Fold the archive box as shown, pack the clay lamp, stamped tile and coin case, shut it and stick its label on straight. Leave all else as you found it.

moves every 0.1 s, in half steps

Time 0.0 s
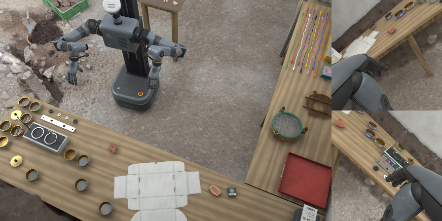C560 R320922566499600499468499405096t517487622i529606624m506607625r482607621e274922647 L455930557500600501532499595096t517513622i529394623m506393625r482393621e505940633

hold
R500498500 L500498500
R500492500e500492500 L500492500e500492500
R500484500e500484500 L500484500e500482500
R499476502e499474502 L499476502e500474500
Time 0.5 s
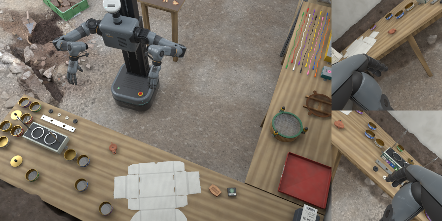C560 R320920566499600499468499405096t517487622i529606624m506607625r482607621e274920647 L456928556500600501532499595096t517513622i529394623m506393625r482393621e505938633

R499470502e500468500 L499470502e500468500
R500462500e501464498 L498462499e498462499
R500454500e501458498 L498454499e500456497
R498452499e501454498 L500450500e500454497
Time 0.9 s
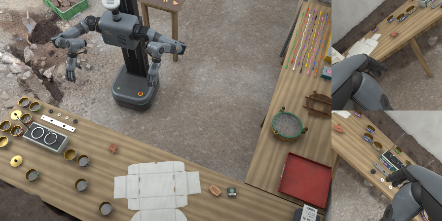C560 R320911566499600499468499405096t517487622i529606624m506607625r482607621e275912647 L455920556500600501532499595096t517513622i529394623m506393625r482393621e505930633

R498454499e500456500 L499454502e500456500
R500456500e500456500 L500456500e500456500
R499460502e499458502 L500460500e500458500
R500460500e500460500 L500460500e500460500
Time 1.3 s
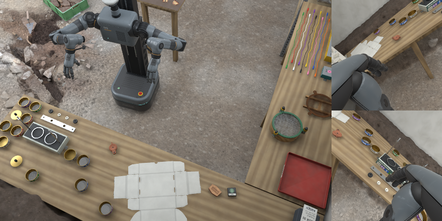C560 R320901567499600499468499405096t517487622i529606624m506607625r482607621e275902647 L455910557500600501532499595096t517513622i529394623m506393625r482393621e505920633

R500460500e500460500 L500458500e500458500
R500458500e500458500 L500458500e500458500
R499460502e499460502 L500460500e500460500
R499462502e500462500 L499462502e500462500
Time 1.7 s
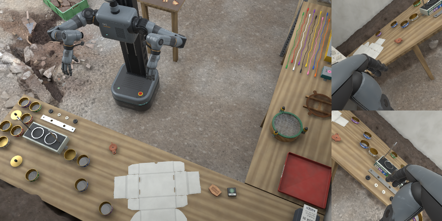C560 R320892567499600499468499405096t517487622i529606624m506607625r482607621e275893647 L456900557500600501532499595096t517513622i529394623m506393625r482393621e505911633

R498464499e500462500 L498464499e500462500
R498464499e500462500 L498464499e500462500
R500464500e500462500 L500462500e500462500
R500462500e500462500 L499462502e500462500
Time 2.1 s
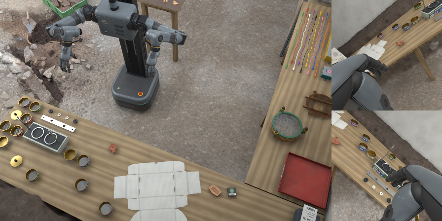C560 R320884566499600500468499405096t517487622i529606624m506607625r482607621e275885647 L455892556500600501532499595096t517513622i529394623m506393625r482393621e505903633

R500462500e500462500 L500462500e500462500
R500464500e500462500 L500462500e500462500
R500464500e500462500 L500464500e500462500
R500466500e500466500 L500468500e500466500
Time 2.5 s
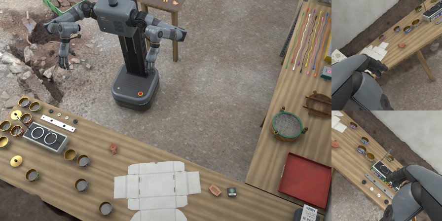C560 R320875566499600499468499405096t517487622i529606624m506607625r482607621e275876647 L456884557500600501532499595096t517513622i529394623m506393625r482393621e505894633

R499470502e500470500 L500470500e500470500
R497470500e500470500 L498468499e498468499
R498464499e500462500 L497462500e500462500
R500462500e500460500 L499462502e500462500
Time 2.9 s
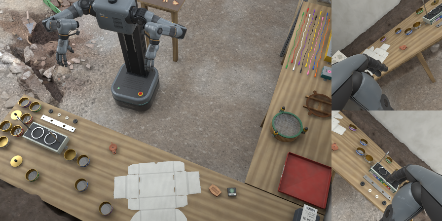C560 R320868566499600500468499405096t517487622i529606624m506607625r482607621e275869647 L455876556500600501532499595096t517513622i529394623m506393625r482393621e505887633

R499462502e500462500 L500464500e500464500
R500462500e500462500 L500464500e500462500
R500468500e500464500 L500466500e500464500
R500468500e500468500 L500468500e500466500
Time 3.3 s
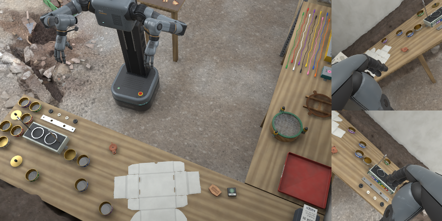C560 R320860567499600499468499405096t517487622i529606624m506607625r482607621e275861647 L456868557500600501532499595096t517513622i529394623m506393625r482393621e505879633

R498468499e500468500 L498468499e500468500
R498466499e500466500 L497466500e500466500
R499466502e500466500 L499466502e500466500
R499468502e500468500 L500468500e500468500
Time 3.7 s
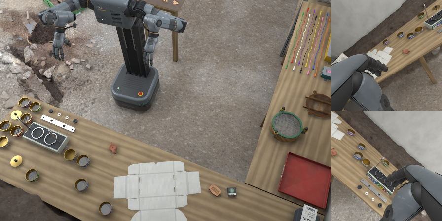C560 R320852566499600500468499405096t517487622i529606624m506607625r482607621e275854647 L455861557500600501532499595096t517513622i529394623m506393625r482393621e505872633

R500470500e500468500 L500468500e500468500
R500472500e499468502 L500470500e499470502
R500480500e498472503 L500478500e499474504
R500488500e498482503 L500488500e501484506
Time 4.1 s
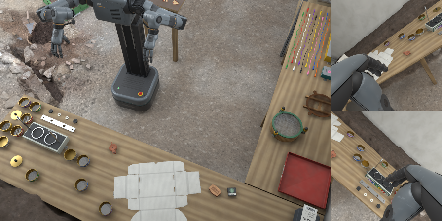C560 R320846566499600499468499405096t517487622i529606623m506607625r482607621e274847647 L456855556500600501532499595096t517513622i529394623m506393625r482393621e505865633

hold
hold
hold
hold
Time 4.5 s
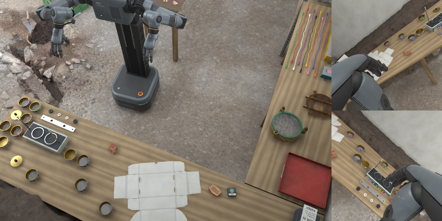C560 R320846566499600499468499405096t517487622i529606623m506607625r482607621e274846647 L456854556500600501532499595096t517513622i529394623m506393625r482393621e505864634

hold
hold
R496504499500498500500
R491518495501494498500
R485536493501490496500
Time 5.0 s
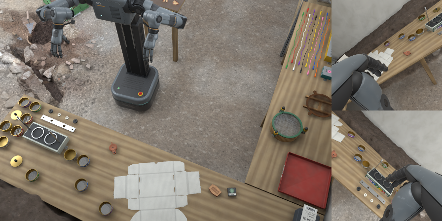C560 R320848566500600500470500405096t517487622i529606623m506607625r482607621e274847648 L456854557500600501532499595096t517513622i529394623m506393625r482393621e505864633

R478550493502484494500e488542521 L497500500
R471564492502480494500e485556532
R465578493501478493500e483558540
R457588496498476493500e482562552
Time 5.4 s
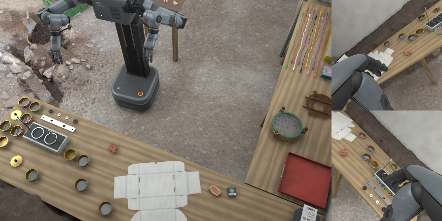C560 R314861564504600501484502401096t517487622i529606623m506607625r482607621e271858654 L455854557500600501532499595096t517513622i529394623m506393625r482393621e505864634

R453594501495476493500e484562559
R451596507492476497500e487564568
R448596515490476500500e490556571
R447594519489480501500e492550575
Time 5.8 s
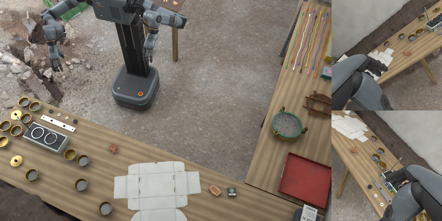C560 R303882565507600497503497400096t517487622i529606623m506607625r482607621e268871669 L455854557500600501532499595096t517513622i529394623m506393625r482393621e505864634

R449588523489482501500e496542573
R453578527489484504500e499534568
R459566526491488505500e500526561
R466554524491490505500e502520550
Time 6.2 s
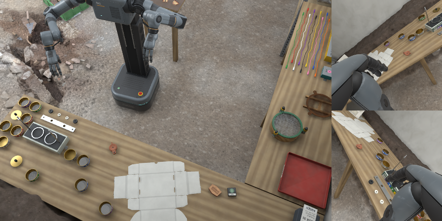C560 R293899570505599490515489402096t517487622i529606623m506607625r482607621e267879684 L455854557500600501532499595096t517513622i529394623m506393625r482393621e505864634

R472540519493494505500
R482526514496496505500
R492514507
hold
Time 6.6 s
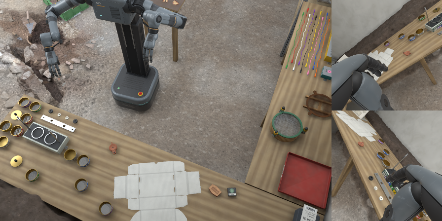C560 R289906573503599486519486403096t517487622i529606623m506607625r482607621e268881690 L455854557500600501532499595096t517513622i529394623m506393625r482393621e505864633

hold
hold
L497504498
L490510490499502502500
L482522478500506503500e495508491
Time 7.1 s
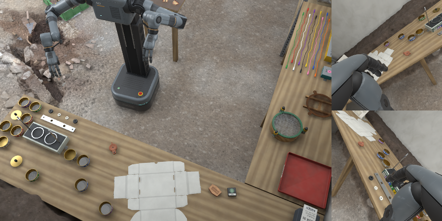C560 R289905573503599487519486403096t517487622i529606623m506607625r482607621e268881690 L455855556500600501533500594096t517513622i529394623m506393625r482393621e505864633

R498502499 L470534466499510504500e490514484
L458548459498512506500e486520482
L448558453498514506500e485522478
L434566451495516506500e481524475
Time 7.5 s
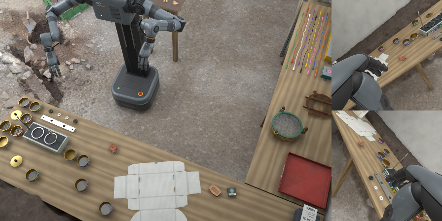C560 R289906573503599487519486403096t517487622i529606623m506607625r482607621e268881690 L446865547496600500541501591096t517513622i529394623m506393625r482393621e502868629

L426574452493520505500e478526473
L417582457493522505500
L410584462493522505500
R500500500 L407584470492524504500
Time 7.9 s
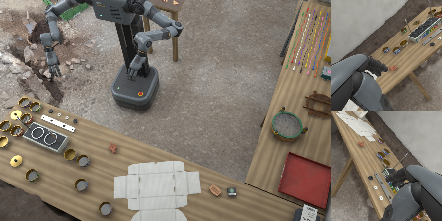C560 R289906573503599487519486403096t517487622i529606623m506607625r482607621e268881690 L428882538493600498555506583096t517513622i529394623m506393625r482393621e497873622

L406580480490524503500e473522473
L410574488490522503500e477514477
L418566497490522503500e478512480
L430556501492520501500e481512482
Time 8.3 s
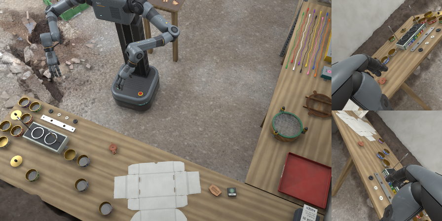C560 R289906573503599487519486403096t517487622i529606623m506607625r482607621e268880690 L409899535491599493569511572096t517513622i529394623m506393625r482393621e491877617

L446544503494516501500e484508485
L463530504496510502500e489508491
L480516502496506502500e494506498
L493508502e498500499
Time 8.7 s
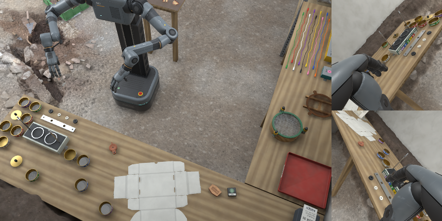C560 R289906573503599487519486403096t517487622i529606623m506607625r482607621e268881690 L400906535490599491575514565096t517513622i529394623m506393625r482393621e489878614

L499502502500500500500
hold
hold
B500500501
B500500506
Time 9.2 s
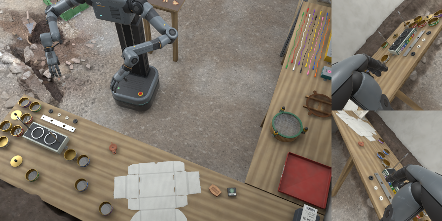C560 R289906573503599487519486403096t517487622i529606623m506607625r482607621e268881690 L400906535490599491575514565096t517513622i529394623m506393625r482393621e489878614

B500500516
B500500528
R504500498 L503500500 B500500539
B500500548
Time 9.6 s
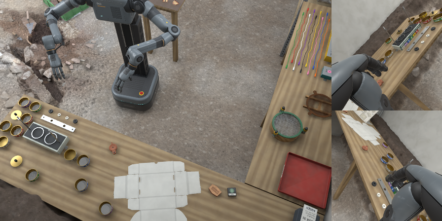C560 R298906566504599487526486404096t517487622i529606623m506607625r482607621e268881681 L411906537490599490570514570096t517513622i529394623m506393625r482393621e494878622

L504502498 B500500556
L503500500 B500500563
R500500500 L502500501 B500500568
B500500573
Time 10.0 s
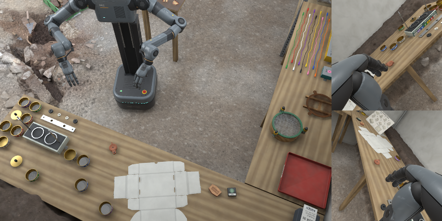C560 R323906551506599488543486411096t517487622i529606623m506607625r482607621e273881658 L441906543492599488555514582096t517513622i529394623m506393625r482393621e506878642

L502500501 B500500577
R503500500 B500500580
B500500580
B500500579
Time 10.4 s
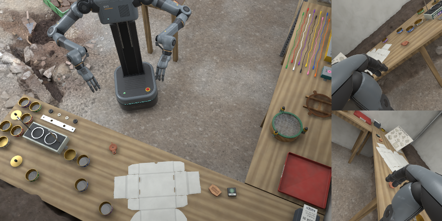C560 R360906538509599490563487424096t517487622i529606623m506607625r482607621e285881631 L475906559495599487534514593096t517513622i529394623m506393625r482393621e515878671

B500500576
B500500572
B500500567
R497502500 B500500560
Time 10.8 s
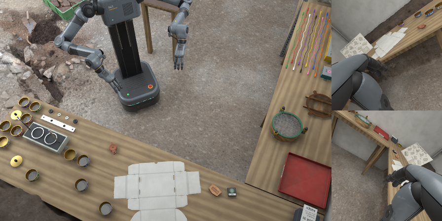C560 R395906535511599492579487440096t517487622i529606623m506607625r482607621e301881609 L503906581498599486513514598096t517513622i529394623m506393625r482393621e517878698

B500500552
B500500542
R496500499 L497500498 B500500533
B500500523
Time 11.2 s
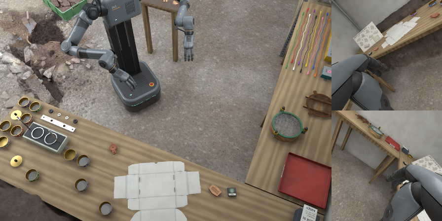C560 R416906537512599493586487451096t517487622i529606623m506607625r482607621e314881597 L517906597500599486500514599096t517513622i529394623m506393625r482393621e515878715

R496500499 L497500498 B500500513
R496500499 L495500496 B503500503
B513500499
B527500499
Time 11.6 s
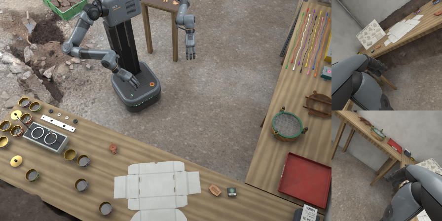C560 R420905537512599493587486453096t517487622i529606623m506607625r482607621e317881594 L520905598501599486497514599096t517513622i529394623m506393625r482393621e516878716

B540500499
B550500500
B556500500
B558500500
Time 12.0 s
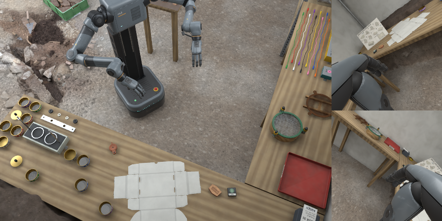C560 R431906518512599494587486453096t517487622i529606623m506607625r482607621e327881576 L531906579500599486497514599096t517513622i529394623m506393625r482393621e527878698

B555500500
B547500500
B536500500
B523500500
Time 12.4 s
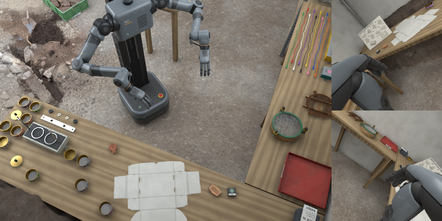C560 R442906499512599494587487453096t517487622i529606623m506607625r482607621e338880559 L542906561500599487497513599096t517513622i529394623m506393625r482393621e538878680

hold
B501500500
B500500500
L498498503 B502500500
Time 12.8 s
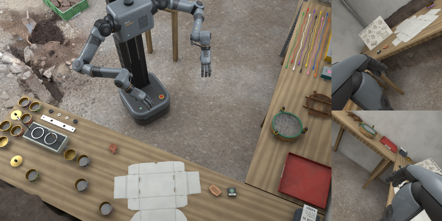C560 R443905499512599493587486453096t517487622i529606623m506607625r482607621e340880556 L543905560501599486497514599096t517513622i529394623m506393625r482393621e539878678

B504500500
B505500500
B505500500
B506500500
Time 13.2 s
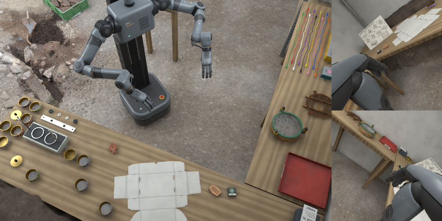C560 R444906496512599494587487453096t517487622i529606623m506607625r482607621e341881555 L544906558500599486497514599096t517513622i529394623m506393625r482393621e540878677

B507500500
B507500500
B508500500
B509500500
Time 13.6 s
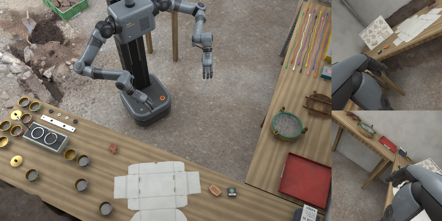C560 R446906494512599494587486453096t517487622i529606623m506607625r482607621e342881552 L546906555500599486497514599096t517513622i529394623m506393625r482393621e542878674

B509500500
B509500500
B510500500
B510500500
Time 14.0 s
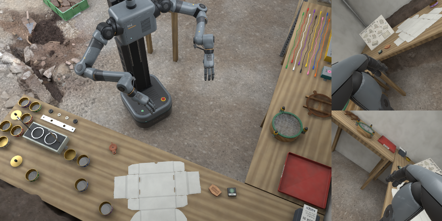C560 R448905490512599493587486453096t517487622i529606623m506607625r482607621e344881549 L548906552500599486497514599096t517513622i529394623m506393625r482393621e544878670

B510500500
B511500500
B511500500
B511500500
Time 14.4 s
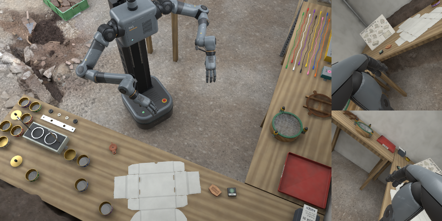C560 R450906486512599494587486453096t517487622i529606623m506607625r482607621e347881545 L550906548500599486497514599096t517513622i529394623m506393625r482393621e546878666

B510500500
B510500500
B510500500
B510500500
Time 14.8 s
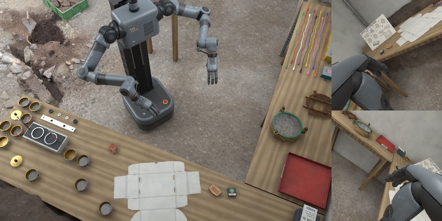C560 R453906483512599494587486453096t517487622i529606623m506607625r482607621e349881541 L553906544500599486497514599096t517513622i529394623m506393625r482393621e549878663

B510500500
B509500500
B508500500
B507500500
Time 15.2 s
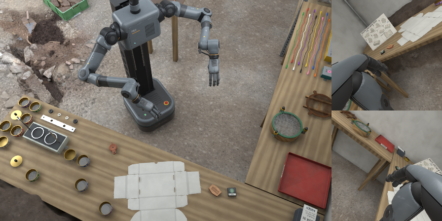C560 R455906479512599494587487453096t517487622i529606623m506607625r482607621e351881537 L555906540500599486497514599096t517513622i529394623m506393625r482393621e551878659

B507500500
B507500500
B506500500
B504500500
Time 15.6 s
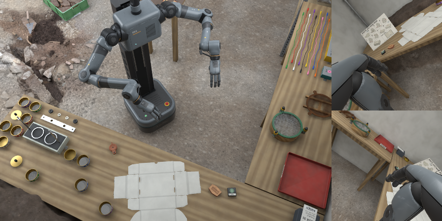C560 R456906477512599494587486453096t517487622i529606623m506607625r482607621e353881535 L556906538500599486497514599096t517513622i529394623m506393625r482393621e552878657

B503500500
B503500500
hold
hold
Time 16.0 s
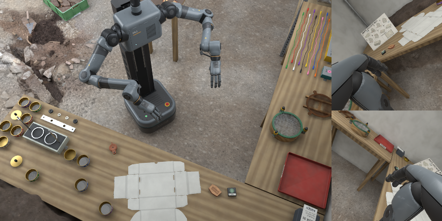C560 R457906476512599494587486453096t517487622i529606623m506607625r482607621e353881534 L557906537500599486497514599096t517513622i529394623m506393625r482393621e553878656

hold
hold
hold
hold
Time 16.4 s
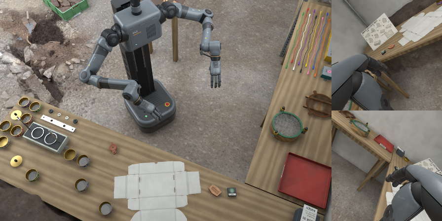C560 R457906476512599494587486453096t517487622i529606623m506607625r482607621e353881534 L557906537500599486497514599096t517513622i529394623m506393625r482393621e553878656

hold
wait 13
B500500505
B500500511
B500500512
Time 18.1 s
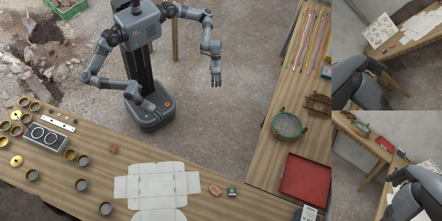C560 R460906476512599494588486454096t517487622i529606623m506607625r482607621e355881533 L558906539501599486496514599096t517513622i529394623m506393625r482393621e553878657

B504500507
B516500501
B531500499
B544500499
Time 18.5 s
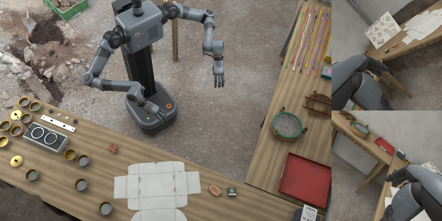C560 R465905470512599493588486455096t517487622i529606623m506607625r482607621e360881526 L563905534501599485495515599096t517513622i529394623m506393625r482393621e556878653

B550500499
B549500500
B540500500
B526500501
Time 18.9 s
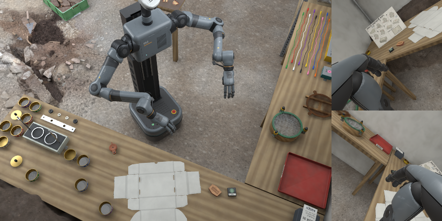C560 R478906452511599494588487455096t517487622i529606623m506607625r482607621e371880509 L577907516500599487495513599096t517513622i529394623m506393625r482393621e567878636

B512500500
B511500500
B524500499
B539500499
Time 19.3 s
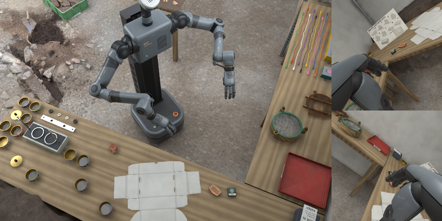C560 R479903448513599493588485455096t517487622i529606623m506607625r482607621e374880503 L577903512502599485495515599096t517513622i529394623m506393625r482393621e571878629

B548500499
B549500500
B544500500
B532500500
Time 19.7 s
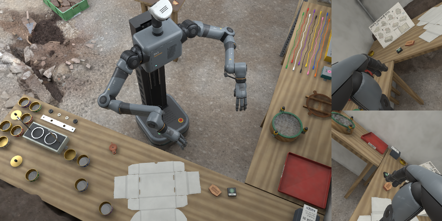C560 R495906428511599494588488455096t517487622i529606623m506607625r482607621e386881486 L593908491500599487495513599096t517513622i529394623m506393625r482393621e582878611

B515500500
B509500500
B519500499
B534500499
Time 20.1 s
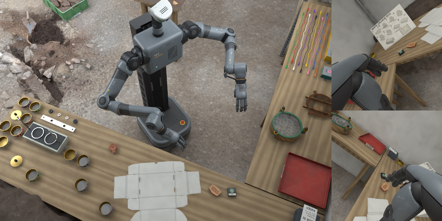C560 R492903425513599493588485455096t517487622i529606623m506607625r482607621e388880480 L591903489502599485495515599096t517513622i529394623m506393625r482393621e586878605

B545500499
B550500499
B548500499
B539500500
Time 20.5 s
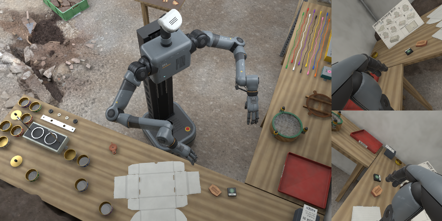C560 R510907403511599495588488454096t517487622i529606623m506607625r482607621e402881462 L608908466499599487495513599096t517513622i529394623m506393625r482393621e598878587

B524500500
B510500499
B512500498
B526500498
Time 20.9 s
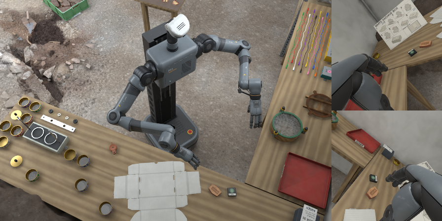C560 R508905399512599493588486454096t517487622i529606623m506607625r482607621e401880458 L607905462501599486496514599096t517513622i529394623m506393625r482393621e602878582

B540500500
B548500502
B550500502
B545500502
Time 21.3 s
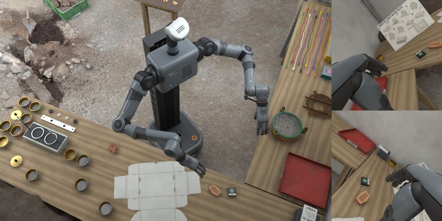C560 R521906381512599494588487454096t517487622i529606623m506607625r482607621e417881439 L620906444501599486496514599096t517513622i529394623m506393625r482393621e612879562

B532500501
B515500501
B510500499
B519500498
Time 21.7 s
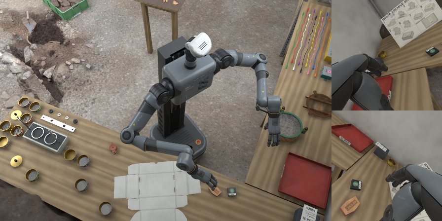C560 R531908369510599495588489455096t517487622i529606623m506607625r482607621e415879434 L629908432499599488495512599096t517513622i529394623m506393625r482393621e617877561

B534500498
B544500500
R510512485 B549500501
R537528437 B547500501
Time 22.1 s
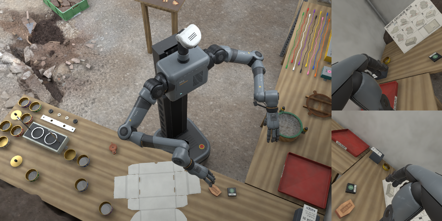C560 R530899368514599490588483455096t517487622i529606623m506607625r482607621e428880418 L629899431503598483496517598096t517513622i529394623m506393625r482393621e627878542

R549552419 B539500500
B524500500
hold
hold
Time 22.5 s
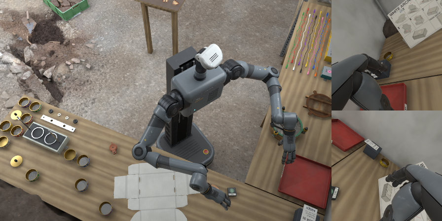C560 R549910342510599497588490454096t517487622i529606623m506607625r482607621e436881407 L647911405498599489495511599096t517513622i529394623m506393625r482393621e633879530

hold
hold
hold
R448518579
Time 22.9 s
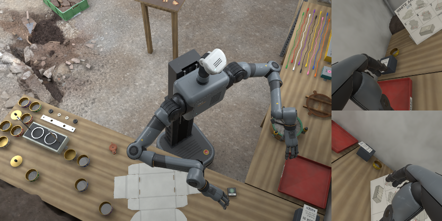C560 R543900344512599489587484453096t517487622i529606623m506607625r482607621e426875412 L649906413503599488488513599096t517513622i529394623m506393625r482393621e632874543

R459544572511496499500e573548466 L412490530
R465578538518500504500e565554475 L417492493496520502500
hold
R551516410503500500500 L566540417509494505500
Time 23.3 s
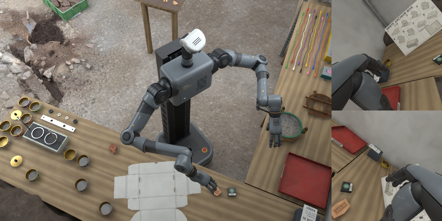C560 R531902361514599492587484454096t517487622i529606623m506607625r482607621e432882412 L630899424503598483498517598096t517513622i529394623m506393625r482393621e632879534

R567566400511500509500 L563562404509500507500 B500500504
R553566430 B500500515
B501500532
R477474525497500498500 L485476532497498498500 B500500549
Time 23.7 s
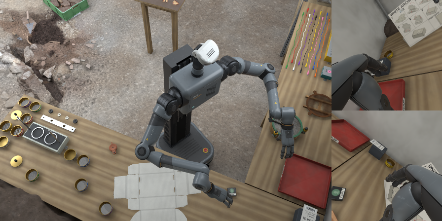C560 R554913347508600500591492459096t517487622i529606623m506607625r482607621e442883405 L647909416499599488492512599096t517513622i529394623m506393625r482393621e632880533

R459474542 B499500560
L462478544 B498500566
R473486527 B499500567
B499500563
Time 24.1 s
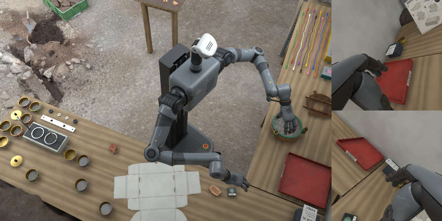C560 R576909367511599499597489478096t517487622i529606623m506607625r482607621e458882395 L654905454505599486472515595096t517513622i529394623m506393625r482393621e623878562

B499501554
B501501540
R526528467 B502500524
R506510489 L510510487 B502500507
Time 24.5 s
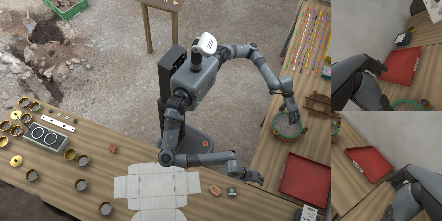C560 R596912370509600502599491488096t517487622i529606623m506607625r482607621e477883389 L664907465504599488462513592096t517513622i529394623m506393625r482393621e617879572

L486494504 B506500500
B509500498
L496500492 B508500499
B503500497
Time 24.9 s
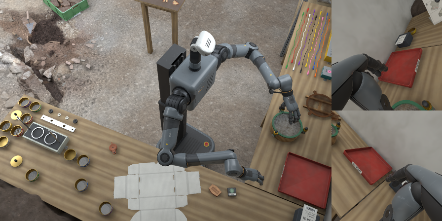C560 R595910370511599501599490488096t517487622i529606623m506607625r482607621e479883387 L664905464506599487463514592096t517513622i529394623m506393625r482393621e619879570

R511512489 B501500492
B500500485
B500500477
R492502497 B499500469
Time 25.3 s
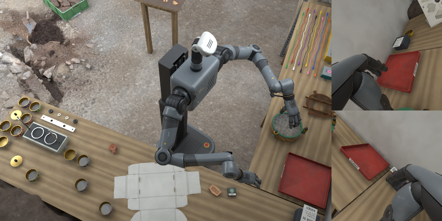C560 R588910366510599500598490483096t517487622i529606623m506607625r482607621e474883388 L662905457505599487467514593096t517513622i529394623m506393625r482393621e622879565

B499500462
R503510490 L504508488 B500500456
B501500450
L501504496 B500500444
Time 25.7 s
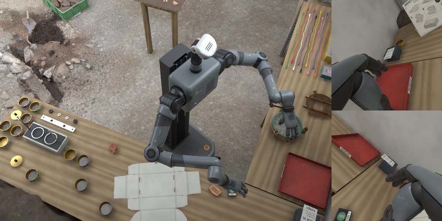C560 R568910356510599499595490469096t517487622i529606623m506607625r482607621e459883394 L654906435503599486481514597096t517513622i529394623m506393625r482393621e629879550

B500500438
B500500434
B500500429
R502506494 L503508492 B500500425
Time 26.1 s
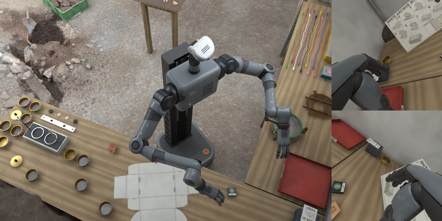C560 R536910348510599497586490450096t517487622i529606623m506607625r482607621e439883407 L636905408500599486501514599096t517513622i529394623m506393625r482393621e635879526

B500500422
R501504496 B500500419
B500500418
L499504494 B500500416
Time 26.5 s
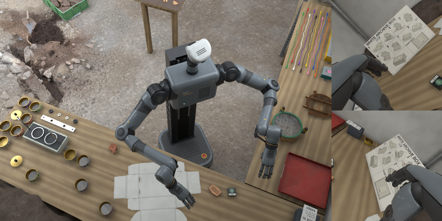C560 R497910347509599495572490431096t517487622i529606623m506607625r482607621e418883427 L608906381497599487525514596096t517513622i529394623m506393625r482393621e636880495

B500500416
B500500416
R499504494500502500500 B501500417
B501500419
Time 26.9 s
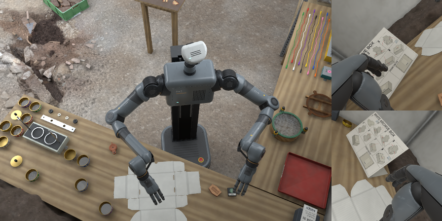C560 R457910356507599493551490415096t517487622i529606623m506607625r482607621e402883452 L573906361494599488548514586096t517513622i529394623m506393625r482393621e630880464

R502504494 B500500421
B500500425
B500500428
B500500433
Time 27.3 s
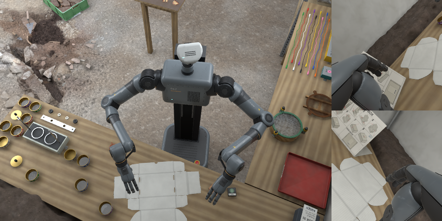C560 R425910372505599491531490405096t517487622i529606623m506607625r482607621e393883478 L539906351491599490567513573096t517513622i529394623m506393625r482393621e617880438

R501504493 L503504492 B500500438
B500500444
B500500449
L502504494 B500500455
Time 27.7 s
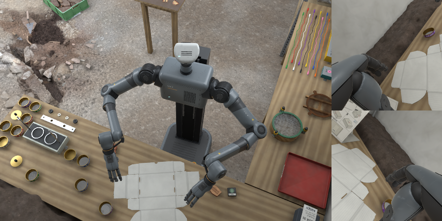C560 R404910388504599490515490402096t517487622i529606623m506607625r482607621e390884498 L513906348489599492578513561096t517513622i529394623m506393625r482393621e604880421

B500500462
R499502494 B500500469
B500500476
L505504494 B500500484
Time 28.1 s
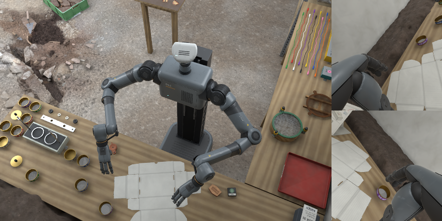C560 R394910399503599490506490401096t517487622i529606623m506607625r482607621e390884511 L499906349489599492583513554096t517513622i529394623m506393625r482393621e595879413

R503502492502498501500 L508504493 B500500492
hold
R501504493500500500500
R499504494
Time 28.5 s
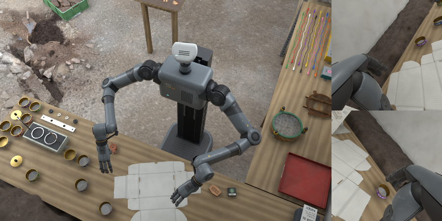C560 R393910399503599490506490401096t517487622i529606623m506607625r482607621e390883512 L498906349489599493584514553096t517513622i529394623m506393625r482393621e594879412

hold
hold
R502526478502488501500 L519530521501490498500
R504548462502476501500 L540556547502480497500
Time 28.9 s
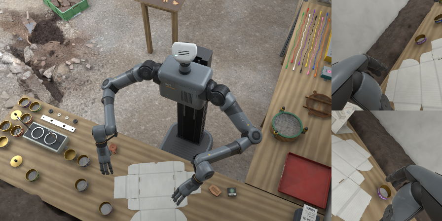C560 R394914397503600491512491401096t517487622i529606623m506607625r482607621e390884510 L501910353490599492581512558096t517513622i529394623m506393625r482393621e596880414

R504556457502472501500 L546568554504476498500
R504556457503472502500 L547566553504474498500
R502558456502474501500 L545566553505474497500
R499558456502474501500 L543566552505476497500
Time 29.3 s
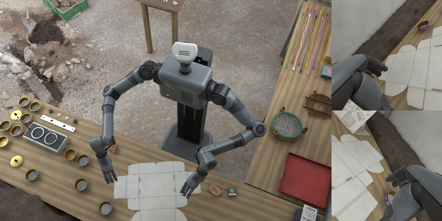C560 R395926388504600494533493406096t517487622i529606623m506607625r482607621e392886499 L512923366493600494568509573096t517513622i529394623m506393625r482393621e606885428

R500556454500474503500 L543566552502476497500
R502556453500474503500 L543566552502476497500
R500558452502474501500 L545568553505476497500
R499554453503474502500 L541564548505478497500
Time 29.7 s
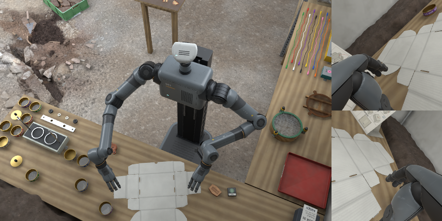C560 R395937379504600496552494415096t517487622i529606623m506607625r482607621e397886485 L521936378496600495554506584096t517513622i529394623m506393625r482393621e611890444

R498536468500484503500 L525542527502486497500
hold
hold
L498504499
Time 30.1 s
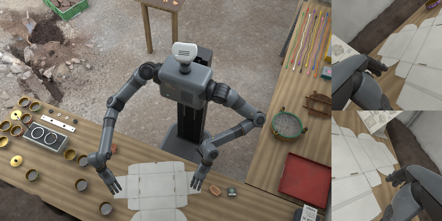C560 R395939377503600495556495417096t517487622i529606623m506607625r482607621e400885478 L523939381497600495550506586096t517513622i529394623m506393625r482393621e611892449

hold
hold
R497506490 L502508494
R496508489 L502510491
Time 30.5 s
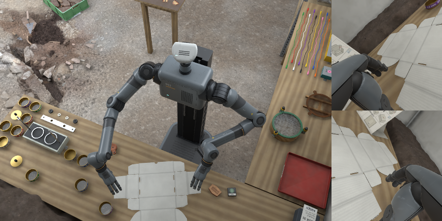C560 R395939377503600495556495417096t517487622i529606623m506607625r482607621e400885479 L524940381498600495551505586096t517513622i529394623m506393625r482393621e611892449

R496508489
hold
hold
R504520488504516501500 L492524494506484499500
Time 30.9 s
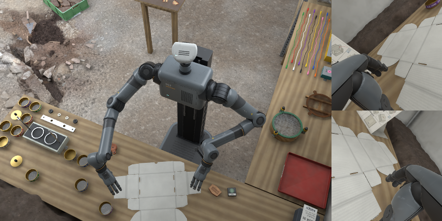C560 R395940376502600496554495416096t517487622i529606623m506607625r482607621e401885478 L523940380498600496549505587096t517513622i529394623m506393625r482393621e611892449

R511538486510530503500 L485542490510468497500
R515546484512536504500 L482548488510462497500
R513544480510536503500 L482548488510462497500
R516544480509536505500 L482548488511462499500
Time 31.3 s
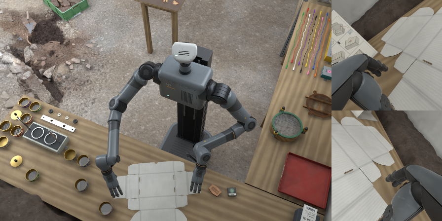C560 R399949374500600504530504405096t517487622i529606623m506607625r482607621e403889478 L519950379500600503523497597096t517513622i529394623m506393625r482393621e600904449

R515544478509536505500 L483546486510462497500
R517546478508532503500 L486548486510466497500
R512548479508528503500 L488550486508470499500
R505550484506518502500 L492550488504480498500
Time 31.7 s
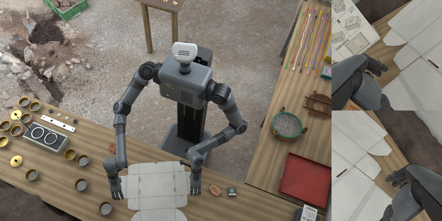C560 R402958372499599510507510401096t517487622i529606623m506607625r482607621e409892475 L516960377499600510498490599096t517513622i529394623m506393625r482393621e588911448

R503548487502508501500 L495548493501490498500e500504516
R500546490502504501500 L498542496
R499540492 L500536497
R497530490 L501528496
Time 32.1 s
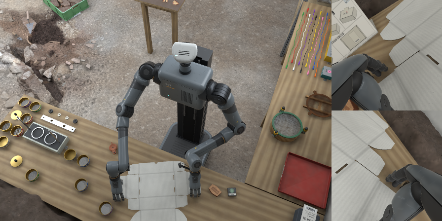C560 R403965371499599511504511401096t517487622i529606623m506607625r482607621e413894471 L516967377500599510495490599096t517513622i529394623m506393625r482393621e585913448

R497524490 L501522496
hold
R497516495 L501512498503500500500
hold
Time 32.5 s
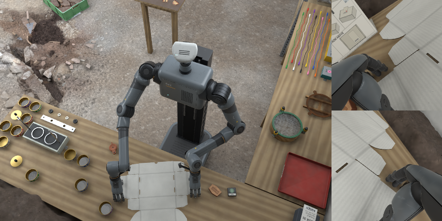C560 R403966371499600509504510401096t517487622i529606623m506607624r482607621e414894471 L516968377500600509495491599096t517513622i529394623m506393624r482393621e585913448

hold
R498514503 L501510506
R496512518 L500508516503502500500
R500508536504504498500m500499501 L502508520503506500500m500502501
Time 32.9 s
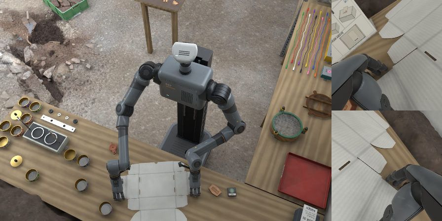C560 R403966374499600509504509401096t517487622i529606623m506610624r482607621e413895474 L516968379500600509496491600096t517513622i529394623m506390624r482393621e585913450

R502506550504508498500 L502506520503508500500m500504501
R501506557503510500500m500497501 L504506521503510500500
R501508560503510500500m500497501 L504508521503510500500m500504501
R504506559503510500500m500497501 L504508518503510500500m500504501
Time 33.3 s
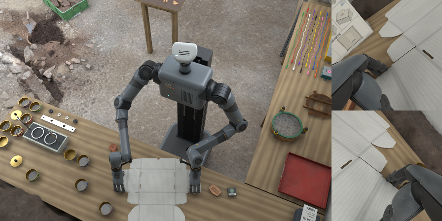C560 R403966387500600510497510401096t517487622i529607623m506609625r482607621e408900489 L517968383501600509503491600096t517513622i529393623m506391624r482393621e589912452

R507506559503510500500m500496501 L505508517503512500500
R507506559503510500500e480506594 L506508518504512501500
R508506560503512500500m500497500 L506508518504510501500m500504501
R511506560503512500500 L506508518503510500500
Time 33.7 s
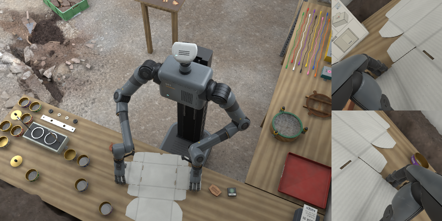C560 R405966400501600510488510401096t517487622i529606623m506606625r482607621e406902503 L518968387501600509511490599096t517513622i529394623m506392624r482393621e592910454

R510506559503510500500 L508508519503512500500m500505501
R511504557503510500500 L508508519503512500500
R513504558501510498500 L506508518503512500500
R514504557501512498500m500499500 L508508516503512500500m500504501
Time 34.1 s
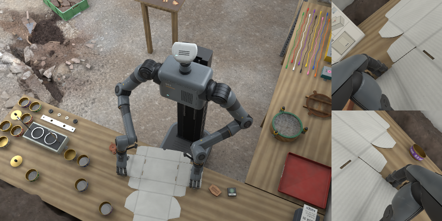C560 R408966414502600510481510402096t517487622i529606623m506606625r482607621e406904517 L519968391502600509520491598096t517513622i529394623m506393624r482393621e596908456

R517504556503512500500 L509508517503510500500
R517504556503510500500 L509508517503510500500e537474521
R518504555503510500500m500500501 L509508517503512500500
R521506555502510501500m500500501 L509508517503512500500m500503501
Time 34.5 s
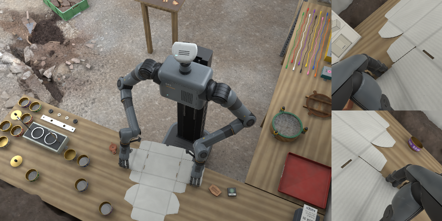C560 R412966426503599510472510404096t517487622i529606623m506607625r482607621e409904529 L521968395503600509528491596096t517513622i529394623m506394625r482393621e601905456

R521506555500512500500m500499500 L510508516503512500500
R523506554501512498500 L510508516503512500500
R525504553503510500500 L510510516503512500500m500503501
R525504553503510500500 L512510514503510500500
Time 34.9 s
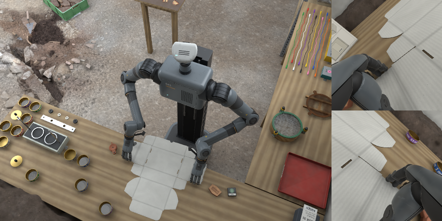C560 R417966439503599510464510407096t517487622i529606623m506607624r482607621e414903541 L523968398504600508536491593096t517513622i529394623m506392625r482393621e605901458

R525504553503510500500e526476577 L512508517503510500500
R523504551500510500500e526472574 L514508521504510498500
R522504546500506500500m500500501e528472571 L514508524504508498500
R513504526 L509510517
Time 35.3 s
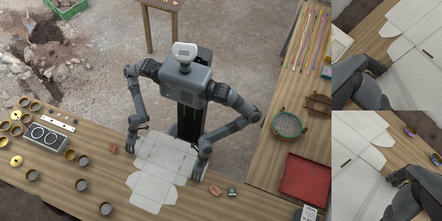C560 R422966450504599509459510409096t517487622i529606623m506607625r482607621e419900552 L525968403505600508542491590096t517513622i529394623m506392625r482393621e608898459

Lm500504501
R500506497503502500500m500500499
Rm500500499
R498504496500500500500
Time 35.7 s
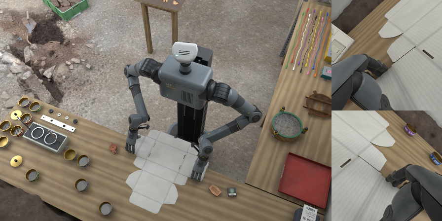C560 R422966450504599510458511410096t517487622i529606623m506607624r482607621e420900553 L525968403505600508542491590096t517513622i529394623m506393625r482393621e609898460

hold
hold
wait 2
R499504494 L501510498
R497504490 L499510494m500503500 B497500500
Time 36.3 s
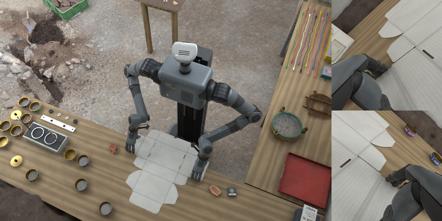C560 R422966450504599509459510409096t517487622i529606623m506607624r482607621e419900553 L525968403505600508541491591096t517513622i529394623m506393625r482393621e609898460

R496504486 L497510488 B494500500
R495504483 L494508485 B492500500
R493504479 L494508482 B490500499
R490504474 L492508478 B488500500
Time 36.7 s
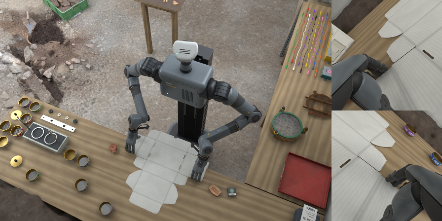C560 R422966450504599510459510410096t517487622i529606623m506607624r482607621e420901553 L525968403505600508542491590096t517513622i529394623m506394624r482393621e609899461

R488504473 L490508474m500502501 B486500500
R488504473 L488508473 B485500500
R488504473 L490508474 B485500500
R488504473m500500501 L490508474 B486500500
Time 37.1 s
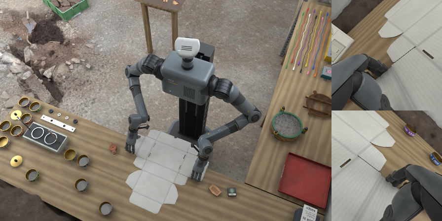C560 R422966450504599509459510410096t517487622i529606623m506607624r482607621e421903554 L525968403505600508542491590096t517513622i529394623m506393624r482393621e609901462

R488504473 L490508474 B487500500
R490504477m500499501 L492508478 B489500500
R492506481 L494508482m500502501 B490500500
R492506484 L494508485 B492500500
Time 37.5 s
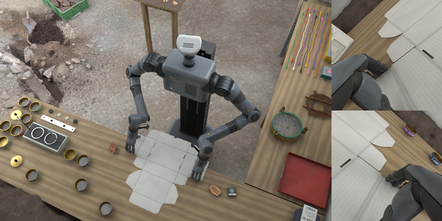C560 R422966450504599509459510409096t517487622i529606623m506607625r482607621e422904555 L525968403505600508542490590096t517513622i529394623m506393624r482393621e608902464

R496504489 L497508490 B495500500
Rm500499500
L500508497503500500500
hold
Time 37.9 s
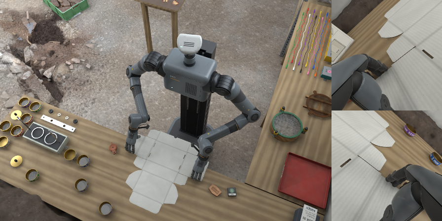C560 R422966451504599509459510410096t517487622i529606623m506607625r482607621e423905555 L525968403505600508542491590096t517513622i529394623m506393625r482393621e608903464

Rm500499500
hold
hold
R492462494498500499500 L500476497500500500500
R480428489497500495500 L497452500500502500500
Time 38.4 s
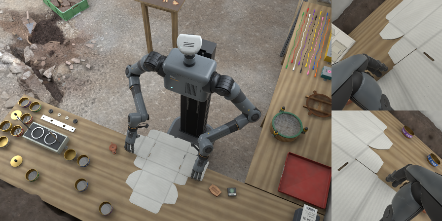C560 R421960450505600508459509409096t517487622i529606623m506606625r482607621e422904555 L525964403504600508542491591096t517513622i529394623m506395625r482393621e609902464

R474436482487500484500 L494458508499506502500m500499500
R471462475475498473500m500501500 L492482519499508502500m500498499
R470482471470498464500 L490496523498512503500
R466492468467500461500 L489504524498514503500
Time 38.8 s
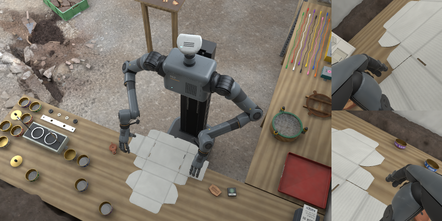C560 R415952445527596490461502408096t517487622i529606623m506607625r482607621e417898558 L523959408503600506548494587096t517513622i529394623m506393625r482393621e611900465

R463496466464500459500 L487508526498512503500
R466496466464500459500 L487508526498512503500
R466498468466500463500 L489508524499512504500
R470502471470502466500e483480502 L490506523498510503500
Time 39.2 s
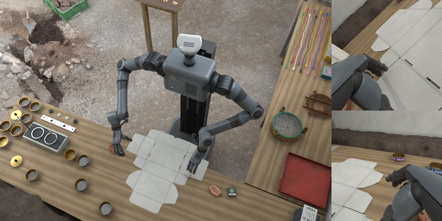C560 R409950437552579468461488409096t517487622i529606623m506607625r482607621e410891557 L521960414501600504556497583096t517513622i529394623m506393624r482393621e613899467

R470502471473504466500e512518497 L488506521498510503500
R474498469474502462500e533542488 L487506523498512503500
R482494468479502458500 L489508524498514503500
R490496471491504457500 L489508524498512503500
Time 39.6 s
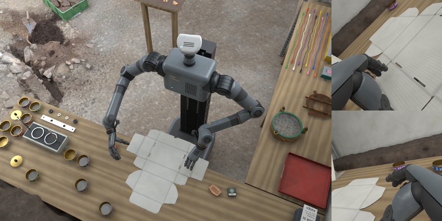C560 R405947431572553455455486412096t517487622i529606623m506607625r482607621e414900550 L518960420499600501563500577096t517513622i529394623m506393624r482393621e614898469

R494498475505506455500 L487508526499512504500
R500496477514508453500 L487506526498514503500
R505496478522508453500 L487506526496514505500
R506498479526508454500 L485508526496512505500
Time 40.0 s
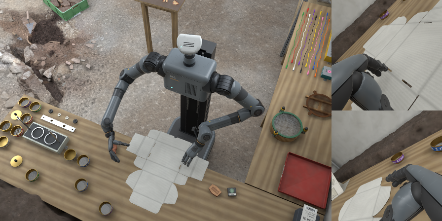C560 R405945427584531455450513415096t517487622i529606623m506607625r482607621e413901544 L515961426496600499571504571096t517513622i529394623m506393624r482393621e615898472

R505498478526508454500 L486508524498512503500
R500500477526508454500 L486506524498512503500
R499502476526508454500 L486506524498512503500
R497502478527508453500e483482499 L486506524498512503500
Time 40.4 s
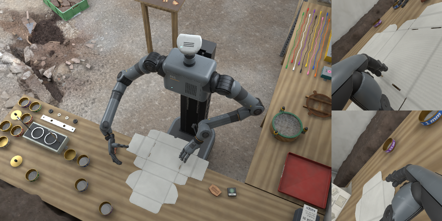C560 R406943422589508454456547423096t517487622i529606623m506607625r482607621e410899538 L511962432493600497577507564096t517513622i529394623m506393624r482393621e615898473

R497504478527508453500e482484496 L486506524498514503500
R494506475526508454500e488488496 L486506524498514506500
R494508475526508454500e492492491 L484506523498512506500
R493510474526508454500 L486508524498512503500
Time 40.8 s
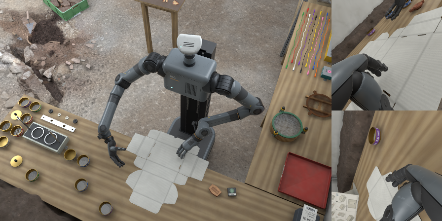C560 R405943418585486449474574438096t517487622i529606623m506607625r482607621e407897531 L508962438490599495582511556096t517513622i529394623m506393624r482393621e615898474

R493512474526508454500 L484506523498514503500
R493514474526508454500 L484506523498514503500
R490516474527508453500 L484506523498512503500
R490520474526508454500 L486508524498512503500
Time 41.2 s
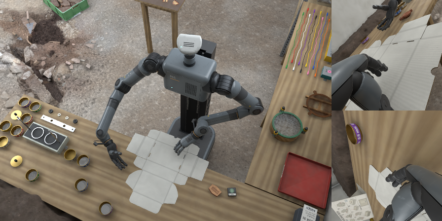C560 R403944412573468440501589455096t517487622i529606623m506607625r482607621e407898522 L504963444487599494587514547096t517513622i529394623m506393624r482393621e615898475

R489522476526508454500 L484506523498512503500e506496515
R489524476526508454500 L484506523498512503500
R492522478520506465500 L486504517498510503500
R496514486510504485500
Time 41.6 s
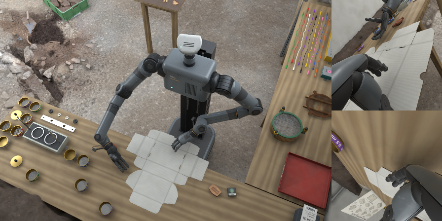C560 R401947408559459431526591469096t517487622i529606623m506607625r482607621e409898512 L501963449484599493590517540096t517513622i529394623m506393624r482393621e614899474

hold
hold
R495506496
R494506495500500500500 L500504497
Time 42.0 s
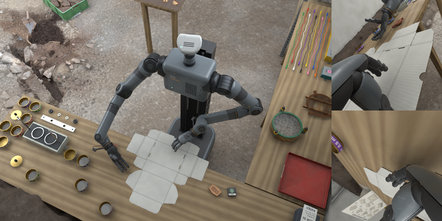C560 R401947408559460430526591469096t517487622i529606623m506607625r482607621e410898512 L501963449484598493590517540096t517513622i529394623m506393624r482393621e614899474

hold
Lt517492502i501494497m500497500
Lt548462498i502483491m500484497r499493497
Lt560431481i503470480m500473492r498479491
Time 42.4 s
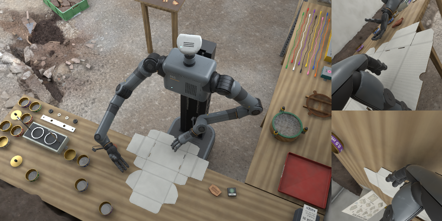C560 R401947408559459430526591469096t517487622i529606623m506607625r482607621e409898512 L501963449484599493590517540094t548495624i530386620m506384623r482390620e614899474

Lt541410461i504468476m500466484r497474486
Lt499415454i503478481m500474484r497473481
Li501490490m500485489r498483486
Li500496496m500492493r499494495
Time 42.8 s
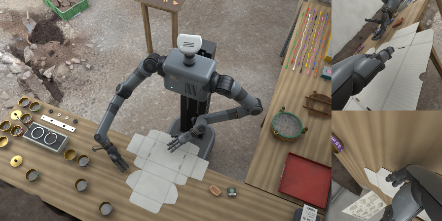C560 R401947408559459430526591469096t517487622i529606623m506607625r482607621e409898512 L501963449484599493590517540028t566402576i533362602m506353607r479359601e614899474

Lt489494499i500498498m500504503r500502502
Lt493506509i499507506m500544520r502523515
Lt490514515i498521516m500594504r507575513
Lt482520516i497527518m500599459r508598476
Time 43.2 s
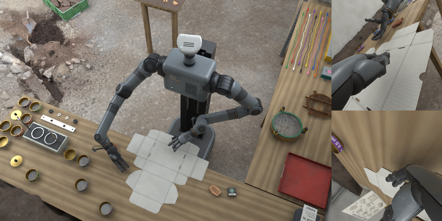C560 R401947408559459430526591469096t517487622i529606623m506607625r482607621e409898512 L501963449484599493590517540000t554407586i531373612m506419623r483408620e614899474

Lt481517511i498519512m500564441r506576443
Lt484511506i499510505m500520454
Lt492506502i499505502
Lt497503502m500500495r500499492
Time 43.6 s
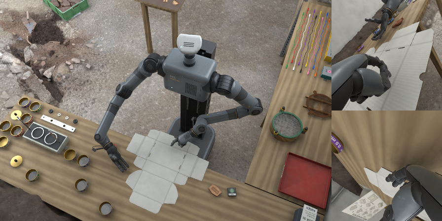C560 R401947408559459430526591469096t517487622i529606623m506607625r482607621e409898512 L501963449484599493590517540000t536421594i530389620m506460567r487462561e614899474

L500508497t499501501r500500498
L501524498t499501502
R495506493 L503542500t499500499
L503542500
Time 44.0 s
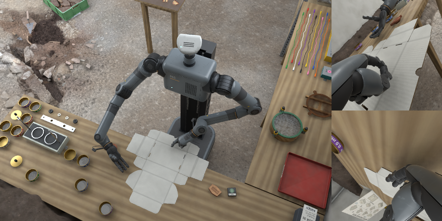C560 R401947408559459430526591469096t517487622i529606623m506607625r482607621e410898512 L501969449485599493590517540000t535422595i530390620m506460565r487462560e613901476

R495506493 L501534498
R493506492 L500526497
L500520497
R495504493 L500518497
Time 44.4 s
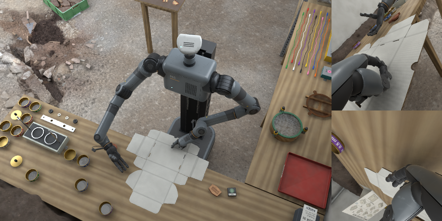C560 R401947408559459430526591469096t517487622i529606623m506607625r482607621e410898511 L501973449484598493590518540000t535422594i530390620m506460565r487462560e611902478

R495504493 L501518498
L501520498
R493506492 L500520497
hold
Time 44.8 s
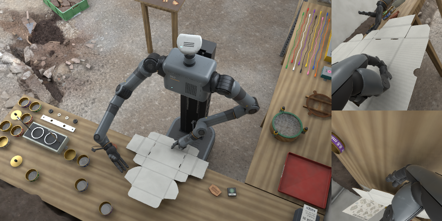C560 R400947408559459430526591469096t517487622i529606623m506607625r482607621e409897511 L501976449484598493590518540000t535422594i530389620m506460565r487462560e610903479

hold
hold
Li500502501
hold
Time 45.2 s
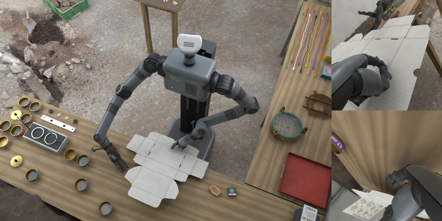C560 R400947408559459430526591469096t517487622i529606623m506607625r482607621e409897511 L501976449484598492590518540000t535422594i530389620m506460565r487462560e610903479

R505508484
R526508464
R542508447 Li500502501
R546508442 Li500502501
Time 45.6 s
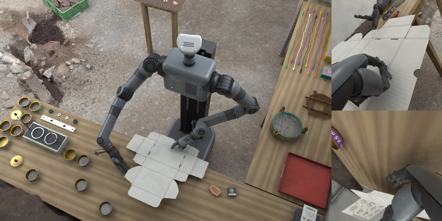C560 R407947400559459430526591469096t517487622i529606623m506607625r482607621e411898508 L501976449484598492590518540000t535422594i530389621m506460565r487462560e610903479

R545510444e504504501
R543510445 L501504496
R537510450 L501500496
R528508458 L499492494
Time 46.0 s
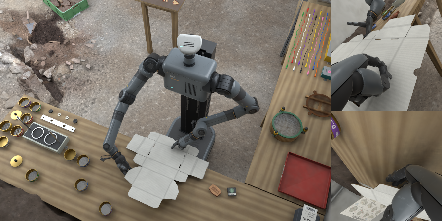C560 R417947391559459430526591469096t517487622i529606623m506607625r482607621e415899501 L501975449484598493590518540000t535422594i530390621m506460565r487462560e611903479

R516508470502500501500 L498486493
R506508479 L497480490
R500508487 L494476488502498501500i500500499
L490476484500496503500i500499499
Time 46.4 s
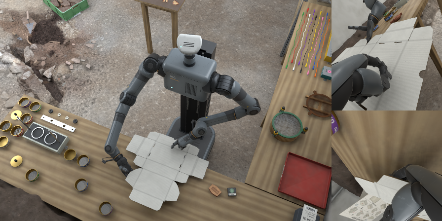C560 R419947388559460430526592469096t517487622i529606623m506607625r482607621e417899498 L500970447484598493590518541000t535422594i529392621m506460565r487462560e612902477

L479480475498490503500
L466490463496480505500
L461500456497476508500e463532547
L465508460498478506500e463528547
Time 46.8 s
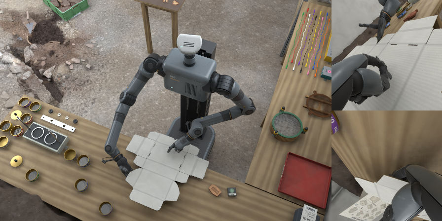C560 R419947388559460430526592470096t517487622i529606623m506607625r482607621e417899498 L493968440481597488582522552000t535422594i529390620m506460565r487462560e605907480

L477516471496484505500e470520548
Rr500499500 L490524487e485508542
L499526494e496500535
L501528498e498498532
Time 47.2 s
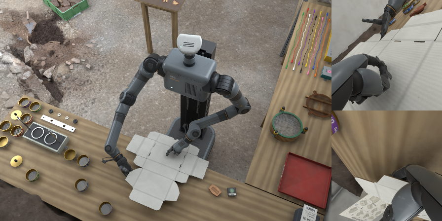C560 R419947388559460430526592470096t517487622i529606623m506607625r482607621e417899498 L491972437480597486579524556000t535422594i530390620m506460565r487462560e599911484

L503530500
L504530501
L504530501
Rr500499501 L503524500502500497500i500502501
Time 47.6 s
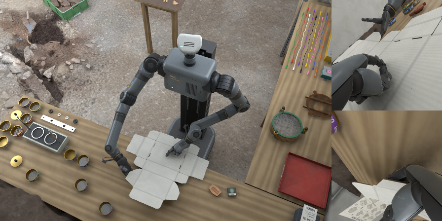C560 R420947388559460430526592469096t517487622i529606623m506607625r482608620e417899498 L491975437478596484578527556000t535422594i530385618m506460565r487462560e598912487

Li499506503
hold
Rr500498501 Li499508504
L498520499i499509504
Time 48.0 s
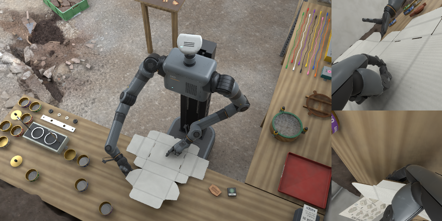C560 R420947388560460430526592469096t517487622i529606623m506607625r482608621e417899498 L491975437477596484578528556000t535422594i530385618m506460565r487462560e598912489

Rr500497501 L500526497i499508504
L501528498i499509504
Li499510504
Li499512505
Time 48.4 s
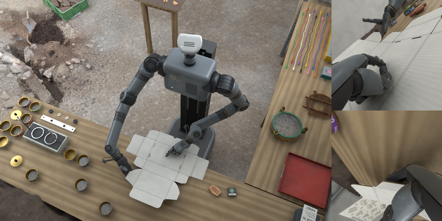C560 R420947388560460430526592469096t517487622i529606623m506607625r482608621e417899498 L491976437476596484578529556000t535422594i530384618m506460565r487462560e597912490

Li499513505
Rr500497500
R498502496492496504500 Li499513505
R505486507476488511500 L501524498506500489500i499514505
R511470519465482518500r500497501 Li498515506
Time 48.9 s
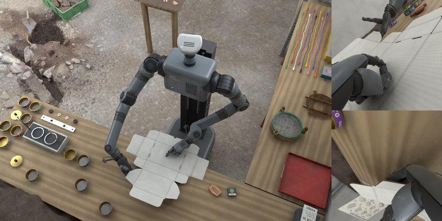C560 R421945390564457436523590462096t517487622i529606623m506607625r482607621e417899499 L491976437476596484578529556000t535422594i530385618m506460565r487462560e597912490

R512458530460480522500 Li498516506
R514452537459480523500 Li498517506
R516454541460482525500 Li498518506
R518456542462482526500e476502575 Li498518506
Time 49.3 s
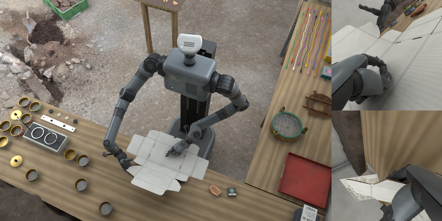C560 R426934400580455461514578439096t517487622i529606623m506607625r482608621e415902508 L491976437476596484577529556000t535422594i530386619m506460565r487462560e597912490

R520462546463482527500
R522468550462482529500r500496501
R523474554464484530500 Li498518505
R525478555464486530500
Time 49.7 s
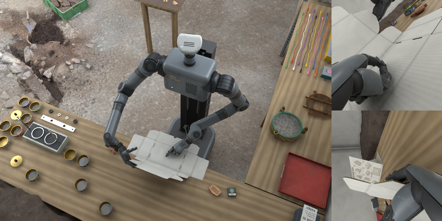C560 R432926413593466483507560420096t517487622i529606623m506607625r482607621e412902520 L491975437476596484577529556000t535422594i530387620m506460565r487462560e597912490

R527484560461488530500 Li498519505
R529492564461492530500 Li498520505
R529498566460494527500r500496502
R529504569462496526500e514500595 Li498520506
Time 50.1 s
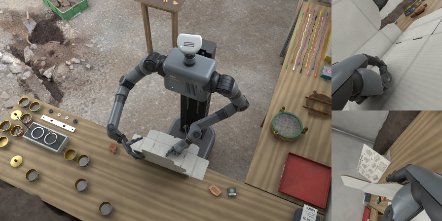C560 R439923428599486496501534406096t517487622i529606623m506607625r482607621e414903534 L490975437476596484577529556000t535422594i530388620m506460565r487462560e597912489

R532512569461496523500e522500594 Li498520506
R532518566461496520500e532504582
R524524557464492517500 Li498521506
R516530544466484517500r500497500 L506528499505500491500
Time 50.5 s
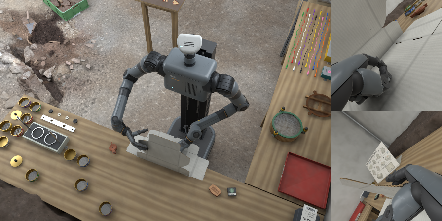C560 R446927443600502501501506400096t517487622i529606623m506607625r482606622e419905547 L490975437476596484577529556000t535422594i530388620m506460565r487462560e597912489

R506534525468474518500 L506530499
R499534512469468519500 L506530502503500490500i498521505
R495534503469466519500r500499500 L506530502502502491500i498522505
R493534499471464520500 L507532501503502492500
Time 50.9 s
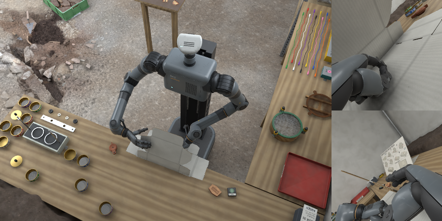C560 R446934449596519520523483404096t517487622i529606623m506607625r482605621e419907540 L490976437474595482577531556000t535422594i530389620m506460565r487462560e596912492

R492532497473464522500r500499500 Li498522505
R493528492475466526500r500499500 L506532502505500491500
R493524487478466528500r500501500 L506532502503500492500
R491522483478466531500 L509532502
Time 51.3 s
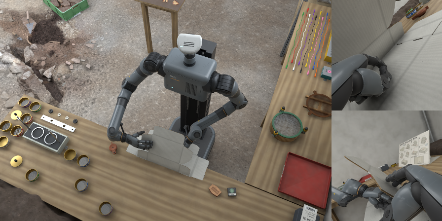C560 R444939449583542537551472419096t517487622i529606623m506608625r482605621e416906527 L490976437472594481576534555000t535422594i530389620m506460565r487462560e595912494

R487520477480468535500m500499500 L507532501503500490500
R490516474483470538500 L507532501502500491500i498523506
R491512473483472538500r500501500
R491512473483472538500 L509532502505502491500t500501501i498523506
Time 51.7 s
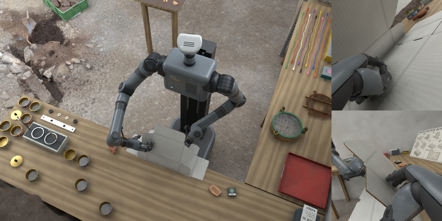C560 R441943446558567546575478437096t517487622i529607623m506607625r482607621e413902518 L490976437470593480575536555000t535422594i530389620m506460565r487462560e594912497

R492514471482472539500 L507534501503502492500
R495518471479476539500 L506534502503500492500i498524506
R500520472477480538500i500498501 L506534502502500491500t500502502
R501526473475484539500
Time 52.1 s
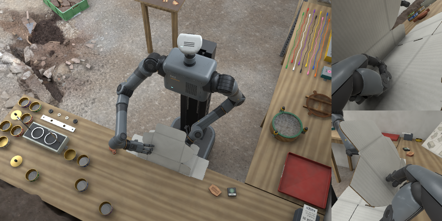C560 R439946441526587542589495455096t517487622i529607623m506607625r482607621e411899513 L490977437468592478575539554000t535421593i530389620m506460565r487462560e592912500

R502530471470488538500 L507536501503500490500t500503503i498524505
R504534475471492533500 L507536501503500492500
R507532478473496527500 Lt500504504
R508530481475496521500 Lt500505505
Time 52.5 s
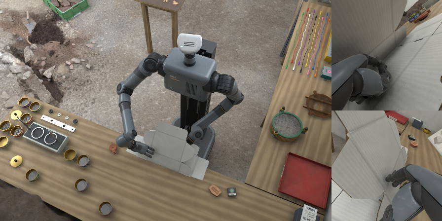C560 R440952435501597523591509460096t517487622i529606623m506607625r482607621e410900516 L490977437466592478574540554000t535421592i530390621m506460565r487462560e591912502

R509528482479498514500 Lt500505506i498524505
R507524485484500508500 Lt500506506
R505516491492500504500 Lt500506507
R501512496
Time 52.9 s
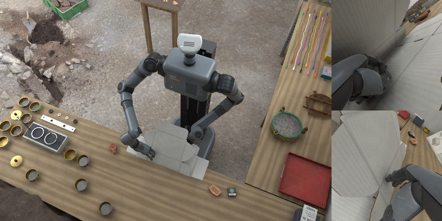C560 R441955433494599510591510459096t517487622i529606624m506607625r482607621e411901519 L490977437466592478574540554000t535421592i530390621m506460565r487462560e591912502

Lt501507507
Lt501507508
hold
Lt501507508
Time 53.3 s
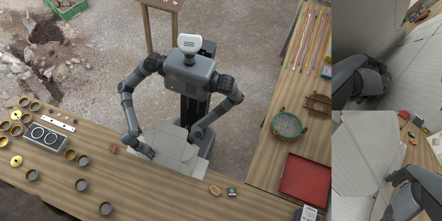C560 R441955433494599510591510459096t517487622i529606624m506607625r482607621e411901519 L490977437466592478574540554000t535421593i529390621m506460565r487462560e591912502

Lt500508508
Ri500501500
hold
Lt501508508
Lt501509509
Li498522504
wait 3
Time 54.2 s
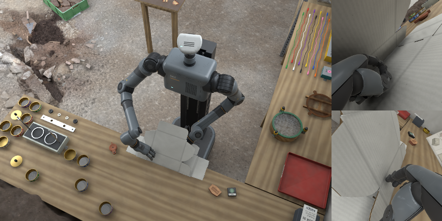C560 R441955433494599510591510459096t517487622i529605624m506607625r482607621e411901519 L490976437467592478574540554000t535422594i529392621m506460565r487462560e591912501

Lt500509509
hold
Li498521505
Ri500502499 Lt500510509
L509538502i498520505
Lt501510509i498519505
Li498519504
Li498518504
hold
Ri500503499
Li498517504
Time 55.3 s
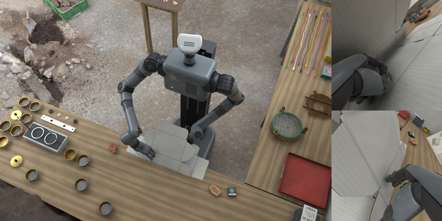C560 R441955433494599510591510459096t517487622i529606624m506607625r482607621e411901519 L490976437466592478574540554000t535423594i529392621m506460565r487462560e591912501

hold
Li498516504
Ri500502499
hold
Li499515504
hold
Ri500502499 Li499515503
hold
Lt501510509i499514503
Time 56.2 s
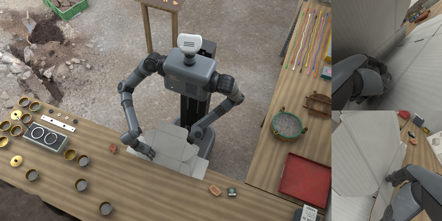C560 R441955433494599510591510459096t517487622i529606624m506607625r482607621e411901519 L490976437467592478574540554000t535422594i529391621m506460565r487462560e591912501

hold
Li499515504
Lt501511509
hold
hold
Li499515504
Lt501510510
hold
Ri500503498 Li499514504
Lt500510509
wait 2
Ri500504498
Lt501509509
Ri501505497
Li499514505
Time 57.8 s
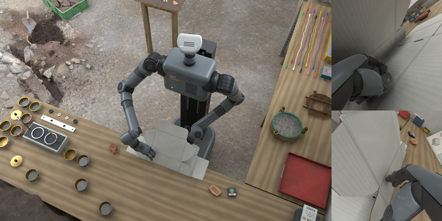C560 R441955433494599510591510459096t517487622i529606623m506607625r482607621e411901519 L490977437467592478574540554000t535422593i529390621m506460565r487462560e591912501

hold
Ri501505497
Ri501506497 Li499513504
Lt501509508i499512504
Ri501506497
Ri501506497
hold
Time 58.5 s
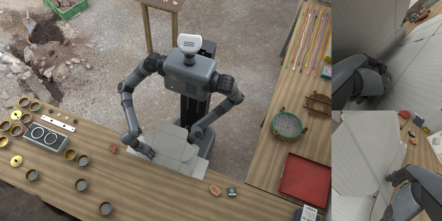C560 R441955433493599510591510459096t517487622i529607623m506607625r482607621e411901519 L490977437466592478574540554000t535422592i530390621m506460565r487462560e591912502

Ri501506497 Lt501509509i499512503
hold
Lt500508509
Li499513503
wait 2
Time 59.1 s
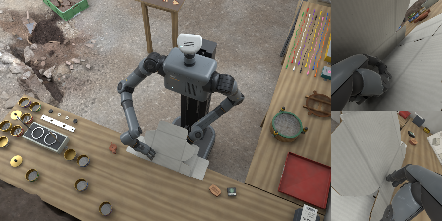C560 R441955433493599510591510459096t517487622i529608622m506607625r482607621e411901519 L490977437467592478574540554000t535421592i530390620m506460565r487462560e591912502

hold
hold
hold
Lt501509508i499514504
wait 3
Li499514505
Li499515505
hold
Ri500504497
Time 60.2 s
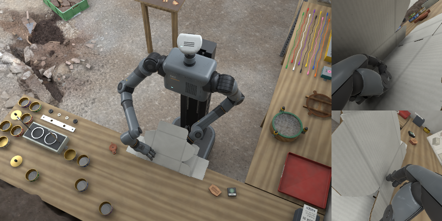C560 R441956433493599510591510459096t517487622i529608622m506607625r482607621e411901519 L490977437467592478574540554000t535422591i530390621m506460565r487462560e591912501

hold
R499506494 Lt501508509
R494502482
R488496467
R484496456
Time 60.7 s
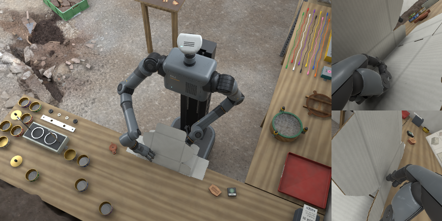C560 R439954429494599510591510460096t517487622i529609622m506607625r482607621e411901516 L490977437467592478574540554000t535421592i530390621m506460565r487462560e591912501

R475502455
R455504464i500503498
R432500479 Lt500509509
R414496506i500501499
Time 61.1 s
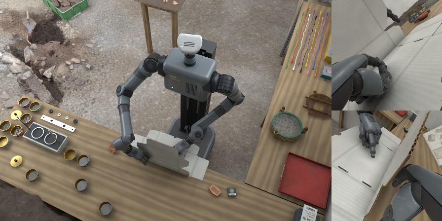C560 R428953424494599511591510460096t517487622i529608622m506607625r482607621e410898510 L490977437466592478574540554000t535421592i530390621m506460565r487462560e591912501

R405492527i500501500
R403490538500500500500i500499500 L507534501i499515504
R411486542498502496500 L507530501
R431484545493504489500 L506522499503500487500
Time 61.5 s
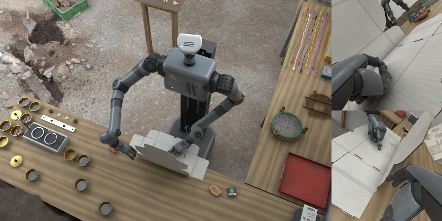C560 R409949434496600509591507458096t517487622i529607623m506607625r482607621e404894518 L490976437467592478574539555000t535422593i529391621m506460565r487462560e591912501

R453482550489504481500i500499501 L506512499505500484500
R481480556482508471500 L506500499507502485500t501508508
R502478562476510463500 L505486497508502486500t501506506i499513503
R519478569473512460500 L504474495507504485500t501505504
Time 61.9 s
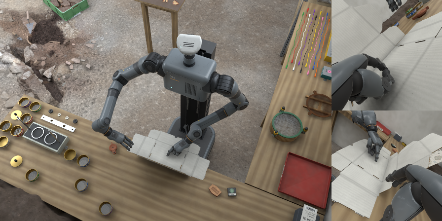C560 R407944447519598492587480455096t517487622i529606623m506607625r482607621e404893535 L490973437475595482577531556000t536430601i528401624m506460565r487462560e597912492

R530484572471516456500 L503468492504508482500t500495496i499509502e541482433
R536498580471518456500 L504470485501514483500t499493494i501495499
R541512583471520456500 L508478481496520482500t499492493i501490498
R549526583473522460500e589514614 L510486475493526479500i501489497
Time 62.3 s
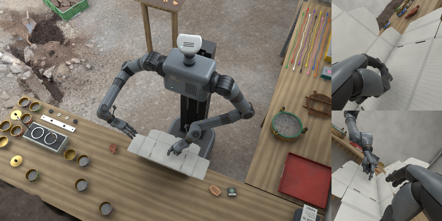C560 R416943465545583467568444453096t517487622i529606623m506607625r482607621e416897557 L492967434486597483587521545000t535424596i529397623m506460565r487462560e603908473

R556536580476522466500 L511490473492530478500i501491497
R568546569483520474500 L511492470492534478500
R575556557488518483500 L509492469489534479500
R580562548493516489500 L506494469489534479500
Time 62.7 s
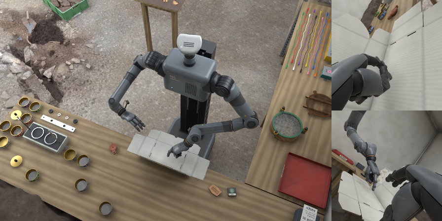C560 R431952479552569449550428453096t517487622i529606623m506607625r482607621e435901573 L494964428497597477598508520000t535423594i529391621m506460565r487462560e605901453

R582562542495516493500 L505494471489534479500i500499500
R583562540495516496500e584488546 L504492472489534479500
R583562540495514496500 L503490474491534480500
R583562540497514495500 L501490473490534477500
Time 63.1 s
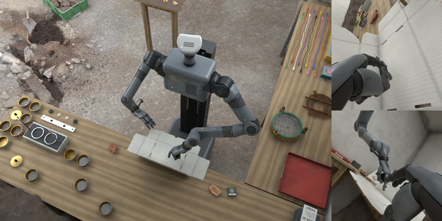C560 R449965488548565441542424450096t517487622i529606623m506607625r482607621e452901580 L496961422505595468600492494000t535423594i530390621m506460565r487462560e602892437

R584562539495514493500 L498492473490534477500
R584562539494514495500 L497492475489534479500
R584562536495514496500 L497492475491532480500
R581564523497512498500 L496496479492528481500
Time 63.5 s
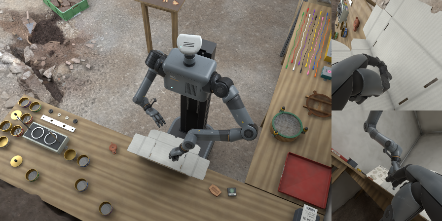C560 R467978496543560433533420450096t517487622i529606623m506607625r482607621e468901580 L495959417511590458593475471000t535423594i530390621m506460565r487462560e596884425

R572564506497510498500 L495504483492524484500
R561560477500506497500e521518473 L496514489496514492500
R548554452e491522473 L501526493500504497500
R527534443e483518479 L502532494
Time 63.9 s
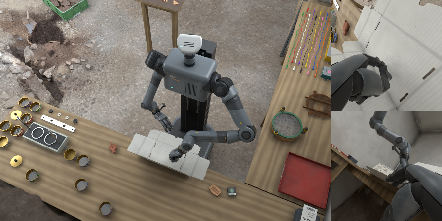C560 R479990490541559430530419449096t517487622i529606623m506607625r482607621e471907573 L495962415512588455588469464000t535423594i530390621m506460565r487462560e592883422

R508512448e492510488 L504532495500500500500
R500500449 L505530497
R497496452 L507530495
R496498469 L509532495
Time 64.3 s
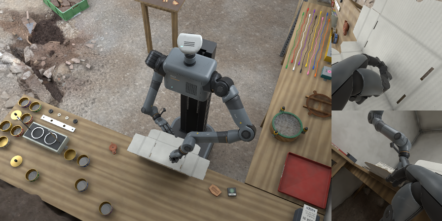C560 R480989480541559430530419450096t517487622i529606623m506607625r482607621e469910568 L495964415509589455589472463000t535423594i529392621m506460565r487462560e592885423

hold
Li500498499
hold
R497500495r500501499
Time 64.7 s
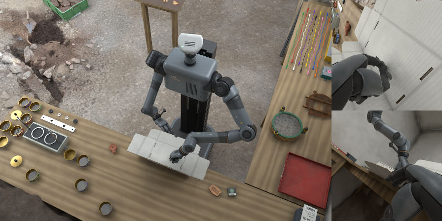C560 R479989479541559430530419449096t517487622i529606623m506607625r482606622e469911568 L495964415508589456589474463000t535423594i529392621m506460565r487462560e593885424

R501482498503500502500 Li500498500
R506462502506500502500 Li500497499
R504452501508500503500
R499450494508500503500r500503499 Li500496499
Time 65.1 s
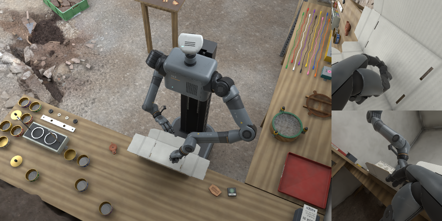C560 R481981481540563433532422446096t517487622i529606623m506607625r482604622e471906575 L495964415508589456589474463000t535423594i529391621m506460565r487462560e593885424

R493450487509502505500 Li500498500
R488452480511504506500r500505498e501458547
R485454473512502507500 Li500496499
R484458469514502508500r499506498
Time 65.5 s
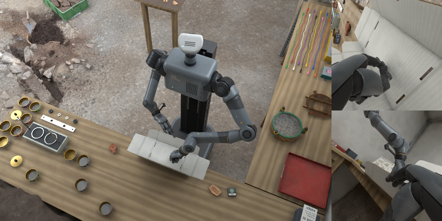C560 R478970477535570438534429439096t517487622i529606623m506607625r482604622e469900582 L495964415508589456589474463000t535423594i529391621m506460565r487462560e593885424

R482462465518502512500r499507498
R478468460523502513500r499508498 Li501495498
R475474455524498514500
R470480451526494515500
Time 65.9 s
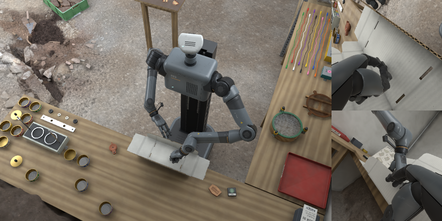C560 R474964470527583452542445428096t517487622i529606623m506607625r482606621e458897585 L495964415508589456589474463000t535423594i529391621m506460565r487462560e593885424

R468488447526492515500r499507498 Li501495498
R468496447526490515500
R471506456526490515500r499506498 Li501494497
R475510467524492514500
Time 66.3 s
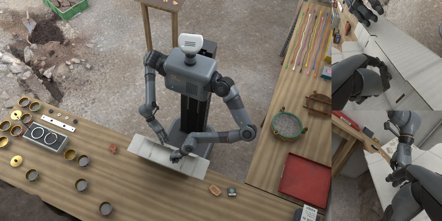C560 R468962462520593470553464423096t517487622i529606623m506607625r482610620e450903577 L495964415508589456589474463000t535423594i529390621m506460565r487462560e593885424

R485512480515496510500
Rr500501499
hold
Rr500500499
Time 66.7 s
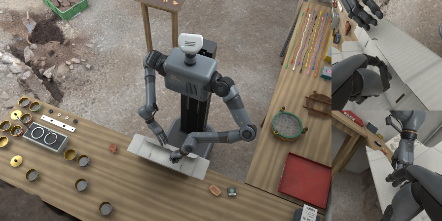C560 R467962461517595474555469422096t517487622i529606623m506607625r482610620e450906573 L495964415508589456589474463000t535423594i530390620m506460565r487462560e593885424

Rr500499500
hold
Rr500499501
Rr500498501
Rr500498502
Rr500498501
Rr500497501
Rr500496501
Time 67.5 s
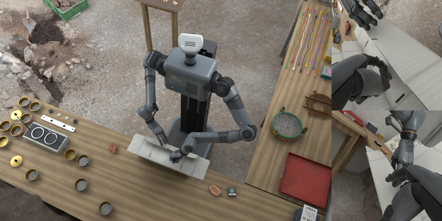C560 R467962461517595473555468422096t517487622i529606623m506607625r482610620e450906573 L495965415508589456589474463000t535423594i530390620m506460565r487462560e593885424

hold
Rr501495502 Li501495499
Rr501494502
hold
Rr501494502 Li500496498
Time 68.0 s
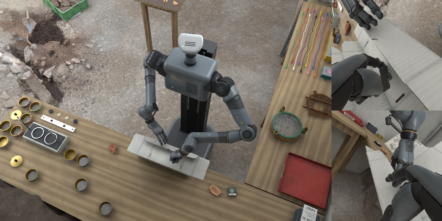C560 R467962461517595473555468422096t517487622i529606623m506607625r482607621e450906573 L495964415508589456589474463000t535423594i529390622m506460565r487462560e593884424

Li500498499
Rr500495501 Li500497498
Li501495498
Li501495497
Rr500497501 Li501494497
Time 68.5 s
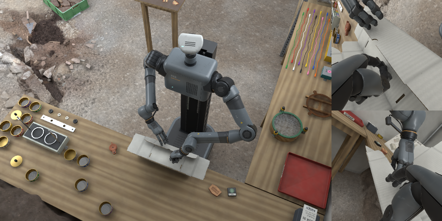C560 R467962461517595473555468422096t517487622i529606623m506607625r482606621e450906573 L495964415508589456589474463000t535423594i530390621m506460565r487462560e593885424

hold
Rr500498501
hold
hold
Rr500498500
hold
Rr500499500
Li501496499
hold
hold
hold
hold
Li501495498
Rr500499501
hold
hold
Rr500499500
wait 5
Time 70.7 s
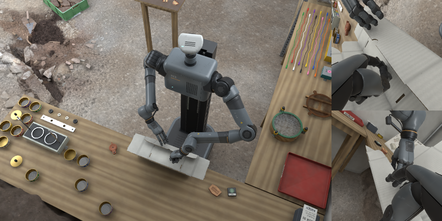C560 R467962461517595474554468422096t517487622i529606623m506607625r482607621e450906574 L495964415508589456589474463000t535423594i529390621m506460565r487462560e593885424

hold
Li501494498
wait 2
Li501495497
hold
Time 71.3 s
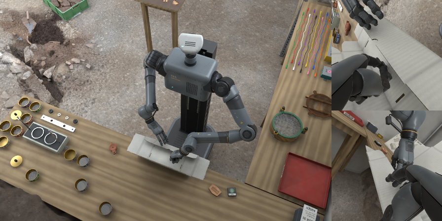C560 R467962461517595474554468422096t517487622i529606623m506607625r482607621e450906574 L495964415508589456589474463000t535423594i530390621m506460565r487462560e593884424

hold
Li501494497
Li501495498
Li501496498
hold
Li501496499
hold
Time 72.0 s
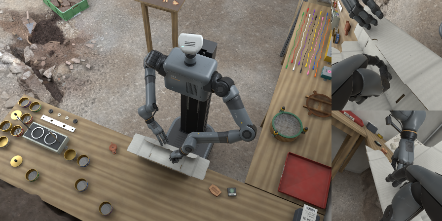C560 R467962461517595474554468422096t517487622i529606623m506607625r482607621e450906574 L495965415508589456589474463000t535423594i530390620m506460565r487462560e593885424

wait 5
Rr500498501
Li501495499
hold
hold
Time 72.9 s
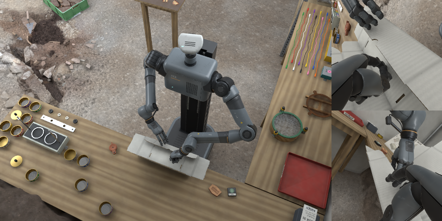C560 R467962461517595473554468422096t517487622i529606623m506607625r482607621e450906574 L495964415508589456589474463000t535423594i529390621m506460565r487462560e593885424

Rr500498500 Li501493497
Li501494497
hold
hold
Li501494497
hold
hold
Li501495498
Rr500498501
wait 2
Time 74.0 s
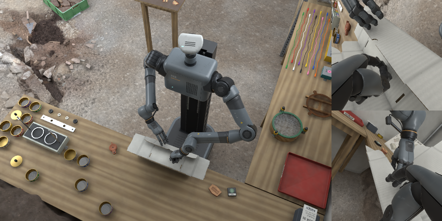C560 R467962461517595474554468422096t517487622i529606623m506607625r482607621e450906574 L495964415508589456589474463000t535423594i530390621m506460565r487462560e593885424

R507508513490506490500
R514506531478512480500
R509496543476514481500
R497482546478512485500e495426567
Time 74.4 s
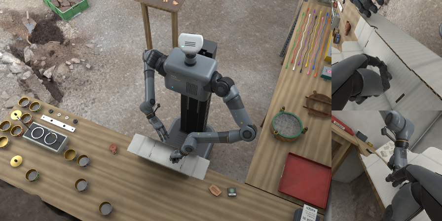C560 R470961469525587458544451425096t517487622i529606623m506607625r482605622e449898582 L495964415508589456589474463000t535423594i530390621m506460565r487462560e593884424

R470466538483504489500e491430557
R441454522491496493500r500501500e485442539
R421452504497486495500r500502500 Li501495498
R407456488498482496500r500502499
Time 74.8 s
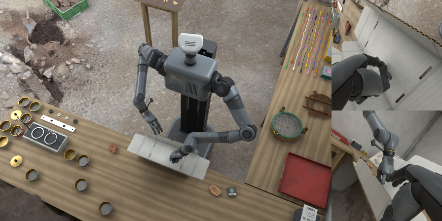C560 R457950473531583453545444431096t517487622i529606623m506607625r482606622e443889587 L495964415508589456589474463000t535423594i530390621m506460565r487462560e593884424

R405462481501482496500
R408468481505486494500
R419478480510496487500
R432488477514506483500
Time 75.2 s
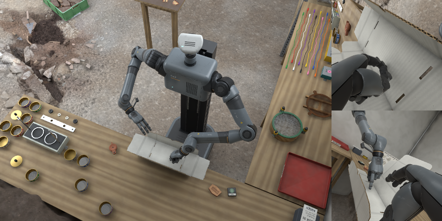C560 R439943470540582459546444431096t517487622i529606623m506607625r482607621e432890581 L495964415508589456589474463000t535423594i530390621m506460565r487462560e593884424

R444500474520518478500
R454510474527526473500e486484504
R460516473531532471500
R464516471531534471500
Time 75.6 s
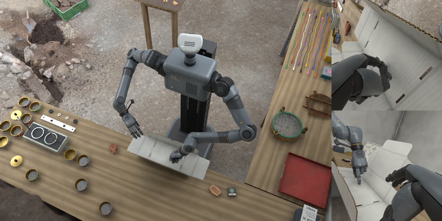C560 R429944466549580467519453414096t517487622i529606623m506607625r482607621e425889578 L495964415508589456589474463000t535423594i529391621m506460565r487462560e593884424

R467518471531534471500 Li501494497
R467518471532536469500
R464518471530536468500
R465518473529536470500e473466502
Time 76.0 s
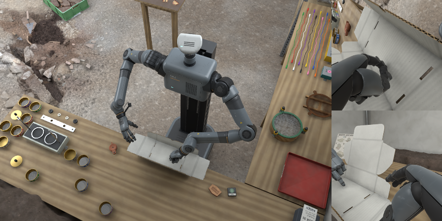C560 R422946461560574470486473405096t517487622i529606623m506607625r482607621e419887575 L495964415508589456589474463000t535423594i529391620m506460565r487462560e593884424

R465520473531536471500 Li501495498
R465518473532534469500
R465518473530534468500
R467518474528534471500 Li501496499
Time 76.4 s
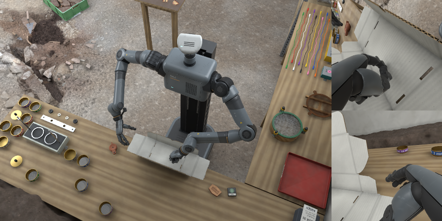C560 R415949457569566470458502409096t517487622i529606623m506607625r482607621e410880569 L495965415508589456589474463000t535423594i529391620m506460565r487462560e593884424

R481512479518522484500
hold
R498506493501500498500 Li501495498
Li501494498
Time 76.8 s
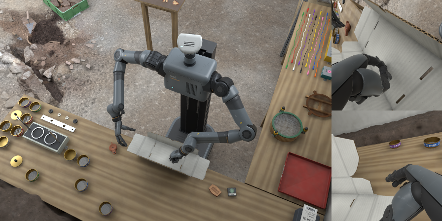C560 R414949456570564469453509412096t517487622i529606623m506607625r482607621e406877567 L495964415508589456589474463000t535423594i529391620m506460565r487462560e593884424

hold
Li501495499
Rr500498501 Li501494498
Rr502478501 L505528497
Rr505447487 Li501493497
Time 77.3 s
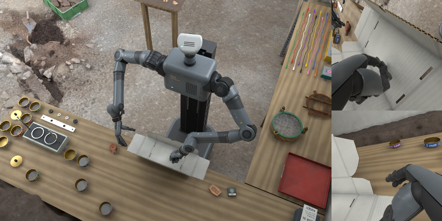C560 R414949456570564469454509412096t517487622i529606623m506607625r483595622e407878567 L495964415508589456589474463000t535423594i529391621m506460565r487462560e593884424

Rr505439462
Rr503457448
Rr501483458
hold
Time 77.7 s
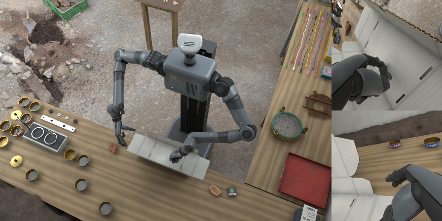C560 R414949456570564469454509412096t517487622i529606623m506607625r487540570e407878567 L495964415508589456589474463000t535423594i529391621m506460565r487462560e593884424

Li501493497
R500506490t500502501i499494501m500497500r500500498
R501516473500498497500t500508502i499488501m500492500 Li501492497
R502528456499494494500t500511502i499485501m500488500
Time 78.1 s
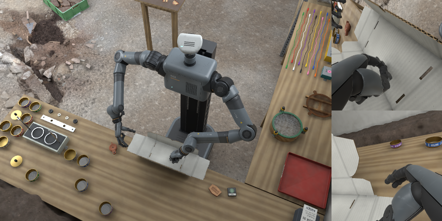C560 R414951453572563470455509411091t517492623i528597625m506602625r487540567e407879565 L495964415508589456589474463000t535423594i529390621m506460565r487462560e593884424

R504534447499492494500t500510501i499488500m500488500
R502534446498492496500t500511500i499489500m500488500
R501534447497492495500t500510500i500495500m500488500
R503534448498492493500t500511500i500495500m500495500 Li501492496
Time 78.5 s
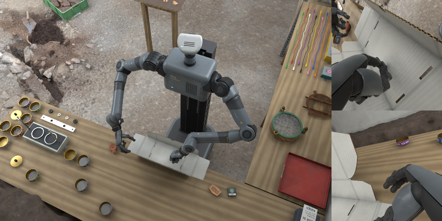C560 R416957443576559474461509408065t517505624i527585625m506587625r487540567e408891555 L495964415508589456589474463000t535423594i529390621m506460565r487462560e593884424

R504532450499494494500t500504500m500495500
R506532451500494497500t500503500m500497500
R509528456500494497500m500498500
R514524463500496497500t500509500i500495500m500496500r500500498
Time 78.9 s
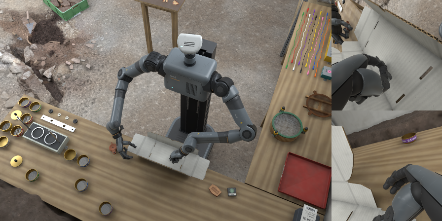C560 R418962434579556477466509406058t517509624i527583625m506584625r487540567e410898543 L495964415508589456589474463000t535423594i530390620m506460565r487462560e593884424

R519520469t500499500i500499500m500499500r500500499 Li501492497
R525516474500500500500t500506500i500497500m500496500
R529514480500500500500t500498500i500503500m500501500r500500501
R529512482i500502500
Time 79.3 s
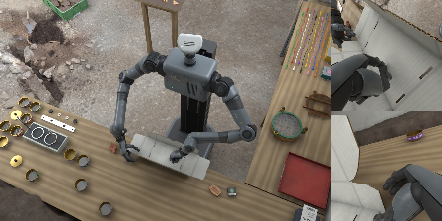C560 R424964429580556477467509406052t517513624i527581625m506582625r487540566e412901540 L495964415508589456589474463000t535423594i530390621m506460565r487462560e593884424

R527506498e495488532
R526500515e493480551
R526494538e494474569
R529488551e498466580
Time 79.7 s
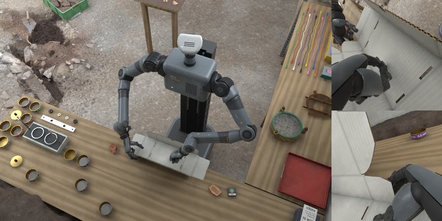C560 R431962436579556477467509406055t517511624i527583625m506583625r487540566e411899545 L495964415508589456589474463000t535423594i529390621m506460565r487462560e594884424

R538486548e499464576
R553488537e499466563
R564494515501504498500 Li501491496
R571498497501508498500i500498500
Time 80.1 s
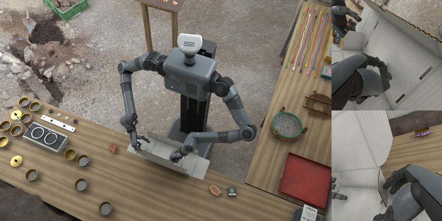C560 R443959443579557475464509407056t517511624i527584625m506583625r487540566e411894555 L495964415508589456589474463000t535423594i529390621m506460565r487462560e593884424

R569500481498514499500e561536543
R560504469498520499500i500498500
R544508464500524500500
R533512462500524500500
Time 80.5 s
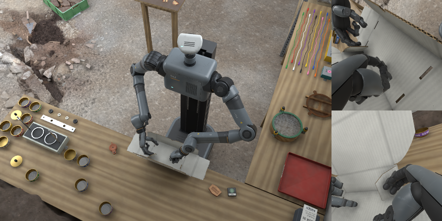C560 R455959437575556464451509413055t517511624i527582625m506583625r487540566e429906560 L495964415508589456589474463000t535423594i530390621m506460565r487462560e593884424

R519514469500518500500
R504512482
R496510492503502500500
Ri500501500
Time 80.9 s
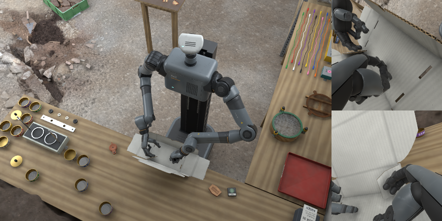C560 R457959434572556460446509416055t517511624i527582625m506583625r487540566e440912559 L496964415508589456589474463000t535423594i530389620m506460565r487462560e593884424

Li501493497
Li501493497
hold
Ri500501500
hold
Ri500502500
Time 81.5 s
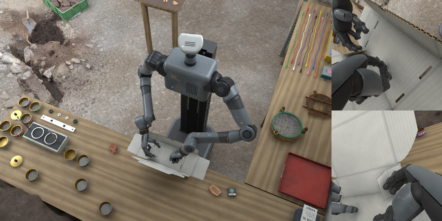C560 R457959435572556460446509416055t517511624i527582625m506583625r487540566e440912559 L495964415508589456589474463000t535423594i530390620m506460565r487462560e593884424

hold
hold
hold
Li501494497
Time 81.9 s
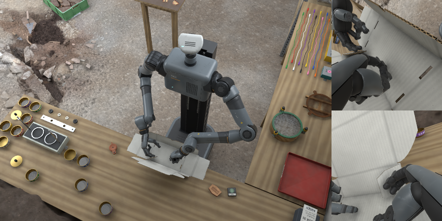C560 R457959434572556460446509416056t517511624i527583625m506583625r487540566e440912559 L495964415508589456589474463000t535423594i530389620m506460565r487462560e593884424

R486508502500498500500
R470508515500496500500
R452508531501494498500
R433510546501490498500 Li501495498
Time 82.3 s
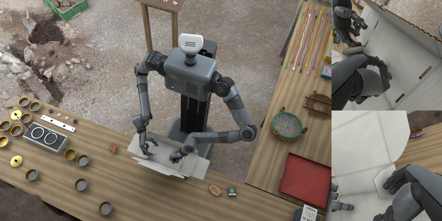C560 R452960439573556461448509415056t517511624i527584625m506583625r487540566e432907561 L495965415508589456589474463000t535423594i530389620m506460565r487462560e593885424

R418512558500496500500
R412512566500506500500i500499500
R426512571501516498500 Li501495499
R444512571501522498500 Li501494498
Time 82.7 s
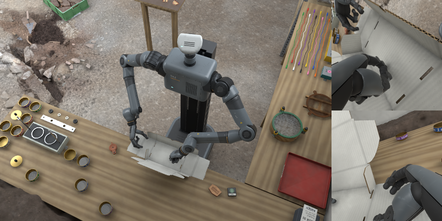C560 R435961454572556459445509417056t517511624i527583625m506583625r487540566e414888567 L495964415508589456589474463000t535423594i529392621m506460565r487462560e593884424

R480516576500522500500
R521518580500518500500 Li501492497
R534516563502512501500 Li501492497
R519510525502506501500 Li501492497
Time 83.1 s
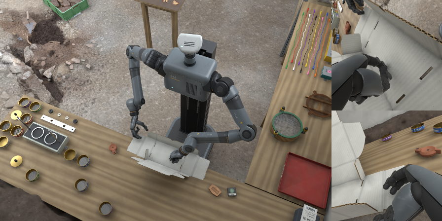C560 R435964471565556449435508425056t517511624i527583625m506583625r487540566e426884582 L495964415508589456589474463000t535423594i529390621m506460565r487462560e593884424

hold
hold
hold
hold
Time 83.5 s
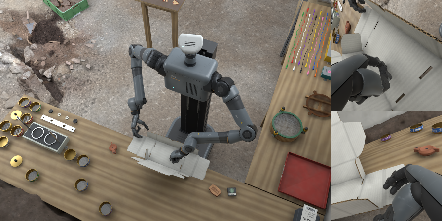C560 R436964471565556449434509425056t517511624i527583625m506583625r487540566e427885583 L495964415508589456589474463000t535423594i530390621m506460565r487462560e593884424

hold
R499506494
hold
R497508495
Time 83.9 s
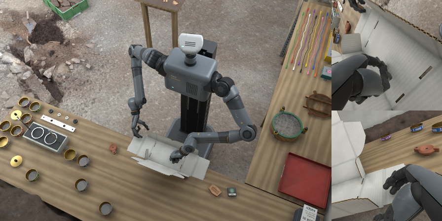C560 R436964471565556449434509425056t517511624i527583625m506583625r487540566e427885583 L495964415508589456589474463000t535423594i530390621m506460565r487462560e593884424

hold
hold
R507504488 Li501494497
R519504482
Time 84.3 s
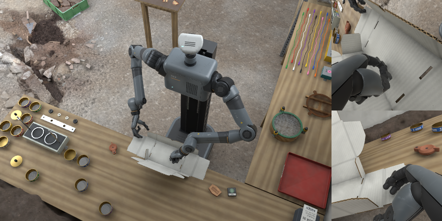C560 R437964471565556449434509425056t517511624i527583625m506583625r487540566e429886583 L495964415508589456589474463000t535423594i530390621m506460565r487462560e593884424

R523504480
R522504479
R519504476
R514504473 Li501494498
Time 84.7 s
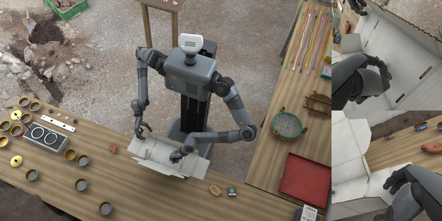C560 R442964467565556449434509425056t517511624i527583625m506583625r487540566e439893583 L495965415508589456589474463000t535423594i530390620m506460565r487462560e593885424

R497498459501498498500
R482494442501494498500
R482492430500492500500
R491492424500492500500
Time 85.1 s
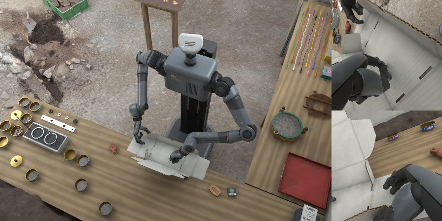C560 R441962457567556451437509423057t516510624i527583625m506583625r487540566e438899577 L495964415508589456589474463000t535423594i530390621m506460565r487462560e593884424

R510492426500490500500
R529494431500488500500
R547500443500484500500t501502499
R559504455501480498500
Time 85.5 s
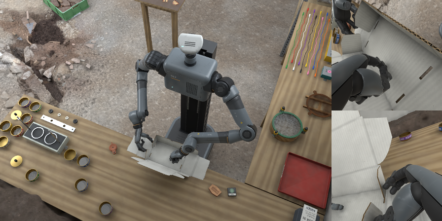C560 R447959443571556458445508417057t516510624i527583625m506583625r487540566e436906566 L495964415508589456589474463000t535423594i530390621m506460565r487462560e593884424

R564510471501476498500
R560512486501476498500t501500500
R536510493500484500500
R514508496
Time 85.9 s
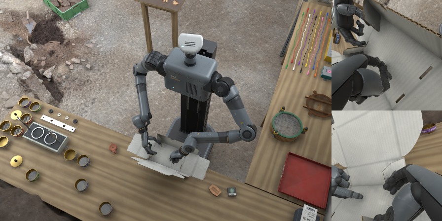C560 R459960440577556470459509409055t517512623i527583625m506583625r487540566e432908560 L495964415508589456589474463000t535423594i530390621m506460565r487462560e593884424

hold
Rt500499501
Rt500498501
hold
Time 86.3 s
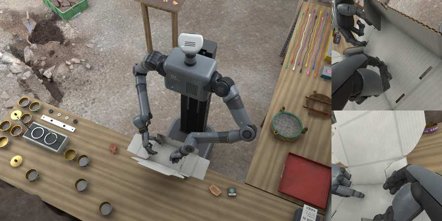C560 R460960440577556470459509409055t517511624i527583625m506583625r487540566e432908560 L495964415508589456589474463000t535423594i530390621m506460565r487462560e593884424

hold
hold
hold
hold
Rt500499499
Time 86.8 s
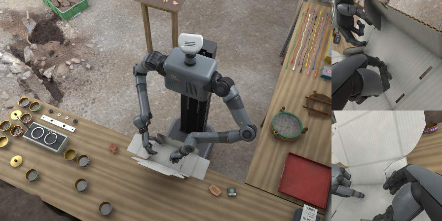C560 R460960440577556470459509409056t517510624i527583625m506583625r487540566e432908560 L495964415508589456589474463000t535423594i530390621m506460565r487462560e593884424

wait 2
Rt499499500
hold
Li501494497
hold
R495506496
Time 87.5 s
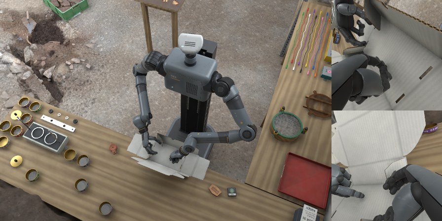C560 R460960440577556470459509409056t517510623i527583625m506583625r487540566e432908560 L495965415508589456589474463000t535423594i530390620m506460565r487462560e593885424

hold
hold
Li501495498
Ri500501500 Li501495498
R474506500501504498500
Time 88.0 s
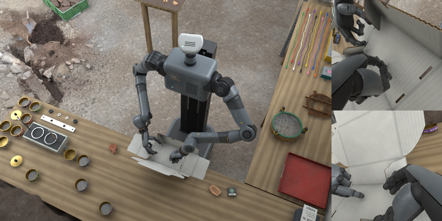C560 R460960440577556470459508409056t517510623i527582625m506583625r487540566e432908560 L495965415508589456589474463000t535423594i530390620m506460565r487462560e593885424

R433506511500514497500e494472543 Li501496499
R404508521498520499500
R398510526496522502500i501510500 Li501497499
R420504526488516508500t500501500i500504500 Li500499500
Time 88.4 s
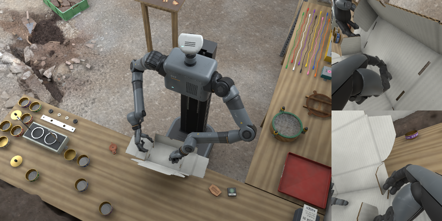C560 R443960445573555460448507415057t516510623i527583625m506583625r487540566e428902565 L495965415508589456590474464000t535423594i530387619m506460565r487462560e593885424

R444502529481508518500t500501500i500501500e464438545 Li500499500
R465502525481502524500i500499500e494458543 Li500499500
R482504519482498526500e551498548 Li500499500
R492502517480496525500i500499500e579516545
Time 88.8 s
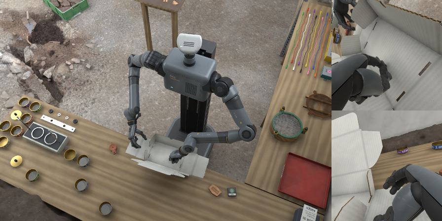C560 R434960451563559449447486417056t517511623i527584625m506583625r487540566e428897572 L495965415508589456589474463000t535423594i530388620m506460565r487462560e593885424

R491500518478494528500
R487500520473490535500 Li501499499
R485502526469490539500
R483502528466490542500 Li500499499
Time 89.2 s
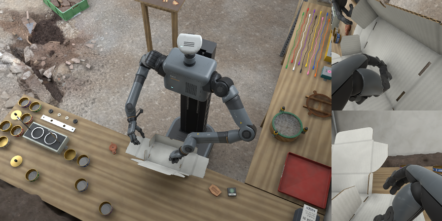C560 R431959457551562440458457420056t517511623i527583625m506583625r487540566e448904575 L495965415508589456590474464000t535423594i530387620m506460565r487462560e593885424

R482504526466490542500 Li500502501
R480504525466490542500 Li500503501
R479502524466490542500
R475502521466490542500 Li500504501
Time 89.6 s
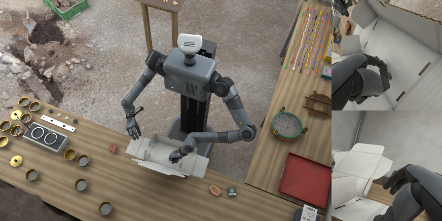C560 R426958463536558427482427434056t517511623i527583625m506583625r487540566e461909570 L495965415508589456590474464000t535423594i530388619m506460565r487462560e593885424

R474504523468488541500
R471510523471484536500
R465520528478480528500 Li500504502
R457538535489472520500e433502485 Li500504502
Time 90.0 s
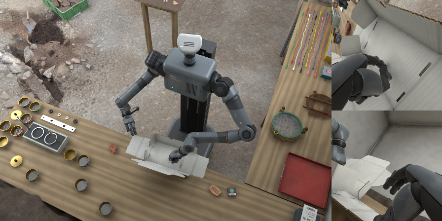C560 R419959470529550418511413451056t517511623i527583625m506583625r487540566e457913564 L494965415508589456590474464000t535423594i530388619m506460565r487462560e593885424

R452552538499466512500e413496477 Li500504502
R453560537503466505500e412494466 Li500505502
R461562530506472502500e419490461 Li500505502
R474558517506480502500e439492462 Li500505502
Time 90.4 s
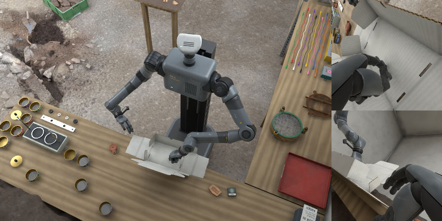C560 R410971479544551426526414456056t517511623i527583625m506583625r487540566e437913554 L494965415508589456590474464000t535423594i530389620m506460565r487462560e593885424

R488554506506488502500e462496465
R501550496
R507546491 Li500505503
R516538487
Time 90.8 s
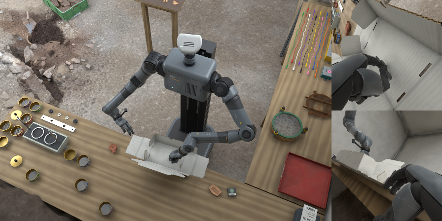C560 R410980479548553430529415456056t517511623i527583625m506583625r487540566e430913543 L494965415507589456590474464000t535423594i530389620m506460565r487462560e593885424

R525530481 Li500506503
R535520479 Li500504501
R541512477 Li500505502
R548508474 Li500504501
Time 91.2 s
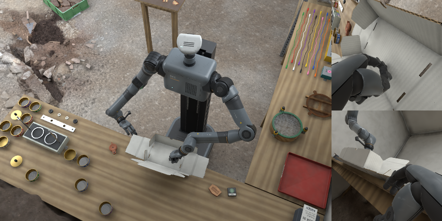C560 R417984476548553430530415456056t517511623i527583625m506583625r487540566e434915542 L494965415507589456590475464000t535423594i530389621m506460565r487462560e593885424

R544504476
R525504484 Li500504501
hold
Li500505502
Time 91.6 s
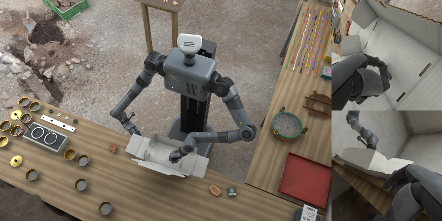C560 R423984473547553430530415456056t517511623i527583625m506583625r487540566e439916545 L494965415507589456590475464000t535423594i530389620m506460565r487462560e593885424

Li500506502
R497496495500498500500
R495470491500492500500
R494446488500488500500m500501500
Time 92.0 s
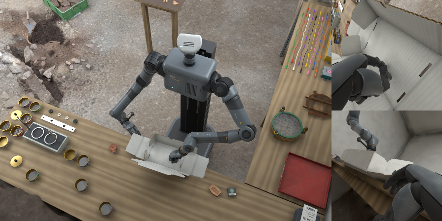C560 R423980473549553431531415457056t517511623i527583625m506583625r487540566e439916547 L494965415507589456590475464000t535423594i530390621m506460565r487462560e593885424

R498436483500484500500e502484550 Li500506502
R503438477503482500500e493484541
R503440467503476500500e484486523
R505444458503472502500
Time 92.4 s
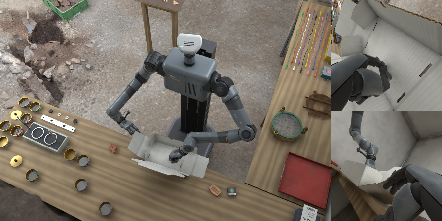C560 R423966469558554439537416461056t517511623i527583625m506583625r487540566e436913551 L494965415507589456590474464000t535423594i530390621m506460565r487462560e593885424

R510448452502468504500
R517452450503468502500m500501500
R524456447503472502500
R533460449503476502500
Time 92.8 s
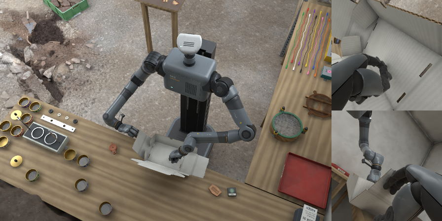C560 R428954460569557455548418469056t517511623i527583625m506583625r487540566e430912545 L494965415507589456590475464000t535423594i530390621m506460565r487462560e593885424

R537464450503480502500
R540468453502484501500 Li500506501
R548474456
R552480460500498500500
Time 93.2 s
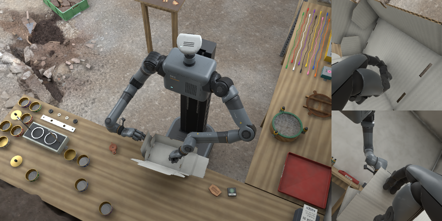C560 R437946451573559464552419474056t517511623i527582625m506584625r487540566e429913540 L494965415507589456590474464000t535423594i530390620m506460565r487462560e593885424

R552488467m500499500 Li500508502
R548498472502500501500i500502500
R544512474502500504500e515504522 Li500507503
R540520475502500507500e511502521 Li499508503
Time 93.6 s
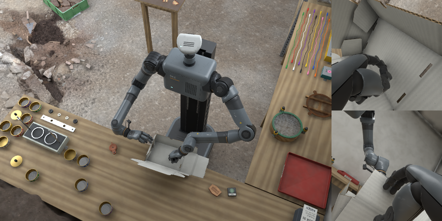C560 R447945446572560465554420474056t517511623i527582625m506583625r487540566e432914540 L494965415508589456590474464000t535423594i530390619m506460565r487462560e593885424

R535522479508500516500 Li500507503
R531522481513500526500 Li500508503
R525520484519500538500
R520516485519500538500
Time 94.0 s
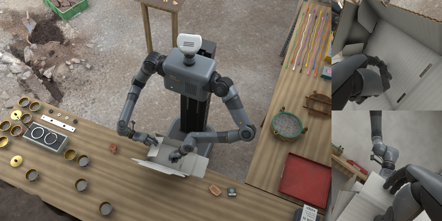C560 R454949443560575471567434467056t517511623i527584625m506583624r487540566e431914541 L494965415508589456590474464000t535423594i530390620m506460565r487462560e593885424

R511510489513502523500 Li499508503
R503508492504502508500i500499500
Rm500501501 Li499508504
hold
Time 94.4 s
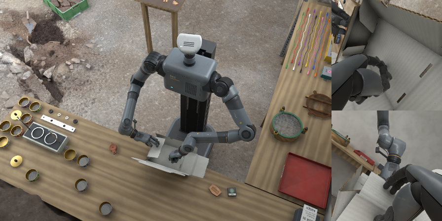C560 R455949443551582474573443464056t517511623i527583625m506583624r487540566e429913542 L494965415507589456590474464000t535423594i529390621m506460565r487462560e593885424

R495504496499500494500t500496500i500503500m500505501 Li500507503
R480494502490500477500t500490500i501509500m500512500 Li500507502
R461484510483500464500t500485500i501514500m500520499 Li500508503
R448486515485500465500t500483499i501514500m500525498 Li500508502
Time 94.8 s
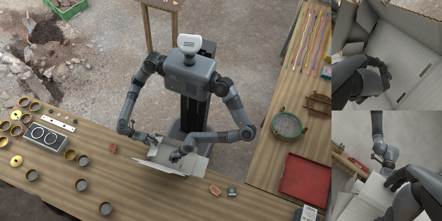C560 R451947444563571469564430468074t516502624i528591625m506594625r487540566e430913542 L494965415507589456590475464000t535423594i529390621m506460565r487462560e593885424

R440492518487500472500t500485498i501514499m500517499 Li500507502
R434500522489504479500i501510498m500506500 Li500508502
R429510528492508484500i501508498m500499501 Li500506502
R427520534497516488500i500503499m500497501
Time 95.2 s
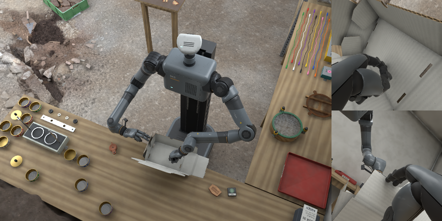C560 R437945450573557461550418474096t516488622i529606623m506610624r487540566e429913541 L494965415507589456590475464000t535423594i529390621m506460565r487462560e593885424

R433526536501524488500m500497501
R452528531511528486500
R476528524521530481500i500499500
R495524519527532475500 Li500506502
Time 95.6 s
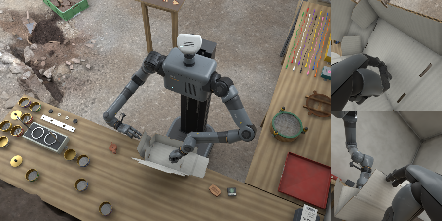C560 R427949458570551451533415459096t516487622i529607623m506607625r487540566e432913548 L494964415507589456590475464000t535423594i529390621m506460565r487462560e593885424

R508520516530532472500e547490576
R512518514530532472500e549486577
R513516513531534471500
R514514511531534471500
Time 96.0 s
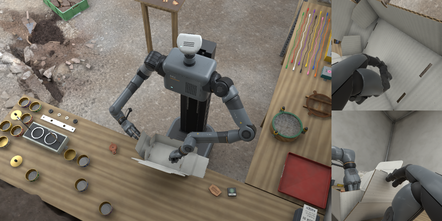C560 R429952462568548445502423436096t516487622i529606623m506607625r487540566e442911561 L494965415507589456590475464000t535423594i530390621m506460565r487462560e593885424

R515510510530534472500 Li500506501
R517508508530532472500
R515506507531532471500
R515504504531534471500e542460566 Li500508502
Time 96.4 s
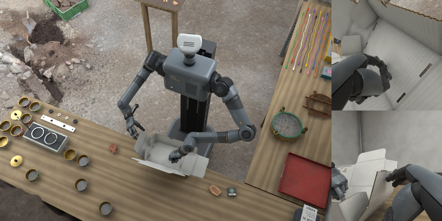C560 R432953465564547439469443424096t516487622i529606623m506607625r487540566e452907572 L494965415507589456590474464000t535423594i530390620m506460565r487462560e593885424

R514504501530534472500e533454564
R514502498530534472500e524450560
R518506494528530474500e512452550
R532524485522522479500
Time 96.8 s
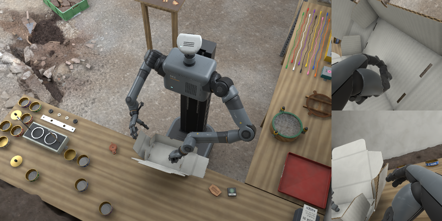C560 R435954466559547434441469425096t516487622i529606623m506607625r487540566e453898583 L494965415508589456590474464000t535423594i530390620m506460565r487462560e593885424

R537536479511514486500 Li500508503
R524524483
hold
R501504496 Li500508504
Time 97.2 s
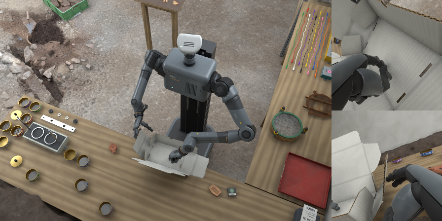C560 R440958463558547433435477428096t516487622i529606623m506607625r487540566e454899582 L494965415507589456590474464000t535423594i530390620m506460565r487462560e593885424

hold
hold
R501504493 Li500507503
R502502491
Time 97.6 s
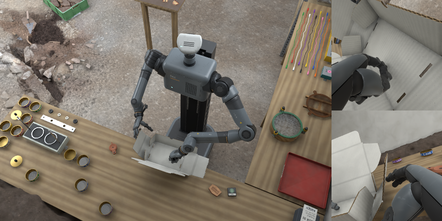C560 R440958464558547433435477428096t516487622i529606623m506607625r487540566e454899582 L494964415507589456590475464000t535423594i529390621m506460565r487462560e593885424

R503500492 Li500506502
R503502492 Li500505502
Li500505502
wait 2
Li500506502
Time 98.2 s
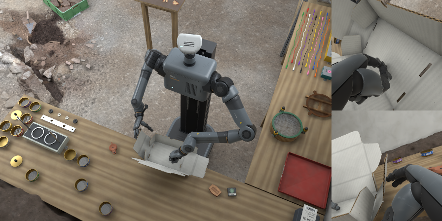C560 R440958463558547433435477428096t516487622i529606623m506607625r487540566e454899582 L494964415507589456590475464000t535423594i530390621m506460565r487462560e593885424

Li500507502
hold
Li500506501
hold
Li500506501
Li500507502
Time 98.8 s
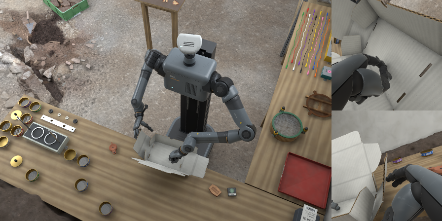C560 R440958463558547433435477428096t516487622i529606623m506607625r487540566e454899582 L494965415507589456590475464000t535423594i530390620m506460565r487462560e593885424

hold
Li500508502
hold
Li500509503
Li500506503
Li500506503
Li500507503
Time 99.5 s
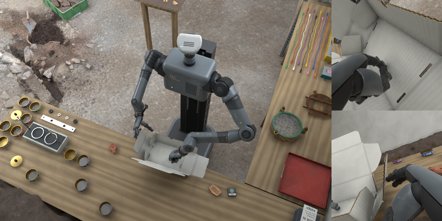C560 R440958463558547433435477428096t516487622i529606623m506607625r487540566e454899582 L494965415507589456590474464000t535423594i530390620m506460565r487462560e593885424

hold
hold
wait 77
Re499484517
Re478476518
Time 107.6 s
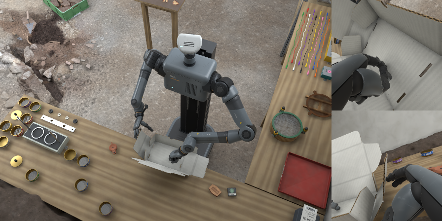C560 R441958463558547433435477428096t516487622i529606623m506607625r487540566e452898583 L494965415507589456590475464000t535423594i530390621m506460565r487462560e593885424

Re472474516
Re476476514
Re479478514
Re480478512
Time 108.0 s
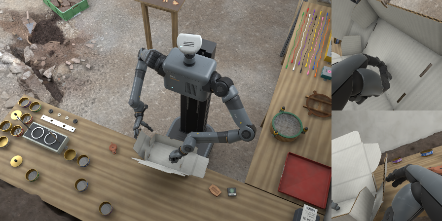C560 R440958463557547433435477428096t516487622i529606623m506607625r487540566e442895583 L494965415507589456590475464000t535423594i530390621m506460565r487462560e593885424

R502504494501500498500
R499504494
hold
hold
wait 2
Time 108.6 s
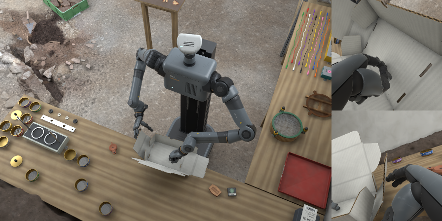C560 R440958463558547433435477428096t516487622i529606623m506607625r487540566e440894582 L494965415507589456590475464000t535423594i530390621m506460565r487462560e593885424

R508506483502494504500
R515506474505488507500e492494501
R521498473505492509500i500498501e489486507
R525488479506498515500e486476514
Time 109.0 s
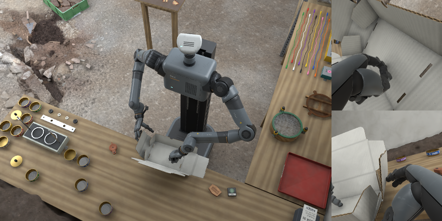C560 R443958460559551437440476424096t516487622i529606623m506607625r487540566e435894580 L494965415507589456590475464000t535423594i529390621m506460565r487462560e593885424

R531486481506498518500
R533488480508498519500i500500501
R533490480509500517500
R533492480508500516500
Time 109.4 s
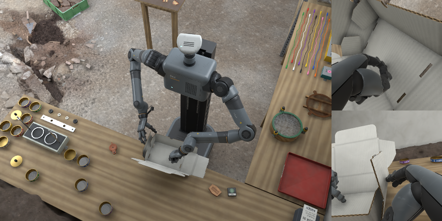C560 R449955458551562440443472423096t516487622i529606624m506607625r487540566e425889578 L494965415507589456590475464000t535423594i530390621m506460565r487462560e593885424

R535494479506498518500 Li500507502
R533498480508498516500i500501499 Li500507502
R521500486505500509500 Li500507502
Ri500502499
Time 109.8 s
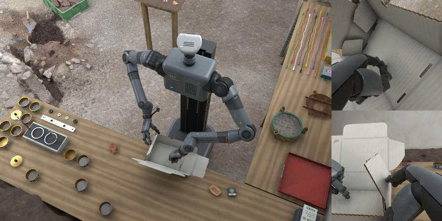C560 R455954456544569443446469421096t516487622i529604624m506607625r487540566e418888573 L494965415507589456590475463000t535423594i529390621m506460565r487462560e593885424

Ri500503498 Li500506503
R503504492500498500500i500504498 Li500506503
hold
Ri501505498 Li500505502
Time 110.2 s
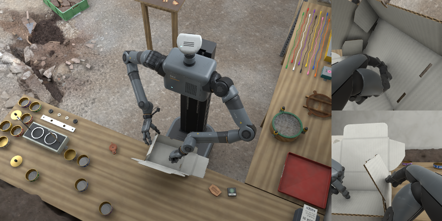C560 R455954456544569443447469421096t516487622i529604624m506607625r487540566e419888573 L494964415507589456590475464000t535423594i529390621m506460565r487462560e593885424

R501506493 Li500505502
R501508493
R501510493i500504498 Li500505501
R501512493
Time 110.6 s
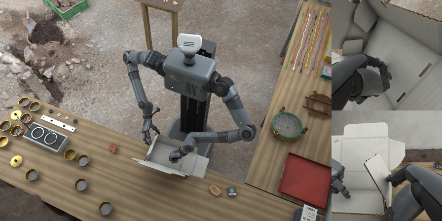C560 R455954456544569443447469421096t516487622i529606623m506607625r487540566e419888573 L494964415507589456590475464000t535423594i530390621m506460565r487462560e593885424

R501512493 Li500505501
R503510492i500503499 Li500507502
R503508492 Li500507502
Li500507502
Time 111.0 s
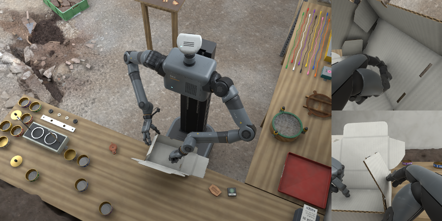C560 R455956456544569443447469421096t516487622i529609622m506607625r487540566e420889574 L494965415507589456590474464000t535423594i530390620m506460565r487462560e593885424

R502508491
R502508491i500499501 Li500507502
Ri500498501 Li500507502
R501506493i500496501
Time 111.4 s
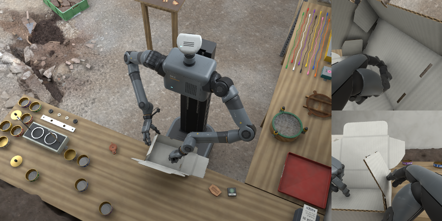C560 R455956456544569443447469421096t516487622i529610622m506607625r487540566e421889573 L494965415508589456590474464000t535423594i530390620m506460565r487462560e593885424

Ri500496502 Li500507503
Ri499495502 Li500507503
Ri499495502 Li500507503
Rt501507502i499493503 Li500507503
Rt503521503 Li500507503
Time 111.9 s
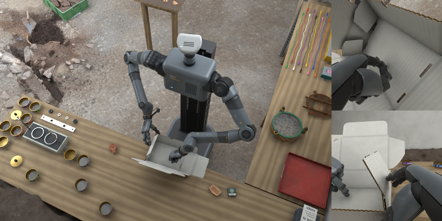C560 R455956456544569443447469421096t517490623i529608623m506607625r487540566e421889573 L494964415507589456590475464000t535423594i529390621m506460565r487462560e593885424

R503506492t504525503 Li500507502
Rt503522501 Li500507502
Rt503517499 Li500506502
Rt503523496
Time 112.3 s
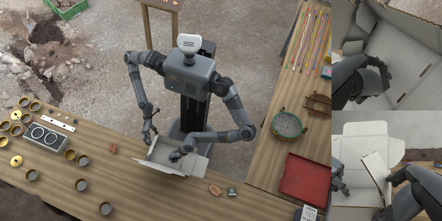C560 R455956456544569443447469421079t520511625i529607623m506607625r487540566e421890574 L494964415507589456590474464000t535423594i529390621m506460565r487462560e593885424

Rt504527495
Rt504531493
hold
Rt503522496 Li500506502
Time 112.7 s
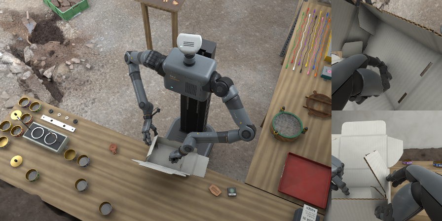C560 R455957456544569443446469422066t521526623i529608623m506607625r487540566e421890574 L494964415508589455590474464000t535423594i529391621m506460565r487462560e593885424

Rt503514499 Li500505501
Li500505501
Li500504501
Rt498484500 Li500504501
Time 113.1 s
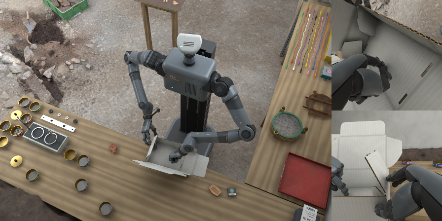C560 R455957456544569443446469422061t523530624i529608623m506607625r487540566e421889574 L494964415508589455590474464000t535423594i529393621m506460565r487462560e593885424

Rt498484499 Li500504501
Rt498486499 Li500502501
Rt499493499 Li500502501
Rt500501500 Li500501501
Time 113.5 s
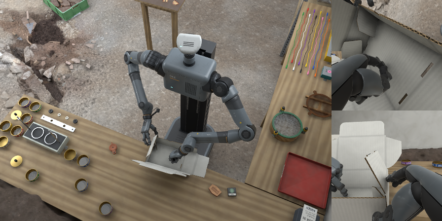C560 R454956456543569442446469422076t521514623i529606623m506607625r487540566e421890574 L494964415508589455590474464000t535423594i529393621m506460565r487462560e593885424

Rt500504501e491484505 Li501501501
Re471476492 Li500502501
Rt500504500e461472482 Li501501501
Re456468475 Li501500500
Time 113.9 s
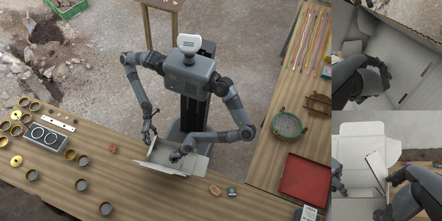C560 R454956456543569442446469422071t521519624i529606623m506607625r487540566e415887570 L494964415508589455590474464000t535423594i529392622m506460565r487462560e593885424

R509504492e455468470 Li501500500
Re455466464 Li501499500
Re455466460 Li501499500
Re458466457 Li501499500
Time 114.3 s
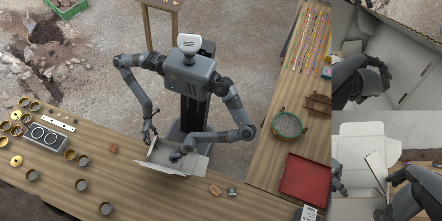C560 R454956456543569442445469422070t521520623i529606623m506607625r487540566e405882560 L494964415508589455590474464000t535423594i529392621m506460565r487462560e593885424

Re466470466 Li501499499
Li501498499
Li501498499
R508504493 Li501498500
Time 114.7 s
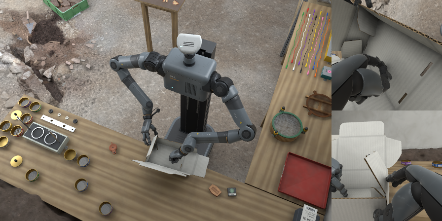C560 R454956456543569442445469422070t521520623i529606624m506607625r487540566e401879554 L494964415508589455590474464000t535423594i529391621m506460565r487462560e593885424

Li501498500
Li501498500
R508502493496498505500 Li501497499
R509500495490500513500 Li501497499
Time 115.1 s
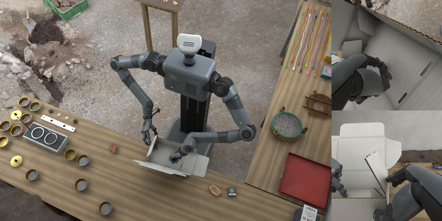C560 R454956456541569440446466423070t521520623i529605624m506607625r487540566e401879555 L494964415508589455590474464000t535423594i529391621m506460565r487462560e593885424

R508498496486500517500 Li501497499
R507496498485502519500 Li501497498
R505496497485502519500 Li501496498
R505496497487500520500 Li501497498
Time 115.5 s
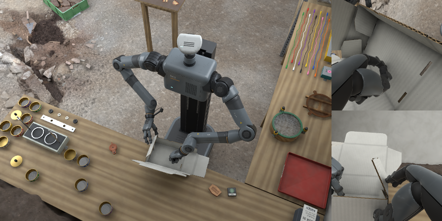C560 R455955456531567432450450429069t521520623i529603625m506607625r487540566e404883557 L495964415508589455590474464000t535423594i530390620m506460565r487462560e593885424

R505496497488500521500 Li501497499
R507496495490498523500 Li501498499
R507496495494498523500 Li501498500
R507498495500498523500e498492506 Li501498500
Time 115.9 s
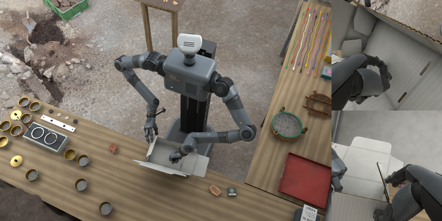C560 R455953456520567428460438432068t521520623i529602625m506607625r487540566e406885559 L495964415508589455590474464000t535423594i530390620m506460565r487462560e593885424

R508500493507496521500 Li501499500
R507500491512496520500 Li501498499
R506502489515496520500 Li501497499
R507504488516496518500 Li501497499
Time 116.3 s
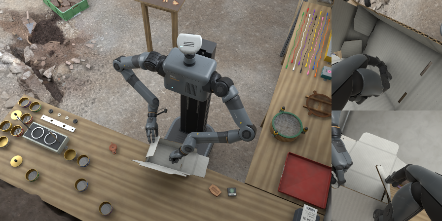C560 R456952456511575434471439426068t521520623i529602625m506607625r487540566e405884557 L495964415508589455590474464000t535423594i529391621m506460565r487462560e593885424

R507506488519496515500 Li501497499
R506508487523498510500 Li501497499
R503510487525502507500 Li501497499
R499512489523508503500 Li501497499
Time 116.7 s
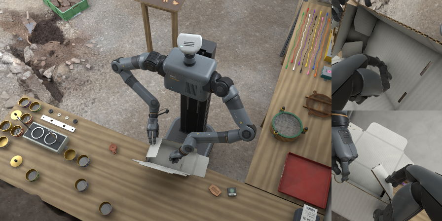C560 R457953455505584446474449418069t521520623i529603625m506607625r487540566e402883553 L495964415508589455590474464000t535423594i530390621m506460565r487462560e593885424

R497514490518508499500 Li501497499
Li501497499
Li501497499
Li501497499
Li501497499
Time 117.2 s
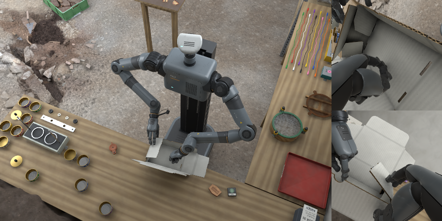C560 R457953455504586449472452417070t521520623i529605624m506607625r487540566e402884551 L495964415508589455590474464000t535423594i530390621m506460565r487462560e593885424

L509512502499498489500i501497499
L509486507499492489500i501497499
L509462507502490491500i501499499
L512450501506488499500i500502500
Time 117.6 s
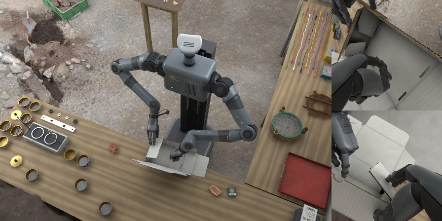C560 R457953455504586450472452417070t521520623i529605624m506607625r487540566e402884551 L497958417514589457591472469000t535423594i530387620m506460565r487462560e595884424

L527456498517486508500i500503501
L541466494527484514500
L551474490535482520500
L560480489540482524500
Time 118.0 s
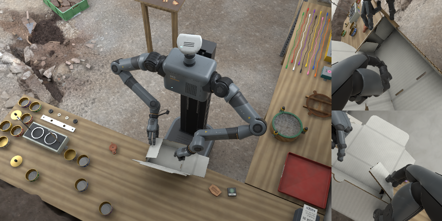C560 R457953455504586450472453417070t521520623i529605624m506607625r487540566e402884551 L506951417506598479597489477000t535423594i530390621m506460565r487462560e606872426

L563484488536476526500
L564488487529468525500
L565494485519462521500
L565498485512458517500
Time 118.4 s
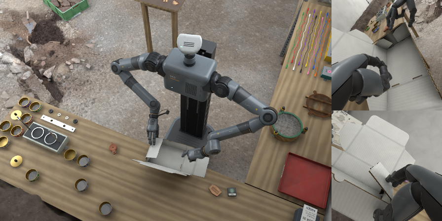C560 R457953455504586450472453417070t521520623i529605624m506607625r487540566e402884551 L520947416491600496600509502000t535423594i530390621m506460565r487462560e618857433

L557500486507456513500
L544504489505458509500e549498583
L538506487503460505500e543512585
L530506478508458506500e535522581
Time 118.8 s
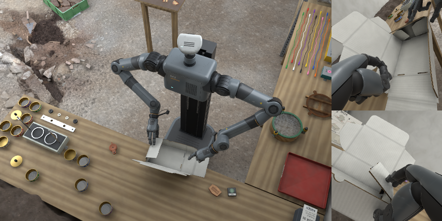C560 R457953455504586450472453417070t521520623i529605624m506607625r487540566e402883551 L529946415486599497593515534000t535423594i530390621m506460565r487462560e626856447

L522506469516454505500
L503508461525454504500
L485508455532458505500
L474508449536460506500
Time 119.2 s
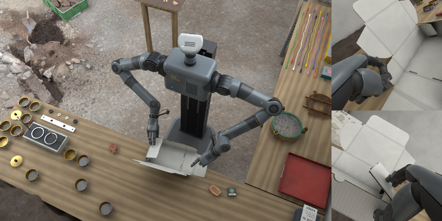C560 R457953455504586450471453417070t521520623i529605624m506607625r487540566e402883551 L530946408480597512576507565000t535423594i530390621m506460565r487462560e627862451

L473508448539460505500
L471508449541462507500
L474508449541462507500e488516486
L477508449541462507500
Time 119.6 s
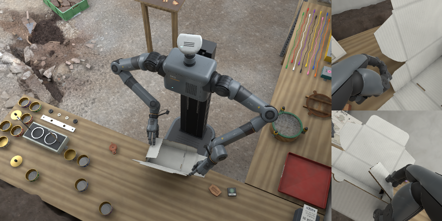C560 R457953455504586450472453417070t521520623i529605624m506607625r487540566e402883551 L523947399469589534554487583000t535423594i530390621m506460565r487462560e622867443

L478508450539462505500
L478508450539460505500
L480508451539462505500
L486508466525476504500
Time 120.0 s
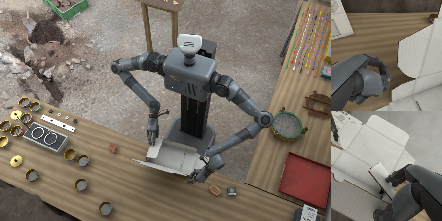C560 R457953455504586450472453417070t521520623i529605624m506607625r487540566e402883551 L517947391455575547531463588000t535423594i530390621m506460565r487462560e616874438

L495506483
hold
hold
hold
hold
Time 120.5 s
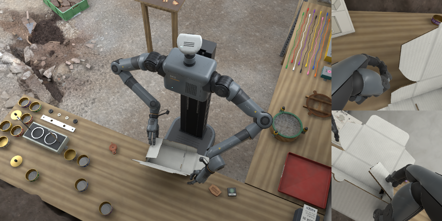C560 R457953455504586450472453417070t521520623i529605624m506607625r487540566e402884551 L517947391454575547530463588000t535423594i530390621m506460565r487462560e615875437

L502506491
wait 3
Lt500505507m500501503
Lt498524521i500501501m500502518r500500501
Lt491558531i500504503m500477550r500499503
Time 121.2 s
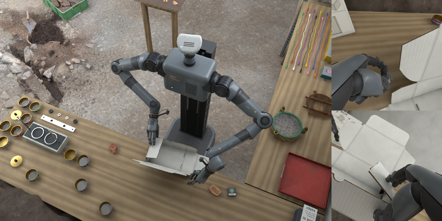C560 R457953455504586450472453417070t521520623i529605624m506607625r487540566e402884551 L517947390454575547530463588000t535428601i530390621m506461570r487462560e615875437

Lt483580522m500445556r500499504
Lt486563510m500434540r500499504
Lt489542497m500451513r500498504
Lm500476499r500498503
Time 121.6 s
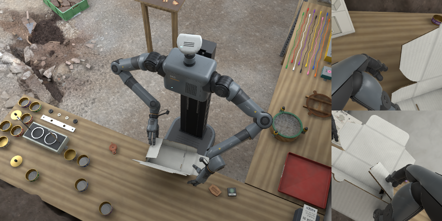C560 R457953455504586450472453417070t521520623i529605624m506607625r487540566e402884551 L517947390454575547530463588090t520504625i529394623m506401626r487461564e615875437

hold
Lt499497501i500502501m500501500
L499508492t499489501i499507501m500509500r500500501
L496512489502502501500t500490501i499511501m500513500
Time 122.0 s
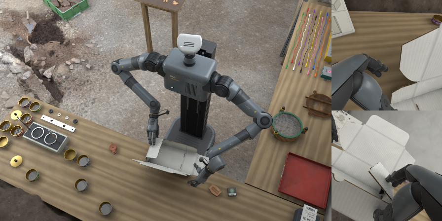C560 R457953455504586450472453417070t521520623i529605624m506607625r487540566e402884551 L517947390454575547530463588094t517507623i529397624m506397625r487460566e615875437

L494516488t500489500i499512500m500511500
L493516489500502500500t500490500i499511500m500512500
L493514489500502500500t500488500i499512500m500512500
L493514489502504501500t500486500i499512500m500512500
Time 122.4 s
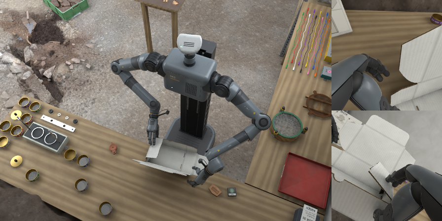C560 R457953455504586450472453417070t521520623i529605624m506607625r487540566e402884551 L515949389454575549532463587065t517494624i527412625m506412625r487460567e613877436

L492516491t500488500i499512500m500512500
L493518492t500498500i500501500m500501500
L494518495499502502500t500489499i500505500m500506499r500500498
L491518498t500499500m500503500r500500499
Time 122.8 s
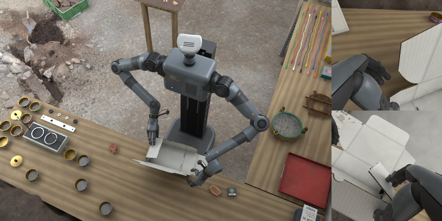C560 R457953455504586450472453417070t521520623i529605624m506607625r487540566e402884551 L514952389455574550534463586048t517484624i527420625m506420625r487460567e611879435

L490520503t500497500r500500501
L491522505t500491498i500506499m500506499r500500499
L491524505t500501500i500501500m500501500r500500501
L491524505t500502500
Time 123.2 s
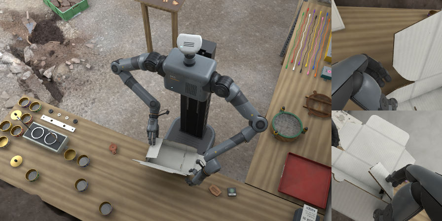C560 R457953455504586450472453417070t521520623i529605624m506607625r487540566e402884551 L511955391455574550534463586033t517476623i526427624m506427624r487460566e609882436

L491522505r500500501
L491520505
L494516501
L500510497
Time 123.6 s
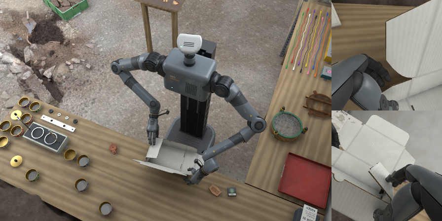C560 R457953455504586450472453417070t521520623i529605624m506607625r487540566e402884551 L509958393455574550534463586040t517482623i526425625m506425624r487460567e608885437

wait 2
Lt500497500i500502500m500502500
Lt500495500i500505500m500505500
Lt500495500
Lt500495500i500505500m500505500
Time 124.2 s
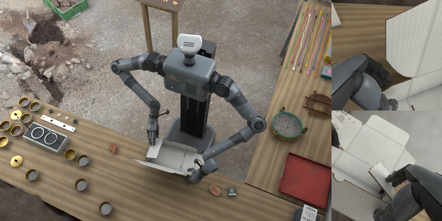C560 R457953455504586450472453417070t521520623i529605624m506607625r487540566e402884551 L509958393455574550534463586033t517478623i526429625m506429624r487460567e608885437

Lt500496500i500505500m500505500
Lt500496500i500505500m500505500
Lt500496500i500505500m500505500
Lt500496500i500505500m500505500
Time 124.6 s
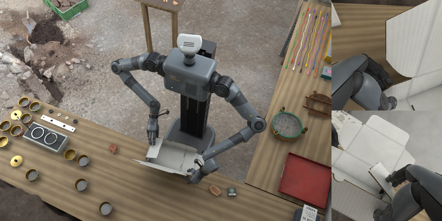C560 R457953455504586450472453417070t521520623i529605624m506607625r487540566e402884551 L509958393455574550534463586022t517473624i525435625m506435624r487460567e608885437

Lt500496500i500505500m500505500
Lt500496500i500505500m500505500
Lt500496500i499505500m500505500
Lt500496500i499505500m500505500
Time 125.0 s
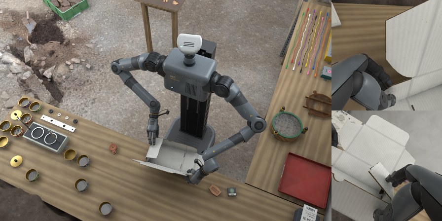C560 R457953455504586450472453417070t521520623i529605624m506607625r487540566e402884551 L509958393455574550534463586012t517469624i525440625m506441625r487460567e608885437

Lt500496500i499506500m500505500
Lt500496500i499506500m500505500
Lt500495500i499505500m500505500
Lt500495500
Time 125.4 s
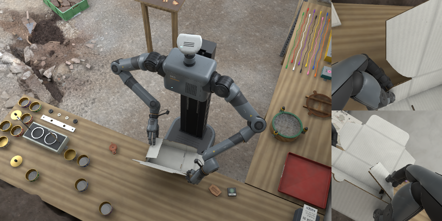C560 R457953455504586450472453417070t521520623i529605624m506607625r487540566e402884551 L509958393455574550534463586002t517464624i524446625m506447625r487460567e608885437

Lt500499500i500503499m500501500
Lt501489496i499508497m500505497r500500499
Lt502478490i499514494m500510494r500500497
Lt504469484i499518491m500514491
Lt504470486r500500497
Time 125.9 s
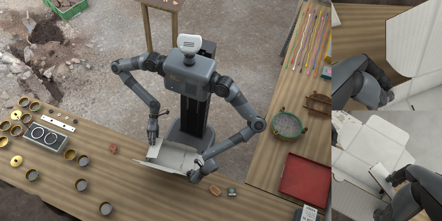C560 R457953455504586450472453417070t521520623i529605624m506607625r487540566e402884551 L509959393455574550534463586000t517462623i524448625m506449624r487460565e608885437

Li499518492m500514492r500500497
Lt504471486r500500497
Lr500500497
hold
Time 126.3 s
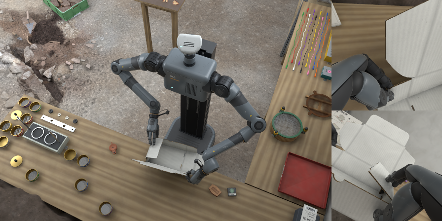C560 R457953455504586450472453417070t521520623i529605624m506607625r487540566e402884551 L509959393455574550534463586000t517462623i524448625m506449624r487460561e608885437

Lr500500497
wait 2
Lr500499498
hold
L501506496501498498500
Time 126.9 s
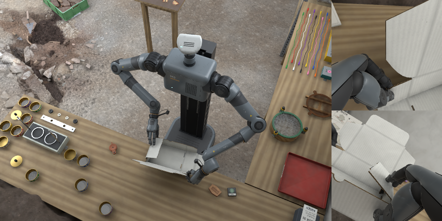C560 R457953455504586450472453417070t521520623i529605624m506607625r487540566e402884551 L509959393455574550534463586000t517462623i524448625m506449624r487459557e608885437

L501504498498494499500r500498499
L503504502494492498500
L504502511491486495500
L505502517489480494500
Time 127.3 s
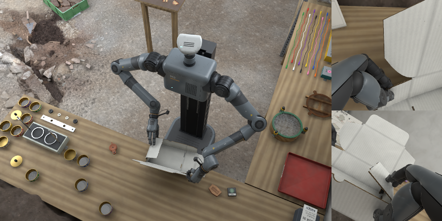C560 R457954455504586450472453417070t521520623i529605624m506607625r487540566e402884551 L510958394453577543527466590000t517462623i524448625m506449624r486457556e610887441

L504502521485474493500
L503502525481470492500
L500504528481468492500
R498508496503500500500 L500504528482468491500e499546591
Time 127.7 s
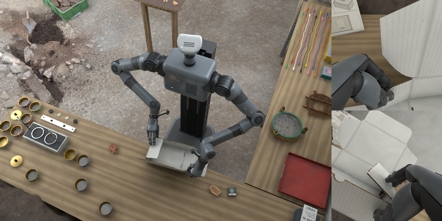C560 R457954454504587450472453416069t521520623i529604624m506607625r487540566e402884551 L511957399450584521506479598000t517462623i524448625m506449624r486457556e611896455

L499506527483466489500e490542584
L497506526486464489500
L496508525490464490500
L494508523493464489500
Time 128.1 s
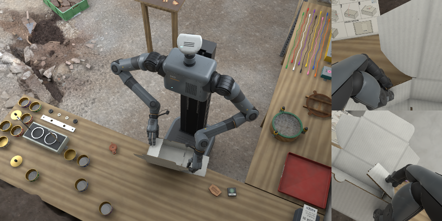C560 R457954454504587450472453416069t521520623i529604624m506607625r487540566e402883551 L511956404454589499479490597000t516461623i524448625m506449624r486457556e605906469

L493510522494462488500
L491514521496462489500
L490518523497462490500e455528538
L488524521499462492500e453526534
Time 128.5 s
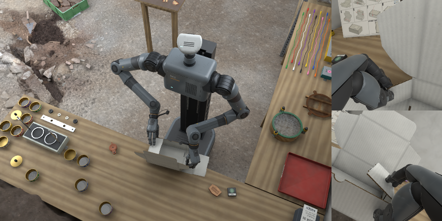C560 R457954455504587450472453416069t521520623i529604624m506607625r487540566e402883551 L510956409463591483451497587000t516461623i524448625m506448625r486457556e594914477

L485528519498462493500t506471486e450524534
L485534519499462494500e450522534
L490528510501476496500
L494526501502492497500t505471486
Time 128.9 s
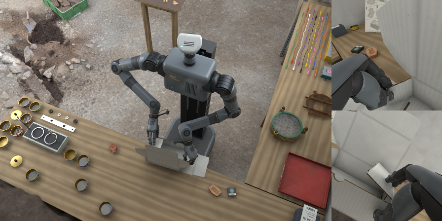C560 R457954455504587450472453416069t521520623i529604624m506607625r487540566e402884551 L508957413471591471432501573000t517461623i524448625m506448625r486457556e584918481

L498526496504498498500
hold
Rt501501500
hold
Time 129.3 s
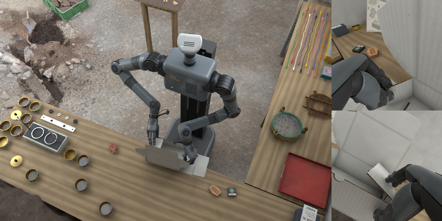C560 R457954455504587450472453416069t521520623i529604624m506607625r487540566e402884551 L508958413471591471431501572000t516461623i524448625m506448625r486457556e583919481

hold
hold
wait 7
R499512494
R499514494
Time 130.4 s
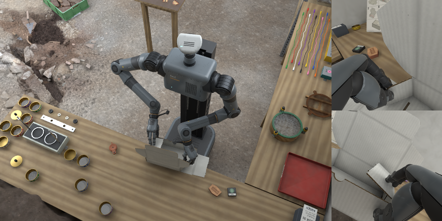C560 R457954455504587450472453416069t522521623i529604624m506607625r487540566e402884551 L508958413471591471431501572000t516461623i524448625m506448625r486457556e583919481

R498514493
R498514493
R498514493
R497514495
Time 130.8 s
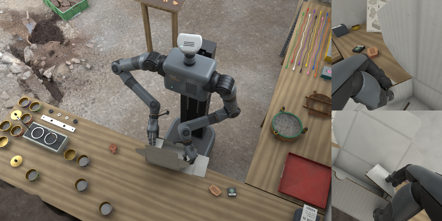C560 R457955455504586450472453416069t522521623i529605624m506607625r487540566e402884551 L508958413471591471431501572000t516461623i524448625m506448625r486457556e583919481

R497514495
R497516495
hold
R498516493
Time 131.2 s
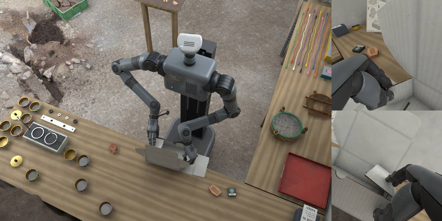C560 R457955455504586449472452417069t522521623i529605624m506608624r487540566e402885551 L508958413471591471431501572000t516461623i524448625m506448625r486457556e583919481

Rm500498501
R497516495
Rm500497501
R497516495
R498518493i500498501
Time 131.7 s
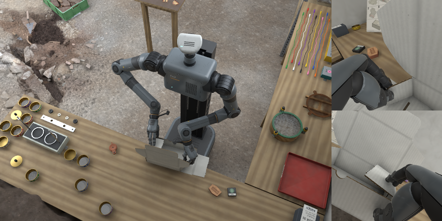C560 R457956455503586449472452417070t522521623i529605624m506609624r487540566e403885551 L508958413471591471431501572000t516461623i524448625m506448625r486457556e583919481

hold
hold
Rm500496501
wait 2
Rt500505500
hold
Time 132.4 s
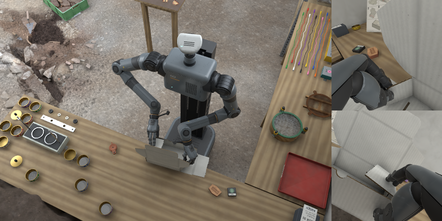C560 R457956455503586449472452417070t522522623i529606623m506609624r487540566e403885551 L508958413471591471431501572000t516461623i524448625m506448625r486457556e583919481

hold
Rm500495501
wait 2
Rt500501501
Rt500502501
Rt501504500
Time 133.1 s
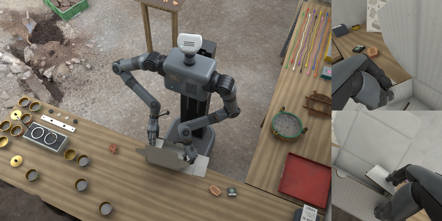C560 R457956455503586449472452417066t522526624i529606623m506609623r487540566e403885551 L508958413471591471431501572000t516461623i524448625m506448625r486457556e583919481

Rt501505499
hold
hold
L499522494t504474488i499516493m500514492
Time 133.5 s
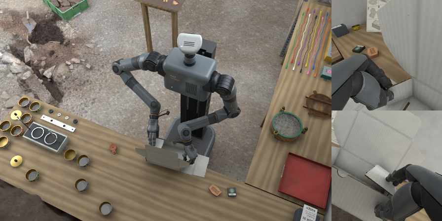C560 R457956455503586449472452417063t523528624i529606623m506610623r487540566e403885551 L508958413471591471431501572000t516461623i524448625m506448625r486457556e583919481

L499518494t502488496i499507498m500506497
L499514494t500501500i500499500m500499500
L499510494
L499504494t500502500i500498500m500499500
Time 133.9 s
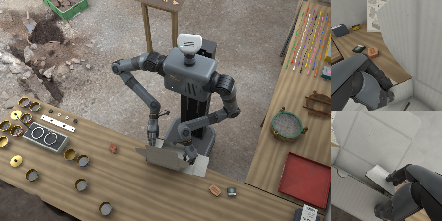C560 R457956455503586449472452417063t523528624i529606623m506609623r487540566e403885551 L508957412472592472431501572000t516464623i524448625m506446625r486457556e583919481

L498498496t500501500i500499499m500498500
L498486499t500502499i501494500m500496499
L500474500t501509500i502484500m500489500r500502504
L502464504t501515500i502478496m500485500r500503506
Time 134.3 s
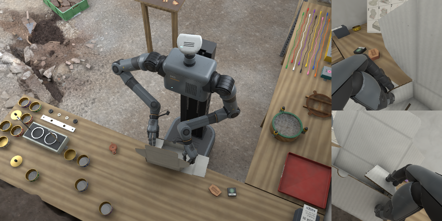C560 R457956455503586449472452417063t523529624i529606623m506609623r487540566e403885551 L508953413472592472431501572008t516467623i524443626m506442624r486457557e583919481

L502458507500502500500t500518501i503473495m500482500r500502507
L498458506497508498500t500519500i502480498m500482499r500501506e521492506
L493464502495514496500t500512500i501490502m500487500r500500505
L486474499492526494500t500506500
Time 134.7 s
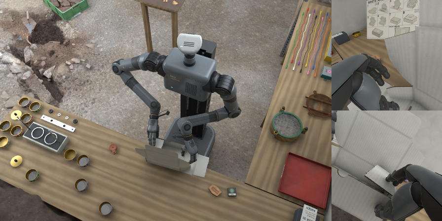C560 R457956455503586449472452417063t523529624i529606623m506609623r487540566e403885551 L508943415471592472435503576053t517488623i527416623m506421624r487460565e584918481

L478484498488534493500t500501500i500502502
L474490497485542493500
L471494498485546493500
L470498499483548492500e555472469
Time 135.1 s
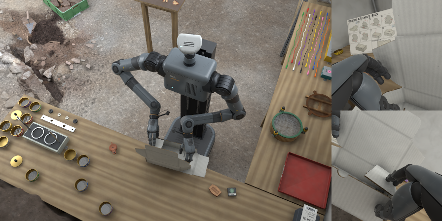C560 R457956455503586449472452417063t523529624i529606623m506609623r487540566e403885551 L503939416468590471461515591054t517489623i527418625m506418625r487460566e592915475

L468498498483548492500e553470465
L467496500485548493500e546468468
L468498502485546493500e543466468
L469498504482546494500
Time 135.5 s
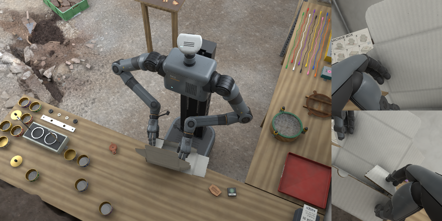C560 R457956455503586449472452417063t523529624i529606623m506609623r487540566e403885551 L495938417463589472497529596054t517489623i527418625m506418625r487460566e600909465

L468498505482548494500
L468498505483548492500
L469498506485548493500
L468500508485548493500e525464461
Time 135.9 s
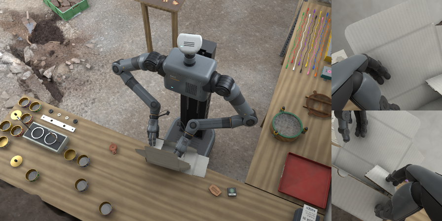C560 R457956454503586449472452417063t523529624i529606623m506610623r487540566e403885551 L489936420458587474532540586054t517489623i527418625m506418625r487460566e605902456

L470500509483548492500e519464459
L470500509483548492500e516464464
L470500512485548493500e513466464
L472500513485548493500e509466463
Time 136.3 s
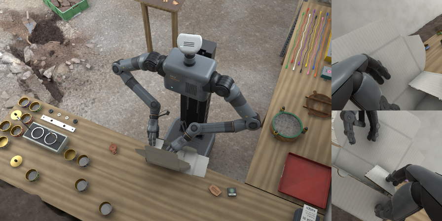C560 R457956454503586449472452417063t523529624i529606623m506610623r487540566e403885551 L482935423455587479562548562054t517489623i527418625m506418625r487460566e606895446

L473500515483546492500e504466462
L473500515483546492500
L474502513483548492500
L476502514486548492500
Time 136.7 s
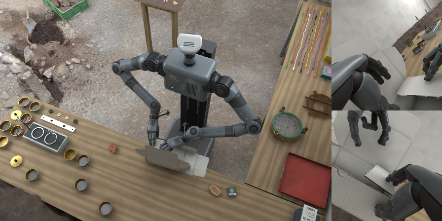C560 R457956454503586449472452417063t523529624i529606623m506610623r487540566e403885551 L476934428454587483582549530054t517489623i527418625m506418625r487460566e604888435

L478502515486548492500
L474504513485544493500
L467508510485540493500
L452514503489532494500
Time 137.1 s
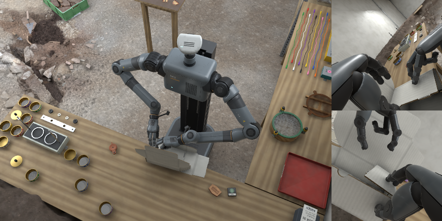C560 R457956454503586449472452417063t523529624i529606623m506610623r487540566e403885551 L470934433454588488589546495054t517489623i527418625m506418625r487460566e597881424

L435520492495520496500
L416526484498510499500
L411528480
L441520484
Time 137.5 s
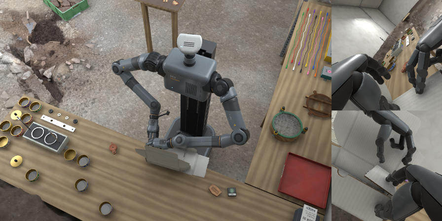C560 R457956454503586449472452417063t523529624i529606623m506610623r487540566e403885551 L453939431454588490588544484054t517489623i527418625m506418625r487460566e579883417

hold
hold
hold
hold
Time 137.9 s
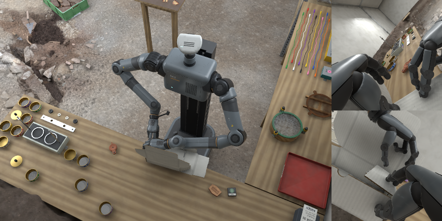C560 R457956454503586449472452417063t523529624i529606623m506610623r487540566e403885551 L451939430454588490588544485054t517489623i527418625m506418625r487460566e577884416

hold
L497506495
L497506495
hold
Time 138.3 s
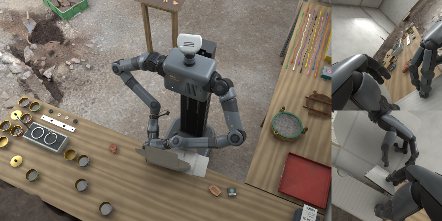C560 R457956454503586449472452417063t523529624i529606623m506610623r487540566e403885551 L451939430454588490588544485054t517489623i527418625m506418625r487460566e577884416

hold
L501522496500500497500
L502538494499500494500
L501544493499500492500
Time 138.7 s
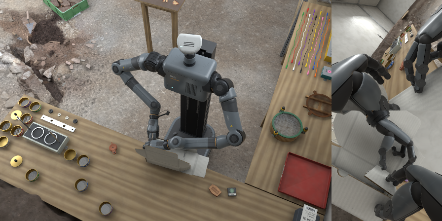C560 R457956454503586449472452417063t523529624i529606623m506610623r487540566e403885551 L451944430457589490590542485054t517489623i527418625m506418625r487460566e576885417

L499544494499500492500
L494544495499500492500
L488544496499500489500e470484484
L483542499498500483500e454470474
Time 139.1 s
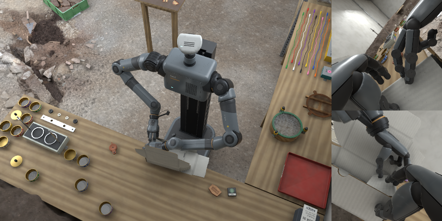C560 R457956455503586449472452417061t523530623i529603624m506610623r487540566e403885551 L450952431464593488593534484053t517487623i527418625m506418625r487460566e570884415

L480538499498500483500e450470476
L486526499499500489500t500502501
hold
hold
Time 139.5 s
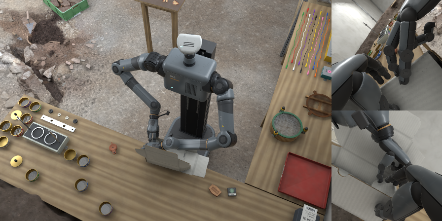C560 R457956455503586449472452417061t523530623i529603624m506610623r487540566e403886551 L448955431471595487595527484055t516489624i527418625m506418625r487460566e562880412

hold
Lt501500500
hold
Lt501497500i500505500m500505500
L498508496500502500500
Lt501496500m500505500
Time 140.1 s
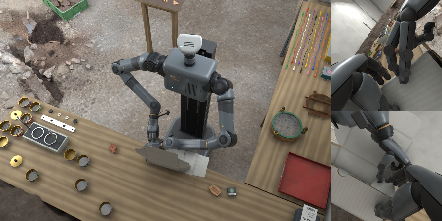C560 R457956455503586449472452417061t523530623i529603624m506610623r487540566e403886551 L448955431471595487595527483051t516488624i526422625m506422625r487460566e562880412

R497512495 L497508495498502499500i499505500m500505500
L495508496498502499500t500496500i499506500m500505500
L495508496498502499500t500496500m500505500
L498508496498502499500t500500499i499506500m500505500
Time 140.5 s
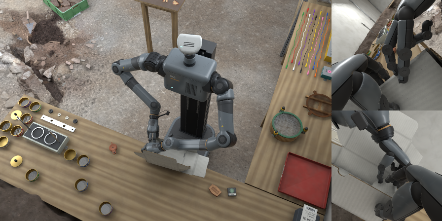C560 R457956455503586450472452417061t523530623i529603624m506610623r487540566e403885551 L448956431472595486595526482043t517487624i526428625m506427625r487460566e561880411

L498508496498502499500i499506500m500505500
Li499506500m500505500
L495508496500502497500i499506500m500505500
Li499506500m500505500
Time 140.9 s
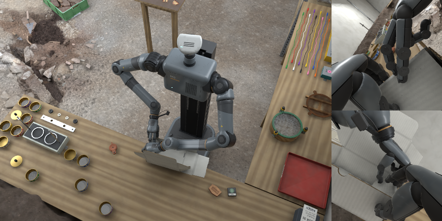C560 R457956455503586450472452417061t523530623i529603624m506610623r487540566e403885551 L448957431473595485595524480038t517488623i525435625m506433625r487460566e560878411

L498508496498502499500i499506500m500506500
L498508496498502499500i499506500m500501500
L499510494498502499500t500492500i500503499m500503499
L499510494t501479498i499508497m500508496r500500498
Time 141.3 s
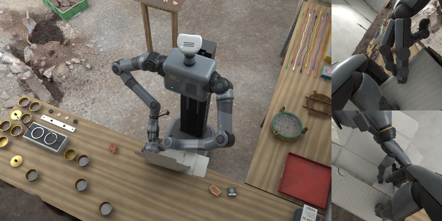C560 R457956455503586450472452416061t523530623i529603624m506610623r487540566e403885551 L447957431473595484595523478035t517488623i525439626m506435625r487460566e558878410

L499508494498500499500t502468494i499513494m500514494r500500497
L499508494t503468492i499516493m500516493
L499508494500502497500t503475492i499518492m500517492r500500497
Li498519493m500517493r500500497
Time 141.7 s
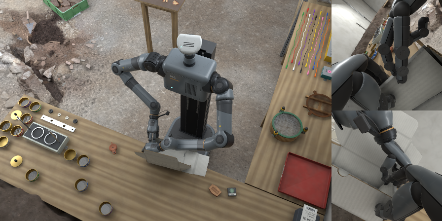C560 R457956454504586450473453416061t523530623i529603624m506611623r487540566e403885551 L447957431474595484595522477012t517470621i524443623m506441623r487460563e557877410

L501508496t502480493i498519493m500517493
L501508496500500500500r500500497
L501510496
L501510496498500499500
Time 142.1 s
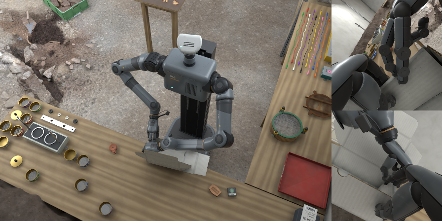C560 R457956454504586450473453416061t523530623i529603624m506611623r487540566e402885551 L447957431475595483595521477011t517472622i524445624m506443624r487460560e556876410

Lr500499498
hold
hold
Lr500499498
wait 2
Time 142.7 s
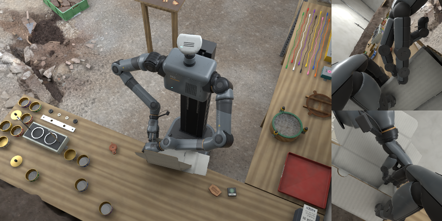C560 R457956454504586450473453416061t523530623i529603624m506611623r487540566e402885551 L447957431475595482595520477011t517472622i524446624m506444624r487458557e556876410

R497506498 L501508496
R497502498 L501506496
R497500498 L499502494
R498498496t500502500 L499500494500500497500
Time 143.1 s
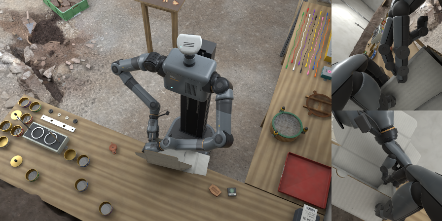C560 R457956454504587451472453416060t523530623i529603624m506609624r487540566e402885551 L447957431476595483595520477011t517472622i524446624m506444624r487458556e556875409

R500498497 L497500498499502494500
L494498498498502493500
Rt500502499 L496500499497500490500t502476492i499515493m500512494r500499500
Rt501503499 L497500498497500488500
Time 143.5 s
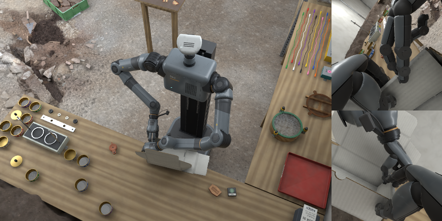C560 R457955455504587451472454416057t523531623i529603624m506606624r487540566e402884551 L446956431481596481596514476011t517473622i524447624m506445623r486458556e551869407

Rt501503499 L496502499497500485500
R501504496 L497502498497500485500
L496500499497500485500
L497500498496500486500t502475491i499514494m500509495
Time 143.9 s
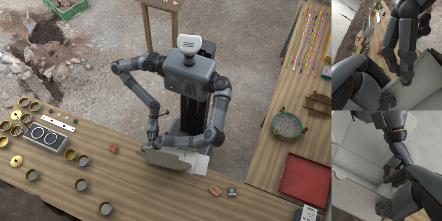C560 R457955454504587451472454416056t524532623i529603624m506606624r487540566e402884551 L446956431492597478597502476010t517473622i524448623m506447623r486457556e541859407

L498502499497500490500t503470490i498518494m500513495
Rt500502500 L501502498499500494500
hold
L500504497500500500500
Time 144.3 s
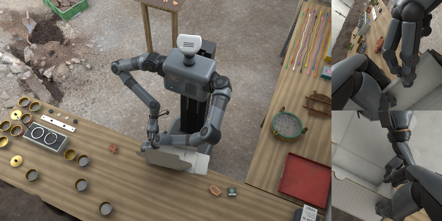C560 R457955455504587451472454416056t524533623i529603624m506606624r487540566e402884551 L446956431497597477597497476008t517473623i524449625m506448624r486457556e537855407

L500504497502500504500
L500504497504500508500
L502504497503500512500
L502506497503500515500
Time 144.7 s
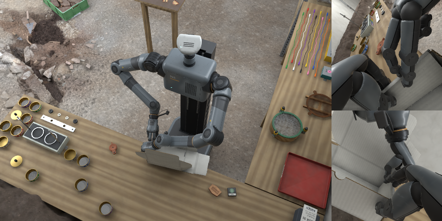C560 R457955455504587451472454416055t524533623i529603624m506606624r487540566e402884551 L446956431491597478597503476008t517473623i524449625m506448624r486457556e542860407

L504506498505500517500t503470488i499517491
L505506497505500517500
L502506497506500518500
L504508495505500517500
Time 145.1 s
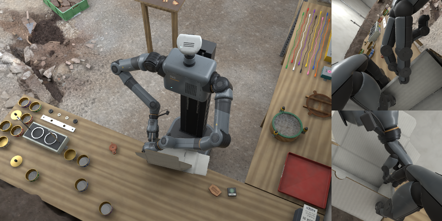C560 R457955455504587451472454416055t524533623i529603624m506606624r487540566e402884551 L446956431479596482596516477008t516471622i524448625m506447625r486457556e552871408

L504506495503500510500t503472490m500514492
hold
hold
hold
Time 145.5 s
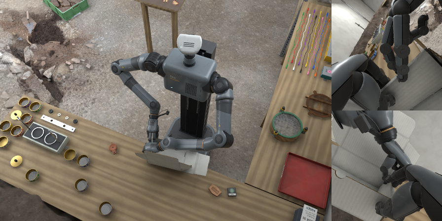C560 R457955454504587451472454416055t524533623i529603624m506606624r487540566e402884551 L447956431476595483595520477007t516471622i524448625m506446625r486457556e556875409

hold
hold
R501504498 L500504500
R500504500 L502502501
hold
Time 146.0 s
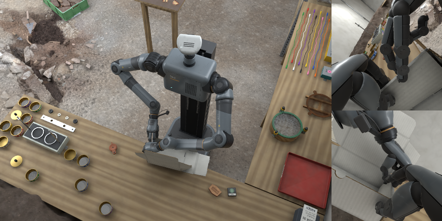C560 R457955455504587451472454416055t524533623i529603624m506606624r487540566e402884551 L447956431476595483595520477007t515471622i524448625m506446625r486457556e556875409

L500504497t504473490i498519491m500516491
hold
R501504496
hold
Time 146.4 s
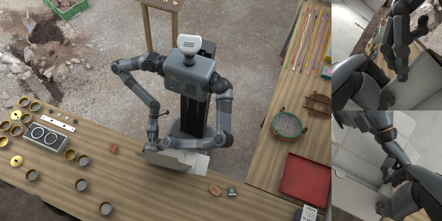C560 R457955455504587451472454416055t524533623i529603624m506606624r487540566e402884551 L447956431476595483595520477007t515471622i524448625m506446625r486457556e556875409

L500504497498500499500
L498502499497500490500e474460487
L496500499497500485500
L496502499496502482500
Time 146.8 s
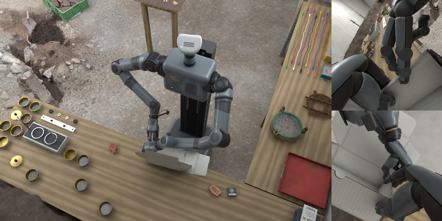C560 R457955455504587451472454416055t524533623i529603624m506606624r487540566e402884551 L446956431483597481596512476006t516471622i524449625m506447625r486457556e550868407

L496502499495500481500
L496500499495500481500
L497500500495500481500
L497498500495500481500t504472490m500512493e437432509
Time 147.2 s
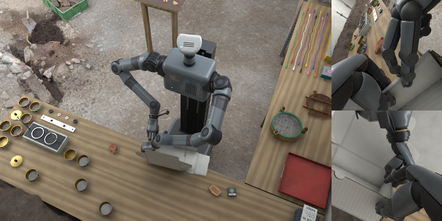C560 R457955455504587451472453416055t524533623i529603624m506606624r487540566e402884551 L446956431497597477597497476006t516471623i524450624m506449624r486457556e538856407

L494498501495500481500
L494500501496500482500
L494500501496500482500
L494500501495500483500
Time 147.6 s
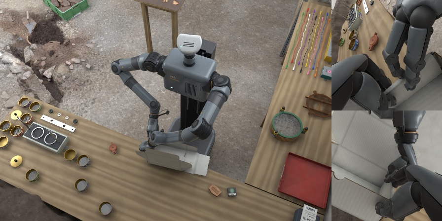C560 R457955455504587450472453416055t524533623i529603624m506606624r487540566e402884551 L446956431510596473596483476006t517472623i524450624m506450623r486457556e525845411

L494500501496500486500t504471488i499516492m500509494
L497500500497500490500
hold
Lt503470488m500508496
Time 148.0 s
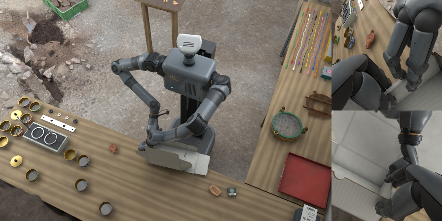C560 R457955455504587450472453416055t524533623i529603624m506606624r487540566e402884551 L446956431515594471595477477005t517472623i524451624m506451622r486457556e519840415

hold
hold
L497500500
hold
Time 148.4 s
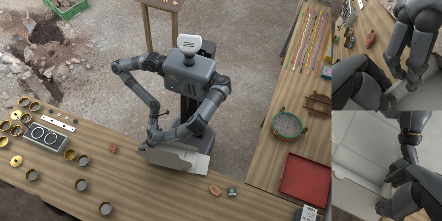C560 R457955455504587450472453416055t524533623i529603624m506606624r487540566e402884551 L446956431515594471595477477005t517472623i524451624m506451623r486457556e519840415

hold
R500506497 L499502502504500508500
L500502500506500515500m500507496
R502504497 L502502497506500518500
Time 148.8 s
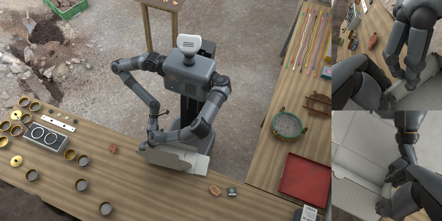C560 R457955455504587450472453416055t524533623i529603624m506606624r487540566e402884551 L446956431508596473596485476004t517471623i524451624m506451623r486457556e524844412

L504502495506500518500
L502504497506500518500
L502506497505500517500
R502504497 L502506497505500517500
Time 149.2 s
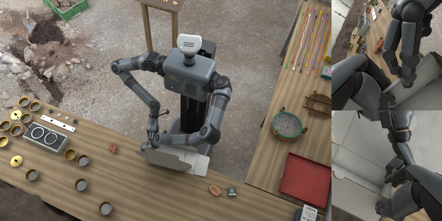C560 R457955455504587451471454416055t524533623i529603624m506606624r487540566e402884551 L446956432496597477597499476004t516470622i524451624m506450623r486457556e536855407

L504506495506500518500e555540492
R505504497 L504506495506500518500
R505506497 L505506494505500517500
L504506495503500510500
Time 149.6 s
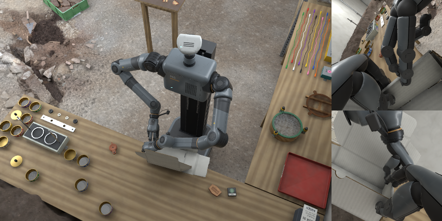C560 R458955455504587451471454416054t524534623i529603624m506606624r487540566e402884551 L447956431484597481596511476004t516469622i524450624m506448624r486457556e547865407

Lt503473490m500510495
hold
hold
R501504496
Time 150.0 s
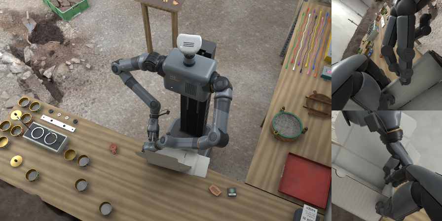C560 R458955455504587451471454416055t524534623i529603624m506606624r487540566e402884551 L446956431483597481596512476004t516469622i524450624m506448624r486457556e548866407

hold
R501502496500500500500
R502500494
R504500495499498502500 L501506496
R505502494 L501508496
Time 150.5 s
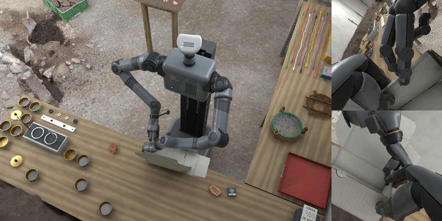C560 R458954455504587450472453416054t524534623i529603624m506605625r487540566e402884551 L447956431483597481596512476004t515469622i524450624m506448624r486457556e548866407

hold
hold
R501506496
R501510496 Lt504480493i499512495m500507496
R500512497 Lt503484494i499509496m500505497
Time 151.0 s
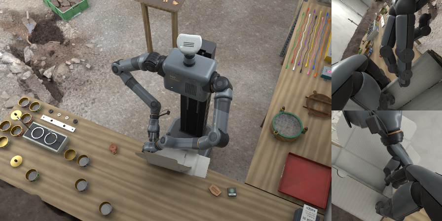C560 R458955454504586450472453416054t524534623i529603624m506605624r487540566e403885551 L447957431483597481596512476004t515469622i524450624m506448624r486457556e548867407

R500514497 Lt503487496i499508497m500505498
R501516496 L500506497t502489497i500507497
R501518496m500498501 Lt502491498m500505498
R500518497503500500500m500498501 Lt502491498
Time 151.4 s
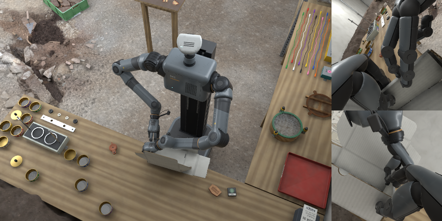C560 R459956455503586449473451417055t524534623i529603624m506608623r487540566e403886551 L447957431483597481596512476005t516470623i524450624m506448625r486457556e548867407

R500520497 Lt502491498m500504498
R499520494 Lt502492498m500503498
R499520494 Li500506498
R498520496m500496501
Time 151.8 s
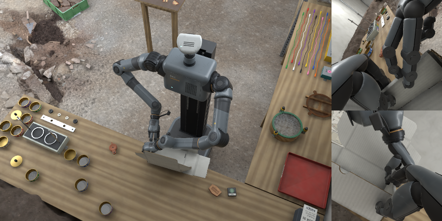C560 R459957455503585447473450418057t524534623i529603624m506611622r487540566e404887552 L446957431483597480596512476006t516471623i524450624m506448624r486457556e548867407

Lt502492498i500505498
Rm500495502
R498516493
Lt502493498
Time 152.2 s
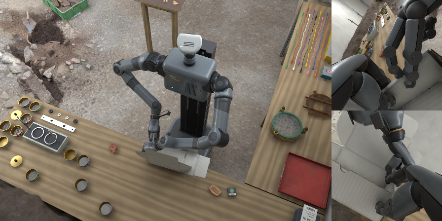C560 R459958455502585447473450418058t524534623i529603624m506614622r487540566e404887552 L447957431483597480596512476006t516471623i524450624m506448624r486457556e548867407

Rm500496502
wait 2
Le513506500
Rm500495502 Le526526505
Rm500497501 Le535540510
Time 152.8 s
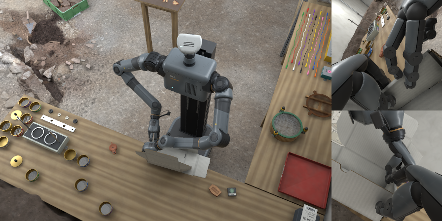C560 R459958455503585448473450418058t524534623i529603624m506615621r487540566e404887552 L446957431483597481596512476006t516471623i524450624m506448624r486457556e550870408

Le539546515
Le539552521
Le539556525
Le539560531
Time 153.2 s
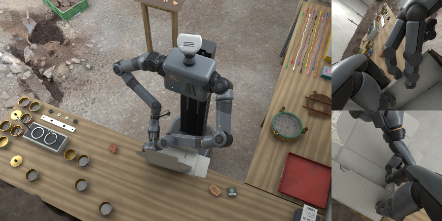C560 R459958455503585448473450417059t524534623i529603624m506616620r487540566e404887551 L446957431483597481596512476006t516471623i524450624m506448624r486457556e557880412

Rm500497501 Le539564538
Le535568546
Le530554539
Rm500497502
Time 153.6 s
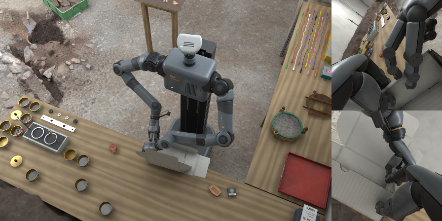C560 R459958455503585448473451417059t524534623i529603624m506616620r487540566e404887551 L446957431483597481596512476006t516471623i524450624m506448624r486457556e562892419

L500506497500500500500
Rm500498501
hold
R498508496 Lt501494499i500504499m500502499
R499496502 Lt500498500i500501500m500501500
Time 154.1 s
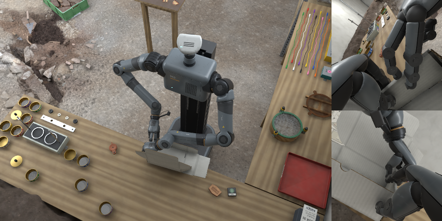C560 R458958455503586449473451417060t524534623i529603624m506617619r487540566e404887551 L446957431483597481596512476006t516471623i524450624m506448624r486457556e562892420

R501482508 L501504496t500501500i500499500m500499500
R497476510 L501504496t500501500m500499500
R490478510 Lt500502500i500497500m500498500
R485484509 Lt500502500m500497500
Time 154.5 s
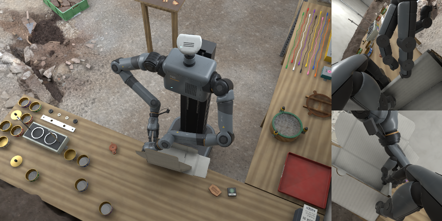C560 R457953457503586450473452416058t524534623i529603624m506615621r487540566e402882553 L446957431483597481596512476010t516473623i524448625m506446624r486457556e562892420

R481488508 Lt500505500i501494500m500494500r500500501
R479488507 Lt501510500i502483500m500484500r500501505
R479490507 L501502498499500502500t501515500i502479500m500483500r500503507
R483494505 L509494502498502506500i502482500m500483500r500502507
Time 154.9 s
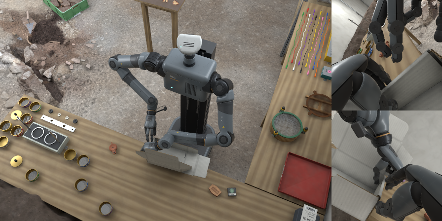C560 R453950460504587450473453416058t524534623i529603624m506615621r487540566e399876555 L446956431483597480596512476032t516482623i525434625m506433624r487458560e563893420

R490498503 L518482506497504508500t500506500i501489500r500501505
R497500498 L521456506502504504500t500500501r500500504
L521432499511504499500t500497501
L536436490514502498500t500496500i500499500
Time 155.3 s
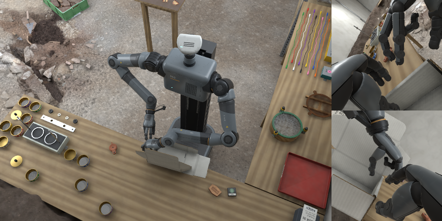C560 R452949461504586450473453416058t524534623i529603624m506615621r487540566e398874555 L451947433479596483595516474048t517487624i526423625m506423624r487460566e569888417

L559458483513496500500t500497500
L584482477512492504500
L601500475511490506500
L607508475509490507500
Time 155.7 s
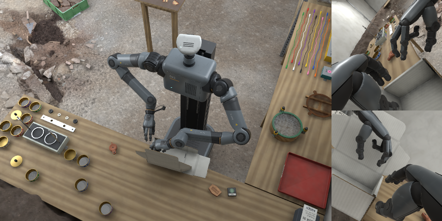C560 R451949461504586450473453416058t524534623i529603624m506615621r487540566e398874555 L467940429477597490596520480045t517484624i526423625m506423624r487460567e587880417

L607510475508490509500
L605510473508490509500
L605510473508490509500
L605510473508490509500
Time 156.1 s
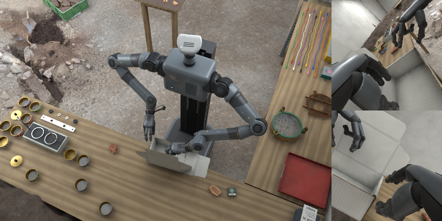C560 R451949460504586450473453416058t524534623i529603624m506615621r487540566e398874555 L491941424471595493595528490045t517484624i526423625m506423624r487460567e608870427

L607510475511488509500
L602510474511488509500
L595510470511486509500
R500504497 L582512471515482510500
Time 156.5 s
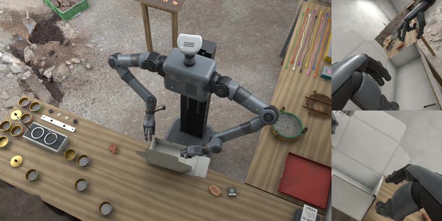C560 R452949461504586450473453416058t524534623i529603624m506615621r487540566e398874555 L513942420465594497594535501045t517484624i526423625m506423624r487460567e620857437

L569514471519478508500
L552516470525472507500
L536516470531468509500
L528516471533466510500
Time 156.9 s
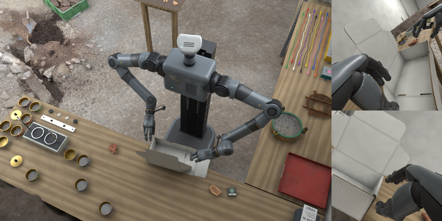C560 R451949461504586450473453416058t524534623i529603624m506615621r487540566e398874555 L525944415458591507588538527045t517484624i526423625m506423624r487460567e625854443

L525516471534464509500
L524516473535464507500
L524518473535464507500
L525518474535462507500
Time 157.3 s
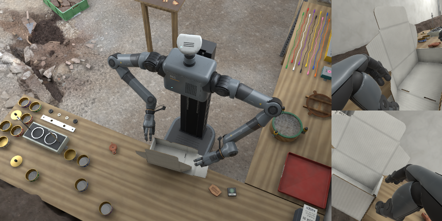C560 R451949461504586450473453416058t524534623i529603624m506615621r487540566e398874555 L529946411450585518574532559045t517484624i526423625m506423624r487460567e626856447

L525518474535462507500
L524518476534464509500
L524518476534464509500
L527518475535464507500
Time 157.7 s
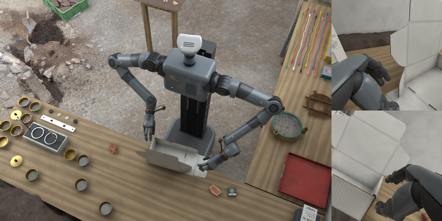C560 R451949461504586450473453416058t524534623i529603624m506615621r487540566e398874555 L534948408439576523552517584045t517484624i526423625m506423624r487460567e628859452

L526518477535464507500
L523516477534464509500
L523516480532466508500
L518512486522478505500
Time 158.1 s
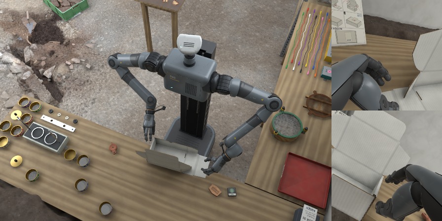C560 R451949461504587450473453416058t524534623i529603624m506615621r487540566e398874555 L537950404428565524528495596045t517484624i526423625m506423624r487460567e630867463

L512508492
L502504491500498500500
hold
L498506496
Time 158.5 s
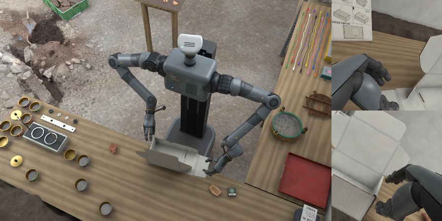C560 R452949461503586450473453416058t524534623i529603624m506615621r487540566e398874555 L539950403427564523524492597045t517484624i526423625m506423624r487460567e630871467

hold
hold
hold
hold
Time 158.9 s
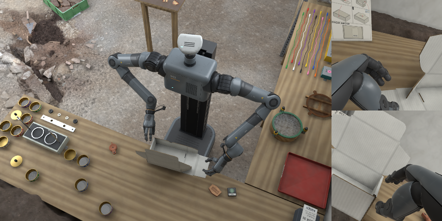C560 R451949461504586450473453416058t524534623i529603624m506615621r487540566e398873555 L539950404427564523524492597045t517484624i526423625m506423624r487460567e630871467

R500502497
R500502497
hold
hold
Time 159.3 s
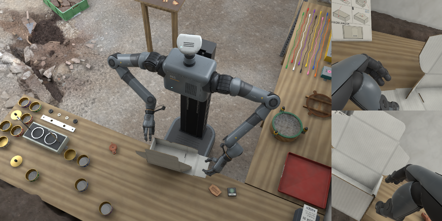C560 R451949461504586450473453416058t524534623i529603624m506615621r487540566e398873555 L539950404427564523524492597045t517484624i526423625m506423624r487460567e630871467

hold
Rt503501500i500502499
Rt523512496i501510496m500506499r500499505
Rt540530484i503526486m500516496r500506529
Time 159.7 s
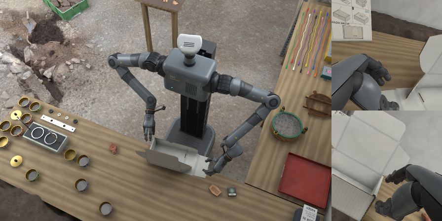C560 R451949461504586450473453416058t530536623i529606623m506615620r487540567e398873555 L539950404427564523524492597045t517484624i526423625m506423624r487460567e630871467

Rt540546468i504532479m500526491r497544552
Rt518554458i503528477m500531483r492595532
Rt492545465i502518483r491599501
Rt486526480i501508491
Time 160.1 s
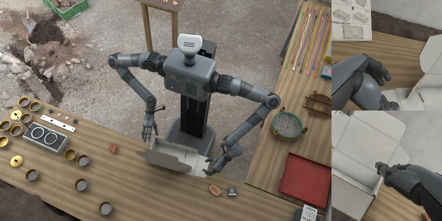C560 R451949461504586450473453416035t569592581i533638602m506649606r481621615e398873555 L539950404427564523524492597045t517484624i526423625m506423624r487460567e630871467

Rt494507495i500503497m500500499r499514491
Rt498497505i499494506m500480514r501493505
Rt495488513i498484514m500425519r505450521
Rt486483516i497473520m500395483r508409496
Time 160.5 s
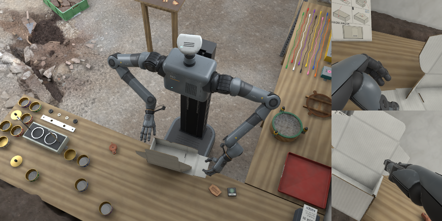C560 R451949461504586450473453416017t559597581i532635605m506626619r480627611e398873555 L539950404427564523524492597045t517484624i526423625m506423624r487460567e630871467

Rt478481514i498480514m500413449r507409458
Rt482488507i498486508m500458447r504446442
Rt488494501i499492504r500485457
Rt496496502m500499493
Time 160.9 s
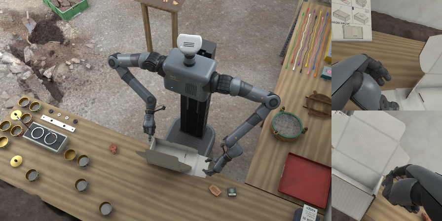C560 R451949461504586450473453416000t537580593i530613619m506539571r487538565e398873555 L539950404427564523524492597045t517484624i526423625m506423624r487460567e630871467

Rt498497502m500501494r500500494
R501504496
R506500489497496500500t499499500i500499500
R515494478492490497500
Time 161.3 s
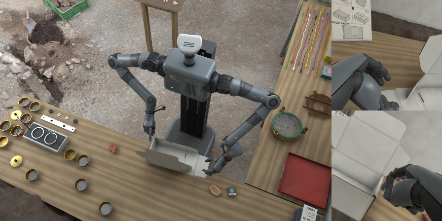C560 R452949460504586449474452416000t536577595i530610621m506540565r487538560e398874555 L539950404427564523524492597045t517484624i526423625m506423624r487460567e630871467

R524486466488484496500
R535478456484478495500
R545470449481470492500e505508504
R555464444479462494500e506512502
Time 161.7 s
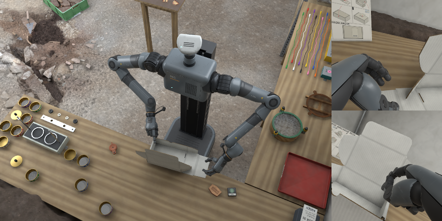C560 R459943451517579441485443419000t535577595i529610621m506540565r487538559e399876553 L539950404427564523524492597045t517484624i526423625m506423624r487460567e630871467

R561462446477456497500e505514497
R565462450478450498500e507518495
R569464458480444502500e506520492
R566470468484442508500e507520488
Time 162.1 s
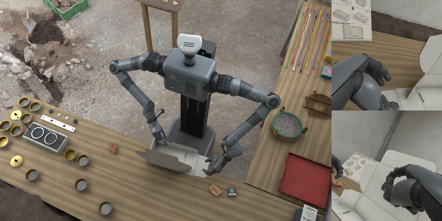C560 R474934441540569440514431429000t535577595i529610621m506540565r487538559e399882548 L539950404427564523524492597045t517484624i526423625m506423624r487460567e630871467

R560480476489442514500e508522486
R546494483493444522500e510522485
R531506486498446529500e508522483
R514516488504452534500e509520482
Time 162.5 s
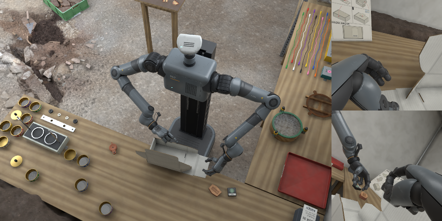C560 R485932438551574456552433447000t535577595i529610621m506540565r487538559e402889541 L539950404427564523524492597045t517484624i526423625m506423624r487460567e630871467

R493524487509460540500e505512478
R474530485511466544500e505510478
R461532482514474547500e508514481
R451528479516484548500e508512483
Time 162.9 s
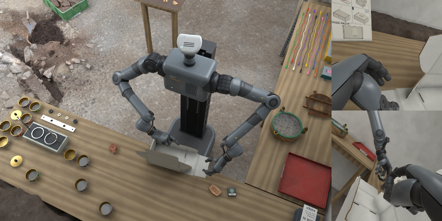C560 R480937436533591474582459460000t535577595i529610621m506540565r487538559e404893532 L539950404427564523524492597045t517484624i526423625m506423624r487460567e630871467

R441522478515492545500e507510485
R438516479515496542500e506508489
R439510480515500540500e507508491
R444504481511504534500e505506494
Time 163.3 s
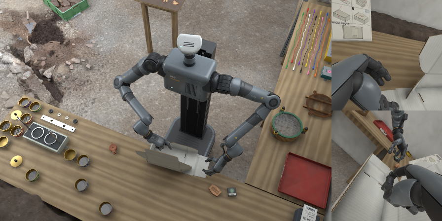C560 R465940433503599485591492460000t535577595i529610621m506540565r487538559e406896526 L539950404427564523524492597045t517484624i526423625m506423624r487460567e630871467

R454502484509506527500e503504500
R464500487508506522500e502502501
R476500491506504515500e501500506
R487502494504502508500e500500513
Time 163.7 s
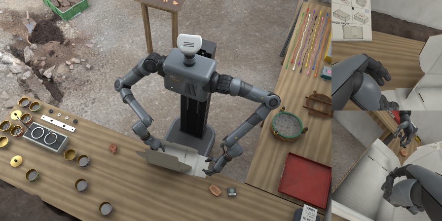C560 R456940431486599491590509457000t535577595i529610621m506540565r487538559e407897522 L539950404427564523524492597045t517484624i526423625m506423624r487460567e630871467

Re498498516
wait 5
R502504497
hold
hold
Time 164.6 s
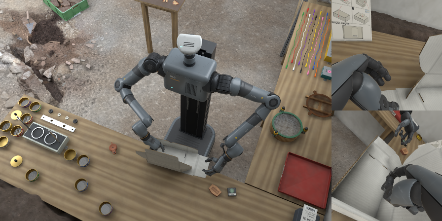C560 R456940431485599492589510457000t535577595i529610621m506540565r487538559e407897522 L539950404427564523524492597045t517484624i526423625m506423624r487460567e630871467

R501542496
R501580496
R501592496
R500586497
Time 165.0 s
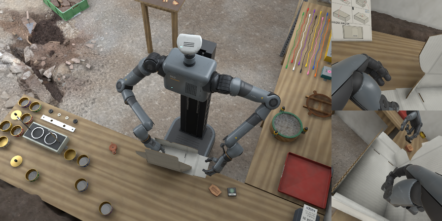C560 R456953431485599492589510457000t535577595i529610621m506540565r487538559e410900523 L539950404427564523524492597045t517484624i526423625m506423624r487460567e630871467

R500574497
R497560498499500502500
R498546499
R498536499
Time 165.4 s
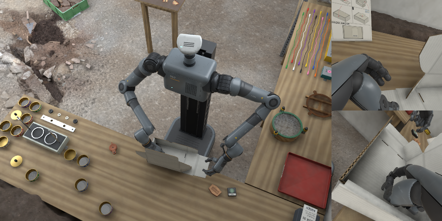C560 R456966431484598492589511457000t535577595i529610621m506540565r487538559e413903523 L539950404427564523524492597045t517484624i526423625m506423624r487460567e630871467

R496530499
R494530501
hold
R494528501
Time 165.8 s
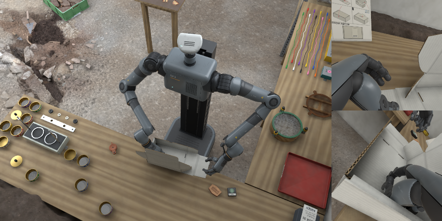C560 R456967431487599490590508456000t535578594i530610621m506540565r487538559e413903523 L539950404427564523524492597045t517484624i526423625m506423624r487460567e630871467

hold
hold
L484516485503504502500t500503500i500497500m500497500
L476524476502506504500t500505500i501494500m500494500e490436406
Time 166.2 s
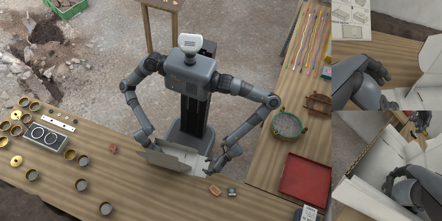C560 R456967431487599490590507456000t535578594i529610621m506540565r487538559e413903523 L538951404427563525526492596046t517485624i526422625m506422624r487460567e629869462

L480528464502504504500e482442410
Rt500499501 L483528466503506505500e479464433
L481526469503508505500i500499500e480482451
Rt500498501 L478530473503508505500
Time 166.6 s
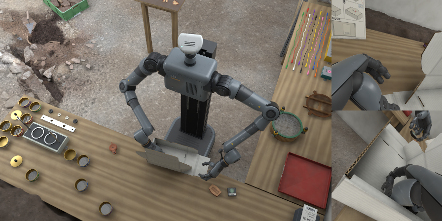C560 R456967431488599490590507456000t535578594i529610621m506540565r487538559e413903524 L533955398426560529531492595056t517489624i527417625m506417624r487460567e623865444

L474530472503508505500
Ri500501500 L473528473503508505500
L472526478503506502500
L472524483503504502500
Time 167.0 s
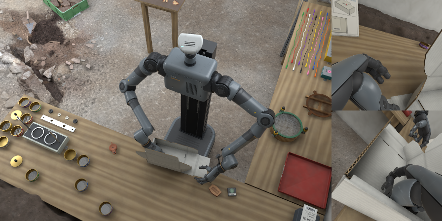C560 R456967431488599490590507457000t535577594i529609621m506540565r487538559e413903524 L526960395426557534536491593056t517489624i527417625m506417624r487460567e616869436

L470520489
L468516495
Ri500502499 L469516501
L468512502
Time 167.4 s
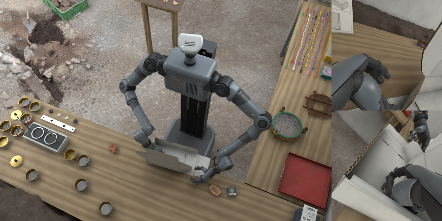C560 R456967431488599490590507457000t535577594i529609621m506540565r487538559e413903524 L520962395425556535537491592056t517489624i527417625m506417624r487460567e614874435

L476512511
Rt500498502i500502499 L487512523
L502508540
L511506554
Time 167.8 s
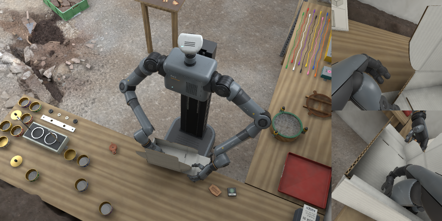C560 R456967431488599490590507456000t535577594i529610620m506540565r487538559e413903524 L517963402425556535537491592056t517489624i527417625m506417624r487460567e616879441

Ri500501500 L504506562
Ri500502500 L488504564
L467504558502498501500
Ri500502500 L452506548502494501500
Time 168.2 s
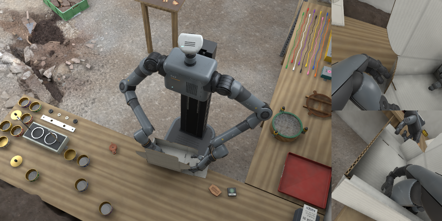C560 R456967431488599490590507456000t535577595i529609621m506540565r487538559e413903524 L514962417425556535537491593057t517489624i527416625m506417624r487460567e620888460

L438506533502486501500
L431506519500476500500i500502500
Ri500503499 L436506503500472500500
L447508493500476500500
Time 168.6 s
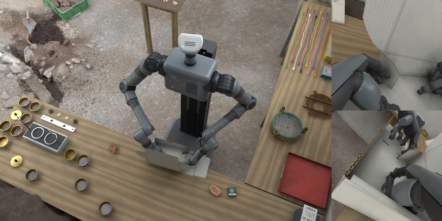C560 R456967431488599490590507456000t535577594i529609621m506540565r487538559e413903524 L501962422420556523522491597056t517489624i527418625m506417624r487460567e603908491

L465508490500486500500
Ri500504499 L483506492500494500500
hold
Ri500504498 Li500499500
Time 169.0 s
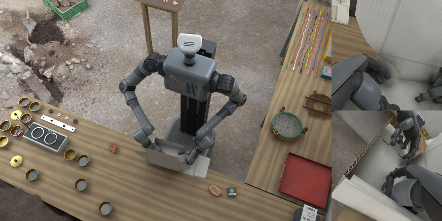C560 R456967431487599490590507456000t535577594i530612621m506540565r487538559e413903524 L497963421419556517515491598055t517489624i527418625m506417624r487460567e595912498

Ri500501499
Li500498500
Ri500501499
R494526501
Ri501500500 Li500498500
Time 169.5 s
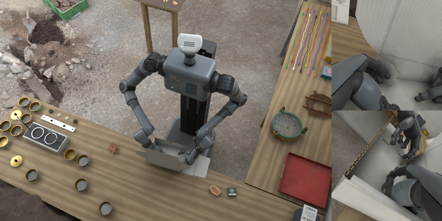C560 R456967431487599490590508456000t535577595i530612619m506540565r487538559e413903523 L497963421419556518515491598056t517489624i527418625m506417624r487460567e595911498

hold
Rt499499501
Ri500499501
hold
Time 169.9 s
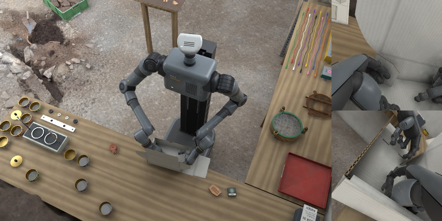C560 R456967431487599490590507456000t535577595i530612620m506540565r487538559e413903524 L497963421419556518515491598056t517489624i527417625m506417624r487460567e595911498

Ri500498501
L512504492500502500500
Rt500500501i500498501 L527504488501504498500
L555504482501508498500
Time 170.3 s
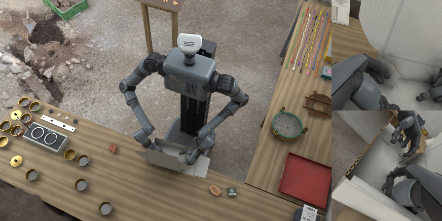C560 R456967431487599490590507456000t535577595i530612620m506540565r487538559e413903524 L500962421419556519517491598056t517489624i527417625m506417624r487460567e599910496

Rt501500500i500497501 L581502478500510500500
L599502481502504501500
L605506486502494501500i500501500
Rt500499500i500496501 L600508500500484500500
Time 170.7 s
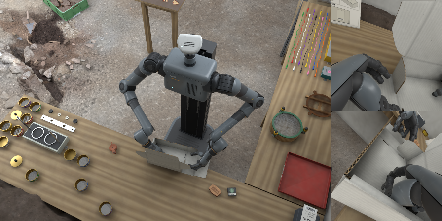C560 R456968431488599490590507456000t535577595i530612620m506540565r487538559e413903524 L520962418420556520518491598056t517489624i527416625m506417624r487460567e618895486

Ri500496502 L590510512500478500500
L563512542500476500500
Ri500495502 L534512573500480500500
L514508557501488498500
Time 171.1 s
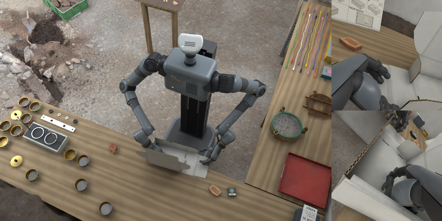C560 R456968431488599490590506456000t535577594i530611620m506540565r487538559e413903524 L535963427417556507503492600056t517489624i527417625m506417624r487460567e619889504

L502506520
hold
L498506493502500501500
Ri500495502
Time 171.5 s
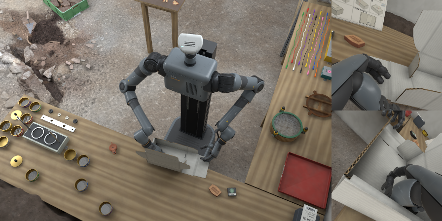C560 R456968431488599490590506456000t535577594i530611620m506540565r487538559e413903524 L536963430417556505500491600056t517489624i527417625m506417624r487460567e618888508

Ri499494502
L487504497
L476506499
L470506502
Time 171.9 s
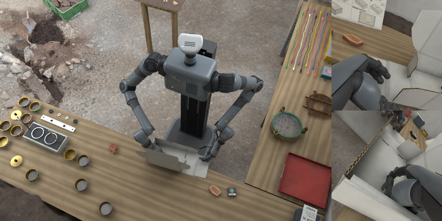C560 R456968431488599490590506456000t535577594i530611620m506540565r487538559e413903524 L533963431417556505500491600056t517489624i527417625m506417624r487460567e616889510

Ri499494503 L470504502
L470504499
Ri499493503 L471504492
Ri499494502 L472504470500502500500
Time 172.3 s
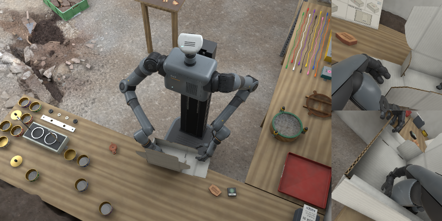C560 R456968431488599490590506456000t535577594i530611621m506540565r487538559e413903524 L527963431417556505500491600056t517489624i527417625m506417624r487460567e610894513

Rt500500501 L474504446500504500500
L470504435501506498500
L461504436501508498500
Ri499493502 L446504449500510500500
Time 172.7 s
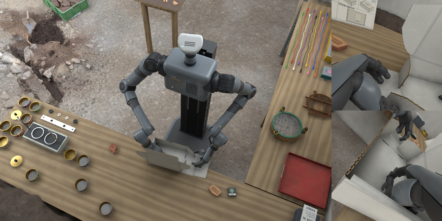C560 R456968431488599490590506456000t535577595i530611620m506540565r487538559e413903524 L521963420418556509505491599058t517491624i527417625m506417624r487460567e608902503

L433504465500512500500
L427506483500516500500
L425506502500520500500t501497500
Rt500500499i499492503 L434506519501524498500e508498471
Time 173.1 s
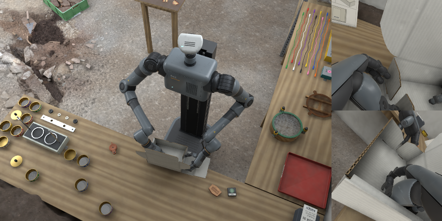C560 R456968431488599490590506456000t535577595i530611620m506540565r487538559e413903524 L506963417419556519517491598057t516490624i527417625m506417624r487460567e603908492

L444504529501524498500e518492471
L463506521500518500500e518490486
L483506509t501500500e513490506
L494506501i500499500
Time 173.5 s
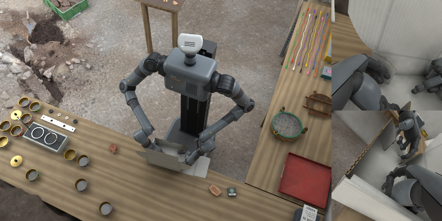C560 R456968431488599490590506457000t535578594i530611620m506540565r487538559e413903524 L497963423422556529530491595054t517488623i527418625m506417624r487460567e604908485

Ri499492503 Lt501501500
hold
Ri499491503 Lt501502500
Rt500499501
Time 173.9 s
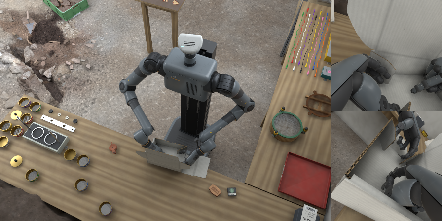C560 R456968431488599490590506457000t535578594i530611621m506540565r487538559e413903524 L497963423422556529530491595055t517488623i527417625m506417624r487460567e604908485

Lt500502500
Lt500502500
Lt500503500
Li500499500
Lt499503500
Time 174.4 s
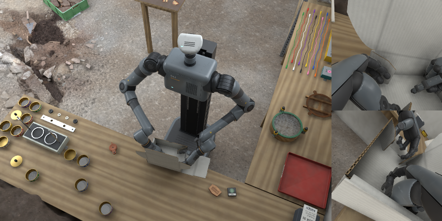C560 R456968431489599490590506457000t535577594i530610621m506540565r487538559e413903524 L497963423422556529530491595056t518489623i527417625m506417624r487460567e604908485

hold
Ri499491502
hold
hold
Ri499490503 Li500498500
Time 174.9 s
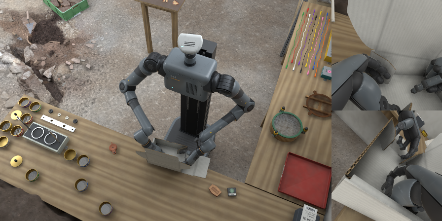C560 R456968431488599490590506456000t535577594i530611620m506540565r487538559e413903524 L497963423422556529530491595057t517490623i527417625m506417624r487460567e604908485

Ri499489503 L498508493
hold
Ri499489504
Ri499490504 Lt500500501
hold
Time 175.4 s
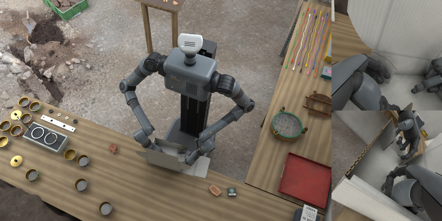C560 R456968431488599489590506456000t535577595i530610620m506540565r487538559e413903524 L497963423422556529530491595057t517490624i527417625m506417624r487460567e604908485

Ri499489504 L514504488500496500500
Rt500501500 L555498475502486501500t500502500
L587496467500480503500t500497499i500503500m500502500r500500499
L590494470493480502500t500491499i500506500m500505500r500500497
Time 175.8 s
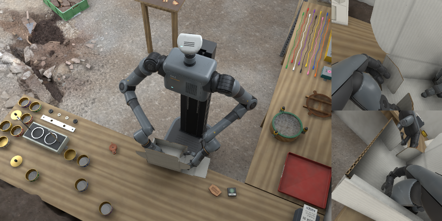C560 R456968431489599490590506456000t535578594i530611621m506540565r487538559e413903524 L508962419420555522521492597057t517490624i527416625m506417624r487460567e609904488

L581496478484484500500t501484498i499509500m500508499
L565498492472490496500t500502500i500498500m500498500r500500501
L549498503461496492500
Ri499489503 L537500509450500489500
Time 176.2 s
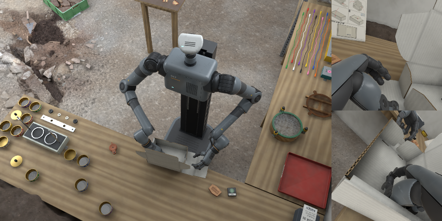C560 R456967431488599489590506456000t535578594i530610621m506540565r487538559e413903524 L523960417420560504514512598050t517485624i527419625m506419624r487460566e614898496

L530502514447502486500i500498500
L529504515446502485500
L531504512446502485500
L533504510444504487500
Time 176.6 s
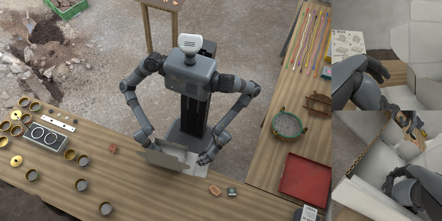C560 R456968431489599489590506456000t535578595i530610620m506540565r487538559e413903524 L531960419427565479518549585056t517489624i527417625m506417624r487459567e614895505

L532504508444504487500
L533504506446502485500
L535504504446502485500
L536504503447504486500
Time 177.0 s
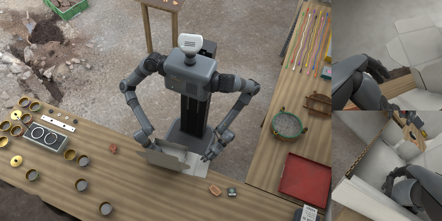C560 R456968431489599489590506456000t535578595i530610620m506540565r487538559e413903524 L539959421433558454527577557056t517489624i527417625m506417624r487459567e613895507

L540512498454506487500
L551528497467510490500
L559544496482512491500
L562558496495514491500
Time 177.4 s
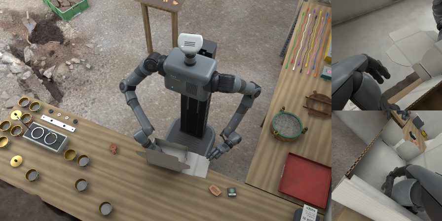C560 R456968431489599489590506456000t535578595i530610621m506540565r487538559e413903524 L550963421434550444537587533056t517489624i527417625m506417624r487459567e614896501

L555564495502514494500
L539562493505510497500
L519558492
L502552494502502497500
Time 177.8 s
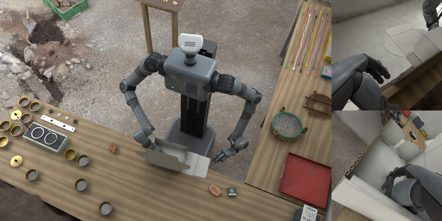C560 R456968430489599489590506456000t535578595i530610621m506540565r487538559e413903524 L559976421431552450542585531056t517489624i527417625m506417624r487459567e613900492

L490544497
L479538501
L469528504
L458518508
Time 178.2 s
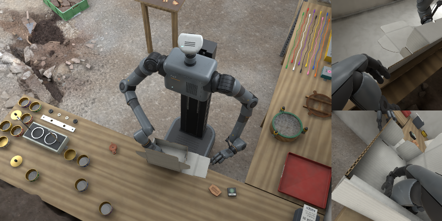C560 R456968431489599489590506456000t535578595i530610621m506540565r487538559e413903524 L555983422431553450543585531056t517489624i527417625m506417624r487459567e608905489

L449512510
Ri499490503 L439508513
L451504510
Ri499491503 L473504505
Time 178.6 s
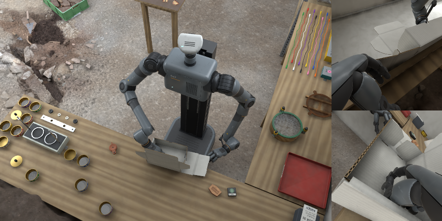C560 R456967430489599489590505456000t535578595i529609621m506540565r487538559e413903524 L545984425432553450543585531056t517489624i527417625m506417624r487459567e605907492

hold
hold
Ri499491503
hold
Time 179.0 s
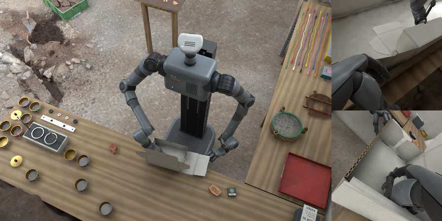C560 R456967430489599489590506456000t535578595i529609621m506540565r487538559e413903524 L544984425432553450543585531056t517489624i527417625m506417624r487459567e605907492

Ri499492503 L501496496500506500500
L506474492500522500500
L506454489502534501500
Ri499492502 L501442488502536501500
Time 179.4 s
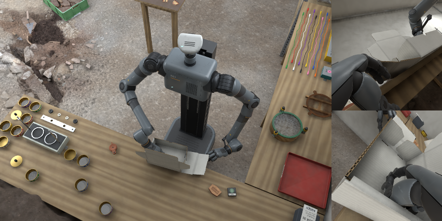C560 R456967431489599489590506456000t535578595i529609621m506540565r487538559e413903524 L545976425424553463548585523056t517489624i527417625m506417624r487459567e611903488

Ri499493502 L493438487501534498500m500500501
L482438481501538496500
L473442473501544496500
L465448470502546497500
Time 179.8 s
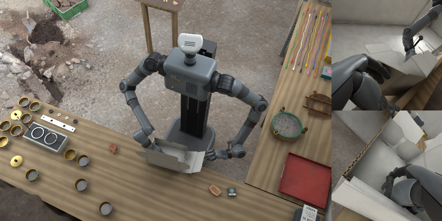C560 R456967431489599489590506456000t535578595i529609621m506540565r487538559e413903524 L540962422418556487555583508056t517489624i527418625m506417625r487459567e619894476

L458452469502546497500m500500499
L451454472501546496500
L447460476499542494500
L444464484501536496500m500498500
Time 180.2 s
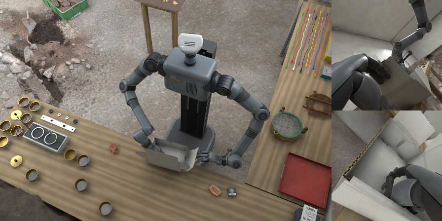C560 R456967431489599489590506456000t535578595i529609621m506540565r487538559e413903524 L530952419420558514558581490055t517489624i527417625m506418624r487459567e618890458

L440468488501526498500
L437474496500514500500
L438482504500506500500m500498500
L441490507m500499500
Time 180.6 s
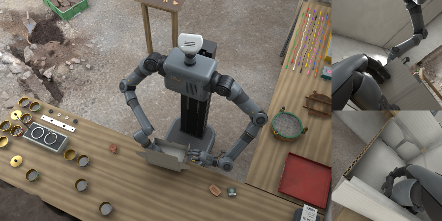C560 R456968431489599489590506456000t535578595i529610621m506540565r487538559e413903524 L517945420422559522556581484056t517489624i527418625m506416624r487459567e614890450

Ri500494502 L448502507501500498500m500501500
L453514508500498497500m500501500
L457520506499498492500i500499500
L463524504495500481500i500499500
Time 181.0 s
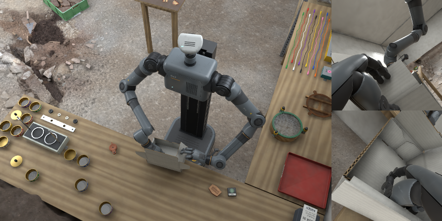C560 R456967431489599489590506456000t535578595i529610621m506540565r487538559e413903524 L507947423425563522560578483056t517489624i527418625m506417624r487459567e611893449

L469524504491500470500
L472520503489500459500i500499500
L479514501490500461500
L488510496495500478500
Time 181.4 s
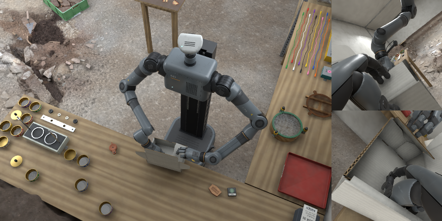C560 R456968431489599489590506456000t535578595i530610621m506540565r487538559e413903524 L503950424444581516578558477056t517489624i527416625m506418624r487459567e612887443

L497508495m500499501
Ri500494502 Li500501500
hold
Rt500499500
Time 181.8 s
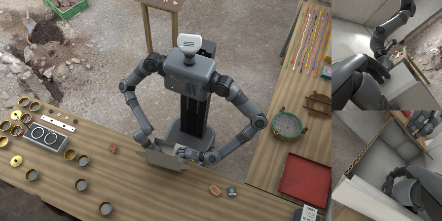C560 R455968431489599489590506456000t535578594i530611620m506540565r487538559e413903524 L503950424445582516579557478056t517489624i527417625m506417625r487459567e612886442

Ri499493502 L495510493495498493500m500499501
L489514491487494484500m500499500
L484516488482492478500
L484518488480492477500
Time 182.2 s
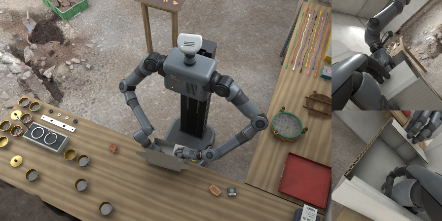C560 R456968431488599489590506456000t535577594i530610620m506540565r487538559e413903524 L501952423455589505586545476057t517490624i527417625m506416625r487459567e612883440

Ri499493502 L485516490479492478500
L486516492478492480500
Ri499492503 L489518494476494481500m500501500
Ri499491503 L492518497475494483500t500498500
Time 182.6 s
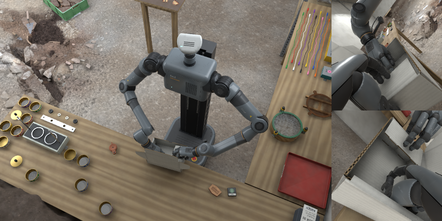C560 R456968431488599489590506456000t535577594i530610620m506540565r487538559e413903524 L499955422469594486593527474058t517491624i527417625m506417625r487459567e610877433

L493516499475494483500
L493516499474496485500t500497500
L494516498473496486500e453432437
Ri499491503 L495518496472496488500t500495500e453454453
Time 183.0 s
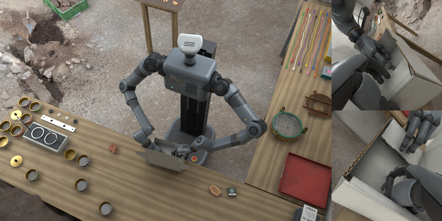C560 R456968431489599489590506456000t535577595i530610620m506540565r487538559e413903524 L498957423479592466596512474059t517492624i527417625m506417625r487459567e600865419

L498520496472498488500e456472465
L500520497472498488500t500494500
L500518497479500491500t500494500
L500514497491500495500t501494500
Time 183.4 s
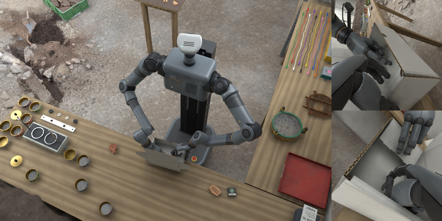C560 R456968431489599489590506456000t535577595i530610620m506540565r487538559e413903524 L498958423486585449597500474057t516490623i527417625m506417625r487459567e592862413

Ri499491504
L497508495t501495500
L497508495m500501500
Ri499492503 L499510494t501499500m500505500
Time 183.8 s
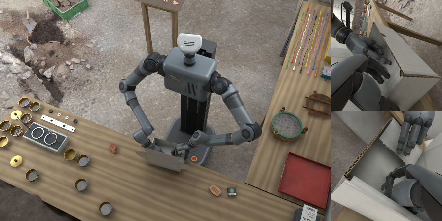C560 R456968431489599489590506456000t535577595i529610621m506540565r487538559e413903524 L499959423486585449597500474057t516490623i527417625m506418625r487459567e591862413

Ri499491503 L501510493
L502512494t501500500m500505500
L503512492m500505500
Ri499491502 L505514491m500505500
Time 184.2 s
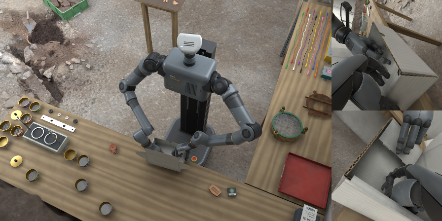C560 R456968431489599489590506456000t535577594i529610621m506540565r487538559e413903524 L499959422486585449597500474054t517490623i527416625m506424625r487459567e592862413

L506512492m500505500
L506512492m500505500
Ri499492502 L506512492t500492500i500504500m500504499
L505512491r500500498
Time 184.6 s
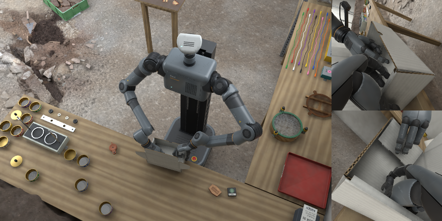C560 R456968431489599489590506456000t535577594i530610620m506540565r487538559e413903524 L500960422486585449597500474049t517487624i527418625m506426625r487459567e593863414

L505510491
L506510492r500500498
Ri499491503 L506512492r500500498
L506512492
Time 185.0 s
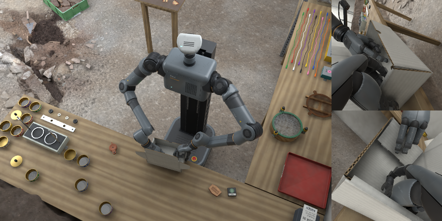C560 R456968431489599489590506456000t535577595i530610620m506540565r487538559e413903524 L501961421486585449597500474043t517482624i527419625m506427625r487459564e593863414

L506510492
L506510492502500501500
hold
Ri499490504 L503508492
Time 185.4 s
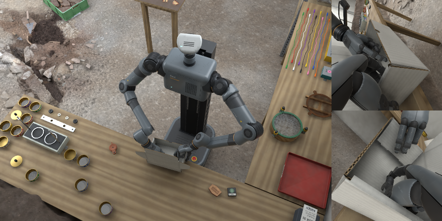C560 R456968431489599489590506456000t535577595i530610620m506540565r487538559e413903524 L502962421485585449597501474043t517482623i527420625m506426625r487459563e595864415

hold
hold
R499504494500500500500i499491503 L501504493
hold
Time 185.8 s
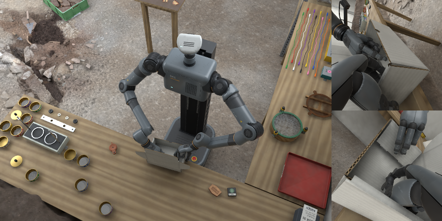C560 R456967430491599488590503456000t535577594i529604623m506540565r487538559e413903524 L502962421486585450597501474043t517482623i527420625m506426625r487459563e595863415

Ri500493502
Ri500502499
Ri500502499 L501506498
Ri500503499
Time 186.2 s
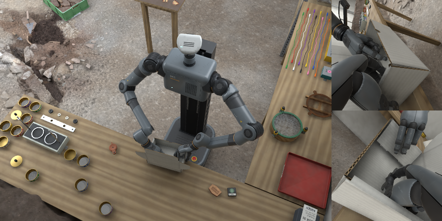C560 R456967430490599489590505456000t535577594i529605622m506540565r487538559e413903524 L502962421486585449597501474043t517482623i527420625m506427625r487459563e595863415

Ri500502500
R498512499502500504500i500502499
R497516500505500507500 L503508500500500503500
R495522503507500508500i500501499 L504508501
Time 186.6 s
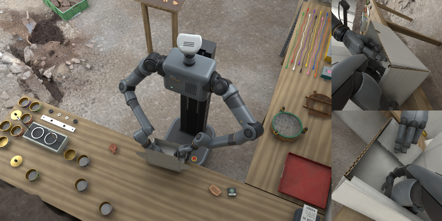C560 R456967430488599490590507456000t535577594i529608621m506540565r487538559e413903524 L502962421485585449597502474042t517482623i527420625m506427625r487459563e595864415

R493526505507500508500i500503499 L507508501
R493528505507500508500i500501500 L505506497501502506500
R493530505507500511500t500500501i500501500 L505506494504502511500
R493532505t500499501i500501500 L505506494504500514500
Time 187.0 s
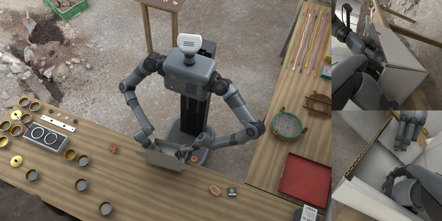C560 R455967430487599490589508456000t535578594i529610621m506540565r487538559e413903523 L503962422480585451596508473043t517482623i527420625m506427625r487459563e598865417

Ri500501500 L505506494506500515500
R495532506507498508500 L506506492505500517500
Rt500498502i500501500 L507506491505500517500t500496500i500505500m500507499
L507506491504500514500
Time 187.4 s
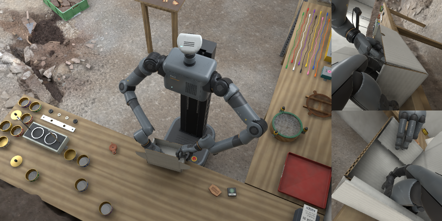C560 R455967430487599490589508456000t535578594i529609621m506540565r487538559e413903523 L503962422470583453595520474040t517481624i526422625m506427625r487459563e602867421

L507508491504500511500
Rt500497502i500502499 Lt500495499i500504499m500508498
L505506491t500495499i500504499m500509498
L505506491498500493500t500494499i500505500m500509498r500500499
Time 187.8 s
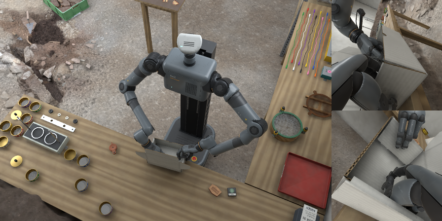C560 R455967430487599491589508456000t535578594i529609620m506540565r487538559e413903523 L504962422467582454594523474031t517475623i526426624m506430625r487459563e603867421

L503506490496500486500t500494499i500504500m500509498
Rt500497502 L502504491496500482500t500494499i500504500m500510498
Ri500502500 L501504493496500479500t501493499i500505500m500510498r500500499
L501506493496500479500t501493498i500505499m500510497
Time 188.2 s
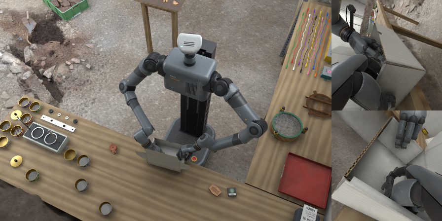C560 R455967430487599490589508456000t535577594i529609621m506540565r487538559e413903523 L504962421479585451596509474020t517470622i525432624m506435625r487459562e602867421

L501508493495500481500t501492498i500506499m500511497r500499499
R493532505t500497503 L501508493496500486500t500491498i500505499m500511497
Ri501503499 Lt500490498i500505499r500499499
Lt500489497i500505499m500511496
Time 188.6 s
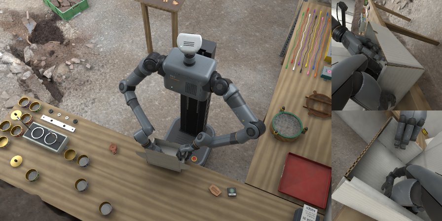C560 R455967430487599490589507456000t535577594i529609621m506540565r487538559e413903523 L504962422485585449596500473018t517469622i525433624m506436625r487458561e598865418

Ri501504499 Lt501488496r500500499
Lt501487496i500506499m500512496r500500499
Ri501504498 L502506494t501486495m500513495
L501504496t501485495i500507498r500500499
L500504497502500501500
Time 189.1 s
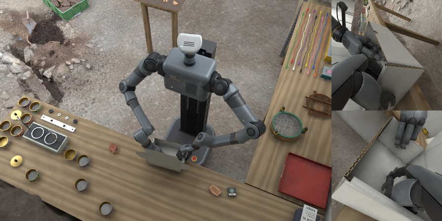C560 R455967431487599491589508456000t535577595i530611620m506540565r487538559e413903523 L504962422485585449596500473017t518469622i525434624m506437625r487458560e598865418

L500502497503500505500t501483494i499507498m500514494r500500499
L500500497504498511500t501480493i499509498m500516494
L500500497504498511500
Ri500501500 L501500496504500514500t502477492i499510498m500517493r500499499
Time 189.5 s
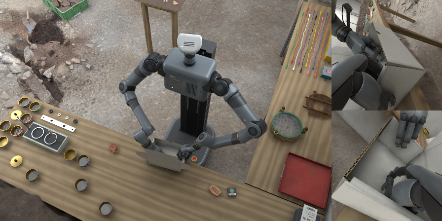C560 R455967431486599491589508456000t535577595i530611620m506540565r487538559e413903523 L504961422481585451596507474016t517469622i525436624m506438626r487458559e601866420

Rt500498501 L501500496504500514500t502475491i499510497m500518492
L502500494504500514500t503473490i499510497m500518491
Ri500500501 L502502494504500514500t503473489i499511497m500520491r500500499
L502502494504500511500t503472489
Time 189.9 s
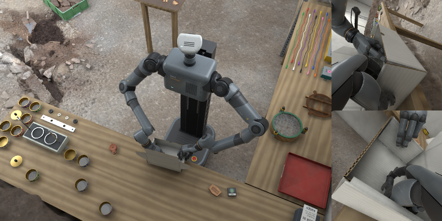C560 R455967431487599491589508456000t535577594i530611620m506540565r487538559e413903523 L504961422472584453595517474015t516469623i525437624m506438626r487457558e605869424

Rt500499501 L502502494502500507500t504471488m500521490r500500499
Ri500502499
Ri500501499 L501502493
L501502493501500498500
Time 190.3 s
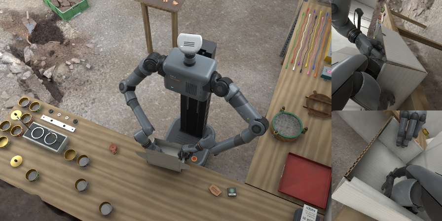C560 R455967431487599491589508456000t535577594i530611621m506540565r487538559e413903523 L504961422470583454595520474015t516469623i525437624m506438627r486457557e606869424

Rt500498502i500501499 L501502493499500494500
Ri500499500 L498502493496500492500
L498504493496500489500e509494505
L498504493497500488500
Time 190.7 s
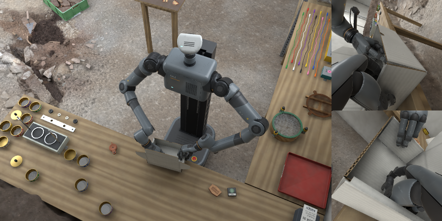C560 R455967431486599491589508456000t535577595i530612620m506540565r487538559e413903523 L504961422475584452595513473015t517469623i525438624m506439626r486457557e605869424

Ri500498501 L499506492496498486500
L499508492494498485500
Rt500499501i500497501 L500508490495500483500
L502510491
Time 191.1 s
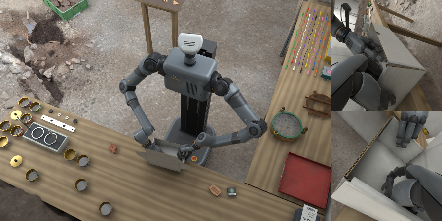C560 R455967431486599491589508456000t535577595i530612620m506540565r487538559e413903523 L504961422484585450596503473015t518469623i525437624m506439626r486457557e601867420

Ri500497502 L503510490499498494500
L505510491500498497500
Ri500496502
hold
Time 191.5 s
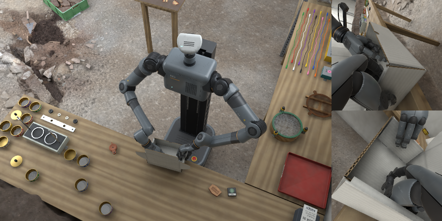C560 R455967431487599491589508456000t535577594i530611620m506540565r487538559e413903523 L504961422485585449596501473015t518470623i525438624m506440626r486457557e600866420

Ri500496501 Lt502469487m500519490r500500499
L503508492
L501506496
Ri500495502 L500504497500498503500
L500502497504498508500
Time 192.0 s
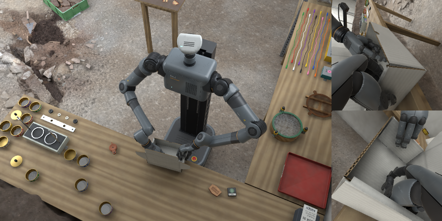C560 R455967431487599491589508456000t535577595i530611620m506540565r487538559e413903523 L504961422484585449596502473015t518470623i525438624m506440626r486458556e601867420

L500500497506500515500
Ri500495502 L501498496505500519500
Ri500495502 L501496496507500521500
Ri500494502 L502498494507500521500
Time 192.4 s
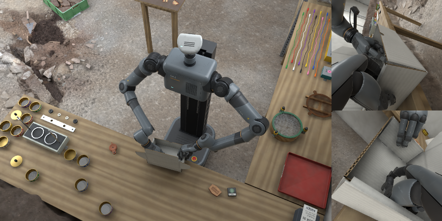C560 R455967431487599490590507456000t535577595i530611620m506540565r487538559e413903523 L504961422473584453595516474012t517469623i525440624m506440625r486458556e607870426

Rt500499500 L502500494505500522500i500506498m500519490
L502500494507500523500
L501498493508500519500
L497496495506500515500
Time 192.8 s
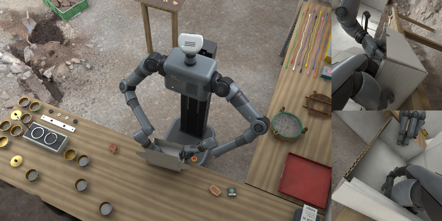C560 R456967430488599490590507456000t535576595i530610620m506540565r487538559e413903523 L505961422461581457592530475006t517465622i524443623m506442625r486458556e607869426

Rt500500501i500494503 Lt503472488i500505499m500521489
L495496496500500503500
L494498495498500496500
Rt500501500 L494500495497500490500t504471487i500503499m500521488
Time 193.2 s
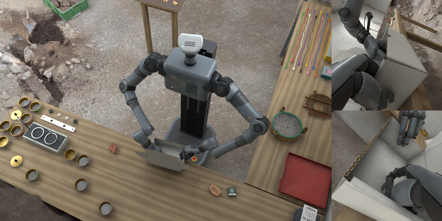C560 R455967430488599490590507456000t535577595i530610621m506540565r487538559e413903523 L505961422461581457592531475005t516465622i524445623m506443626r486458556e607869426

L494500495496500486500
L492502494494500482500
Rt500499500i500494502 L491500495493500479500e524514531
L491502495493500479500
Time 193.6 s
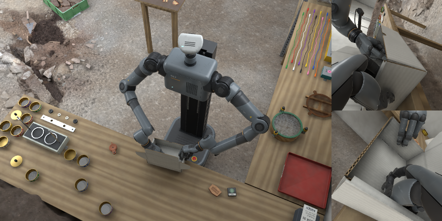C560 R455967430488599490590507456000t535578595i530611621m506540565r487538559e413903523 L505961422472584454595518474005t517465622i524445623m506444625r486458556e609873430

Ri500494501 L492506494493500479500
L492508494493500477500
Ri500495501 L495508493493500479500
Ri500494502
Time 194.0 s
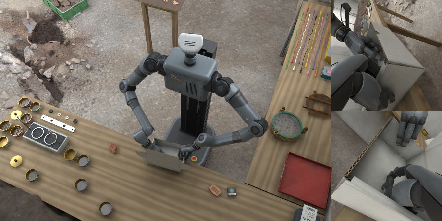C560 R455967430488599490589507456000t535577594i530611620m506540565r487538559e413903523 L505961421484585450596502473004t517465622i524445623m506445624r486458556e603869422

Ri500493502
L499508494
Ri499493503
Ri500494503
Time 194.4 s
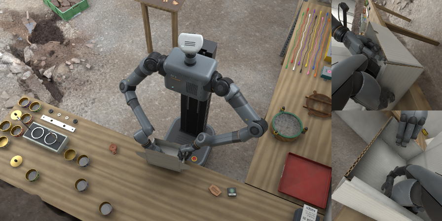C560 R455967430487599490589507456000t535577594i530611620m506540565r487538559e413903523 L505961421485585449596501473004t517465622i524444623m506445624r486458556e603869422

Lt501474489i500501500m500517490
Ri499493503 L498512493t500480492i501498501m500515492
L498518493t500483494i501496501m500513493
L498524493t500486495i501496501m500512494
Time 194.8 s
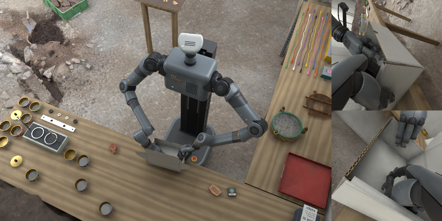C560 R455967430488599490589507456000t535577594i530611621m506540565r487538559e413903523 L505962421485585449596501473005t517465622i524443624m506445624r486458556e603869422

Ri499492502 L498528493501498498500t501488496i500502498m500510495
L498530493t502489497i500503499m500509496
L501528493t503489497m500508497
L502528494t503489497
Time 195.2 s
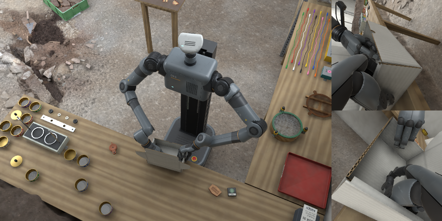C560 R455967430487599490589507456000t535577594i530611620m506540565r487538559e413903523 L504963421485584448596501473006t515467623i524444623m506446623r486457556e602871423

Ri499492503 L502530494t503489497i500499500m500506498
Ri499491503 L502532494r500500501
Ri499491504 L502534494t503489497
L504534495m500505499
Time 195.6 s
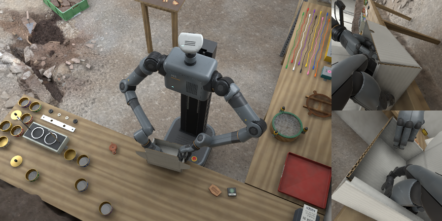C560 R455967430487599490589507456000t535577594i530611620m506540565r487538559e413903523 L504964421485584448596501473007t515468623i524443623m506447623r486457554e602872423

Rt500499501 L505534494t503489498
L505536494
hold
L507536495
L507538495
Ri499492502
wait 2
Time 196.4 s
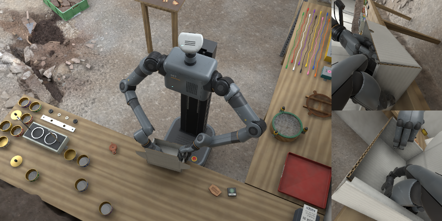C560 R455967431487599490589507455000t535577594i530611620m506540565r487538559e413903523 L504964421485584448596501473008t515470624i524443623m506448624r486457554e602872423

L507530498t503486496i500501500m500505498r500500503
L507524498t504478493i500504499m500508496
R493528505 L506520499t504476491i500506498m500510494
R493524505i499491503 L506514499t504475491i500506498m500511494
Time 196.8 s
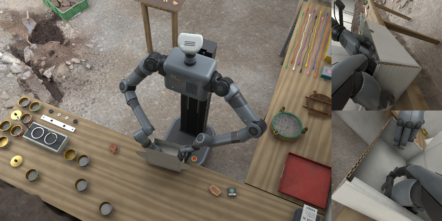C560 R456967431487599490589507456000t535577595i530610620m506540565r487538559e413903523 L504964421485584448596500473005t515468623i524446622m506447624r486457555e602871423

R495516503507498508500 L504512501
R494504501505500507500 L504510501m500512494
R496490499502500507500 L503510500
R498476493501500506500t501500500 L502510494
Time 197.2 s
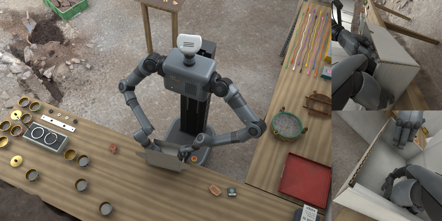C560 R455965431486599491589509455000t535577595i529603623m506540565r487538559e413903524 L504964421485584448596500473004t515467623i524446622m506447625r486457555e603871423

R498466486499502502500i500502499 L501510483503502500500
R496464479500504500500t500501499i501507498 L497510472503504500500
R492464471500506500500i501507498 L488512460501504498500
R488466467500506500500 L482512452501506498500
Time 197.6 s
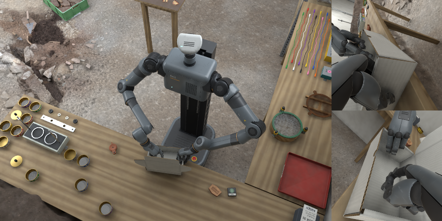C560 R454956427486599491587508452000t536577594i529609621m506540565r487538559e411901522 L502964416484584449596500470004t516467623i524445623m506447624r486457555e601871422

R486464466500506500500i500502499 L481512447503508500500
R486462466502506501500 L481512444503506500500
R486462466503508500500 L481512444502506501500t502478492i499507498
R486464466501508498500 L481514444502508501500
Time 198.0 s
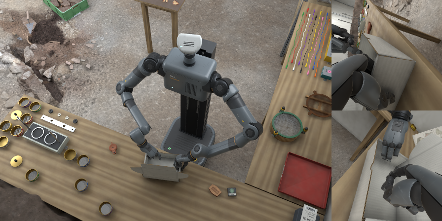C560 R450947421485599492585508447000t535577594i530610621m506540565r487538559e410899517 L497964405481585450594500465004t517466623i524444623m506448624r486457555e597871419

R486464466500508500500 L482514445503508500500
R488466467500506500500 L483514448501508498500
R491480475500504500500 L490514464
L495514483
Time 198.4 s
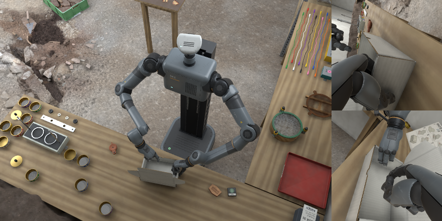C560 R448940416485599493583508444000t535577594i530610621m506540565r487538559e409897513 L493964397480585451592500461004t517466623i524444623m506448624r486457556e593872418

L502514494502500501500
Lt501478492
hold
hold
hold
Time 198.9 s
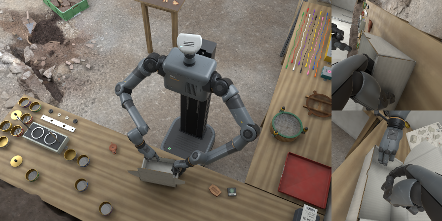C560 R448940416485599492583508444000t535577594i530610621m506540565r487538559e409897513 L493964397479585451592500461004t517466623i524444623m506448625r486457556e594873418

R498506493
R498508493
Lt500479492i499507497
hold
hold
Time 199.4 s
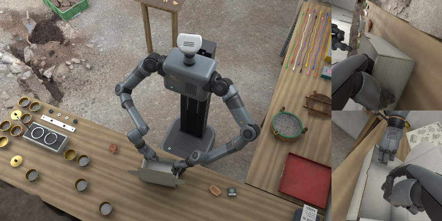C560 R448940416485599492583508444000t535577594i530610621m506540565r487538559e409897513 L493964397479585451592500461004t516467623i524445623m506448625r486457556e594873418

L501506496
hold
L499506494
hold
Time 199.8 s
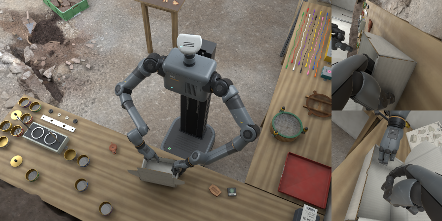C560 R448941416485599493583508444000t535577594i530610621m506540565r487538559e409897513 L493964397479585451592500462004t516467623i524445623m506447625r486457556e594873418

hold
R488502503501504498500 Lt499485495i500505498m500508496
R477502510502510497500 Lt500496499i500502500m500502499
R474502513502512494500 L501508498t500501500i500499500m500499500
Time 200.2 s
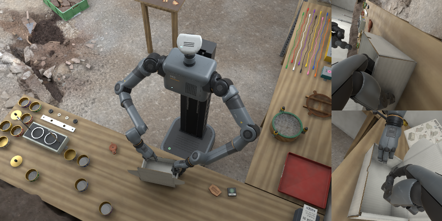C560 R445940418487599494580507440000t535577594i530610621m506540565r487538559e408896515 L493964397479585451592500462006t516467624i524444623m506447625r486457556e593873418

R473502515502512494500 L504508498504500498500t500501500i500499500m500499500
R473500515502512494500 L502498497512500497500t500501500i500498500m500498500
R474500513504512495500 L502482494522500495500t500502500i500497500m500498500
R473500512502512497500 L502462491530500491500t500506499i501493500m500492499r500501502
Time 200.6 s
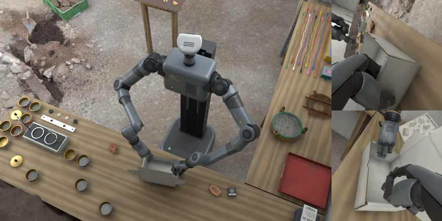C560 R439939422490599497574505433000t535577594i530610621m506540565r487538559e406896521 L494961397482591462592502462011t516470624i525441623m506444625r486457557e592868415

R473500515501512496500 L503448490536500490500t500511500i501486501m500484500r500501505
R473500515502512494500 L506434489539500490500t500514500i502482501m500480500r500501505
R473500515502512494500 L511428489540496491500t501517500i502480501m500479500r500501505
R473500515501512496500 L527444485532484492500t501518500i502480500m500481499r500501505
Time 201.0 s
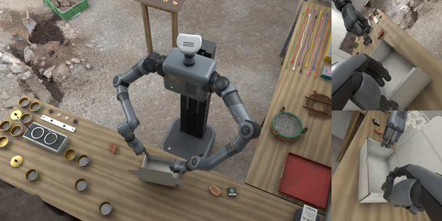C560 R433938426494600498568502427000t535577594i530610621m506540565r487538559e405895527 L496946396489599488594506465048t517486623i527421625m506422625r487459562e587850409

R474500513502512494500 L544468486523472490500t500514500i501485500m500485500r500501505
R474500513504512495500 L557482486517462491500t500508500i501493500m500491500
R474500513502512497500 L562490486513458493500
R475502516501512496500 L564494487512456492500
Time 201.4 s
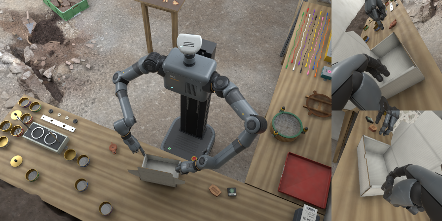C560 R428938430498600500561501421000t535577594i530610621m506540565r487538559e404893532 L509942394498600498600502494070t517496623i528410625m506410625r487460567e593840412

R474500513501512496500 L561496487510460490500
R483502505 L537500491507476495500
R494504498
hold
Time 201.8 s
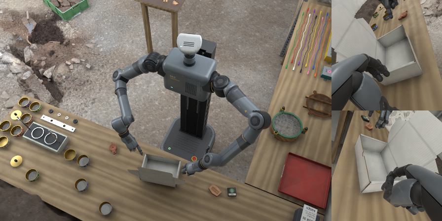C560 R425937432499600500558500419000t535577594i530610621m506540565r487538559e404892536 L515940394501600502600499510070t517497623i527410625m506410625r487460567e597835415

hold
hold
R500502497
R501500498 L504504495
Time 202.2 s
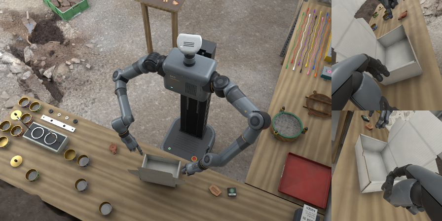C560 R425937432499600500558500419000t535577594i530610621m506540565r487538559e404892536 L515940394501600502600499509070t517497623i527410625m506410625r487460567e597835415

R500500500 L504504495
hold
R500502497501500498500
hold
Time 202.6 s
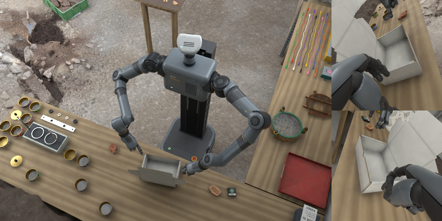C560 R425937432500600500558500419000t535577594i530610621m506540565r487538559e404892536 L515940394501600502600499509070t517497623i527410625m506410625r487460567e597835415

R499504494
Rt500499501
Rt499490511i500499501m500499507
Rt496468526i500498502m500503528r500500502
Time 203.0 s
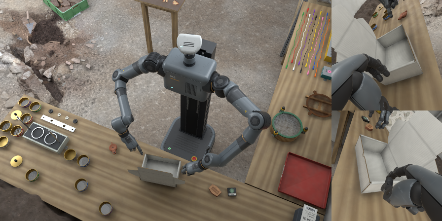C560 R425937432500600500558500419000t535573600i529610621m506539568r487538559e404892536 L515940393501600502600499509070t517497623i527410625m506410625r487460567e597835415

Rt490432530i500497503m500527553r500501504
Rt485423519m500560552r500502506
Rt485442505i500497501m500558532r500502506
Rt490467496r500502504
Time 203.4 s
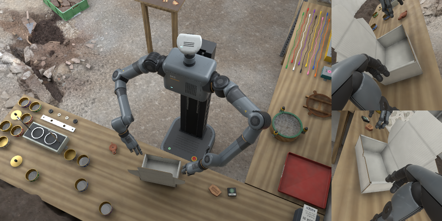C560 R425937432500600500558500419086t520497625i529604624m506593625r487539566e404892536 L515940394501600502600499509070t517497623i527410625m506410625r487460567e597835415

Rt495486496m500520499
Rt498493498
hold
hold
hold
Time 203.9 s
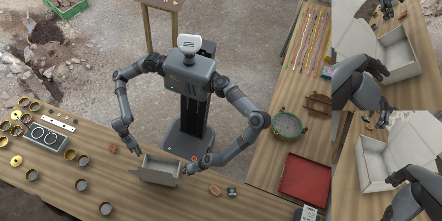C560 R425937432500600500558500419096t517487622i529602625m506607624r487540567e404892536 L515940394501600502600499509070t517497623i527410625m506410625r487460567e597835415

R468508508499480502500t500501500i500501499m500498500
R434514519498460503500t500506502i500497500m500493500
R421514522496454502500t500511502i500497500m500488501
R421514522496454502500i500499499m500494500 L501506496
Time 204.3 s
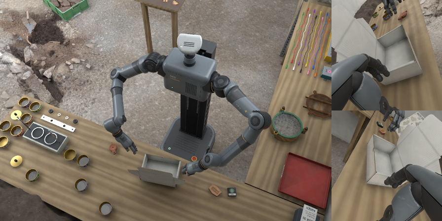C560 R414938436499600498576500435090t517492623i528596626m506600624r487540567e400888536 L515940394501600502600499509070t517497623i527410625m506410625r487460567e597835415

R421514522496454502500i500502498m500495500
R423512520496452502500i500503498m500498500
R423514520498452503500i500503498
R423516520498454503500i500504498
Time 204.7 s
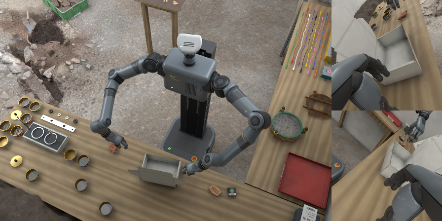C560 R397941442498600494594500465080t517498624i528594627m506596625r487540567e398884530 L515940394501600502600499509070t517497623i527410625m506410625r487460567e598835415

R421516522496454502500i500504498
R428514520496456502500t500503500i501507498m500498500r500500499
R456508511499472502500t500510501i501504499m500495500r500500497
R484504500t499500500i500504498m500500499r500499500
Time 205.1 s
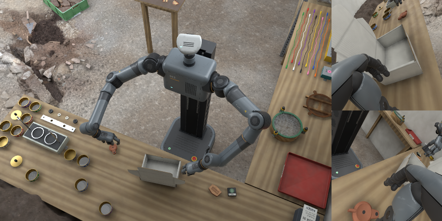C560 R384943446500600491600499494077t517501624i528595627m506594625r487540566e397882522 L515940393501600502600499509070t517497623i527410625m506410625r487460567e598835415

Rt500497500i500503498m500502500r500500501
Rt500495499i500503498m500503500
Ri500504498
Ri500504498
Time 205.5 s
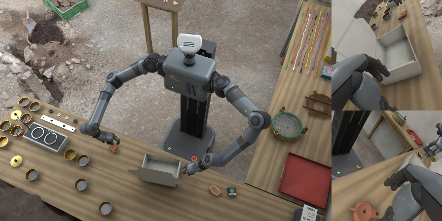C560 R384942447499600492600500495079t517499624i528594627m506595625r487540567e397882522 L515940394501600502600499509070t517497623i527410625m506410625r487460567e598835415

R495506493i500504498
Rt500507501i501505499m500497500r500500499
Rt500499500i501507498m500500499
Rt500499500i500503498m500501500
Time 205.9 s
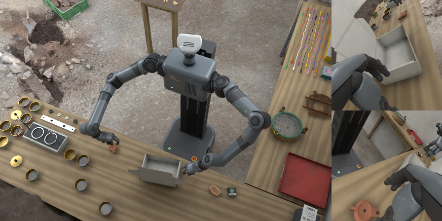C560 R383943446499600492600500495078t517501624i528597626m506594624r487540566e397882522 L515940394501600502600499509070t517497623i527410625m506410625r487460567e598835415

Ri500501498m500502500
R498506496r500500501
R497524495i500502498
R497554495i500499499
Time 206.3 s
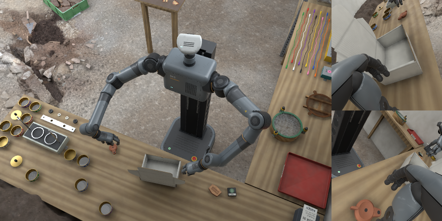C560 R383946446499600492600500495081t517499624i528597625m506595624r487540567e397883521 L515940394501600502600499509070t517497623i527410625m506410625r487460567e598835415

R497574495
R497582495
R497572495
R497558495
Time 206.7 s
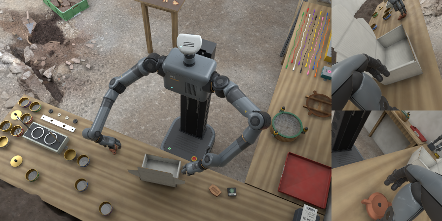C560 R383961446500600492600500495080t517499624i528595625m506595624r487540567e401888516 L515940393501600502600499509070t517497623i527410625m506410625r487460567e598835415

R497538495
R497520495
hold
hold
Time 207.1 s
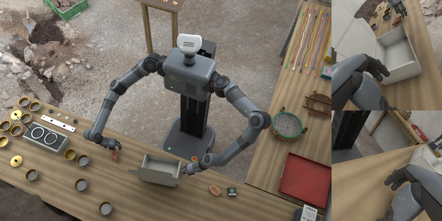C560 R383964446499600492600500495080t517499624i528595625m506595624r487540567e402889514 L515940394501600502600499509070t517497623i527410625m506410625r487460567e598835415

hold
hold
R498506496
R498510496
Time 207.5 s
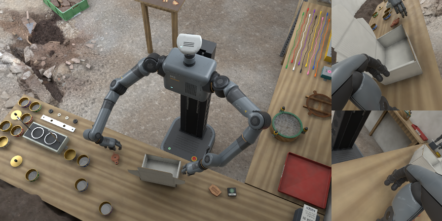C560 R383964446499600492600500494080t517499624i528595625m506595624r487540567e402889514 L515940394501600502600499509070t517497623i527410625m506410625r487460567e598835415

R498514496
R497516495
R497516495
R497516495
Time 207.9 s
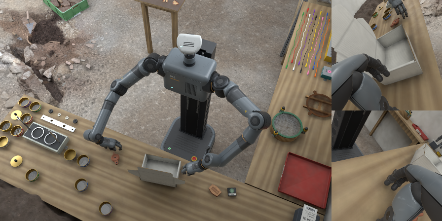C560 R383967446499600492600500495080t517499624i528595625m506595624r487540567e403890513 L515940394501600502600499509070t517497623i527410625m506410625r487460567e598835415

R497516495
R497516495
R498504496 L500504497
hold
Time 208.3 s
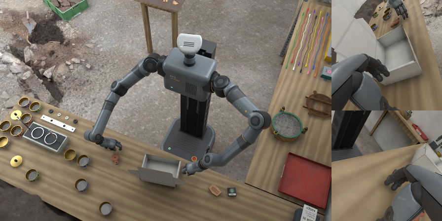C560 R383967446500600492600500494080t517499624i528595625m506595624r487540567e403890512 L515940394501600502600499509070t517497623i527410625m506410625r487460567e597835415

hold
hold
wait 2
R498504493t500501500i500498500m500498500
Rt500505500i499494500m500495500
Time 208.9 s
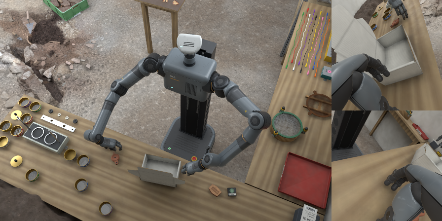C560 R383967446499600492600500494079t517500624i528594625m506595624r487540567e403890513 L515940394501600502600499509070t517497623i527410625m506410625r487460567e597835415

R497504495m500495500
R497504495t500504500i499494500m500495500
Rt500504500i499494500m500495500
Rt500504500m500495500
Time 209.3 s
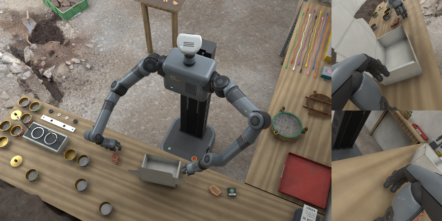C560 R383967446499600492600500494066t517505624i527586625m506588624r487540567e403890512 L515940394501600502600499509070t517497623i527410625m506410625r487460567e597835415

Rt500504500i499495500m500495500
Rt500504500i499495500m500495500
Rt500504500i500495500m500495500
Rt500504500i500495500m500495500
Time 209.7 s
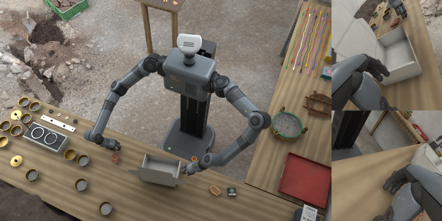C560 R383967446499600492600500494055t517510624i527580625m506582624r487540567e403890512 L515940394501600502600499509070t517497623i527410625m506410625r487460567e597835415

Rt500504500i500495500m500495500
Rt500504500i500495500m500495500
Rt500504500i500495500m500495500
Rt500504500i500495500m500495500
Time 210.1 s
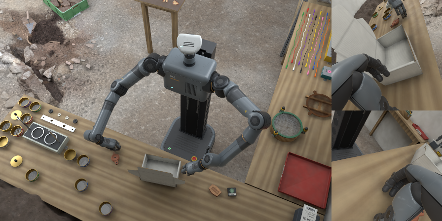C560 R383967446499600492600500494045t517514624i526575625m506576624r487540567e403890512 L515940394501600502600499509070t517497623i527410625m506410625r487460567e597835415

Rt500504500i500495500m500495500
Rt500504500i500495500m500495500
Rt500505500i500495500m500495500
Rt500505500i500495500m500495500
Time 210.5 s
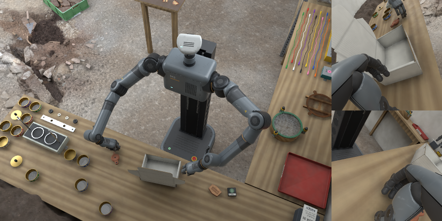C560 R383967446499600492600500494034t517519624i525569625m506570624r487540567e403890512 L515940394501600502600499509070t517497623i527410625m506410625r487460567e597835415

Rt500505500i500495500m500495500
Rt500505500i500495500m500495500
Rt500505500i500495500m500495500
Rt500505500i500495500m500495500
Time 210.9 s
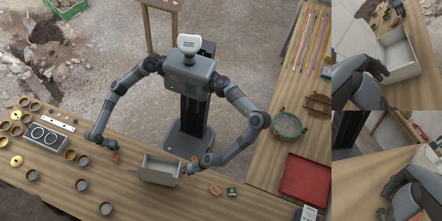C560 R383967446499600492600500494022t517525624i525563625m506564625r487540567e403890512 L515940394501600502600499509070t517497623i527410625m506410625r487460567e597835415

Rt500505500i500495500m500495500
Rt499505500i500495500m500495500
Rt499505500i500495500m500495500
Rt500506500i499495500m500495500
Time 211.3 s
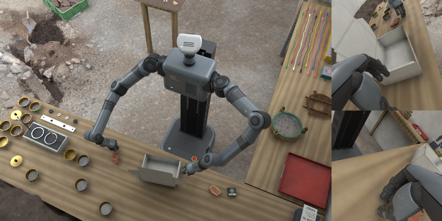C560 R383967446499600492600500494011t517530624i524557625m506558625r487540567e403890512 L515940394501600502600499509070t517497623i527410625m506410625r487460567e597835415

R497498495t500499500i501508500m500507500
R497480495t500491500i501514500m500514500
R498462496t500485500i501516500m500517500
R498456496t500482500i502520500m500519500
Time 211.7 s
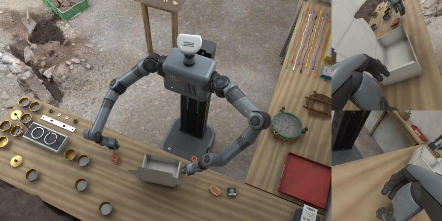C560 R383961446499600492600500494033t517522624i526570625m506571625r487540567e402889515 L515940394501600502600499509070t517497623i527410625m506410625r487460567e597835415

R498456496t500482500i502520500m500519500
R498456496t500481500i502521500m500519500
R498464496t500485500i501515500m500515500
R498482493
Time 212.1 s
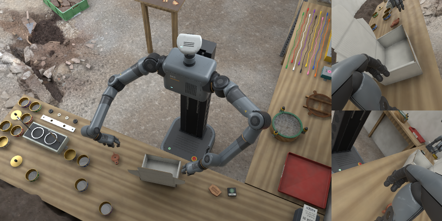C560 R383951446499600491600500494076t517501624i528593625m506593625r487540567e399886519 L515940394501600502600499509070t517497623i527410625m506410625r487460567e597835415

hold
R498504496m500501500
hold
hold
R508504461500494500500
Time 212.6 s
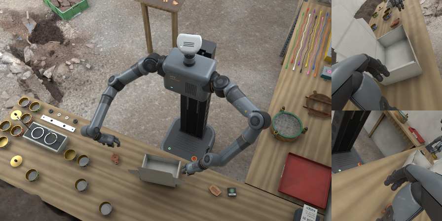C560 R383951446499600492600500495080t517498624i528595625m506595625r487540567e399886519 L515940394501600502600499509070t517497623i527410625m506410625r487460567e597835415

R520502424500488500500
R524502409500486500500
R521504415500488500500
R512504446 L502506494
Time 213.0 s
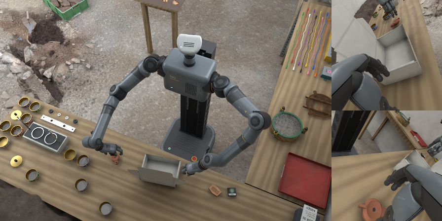C560 R389951428501600491600500505080t517498624i528595625m506595625r487540567e403885501 L515940393501600502600499509070t517497623i527410625m506410625r487460567e597835415

R502504478499498502500
hold
hold
hold
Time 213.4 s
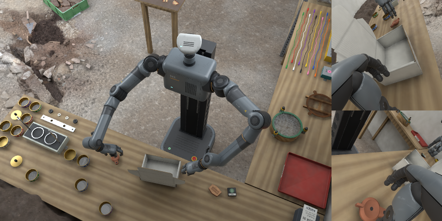C560 R388951428500600491600501505080t517498624i528595625m506595625r487540567e404884499 L515940394501600502600499509070t517497623i527410625m506410625r487460567e597835415

hold
R499504492
R499504492
hold
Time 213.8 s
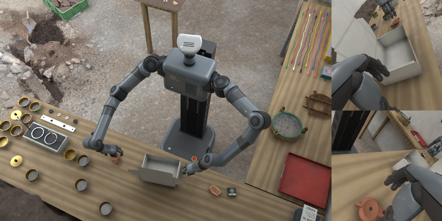C560 R389951428500600491600501505080t517498624i528595625m506595625r487540567e404885499 L515940394501600502600499509070t517497623i527410625m506410625r487460567e597835415

hold
hold
R497540490500504500500
R494574488500510500500
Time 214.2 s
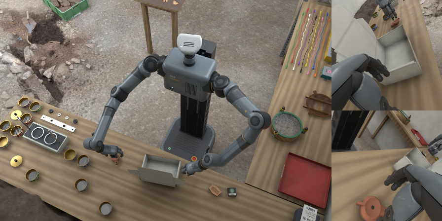C560 R389956428500600491600500503080t517498624i528595625m506595625r487540567e405885498 L515940394501600502600499509070t517497623i527410625m506410625r487460567e597835415

R494576488
R494558488500504500500
R495536491
hold
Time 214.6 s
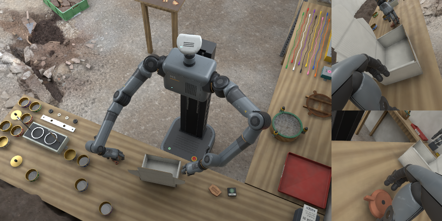C560 R389965427500600491600500500080t517498624i528595625m506595625r487540567e410886491 L515940393501600502600499509070t517497623i527410625m506410625r487460567e597835415

hold
hold
hold
hold
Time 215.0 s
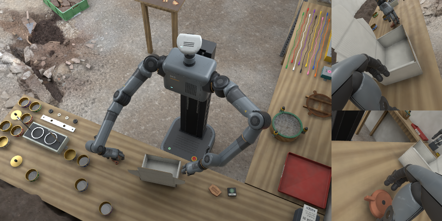C560 R389965427500600491600500500080t517498624i528595625m506595625r487540567e410887491 L515940394501600502600499509070t517497623i527410625m506410625r487460567e597835415

hold
R493508492
hold
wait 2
R495510491
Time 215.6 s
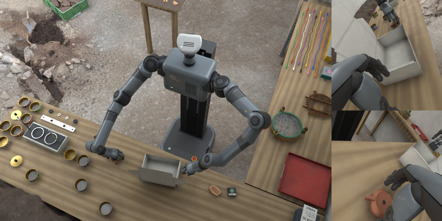C560 R388965427500600491600500500080t517498624i528595625m506595625r487540567e410887491 L515940394501600502600499509070t517497623i527410625m506410625r487460567e597835415

R495514491
R495518491
R495520491
R493520489
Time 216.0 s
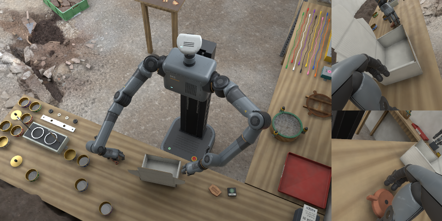C560 R389967428500600491600500500080t517498624i528595625m506595625r487540567e411887490 L515940394501600502600499509070t517497623i527410625m506410625r487460567e597835415

R492520488
R492520488
R495508491 L500504497
hold
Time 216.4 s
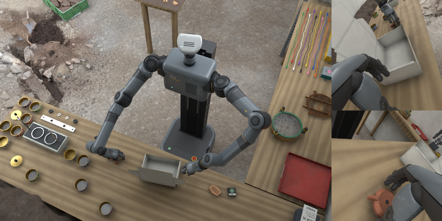C560 R389967428500600491600500500080t517498624i528595625m506595625r487540567e411886488 L515940394501600502600499509070t517497623i527410625m506410625r487460567e597835415

L499506494
hold
hold
hold
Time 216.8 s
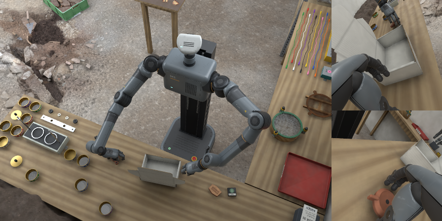C560 R389967428500600491600500500080t517498624i528595625m506595625r487540567e411887489 L515940394501600502600499509070t517497623i527410625m506410625r487460567e597835415

R492508488t500503500i500496500m500495500
R492506488
hold
Rt500502500i500497500m500495500
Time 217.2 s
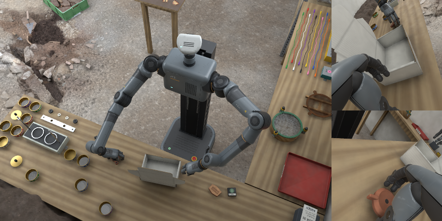C560 R388967427500600491600500500073t517501624i528591625m506591625r487540567e411886489 L515940394501600502600499509070t517497623i527410625m506410625r487460567e597835415

Rt500502500i500497500m500495500
Rt500502500i500496500m500495500
Rt500502500i500497500m500495500
Rt500502500i500496500m500495500
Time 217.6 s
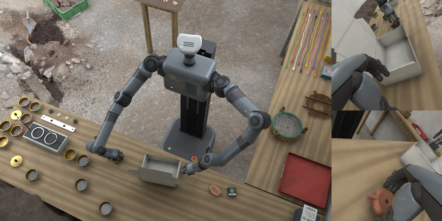C560 R389967427500600491600500500066t517504624i527587625m506584625r487540567e411886489 L515940394501600502600499509070t517497623i527410625m506410625r487460567e597835415

Rt500502500i500496500m500495500
Rt500502500i500496500m500495500
Rt500502500i500496500m500495500
Ri500496500m500494500
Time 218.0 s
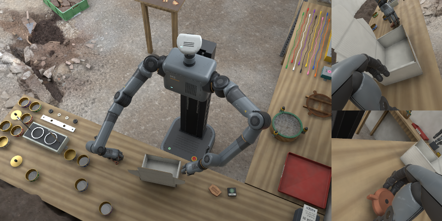C560 R389967427500600491600500500058t517506624i527583625m506578625r487540567e411886489 L515940394501600502600499509070t517497623i527410625m506410625r487460567e597835415

Rt500503500i500496500m500494500
Ri500495500m500494500
Ri500495500m500499500
Rt500498500i500495500
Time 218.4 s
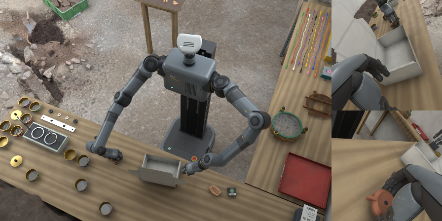C560 R388967427500600491600500500053t517507624i526577625m506575625r487540567e411886489 L515940394501600502600499509070t517497623i527410625m506410625r487460567e597835415

Ri499494499
Ri499494499
Rt500501500i500499500m500498499
Rt500511500i500497500m500494499r500500498
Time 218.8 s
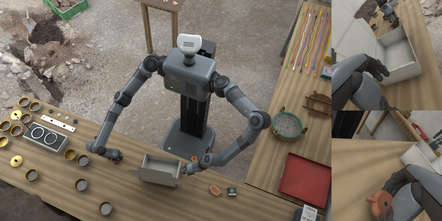C560 R389967427500600491600500500053t517504624i526574625m506574625r487540567e411886489 L515940394501600502600499509070t517497623i527410625m506410625r487460567e597835415

Rt501519499i500494499m500491497r500500497
Rt501521498i499491498m500491497
Rm500491497r500500497
Rt501520498i499489498m500489497r500500497
R495502491
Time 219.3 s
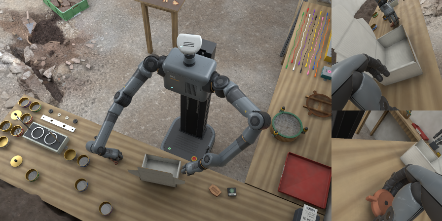C560 R388967427500600491600500500049t517508624i526574625m506573624r487540563e411886489 L515940394501600502600499509070t517497623i527410625m506410625r487460567e597835415

R495482491r500500497
R495458491
R501436493
R514428488501504498500r500501497
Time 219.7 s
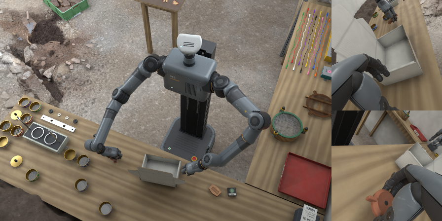C560 R389957427499600491600501500049t517508624i526573625m506572624r487540560e406887497 L515940394501600502600499509070t517497623i527410625m506410625r487460567e597835415

R543444475501510498500
R571466462500516500500
R589482455500520500500
R596488453501522498500r500501499
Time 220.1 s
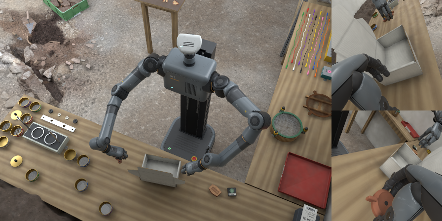C560 R402948421498600492599501489049t517508624i526573625m506572624r487541558e406890504 L515940394501600502600499509070t517497623i527410625m506410625r487460567e597835415

R598490453501522498500e505522532
R598492453498522499500e507520526
R598492453498522499500
R597490452500522500500
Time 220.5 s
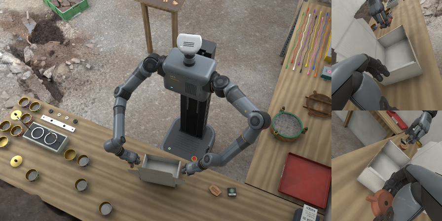C560 R424945412497600492596501472049t517508624i526573625m506572624r486542557e409894504 L515940394501600502600499509070t517497623i527410625m506410625r487460567e597835415

R598490453500522500500
R598490453498524499500
R597492454498524499500
R583492459500520500500
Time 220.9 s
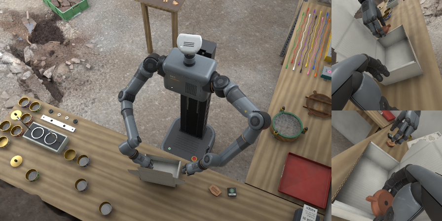C560 R446942403496600493590500456049t517508624i526573625m506572624r486542557e416898499 L515940394501600502600499509070t517497623i527410625m506410625r487460567e597835415

R548496474
hold
hold
hold
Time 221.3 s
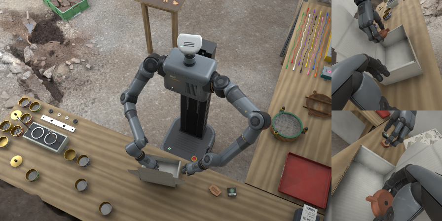C560 R452941400495600493588501452049t517508624i526573625m506572624r486542557e418899497 L515940394501600502600499509070t517497623i527410625m506410625r487460567e597835415

hold
R498534496
R497566495
R498580496
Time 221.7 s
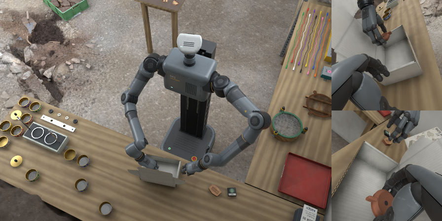C560 R451948400495600493588501452049t517508624i526573625m506572624r486542557e419900497 L515940394501600502600499509070t517497623i527410625m506410625r487460567e597835415

R499578494
R501568496
R500552497
R500530497
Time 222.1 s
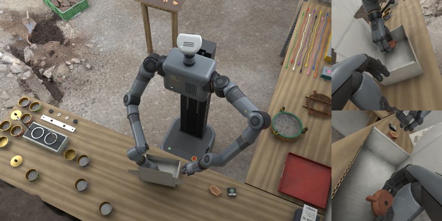C560 R451962400496600493588500452049t517508624i526573625m506572624r486542557e423902497 L515940394501600502600499509070t517497623i527410625m506410625r487460567e597835415

hold
hold
R499504494
hold
R499508494
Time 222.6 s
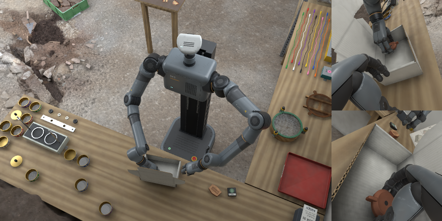C560 R451963400495600493588501452049t517508624i526573625m506572624r486542557e423902497 L515940394501600502600499509070t517497623i527410625m506410625r487460567e597835415

R501512496
R501516496
R499516494
R499516494
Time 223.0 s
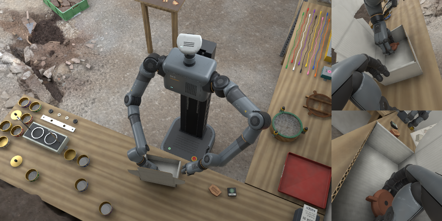C560 R451965400495600493588501452049t517508624i526573625m506572624r486542557e424903496 L515940394501600502600499509070t517497623i527410625m506410625r487460567e597835415

R501514496
R501514496
R499516494
R499516494
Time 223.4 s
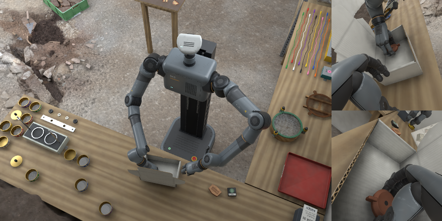C560 R451967400496600493588500452049t517508624i526573624m506572624r486542557e425903496 L515940394501600502600499509070t517497623i527410625m506410625r487460567e597835415

R500504497 L500504497
L499506494
Rt502521498
hold
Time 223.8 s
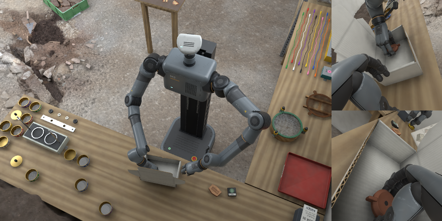C560 R451967400496600493588500452049t517507624i526573625m506572624r486542557e424903496 L515940394501600502600499509070t517497623i527410625m506410625r487460567e597835415

R499504494
hold
Rt501515499i499493499m500493498
Rt500504500i500498500m500498500
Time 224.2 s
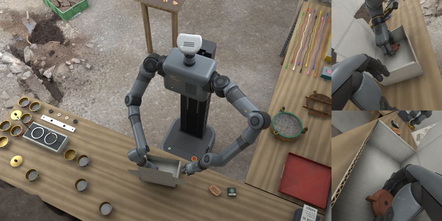C560 R451967400495600493588501452049t517507624i526573625m506572624r486542557e424903496 L515940394501600502600499509070t517497623i527410625m506410625r487460567e597835415

Rt500499500i500501500m500501500
Rt500499500i500501500m500501500
Rt500499500i500502500m500502500
Rt500498500i500502500m500502500
Rt500495500i501509500m500509500r500499502
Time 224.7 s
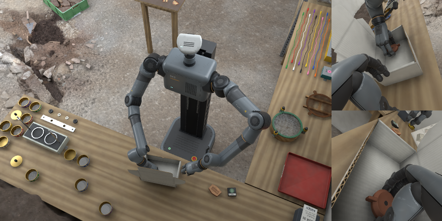C560 R451967400495600493588501452054t517505624i526576625m506575625r486542557e424903496 L515940394501600502600499509070t517497623i527410625m506410625r487460567e597835415

Rt500492500i501513500m500514500r500499505
Rt500496500r500499505
R498506496r500499506
Rt500501500r500499505
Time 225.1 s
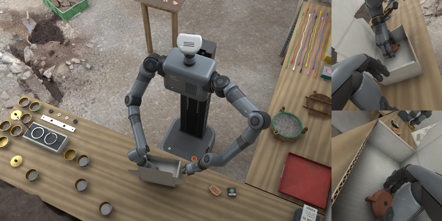C560 R451967400495600493588501452073t517499624i527588625m506588625r487541562e424903496 L515940394501600502600499509070t517497623i527410625m506410625r487460567e597835415

Rt500501500r500499504
R499504494t500501500
Rr500500501
R499502494t500501500r500500501
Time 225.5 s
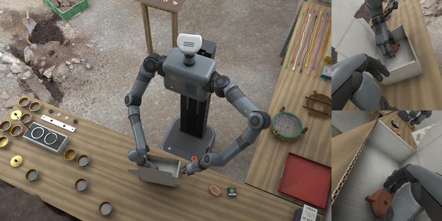C560 R451967400495600493588501452072t517500624i527588625m506589625r487540566e424903496 L515940394501600502600499509070t517497623i527410625m506410625r487460567e597835415

R499498494t500503500
R499492494t500504500
R499478494
R499464494
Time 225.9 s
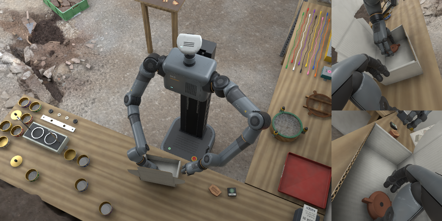C560 R451962400495600493588501452068t517504624i527588625m506589625r487540567e423902496 L515940394501600502600499509070t517497623i527410625m506410625r487460567e597835415

R499446494498500499500
R499430494
R499416494
R499416494
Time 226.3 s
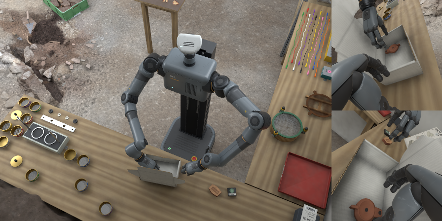C560 R451945400496600491588500452068t517504624i527588625m506589625r487540567e419900498 L515940394501600502600499509070t517497623i527410625m506410625r487460567e597835415

R501452496
R499488494
hold
hold
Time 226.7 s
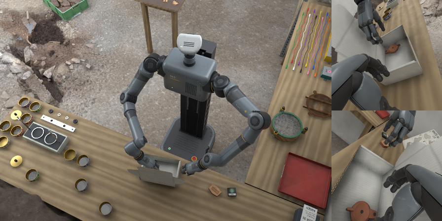C560 R451941400496600492588500452068t517504624i527588625m506589625r487540567e417898497 L515940394501600502600499509070t517497623i527410625m506410625r487460567e597835415

hold
hold
R502504494
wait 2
R497504498501504498500 L508506493500496500500
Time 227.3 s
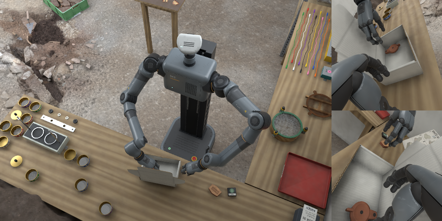C560 R451941400496600492588500452068t517504624i527588625m506589625r487540567e418898497 L515940394501600502600499509070t517497623i527410625m506410625r487460567e597835415

R478498505507520488500 L537508476497482500500t500503500i500497500m500497500
R457492512513536474500 L569512455496466499500
R446490516515544468500 L585514447494458498500
R444492517515546468500 L585514447494456498500
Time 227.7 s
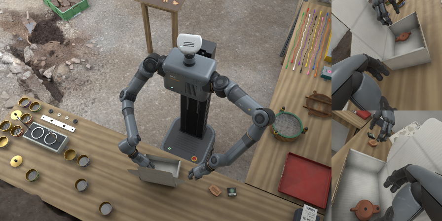C560 R444939403511599499574491433068t517504624i527588625m506589625r487540567e416900503 L527941386502600499595499531075t517499623i528408625m506407625r487460567e605835420

R446492516515544468500 L583514446492456497500
R444492517515544468500 L585516445492456497500
R445494518515544468500 L585514445494458498500
R445494518515546468500 L581514449494460498500
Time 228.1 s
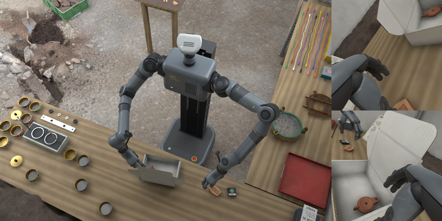C560 R433936408535594501544485411068t517504624i527588625m506589625r487540567e415902513 L545943375504600495580500560076t517499623i528407625m506407625r487460567e612836427

R445492518516546470500 L550510468496476499500
R447492519516544470500 L517506488498492499500
R447494519515544468500
R445496521515546468500
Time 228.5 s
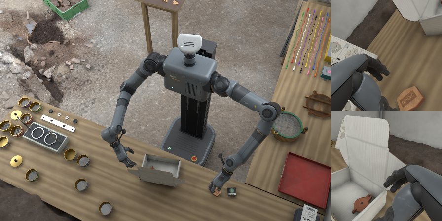C560 R422933413556583496508489401068t517504624i527588625m506589625r487540567e415904522 L552944371506600494573500569076t517499623i528407625m506407625r487460567e614837429

R445494521515546468500
R451494520512540472500
R471498510508524483500
L501504496
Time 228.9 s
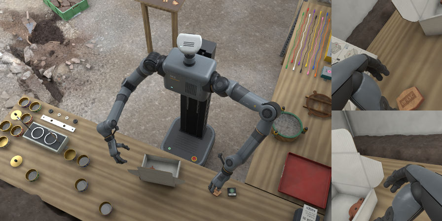C560 R413930417569571484479499402068t517504624i527588625m506589625r487540567e416905529 L551944371506600493573500569076t517499623i528407625m506407625r487460567e614837429

R499504494501502498500
hold
hold
hold
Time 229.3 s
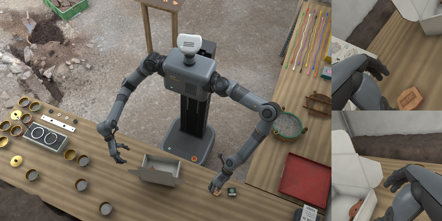C560 R413930417569570484478500403068t517504624i527588625m506589625r487540567e416906529 L551944371506600494573500569076t517499623i528407625m506407625r487460567e614837429

hold
hold
L498502496
hold
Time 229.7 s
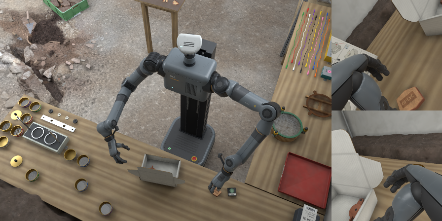C560 R413931417569570484478500402068t517504624i527588625m506589625r487540567e416906529 L551944371506600493573500568076t517499623i528407625m506407625r487460567e613837429

L500504497
hold
hold
L501538496500496500500
L501570496500494500500
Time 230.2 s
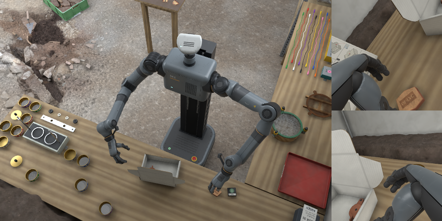C560 R413930417569570484478500402068t517504624i527588625m506589625r487540567e416905529 L551947371506600493572500569076t517499623i528407625m506407625r487460567e613839428

L501582496500494500500
L498578493500494500500
R500504497 L498566496
L500548497500498500500
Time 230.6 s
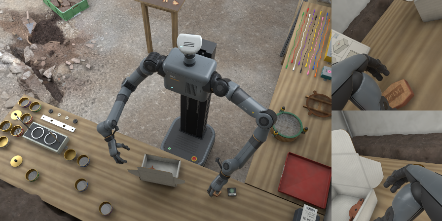C560 R413931417569571484478500402068t517504624i527588625m506589625r487540567e416906529 L551962371506600494569500572076t517499623i528407625m506407625r487460567e612853426

L500528497
hold
hold
hold
L500506497
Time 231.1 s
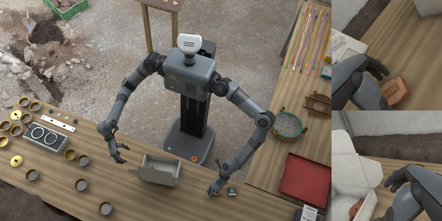C560 R413931417569570484478500402068t517504624i527588625m506589625r487540567e416906529 L551965371506600494569500572076t517499623i528407625m506407625r487460567e612856427

L500512497e508486506
L501516496e506492505
L501516496e511496511
L500516497e513496513
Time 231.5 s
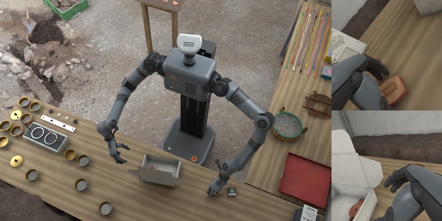C560 R413930417569570484478500402068t517504624i527588625m506589625r487540567e416905529 L551968371506600494569500572076t517499623i528407625m506407625r487460567e611857426

L500516497e513498513
L500516497e513500513
L501516496e513496513
L501516496e513498513
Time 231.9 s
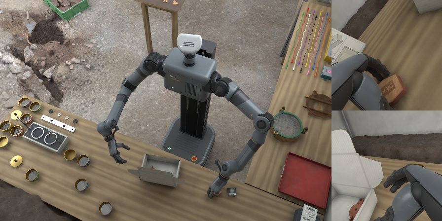C560 R413930417569570484478500402068t517504624i527588625m506589625r487540567e416906529 L551970371506600493569501572076t517500623i528408625m506407625r487460567e610859426

R501504496 L500504497
hold
L502504494
hold
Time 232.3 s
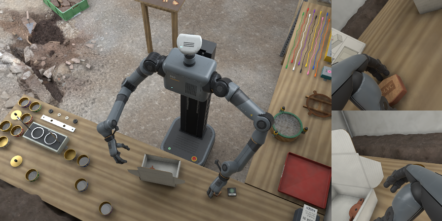C560 R413931417569570484478500402068t517504624i527588625m506589625r487540567e416906529 L551969371506600494569500572076t517500623i528407625m506407625r487460567e611859426

hold
L500504497
Lt500496500i500504500m500503500
L501504496t500494500i499505500m500505500
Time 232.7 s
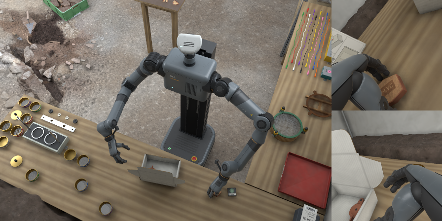C560 R413930417569570484478500402068t517504624i527588625m506589625r487540567e416906529 L551969371506600494569500572073t517498623i528409625m506408625r487460567e610859426

Li499505500
Lt500494500i499505500m500505500
L500504497t500495500i499505500m500505500
L500504497t500495500i500505500m500505500
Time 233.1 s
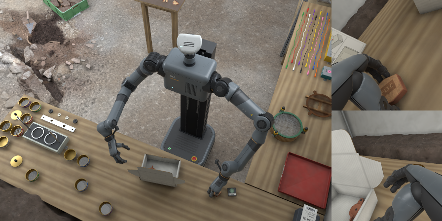C560 R413930417569570484478500402068t517504624i527588625m506589625r487540567e416906529 L551969371506600494569500572060t517491623i527416625m506415625r487460567e611859426

Lt500495500i500505500m500505500
Lt500496500i500505500m500505500
Lt500496500i500505500m500505500
Lt500496500i500505500m500505500
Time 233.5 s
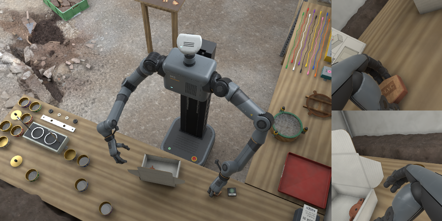C560 R413931417569570484478500402068t517504624i527588625m506589625r487540567e416906529 L551969371506600494569500572050t517487623i526421625m506420625r487460567e611859426

Lt500496500i500505500m500505500
Li500501500m500502500
Lt501488499i500504500m500504499r500500498
L500500497t501481497i499507499m500507498r500500497
L500480497t501480497i499509499m500509498
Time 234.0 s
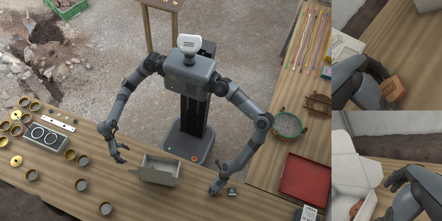C560 R413931417569570484478500402068t517504624i527588625m506589625r487540567e416906529 L551968371506600494569500572047t517485623i526422625m506421625r487460564e611858426

L496458499500502500500t501480496i499512498m500511497r500500497
L486436504500508500500t501480497m500512497r500500497
L473426515501516498500
L454436530503524500500r500500497
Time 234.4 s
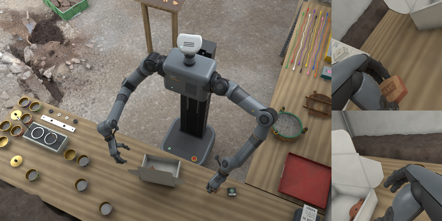C560 R413930417569570484478500402068t517504624i527588625m506589625r487540567e416906529 L547953374506600493575500566046t516485624i526423625m506422625r487460561e611846425

L434452542502530501500
L423466549500534500500
L418474552500538500500t502479496r500499497
L415478553503538500500
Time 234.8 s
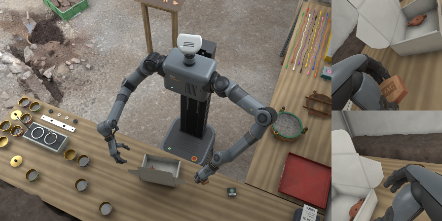C560 R413930417569570484478500402068t517504624i527588625m506589625r487540567e416906529 L529945386504600492590500544046t516485624i526423625m506422625r487459558e608839422

L413478549503536500500
L412482540500536500500
L410488533500536500500r500498499
L407494521500534500500
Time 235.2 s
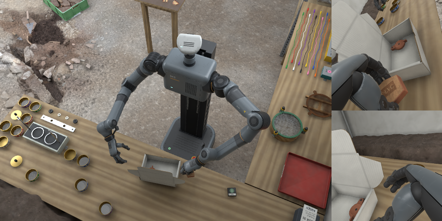C560 R413930417569571484478500402068t517504624i527588625m506589625r487540567e416906529 L509941395502600491598500518046t516485623i526423625m506422625r486458557e596834414

L403500507500534500500
L399506499501534498500
L397508492500532500500
L395508488502532501500e423512478
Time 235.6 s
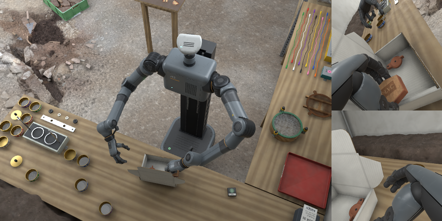C560 R413931417569571484478500402068t517504624i527588625m506589625r487540567e416906529 L487941395500600491600500492046t516485624i526423625m506422625r486457556e576836406

L405510488502530501500
L446508491500516500500
L484504495
L502502497499500502500
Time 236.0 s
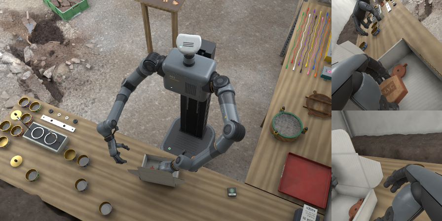C560 R413931417569570484478500402068t517504624i527588625m506589625r487540567e416906529 L476942394499600492598499482046t516485623i526423625m506422625r486457556e565840404

hold
hold
hold
hold
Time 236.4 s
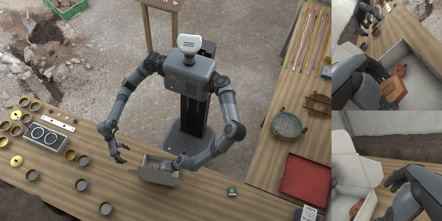C560 R413931417569570484478500402068t517504624i527588625m506589625r487540567e416906529 L476942395498600491598500482046t516485623i526423625m506422625r486457556e565840404

L499506494
L501506493
hold
hold
hold
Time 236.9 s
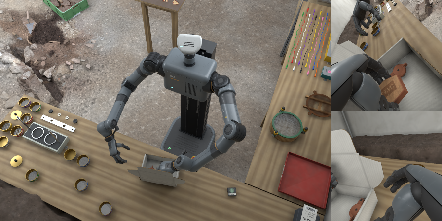C560 R413930417569570484478500402068t517504624i527588625m506589625r487540567e416906529 L476942394498600491598500482046t516485623i526423625m506422625r486457556e565840404

L500534497
L500566497
L500584497
L499584494
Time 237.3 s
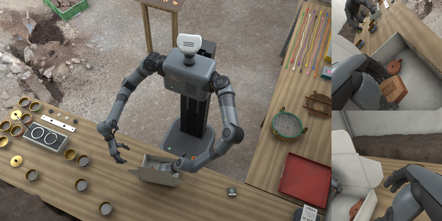C560 R413930417569570484478500402068t517504624i527588625m506589625r487540567e416906529 L476953394499600492598500482046t516485623i526423625m506422625r486457556e564850404

L501572496
L500554497
L500532497
hold
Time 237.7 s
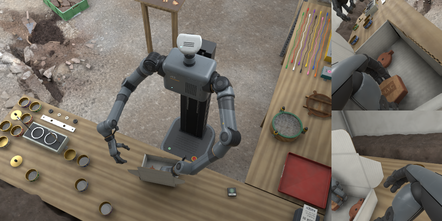C560 R413931417569570484478500402068t517504624i527588625m506589625r487540567e416906529 L476965395498600492598500482046t516485623i526423625m506422625r486457556e563860405

hold
hold
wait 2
L502502497
hold
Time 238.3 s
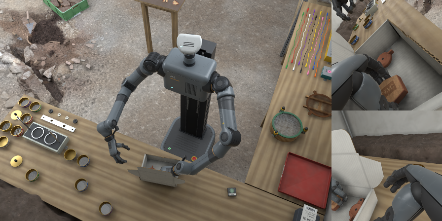C560 R413931417569570484478500402068t517504624i527588625m506589625r487540567e416906529 L476965395498600491598500482046t516485623i526423625m506422625r486457556e563860405

Lt503479496m500510497
hold
hold
L500508497
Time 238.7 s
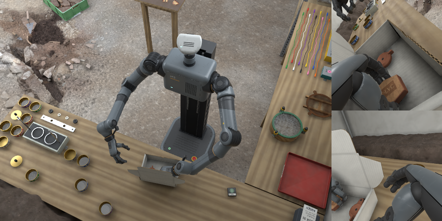C560 R413931417569570484478500402068t517504624i527588625m506589625r487540567e416906529 L477964395498600491598500482046t517485624i526423625m506422624r486457556e563860405

L500512497
L500514497
L501514496
L501514496
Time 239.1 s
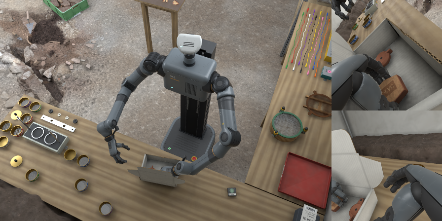C560 R413931417569570484478500402068t517504624i527588625m506589625r487540567e416906529 L477966395498600491598500482046t518485624i526423625m506422624r486457556e563862405

L498514496
L498514496
L500514497
L501514496
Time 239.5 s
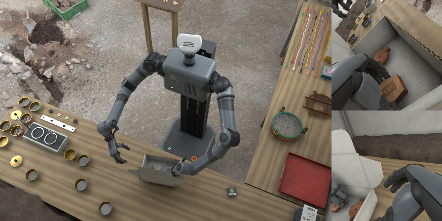C560 R413931417569570484478500402068t517504624i527588625m506589625r487540567e416906529 L476968395498600491598500482046t518485624i526423625m506422624r486457556e563864406

L501514496
L500504497
L501502496
R499504494
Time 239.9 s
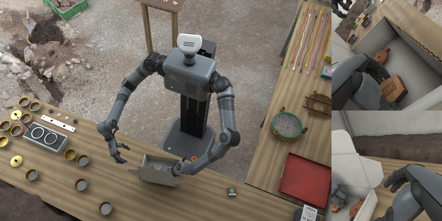C560 R413931417569570484478500402068t517504624i527588625m506589625r487540567e416906529 L476968395498600491598500482046t518485623i526423625m506423624r486457556e562864406

hold
Lt501479496m500510498
hold
L501506496t500485498i500507499m500507499
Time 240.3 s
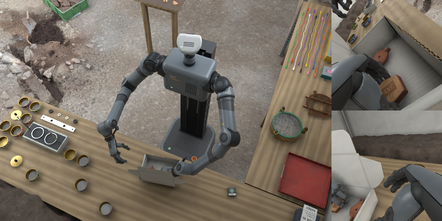C560 R413930417569570484478500402068t517504624i527588625m506589625r487540567e416906529 L476968395498600491598500482046t517485623i526423625m506422625r486457556e563864406

Lt500496500i500502500m500502500
Lt501501500i500499500m500500499
Lt501501500i500499500m500499500
Lt501501500i500498500m500498500
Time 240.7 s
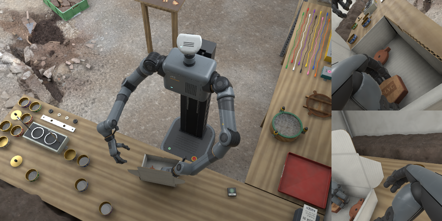C560 R413930417569570484478500402068t517504624i527588625m506589625r487540567e416906529 L476968395498600491598500482050t517487624i526421625m506421624r486457556e563864406

Lt500502500i500498500m500498500
Lt500506500i501493500m500494500r500501502
Lt499507500i501493500m500493500r500502506
Lt499505500r500503506
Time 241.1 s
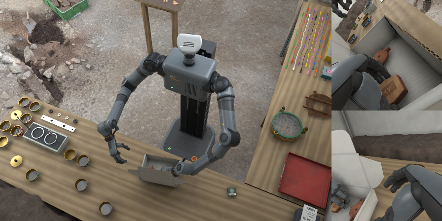C560 R413930417569570484478500402068t517504624i527588625m506589625r487540567e416906529 L476968395498600491598500482060t517492624i527416625m506416625r487458558e563864406

Lr500502507
Lr500501505
hold
Lr500500502
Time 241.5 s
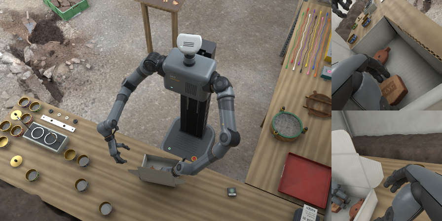C560 R413930417569570484478500402068t517504624i527588625m506589625r487540567e416906529 L476968395498600491598500482065t517494624i527414625m506413625r487460566e563864406

hold
L498502496t500499500
L500494497
L500484497
L501470496
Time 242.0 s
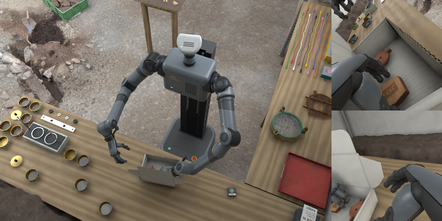C560 R413930417569570484478500402068t517504624i527588625m506589625r487540567e416906529 L476966395498600491598500482064t517494624i527414625m506413625r487460566e563861405

L500452497
L501430496
L505416497
L522418497
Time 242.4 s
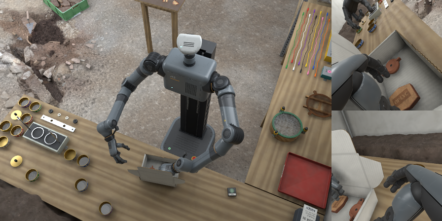C560 R413930417569570484478500402068t517504624i527588625m506589625r487540567e416906529 L477951395498600491598500482064t517494624i527414625m506413625r487460566e565847403

L546434500503498500500
L578458501503496500500
L601482501501496498500
L614494498500496500500
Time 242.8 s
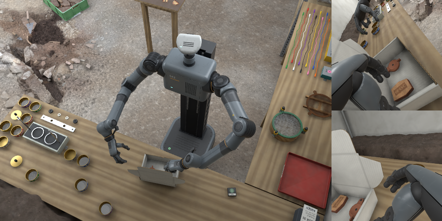C560 R413930417569570484478500402068t517504624i527588625m506589625r487540567e416906529 L492940396499600491599500484064t517493624i527414625m506413625r487460566e580836407

L615498494500496500500
L614502485501496498500
L610506477501496498500
L609510466501494498500
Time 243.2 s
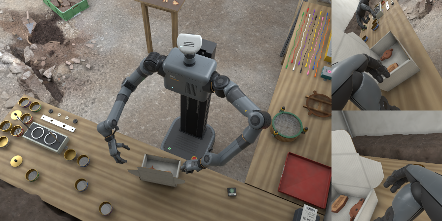C560 R413930417569570484478500402068t517504624i527588625m506589625r487540567e416906529 L517938393499600491599500488064t517493624i527414625m506413625r487460566e599834417

L610514457501494498500
L611516453501494498500
L608516450501494498500
L609516449500494500500
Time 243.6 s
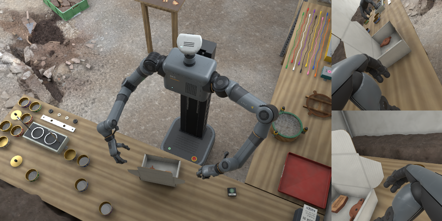C560 R413930417569570484478500402068t517504624i527588625m506589625r487540567e416906529 L541940384500600492600500492064t517493624i527414625m506413625r487460566e609835425

L608516450500492500500
L608516450501492498500
L608516450501494498500
L609516449500494500500
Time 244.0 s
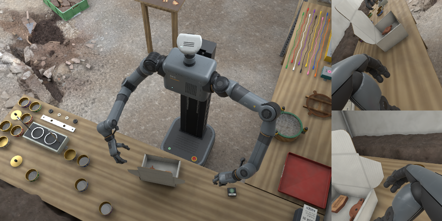C560 R413930417569570484478500402068t517504624i527588625m506589625r487540567e416906529 L564943374500600492600500497064t517493624i527414625m506413625r487460566e613837428

L597514454500494500500
L558510472
L519506489
hold
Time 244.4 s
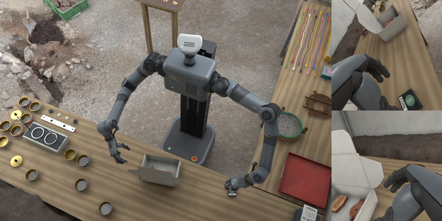C560 R413930417569571484478500402068t517504624i527588625m506589625r487540567e416906529 L578944368500600492600500500064t517493624i527414625m506413625r487460566e613839428

hold
L502540494t500503500i500496500m500497500
L503574492t500505500i501495500m500495500
L503584492e492528488
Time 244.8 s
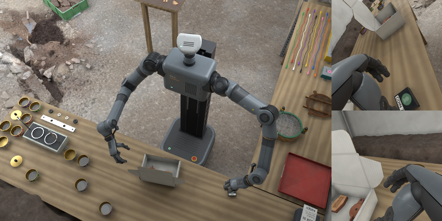C560 R413930417569570484478500402068t517504624i527588625m506589625r487540567e416906529 L577951368500600492600500500069t517496624i527411625m506411625r487460566e611843425

L503578492e495526491
L504566495i500499500e497522498
L502550497
L502528497
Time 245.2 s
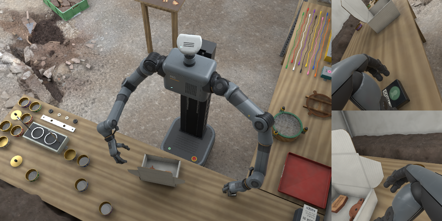C560 R413931417569570484478500402068t517504624i527588625m506589625r487540567e416906529 L578964368500600492600500500074t517498624i528408625m506408625r487460566e607852421

hold
hold
hold
L502506494
L502510494
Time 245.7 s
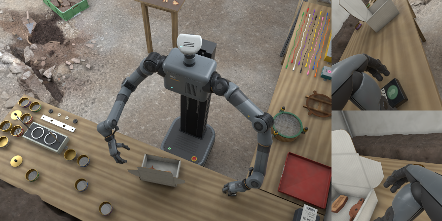C560 R413930417569570484478500402068t517504624i527588625m506589625r487540567e416906529 L578965368500600492600500500074t517498624i528408625m506408625r487460566e606853421

L502516497
L502518497
L502516494
L502516494
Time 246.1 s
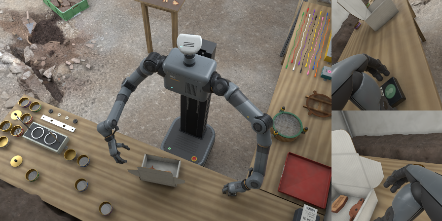C560 R413930417569570484478500402068t517504624i527588625m506589625r487540567e416906529 L578968368500600492600500500074t517498624i528408625m506408625r487460566e606854421

L502518497
L502518497
L504516495
L502516494
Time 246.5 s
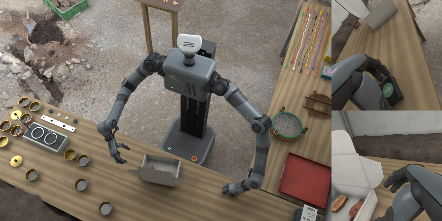C560 R413930417569570484478500402068t517504624i527588625m506589625r487540567e416906529 L578970368500600492600500500074t517498624i528408625m506408625r487460566e605856421

R501504496 L501504496
hold
hold
hold
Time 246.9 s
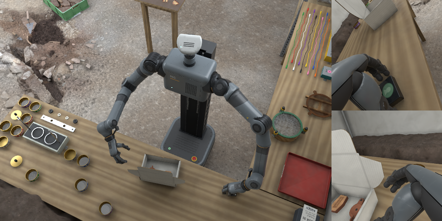C560 R413930417569570484478500402068t517504624i527588625m506589625r487540567e416906529 L577970368500600492600500500074t517498624i528408625m506408625r487460566e605856421

hold
hold
L504504495t500495500i500505500m500505500
hold
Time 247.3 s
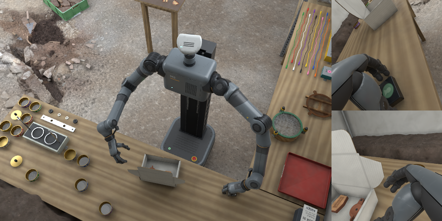C560 R413930417569570484478500402068t517504624i527588625m506589625r487540567e416906529 L578969368500600492600500500073t517498624i528409625m506409625r487460566e605856421

Li500505500m500505500
Lt500496500i500505500m500505500
Lt500496500i500505500m500505500
Lt500496500i500505500m500505500
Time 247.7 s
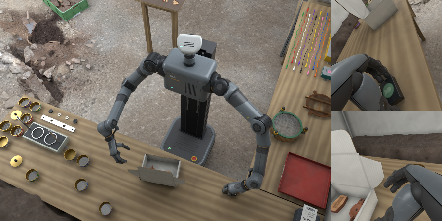C560 R413930417569570484478500402068t517504624i527588625m506589625r487540567e416906529 L578969368500600492600500500060t517492624i527416625m506416625r487460566e605856421

Lt500496500i500505500m500505500
Lt500496500i500505500m500505500
Lt500496500i500505500m500505500
Lt500496500i500505500m500505500
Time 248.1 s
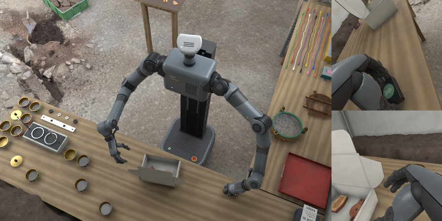C560 R413930417569570484478500402068t517504624i527588625m506589625r487540567e416906529 L578969368500600492600500500051t517488624i526421625m506421625r487460566e605856421

Lt500501500i500505500m500501500
Lt500493500i500502500m500503499
Lt501485498i500505499m500506498r500500497
Lt502477497i499507499m500509498
Lt502479497i499509499m500509498r500500497
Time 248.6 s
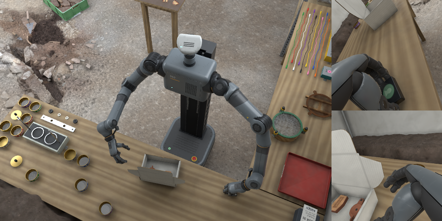C560 R413930417569570484478500402068t517504624i527588625m506589625r487540567e416906529 L578969368500600492600500500047t517486624i526423625m506423625r487460564e605856421

L504506495t501479496i499511498m500511497r500500497
Lt501480497r500500497
hold
Lt502479497r500500497
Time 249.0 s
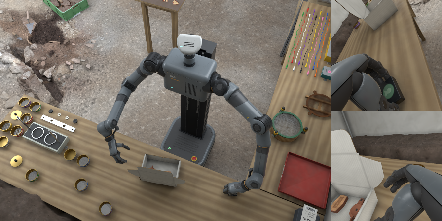C560 R413930417569570484478500402068t517504624i527588625m506589625r487540567e416906529 L578969368500600492600500500047t516486624i526423624m506423624r487460561e605856421

hold
L501492496
L498470499r500499498
L488448503500502500500
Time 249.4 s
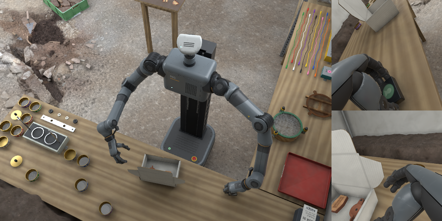C560 R413930417569570484478500402068t517504624i527588625m506589625r487540567e416906529 L577964368500600492600500500047t516486624i526423624m506423624r487459558e607853421

L470430512500504500500
L447432522500508500500r500499499
L424450532502510501500
L409470538502510501500
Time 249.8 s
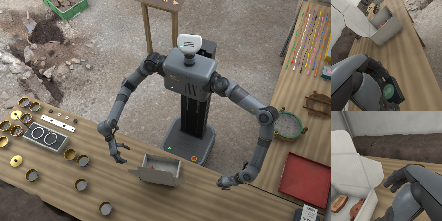C560 R413930417569570484478500402068t517504624i527588625m506589625r487540567e416906529 L564950375500600491600500494047t516486624i526423624m506423624r487458557e611841425

L402482540502510501500
L400486543502510501500
L398486545502510501500e494476498
L398486545500512500500
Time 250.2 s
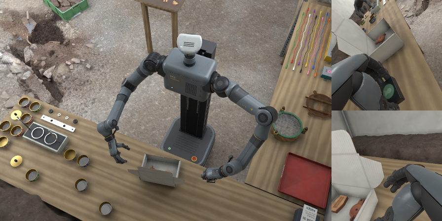C560 R413930417569570484478500402068t517504624i527588625m506589625r487540567e416906529 L541946385499600491599500486047t516486624i526423624m506423624r487458557e608838423

L397488543500512500500
L398490542502510501500
L399490540502510501500
L398492539500512500500
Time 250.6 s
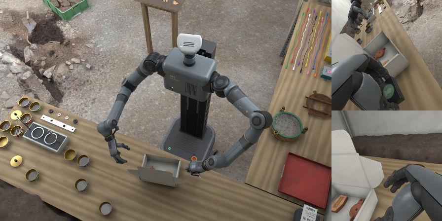C560 R413930417569570484478500402068t517504624i527588625m506589625r487540567e417906529 L518943395498600491598500478047t516486624i526423624m506423624r487458557e600837416

L396494535500512500500
L393498532500512500500
L391500528500512500500
L392504524500512500500
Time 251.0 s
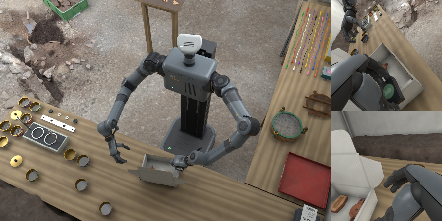C560 R413930417569571484478500402068t517504624i527588625m506589625r487540567e417906529 L494942403498600491595499469047t516486624i526423624m506423624r487458557e583836408

L390506523502514501500
L390506523502514501500
L390508523500512500500
L415506517499510502500
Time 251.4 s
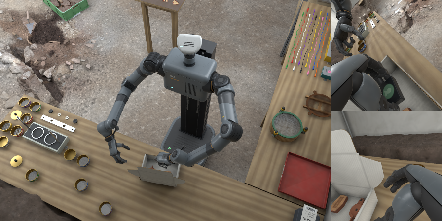C560 R413930417569571484478500402068t517504624i527588625m506589625r487540567e417906529 L470942409497600492592499460047t516486624i526423624m506423624r487458557e561839403

L459504506
hold
L504504495
hold
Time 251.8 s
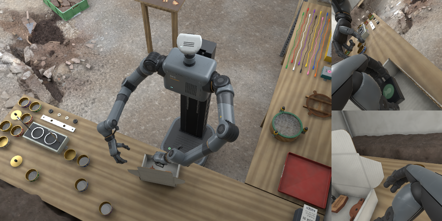C560 R414930417569571484478500402068t517504624i527588625m506589625r487540567e417906529 L468942410496600492591500459047t516486624i526423624m506423624r487458557e556840403

L500522497
L497550498
L498574499
L500586497
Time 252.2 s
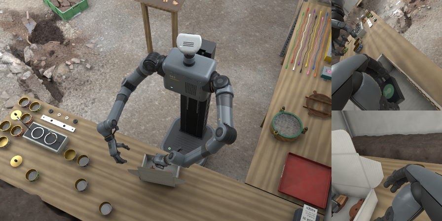C560 R413930417569570484478500402068t517504624i527588625m506589625r487540567e417906529 L467953410496600492591500459047t516486624i526423624m506423624r487458557e555847403

L501580496
L501566496
L500544497
L500522497
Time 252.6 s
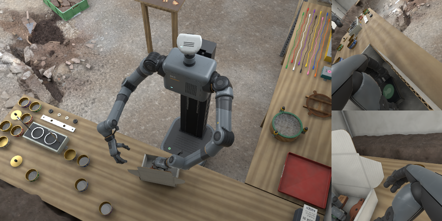C560 R413930417569570484478500402068t517504624i527588625m506589625r487540567e417906529 L468965410496600492591500459047t516486624i526423624m506423624r487458557e554860405

Lt503479497m500510498r500499499
hold
hold
hold
hold
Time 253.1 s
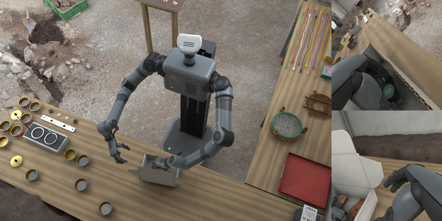C560 R413930417569570484478500402068t517504624i527588625m506589625r487540567e417906529 L468965410496600492591500459047t517486624i526423624m506423625r486457556e554860405

L498504496
hold
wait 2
L500506497
L498510496
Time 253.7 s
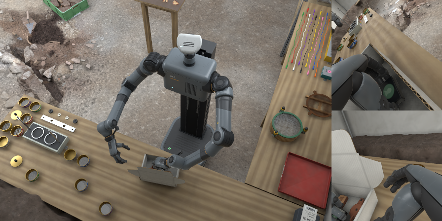C560 R413930417569570484478500402068t517504624i527588625m506589625r487540567e417906529 L467965410496600492591500459047t517486624i526423624m506423625r486457556e554860405

L499514494
L501514496
L501514496
L498514496
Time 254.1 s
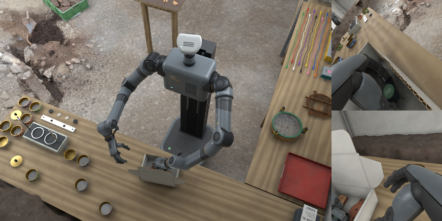C560 R413930417569570484478500402068t517504624i527588625m506589625r487540567e417906529 L467967410496600492591500459047t517486624i526423624m506423625r486457556e554862405

L500514497
L500516497
L500516497
L501504496
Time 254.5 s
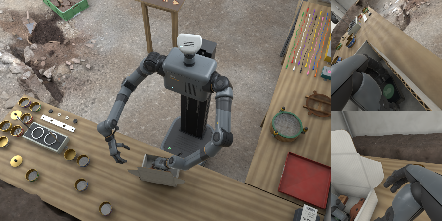C560 R413930417569571484478500402068t517504624i527588625m506589625r487540567e417906529 L467969410496600492591500459047t517487624i526424624m506424625r486457556e553863406

hold
R499504494
L500504497
hold
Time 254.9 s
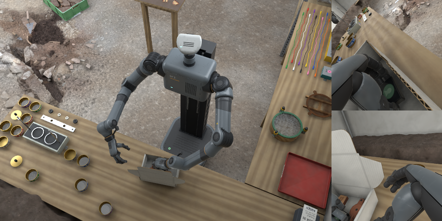C560 R413930417569570484478500402068t517504624i527588625m506589625r487540567e417906529 L467968410496600492591500459047t517487624i526424624m506424625r486457556e553863406

hold
Lt501484498i500508499m500507498
Lt500495500i500503500m500503500
Lt500501500i500499500m500499500
Lt500501500i500499500m500499500
Lt500501500i500498500m500498500
Lt500502500i500498500m500498500
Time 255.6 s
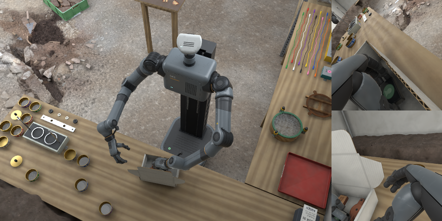C560 R413930417569570484478500402068t517504624i527588625m506589625r487540567e417906529 L467968410496600492591500459051t517489624i526421625m506421625r486457556e553863406

Lt500505500i501494500m500493500r500501502
Lt500505500i501493500m500493500r500501505
Lt500503500r500500506
Lr500501505
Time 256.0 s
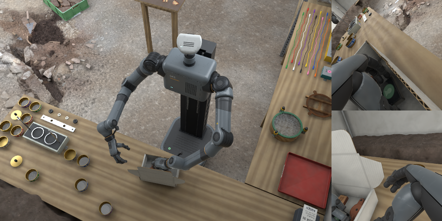C560 R413930417569570484478500402068t517504624i527588625m506589625r487540567e417906529 L467968410496600492591500459062t517493624i527415625m506415625r487458561e553863406

Lt500499500r500501505
Lr500501504
Lr500501504
hold
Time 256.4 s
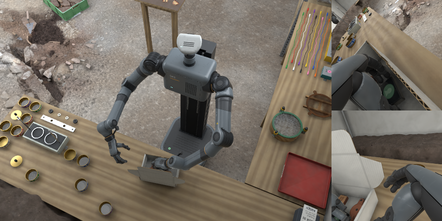C560 R413930417569570484478500402068t517504624i527588625m506589625r487540567e417906529 L467968410496600492591500459062t517493624i527414625m506414625r487460566e553863406

hold
L500498497
L500492497
L500480497
L500466497501502498500
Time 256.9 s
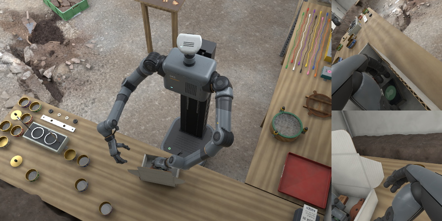C560 R413930417569570484478500402068t517504624i527588625m506589625r487540567e417906529 L467965411496600492591500459062t517493624i527414625m506414625r487460567e554860405

L498446499
L498430499
L498410496
L500406497
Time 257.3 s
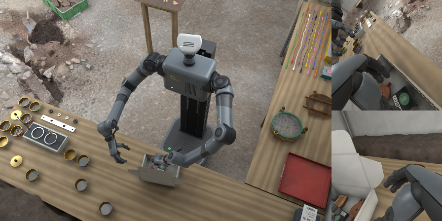C560 R413930417569570484478500402068t517504624i527588625m506589625r487540567e417906529 L467949411496600492591500458062t517493624i527414625m506414625r487460567e555845403

L500442497
L500484497
hold
hold
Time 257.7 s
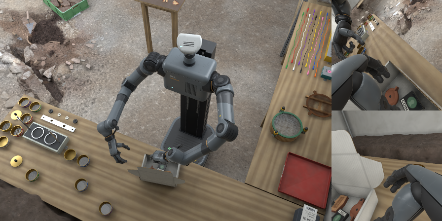C560 R413930417569570484478500402068t517504624i527588625m506589625r487540567e417906529 L467941411497600492591500458062t517493624i527414625m506414625r487460567e555838403

hold
hold
R493484467498500493500t500506500i500495500m500494500 L524500489511480506500t500495500i499506500m500506500
R487466436497500485500t500511500i499489500m500489500 L547496479521458512500t500489500i499511500m500511500
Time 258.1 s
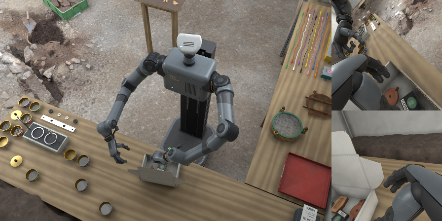C560 R413929415571569484478500402067t517505624i527588625m506588625r487540567e416905527 L469941411496600495593502463061t517492624i527415625m506415625r487460567e559839403

R485460422496500482500t500512500i499489500m500488500 L560496473527450514500t500489500i499512500m500512500
R488460422498500483500t500511500i499488500m500488500 L560498473527450514500t500490500i500505500m500506500
R486460425496500482500t500509500i500495500m500495500 L557496476527452514500t500497500i500504500m500504500
R482464432495502483500t500502500i500495500m500496500 L556494481527452514500t500497500
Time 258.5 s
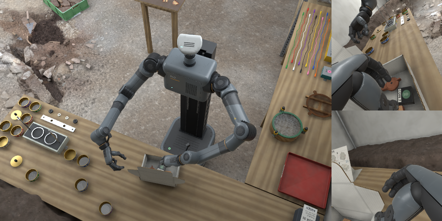C560 R410918399580558483479500402039t517518624i526574625m506574625r487540567e414900509 L481939406484598512599516502038t517480624i526425625m506426625r487460567e582847407

R486480456497502490500t500502500 L555496482527450514500t500499500
Rm500498500 L556498481526450513500t500492498i500505499m500505498r500500498
Rt500507499i500495499m500495499r500500498 L559496480526452513500t500498500i500501500m500502500r500500499
Rt500501500i500499500m500499500r500501500 L559496480527452514500t499500500m500499500r500500501
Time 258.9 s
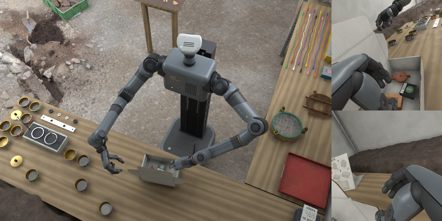C560 R409915394582554482478500402034t517521624i526571625m506571625r487540566e413898504 L493937403468592522589520542030t517476623i526430624m506430624r487460566e602855418

Rt500501500i500501500m500501500r500500501 L557498479527450514500t500503501m500498501r500500501
Rr500500501 L556498478526450513500
L555496479526452513500
L555496479524452514500
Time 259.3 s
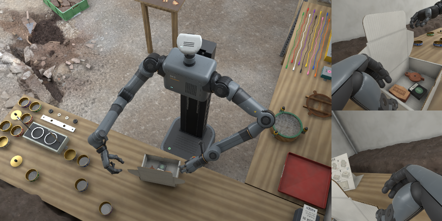C560 R409915394582554481478500402034t517522624i526572625m506572625r487540567e413898504 L505934400451584525565516575034t517478624i526428625m506428625r487460567e617863434

R499504494 L555498482526452515500
L553496478527452514500
L542490467524458514500
L529482454520466516500
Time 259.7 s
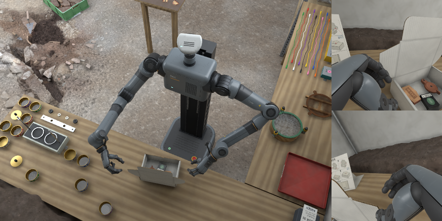C560 R409915394582554481478500402034t517522624i526572625m506572625r487540567e413898504 L516931395435573519534505594034t517479624i526428625m506428625r487460567e625868449

L511470435515478520500
L495458419513488523500
L484450408509494525500
L479450407505498522500
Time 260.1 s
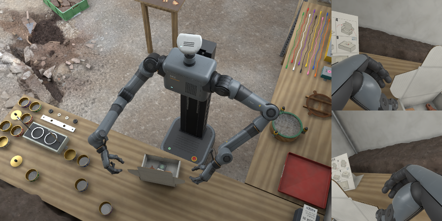C560 R409915394582554481478500402034t517522624i526572625m506572625r487540567e413898504 L515921379422560518522500598034t517479624i526428625m506428625r487460567e623866444

L487470439502500514500
L496492476501500506500
L499504494
hold
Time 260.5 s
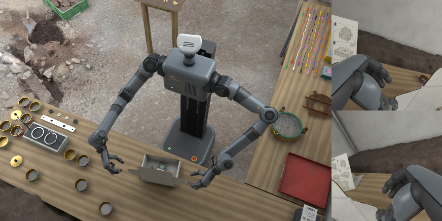C560 R409915394582554481478500402034t517522624i526572625m506572625r487540567e413898504 L513917372418554519522500597034t517479624i526428625m506428625r487460567e620864439

hold
hold
R496506492 L499506492
R495506493 L499506492
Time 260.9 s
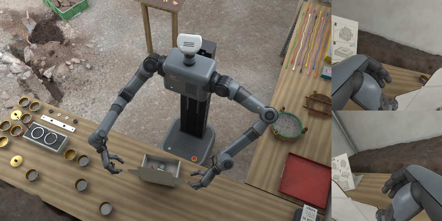C560 R409915394582554481478500402034t517522624i526572625m506572625r487540567e413898504 L513917372418554518522500598034t517479624i526428625m506428625r487460567e620864440

R497504495
L499506494
hold
hold
Re488500531
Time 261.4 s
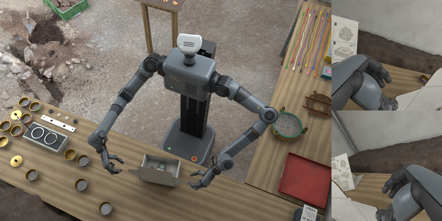C560 R409915394582554481478500402034t517522624i526572625m506572625r487540567e413898504 L513917372418554518522500598034t517479624i526428625m506428625r487460567e620865439

Re469486539
Re458474543
R499504494e455468544
Re455462541
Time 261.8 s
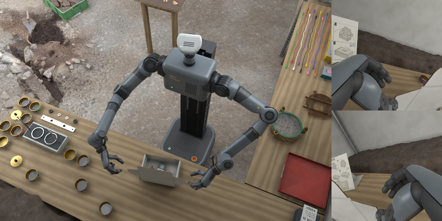C560 R409915394582554481478500402034t517522624i526572625m506572625r487540567e406892507 L513917372418554518522500598034t517479624i526428625m506428625r487460567e620865439

Re459460539
R497504495e471470533
Re484488530
hold
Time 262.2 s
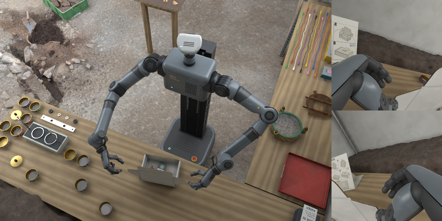C560 R409915394582554481478500402034t517522624i526572625m506572625r487540567e402886508 L513917372418554518522500598034t517479624i526428625m506428625r487460567e620865439

hold
hold
R515514491 L485516496
R531524486 L470526496
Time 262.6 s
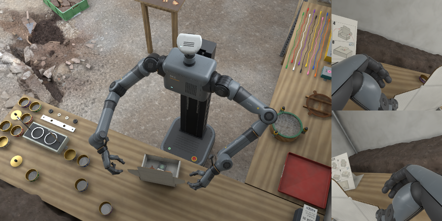C560 R411917393582554482478500402034t517522624i526572625m506572625r487540567e402886508 L511918373418554518522500598034t517479624i526428625m506428625r487460567e620866439

R538530484 L464530497
R538530484 L464532497501498498500
R537528486 L463530501
R534528489 L465528503
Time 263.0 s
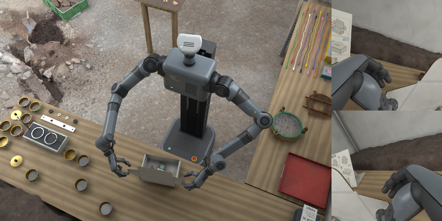C560 R420922391582554481478500402034t517522624i526572625m506572625r487540567e404890508 L503924374418555518522500598034t517479624i526428625m506428625r487460567e615875438

R520518491 L477520500
R505508494
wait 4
L501504496
R498504496
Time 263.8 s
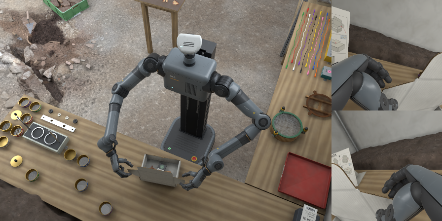C560 R422923391582554481478500402034t517522624i526572625m506572625r487540567e405891508 L501925374418555518521500598034t517479624i526428625m506428625r487460567e613878438

hold
hold
hold
Rt500505500i500495500m500495500 Lt500493500i500505500m500505500
hold
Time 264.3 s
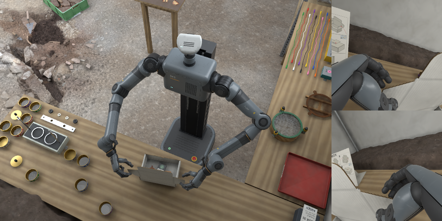C560 R422923391582554481478500402030t517524624i526570625m506570625r487540567e405891508 L501925374418555518521500598029t517476624i526430625m506430625r487460567e613878438

Rt500505500i500495500m500495500 Li500505500m500506500
Rt500504500i499495500m500495500 Lt500495500i500505500m500506500
Rt500504500i500495500m500495500 Lt500495500i500505500m500506500
Ri499495500m500495500 Lt500495500i500505500m500506500
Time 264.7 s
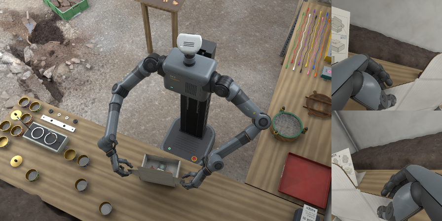C560 R422923391582554481478500402019t517529624i525564625m506564625r487540567e405891508 L501925374418555518521500598016t517469624i525437625m506437625r487460567e613878438

Rt500504500i499494500m500495500 Lt500495500i500505500m500506500
Rt500504500i499494500m500495500 Lt500495500i500505500m500506500
Rt500504500i499494500m500495500 Lt500495500i499505500m500506500
Rt500504500i499494500m500494500 Lt500494500i499506500m500506500
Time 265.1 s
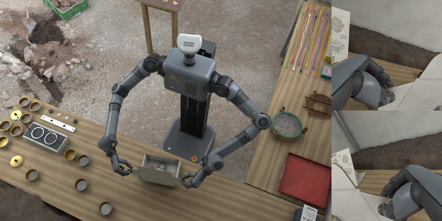C560 R422923391582554481478500402008t517533624i524557625m506558625r487540567e405891508 L501925374418555518521500598004t517463624i524442625m506444625r487460567e613878438

Rt500504500i499494500m500494500 Lt500494500i499506500m500505500
Rt500504500i500495500m500494500 Lt500498499m500502499
Rt500505500i500496499 Lt500495498i500501499m500503498
Rt500501500m500499499 Lt501491496i500502498m500504497r500500497
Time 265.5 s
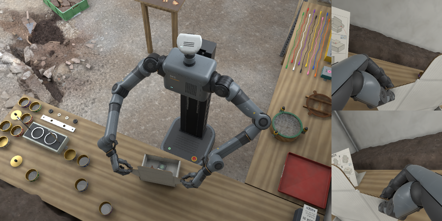C560 R422923391582554481478500402000t517536624i524553625m506553625r487540567e405891508 L501925374418555518521500598000t517462624i524446625m506446625r487460567e613878438

Rt500505498i500496498m500498498r500500499 Lt501488496i500503498m500505497
Rt501509496i500494498m500496497r500500497 L501504496r500500497
Rt501511496i499493498m500495497 Li500504498m500506497r500500497
Rr500500497 Lr500500497
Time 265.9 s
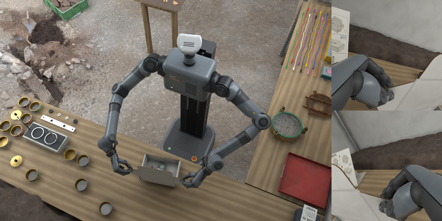C560 R422923391582554481478500402000t517537623i524552625m506553624r487540564e405891508 L501925374418555518521500598000t517461623i524446624m506446625r487460563e613878438

Rr500500497 Lr500500497
Rr500500497
Rm500496498r500500497 Li500504499r500500497
hold
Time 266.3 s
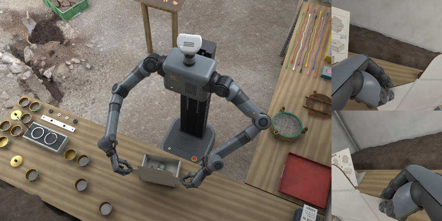C560 R422923391582554481478500402000t517537623i524552625m506552624r487540561e405891508 L501925374418555518521500598000t517461623i524445624m506446625r487460559e613878438

Rr500500497
Lr500499498
hold
Rr500501498
Lr500498499
hold
Rr500502499
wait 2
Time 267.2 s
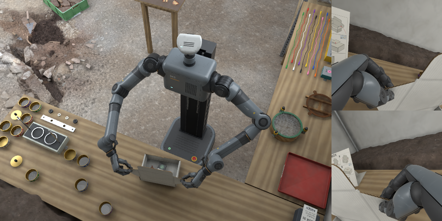C560 R422923391582554481478500402000t517537623i524552625m506552624r486543556e405891508 L501925374418555518521500598000t517461623i524446624m506446625r486457556e613878438

R501504506502514501500 L498504509502486501500e514534550
R505504517502530501500 L498506519502470501500e510574587
R511504524500536500500 L500504526500464500500e499588604
R516504525498536499500 L499504527500464500500e487586604
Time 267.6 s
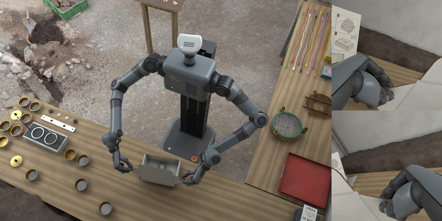C560 R422923394577555467461501408000t516537623i524551625m506553624r486543556e403891518 L501925377417555504504500600000t516461623i524446624m506445625r486457556e613890449

R521504519498534499500 L495504522500462500500e473580601
R527502514498534499500 L492504519499462502500e460574599
R530502511498536499500e580582566 L487504523500464503500
R530502514498538499500 L483504525500464503500t504491497m500509496
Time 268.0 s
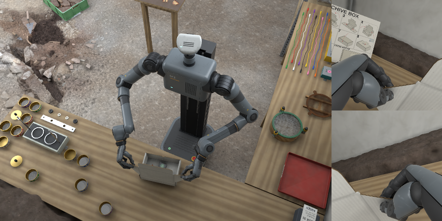C560 R425923398565555448438500422000t515538623i524552625m506554624r486543556e411901530 L501925381419555480476501597000t516460623i524446624m506445625r486457556e604906466

R531502512500538497500 L480504525502464501500
R529502508500538497500t504508498i499492497 L478506521502464501500
R529504505500538500500 L477506520502464501500t502490497m500506498
R530504504500538500500e626544518 L475508519502464501500e431526558
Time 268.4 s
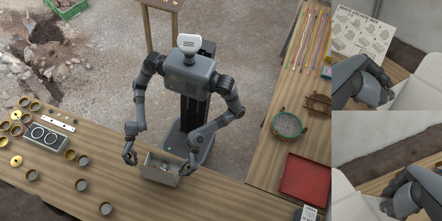C560 R430923401548555432418500442000t516538623i524553625m506553624r486543556e436916533 L498925386427555459451500587000t518461624i524444625m506448624r486457556e588916479

R534504502500536500500e614530514 L471508518500464500500e432520543
R540502498500536500500e601518511 L466506517500464500500e439516523
R543504494500536500500e590510505 L459506513502464501500e444512499
R546506490500534500500e574504503 L457508512500466503500e449508487
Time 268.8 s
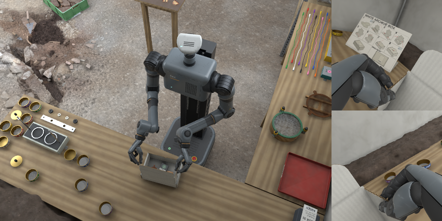C560 R436923402528555421406500467000t517537623i524554626m506552624r486543556e456921532 L493925389442555440428500569001t519462624i524443625m506447625r486457556e573920481

R540510501498526499500t502510497m500498500e544500519 L465516521499476502500e466504504
R533520516498516499500e513498538 L478526531500488500500t499488496m500505498e489500524
R526530528e481496556 L489536540e513498536
R521540535e465492567 L496544543503502502500e530496539
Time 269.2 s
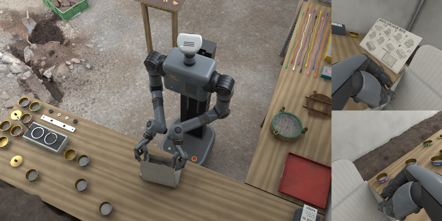C560 R441926406516554417402499481002t519536624i524556626m506553625r486543556e459921535 L490928396451554431419501558003t519462624i525440626m506445626r486457556e567921483

R517548534500498497500e478490569 L499550540500504503500
R515556530497498498500t500510497e499488568 L500554536500504503500
R514560524497496498500 L501558531499504504500
R511562521497496498500 L500560526498506503500
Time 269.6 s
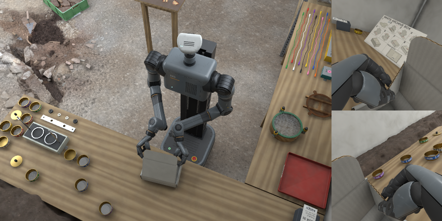C560 R443935415516551415402500481002t518536624i524556626m506552625r486543556e457919545 L492937404451551430418501558003t518462624i525439626m506447625r486457556e572920487

R507556513498494499500 L500552516499508502500
R502544507501492498500 L501542508500508503500
R498532503501490498500 L502528504502512501500
R494520498501488498500 L506518499503514500500
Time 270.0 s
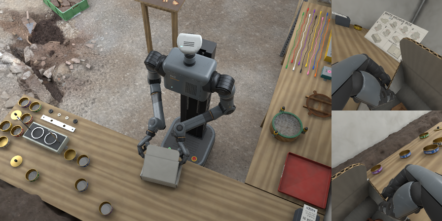C560 R443942418520549415403500477002t518536624i524556626m506552625r486543556e457918550 L493945407447550431421501561002t518462624i525439626m506448625r486457556e577919488

R492516497501488498500 L505512497502514501500
R492514497503488500500 L505510497502514501500
R494514498503492500500
Rt500512496i499489496m500499499 Lt500488496i499511496m500503498
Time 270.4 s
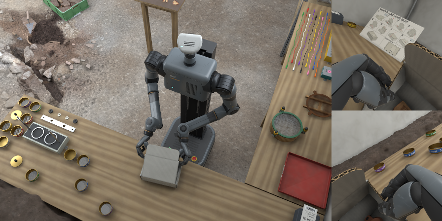C560 R442943418525549417404500471003t518535624i524555626m506552625r486543556e452917551 L495946407442550435426500567002t518463624i525441626m506447625r486457556e582918487

hold
hold
R498504496500500500500 Li499509497
hold
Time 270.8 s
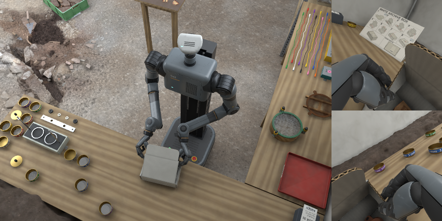C560 R442943418525549416404500471002t518535624i524555626m506552624r486543556e453917551 L495946407442550436426500567002t517463624i525441625m506447624r486457556e582918487

hold
L497506498
hold
hold
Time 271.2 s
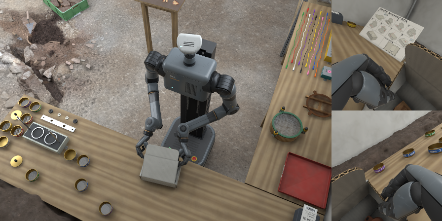C560 R442943418525549416404500472002t518535624i524555626m506552624r486543556e453917551 L495946407442550436426500567002t517463624i525441625m506447624r486457556e582918487

R501502496500500500500
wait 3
Rt500507498i499493498
Rt500501500i500499500m500499500
Rt500499500i500501500m500501500
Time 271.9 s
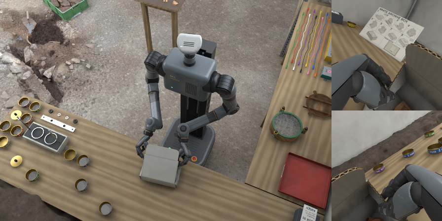C560 R442943418524549416404500472004t517534624i524556626m506552625r486543556e454917551 L495946407442550436426500567002t517463624i525441625m506447624r486457556e582918487

Rt500499500i500502500m500502500
Rt500498500i500505501m500503500
Rt500498500i500503500m500504500
Rt500493499i501509499m500509500r500499503 Li499511496m500503499
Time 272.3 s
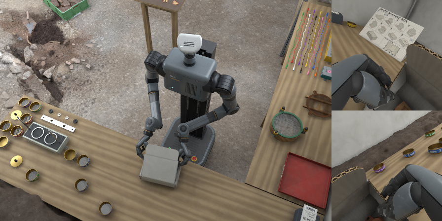C560 R442943418525549416404500472010t517532624i525560627m506556624r486543556e453917551 L495946407442550436426500567002t517462624i525441625m506447624r486457556e582918487

Rt500490500i501512497m500513500r500498506
Rt500493499i501511496r500498507
Rt500498500i501509497r500498506
Ri500501500r500499505
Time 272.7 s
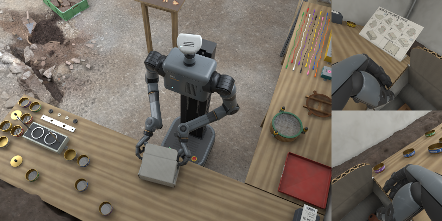C560 R442943418525549416404500471029t517525623i526572623m506568624r487540564e453917551 L495946407442550436426500567001t517462624i524443625m506447625r486457556e582918487

Ri500497501 L500506497500502500500
Ri500496502
Ri500497501r500500501
R501506498t499500500
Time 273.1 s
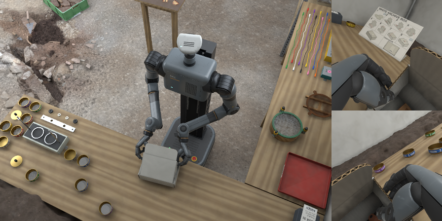C560 R442943418525549416404500472027t517525624i526569625m506568624r487540566e453917551 L495946407442550436426500567001t517462624i524443625m506447625r486457556e582918487

R502510501503498500500
R502510507503496500500i500498500
R502504517
R500498528i500498499
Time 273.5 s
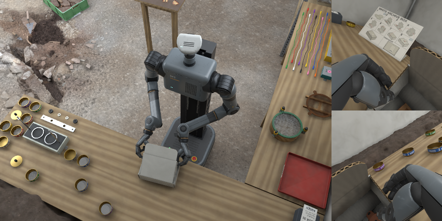C560 R442944422526550417405500470026t517525624i525568625m506568624r487540567e453916554 L495946407442550436426500567001t517462624i524443625m506447625r486457556e583918487

R500494536503498502500
R497490536507496508500
R489488530512492517500i500501500e469470549
R484484520519488525500e446468539
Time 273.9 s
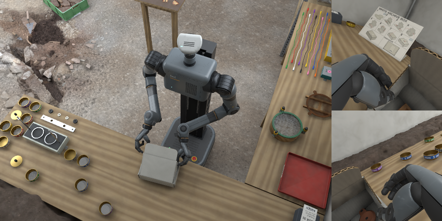C560 R441941430525558422406494466026t517525624i525567624m506568624r487540567e449912561 L495946407442550436426500568001t517462624i524444625m506446625r486457556e582918487

R479480511522482533500e430468524
R475480506526480538500e422466515
R475480503529480541500 L500504497
R475478503530480539500
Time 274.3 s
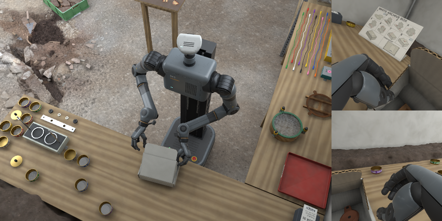C560 R435937433515578439417477450026t517525624i525568624m506568624r487540567e432907560 L495946407442550436426500568001t517462624i524444625m506447625r486457556e583918487

R475478503530480539500 Lt502488496i499508497m500503499
R475480503529478541500e435456495
R476480504529478541500e439454493
R476480504529480541500e448456492
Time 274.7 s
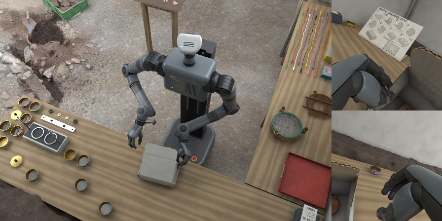C560 R429932435497591459435467431026t517525624i525568624m506568624r487540567e417899555 L495946407442550436426500567000t517462624i524444625m506446625r486457556e582918487

R478482503529480541500e453458491
R480486502525482535500
R490494500514490518500
hold
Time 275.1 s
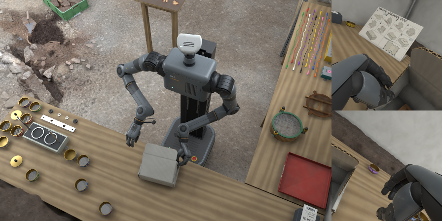C560 R425929437482594471449466421026t517525624i525568624m506568624r487540567e409894551 L495946407442550436426500568000t517462624i524444625m506446625r486457556e583918487

hold
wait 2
R501504496502500501500
R502504497
hold
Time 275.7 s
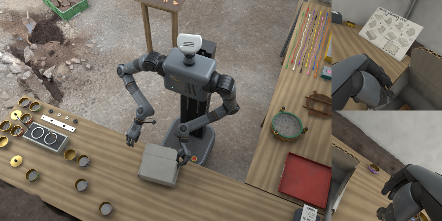C560 R425929437482594471450466421026t517525624i525568624m506568624r487540567e409894550 L495946407442550436426500568000t517462624i524444625m506446625r486457556e583918487

hold
hold
R498490470519488492500t500495500i500505500m500505500
R495478445538476487500t500490500i501510500m500510500
R497472436547472486500t500485500i501515500m500515500
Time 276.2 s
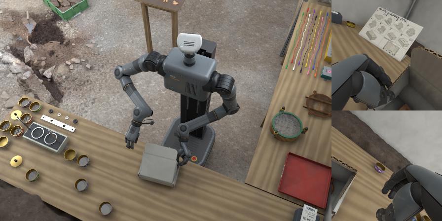C560 R425926432488598483455480413034t516521624i526572624m506572624r487540567e405892542 L495946408442550436426500568000t517462624i524444625m506446625r486457556e582918487

R498474438548470484500t500487500i501513500m500513500
R500474442549470483500
R504472447546472483500
R513476449542474485500
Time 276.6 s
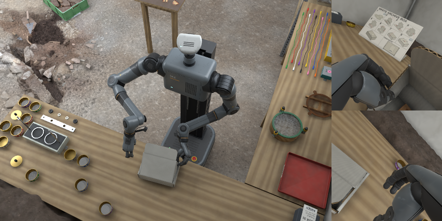C560 R425920421500598518475517405059t516509624i527585624m506585624r487540567e399884517 L495946408442550436426500567000t517462624i524444625m506446625r486457556e583918487

R524480453538476487500
R543486458529482490500
R563490463519488492500
R582496468511494496500
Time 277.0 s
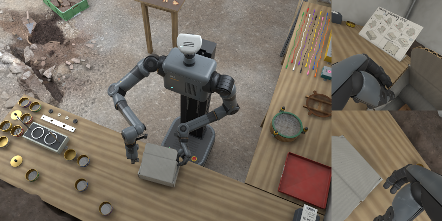C560 R434915414503592540491540409060t516509624i527585624m506585624r487540567e403881497 L495946408442550436426500567000t517462624i524444625m506446625r486457556e583918487

R595500470506498499500
R602502471
R605502471
R606502472498500499500e537504460
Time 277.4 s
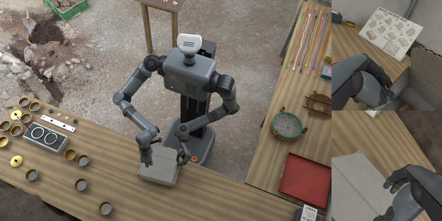C560 R455915408503590543492543410060t516509624i527585624m506585624r487540567e412882485 L495946408442550436426500567000t517462624i524444625m506446625r486457556e582918487

R604504475e539502460
R589508481
R571510487
R542514498
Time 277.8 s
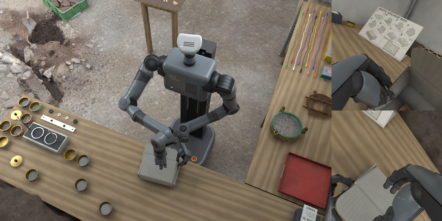C560 R475916405503591542493542410060t516509624i527585624m506585624r487540567e421883476 L495946408442550436426500568000t517462624i524444625m506446625r486457556e582918487

R518518506
R506516505
hold
hold
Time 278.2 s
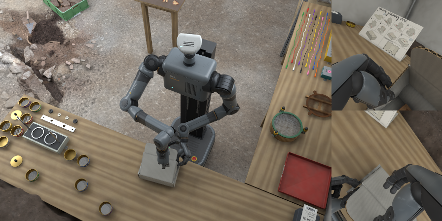C560 R477918406504591542493542410060t516509624i527585624m506585624r487540567e422884476 L495946408442550436426500567000t517462624i524444625m506446625r486457556e583918487

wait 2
Lt502491497i499506498m500502499
Lt500497499i500502499m500501499
Lt500501500i500499500m500499500
Lt500501500i500499500m500498500
Lt500502500i500498500m500497500
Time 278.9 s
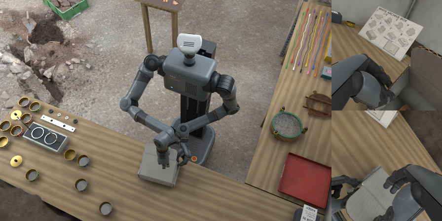C560 R477918406504591542493542410060t516509624i527585624m506585624r487540567e422884476 L495946408441550436426500568004t517464624i524442625m506445625r486457556e583918487

Lt500502500i500498500m500497500
Lt500506500i501494500m500493500r500501502
Lt500510500i501489500m500488500r500501505
Li501492500r500501505
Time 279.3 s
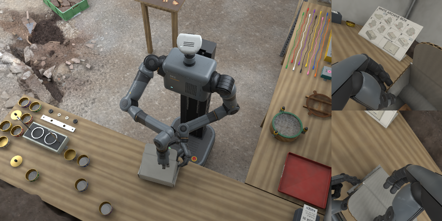C560 R477918406504591542493542410060t516509624i527585624m506585624r487540567e422884476 L495946407441550436426500568019t517471624i525434625m506436624r487458559e583918487

Lr500501505
Lr500501505
Lr500501505
Rt501500500
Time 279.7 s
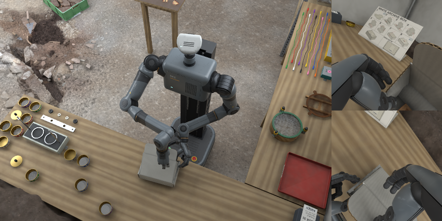C560 R477918406504591542493542410060t516509624i527585624m506585624r487540567e422884476 L495946407441550436426500568026t517474624i525432625m506432625r487459565e583918487

hold
hold
L502502501
L505502507
L511500519
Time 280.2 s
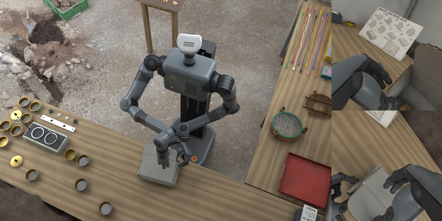C560 R477918406504591542493542410060t517509624i527585624m506585624r487540567e422884476 L495946409441550436426500568026t517474624i525432625m506432625r487459566e583917488

L515498530
L517496539
L518496542
L511498524
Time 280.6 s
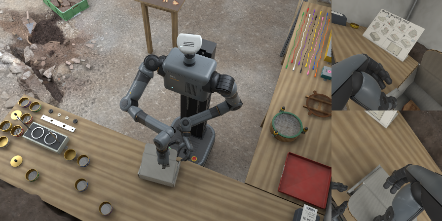C560 R477918406504591542493542410060t517509624i527585624m506585624r487540567e422884476 L499944418441550436426500568026t517474624i525432625m506432625r487459566e588915493

L503502505
hold
hold
L536498477504518501500t500502500i500498500m500498500
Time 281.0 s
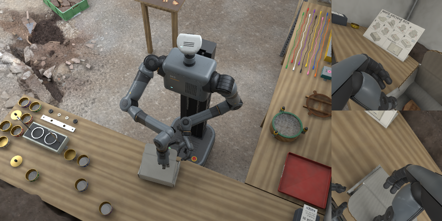C560 R477918406504591542493542410060t517509624i527585624m506585624r487540567e422884476 L499944418440550438428499569026t517474624i525432625m506432625r487459566e588915494

L568492459510534500500t500508500i501492500m500492500e624438476
Rt499500500 L570492453514542501500t500512500i501488500m500488500e625426471
L550496453514542501500e594432485
L516504454515540497500m500495500e555456485
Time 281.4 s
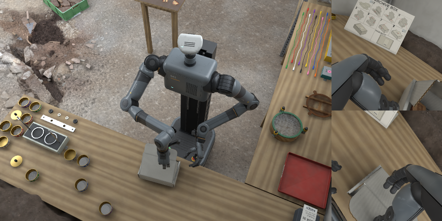C560 R478918406503591542493542410060t516509624i527585624m506585624r487540567e422884476 L512943409425555464452491587048t517485624i527421625m506420625r487459566e610903487

L483512454518540494500e534470453
L462520452521540493500e527470411
L455526454521536493500e519466395
L472520468512522494500
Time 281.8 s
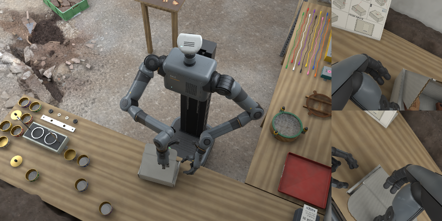C560 R477918406504591542493542410060t516509624i527585624m506585624r487540567e421884476 L504946401421561494477481595050t517486624i527420625m506420625r487459566e613898466

hold
hold
hold
Rt501499500
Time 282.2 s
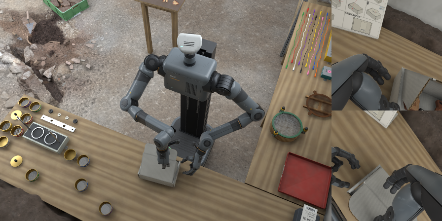C560 R477917407504591542493542409059t516509624i527585624m506585624r487540567e422884476 L504946401421562495478480596050t517486624i527420625m506420625r487459566e613897463

hold
L496506492
hold
hold
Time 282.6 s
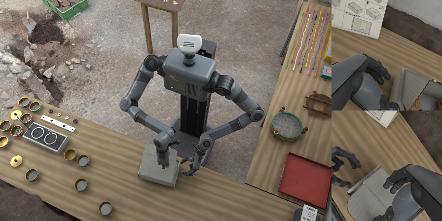C560 R477918406504591542493542410060t517508624i527585624m506585624r487540567e422884476 L503947400422562495478480596050t517486624i527420625m506420625r487459566e613897463

hold
hold
hold
L482508496502506501500
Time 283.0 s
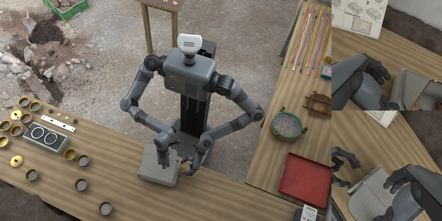C560 R477918406504591542493542410060t517508624i527585624m506585624r487540567e422884476 L503947401421562496479480596050t517486624i527420625m506420625r487459566e613897463

L464510497500510500500
L458510498501510498500
Rt499500500 L464510500501508498500
L473510502500504500500
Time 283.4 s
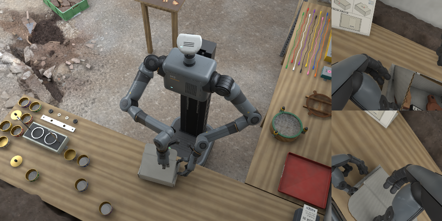C560 R477918406504591542493542410060t517508624i527585624m506585624r487540567e422884476 L495948401422562501485480597051t517487624i527420625m506420625r487459566e609900458

L480514502
L487518500
L495522496
L500526497e508500516
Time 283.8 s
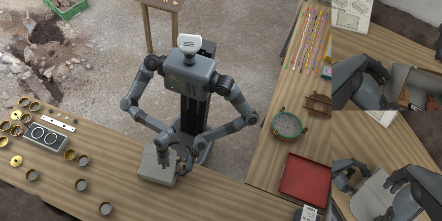C560 R477918406504591542493542410060t516509624i527585624m506585624r487540567e422884476 L493950401421561500486481597050t517487624i526421624m506420625r487459566e606902459

L501530498t500499499e508500516
Rt501499500 L501532498504500498500e506500518
hold
hold
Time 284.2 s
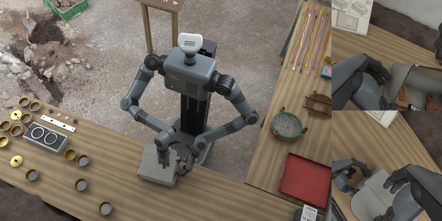C560 R478917407503591542493542409060t516509624i527585624m506585624r487540567e422884476 L493951401420560499486483598049t516486623i526421624m506420625r487459566e605903460

Lt501500500i500498501
Rt501499500 Lt502494501
Lt503485501
Rt501499500
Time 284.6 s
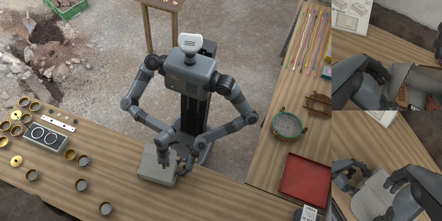C560 R477917407504591542493542409060t516509624i527585624m506585624r487540567e421884476 L493951402420560499486483598044t517481624i526421625m506419625r487459566e605903460

hold
hold
hold
Rt502499500
hold
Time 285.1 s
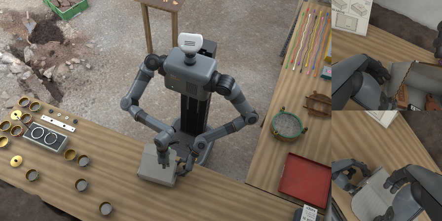C560 R477917407504591542493542410060t517509623i527585624m506585624r487540567e422884476 L493951402420560499487484598039t517475624i527420625m506419625r487459566e605903460

hold
hold
R494516501497510500500
R493524509492518501500
R495532516483514502500t501499500
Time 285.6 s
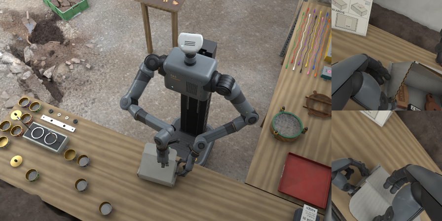C560 R477919409506593537485537408060t518508623i527585624m506585624r487540567e420886479 L493951402420560499487484598039t516475624i527420625m506419625r487459566e605903460

R501536518476506504500
R503532512469502506500t500499500
R502526507467500507500t499498500
R500522503465500506500
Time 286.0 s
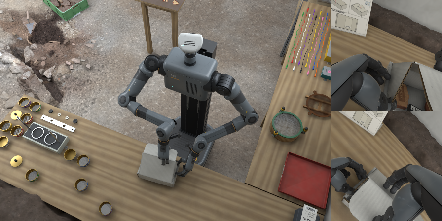C560 R477924411503599515483515403060t518509623i527585624m506585624r487540567e416891488 L493951402420560499487484598039t516475624i527420625m506419625r487459566e605903460

R500522500465500506500t499498500
R498524499465500506500
R498528496465500506500
R496532492467500507500e488514541
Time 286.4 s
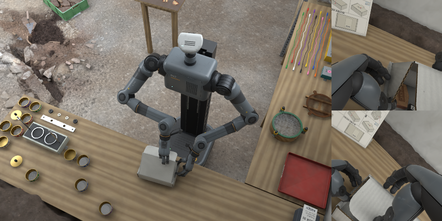C560 R477927411498599489483488402061t517508623i527585624m506585624r487540567e413894497 L493951402420560499487484598039t516475624i527420625m506419625r487459566e605903460

R496534486471500505500
R490540474480500502500
R489544466490500503500
R491534473
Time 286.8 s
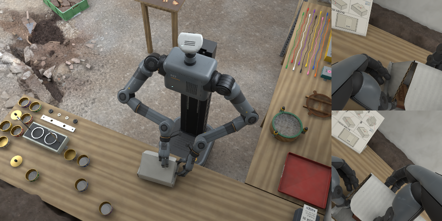C560 R476933407496597476483476404063t517506623i527585624m506585624r487540566e413896500 L493951402420560499487484598038t517474624i527420625m506419625r487459566e605903460

Rt500501501
Rt500502501i500499501
Rr500501502
Ri500498500m500499500
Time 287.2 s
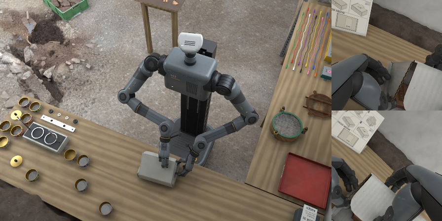C560 R476933407496597476483476404062t517507624i527585625m506585624r487540565e414896500 L493951402420560499487484598038t517474624i527420625m506419625r487459566e605903460

Rt500506500i500496500m500497500r500501500
Rt500507500r500500498 Lt497517499i500501500m500501500
Rr500500498 Lt496526500i500501500m500501500
Rr500500498 Lt496528500i500499500m500499500
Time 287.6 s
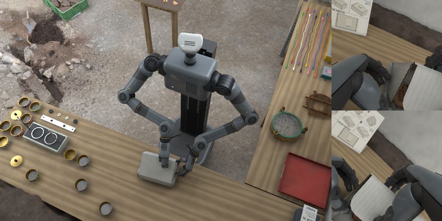C560 R476933406496597476483476404060t516508624i527584625m506583624r487540564e414896500 L493951401420560499486484598054t514491624i526421624m506420624r487459566e605903460

Rr500501498 Lt496524498i500499500m500499500
Rt501506500r500501498 Lt497520495
Rr500501498 Lt497519493
Rr500500498 Lt498517493
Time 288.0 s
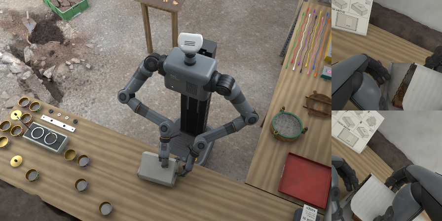C560 R476933406496597476483475405059t517508624i527584625m506583624r487542561e414896500 L493951401420560499486483598081t510516619i527421624m506419625r487459566e605903459

Rr500500498 Lt499512495
Rt500504500i500498500
Rm500501500
Rt500503500i500499500
Rr500500501
hold
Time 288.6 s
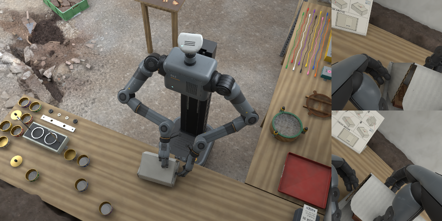C560 R476933406496597476483475405061t517507624i527584625m506584624r487541560e414896500 L493951401420560499486483598088t510524617i527421624m506419625r487459566e605903459

R494516488t500504500i500498500m500499500
R491524485t500505500
R493530487496500502500
R493536492489500501500
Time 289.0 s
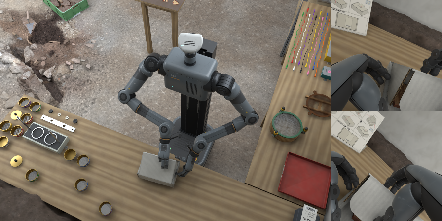C560 R476936406495596473484473405060t517506624i527583625m506583624r487542559e414897500 L493951401420560499486483598088t509524616i527421624m506418625r487459566e605903459

R494534495489500501500t500505500r500500501
R495524493t500504500i500501500
R495516491497500500500m500501500r500500502
Rt499503500r500499503
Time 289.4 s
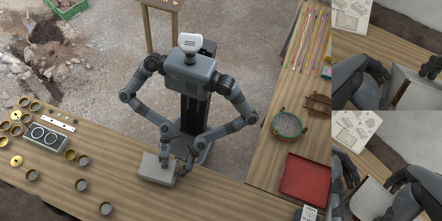C560 R476938406495595469484468407061t517506624i527584625m506583624r487542559e415899503 L493951401420560499486483598088t509524616i527420624m506418625r487459566e605903459

Rt500504500
Ri500499500
R493514492497500500500t500504500i500501500m500502500r500499509
R492520497492500501500r500499510
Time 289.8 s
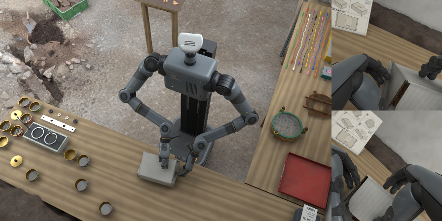C560 R475939407494594467484466407063t517505624i527584625m506584624r487540562e415899504 L493951401420560499486483598088t509524616i527421624m506418625r487459566e605903459

R494520495492500501500t499505500m500501500r500500510
Rt499506500
Rt498507500
R498506493t498508500 L498506493500500500500
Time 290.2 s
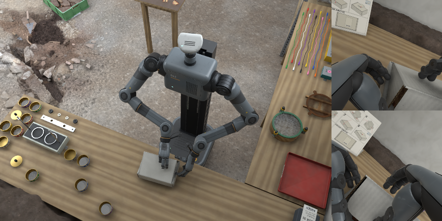C560 R475940407494593464484464408063t517505624i527585625m506585624r487541569e415900505 L493951401420560499486483598089t509524616i527421624m506418625r487459566e605903459

Rt498508500
Rt499509500
R498506493500500500500
Rt499509500
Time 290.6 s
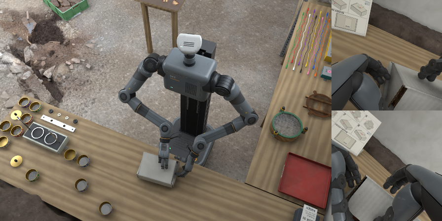C560 R475940406495593465484464408062t517507624i527585625m506585624r487541570e415900505 L492951401420560499486484598089t509524616i527420624m506418625r487459566e605904460

Rr500500499 L502506497503500500500
R501506496 L502506497
R500508497 L502510497503500500500
R497510498497500500500t500508499r500499498 L503516500504500498500
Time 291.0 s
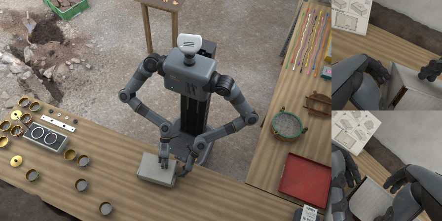C560 R475940407494593464484464408060t516508624i527585625m506585624r487542569e415900505 L492951401420560500487483598089t509524616i527420624m506418625r487459566e605903460

R497514498496500502500 L506520502507500498500
R494516498r500499498 L508524503508498496500
R496516499504500501500r500499498 L507528501508498496500
R499520502511500499500t500506500r500498498 L509530502
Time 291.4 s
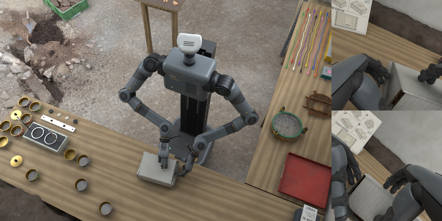C560 R474941408494594465484465408058t517511623i527585625m506585624r487541567e415900506 L492950401420560500487482597090t509525616i527418624m506418624r487459566e605903459

R502520504511500499500r500498498 L509532502508498496500
R503518505508500499500t499504500
R503518502t499503500
R501514498506500499500i500496500r500501501
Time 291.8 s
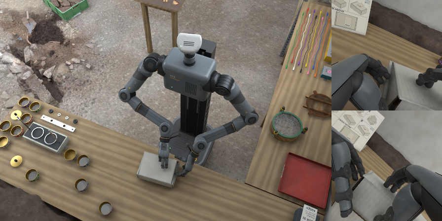C560 R475943410495595469484469406061t517511623i527588625m506588624r487539566e415900506 L492950401420560500487482598091t509525616i527418624m506418624r487459566e605903460

Rm500496500
Rt500502500i500495500m500495500
R502510497502500501500t500502501
R505510509497500500500t500501501i499495500m500494500
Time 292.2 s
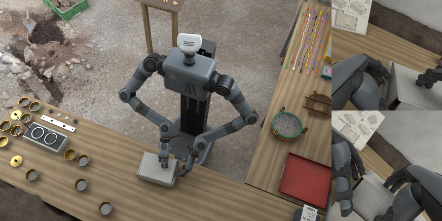C560 R475943410495595469484469406060t516511624i527587624m506587625r487540567e415900506 L492951401420560500487482598090t509525616i527418624m506418624r487459566e605903460

R511510524494500501500i499494500
R515512532493500502500t500499500m500494500e496508535
R515512530492500501500t500497499
R512522520494500501500 L509528502
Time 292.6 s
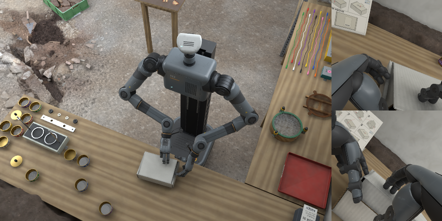C560 R477944416494593463484462409057t516510624i527583625m506584625r487540567e415902511 L492950402420560500487482598091t509525616i527418624m506418624r487459566e605903460

R508530512 L510526500
R508532506 L514516498
R506530502i500499500 L518502496
R504526498i500502500 L519490495
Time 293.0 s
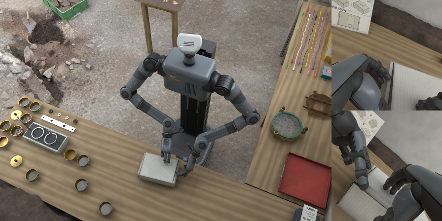C560 R478949418493592462484462409057t516509623i527581625m506582625r487540567e416904514 L495950402421561501486480597089t509525616i527420624m506418625r487459566e607902459

R502524497i500503500m500499499 L516480492e532468498
R501518498m500500499 L519480492t500499500e534466502
R501514498i500502500m500501500 L522482495
R501512498 L527486495
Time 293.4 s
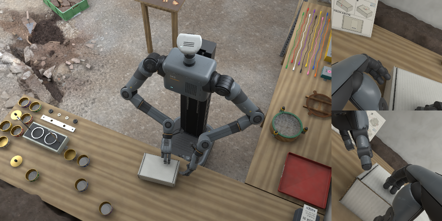C560 R478952418493592463484462409059t516509623i527584625m506584624r487540567e417904514 L500945401421562502485479597088t510524616i527420624m506418625r487459566e612896457

R501512496m500501501 L529488495
R501512496 L531488494t500499501
R501512496 L528490494
L517496495
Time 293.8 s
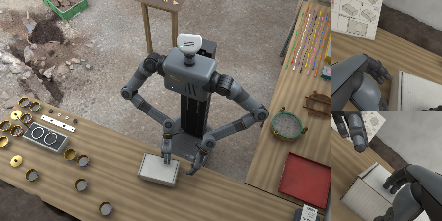C560 R478953419493592462484462409059t516509623i527585625m506584624r487540567e417905514 L506941401421562502485479597087t510523617i527420624m506418625r487459566e617890458

Rm500501501 Lt500501499
Rm500501501 Lt500501499
L499506494
R499506494t500503500i500497500m500498500 L501504496t505487506m500502500
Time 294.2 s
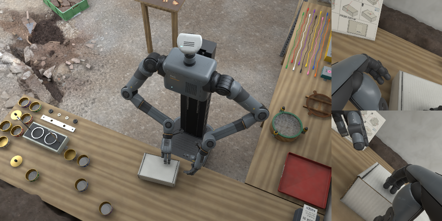C560 R478953419493592462484462409059t516509623i527585625m506584624r487540567e417905514 L506941401421562502485479597088t510523616i527420624m506418625r487459566e617890458

R497486495t500509500i499492500m500493500e488492506 L508492493t507475507
R492460497t500513500i499488500m500488500e481484505 L515478491t507473506
R480434499t500507500i499492500m500492500e469476514 L524466486t504481503
R465418506t501507500i500497500m500497500r500500499e459468523 L534458483t501487500
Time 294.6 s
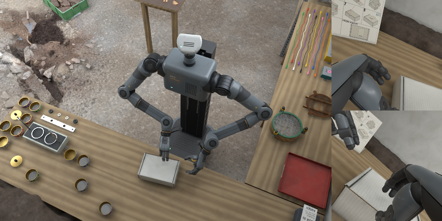C560 R475942419494593463484462409039t516519623i526574625m506574624r487540567e413901514 L510935399421562502485479597059t517496624i527420624m506420625r487459566e621884457

R457410509t500498500i500499500m500499500r500500501e453460527 L538454481t500498500i500501500m500501500
R455414508t500502500i500497500m500497500r500500501e455456528 L536456480t500489500i500506500m500505499r500500499
R471446505t500503500r500500501e471470520 L522474485t500497500i500499500m500499500r500500501
Rt502517497i499492499m500492498r500500497 L507494491t500494500i500498500m500499500
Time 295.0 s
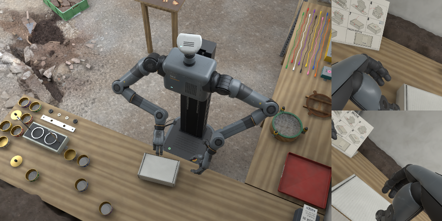C560 R467926422494593463484462409034t517522623i526572625m506572624r487540567e404893518 L516926396421562502485479597050t517488624i526422625m506422624r487459566e626872456

Rt500502500i500499500m500499500r500500499
Rt501507499i500495499m500496499r500500499 Li500499500m500499500
Rt499493501i500503500m500503501r500500501
Rm500502501r500500501
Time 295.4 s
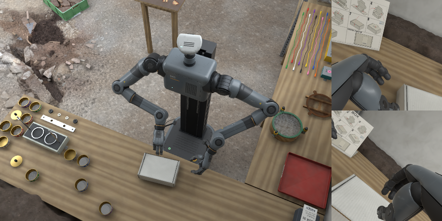C560 R468926421494593463484462409026t517527623i526569624m506569624r487540566e404893518 L516926396421562502486479597050t517486623i527420624m506420624r487459567e626871456

Ri500503501 L498504499
Rt500497501
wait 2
L500506497
R502508497503498500500
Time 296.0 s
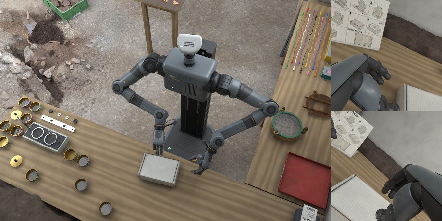C560 R467926421494593463484462409033t517522624i526571625m506571625r487540567e404893518 L517926396421562502485479597050t517486623i527420624m506420624r487459567e626872456

R504514498507494501500e500502516
R507520501510488500500e501504521
R510526503514482498500e499504524
R512532507518476496500e499504527
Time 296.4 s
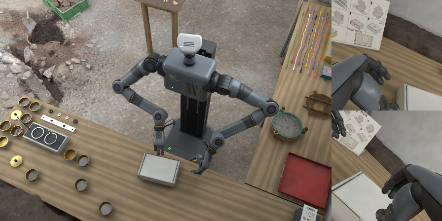C560 R469930423497595470492469405033t517522624i526571625m506571625r487540567e405894519 L517927397421562502485479597050t517486623i527420624m506420624r487459567e626872456

R518534509518472494500e501506531
R523532510517468491500e501506534
R524530511516464487500e503506538
R526522513509462482500e502504542
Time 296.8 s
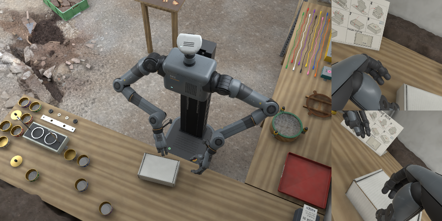C560 R474936426509598483514482403033t517522624i526571625m506571625r487540567e405895523 L517926397421562502485479597050t517486623i527420624m506420624r487459567e626872456

R527512511503460477500e502504545
R527502508495462473500e504506549
R522490502485468470500e506506551
R514478496475474467500e506504553
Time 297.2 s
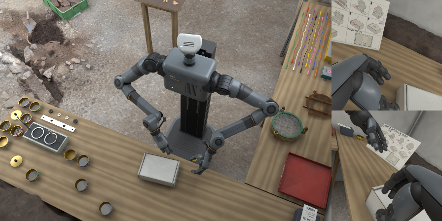C560 R480936428532593485536473411033t517522624i526571625m506571625r487540567e406896529 L516926397421562502485479597050t517486623i527420624m506420624r487459567e626872456

R501466488468482467500e508502557
R488456480462494467500e511502557
R471452472458506472500e513502558
R452454467456518475500e514502560
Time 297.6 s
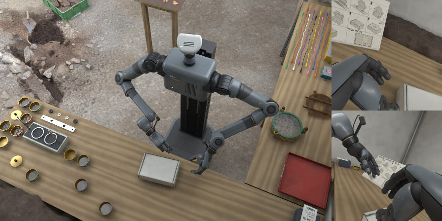C560 R479925424554576463531441425033t517522624i526571625m506571625r487540567e407896537 L517926397421562502485479597050t517486623i527420624m506420624r487459567e626872456

R435456466456528481500e514500560
R416462467460538486500e514500560
R403470471466546491500e517498559
R395480478475552496500e517496559
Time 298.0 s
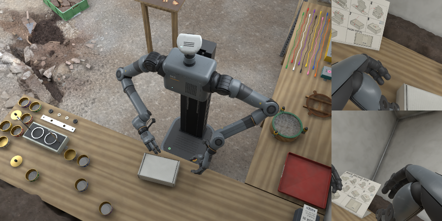C560 R461915417546553429506419442033t517522624i526571625m506571625r487540567e409896545 L516926397421562502485479597050t517486623i527420624m506420624r487459567e626872456

R392490486483556499500e515494555
R391502496490554503500e510490551
R396510502498552506500e507486546
R404518508505548507500e506484543
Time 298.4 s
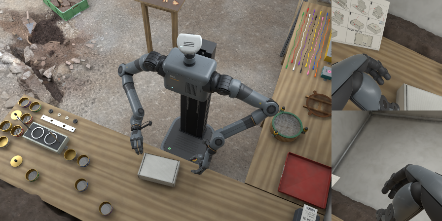C560 R436913416513546412485414452033t517522624i526571625m506571625r487540567e411895552 L517926397421562502485479597050t517486623i527420624m506420624r487459567e626872456

R416522513508542506500e506484541
R432522515508534506500e507486536
R446518513509528505500e507488533
R460516512510522503500e506488531
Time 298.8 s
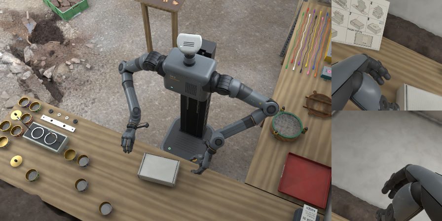C560 R419917420488551415475416452033t517522624i526571625m506571625r487540567e412894555 L516926397421562502485479597050t517486623i527420624m506420624r487459567e626872456

R474512507508514503500
R488508503503508502500
R497506498
hold
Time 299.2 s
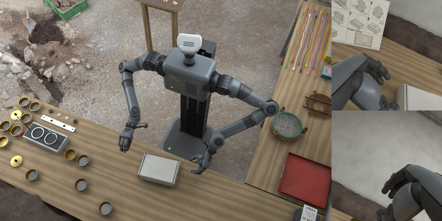C560 R415918421481554418472417452033t517522624i526571625m506571625r487540567e412894556 L516926397421562502485479597050t517486623i527420624m506420624r487459567e626872456

hold
hold
B500500503
B500500508
B500500516
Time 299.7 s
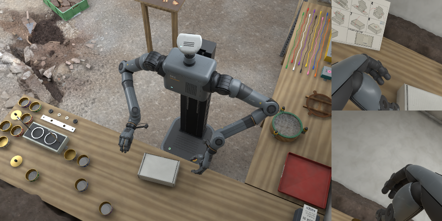C560 R416918420482554418473417452033t517522624i526571625m506571625r487540567e412894555 L517926397421562501485479597050t517486623i527420624m506420624r487459567e627872457

B500500523
L501504496 B500500530
L501504496 B500500535
R501504496 B500500541
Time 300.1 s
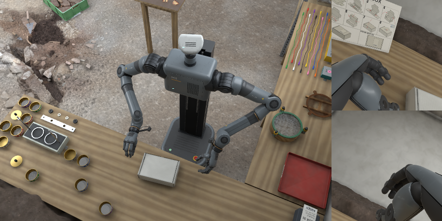C560 R425918412489554416477417450033t517522624i526571625m506571625r487540567e409894546 L528926397421562494477479595050t517486623i527420624m506420624r487459567e632871466

B500500547
B500500553
R501504496 B500500558
L498504496 B500500563
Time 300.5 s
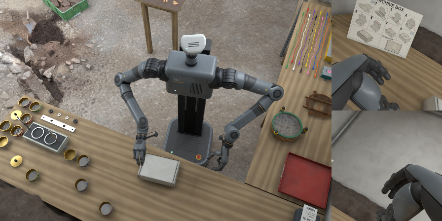C560 R443918398502554416485417446033t517522624i526571625m506571625r487540567e407894528 L548926400423562482462479590050t517486623i527420624m506420624r487459567e639871484

B500500567
L497504498 B500500571
R496504499501498498500 B500500575
B500500578
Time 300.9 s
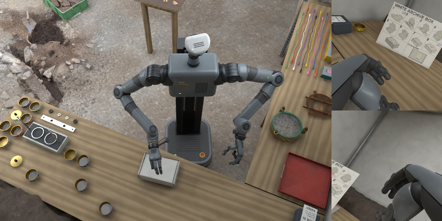C560 R471918385520554418497417444033t517522624i526571625m506571625r487540567e407894505 L573927408429562467444478580050t517486623i527420624m506420624r487459567e644871511

R494504498500500500500 B500500581
B500500582
B499500584
B499500584
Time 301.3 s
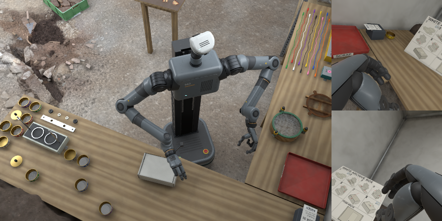C560 R506918377539554426511417445033t517522624i526571625m506571625r487540567e414893478 L599927425439562450426478564050t517486623i527420624m506420624r487459567e642872541

B500500585
B500500585
R497504498 B500500584
B500500582
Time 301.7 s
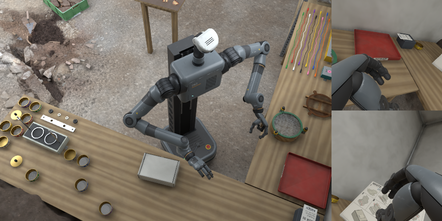C560 R543918378557554438525417450033t517522624i526571625m506571625r487540567e427893453 L621927448454562436412478543050t517486623i527420624m506420624r487459567e632872572

B500500580
B500500578
B500500575
R495504496 B500500572
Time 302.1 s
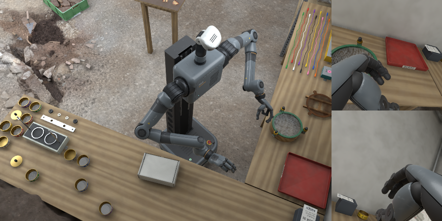C560 R576918388570554454536417457033t517522624i526571625m506571625r487540567e445893434 L635927474470562427405478521050t517486623i527420624m506420624r487459567e617872597

B499500567
B500500562
B500500557
R497504495 B500500553
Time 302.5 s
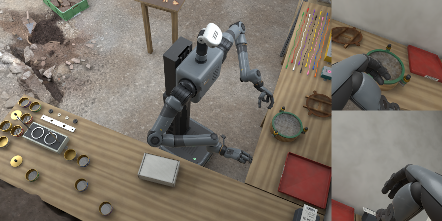C560 R600918401578554468544417465033t517522624i526571625m506571625r487540567e462892422 L641927497485561423402479502050t517486623i527420624m506420624r487459567e600872615

B500500547
B500500541
B500500534
L499502492 B500500527
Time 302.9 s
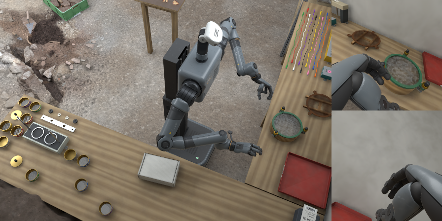C560 R615918412581554478548417471033t517522624i526571625m506571625r487540567e475892415 L643927513495561421403479490050t517486623i527420624m506420624r487459567e586872625

B500500521
R498506493 B500500514
L501504493 B500500508
hold
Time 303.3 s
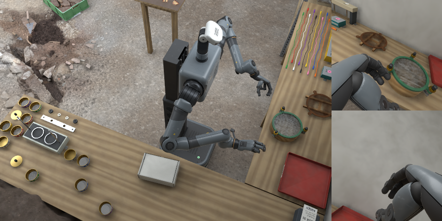C560 R619918417582554482549417473033t517522624i526571625m506571625r487540567e480892413 L643926518499561421403479485050t517486623i527420624m506420624r487459567e581872627

R498504496
hold
hold
R498504496 L499502494
B506500500
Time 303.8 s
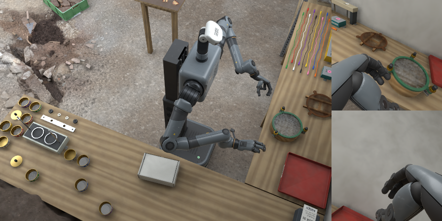C560 R619918417582554482549417473033t517522624i526571625m506571625r487540567e479892413 L643926518499561421403479485050t517486623i527420624m506420624r487459567e581872627

B516500500
B529500500
B540500500
B550500500
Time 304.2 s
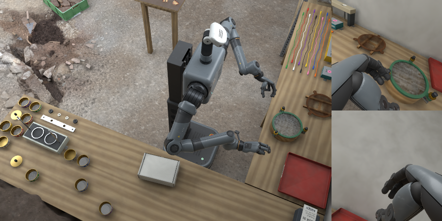C560 R628917412582554482549417473033t517522624i526571625m506571625r487540567e490892408 L652926514499561421403479485050t517486623i527420624m506420624r487459567e591872623

R511510496 B557500500
B562500500
B563500500
B562500500
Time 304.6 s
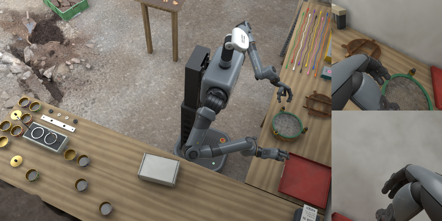C560 R654918401582554482549417473033t517522624i526571625m506571625r487540567e514892397 L677927503499561421404478485050t517486623i527420624m506420624r487459567e615872611

B560500500
B554500500
B546500500
B536500500
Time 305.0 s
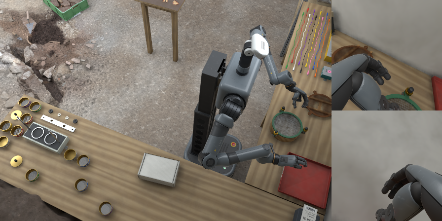C560 R676918390582555482549417473033t517522624i526571625m506571625r487540567e535892386 L699927492499562421404478485050t517486623i527420624m506420624r487459567e637873601

B526500500
B513500500
hold
hold
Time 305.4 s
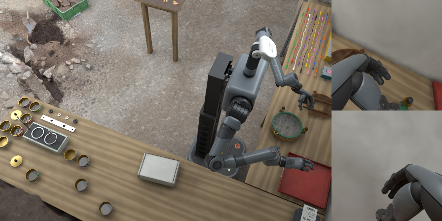C560 R682918387582555482549417473033t517522624i526571625m506571625r487540567e542892383 L705926489499562421404478485050t517486623i527420624m506420624r487459567e643873598

hold
hold
hold
hold
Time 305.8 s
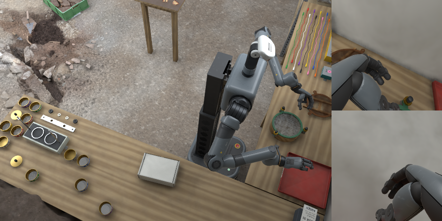C560 R681918387582554482549417473033t517522624i526571625m506571625r487540567e542892383 L705926489499562421404479485050t517486623i527420624m506420624r487459567e643873598

hold
hold
hold
R501508493502504501500 L502504494
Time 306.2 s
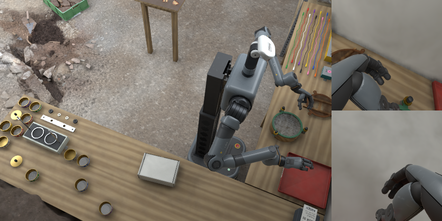C560 R681918388582554482549417473033t517522624i526571625m506571625r487540567e542892383 L705926489499561421404479485050t517486623i527420624m506420624r487459567e643873598

R501514476508520499500
R501520460514538498500
R502524453517548498500
R504526452518550499500
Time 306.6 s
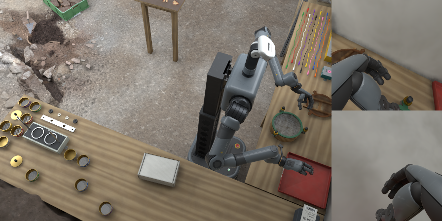C560 R681921380577556468539420455033t517522624i526571625m506571625r487540567e545898388 L705926489499562421404479485050t517486623i527420624m506420624r487459567e643873598

R504526452518550499500 L502504494
R503524451517550501500
R504524450517550501500
R506524451517550498500
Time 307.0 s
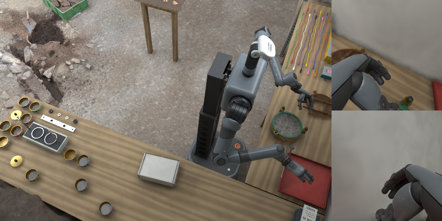C560 R681925369561561450518428433033t517522624i526571625m506571625r487540567e555909397 L705926489499562421404479485050t517486623i527420624m506420624r487459567e643873598

R506524451517550498500
R506524451518550499500
R506522451518550499500
R507522449517550501500
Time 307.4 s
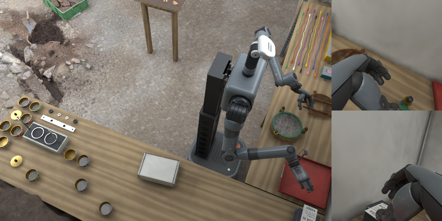C560 R681930359541568440489438422033t517522624i526571625m506571625r487540567e571916406 L705926489499562421404479485050t517486623i527420624m506420624r487459567e643873598

R507524449517548501500
R506522454516546500500
R504514470510528500500
R503506487503510500500
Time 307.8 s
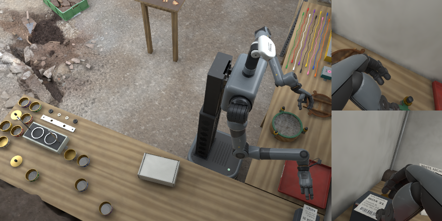C560 R682934350523575438465447423033t517522624i526571625m506571625r487540567e587916410 L705926489499562421404479485050t517486623i527420624m506420624r487459567e643873598

hold
hold
hold
hold
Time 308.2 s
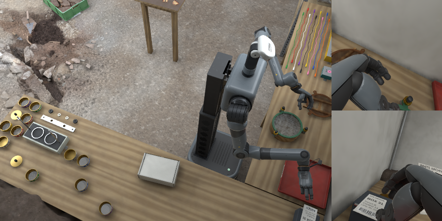C560 R682933350522575437464447424033t517522624i526571625m506571625r487540567e588916410 L704926489499561421404479485050t517486623i527420624m506420624r487459567e643873598

R501506496
R498506493
hold
hold
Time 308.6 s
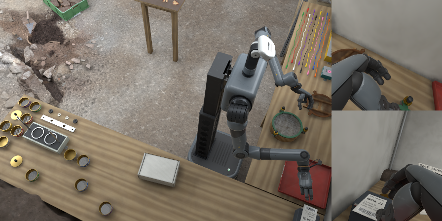C560 R681934349522575437464447424033t517522624i526571625m506571625r487540567e587916410 L705926489499562421404479485050t517486623i527420624m506420624r487459567e643873598

hold
R525538481485500509500
R545568469470500515500
R543572465472498513500
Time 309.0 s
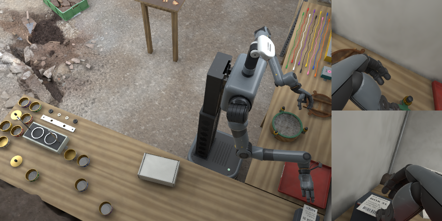C560 R685940346518569430467437430033t517522624i526571625m506571625r487540567e594914409 L704926489499562421403479485050t517486623i527420624m506420624r487459567e643873598

R530562465479498511500
R510548467488500506500
R495532471
R488522473500498500500e501498493
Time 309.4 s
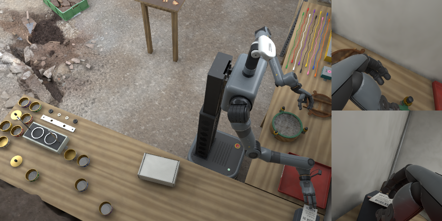C560 R688950339515562423470428437033t517522624i526571625m506571625r487540567e603910407 L705926489499562421404479485050t517486623i527420624m506420624r487459567e643873598

R490516474
hold
R501508493
hold
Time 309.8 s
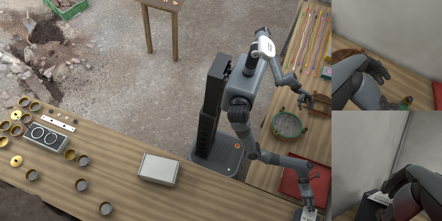C560 R687951336516562423471428437033t517522624i526571625m506571625r487540567e602910405 L705926489499562421404479485050t517486623i527420624m506420624r487459567e643873598

hold
Rt500504500i500496500m500497500
Rt500506500i499494500m500495500
Rt500506500m500495500
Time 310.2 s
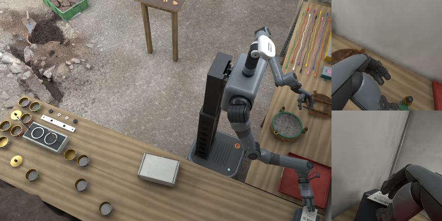C560 R687951336516562423470429437027t517525624i525568625m506569625r487540567e602910405 L705926489499562421404479485050t517486623i527420624m506420624r487459567e643873598

Rt500505500i499494500m500495500
Rt500505500i499494500m500495500
Rt500505500i499494500m500495500
Rt500505500i499494500m500495500
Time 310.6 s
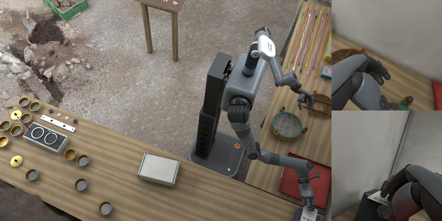C560 R687951336516562423470428437014t517531624i525561625m506563625r487540567e602910405 L705926489499562421404479485050t517486623i527420624m506420624r487459567e643873598

Rt500505500i499494500m500499500
Rt500506500i499493500
Rt500506499i499494499
Rt500503499i500498499m500498499
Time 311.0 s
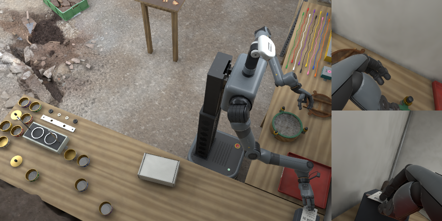C560 R687951337516562423471428437007t517535624i524554625m506563625r487540567e602910405 L705926489499561421404479485050t517486623i527420624m506420624r487459567e643873598

Rt501507497i500497498m500495498r500500499
Rt501511496i500495498m500493497r500500497
Rt501507498i500497499m500495498
Rt500505499r500500497
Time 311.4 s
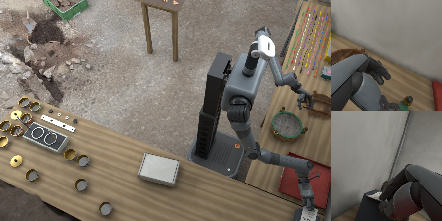C560 R687951336516562423471428437004t517537623i524553624m506562625r487540564e602910405 L705926489499561421404479485050t517486623i527420624m506420624r487459567e643873598

Rr500500497
Rt500506498m500495498
Rt501508497i500496498r500501498
Rm500494498r500501498
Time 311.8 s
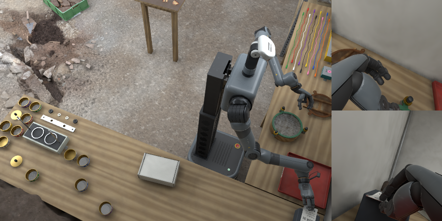C560 R687951336516561423471428437004t517537623i524553624m506562625r487541561e602910405 L705926489499561421404479485050t517486623i527420624m506420624r487459567e643873598

Rt501509497i500495498r500501498
Rt501509497i500494498m500493498r500501497
Rt501510497
Rr500501498
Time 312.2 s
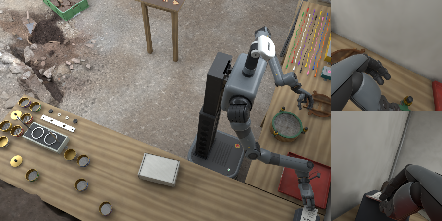C560 R687951336516561423470428437002t517538622i524553624m506561625r487542558e602910405 L705926489499561421404479485050t517486623i527420624m506420624r487459567e643873598

Rm500493497r500501498
Rt501509497
hold
hold
R499498494
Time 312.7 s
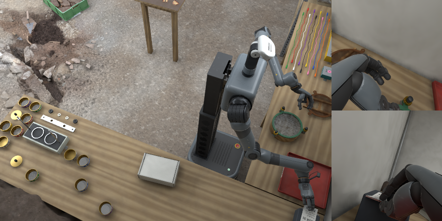C560 R687950336516561423471428437001t517539622i524553624m506561624r486543556e602910405 L705926489499561421404479485050t517486623i527420624m506420624r487459567e643873598

R499486494
R499478494i499493497
R502472497i499492497m500499500
R503466500500500500500t501506498i499493497m500501501
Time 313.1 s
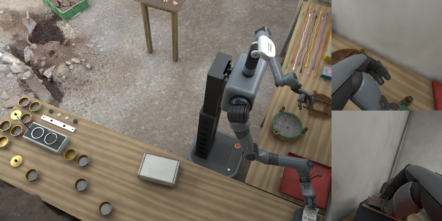C560 R686944336516562423470429437000t517541622i524552624m506556623r486543556e599911404 L705926489499562421404479485050t517486623i527420624m506420624r487459567e643873598

R504464498t500503499i500494498m500502501
R504458498m500501500
R506454499
R503454502t501504499i500495498m500499500e496500499
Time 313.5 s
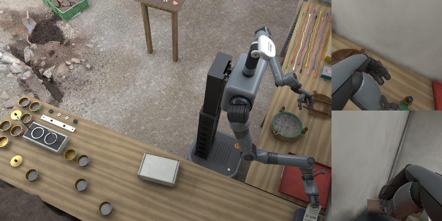C560 R687934336515562423470428437000t517540622i524551624m506558623r486543556e596911404 L705926489499562421404479485050t517486623i527420624m506420624r487459567e643873598

R499454507e494502498
R488458518
R476462530
R466466542
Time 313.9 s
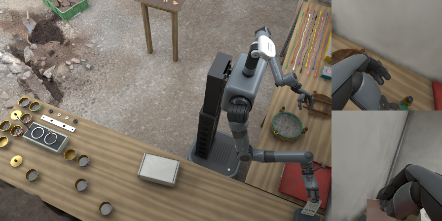C560 R683923342516562423471428437000t517540622i524551624m506558624r486543556e591913403 L705926489499562421404479485050t517486623i527420624m506420624r487459567e643873598

R463472547t501507498i500494498m500498499
R475486529t501508498m500497499
R492498507t501508497i499493497
Rt501507498
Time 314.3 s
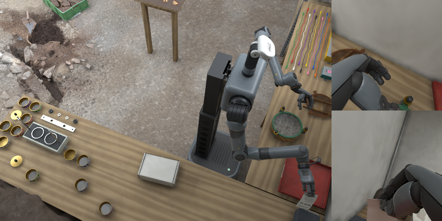C560 R678920348516562423471428437000t517541622i524552624m506557624r486543556e585915406 L705926489499561421404479485050t517486623i527420624m506420624r487459567e643873598

Rt501505499i499494498m500499500
hold
hold
hold
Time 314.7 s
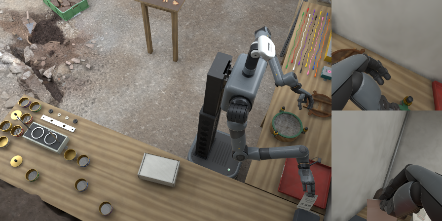C560 R678920348515562423470428437000t517540623i524551625m506558624r486543556e585915406 L705926489499562421404479485050t517486623i527420624m506420624r487459567e643873598

hold
hold
B497500500
B488500500
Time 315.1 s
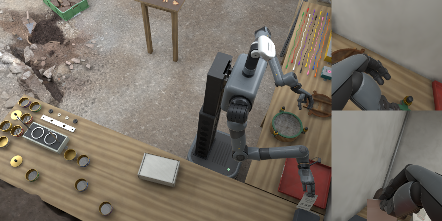C560 R678920348515562423471428437000t517540623i524552625m506558624r486543556e585915406 L704926489499562421404478485050t517486623i527420624m506420624r487459567e643873598

B475500500
B463500500
B453500500
B445500501
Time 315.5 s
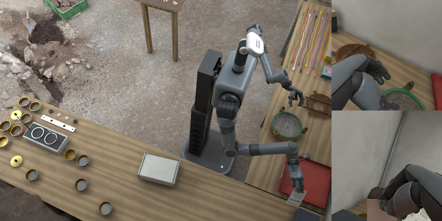C560 R662920356515562423470428437000t517540623i524552625m506558624r486543556e571915412 L688926497499562421404479485050t517486623i527420624m506420624r487459567e629872605

B440500501
B437500501
R501504498 B438500500
B441500500
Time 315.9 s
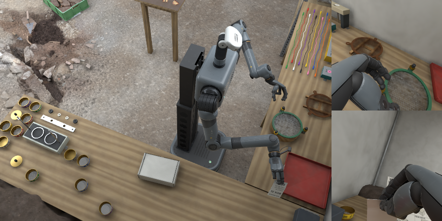C560 R638920368516562423471428437000t517540623i524552625m506558624r486543556e547915424 L663926509499561421404479485050t517486623i527420624m506420624r487459567e604872616

B447500500
B456500500
B467500500
B479500500
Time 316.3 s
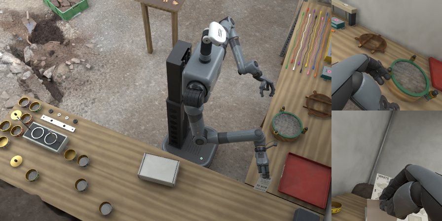C560 R621919376516561423470428437000t517540623i524551625m506558624r486543556e529915432 L647926517499561421403479484050t517486623i527420624m506420624r487459567e586872625

hold
B499500497
Rt502505498i499493497 B501500491
B500500482
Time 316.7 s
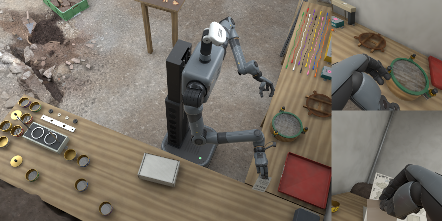C560 R619920375514562423470428437000t517540623i524551624m506558624r486543556e526915433 L647926515498561421403478486050t517486623i527420624m506420624r487459567e585872625

B500500475
R494502495 B500500468
L499502492 B500500463
B500500457
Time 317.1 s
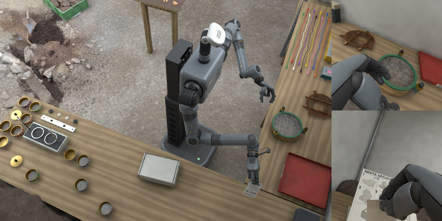C560 R603920366507562421463428441000t517540623i524551624m506557624r486543556e518915433 L645926503490561422402479496050t517486623i527420624m506420624r487459567e595872619

B500500452
Rm500501500 B500500447
L501504493 B500500441
R498506496 B500500436
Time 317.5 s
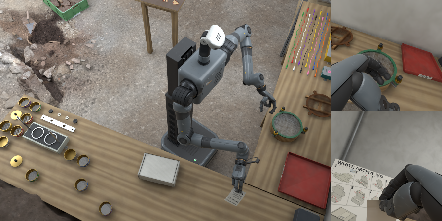C560 R577920354493562421454428448000t517540623i524551624m506559624r486543556e505915435 L641926482477561425403479512050t517486623i527420624m506420624r487459567e610873606

B500500431
Rt501503499i500496498m500499500 B500500428
Rt501502499r500500501 B500500425
Rr500499501 B500500422
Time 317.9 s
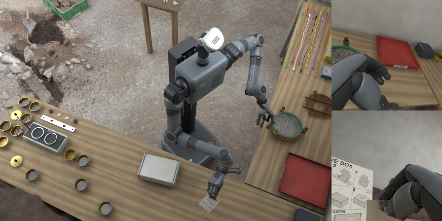C560 R539920347476562425444428459000t517539623i524551624m506558624r486543557e488915441 L630926457461562431408479533050t517486623i527420624m506420624r487459567e628873585

R501504496500502500500 B500500419
Ri500497499m500501500r500499501 B500500417
L502506491 B500500416
Rm500498499 B500500415
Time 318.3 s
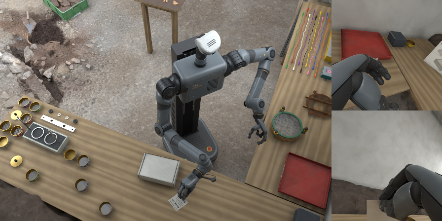C560 R496920348458562433435428475000t517539622i524551624m506559624r487542558e471915451 L611926432445562443419479555050t517486623i527420624m506420624r487459567e641873557

B500500415
B500500415
B500500416
Rt501504499i500496498 B500500419
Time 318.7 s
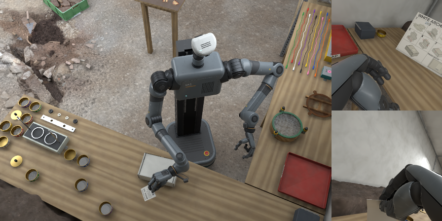C560 R453920361442562446431428492000t517539622i524551624m506557624r487542558e457915466 L587926413433562459436479574050t517486623i527420624m506420624r487459567e647873525

Rt501505499i500495498r500501499 B500500421
Rt502506499m500498499 B501500423
B501500426
B500500430
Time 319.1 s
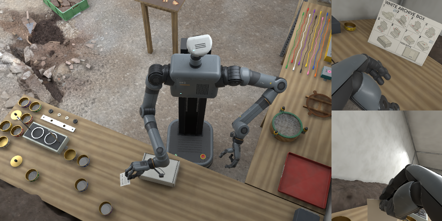C560 R419920380432562461431428508000t517540623i524552624m506557624r486543557e447915482 L561926401425562476454479586050t517486623i527420624m506420624r487459567e646872496

Ri499494498r500500499 B500500434
L501502496 B500500439
B500500444
R502504494 B500500450
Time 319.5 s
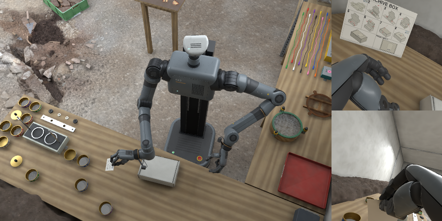C560 R396920402426562474433428521000t517540623i524551624m506557624r486543556e442915496 L539926396422562490471479593050t517486623i527420624m506420624r487459567e640872473

L498506496 B500500455
R499504494 L500506497 B500500461
B500500467
R501504496 B500500474
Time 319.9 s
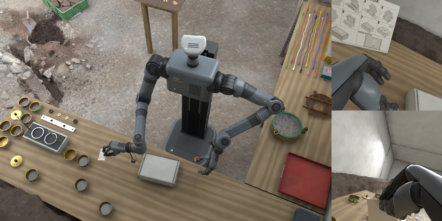C560 R383920417423562483436429528000t517540623i524551624m506557624r486543556e440915506 L525926395421562498481479596050t517486623i527420624m506420624r487459567e633872459

B500500481
B500500487
R503502492t501506498i499493497 L504504495
hold
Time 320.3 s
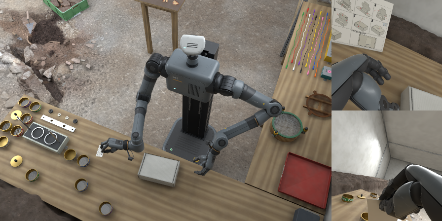C560 R381920421423562485437428530000t517540623i524551624m506557624r486543556e440915510 L521926395421562501485479596050t517486623i527420624m506420624r487459567e631871455

hold
hold
hold
R528502497498480506500 L477504490491518495500t500499500i500501500m500501500
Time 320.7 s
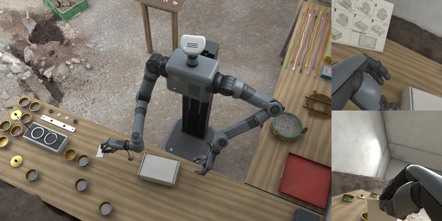C560 R381920420423561483437428529000t517540623i524551624m506557624r486543556e440914509 L521926395422562502486480597050t517486623i527420624m506420624r487459567e631871455

R555502498494460511500t502512496i499491496m500495498r500500501 L457506484481534492500t500495500i500505500m500505500
R564504500493454512500t503520492i499487494m500492496 L450508483478540493500
R561502500494454513500t503524489i499485493m500490495 L448508485478542493500t500495500i500505500m500505500
R562504498494452513500t504527487i499483492m500490495 L448506482476542491500t500496500i500505500m500505500
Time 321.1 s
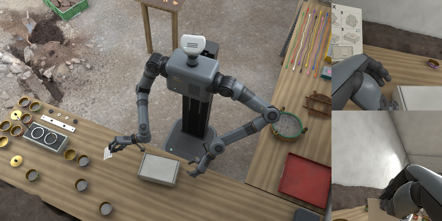C560 R396919420428552455437423510000t517541623i524551624m506555623r486543557e438916526 L510927393428568514516497599040t517481624i526425624m506425624r487459567e626872445

R562504496494452513500t505527486i499482491m500490495r500500499e469478590 L449506480477542490500t500496500i500505500m500505500
R559504496493454512500t505527487 L450506483477540490500i500504500m500505500
R558504497493454512500i498481491 L450506483478540493500t500496500i500504500m500505500
R560504499494454513500 L448506482478540493500t500496500i500504500m500505500
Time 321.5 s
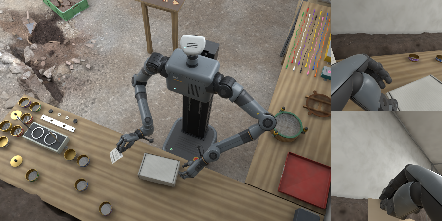C560 R410919419444543429445417493000t517541622i524551624m506555623r486543556e432911540 L499928390438576522546512588030t517477624i526431624m506432624r487459567e618870432

R559502496494452513500 L448506482477540490500t500496500i500504500m500505500
R558502495493452512500 L448506485477542490500t500496500i500504500m500505500
R558504495494454511500 L448504485479542491500t500496500i500504500m500505500
R558504495494454513500 L448504485479540491500t500496500i500504500m500505500
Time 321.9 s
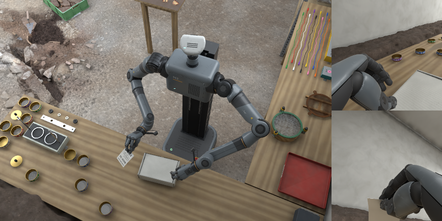C560 R424919419469536412458412479000t517541622i524551625m506555623r486543556e425905547 L488929388452584526572521566020t517473624i525435625m506438624r487459567e606862418

R558502495494452513500 L450506483478540493500t500496500i500505500m500505500
R559502493493452512500e458456515 L448506485476540491500t500495500i500505500m500505500
R559502493493452512500 L448506485477540490500t500495500i500505500m500505500
R557502492493454512500 L448506485477540490500t500495500i500505500m500505500
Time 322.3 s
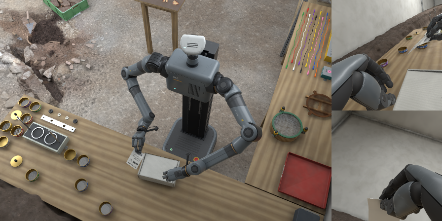C560 R438918418499530405477407471000t517541622i524551625m506555623r486543556e416898547 L477930385465591523590525537009t517468624i525441625m506444625r487459567e589853407

R557504492493454512500 L448506485477540490500t500495500i500505500m500505500e441466478
R561512487494460511500t505524489i499482491m500493497 L450506486478540493500t500495500i500505500m500505500
R565524480497470508500t505525488i498481490m500492497 L450508486478542493500t500495500i500505500m500503500
R569538471499484504500t504519492i499484492m500495498 L450508486477542490500t500495500i500504500
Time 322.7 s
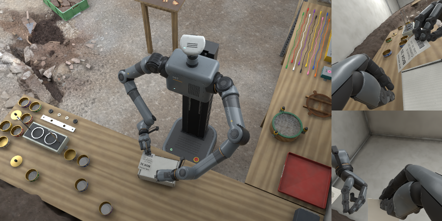C560 R452921415521527406491405470000t517541623i524550624m506555623r486543556e412896540 L466930383477596516597523502000t517462624i524447625m506449625r487459567e572850402

R569548465499494502500t504518492i499485493 L448508485477540490500t500495500
R544536476500498500500 L447508486476540491500t500493497i500504498m500504498r500500499
Rt504519492 L452508487479538491500t502482493i499510496m500508496r500500497
Rm500496498 L470506489487522494500t502481492i499511496m500509495
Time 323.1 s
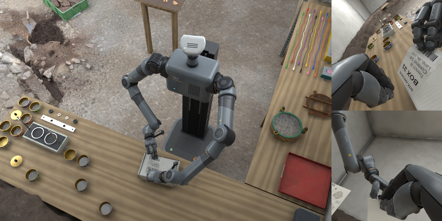C560 R460927411523527407492405470000t517541623i524551624m506555623r486543556e417902534 L456931381487599505595514471000t517458623i524448625m506451624r487459565e553849402

Lt502488496i499507498m500505498r500500497
L501504493500500500500t501497499i500503499m500501500r500500497
Lt500499499i500502499m500499500r500500497
Lt500499499i500501499m500499500r500500497
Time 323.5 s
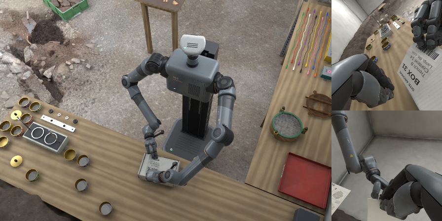C560 R460927411523527407492405470000t517541623i524551624m506555623r486543556e417902535 L456931381487599504594514470000t517459623i524448625m506450624r487459562e551849403

Lr500499498
hold
Lm500501500
L498506493i500502500
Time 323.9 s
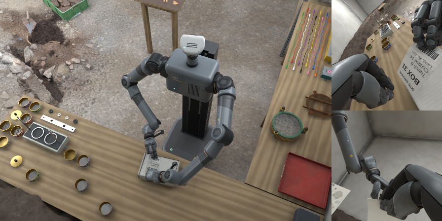C560 R459927411523527407492405470000t517541623i524551624m506555623r486543556e417902535 L456931381487599504594514470000t517459623i524448625m506450624r487458560e551849403

Lr500500501
hold
L499506494
Li500502499
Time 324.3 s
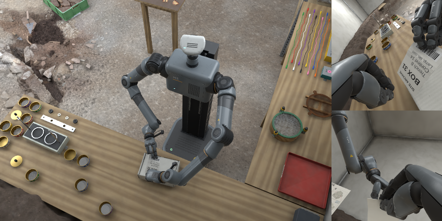C560 R460927411523527407492405470000t517541623i524551624m506555623r486543556e417902535 L456931381487599504594514470000t517459623i524448625m506450624r487458561e551850403

R502510497501500496500
R504518498500502487500 Lt501496500i500503499
R504522498501504483500e508506512
R504526498502506481500e511506511
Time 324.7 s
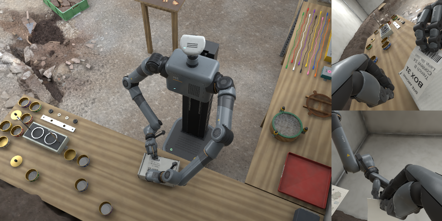C560 R460929411524525406482406470000t517541623i524551624m506555623r486543556e419904534 L456931381487599504594514470000t517459624i524448625m506450624r487458561e551850403

R503526500501506480500 Lt500497499
R504526501501504480500 Lt500498499i500502499r500501501
R504520498501504486500 Lm500500499
R502510497 Lr500501502
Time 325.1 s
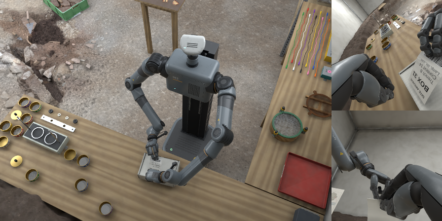C560 R461933412523523405469409471000t517541623i524550624m506555623r486543556e422906533 L456931381487599504594514470000t517459623i524448625m506450624r487459562e551849403

Lt501496499i500503499r500500501
Lm500501500r500500499
hold
Lt500497499i500503499
hold
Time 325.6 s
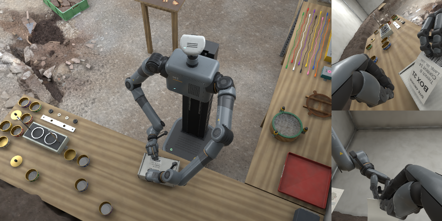C560 R461933412523523405469409471000t517541623i524551624m506555623r486543556e423906533 L456931381487599504594514470000t517459623i524448625m506450624r487459561e551849403

R504504495
hold
Lt500498499
hold
Rt505519492i499484492
R501506496
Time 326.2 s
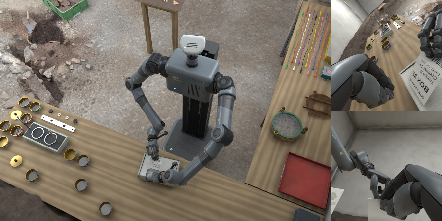C560 R461933412523523405469409471000t517541623i524550624m506555623r486543556e423907533 L456931381487599504594514470000t516459623i524448625m506450624r487459561e551849403

R499516494
R498528493501498498500
R501530496
R503526500
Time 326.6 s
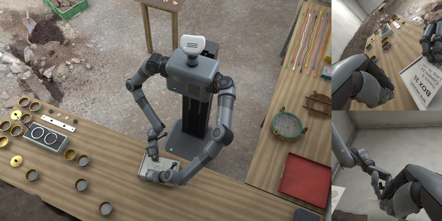C560 R461938411524523406469410470000t517540623i524550624m506555623r486543556e424907531 L456931381487599504594514470000t516459623i524448625m506450624r487459561e551849403

R502522504 Lt501496499
R504522508
R504524508
R503524505
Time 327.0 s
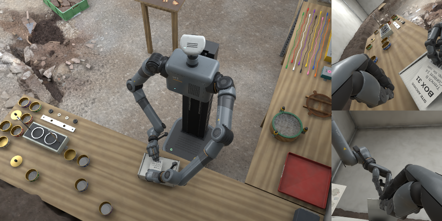C560 R461942413524523406469410470000t517540623i524550624m506555623r486543556e425908531 L456931381487599504594514470000t517459623i524448625m506450624r487459561e551849403

Lt500497499
R501508498
Rm500497499
Li500502499
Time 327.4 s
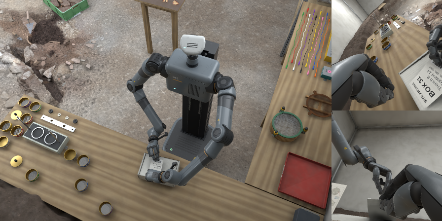C560 R461943414524523406469410470000t517540623i524550624m506555624r486543556e425909531 L456931381487599504594514470000t517459623i524448625m506450624r487459561e551849403

L498508496500498500500
R501504498500502500500 L499518512500486503500
R500504500 L499528530501472506500
L499532540502464507500
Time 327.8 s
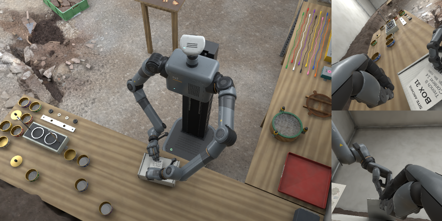C560 R461943414523523405469410470000t517540623i524550624m506555624r486543556e426909532 L455935386484599502597516484000t517459623i524448625m506450624r487459561e555850402

R502504501502502501500 L497532539501464508500
L500536536501472506500
R498504499 L502536530502480504500
L503538522500488503500
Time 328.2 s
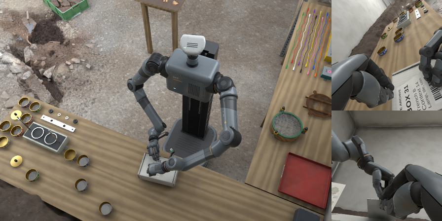C560 R461943415522524405469410470000t517540623i524550624m506555624r486543556e426909532 L455941394480598500598520503000t517459623i524448625m506450624r487459561e562855402

L504540518
L503534512
L502528507
hold
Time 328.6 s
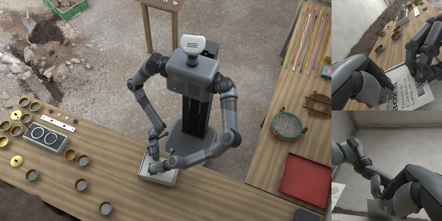C560 R461943415522524405469410470000t517540623i524550624m506555624r486543556e426909533 L456947397479598499598521504000t517459623i524448625m506450624r487459561e563861403

L500508497
Li500503499
L501506496
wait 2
L501504496
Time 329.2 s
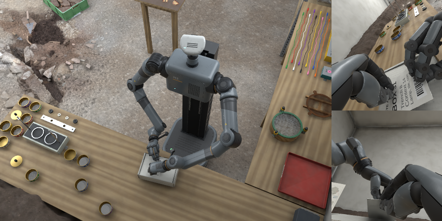C560 R461943415522524405469410470000t517540623i524550624m506555624r486543556e426909533 L456947397479598499598521504000t517459623i524448625m506450624r487459561e564862403

hold
L501504496
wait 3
L500510497
L500516497
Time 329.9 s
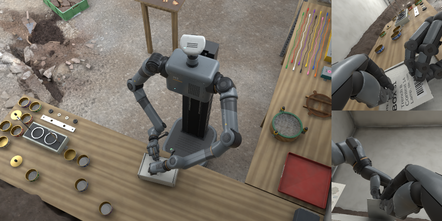C560 R461943415522524405469410470000t517540623i524550624m506555624r486543556e426909533 L456947397479598499598521504000t517459623i524448625m506450624r487459561e564862404

L501518496
L499516494
L498512496
L500510497t501493497i500505498m500503498
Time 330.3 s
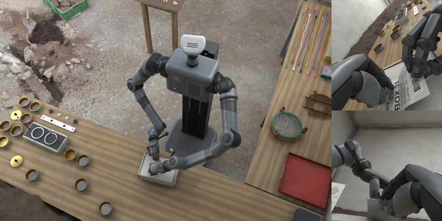C560 R461943415522524405469410470000t517540623i524550624m506555624r486543556e426909533 L456949397479598499598521504000t517459623i524448625m506450624r487459561e564864404

Lt501491497i500506498m500504498r500499499
Lt503480491i499512495m500509495
Lt502486495i499508497m500506497r500500497
L500510497t501495498i500504499m500502499r500499497
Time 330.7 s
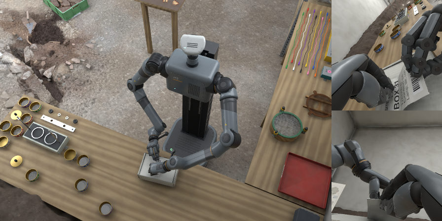C560 R461943415522524405469410470000t517541623i524550624m506555624r486543556e426909533 L456950397479598499598521504000t516457622i524448625m506452623r487459560e564864404

L498514496t500500499i500501500m500499501
hold
L501516496t501489496i499507497m500504498r500500501
Rt505521491i499482491m500495498 L501516496t503478490i499513494m500510494
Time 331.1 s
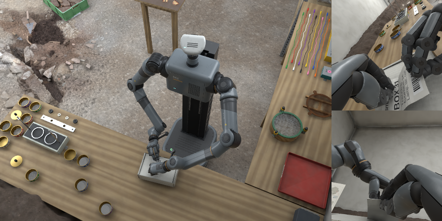C560 R461943415522524405469410470000t517540623i524550624m506555624r486543556e426909532 L456950397479598499598521504000t517458622i524448625m506450624r487458558e563864404

Rt504518493i499484492m500497499 Lt504473486i499515492m500513492r500500501
Rt505520492i499483491m500496498 L498516496t504475486m500512492r500500499
Rt505519493i499484492m500497499 Lt504476487i499515493
Li499516493r500499498
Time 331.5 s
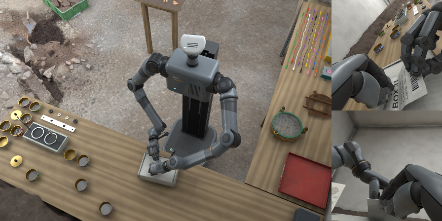C560 R461943415522523405469410470000t517540623i524550624m506555624r486543556e426909532 L456950397479598499598521504000t516454620i524448624m506452622r487458558e563865404

L501516496
Lt504476488
Li499517493
hold
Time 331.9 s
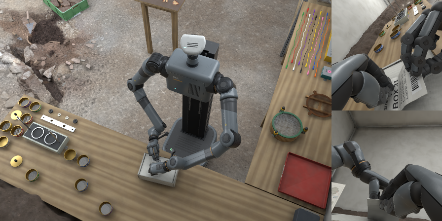C560 R461943415522524405469410470000t517540623i524550624m506555624r486543556e426909533 L456950397479598499598521504000t516454621i524448625m506452623r486457557e564865404

Lt504476488i499518492
hold
hold
Rt502510496i499491496m500498499
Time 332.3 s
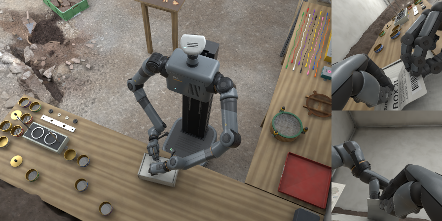C560 R461943415522524405469410470000t517540623i524550624m506555624r486543556e426909533 L456950397479598499598521504000t516453621i524447625m506452623r486457557e564865404

Rt501500500i500499500m500499500 L499518494
R501504496t500499500i500501500m500501500
Rt500498500i500502500m500502500
Rt500498500i500503500m500503500
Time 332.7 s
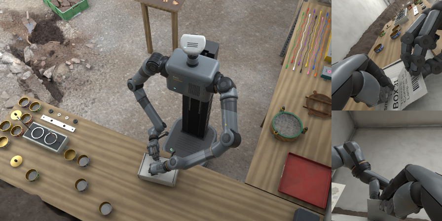C560 R461943415522523405469410470000t516539623i524552625m506556624r486543556e426909533 L456950397479598499598521504000t516453621i524447625m506452623r486457557e564865404

Rt501497500i500503500m500504500
Rt501490500i501512500m500509500r500499504
Rt501484500i501513500m500511500r500499505
Rt501484500i501512500m500508500r500500506
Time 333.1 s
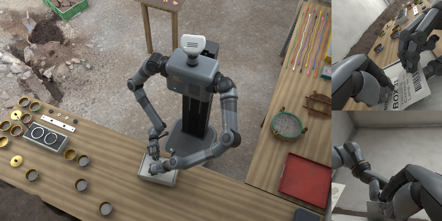C560 R461943415522523405469410470015t516532623i525561624m506564624r487542559e426909533 L456950397479598499598521504000t516453621i524447625m506452623r486457557e564865404

Rt501486500r500499506
Rt502491500r500499505
hold
Rt502498500r500499502
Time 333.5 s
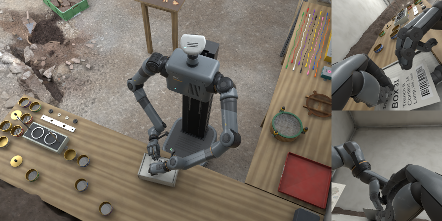C560 R461943415522523405469410470033t516518623i525568625m506568624r487541565e426909533 L456950397479598499598521504000t516453621i524447625m506452623r486457557e564865404

Rt502501500
R501504496t501503501
Rt501504501
R500504497t501504501
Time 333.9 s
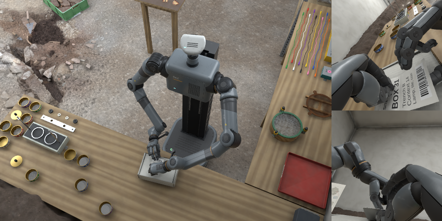C560 R461942415522523405469410470031t517521623i525568625m506568624r487540566e426909533 L456950397479598499598521504000t516453621i524447625m506452623r486457557e564865404

R500504497t501504500
R500504500t501504500
R502504504
R504504508t501504500
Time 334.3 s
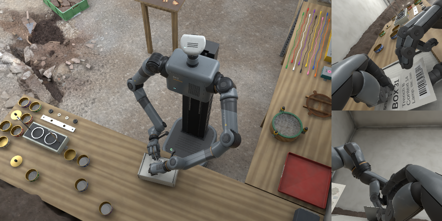C560 R462942416522523405469410470029t517523624i525568625m506568624r487540566e425908533 L456950397479598499598521504000t516453621i524447625m506452623r486457557e564865404

R503504512
R502504517 L498516496
R504502518t503504499
R504502514t501502499
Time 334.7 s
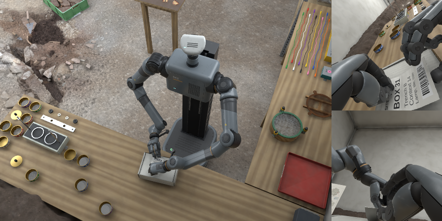C560 R462942419522523405469410470026t518526624i525568625m506568624r487540566e425908536 L456950398479598499598521504000t516453621i524447625m506452623r486457557e563865404

hold
Rt499499500 L501518493
hold
hold
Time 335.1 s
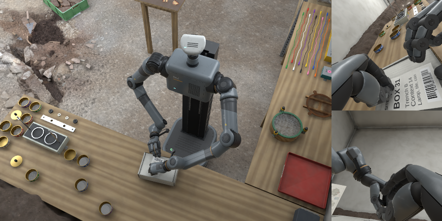C560 R463942420522523405469410470025t517526623i525568625m506568624r487540566e425908537 L456950398479598499598521504000t516453621i524447625m506452623r486457557e563865404

R499506494
hold
R499508492
hold
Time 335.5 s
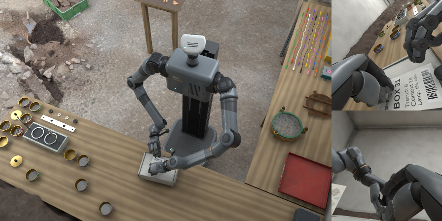C560 R463942420522523405469410470026t517526623i525568625m506568624r487540566e425908537 L456950398479598499598521504000t516453621i524447625m506452623r486457557e563865404

hold
hold
R504506514e492490527
R508506532e490486538
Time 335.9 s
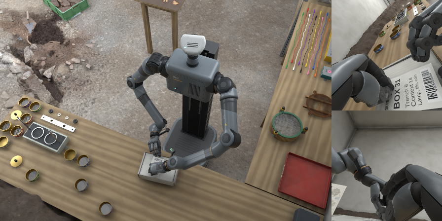C560 R463942422522524405469410470026t517526623i525568625m506568624r487540566e425907537 L456950398479598499598521504000t516453621i524447625m506452623r486457557e564865404

R510508536e495488539
R510516533e500492536
R509530525e504496524
R505540517
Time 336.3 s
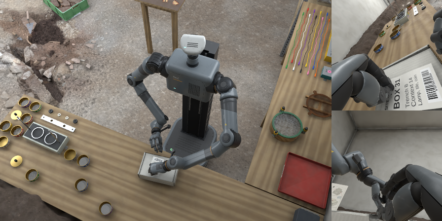C560 R465946430522523405469410470026t517526623i525568625m506568624r487540566e425907542 L456950398479598499598521504000t516453621i524447625m506452623r486457557e563865404

R504548514
R503554510
R500548503
R499538494
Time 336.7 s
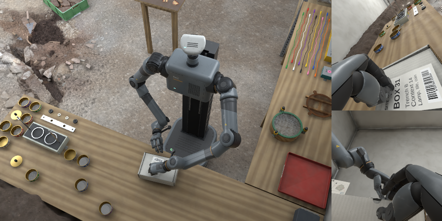C560 R466955432522523405469410470026t517526623i525568625m506568624r487540566e429909540 L456950398479598499598521504000t516453621i524447625m506452623r486457557e564865404

R497524488
R496512482
R497506485
R497506490
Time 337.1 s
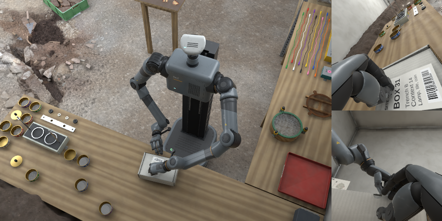C560 R465957430522523405469410470026t517526623i525568625m506568624r487540566e430911537 L456950398479598499598521504000t516453621i524447625m506452623r486457557e564865404

hold
hold
L502516494
L503514505
L506514518
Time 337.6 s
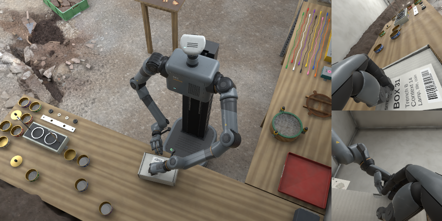C560 R465957430522523405469410470026t517526623i525568625m506568624r487540566e430911537 L456950398479598499598521504000t516453621i524447625m506452623r486457557e564865404

Rm500500501 L510512529
L512510530
L510510529
L508510529
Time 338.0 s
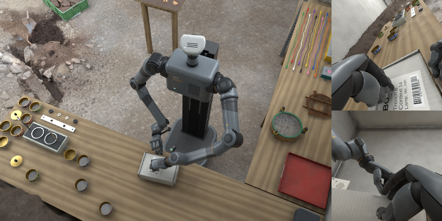C560 R465957430522523405469410470025t517526623i525568625m506567625r487540566e430911537 L458950405479598499598521504000t516453621i524447625m506452623r486457557e567865404

Rm500501500 L508510529
L509510527
L509508527
L509508527
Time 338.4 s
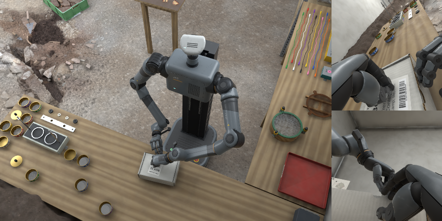C560 R465957430522524405469410470025t517526623i525568625m506568624r487540566e430911537 L460950411479598499598521504000t516453621i524447625m506452623r486457557e569865405

L509508527
L509508525
L506508515
Rm500502500
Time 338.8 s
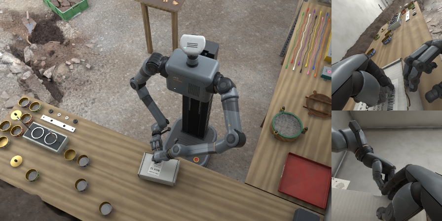C560 R465957430522524405469410470025t517526623i525568625m506568624r487540566e430911537 L462951417479598499598521504000t516453621i524447625m506452623r486457557e570866405

hold
Rm500502501
R501504498t500497500i500503500m500505501 L501504496i499517492
R501500511t500491500i501509500m500511501 L502488497t503490495i500507496m500501498r500501502
R497494523t500486500i501514500m500519500 L508468493t501515502i501486501m500485502r500502506
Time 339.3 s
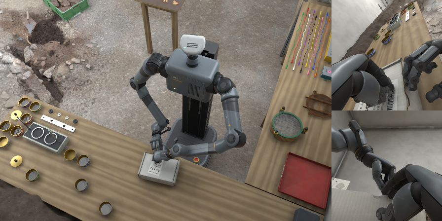C560 R465957431522524405469410470032t517523624i526571625m506572625r487540566e429910538 L462949417479598499598521504000t517453621i524447625m506451623r486457557e571864405

R476482527t500488500m500512499 L524458486t499533503i503471501m500466503r500501507
R452468526m500505499e455458544 L542456479t499533503i502477500m500470502r500501505
R430458524m500499500e444446545 L555458475t500525501i502484499m500479500r500501505
R419452522e444438545 L565460472i501493499
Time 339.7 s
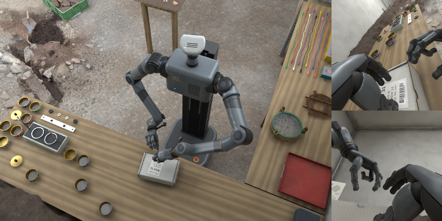C560 R455949438522524405469410470055t517512624i527582625m506584624r487540566e421903545 L470939413479598499598521504047t516484624i526422625m506420625r487459564e579854404

R417452521e448432543 L568462469
R423454520e455432538 L564464471t500502500
R453472511 L539480483
hold
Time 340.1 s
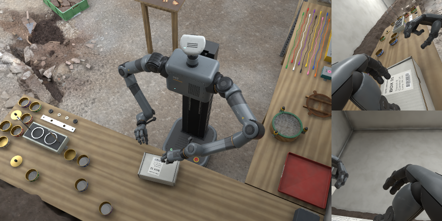C560 R440940442523524406469410470055t517511624i527582625m506583625r487540566e412891551 L483931409479598499598521504055t517489624i527418625m506418625r487460567e591845407

L501506493
hold
hold
hold
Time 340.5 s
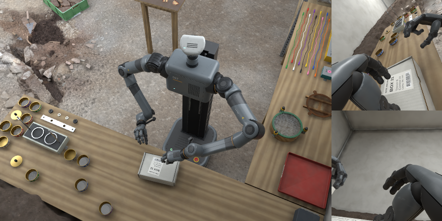C560 R440940442522524405469410470055t517511624i527582625m506583625r487540566e412891551 L483931408479598499598521504055t517489624i527418625m506418625r487460567e591845407

R500502500
R502502501
hold
hold
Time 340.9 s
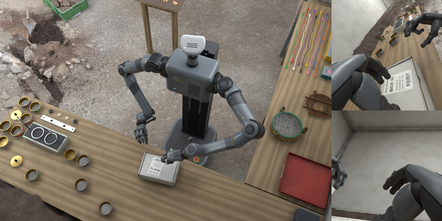C560 R440939443522524405469410470055t517511624i527582625m506583625r487540566e412891551 L483931408479598499598521504055t517489624i527418625m506418625r487460567e591845407

hold
hold
hold
hold
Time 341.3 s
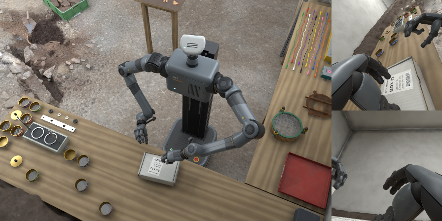C560 R440939443522524405469410470055t517511624i527582625m506583625r487540566e412891551 L483931408479598499598521504055t517489624i527418625m506418625r487460567e591845407

hold
hold
hold
hold
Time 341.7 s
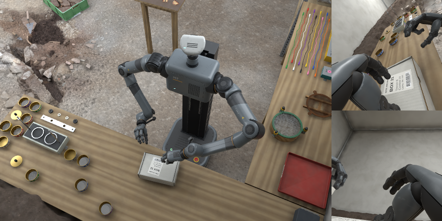C560 R440939443522524405469410470055t517511624i527582625m506583625r487540566e412891551 L483931408479598499598521504055t517489624i527418625m506418625r487460567e591845407

done
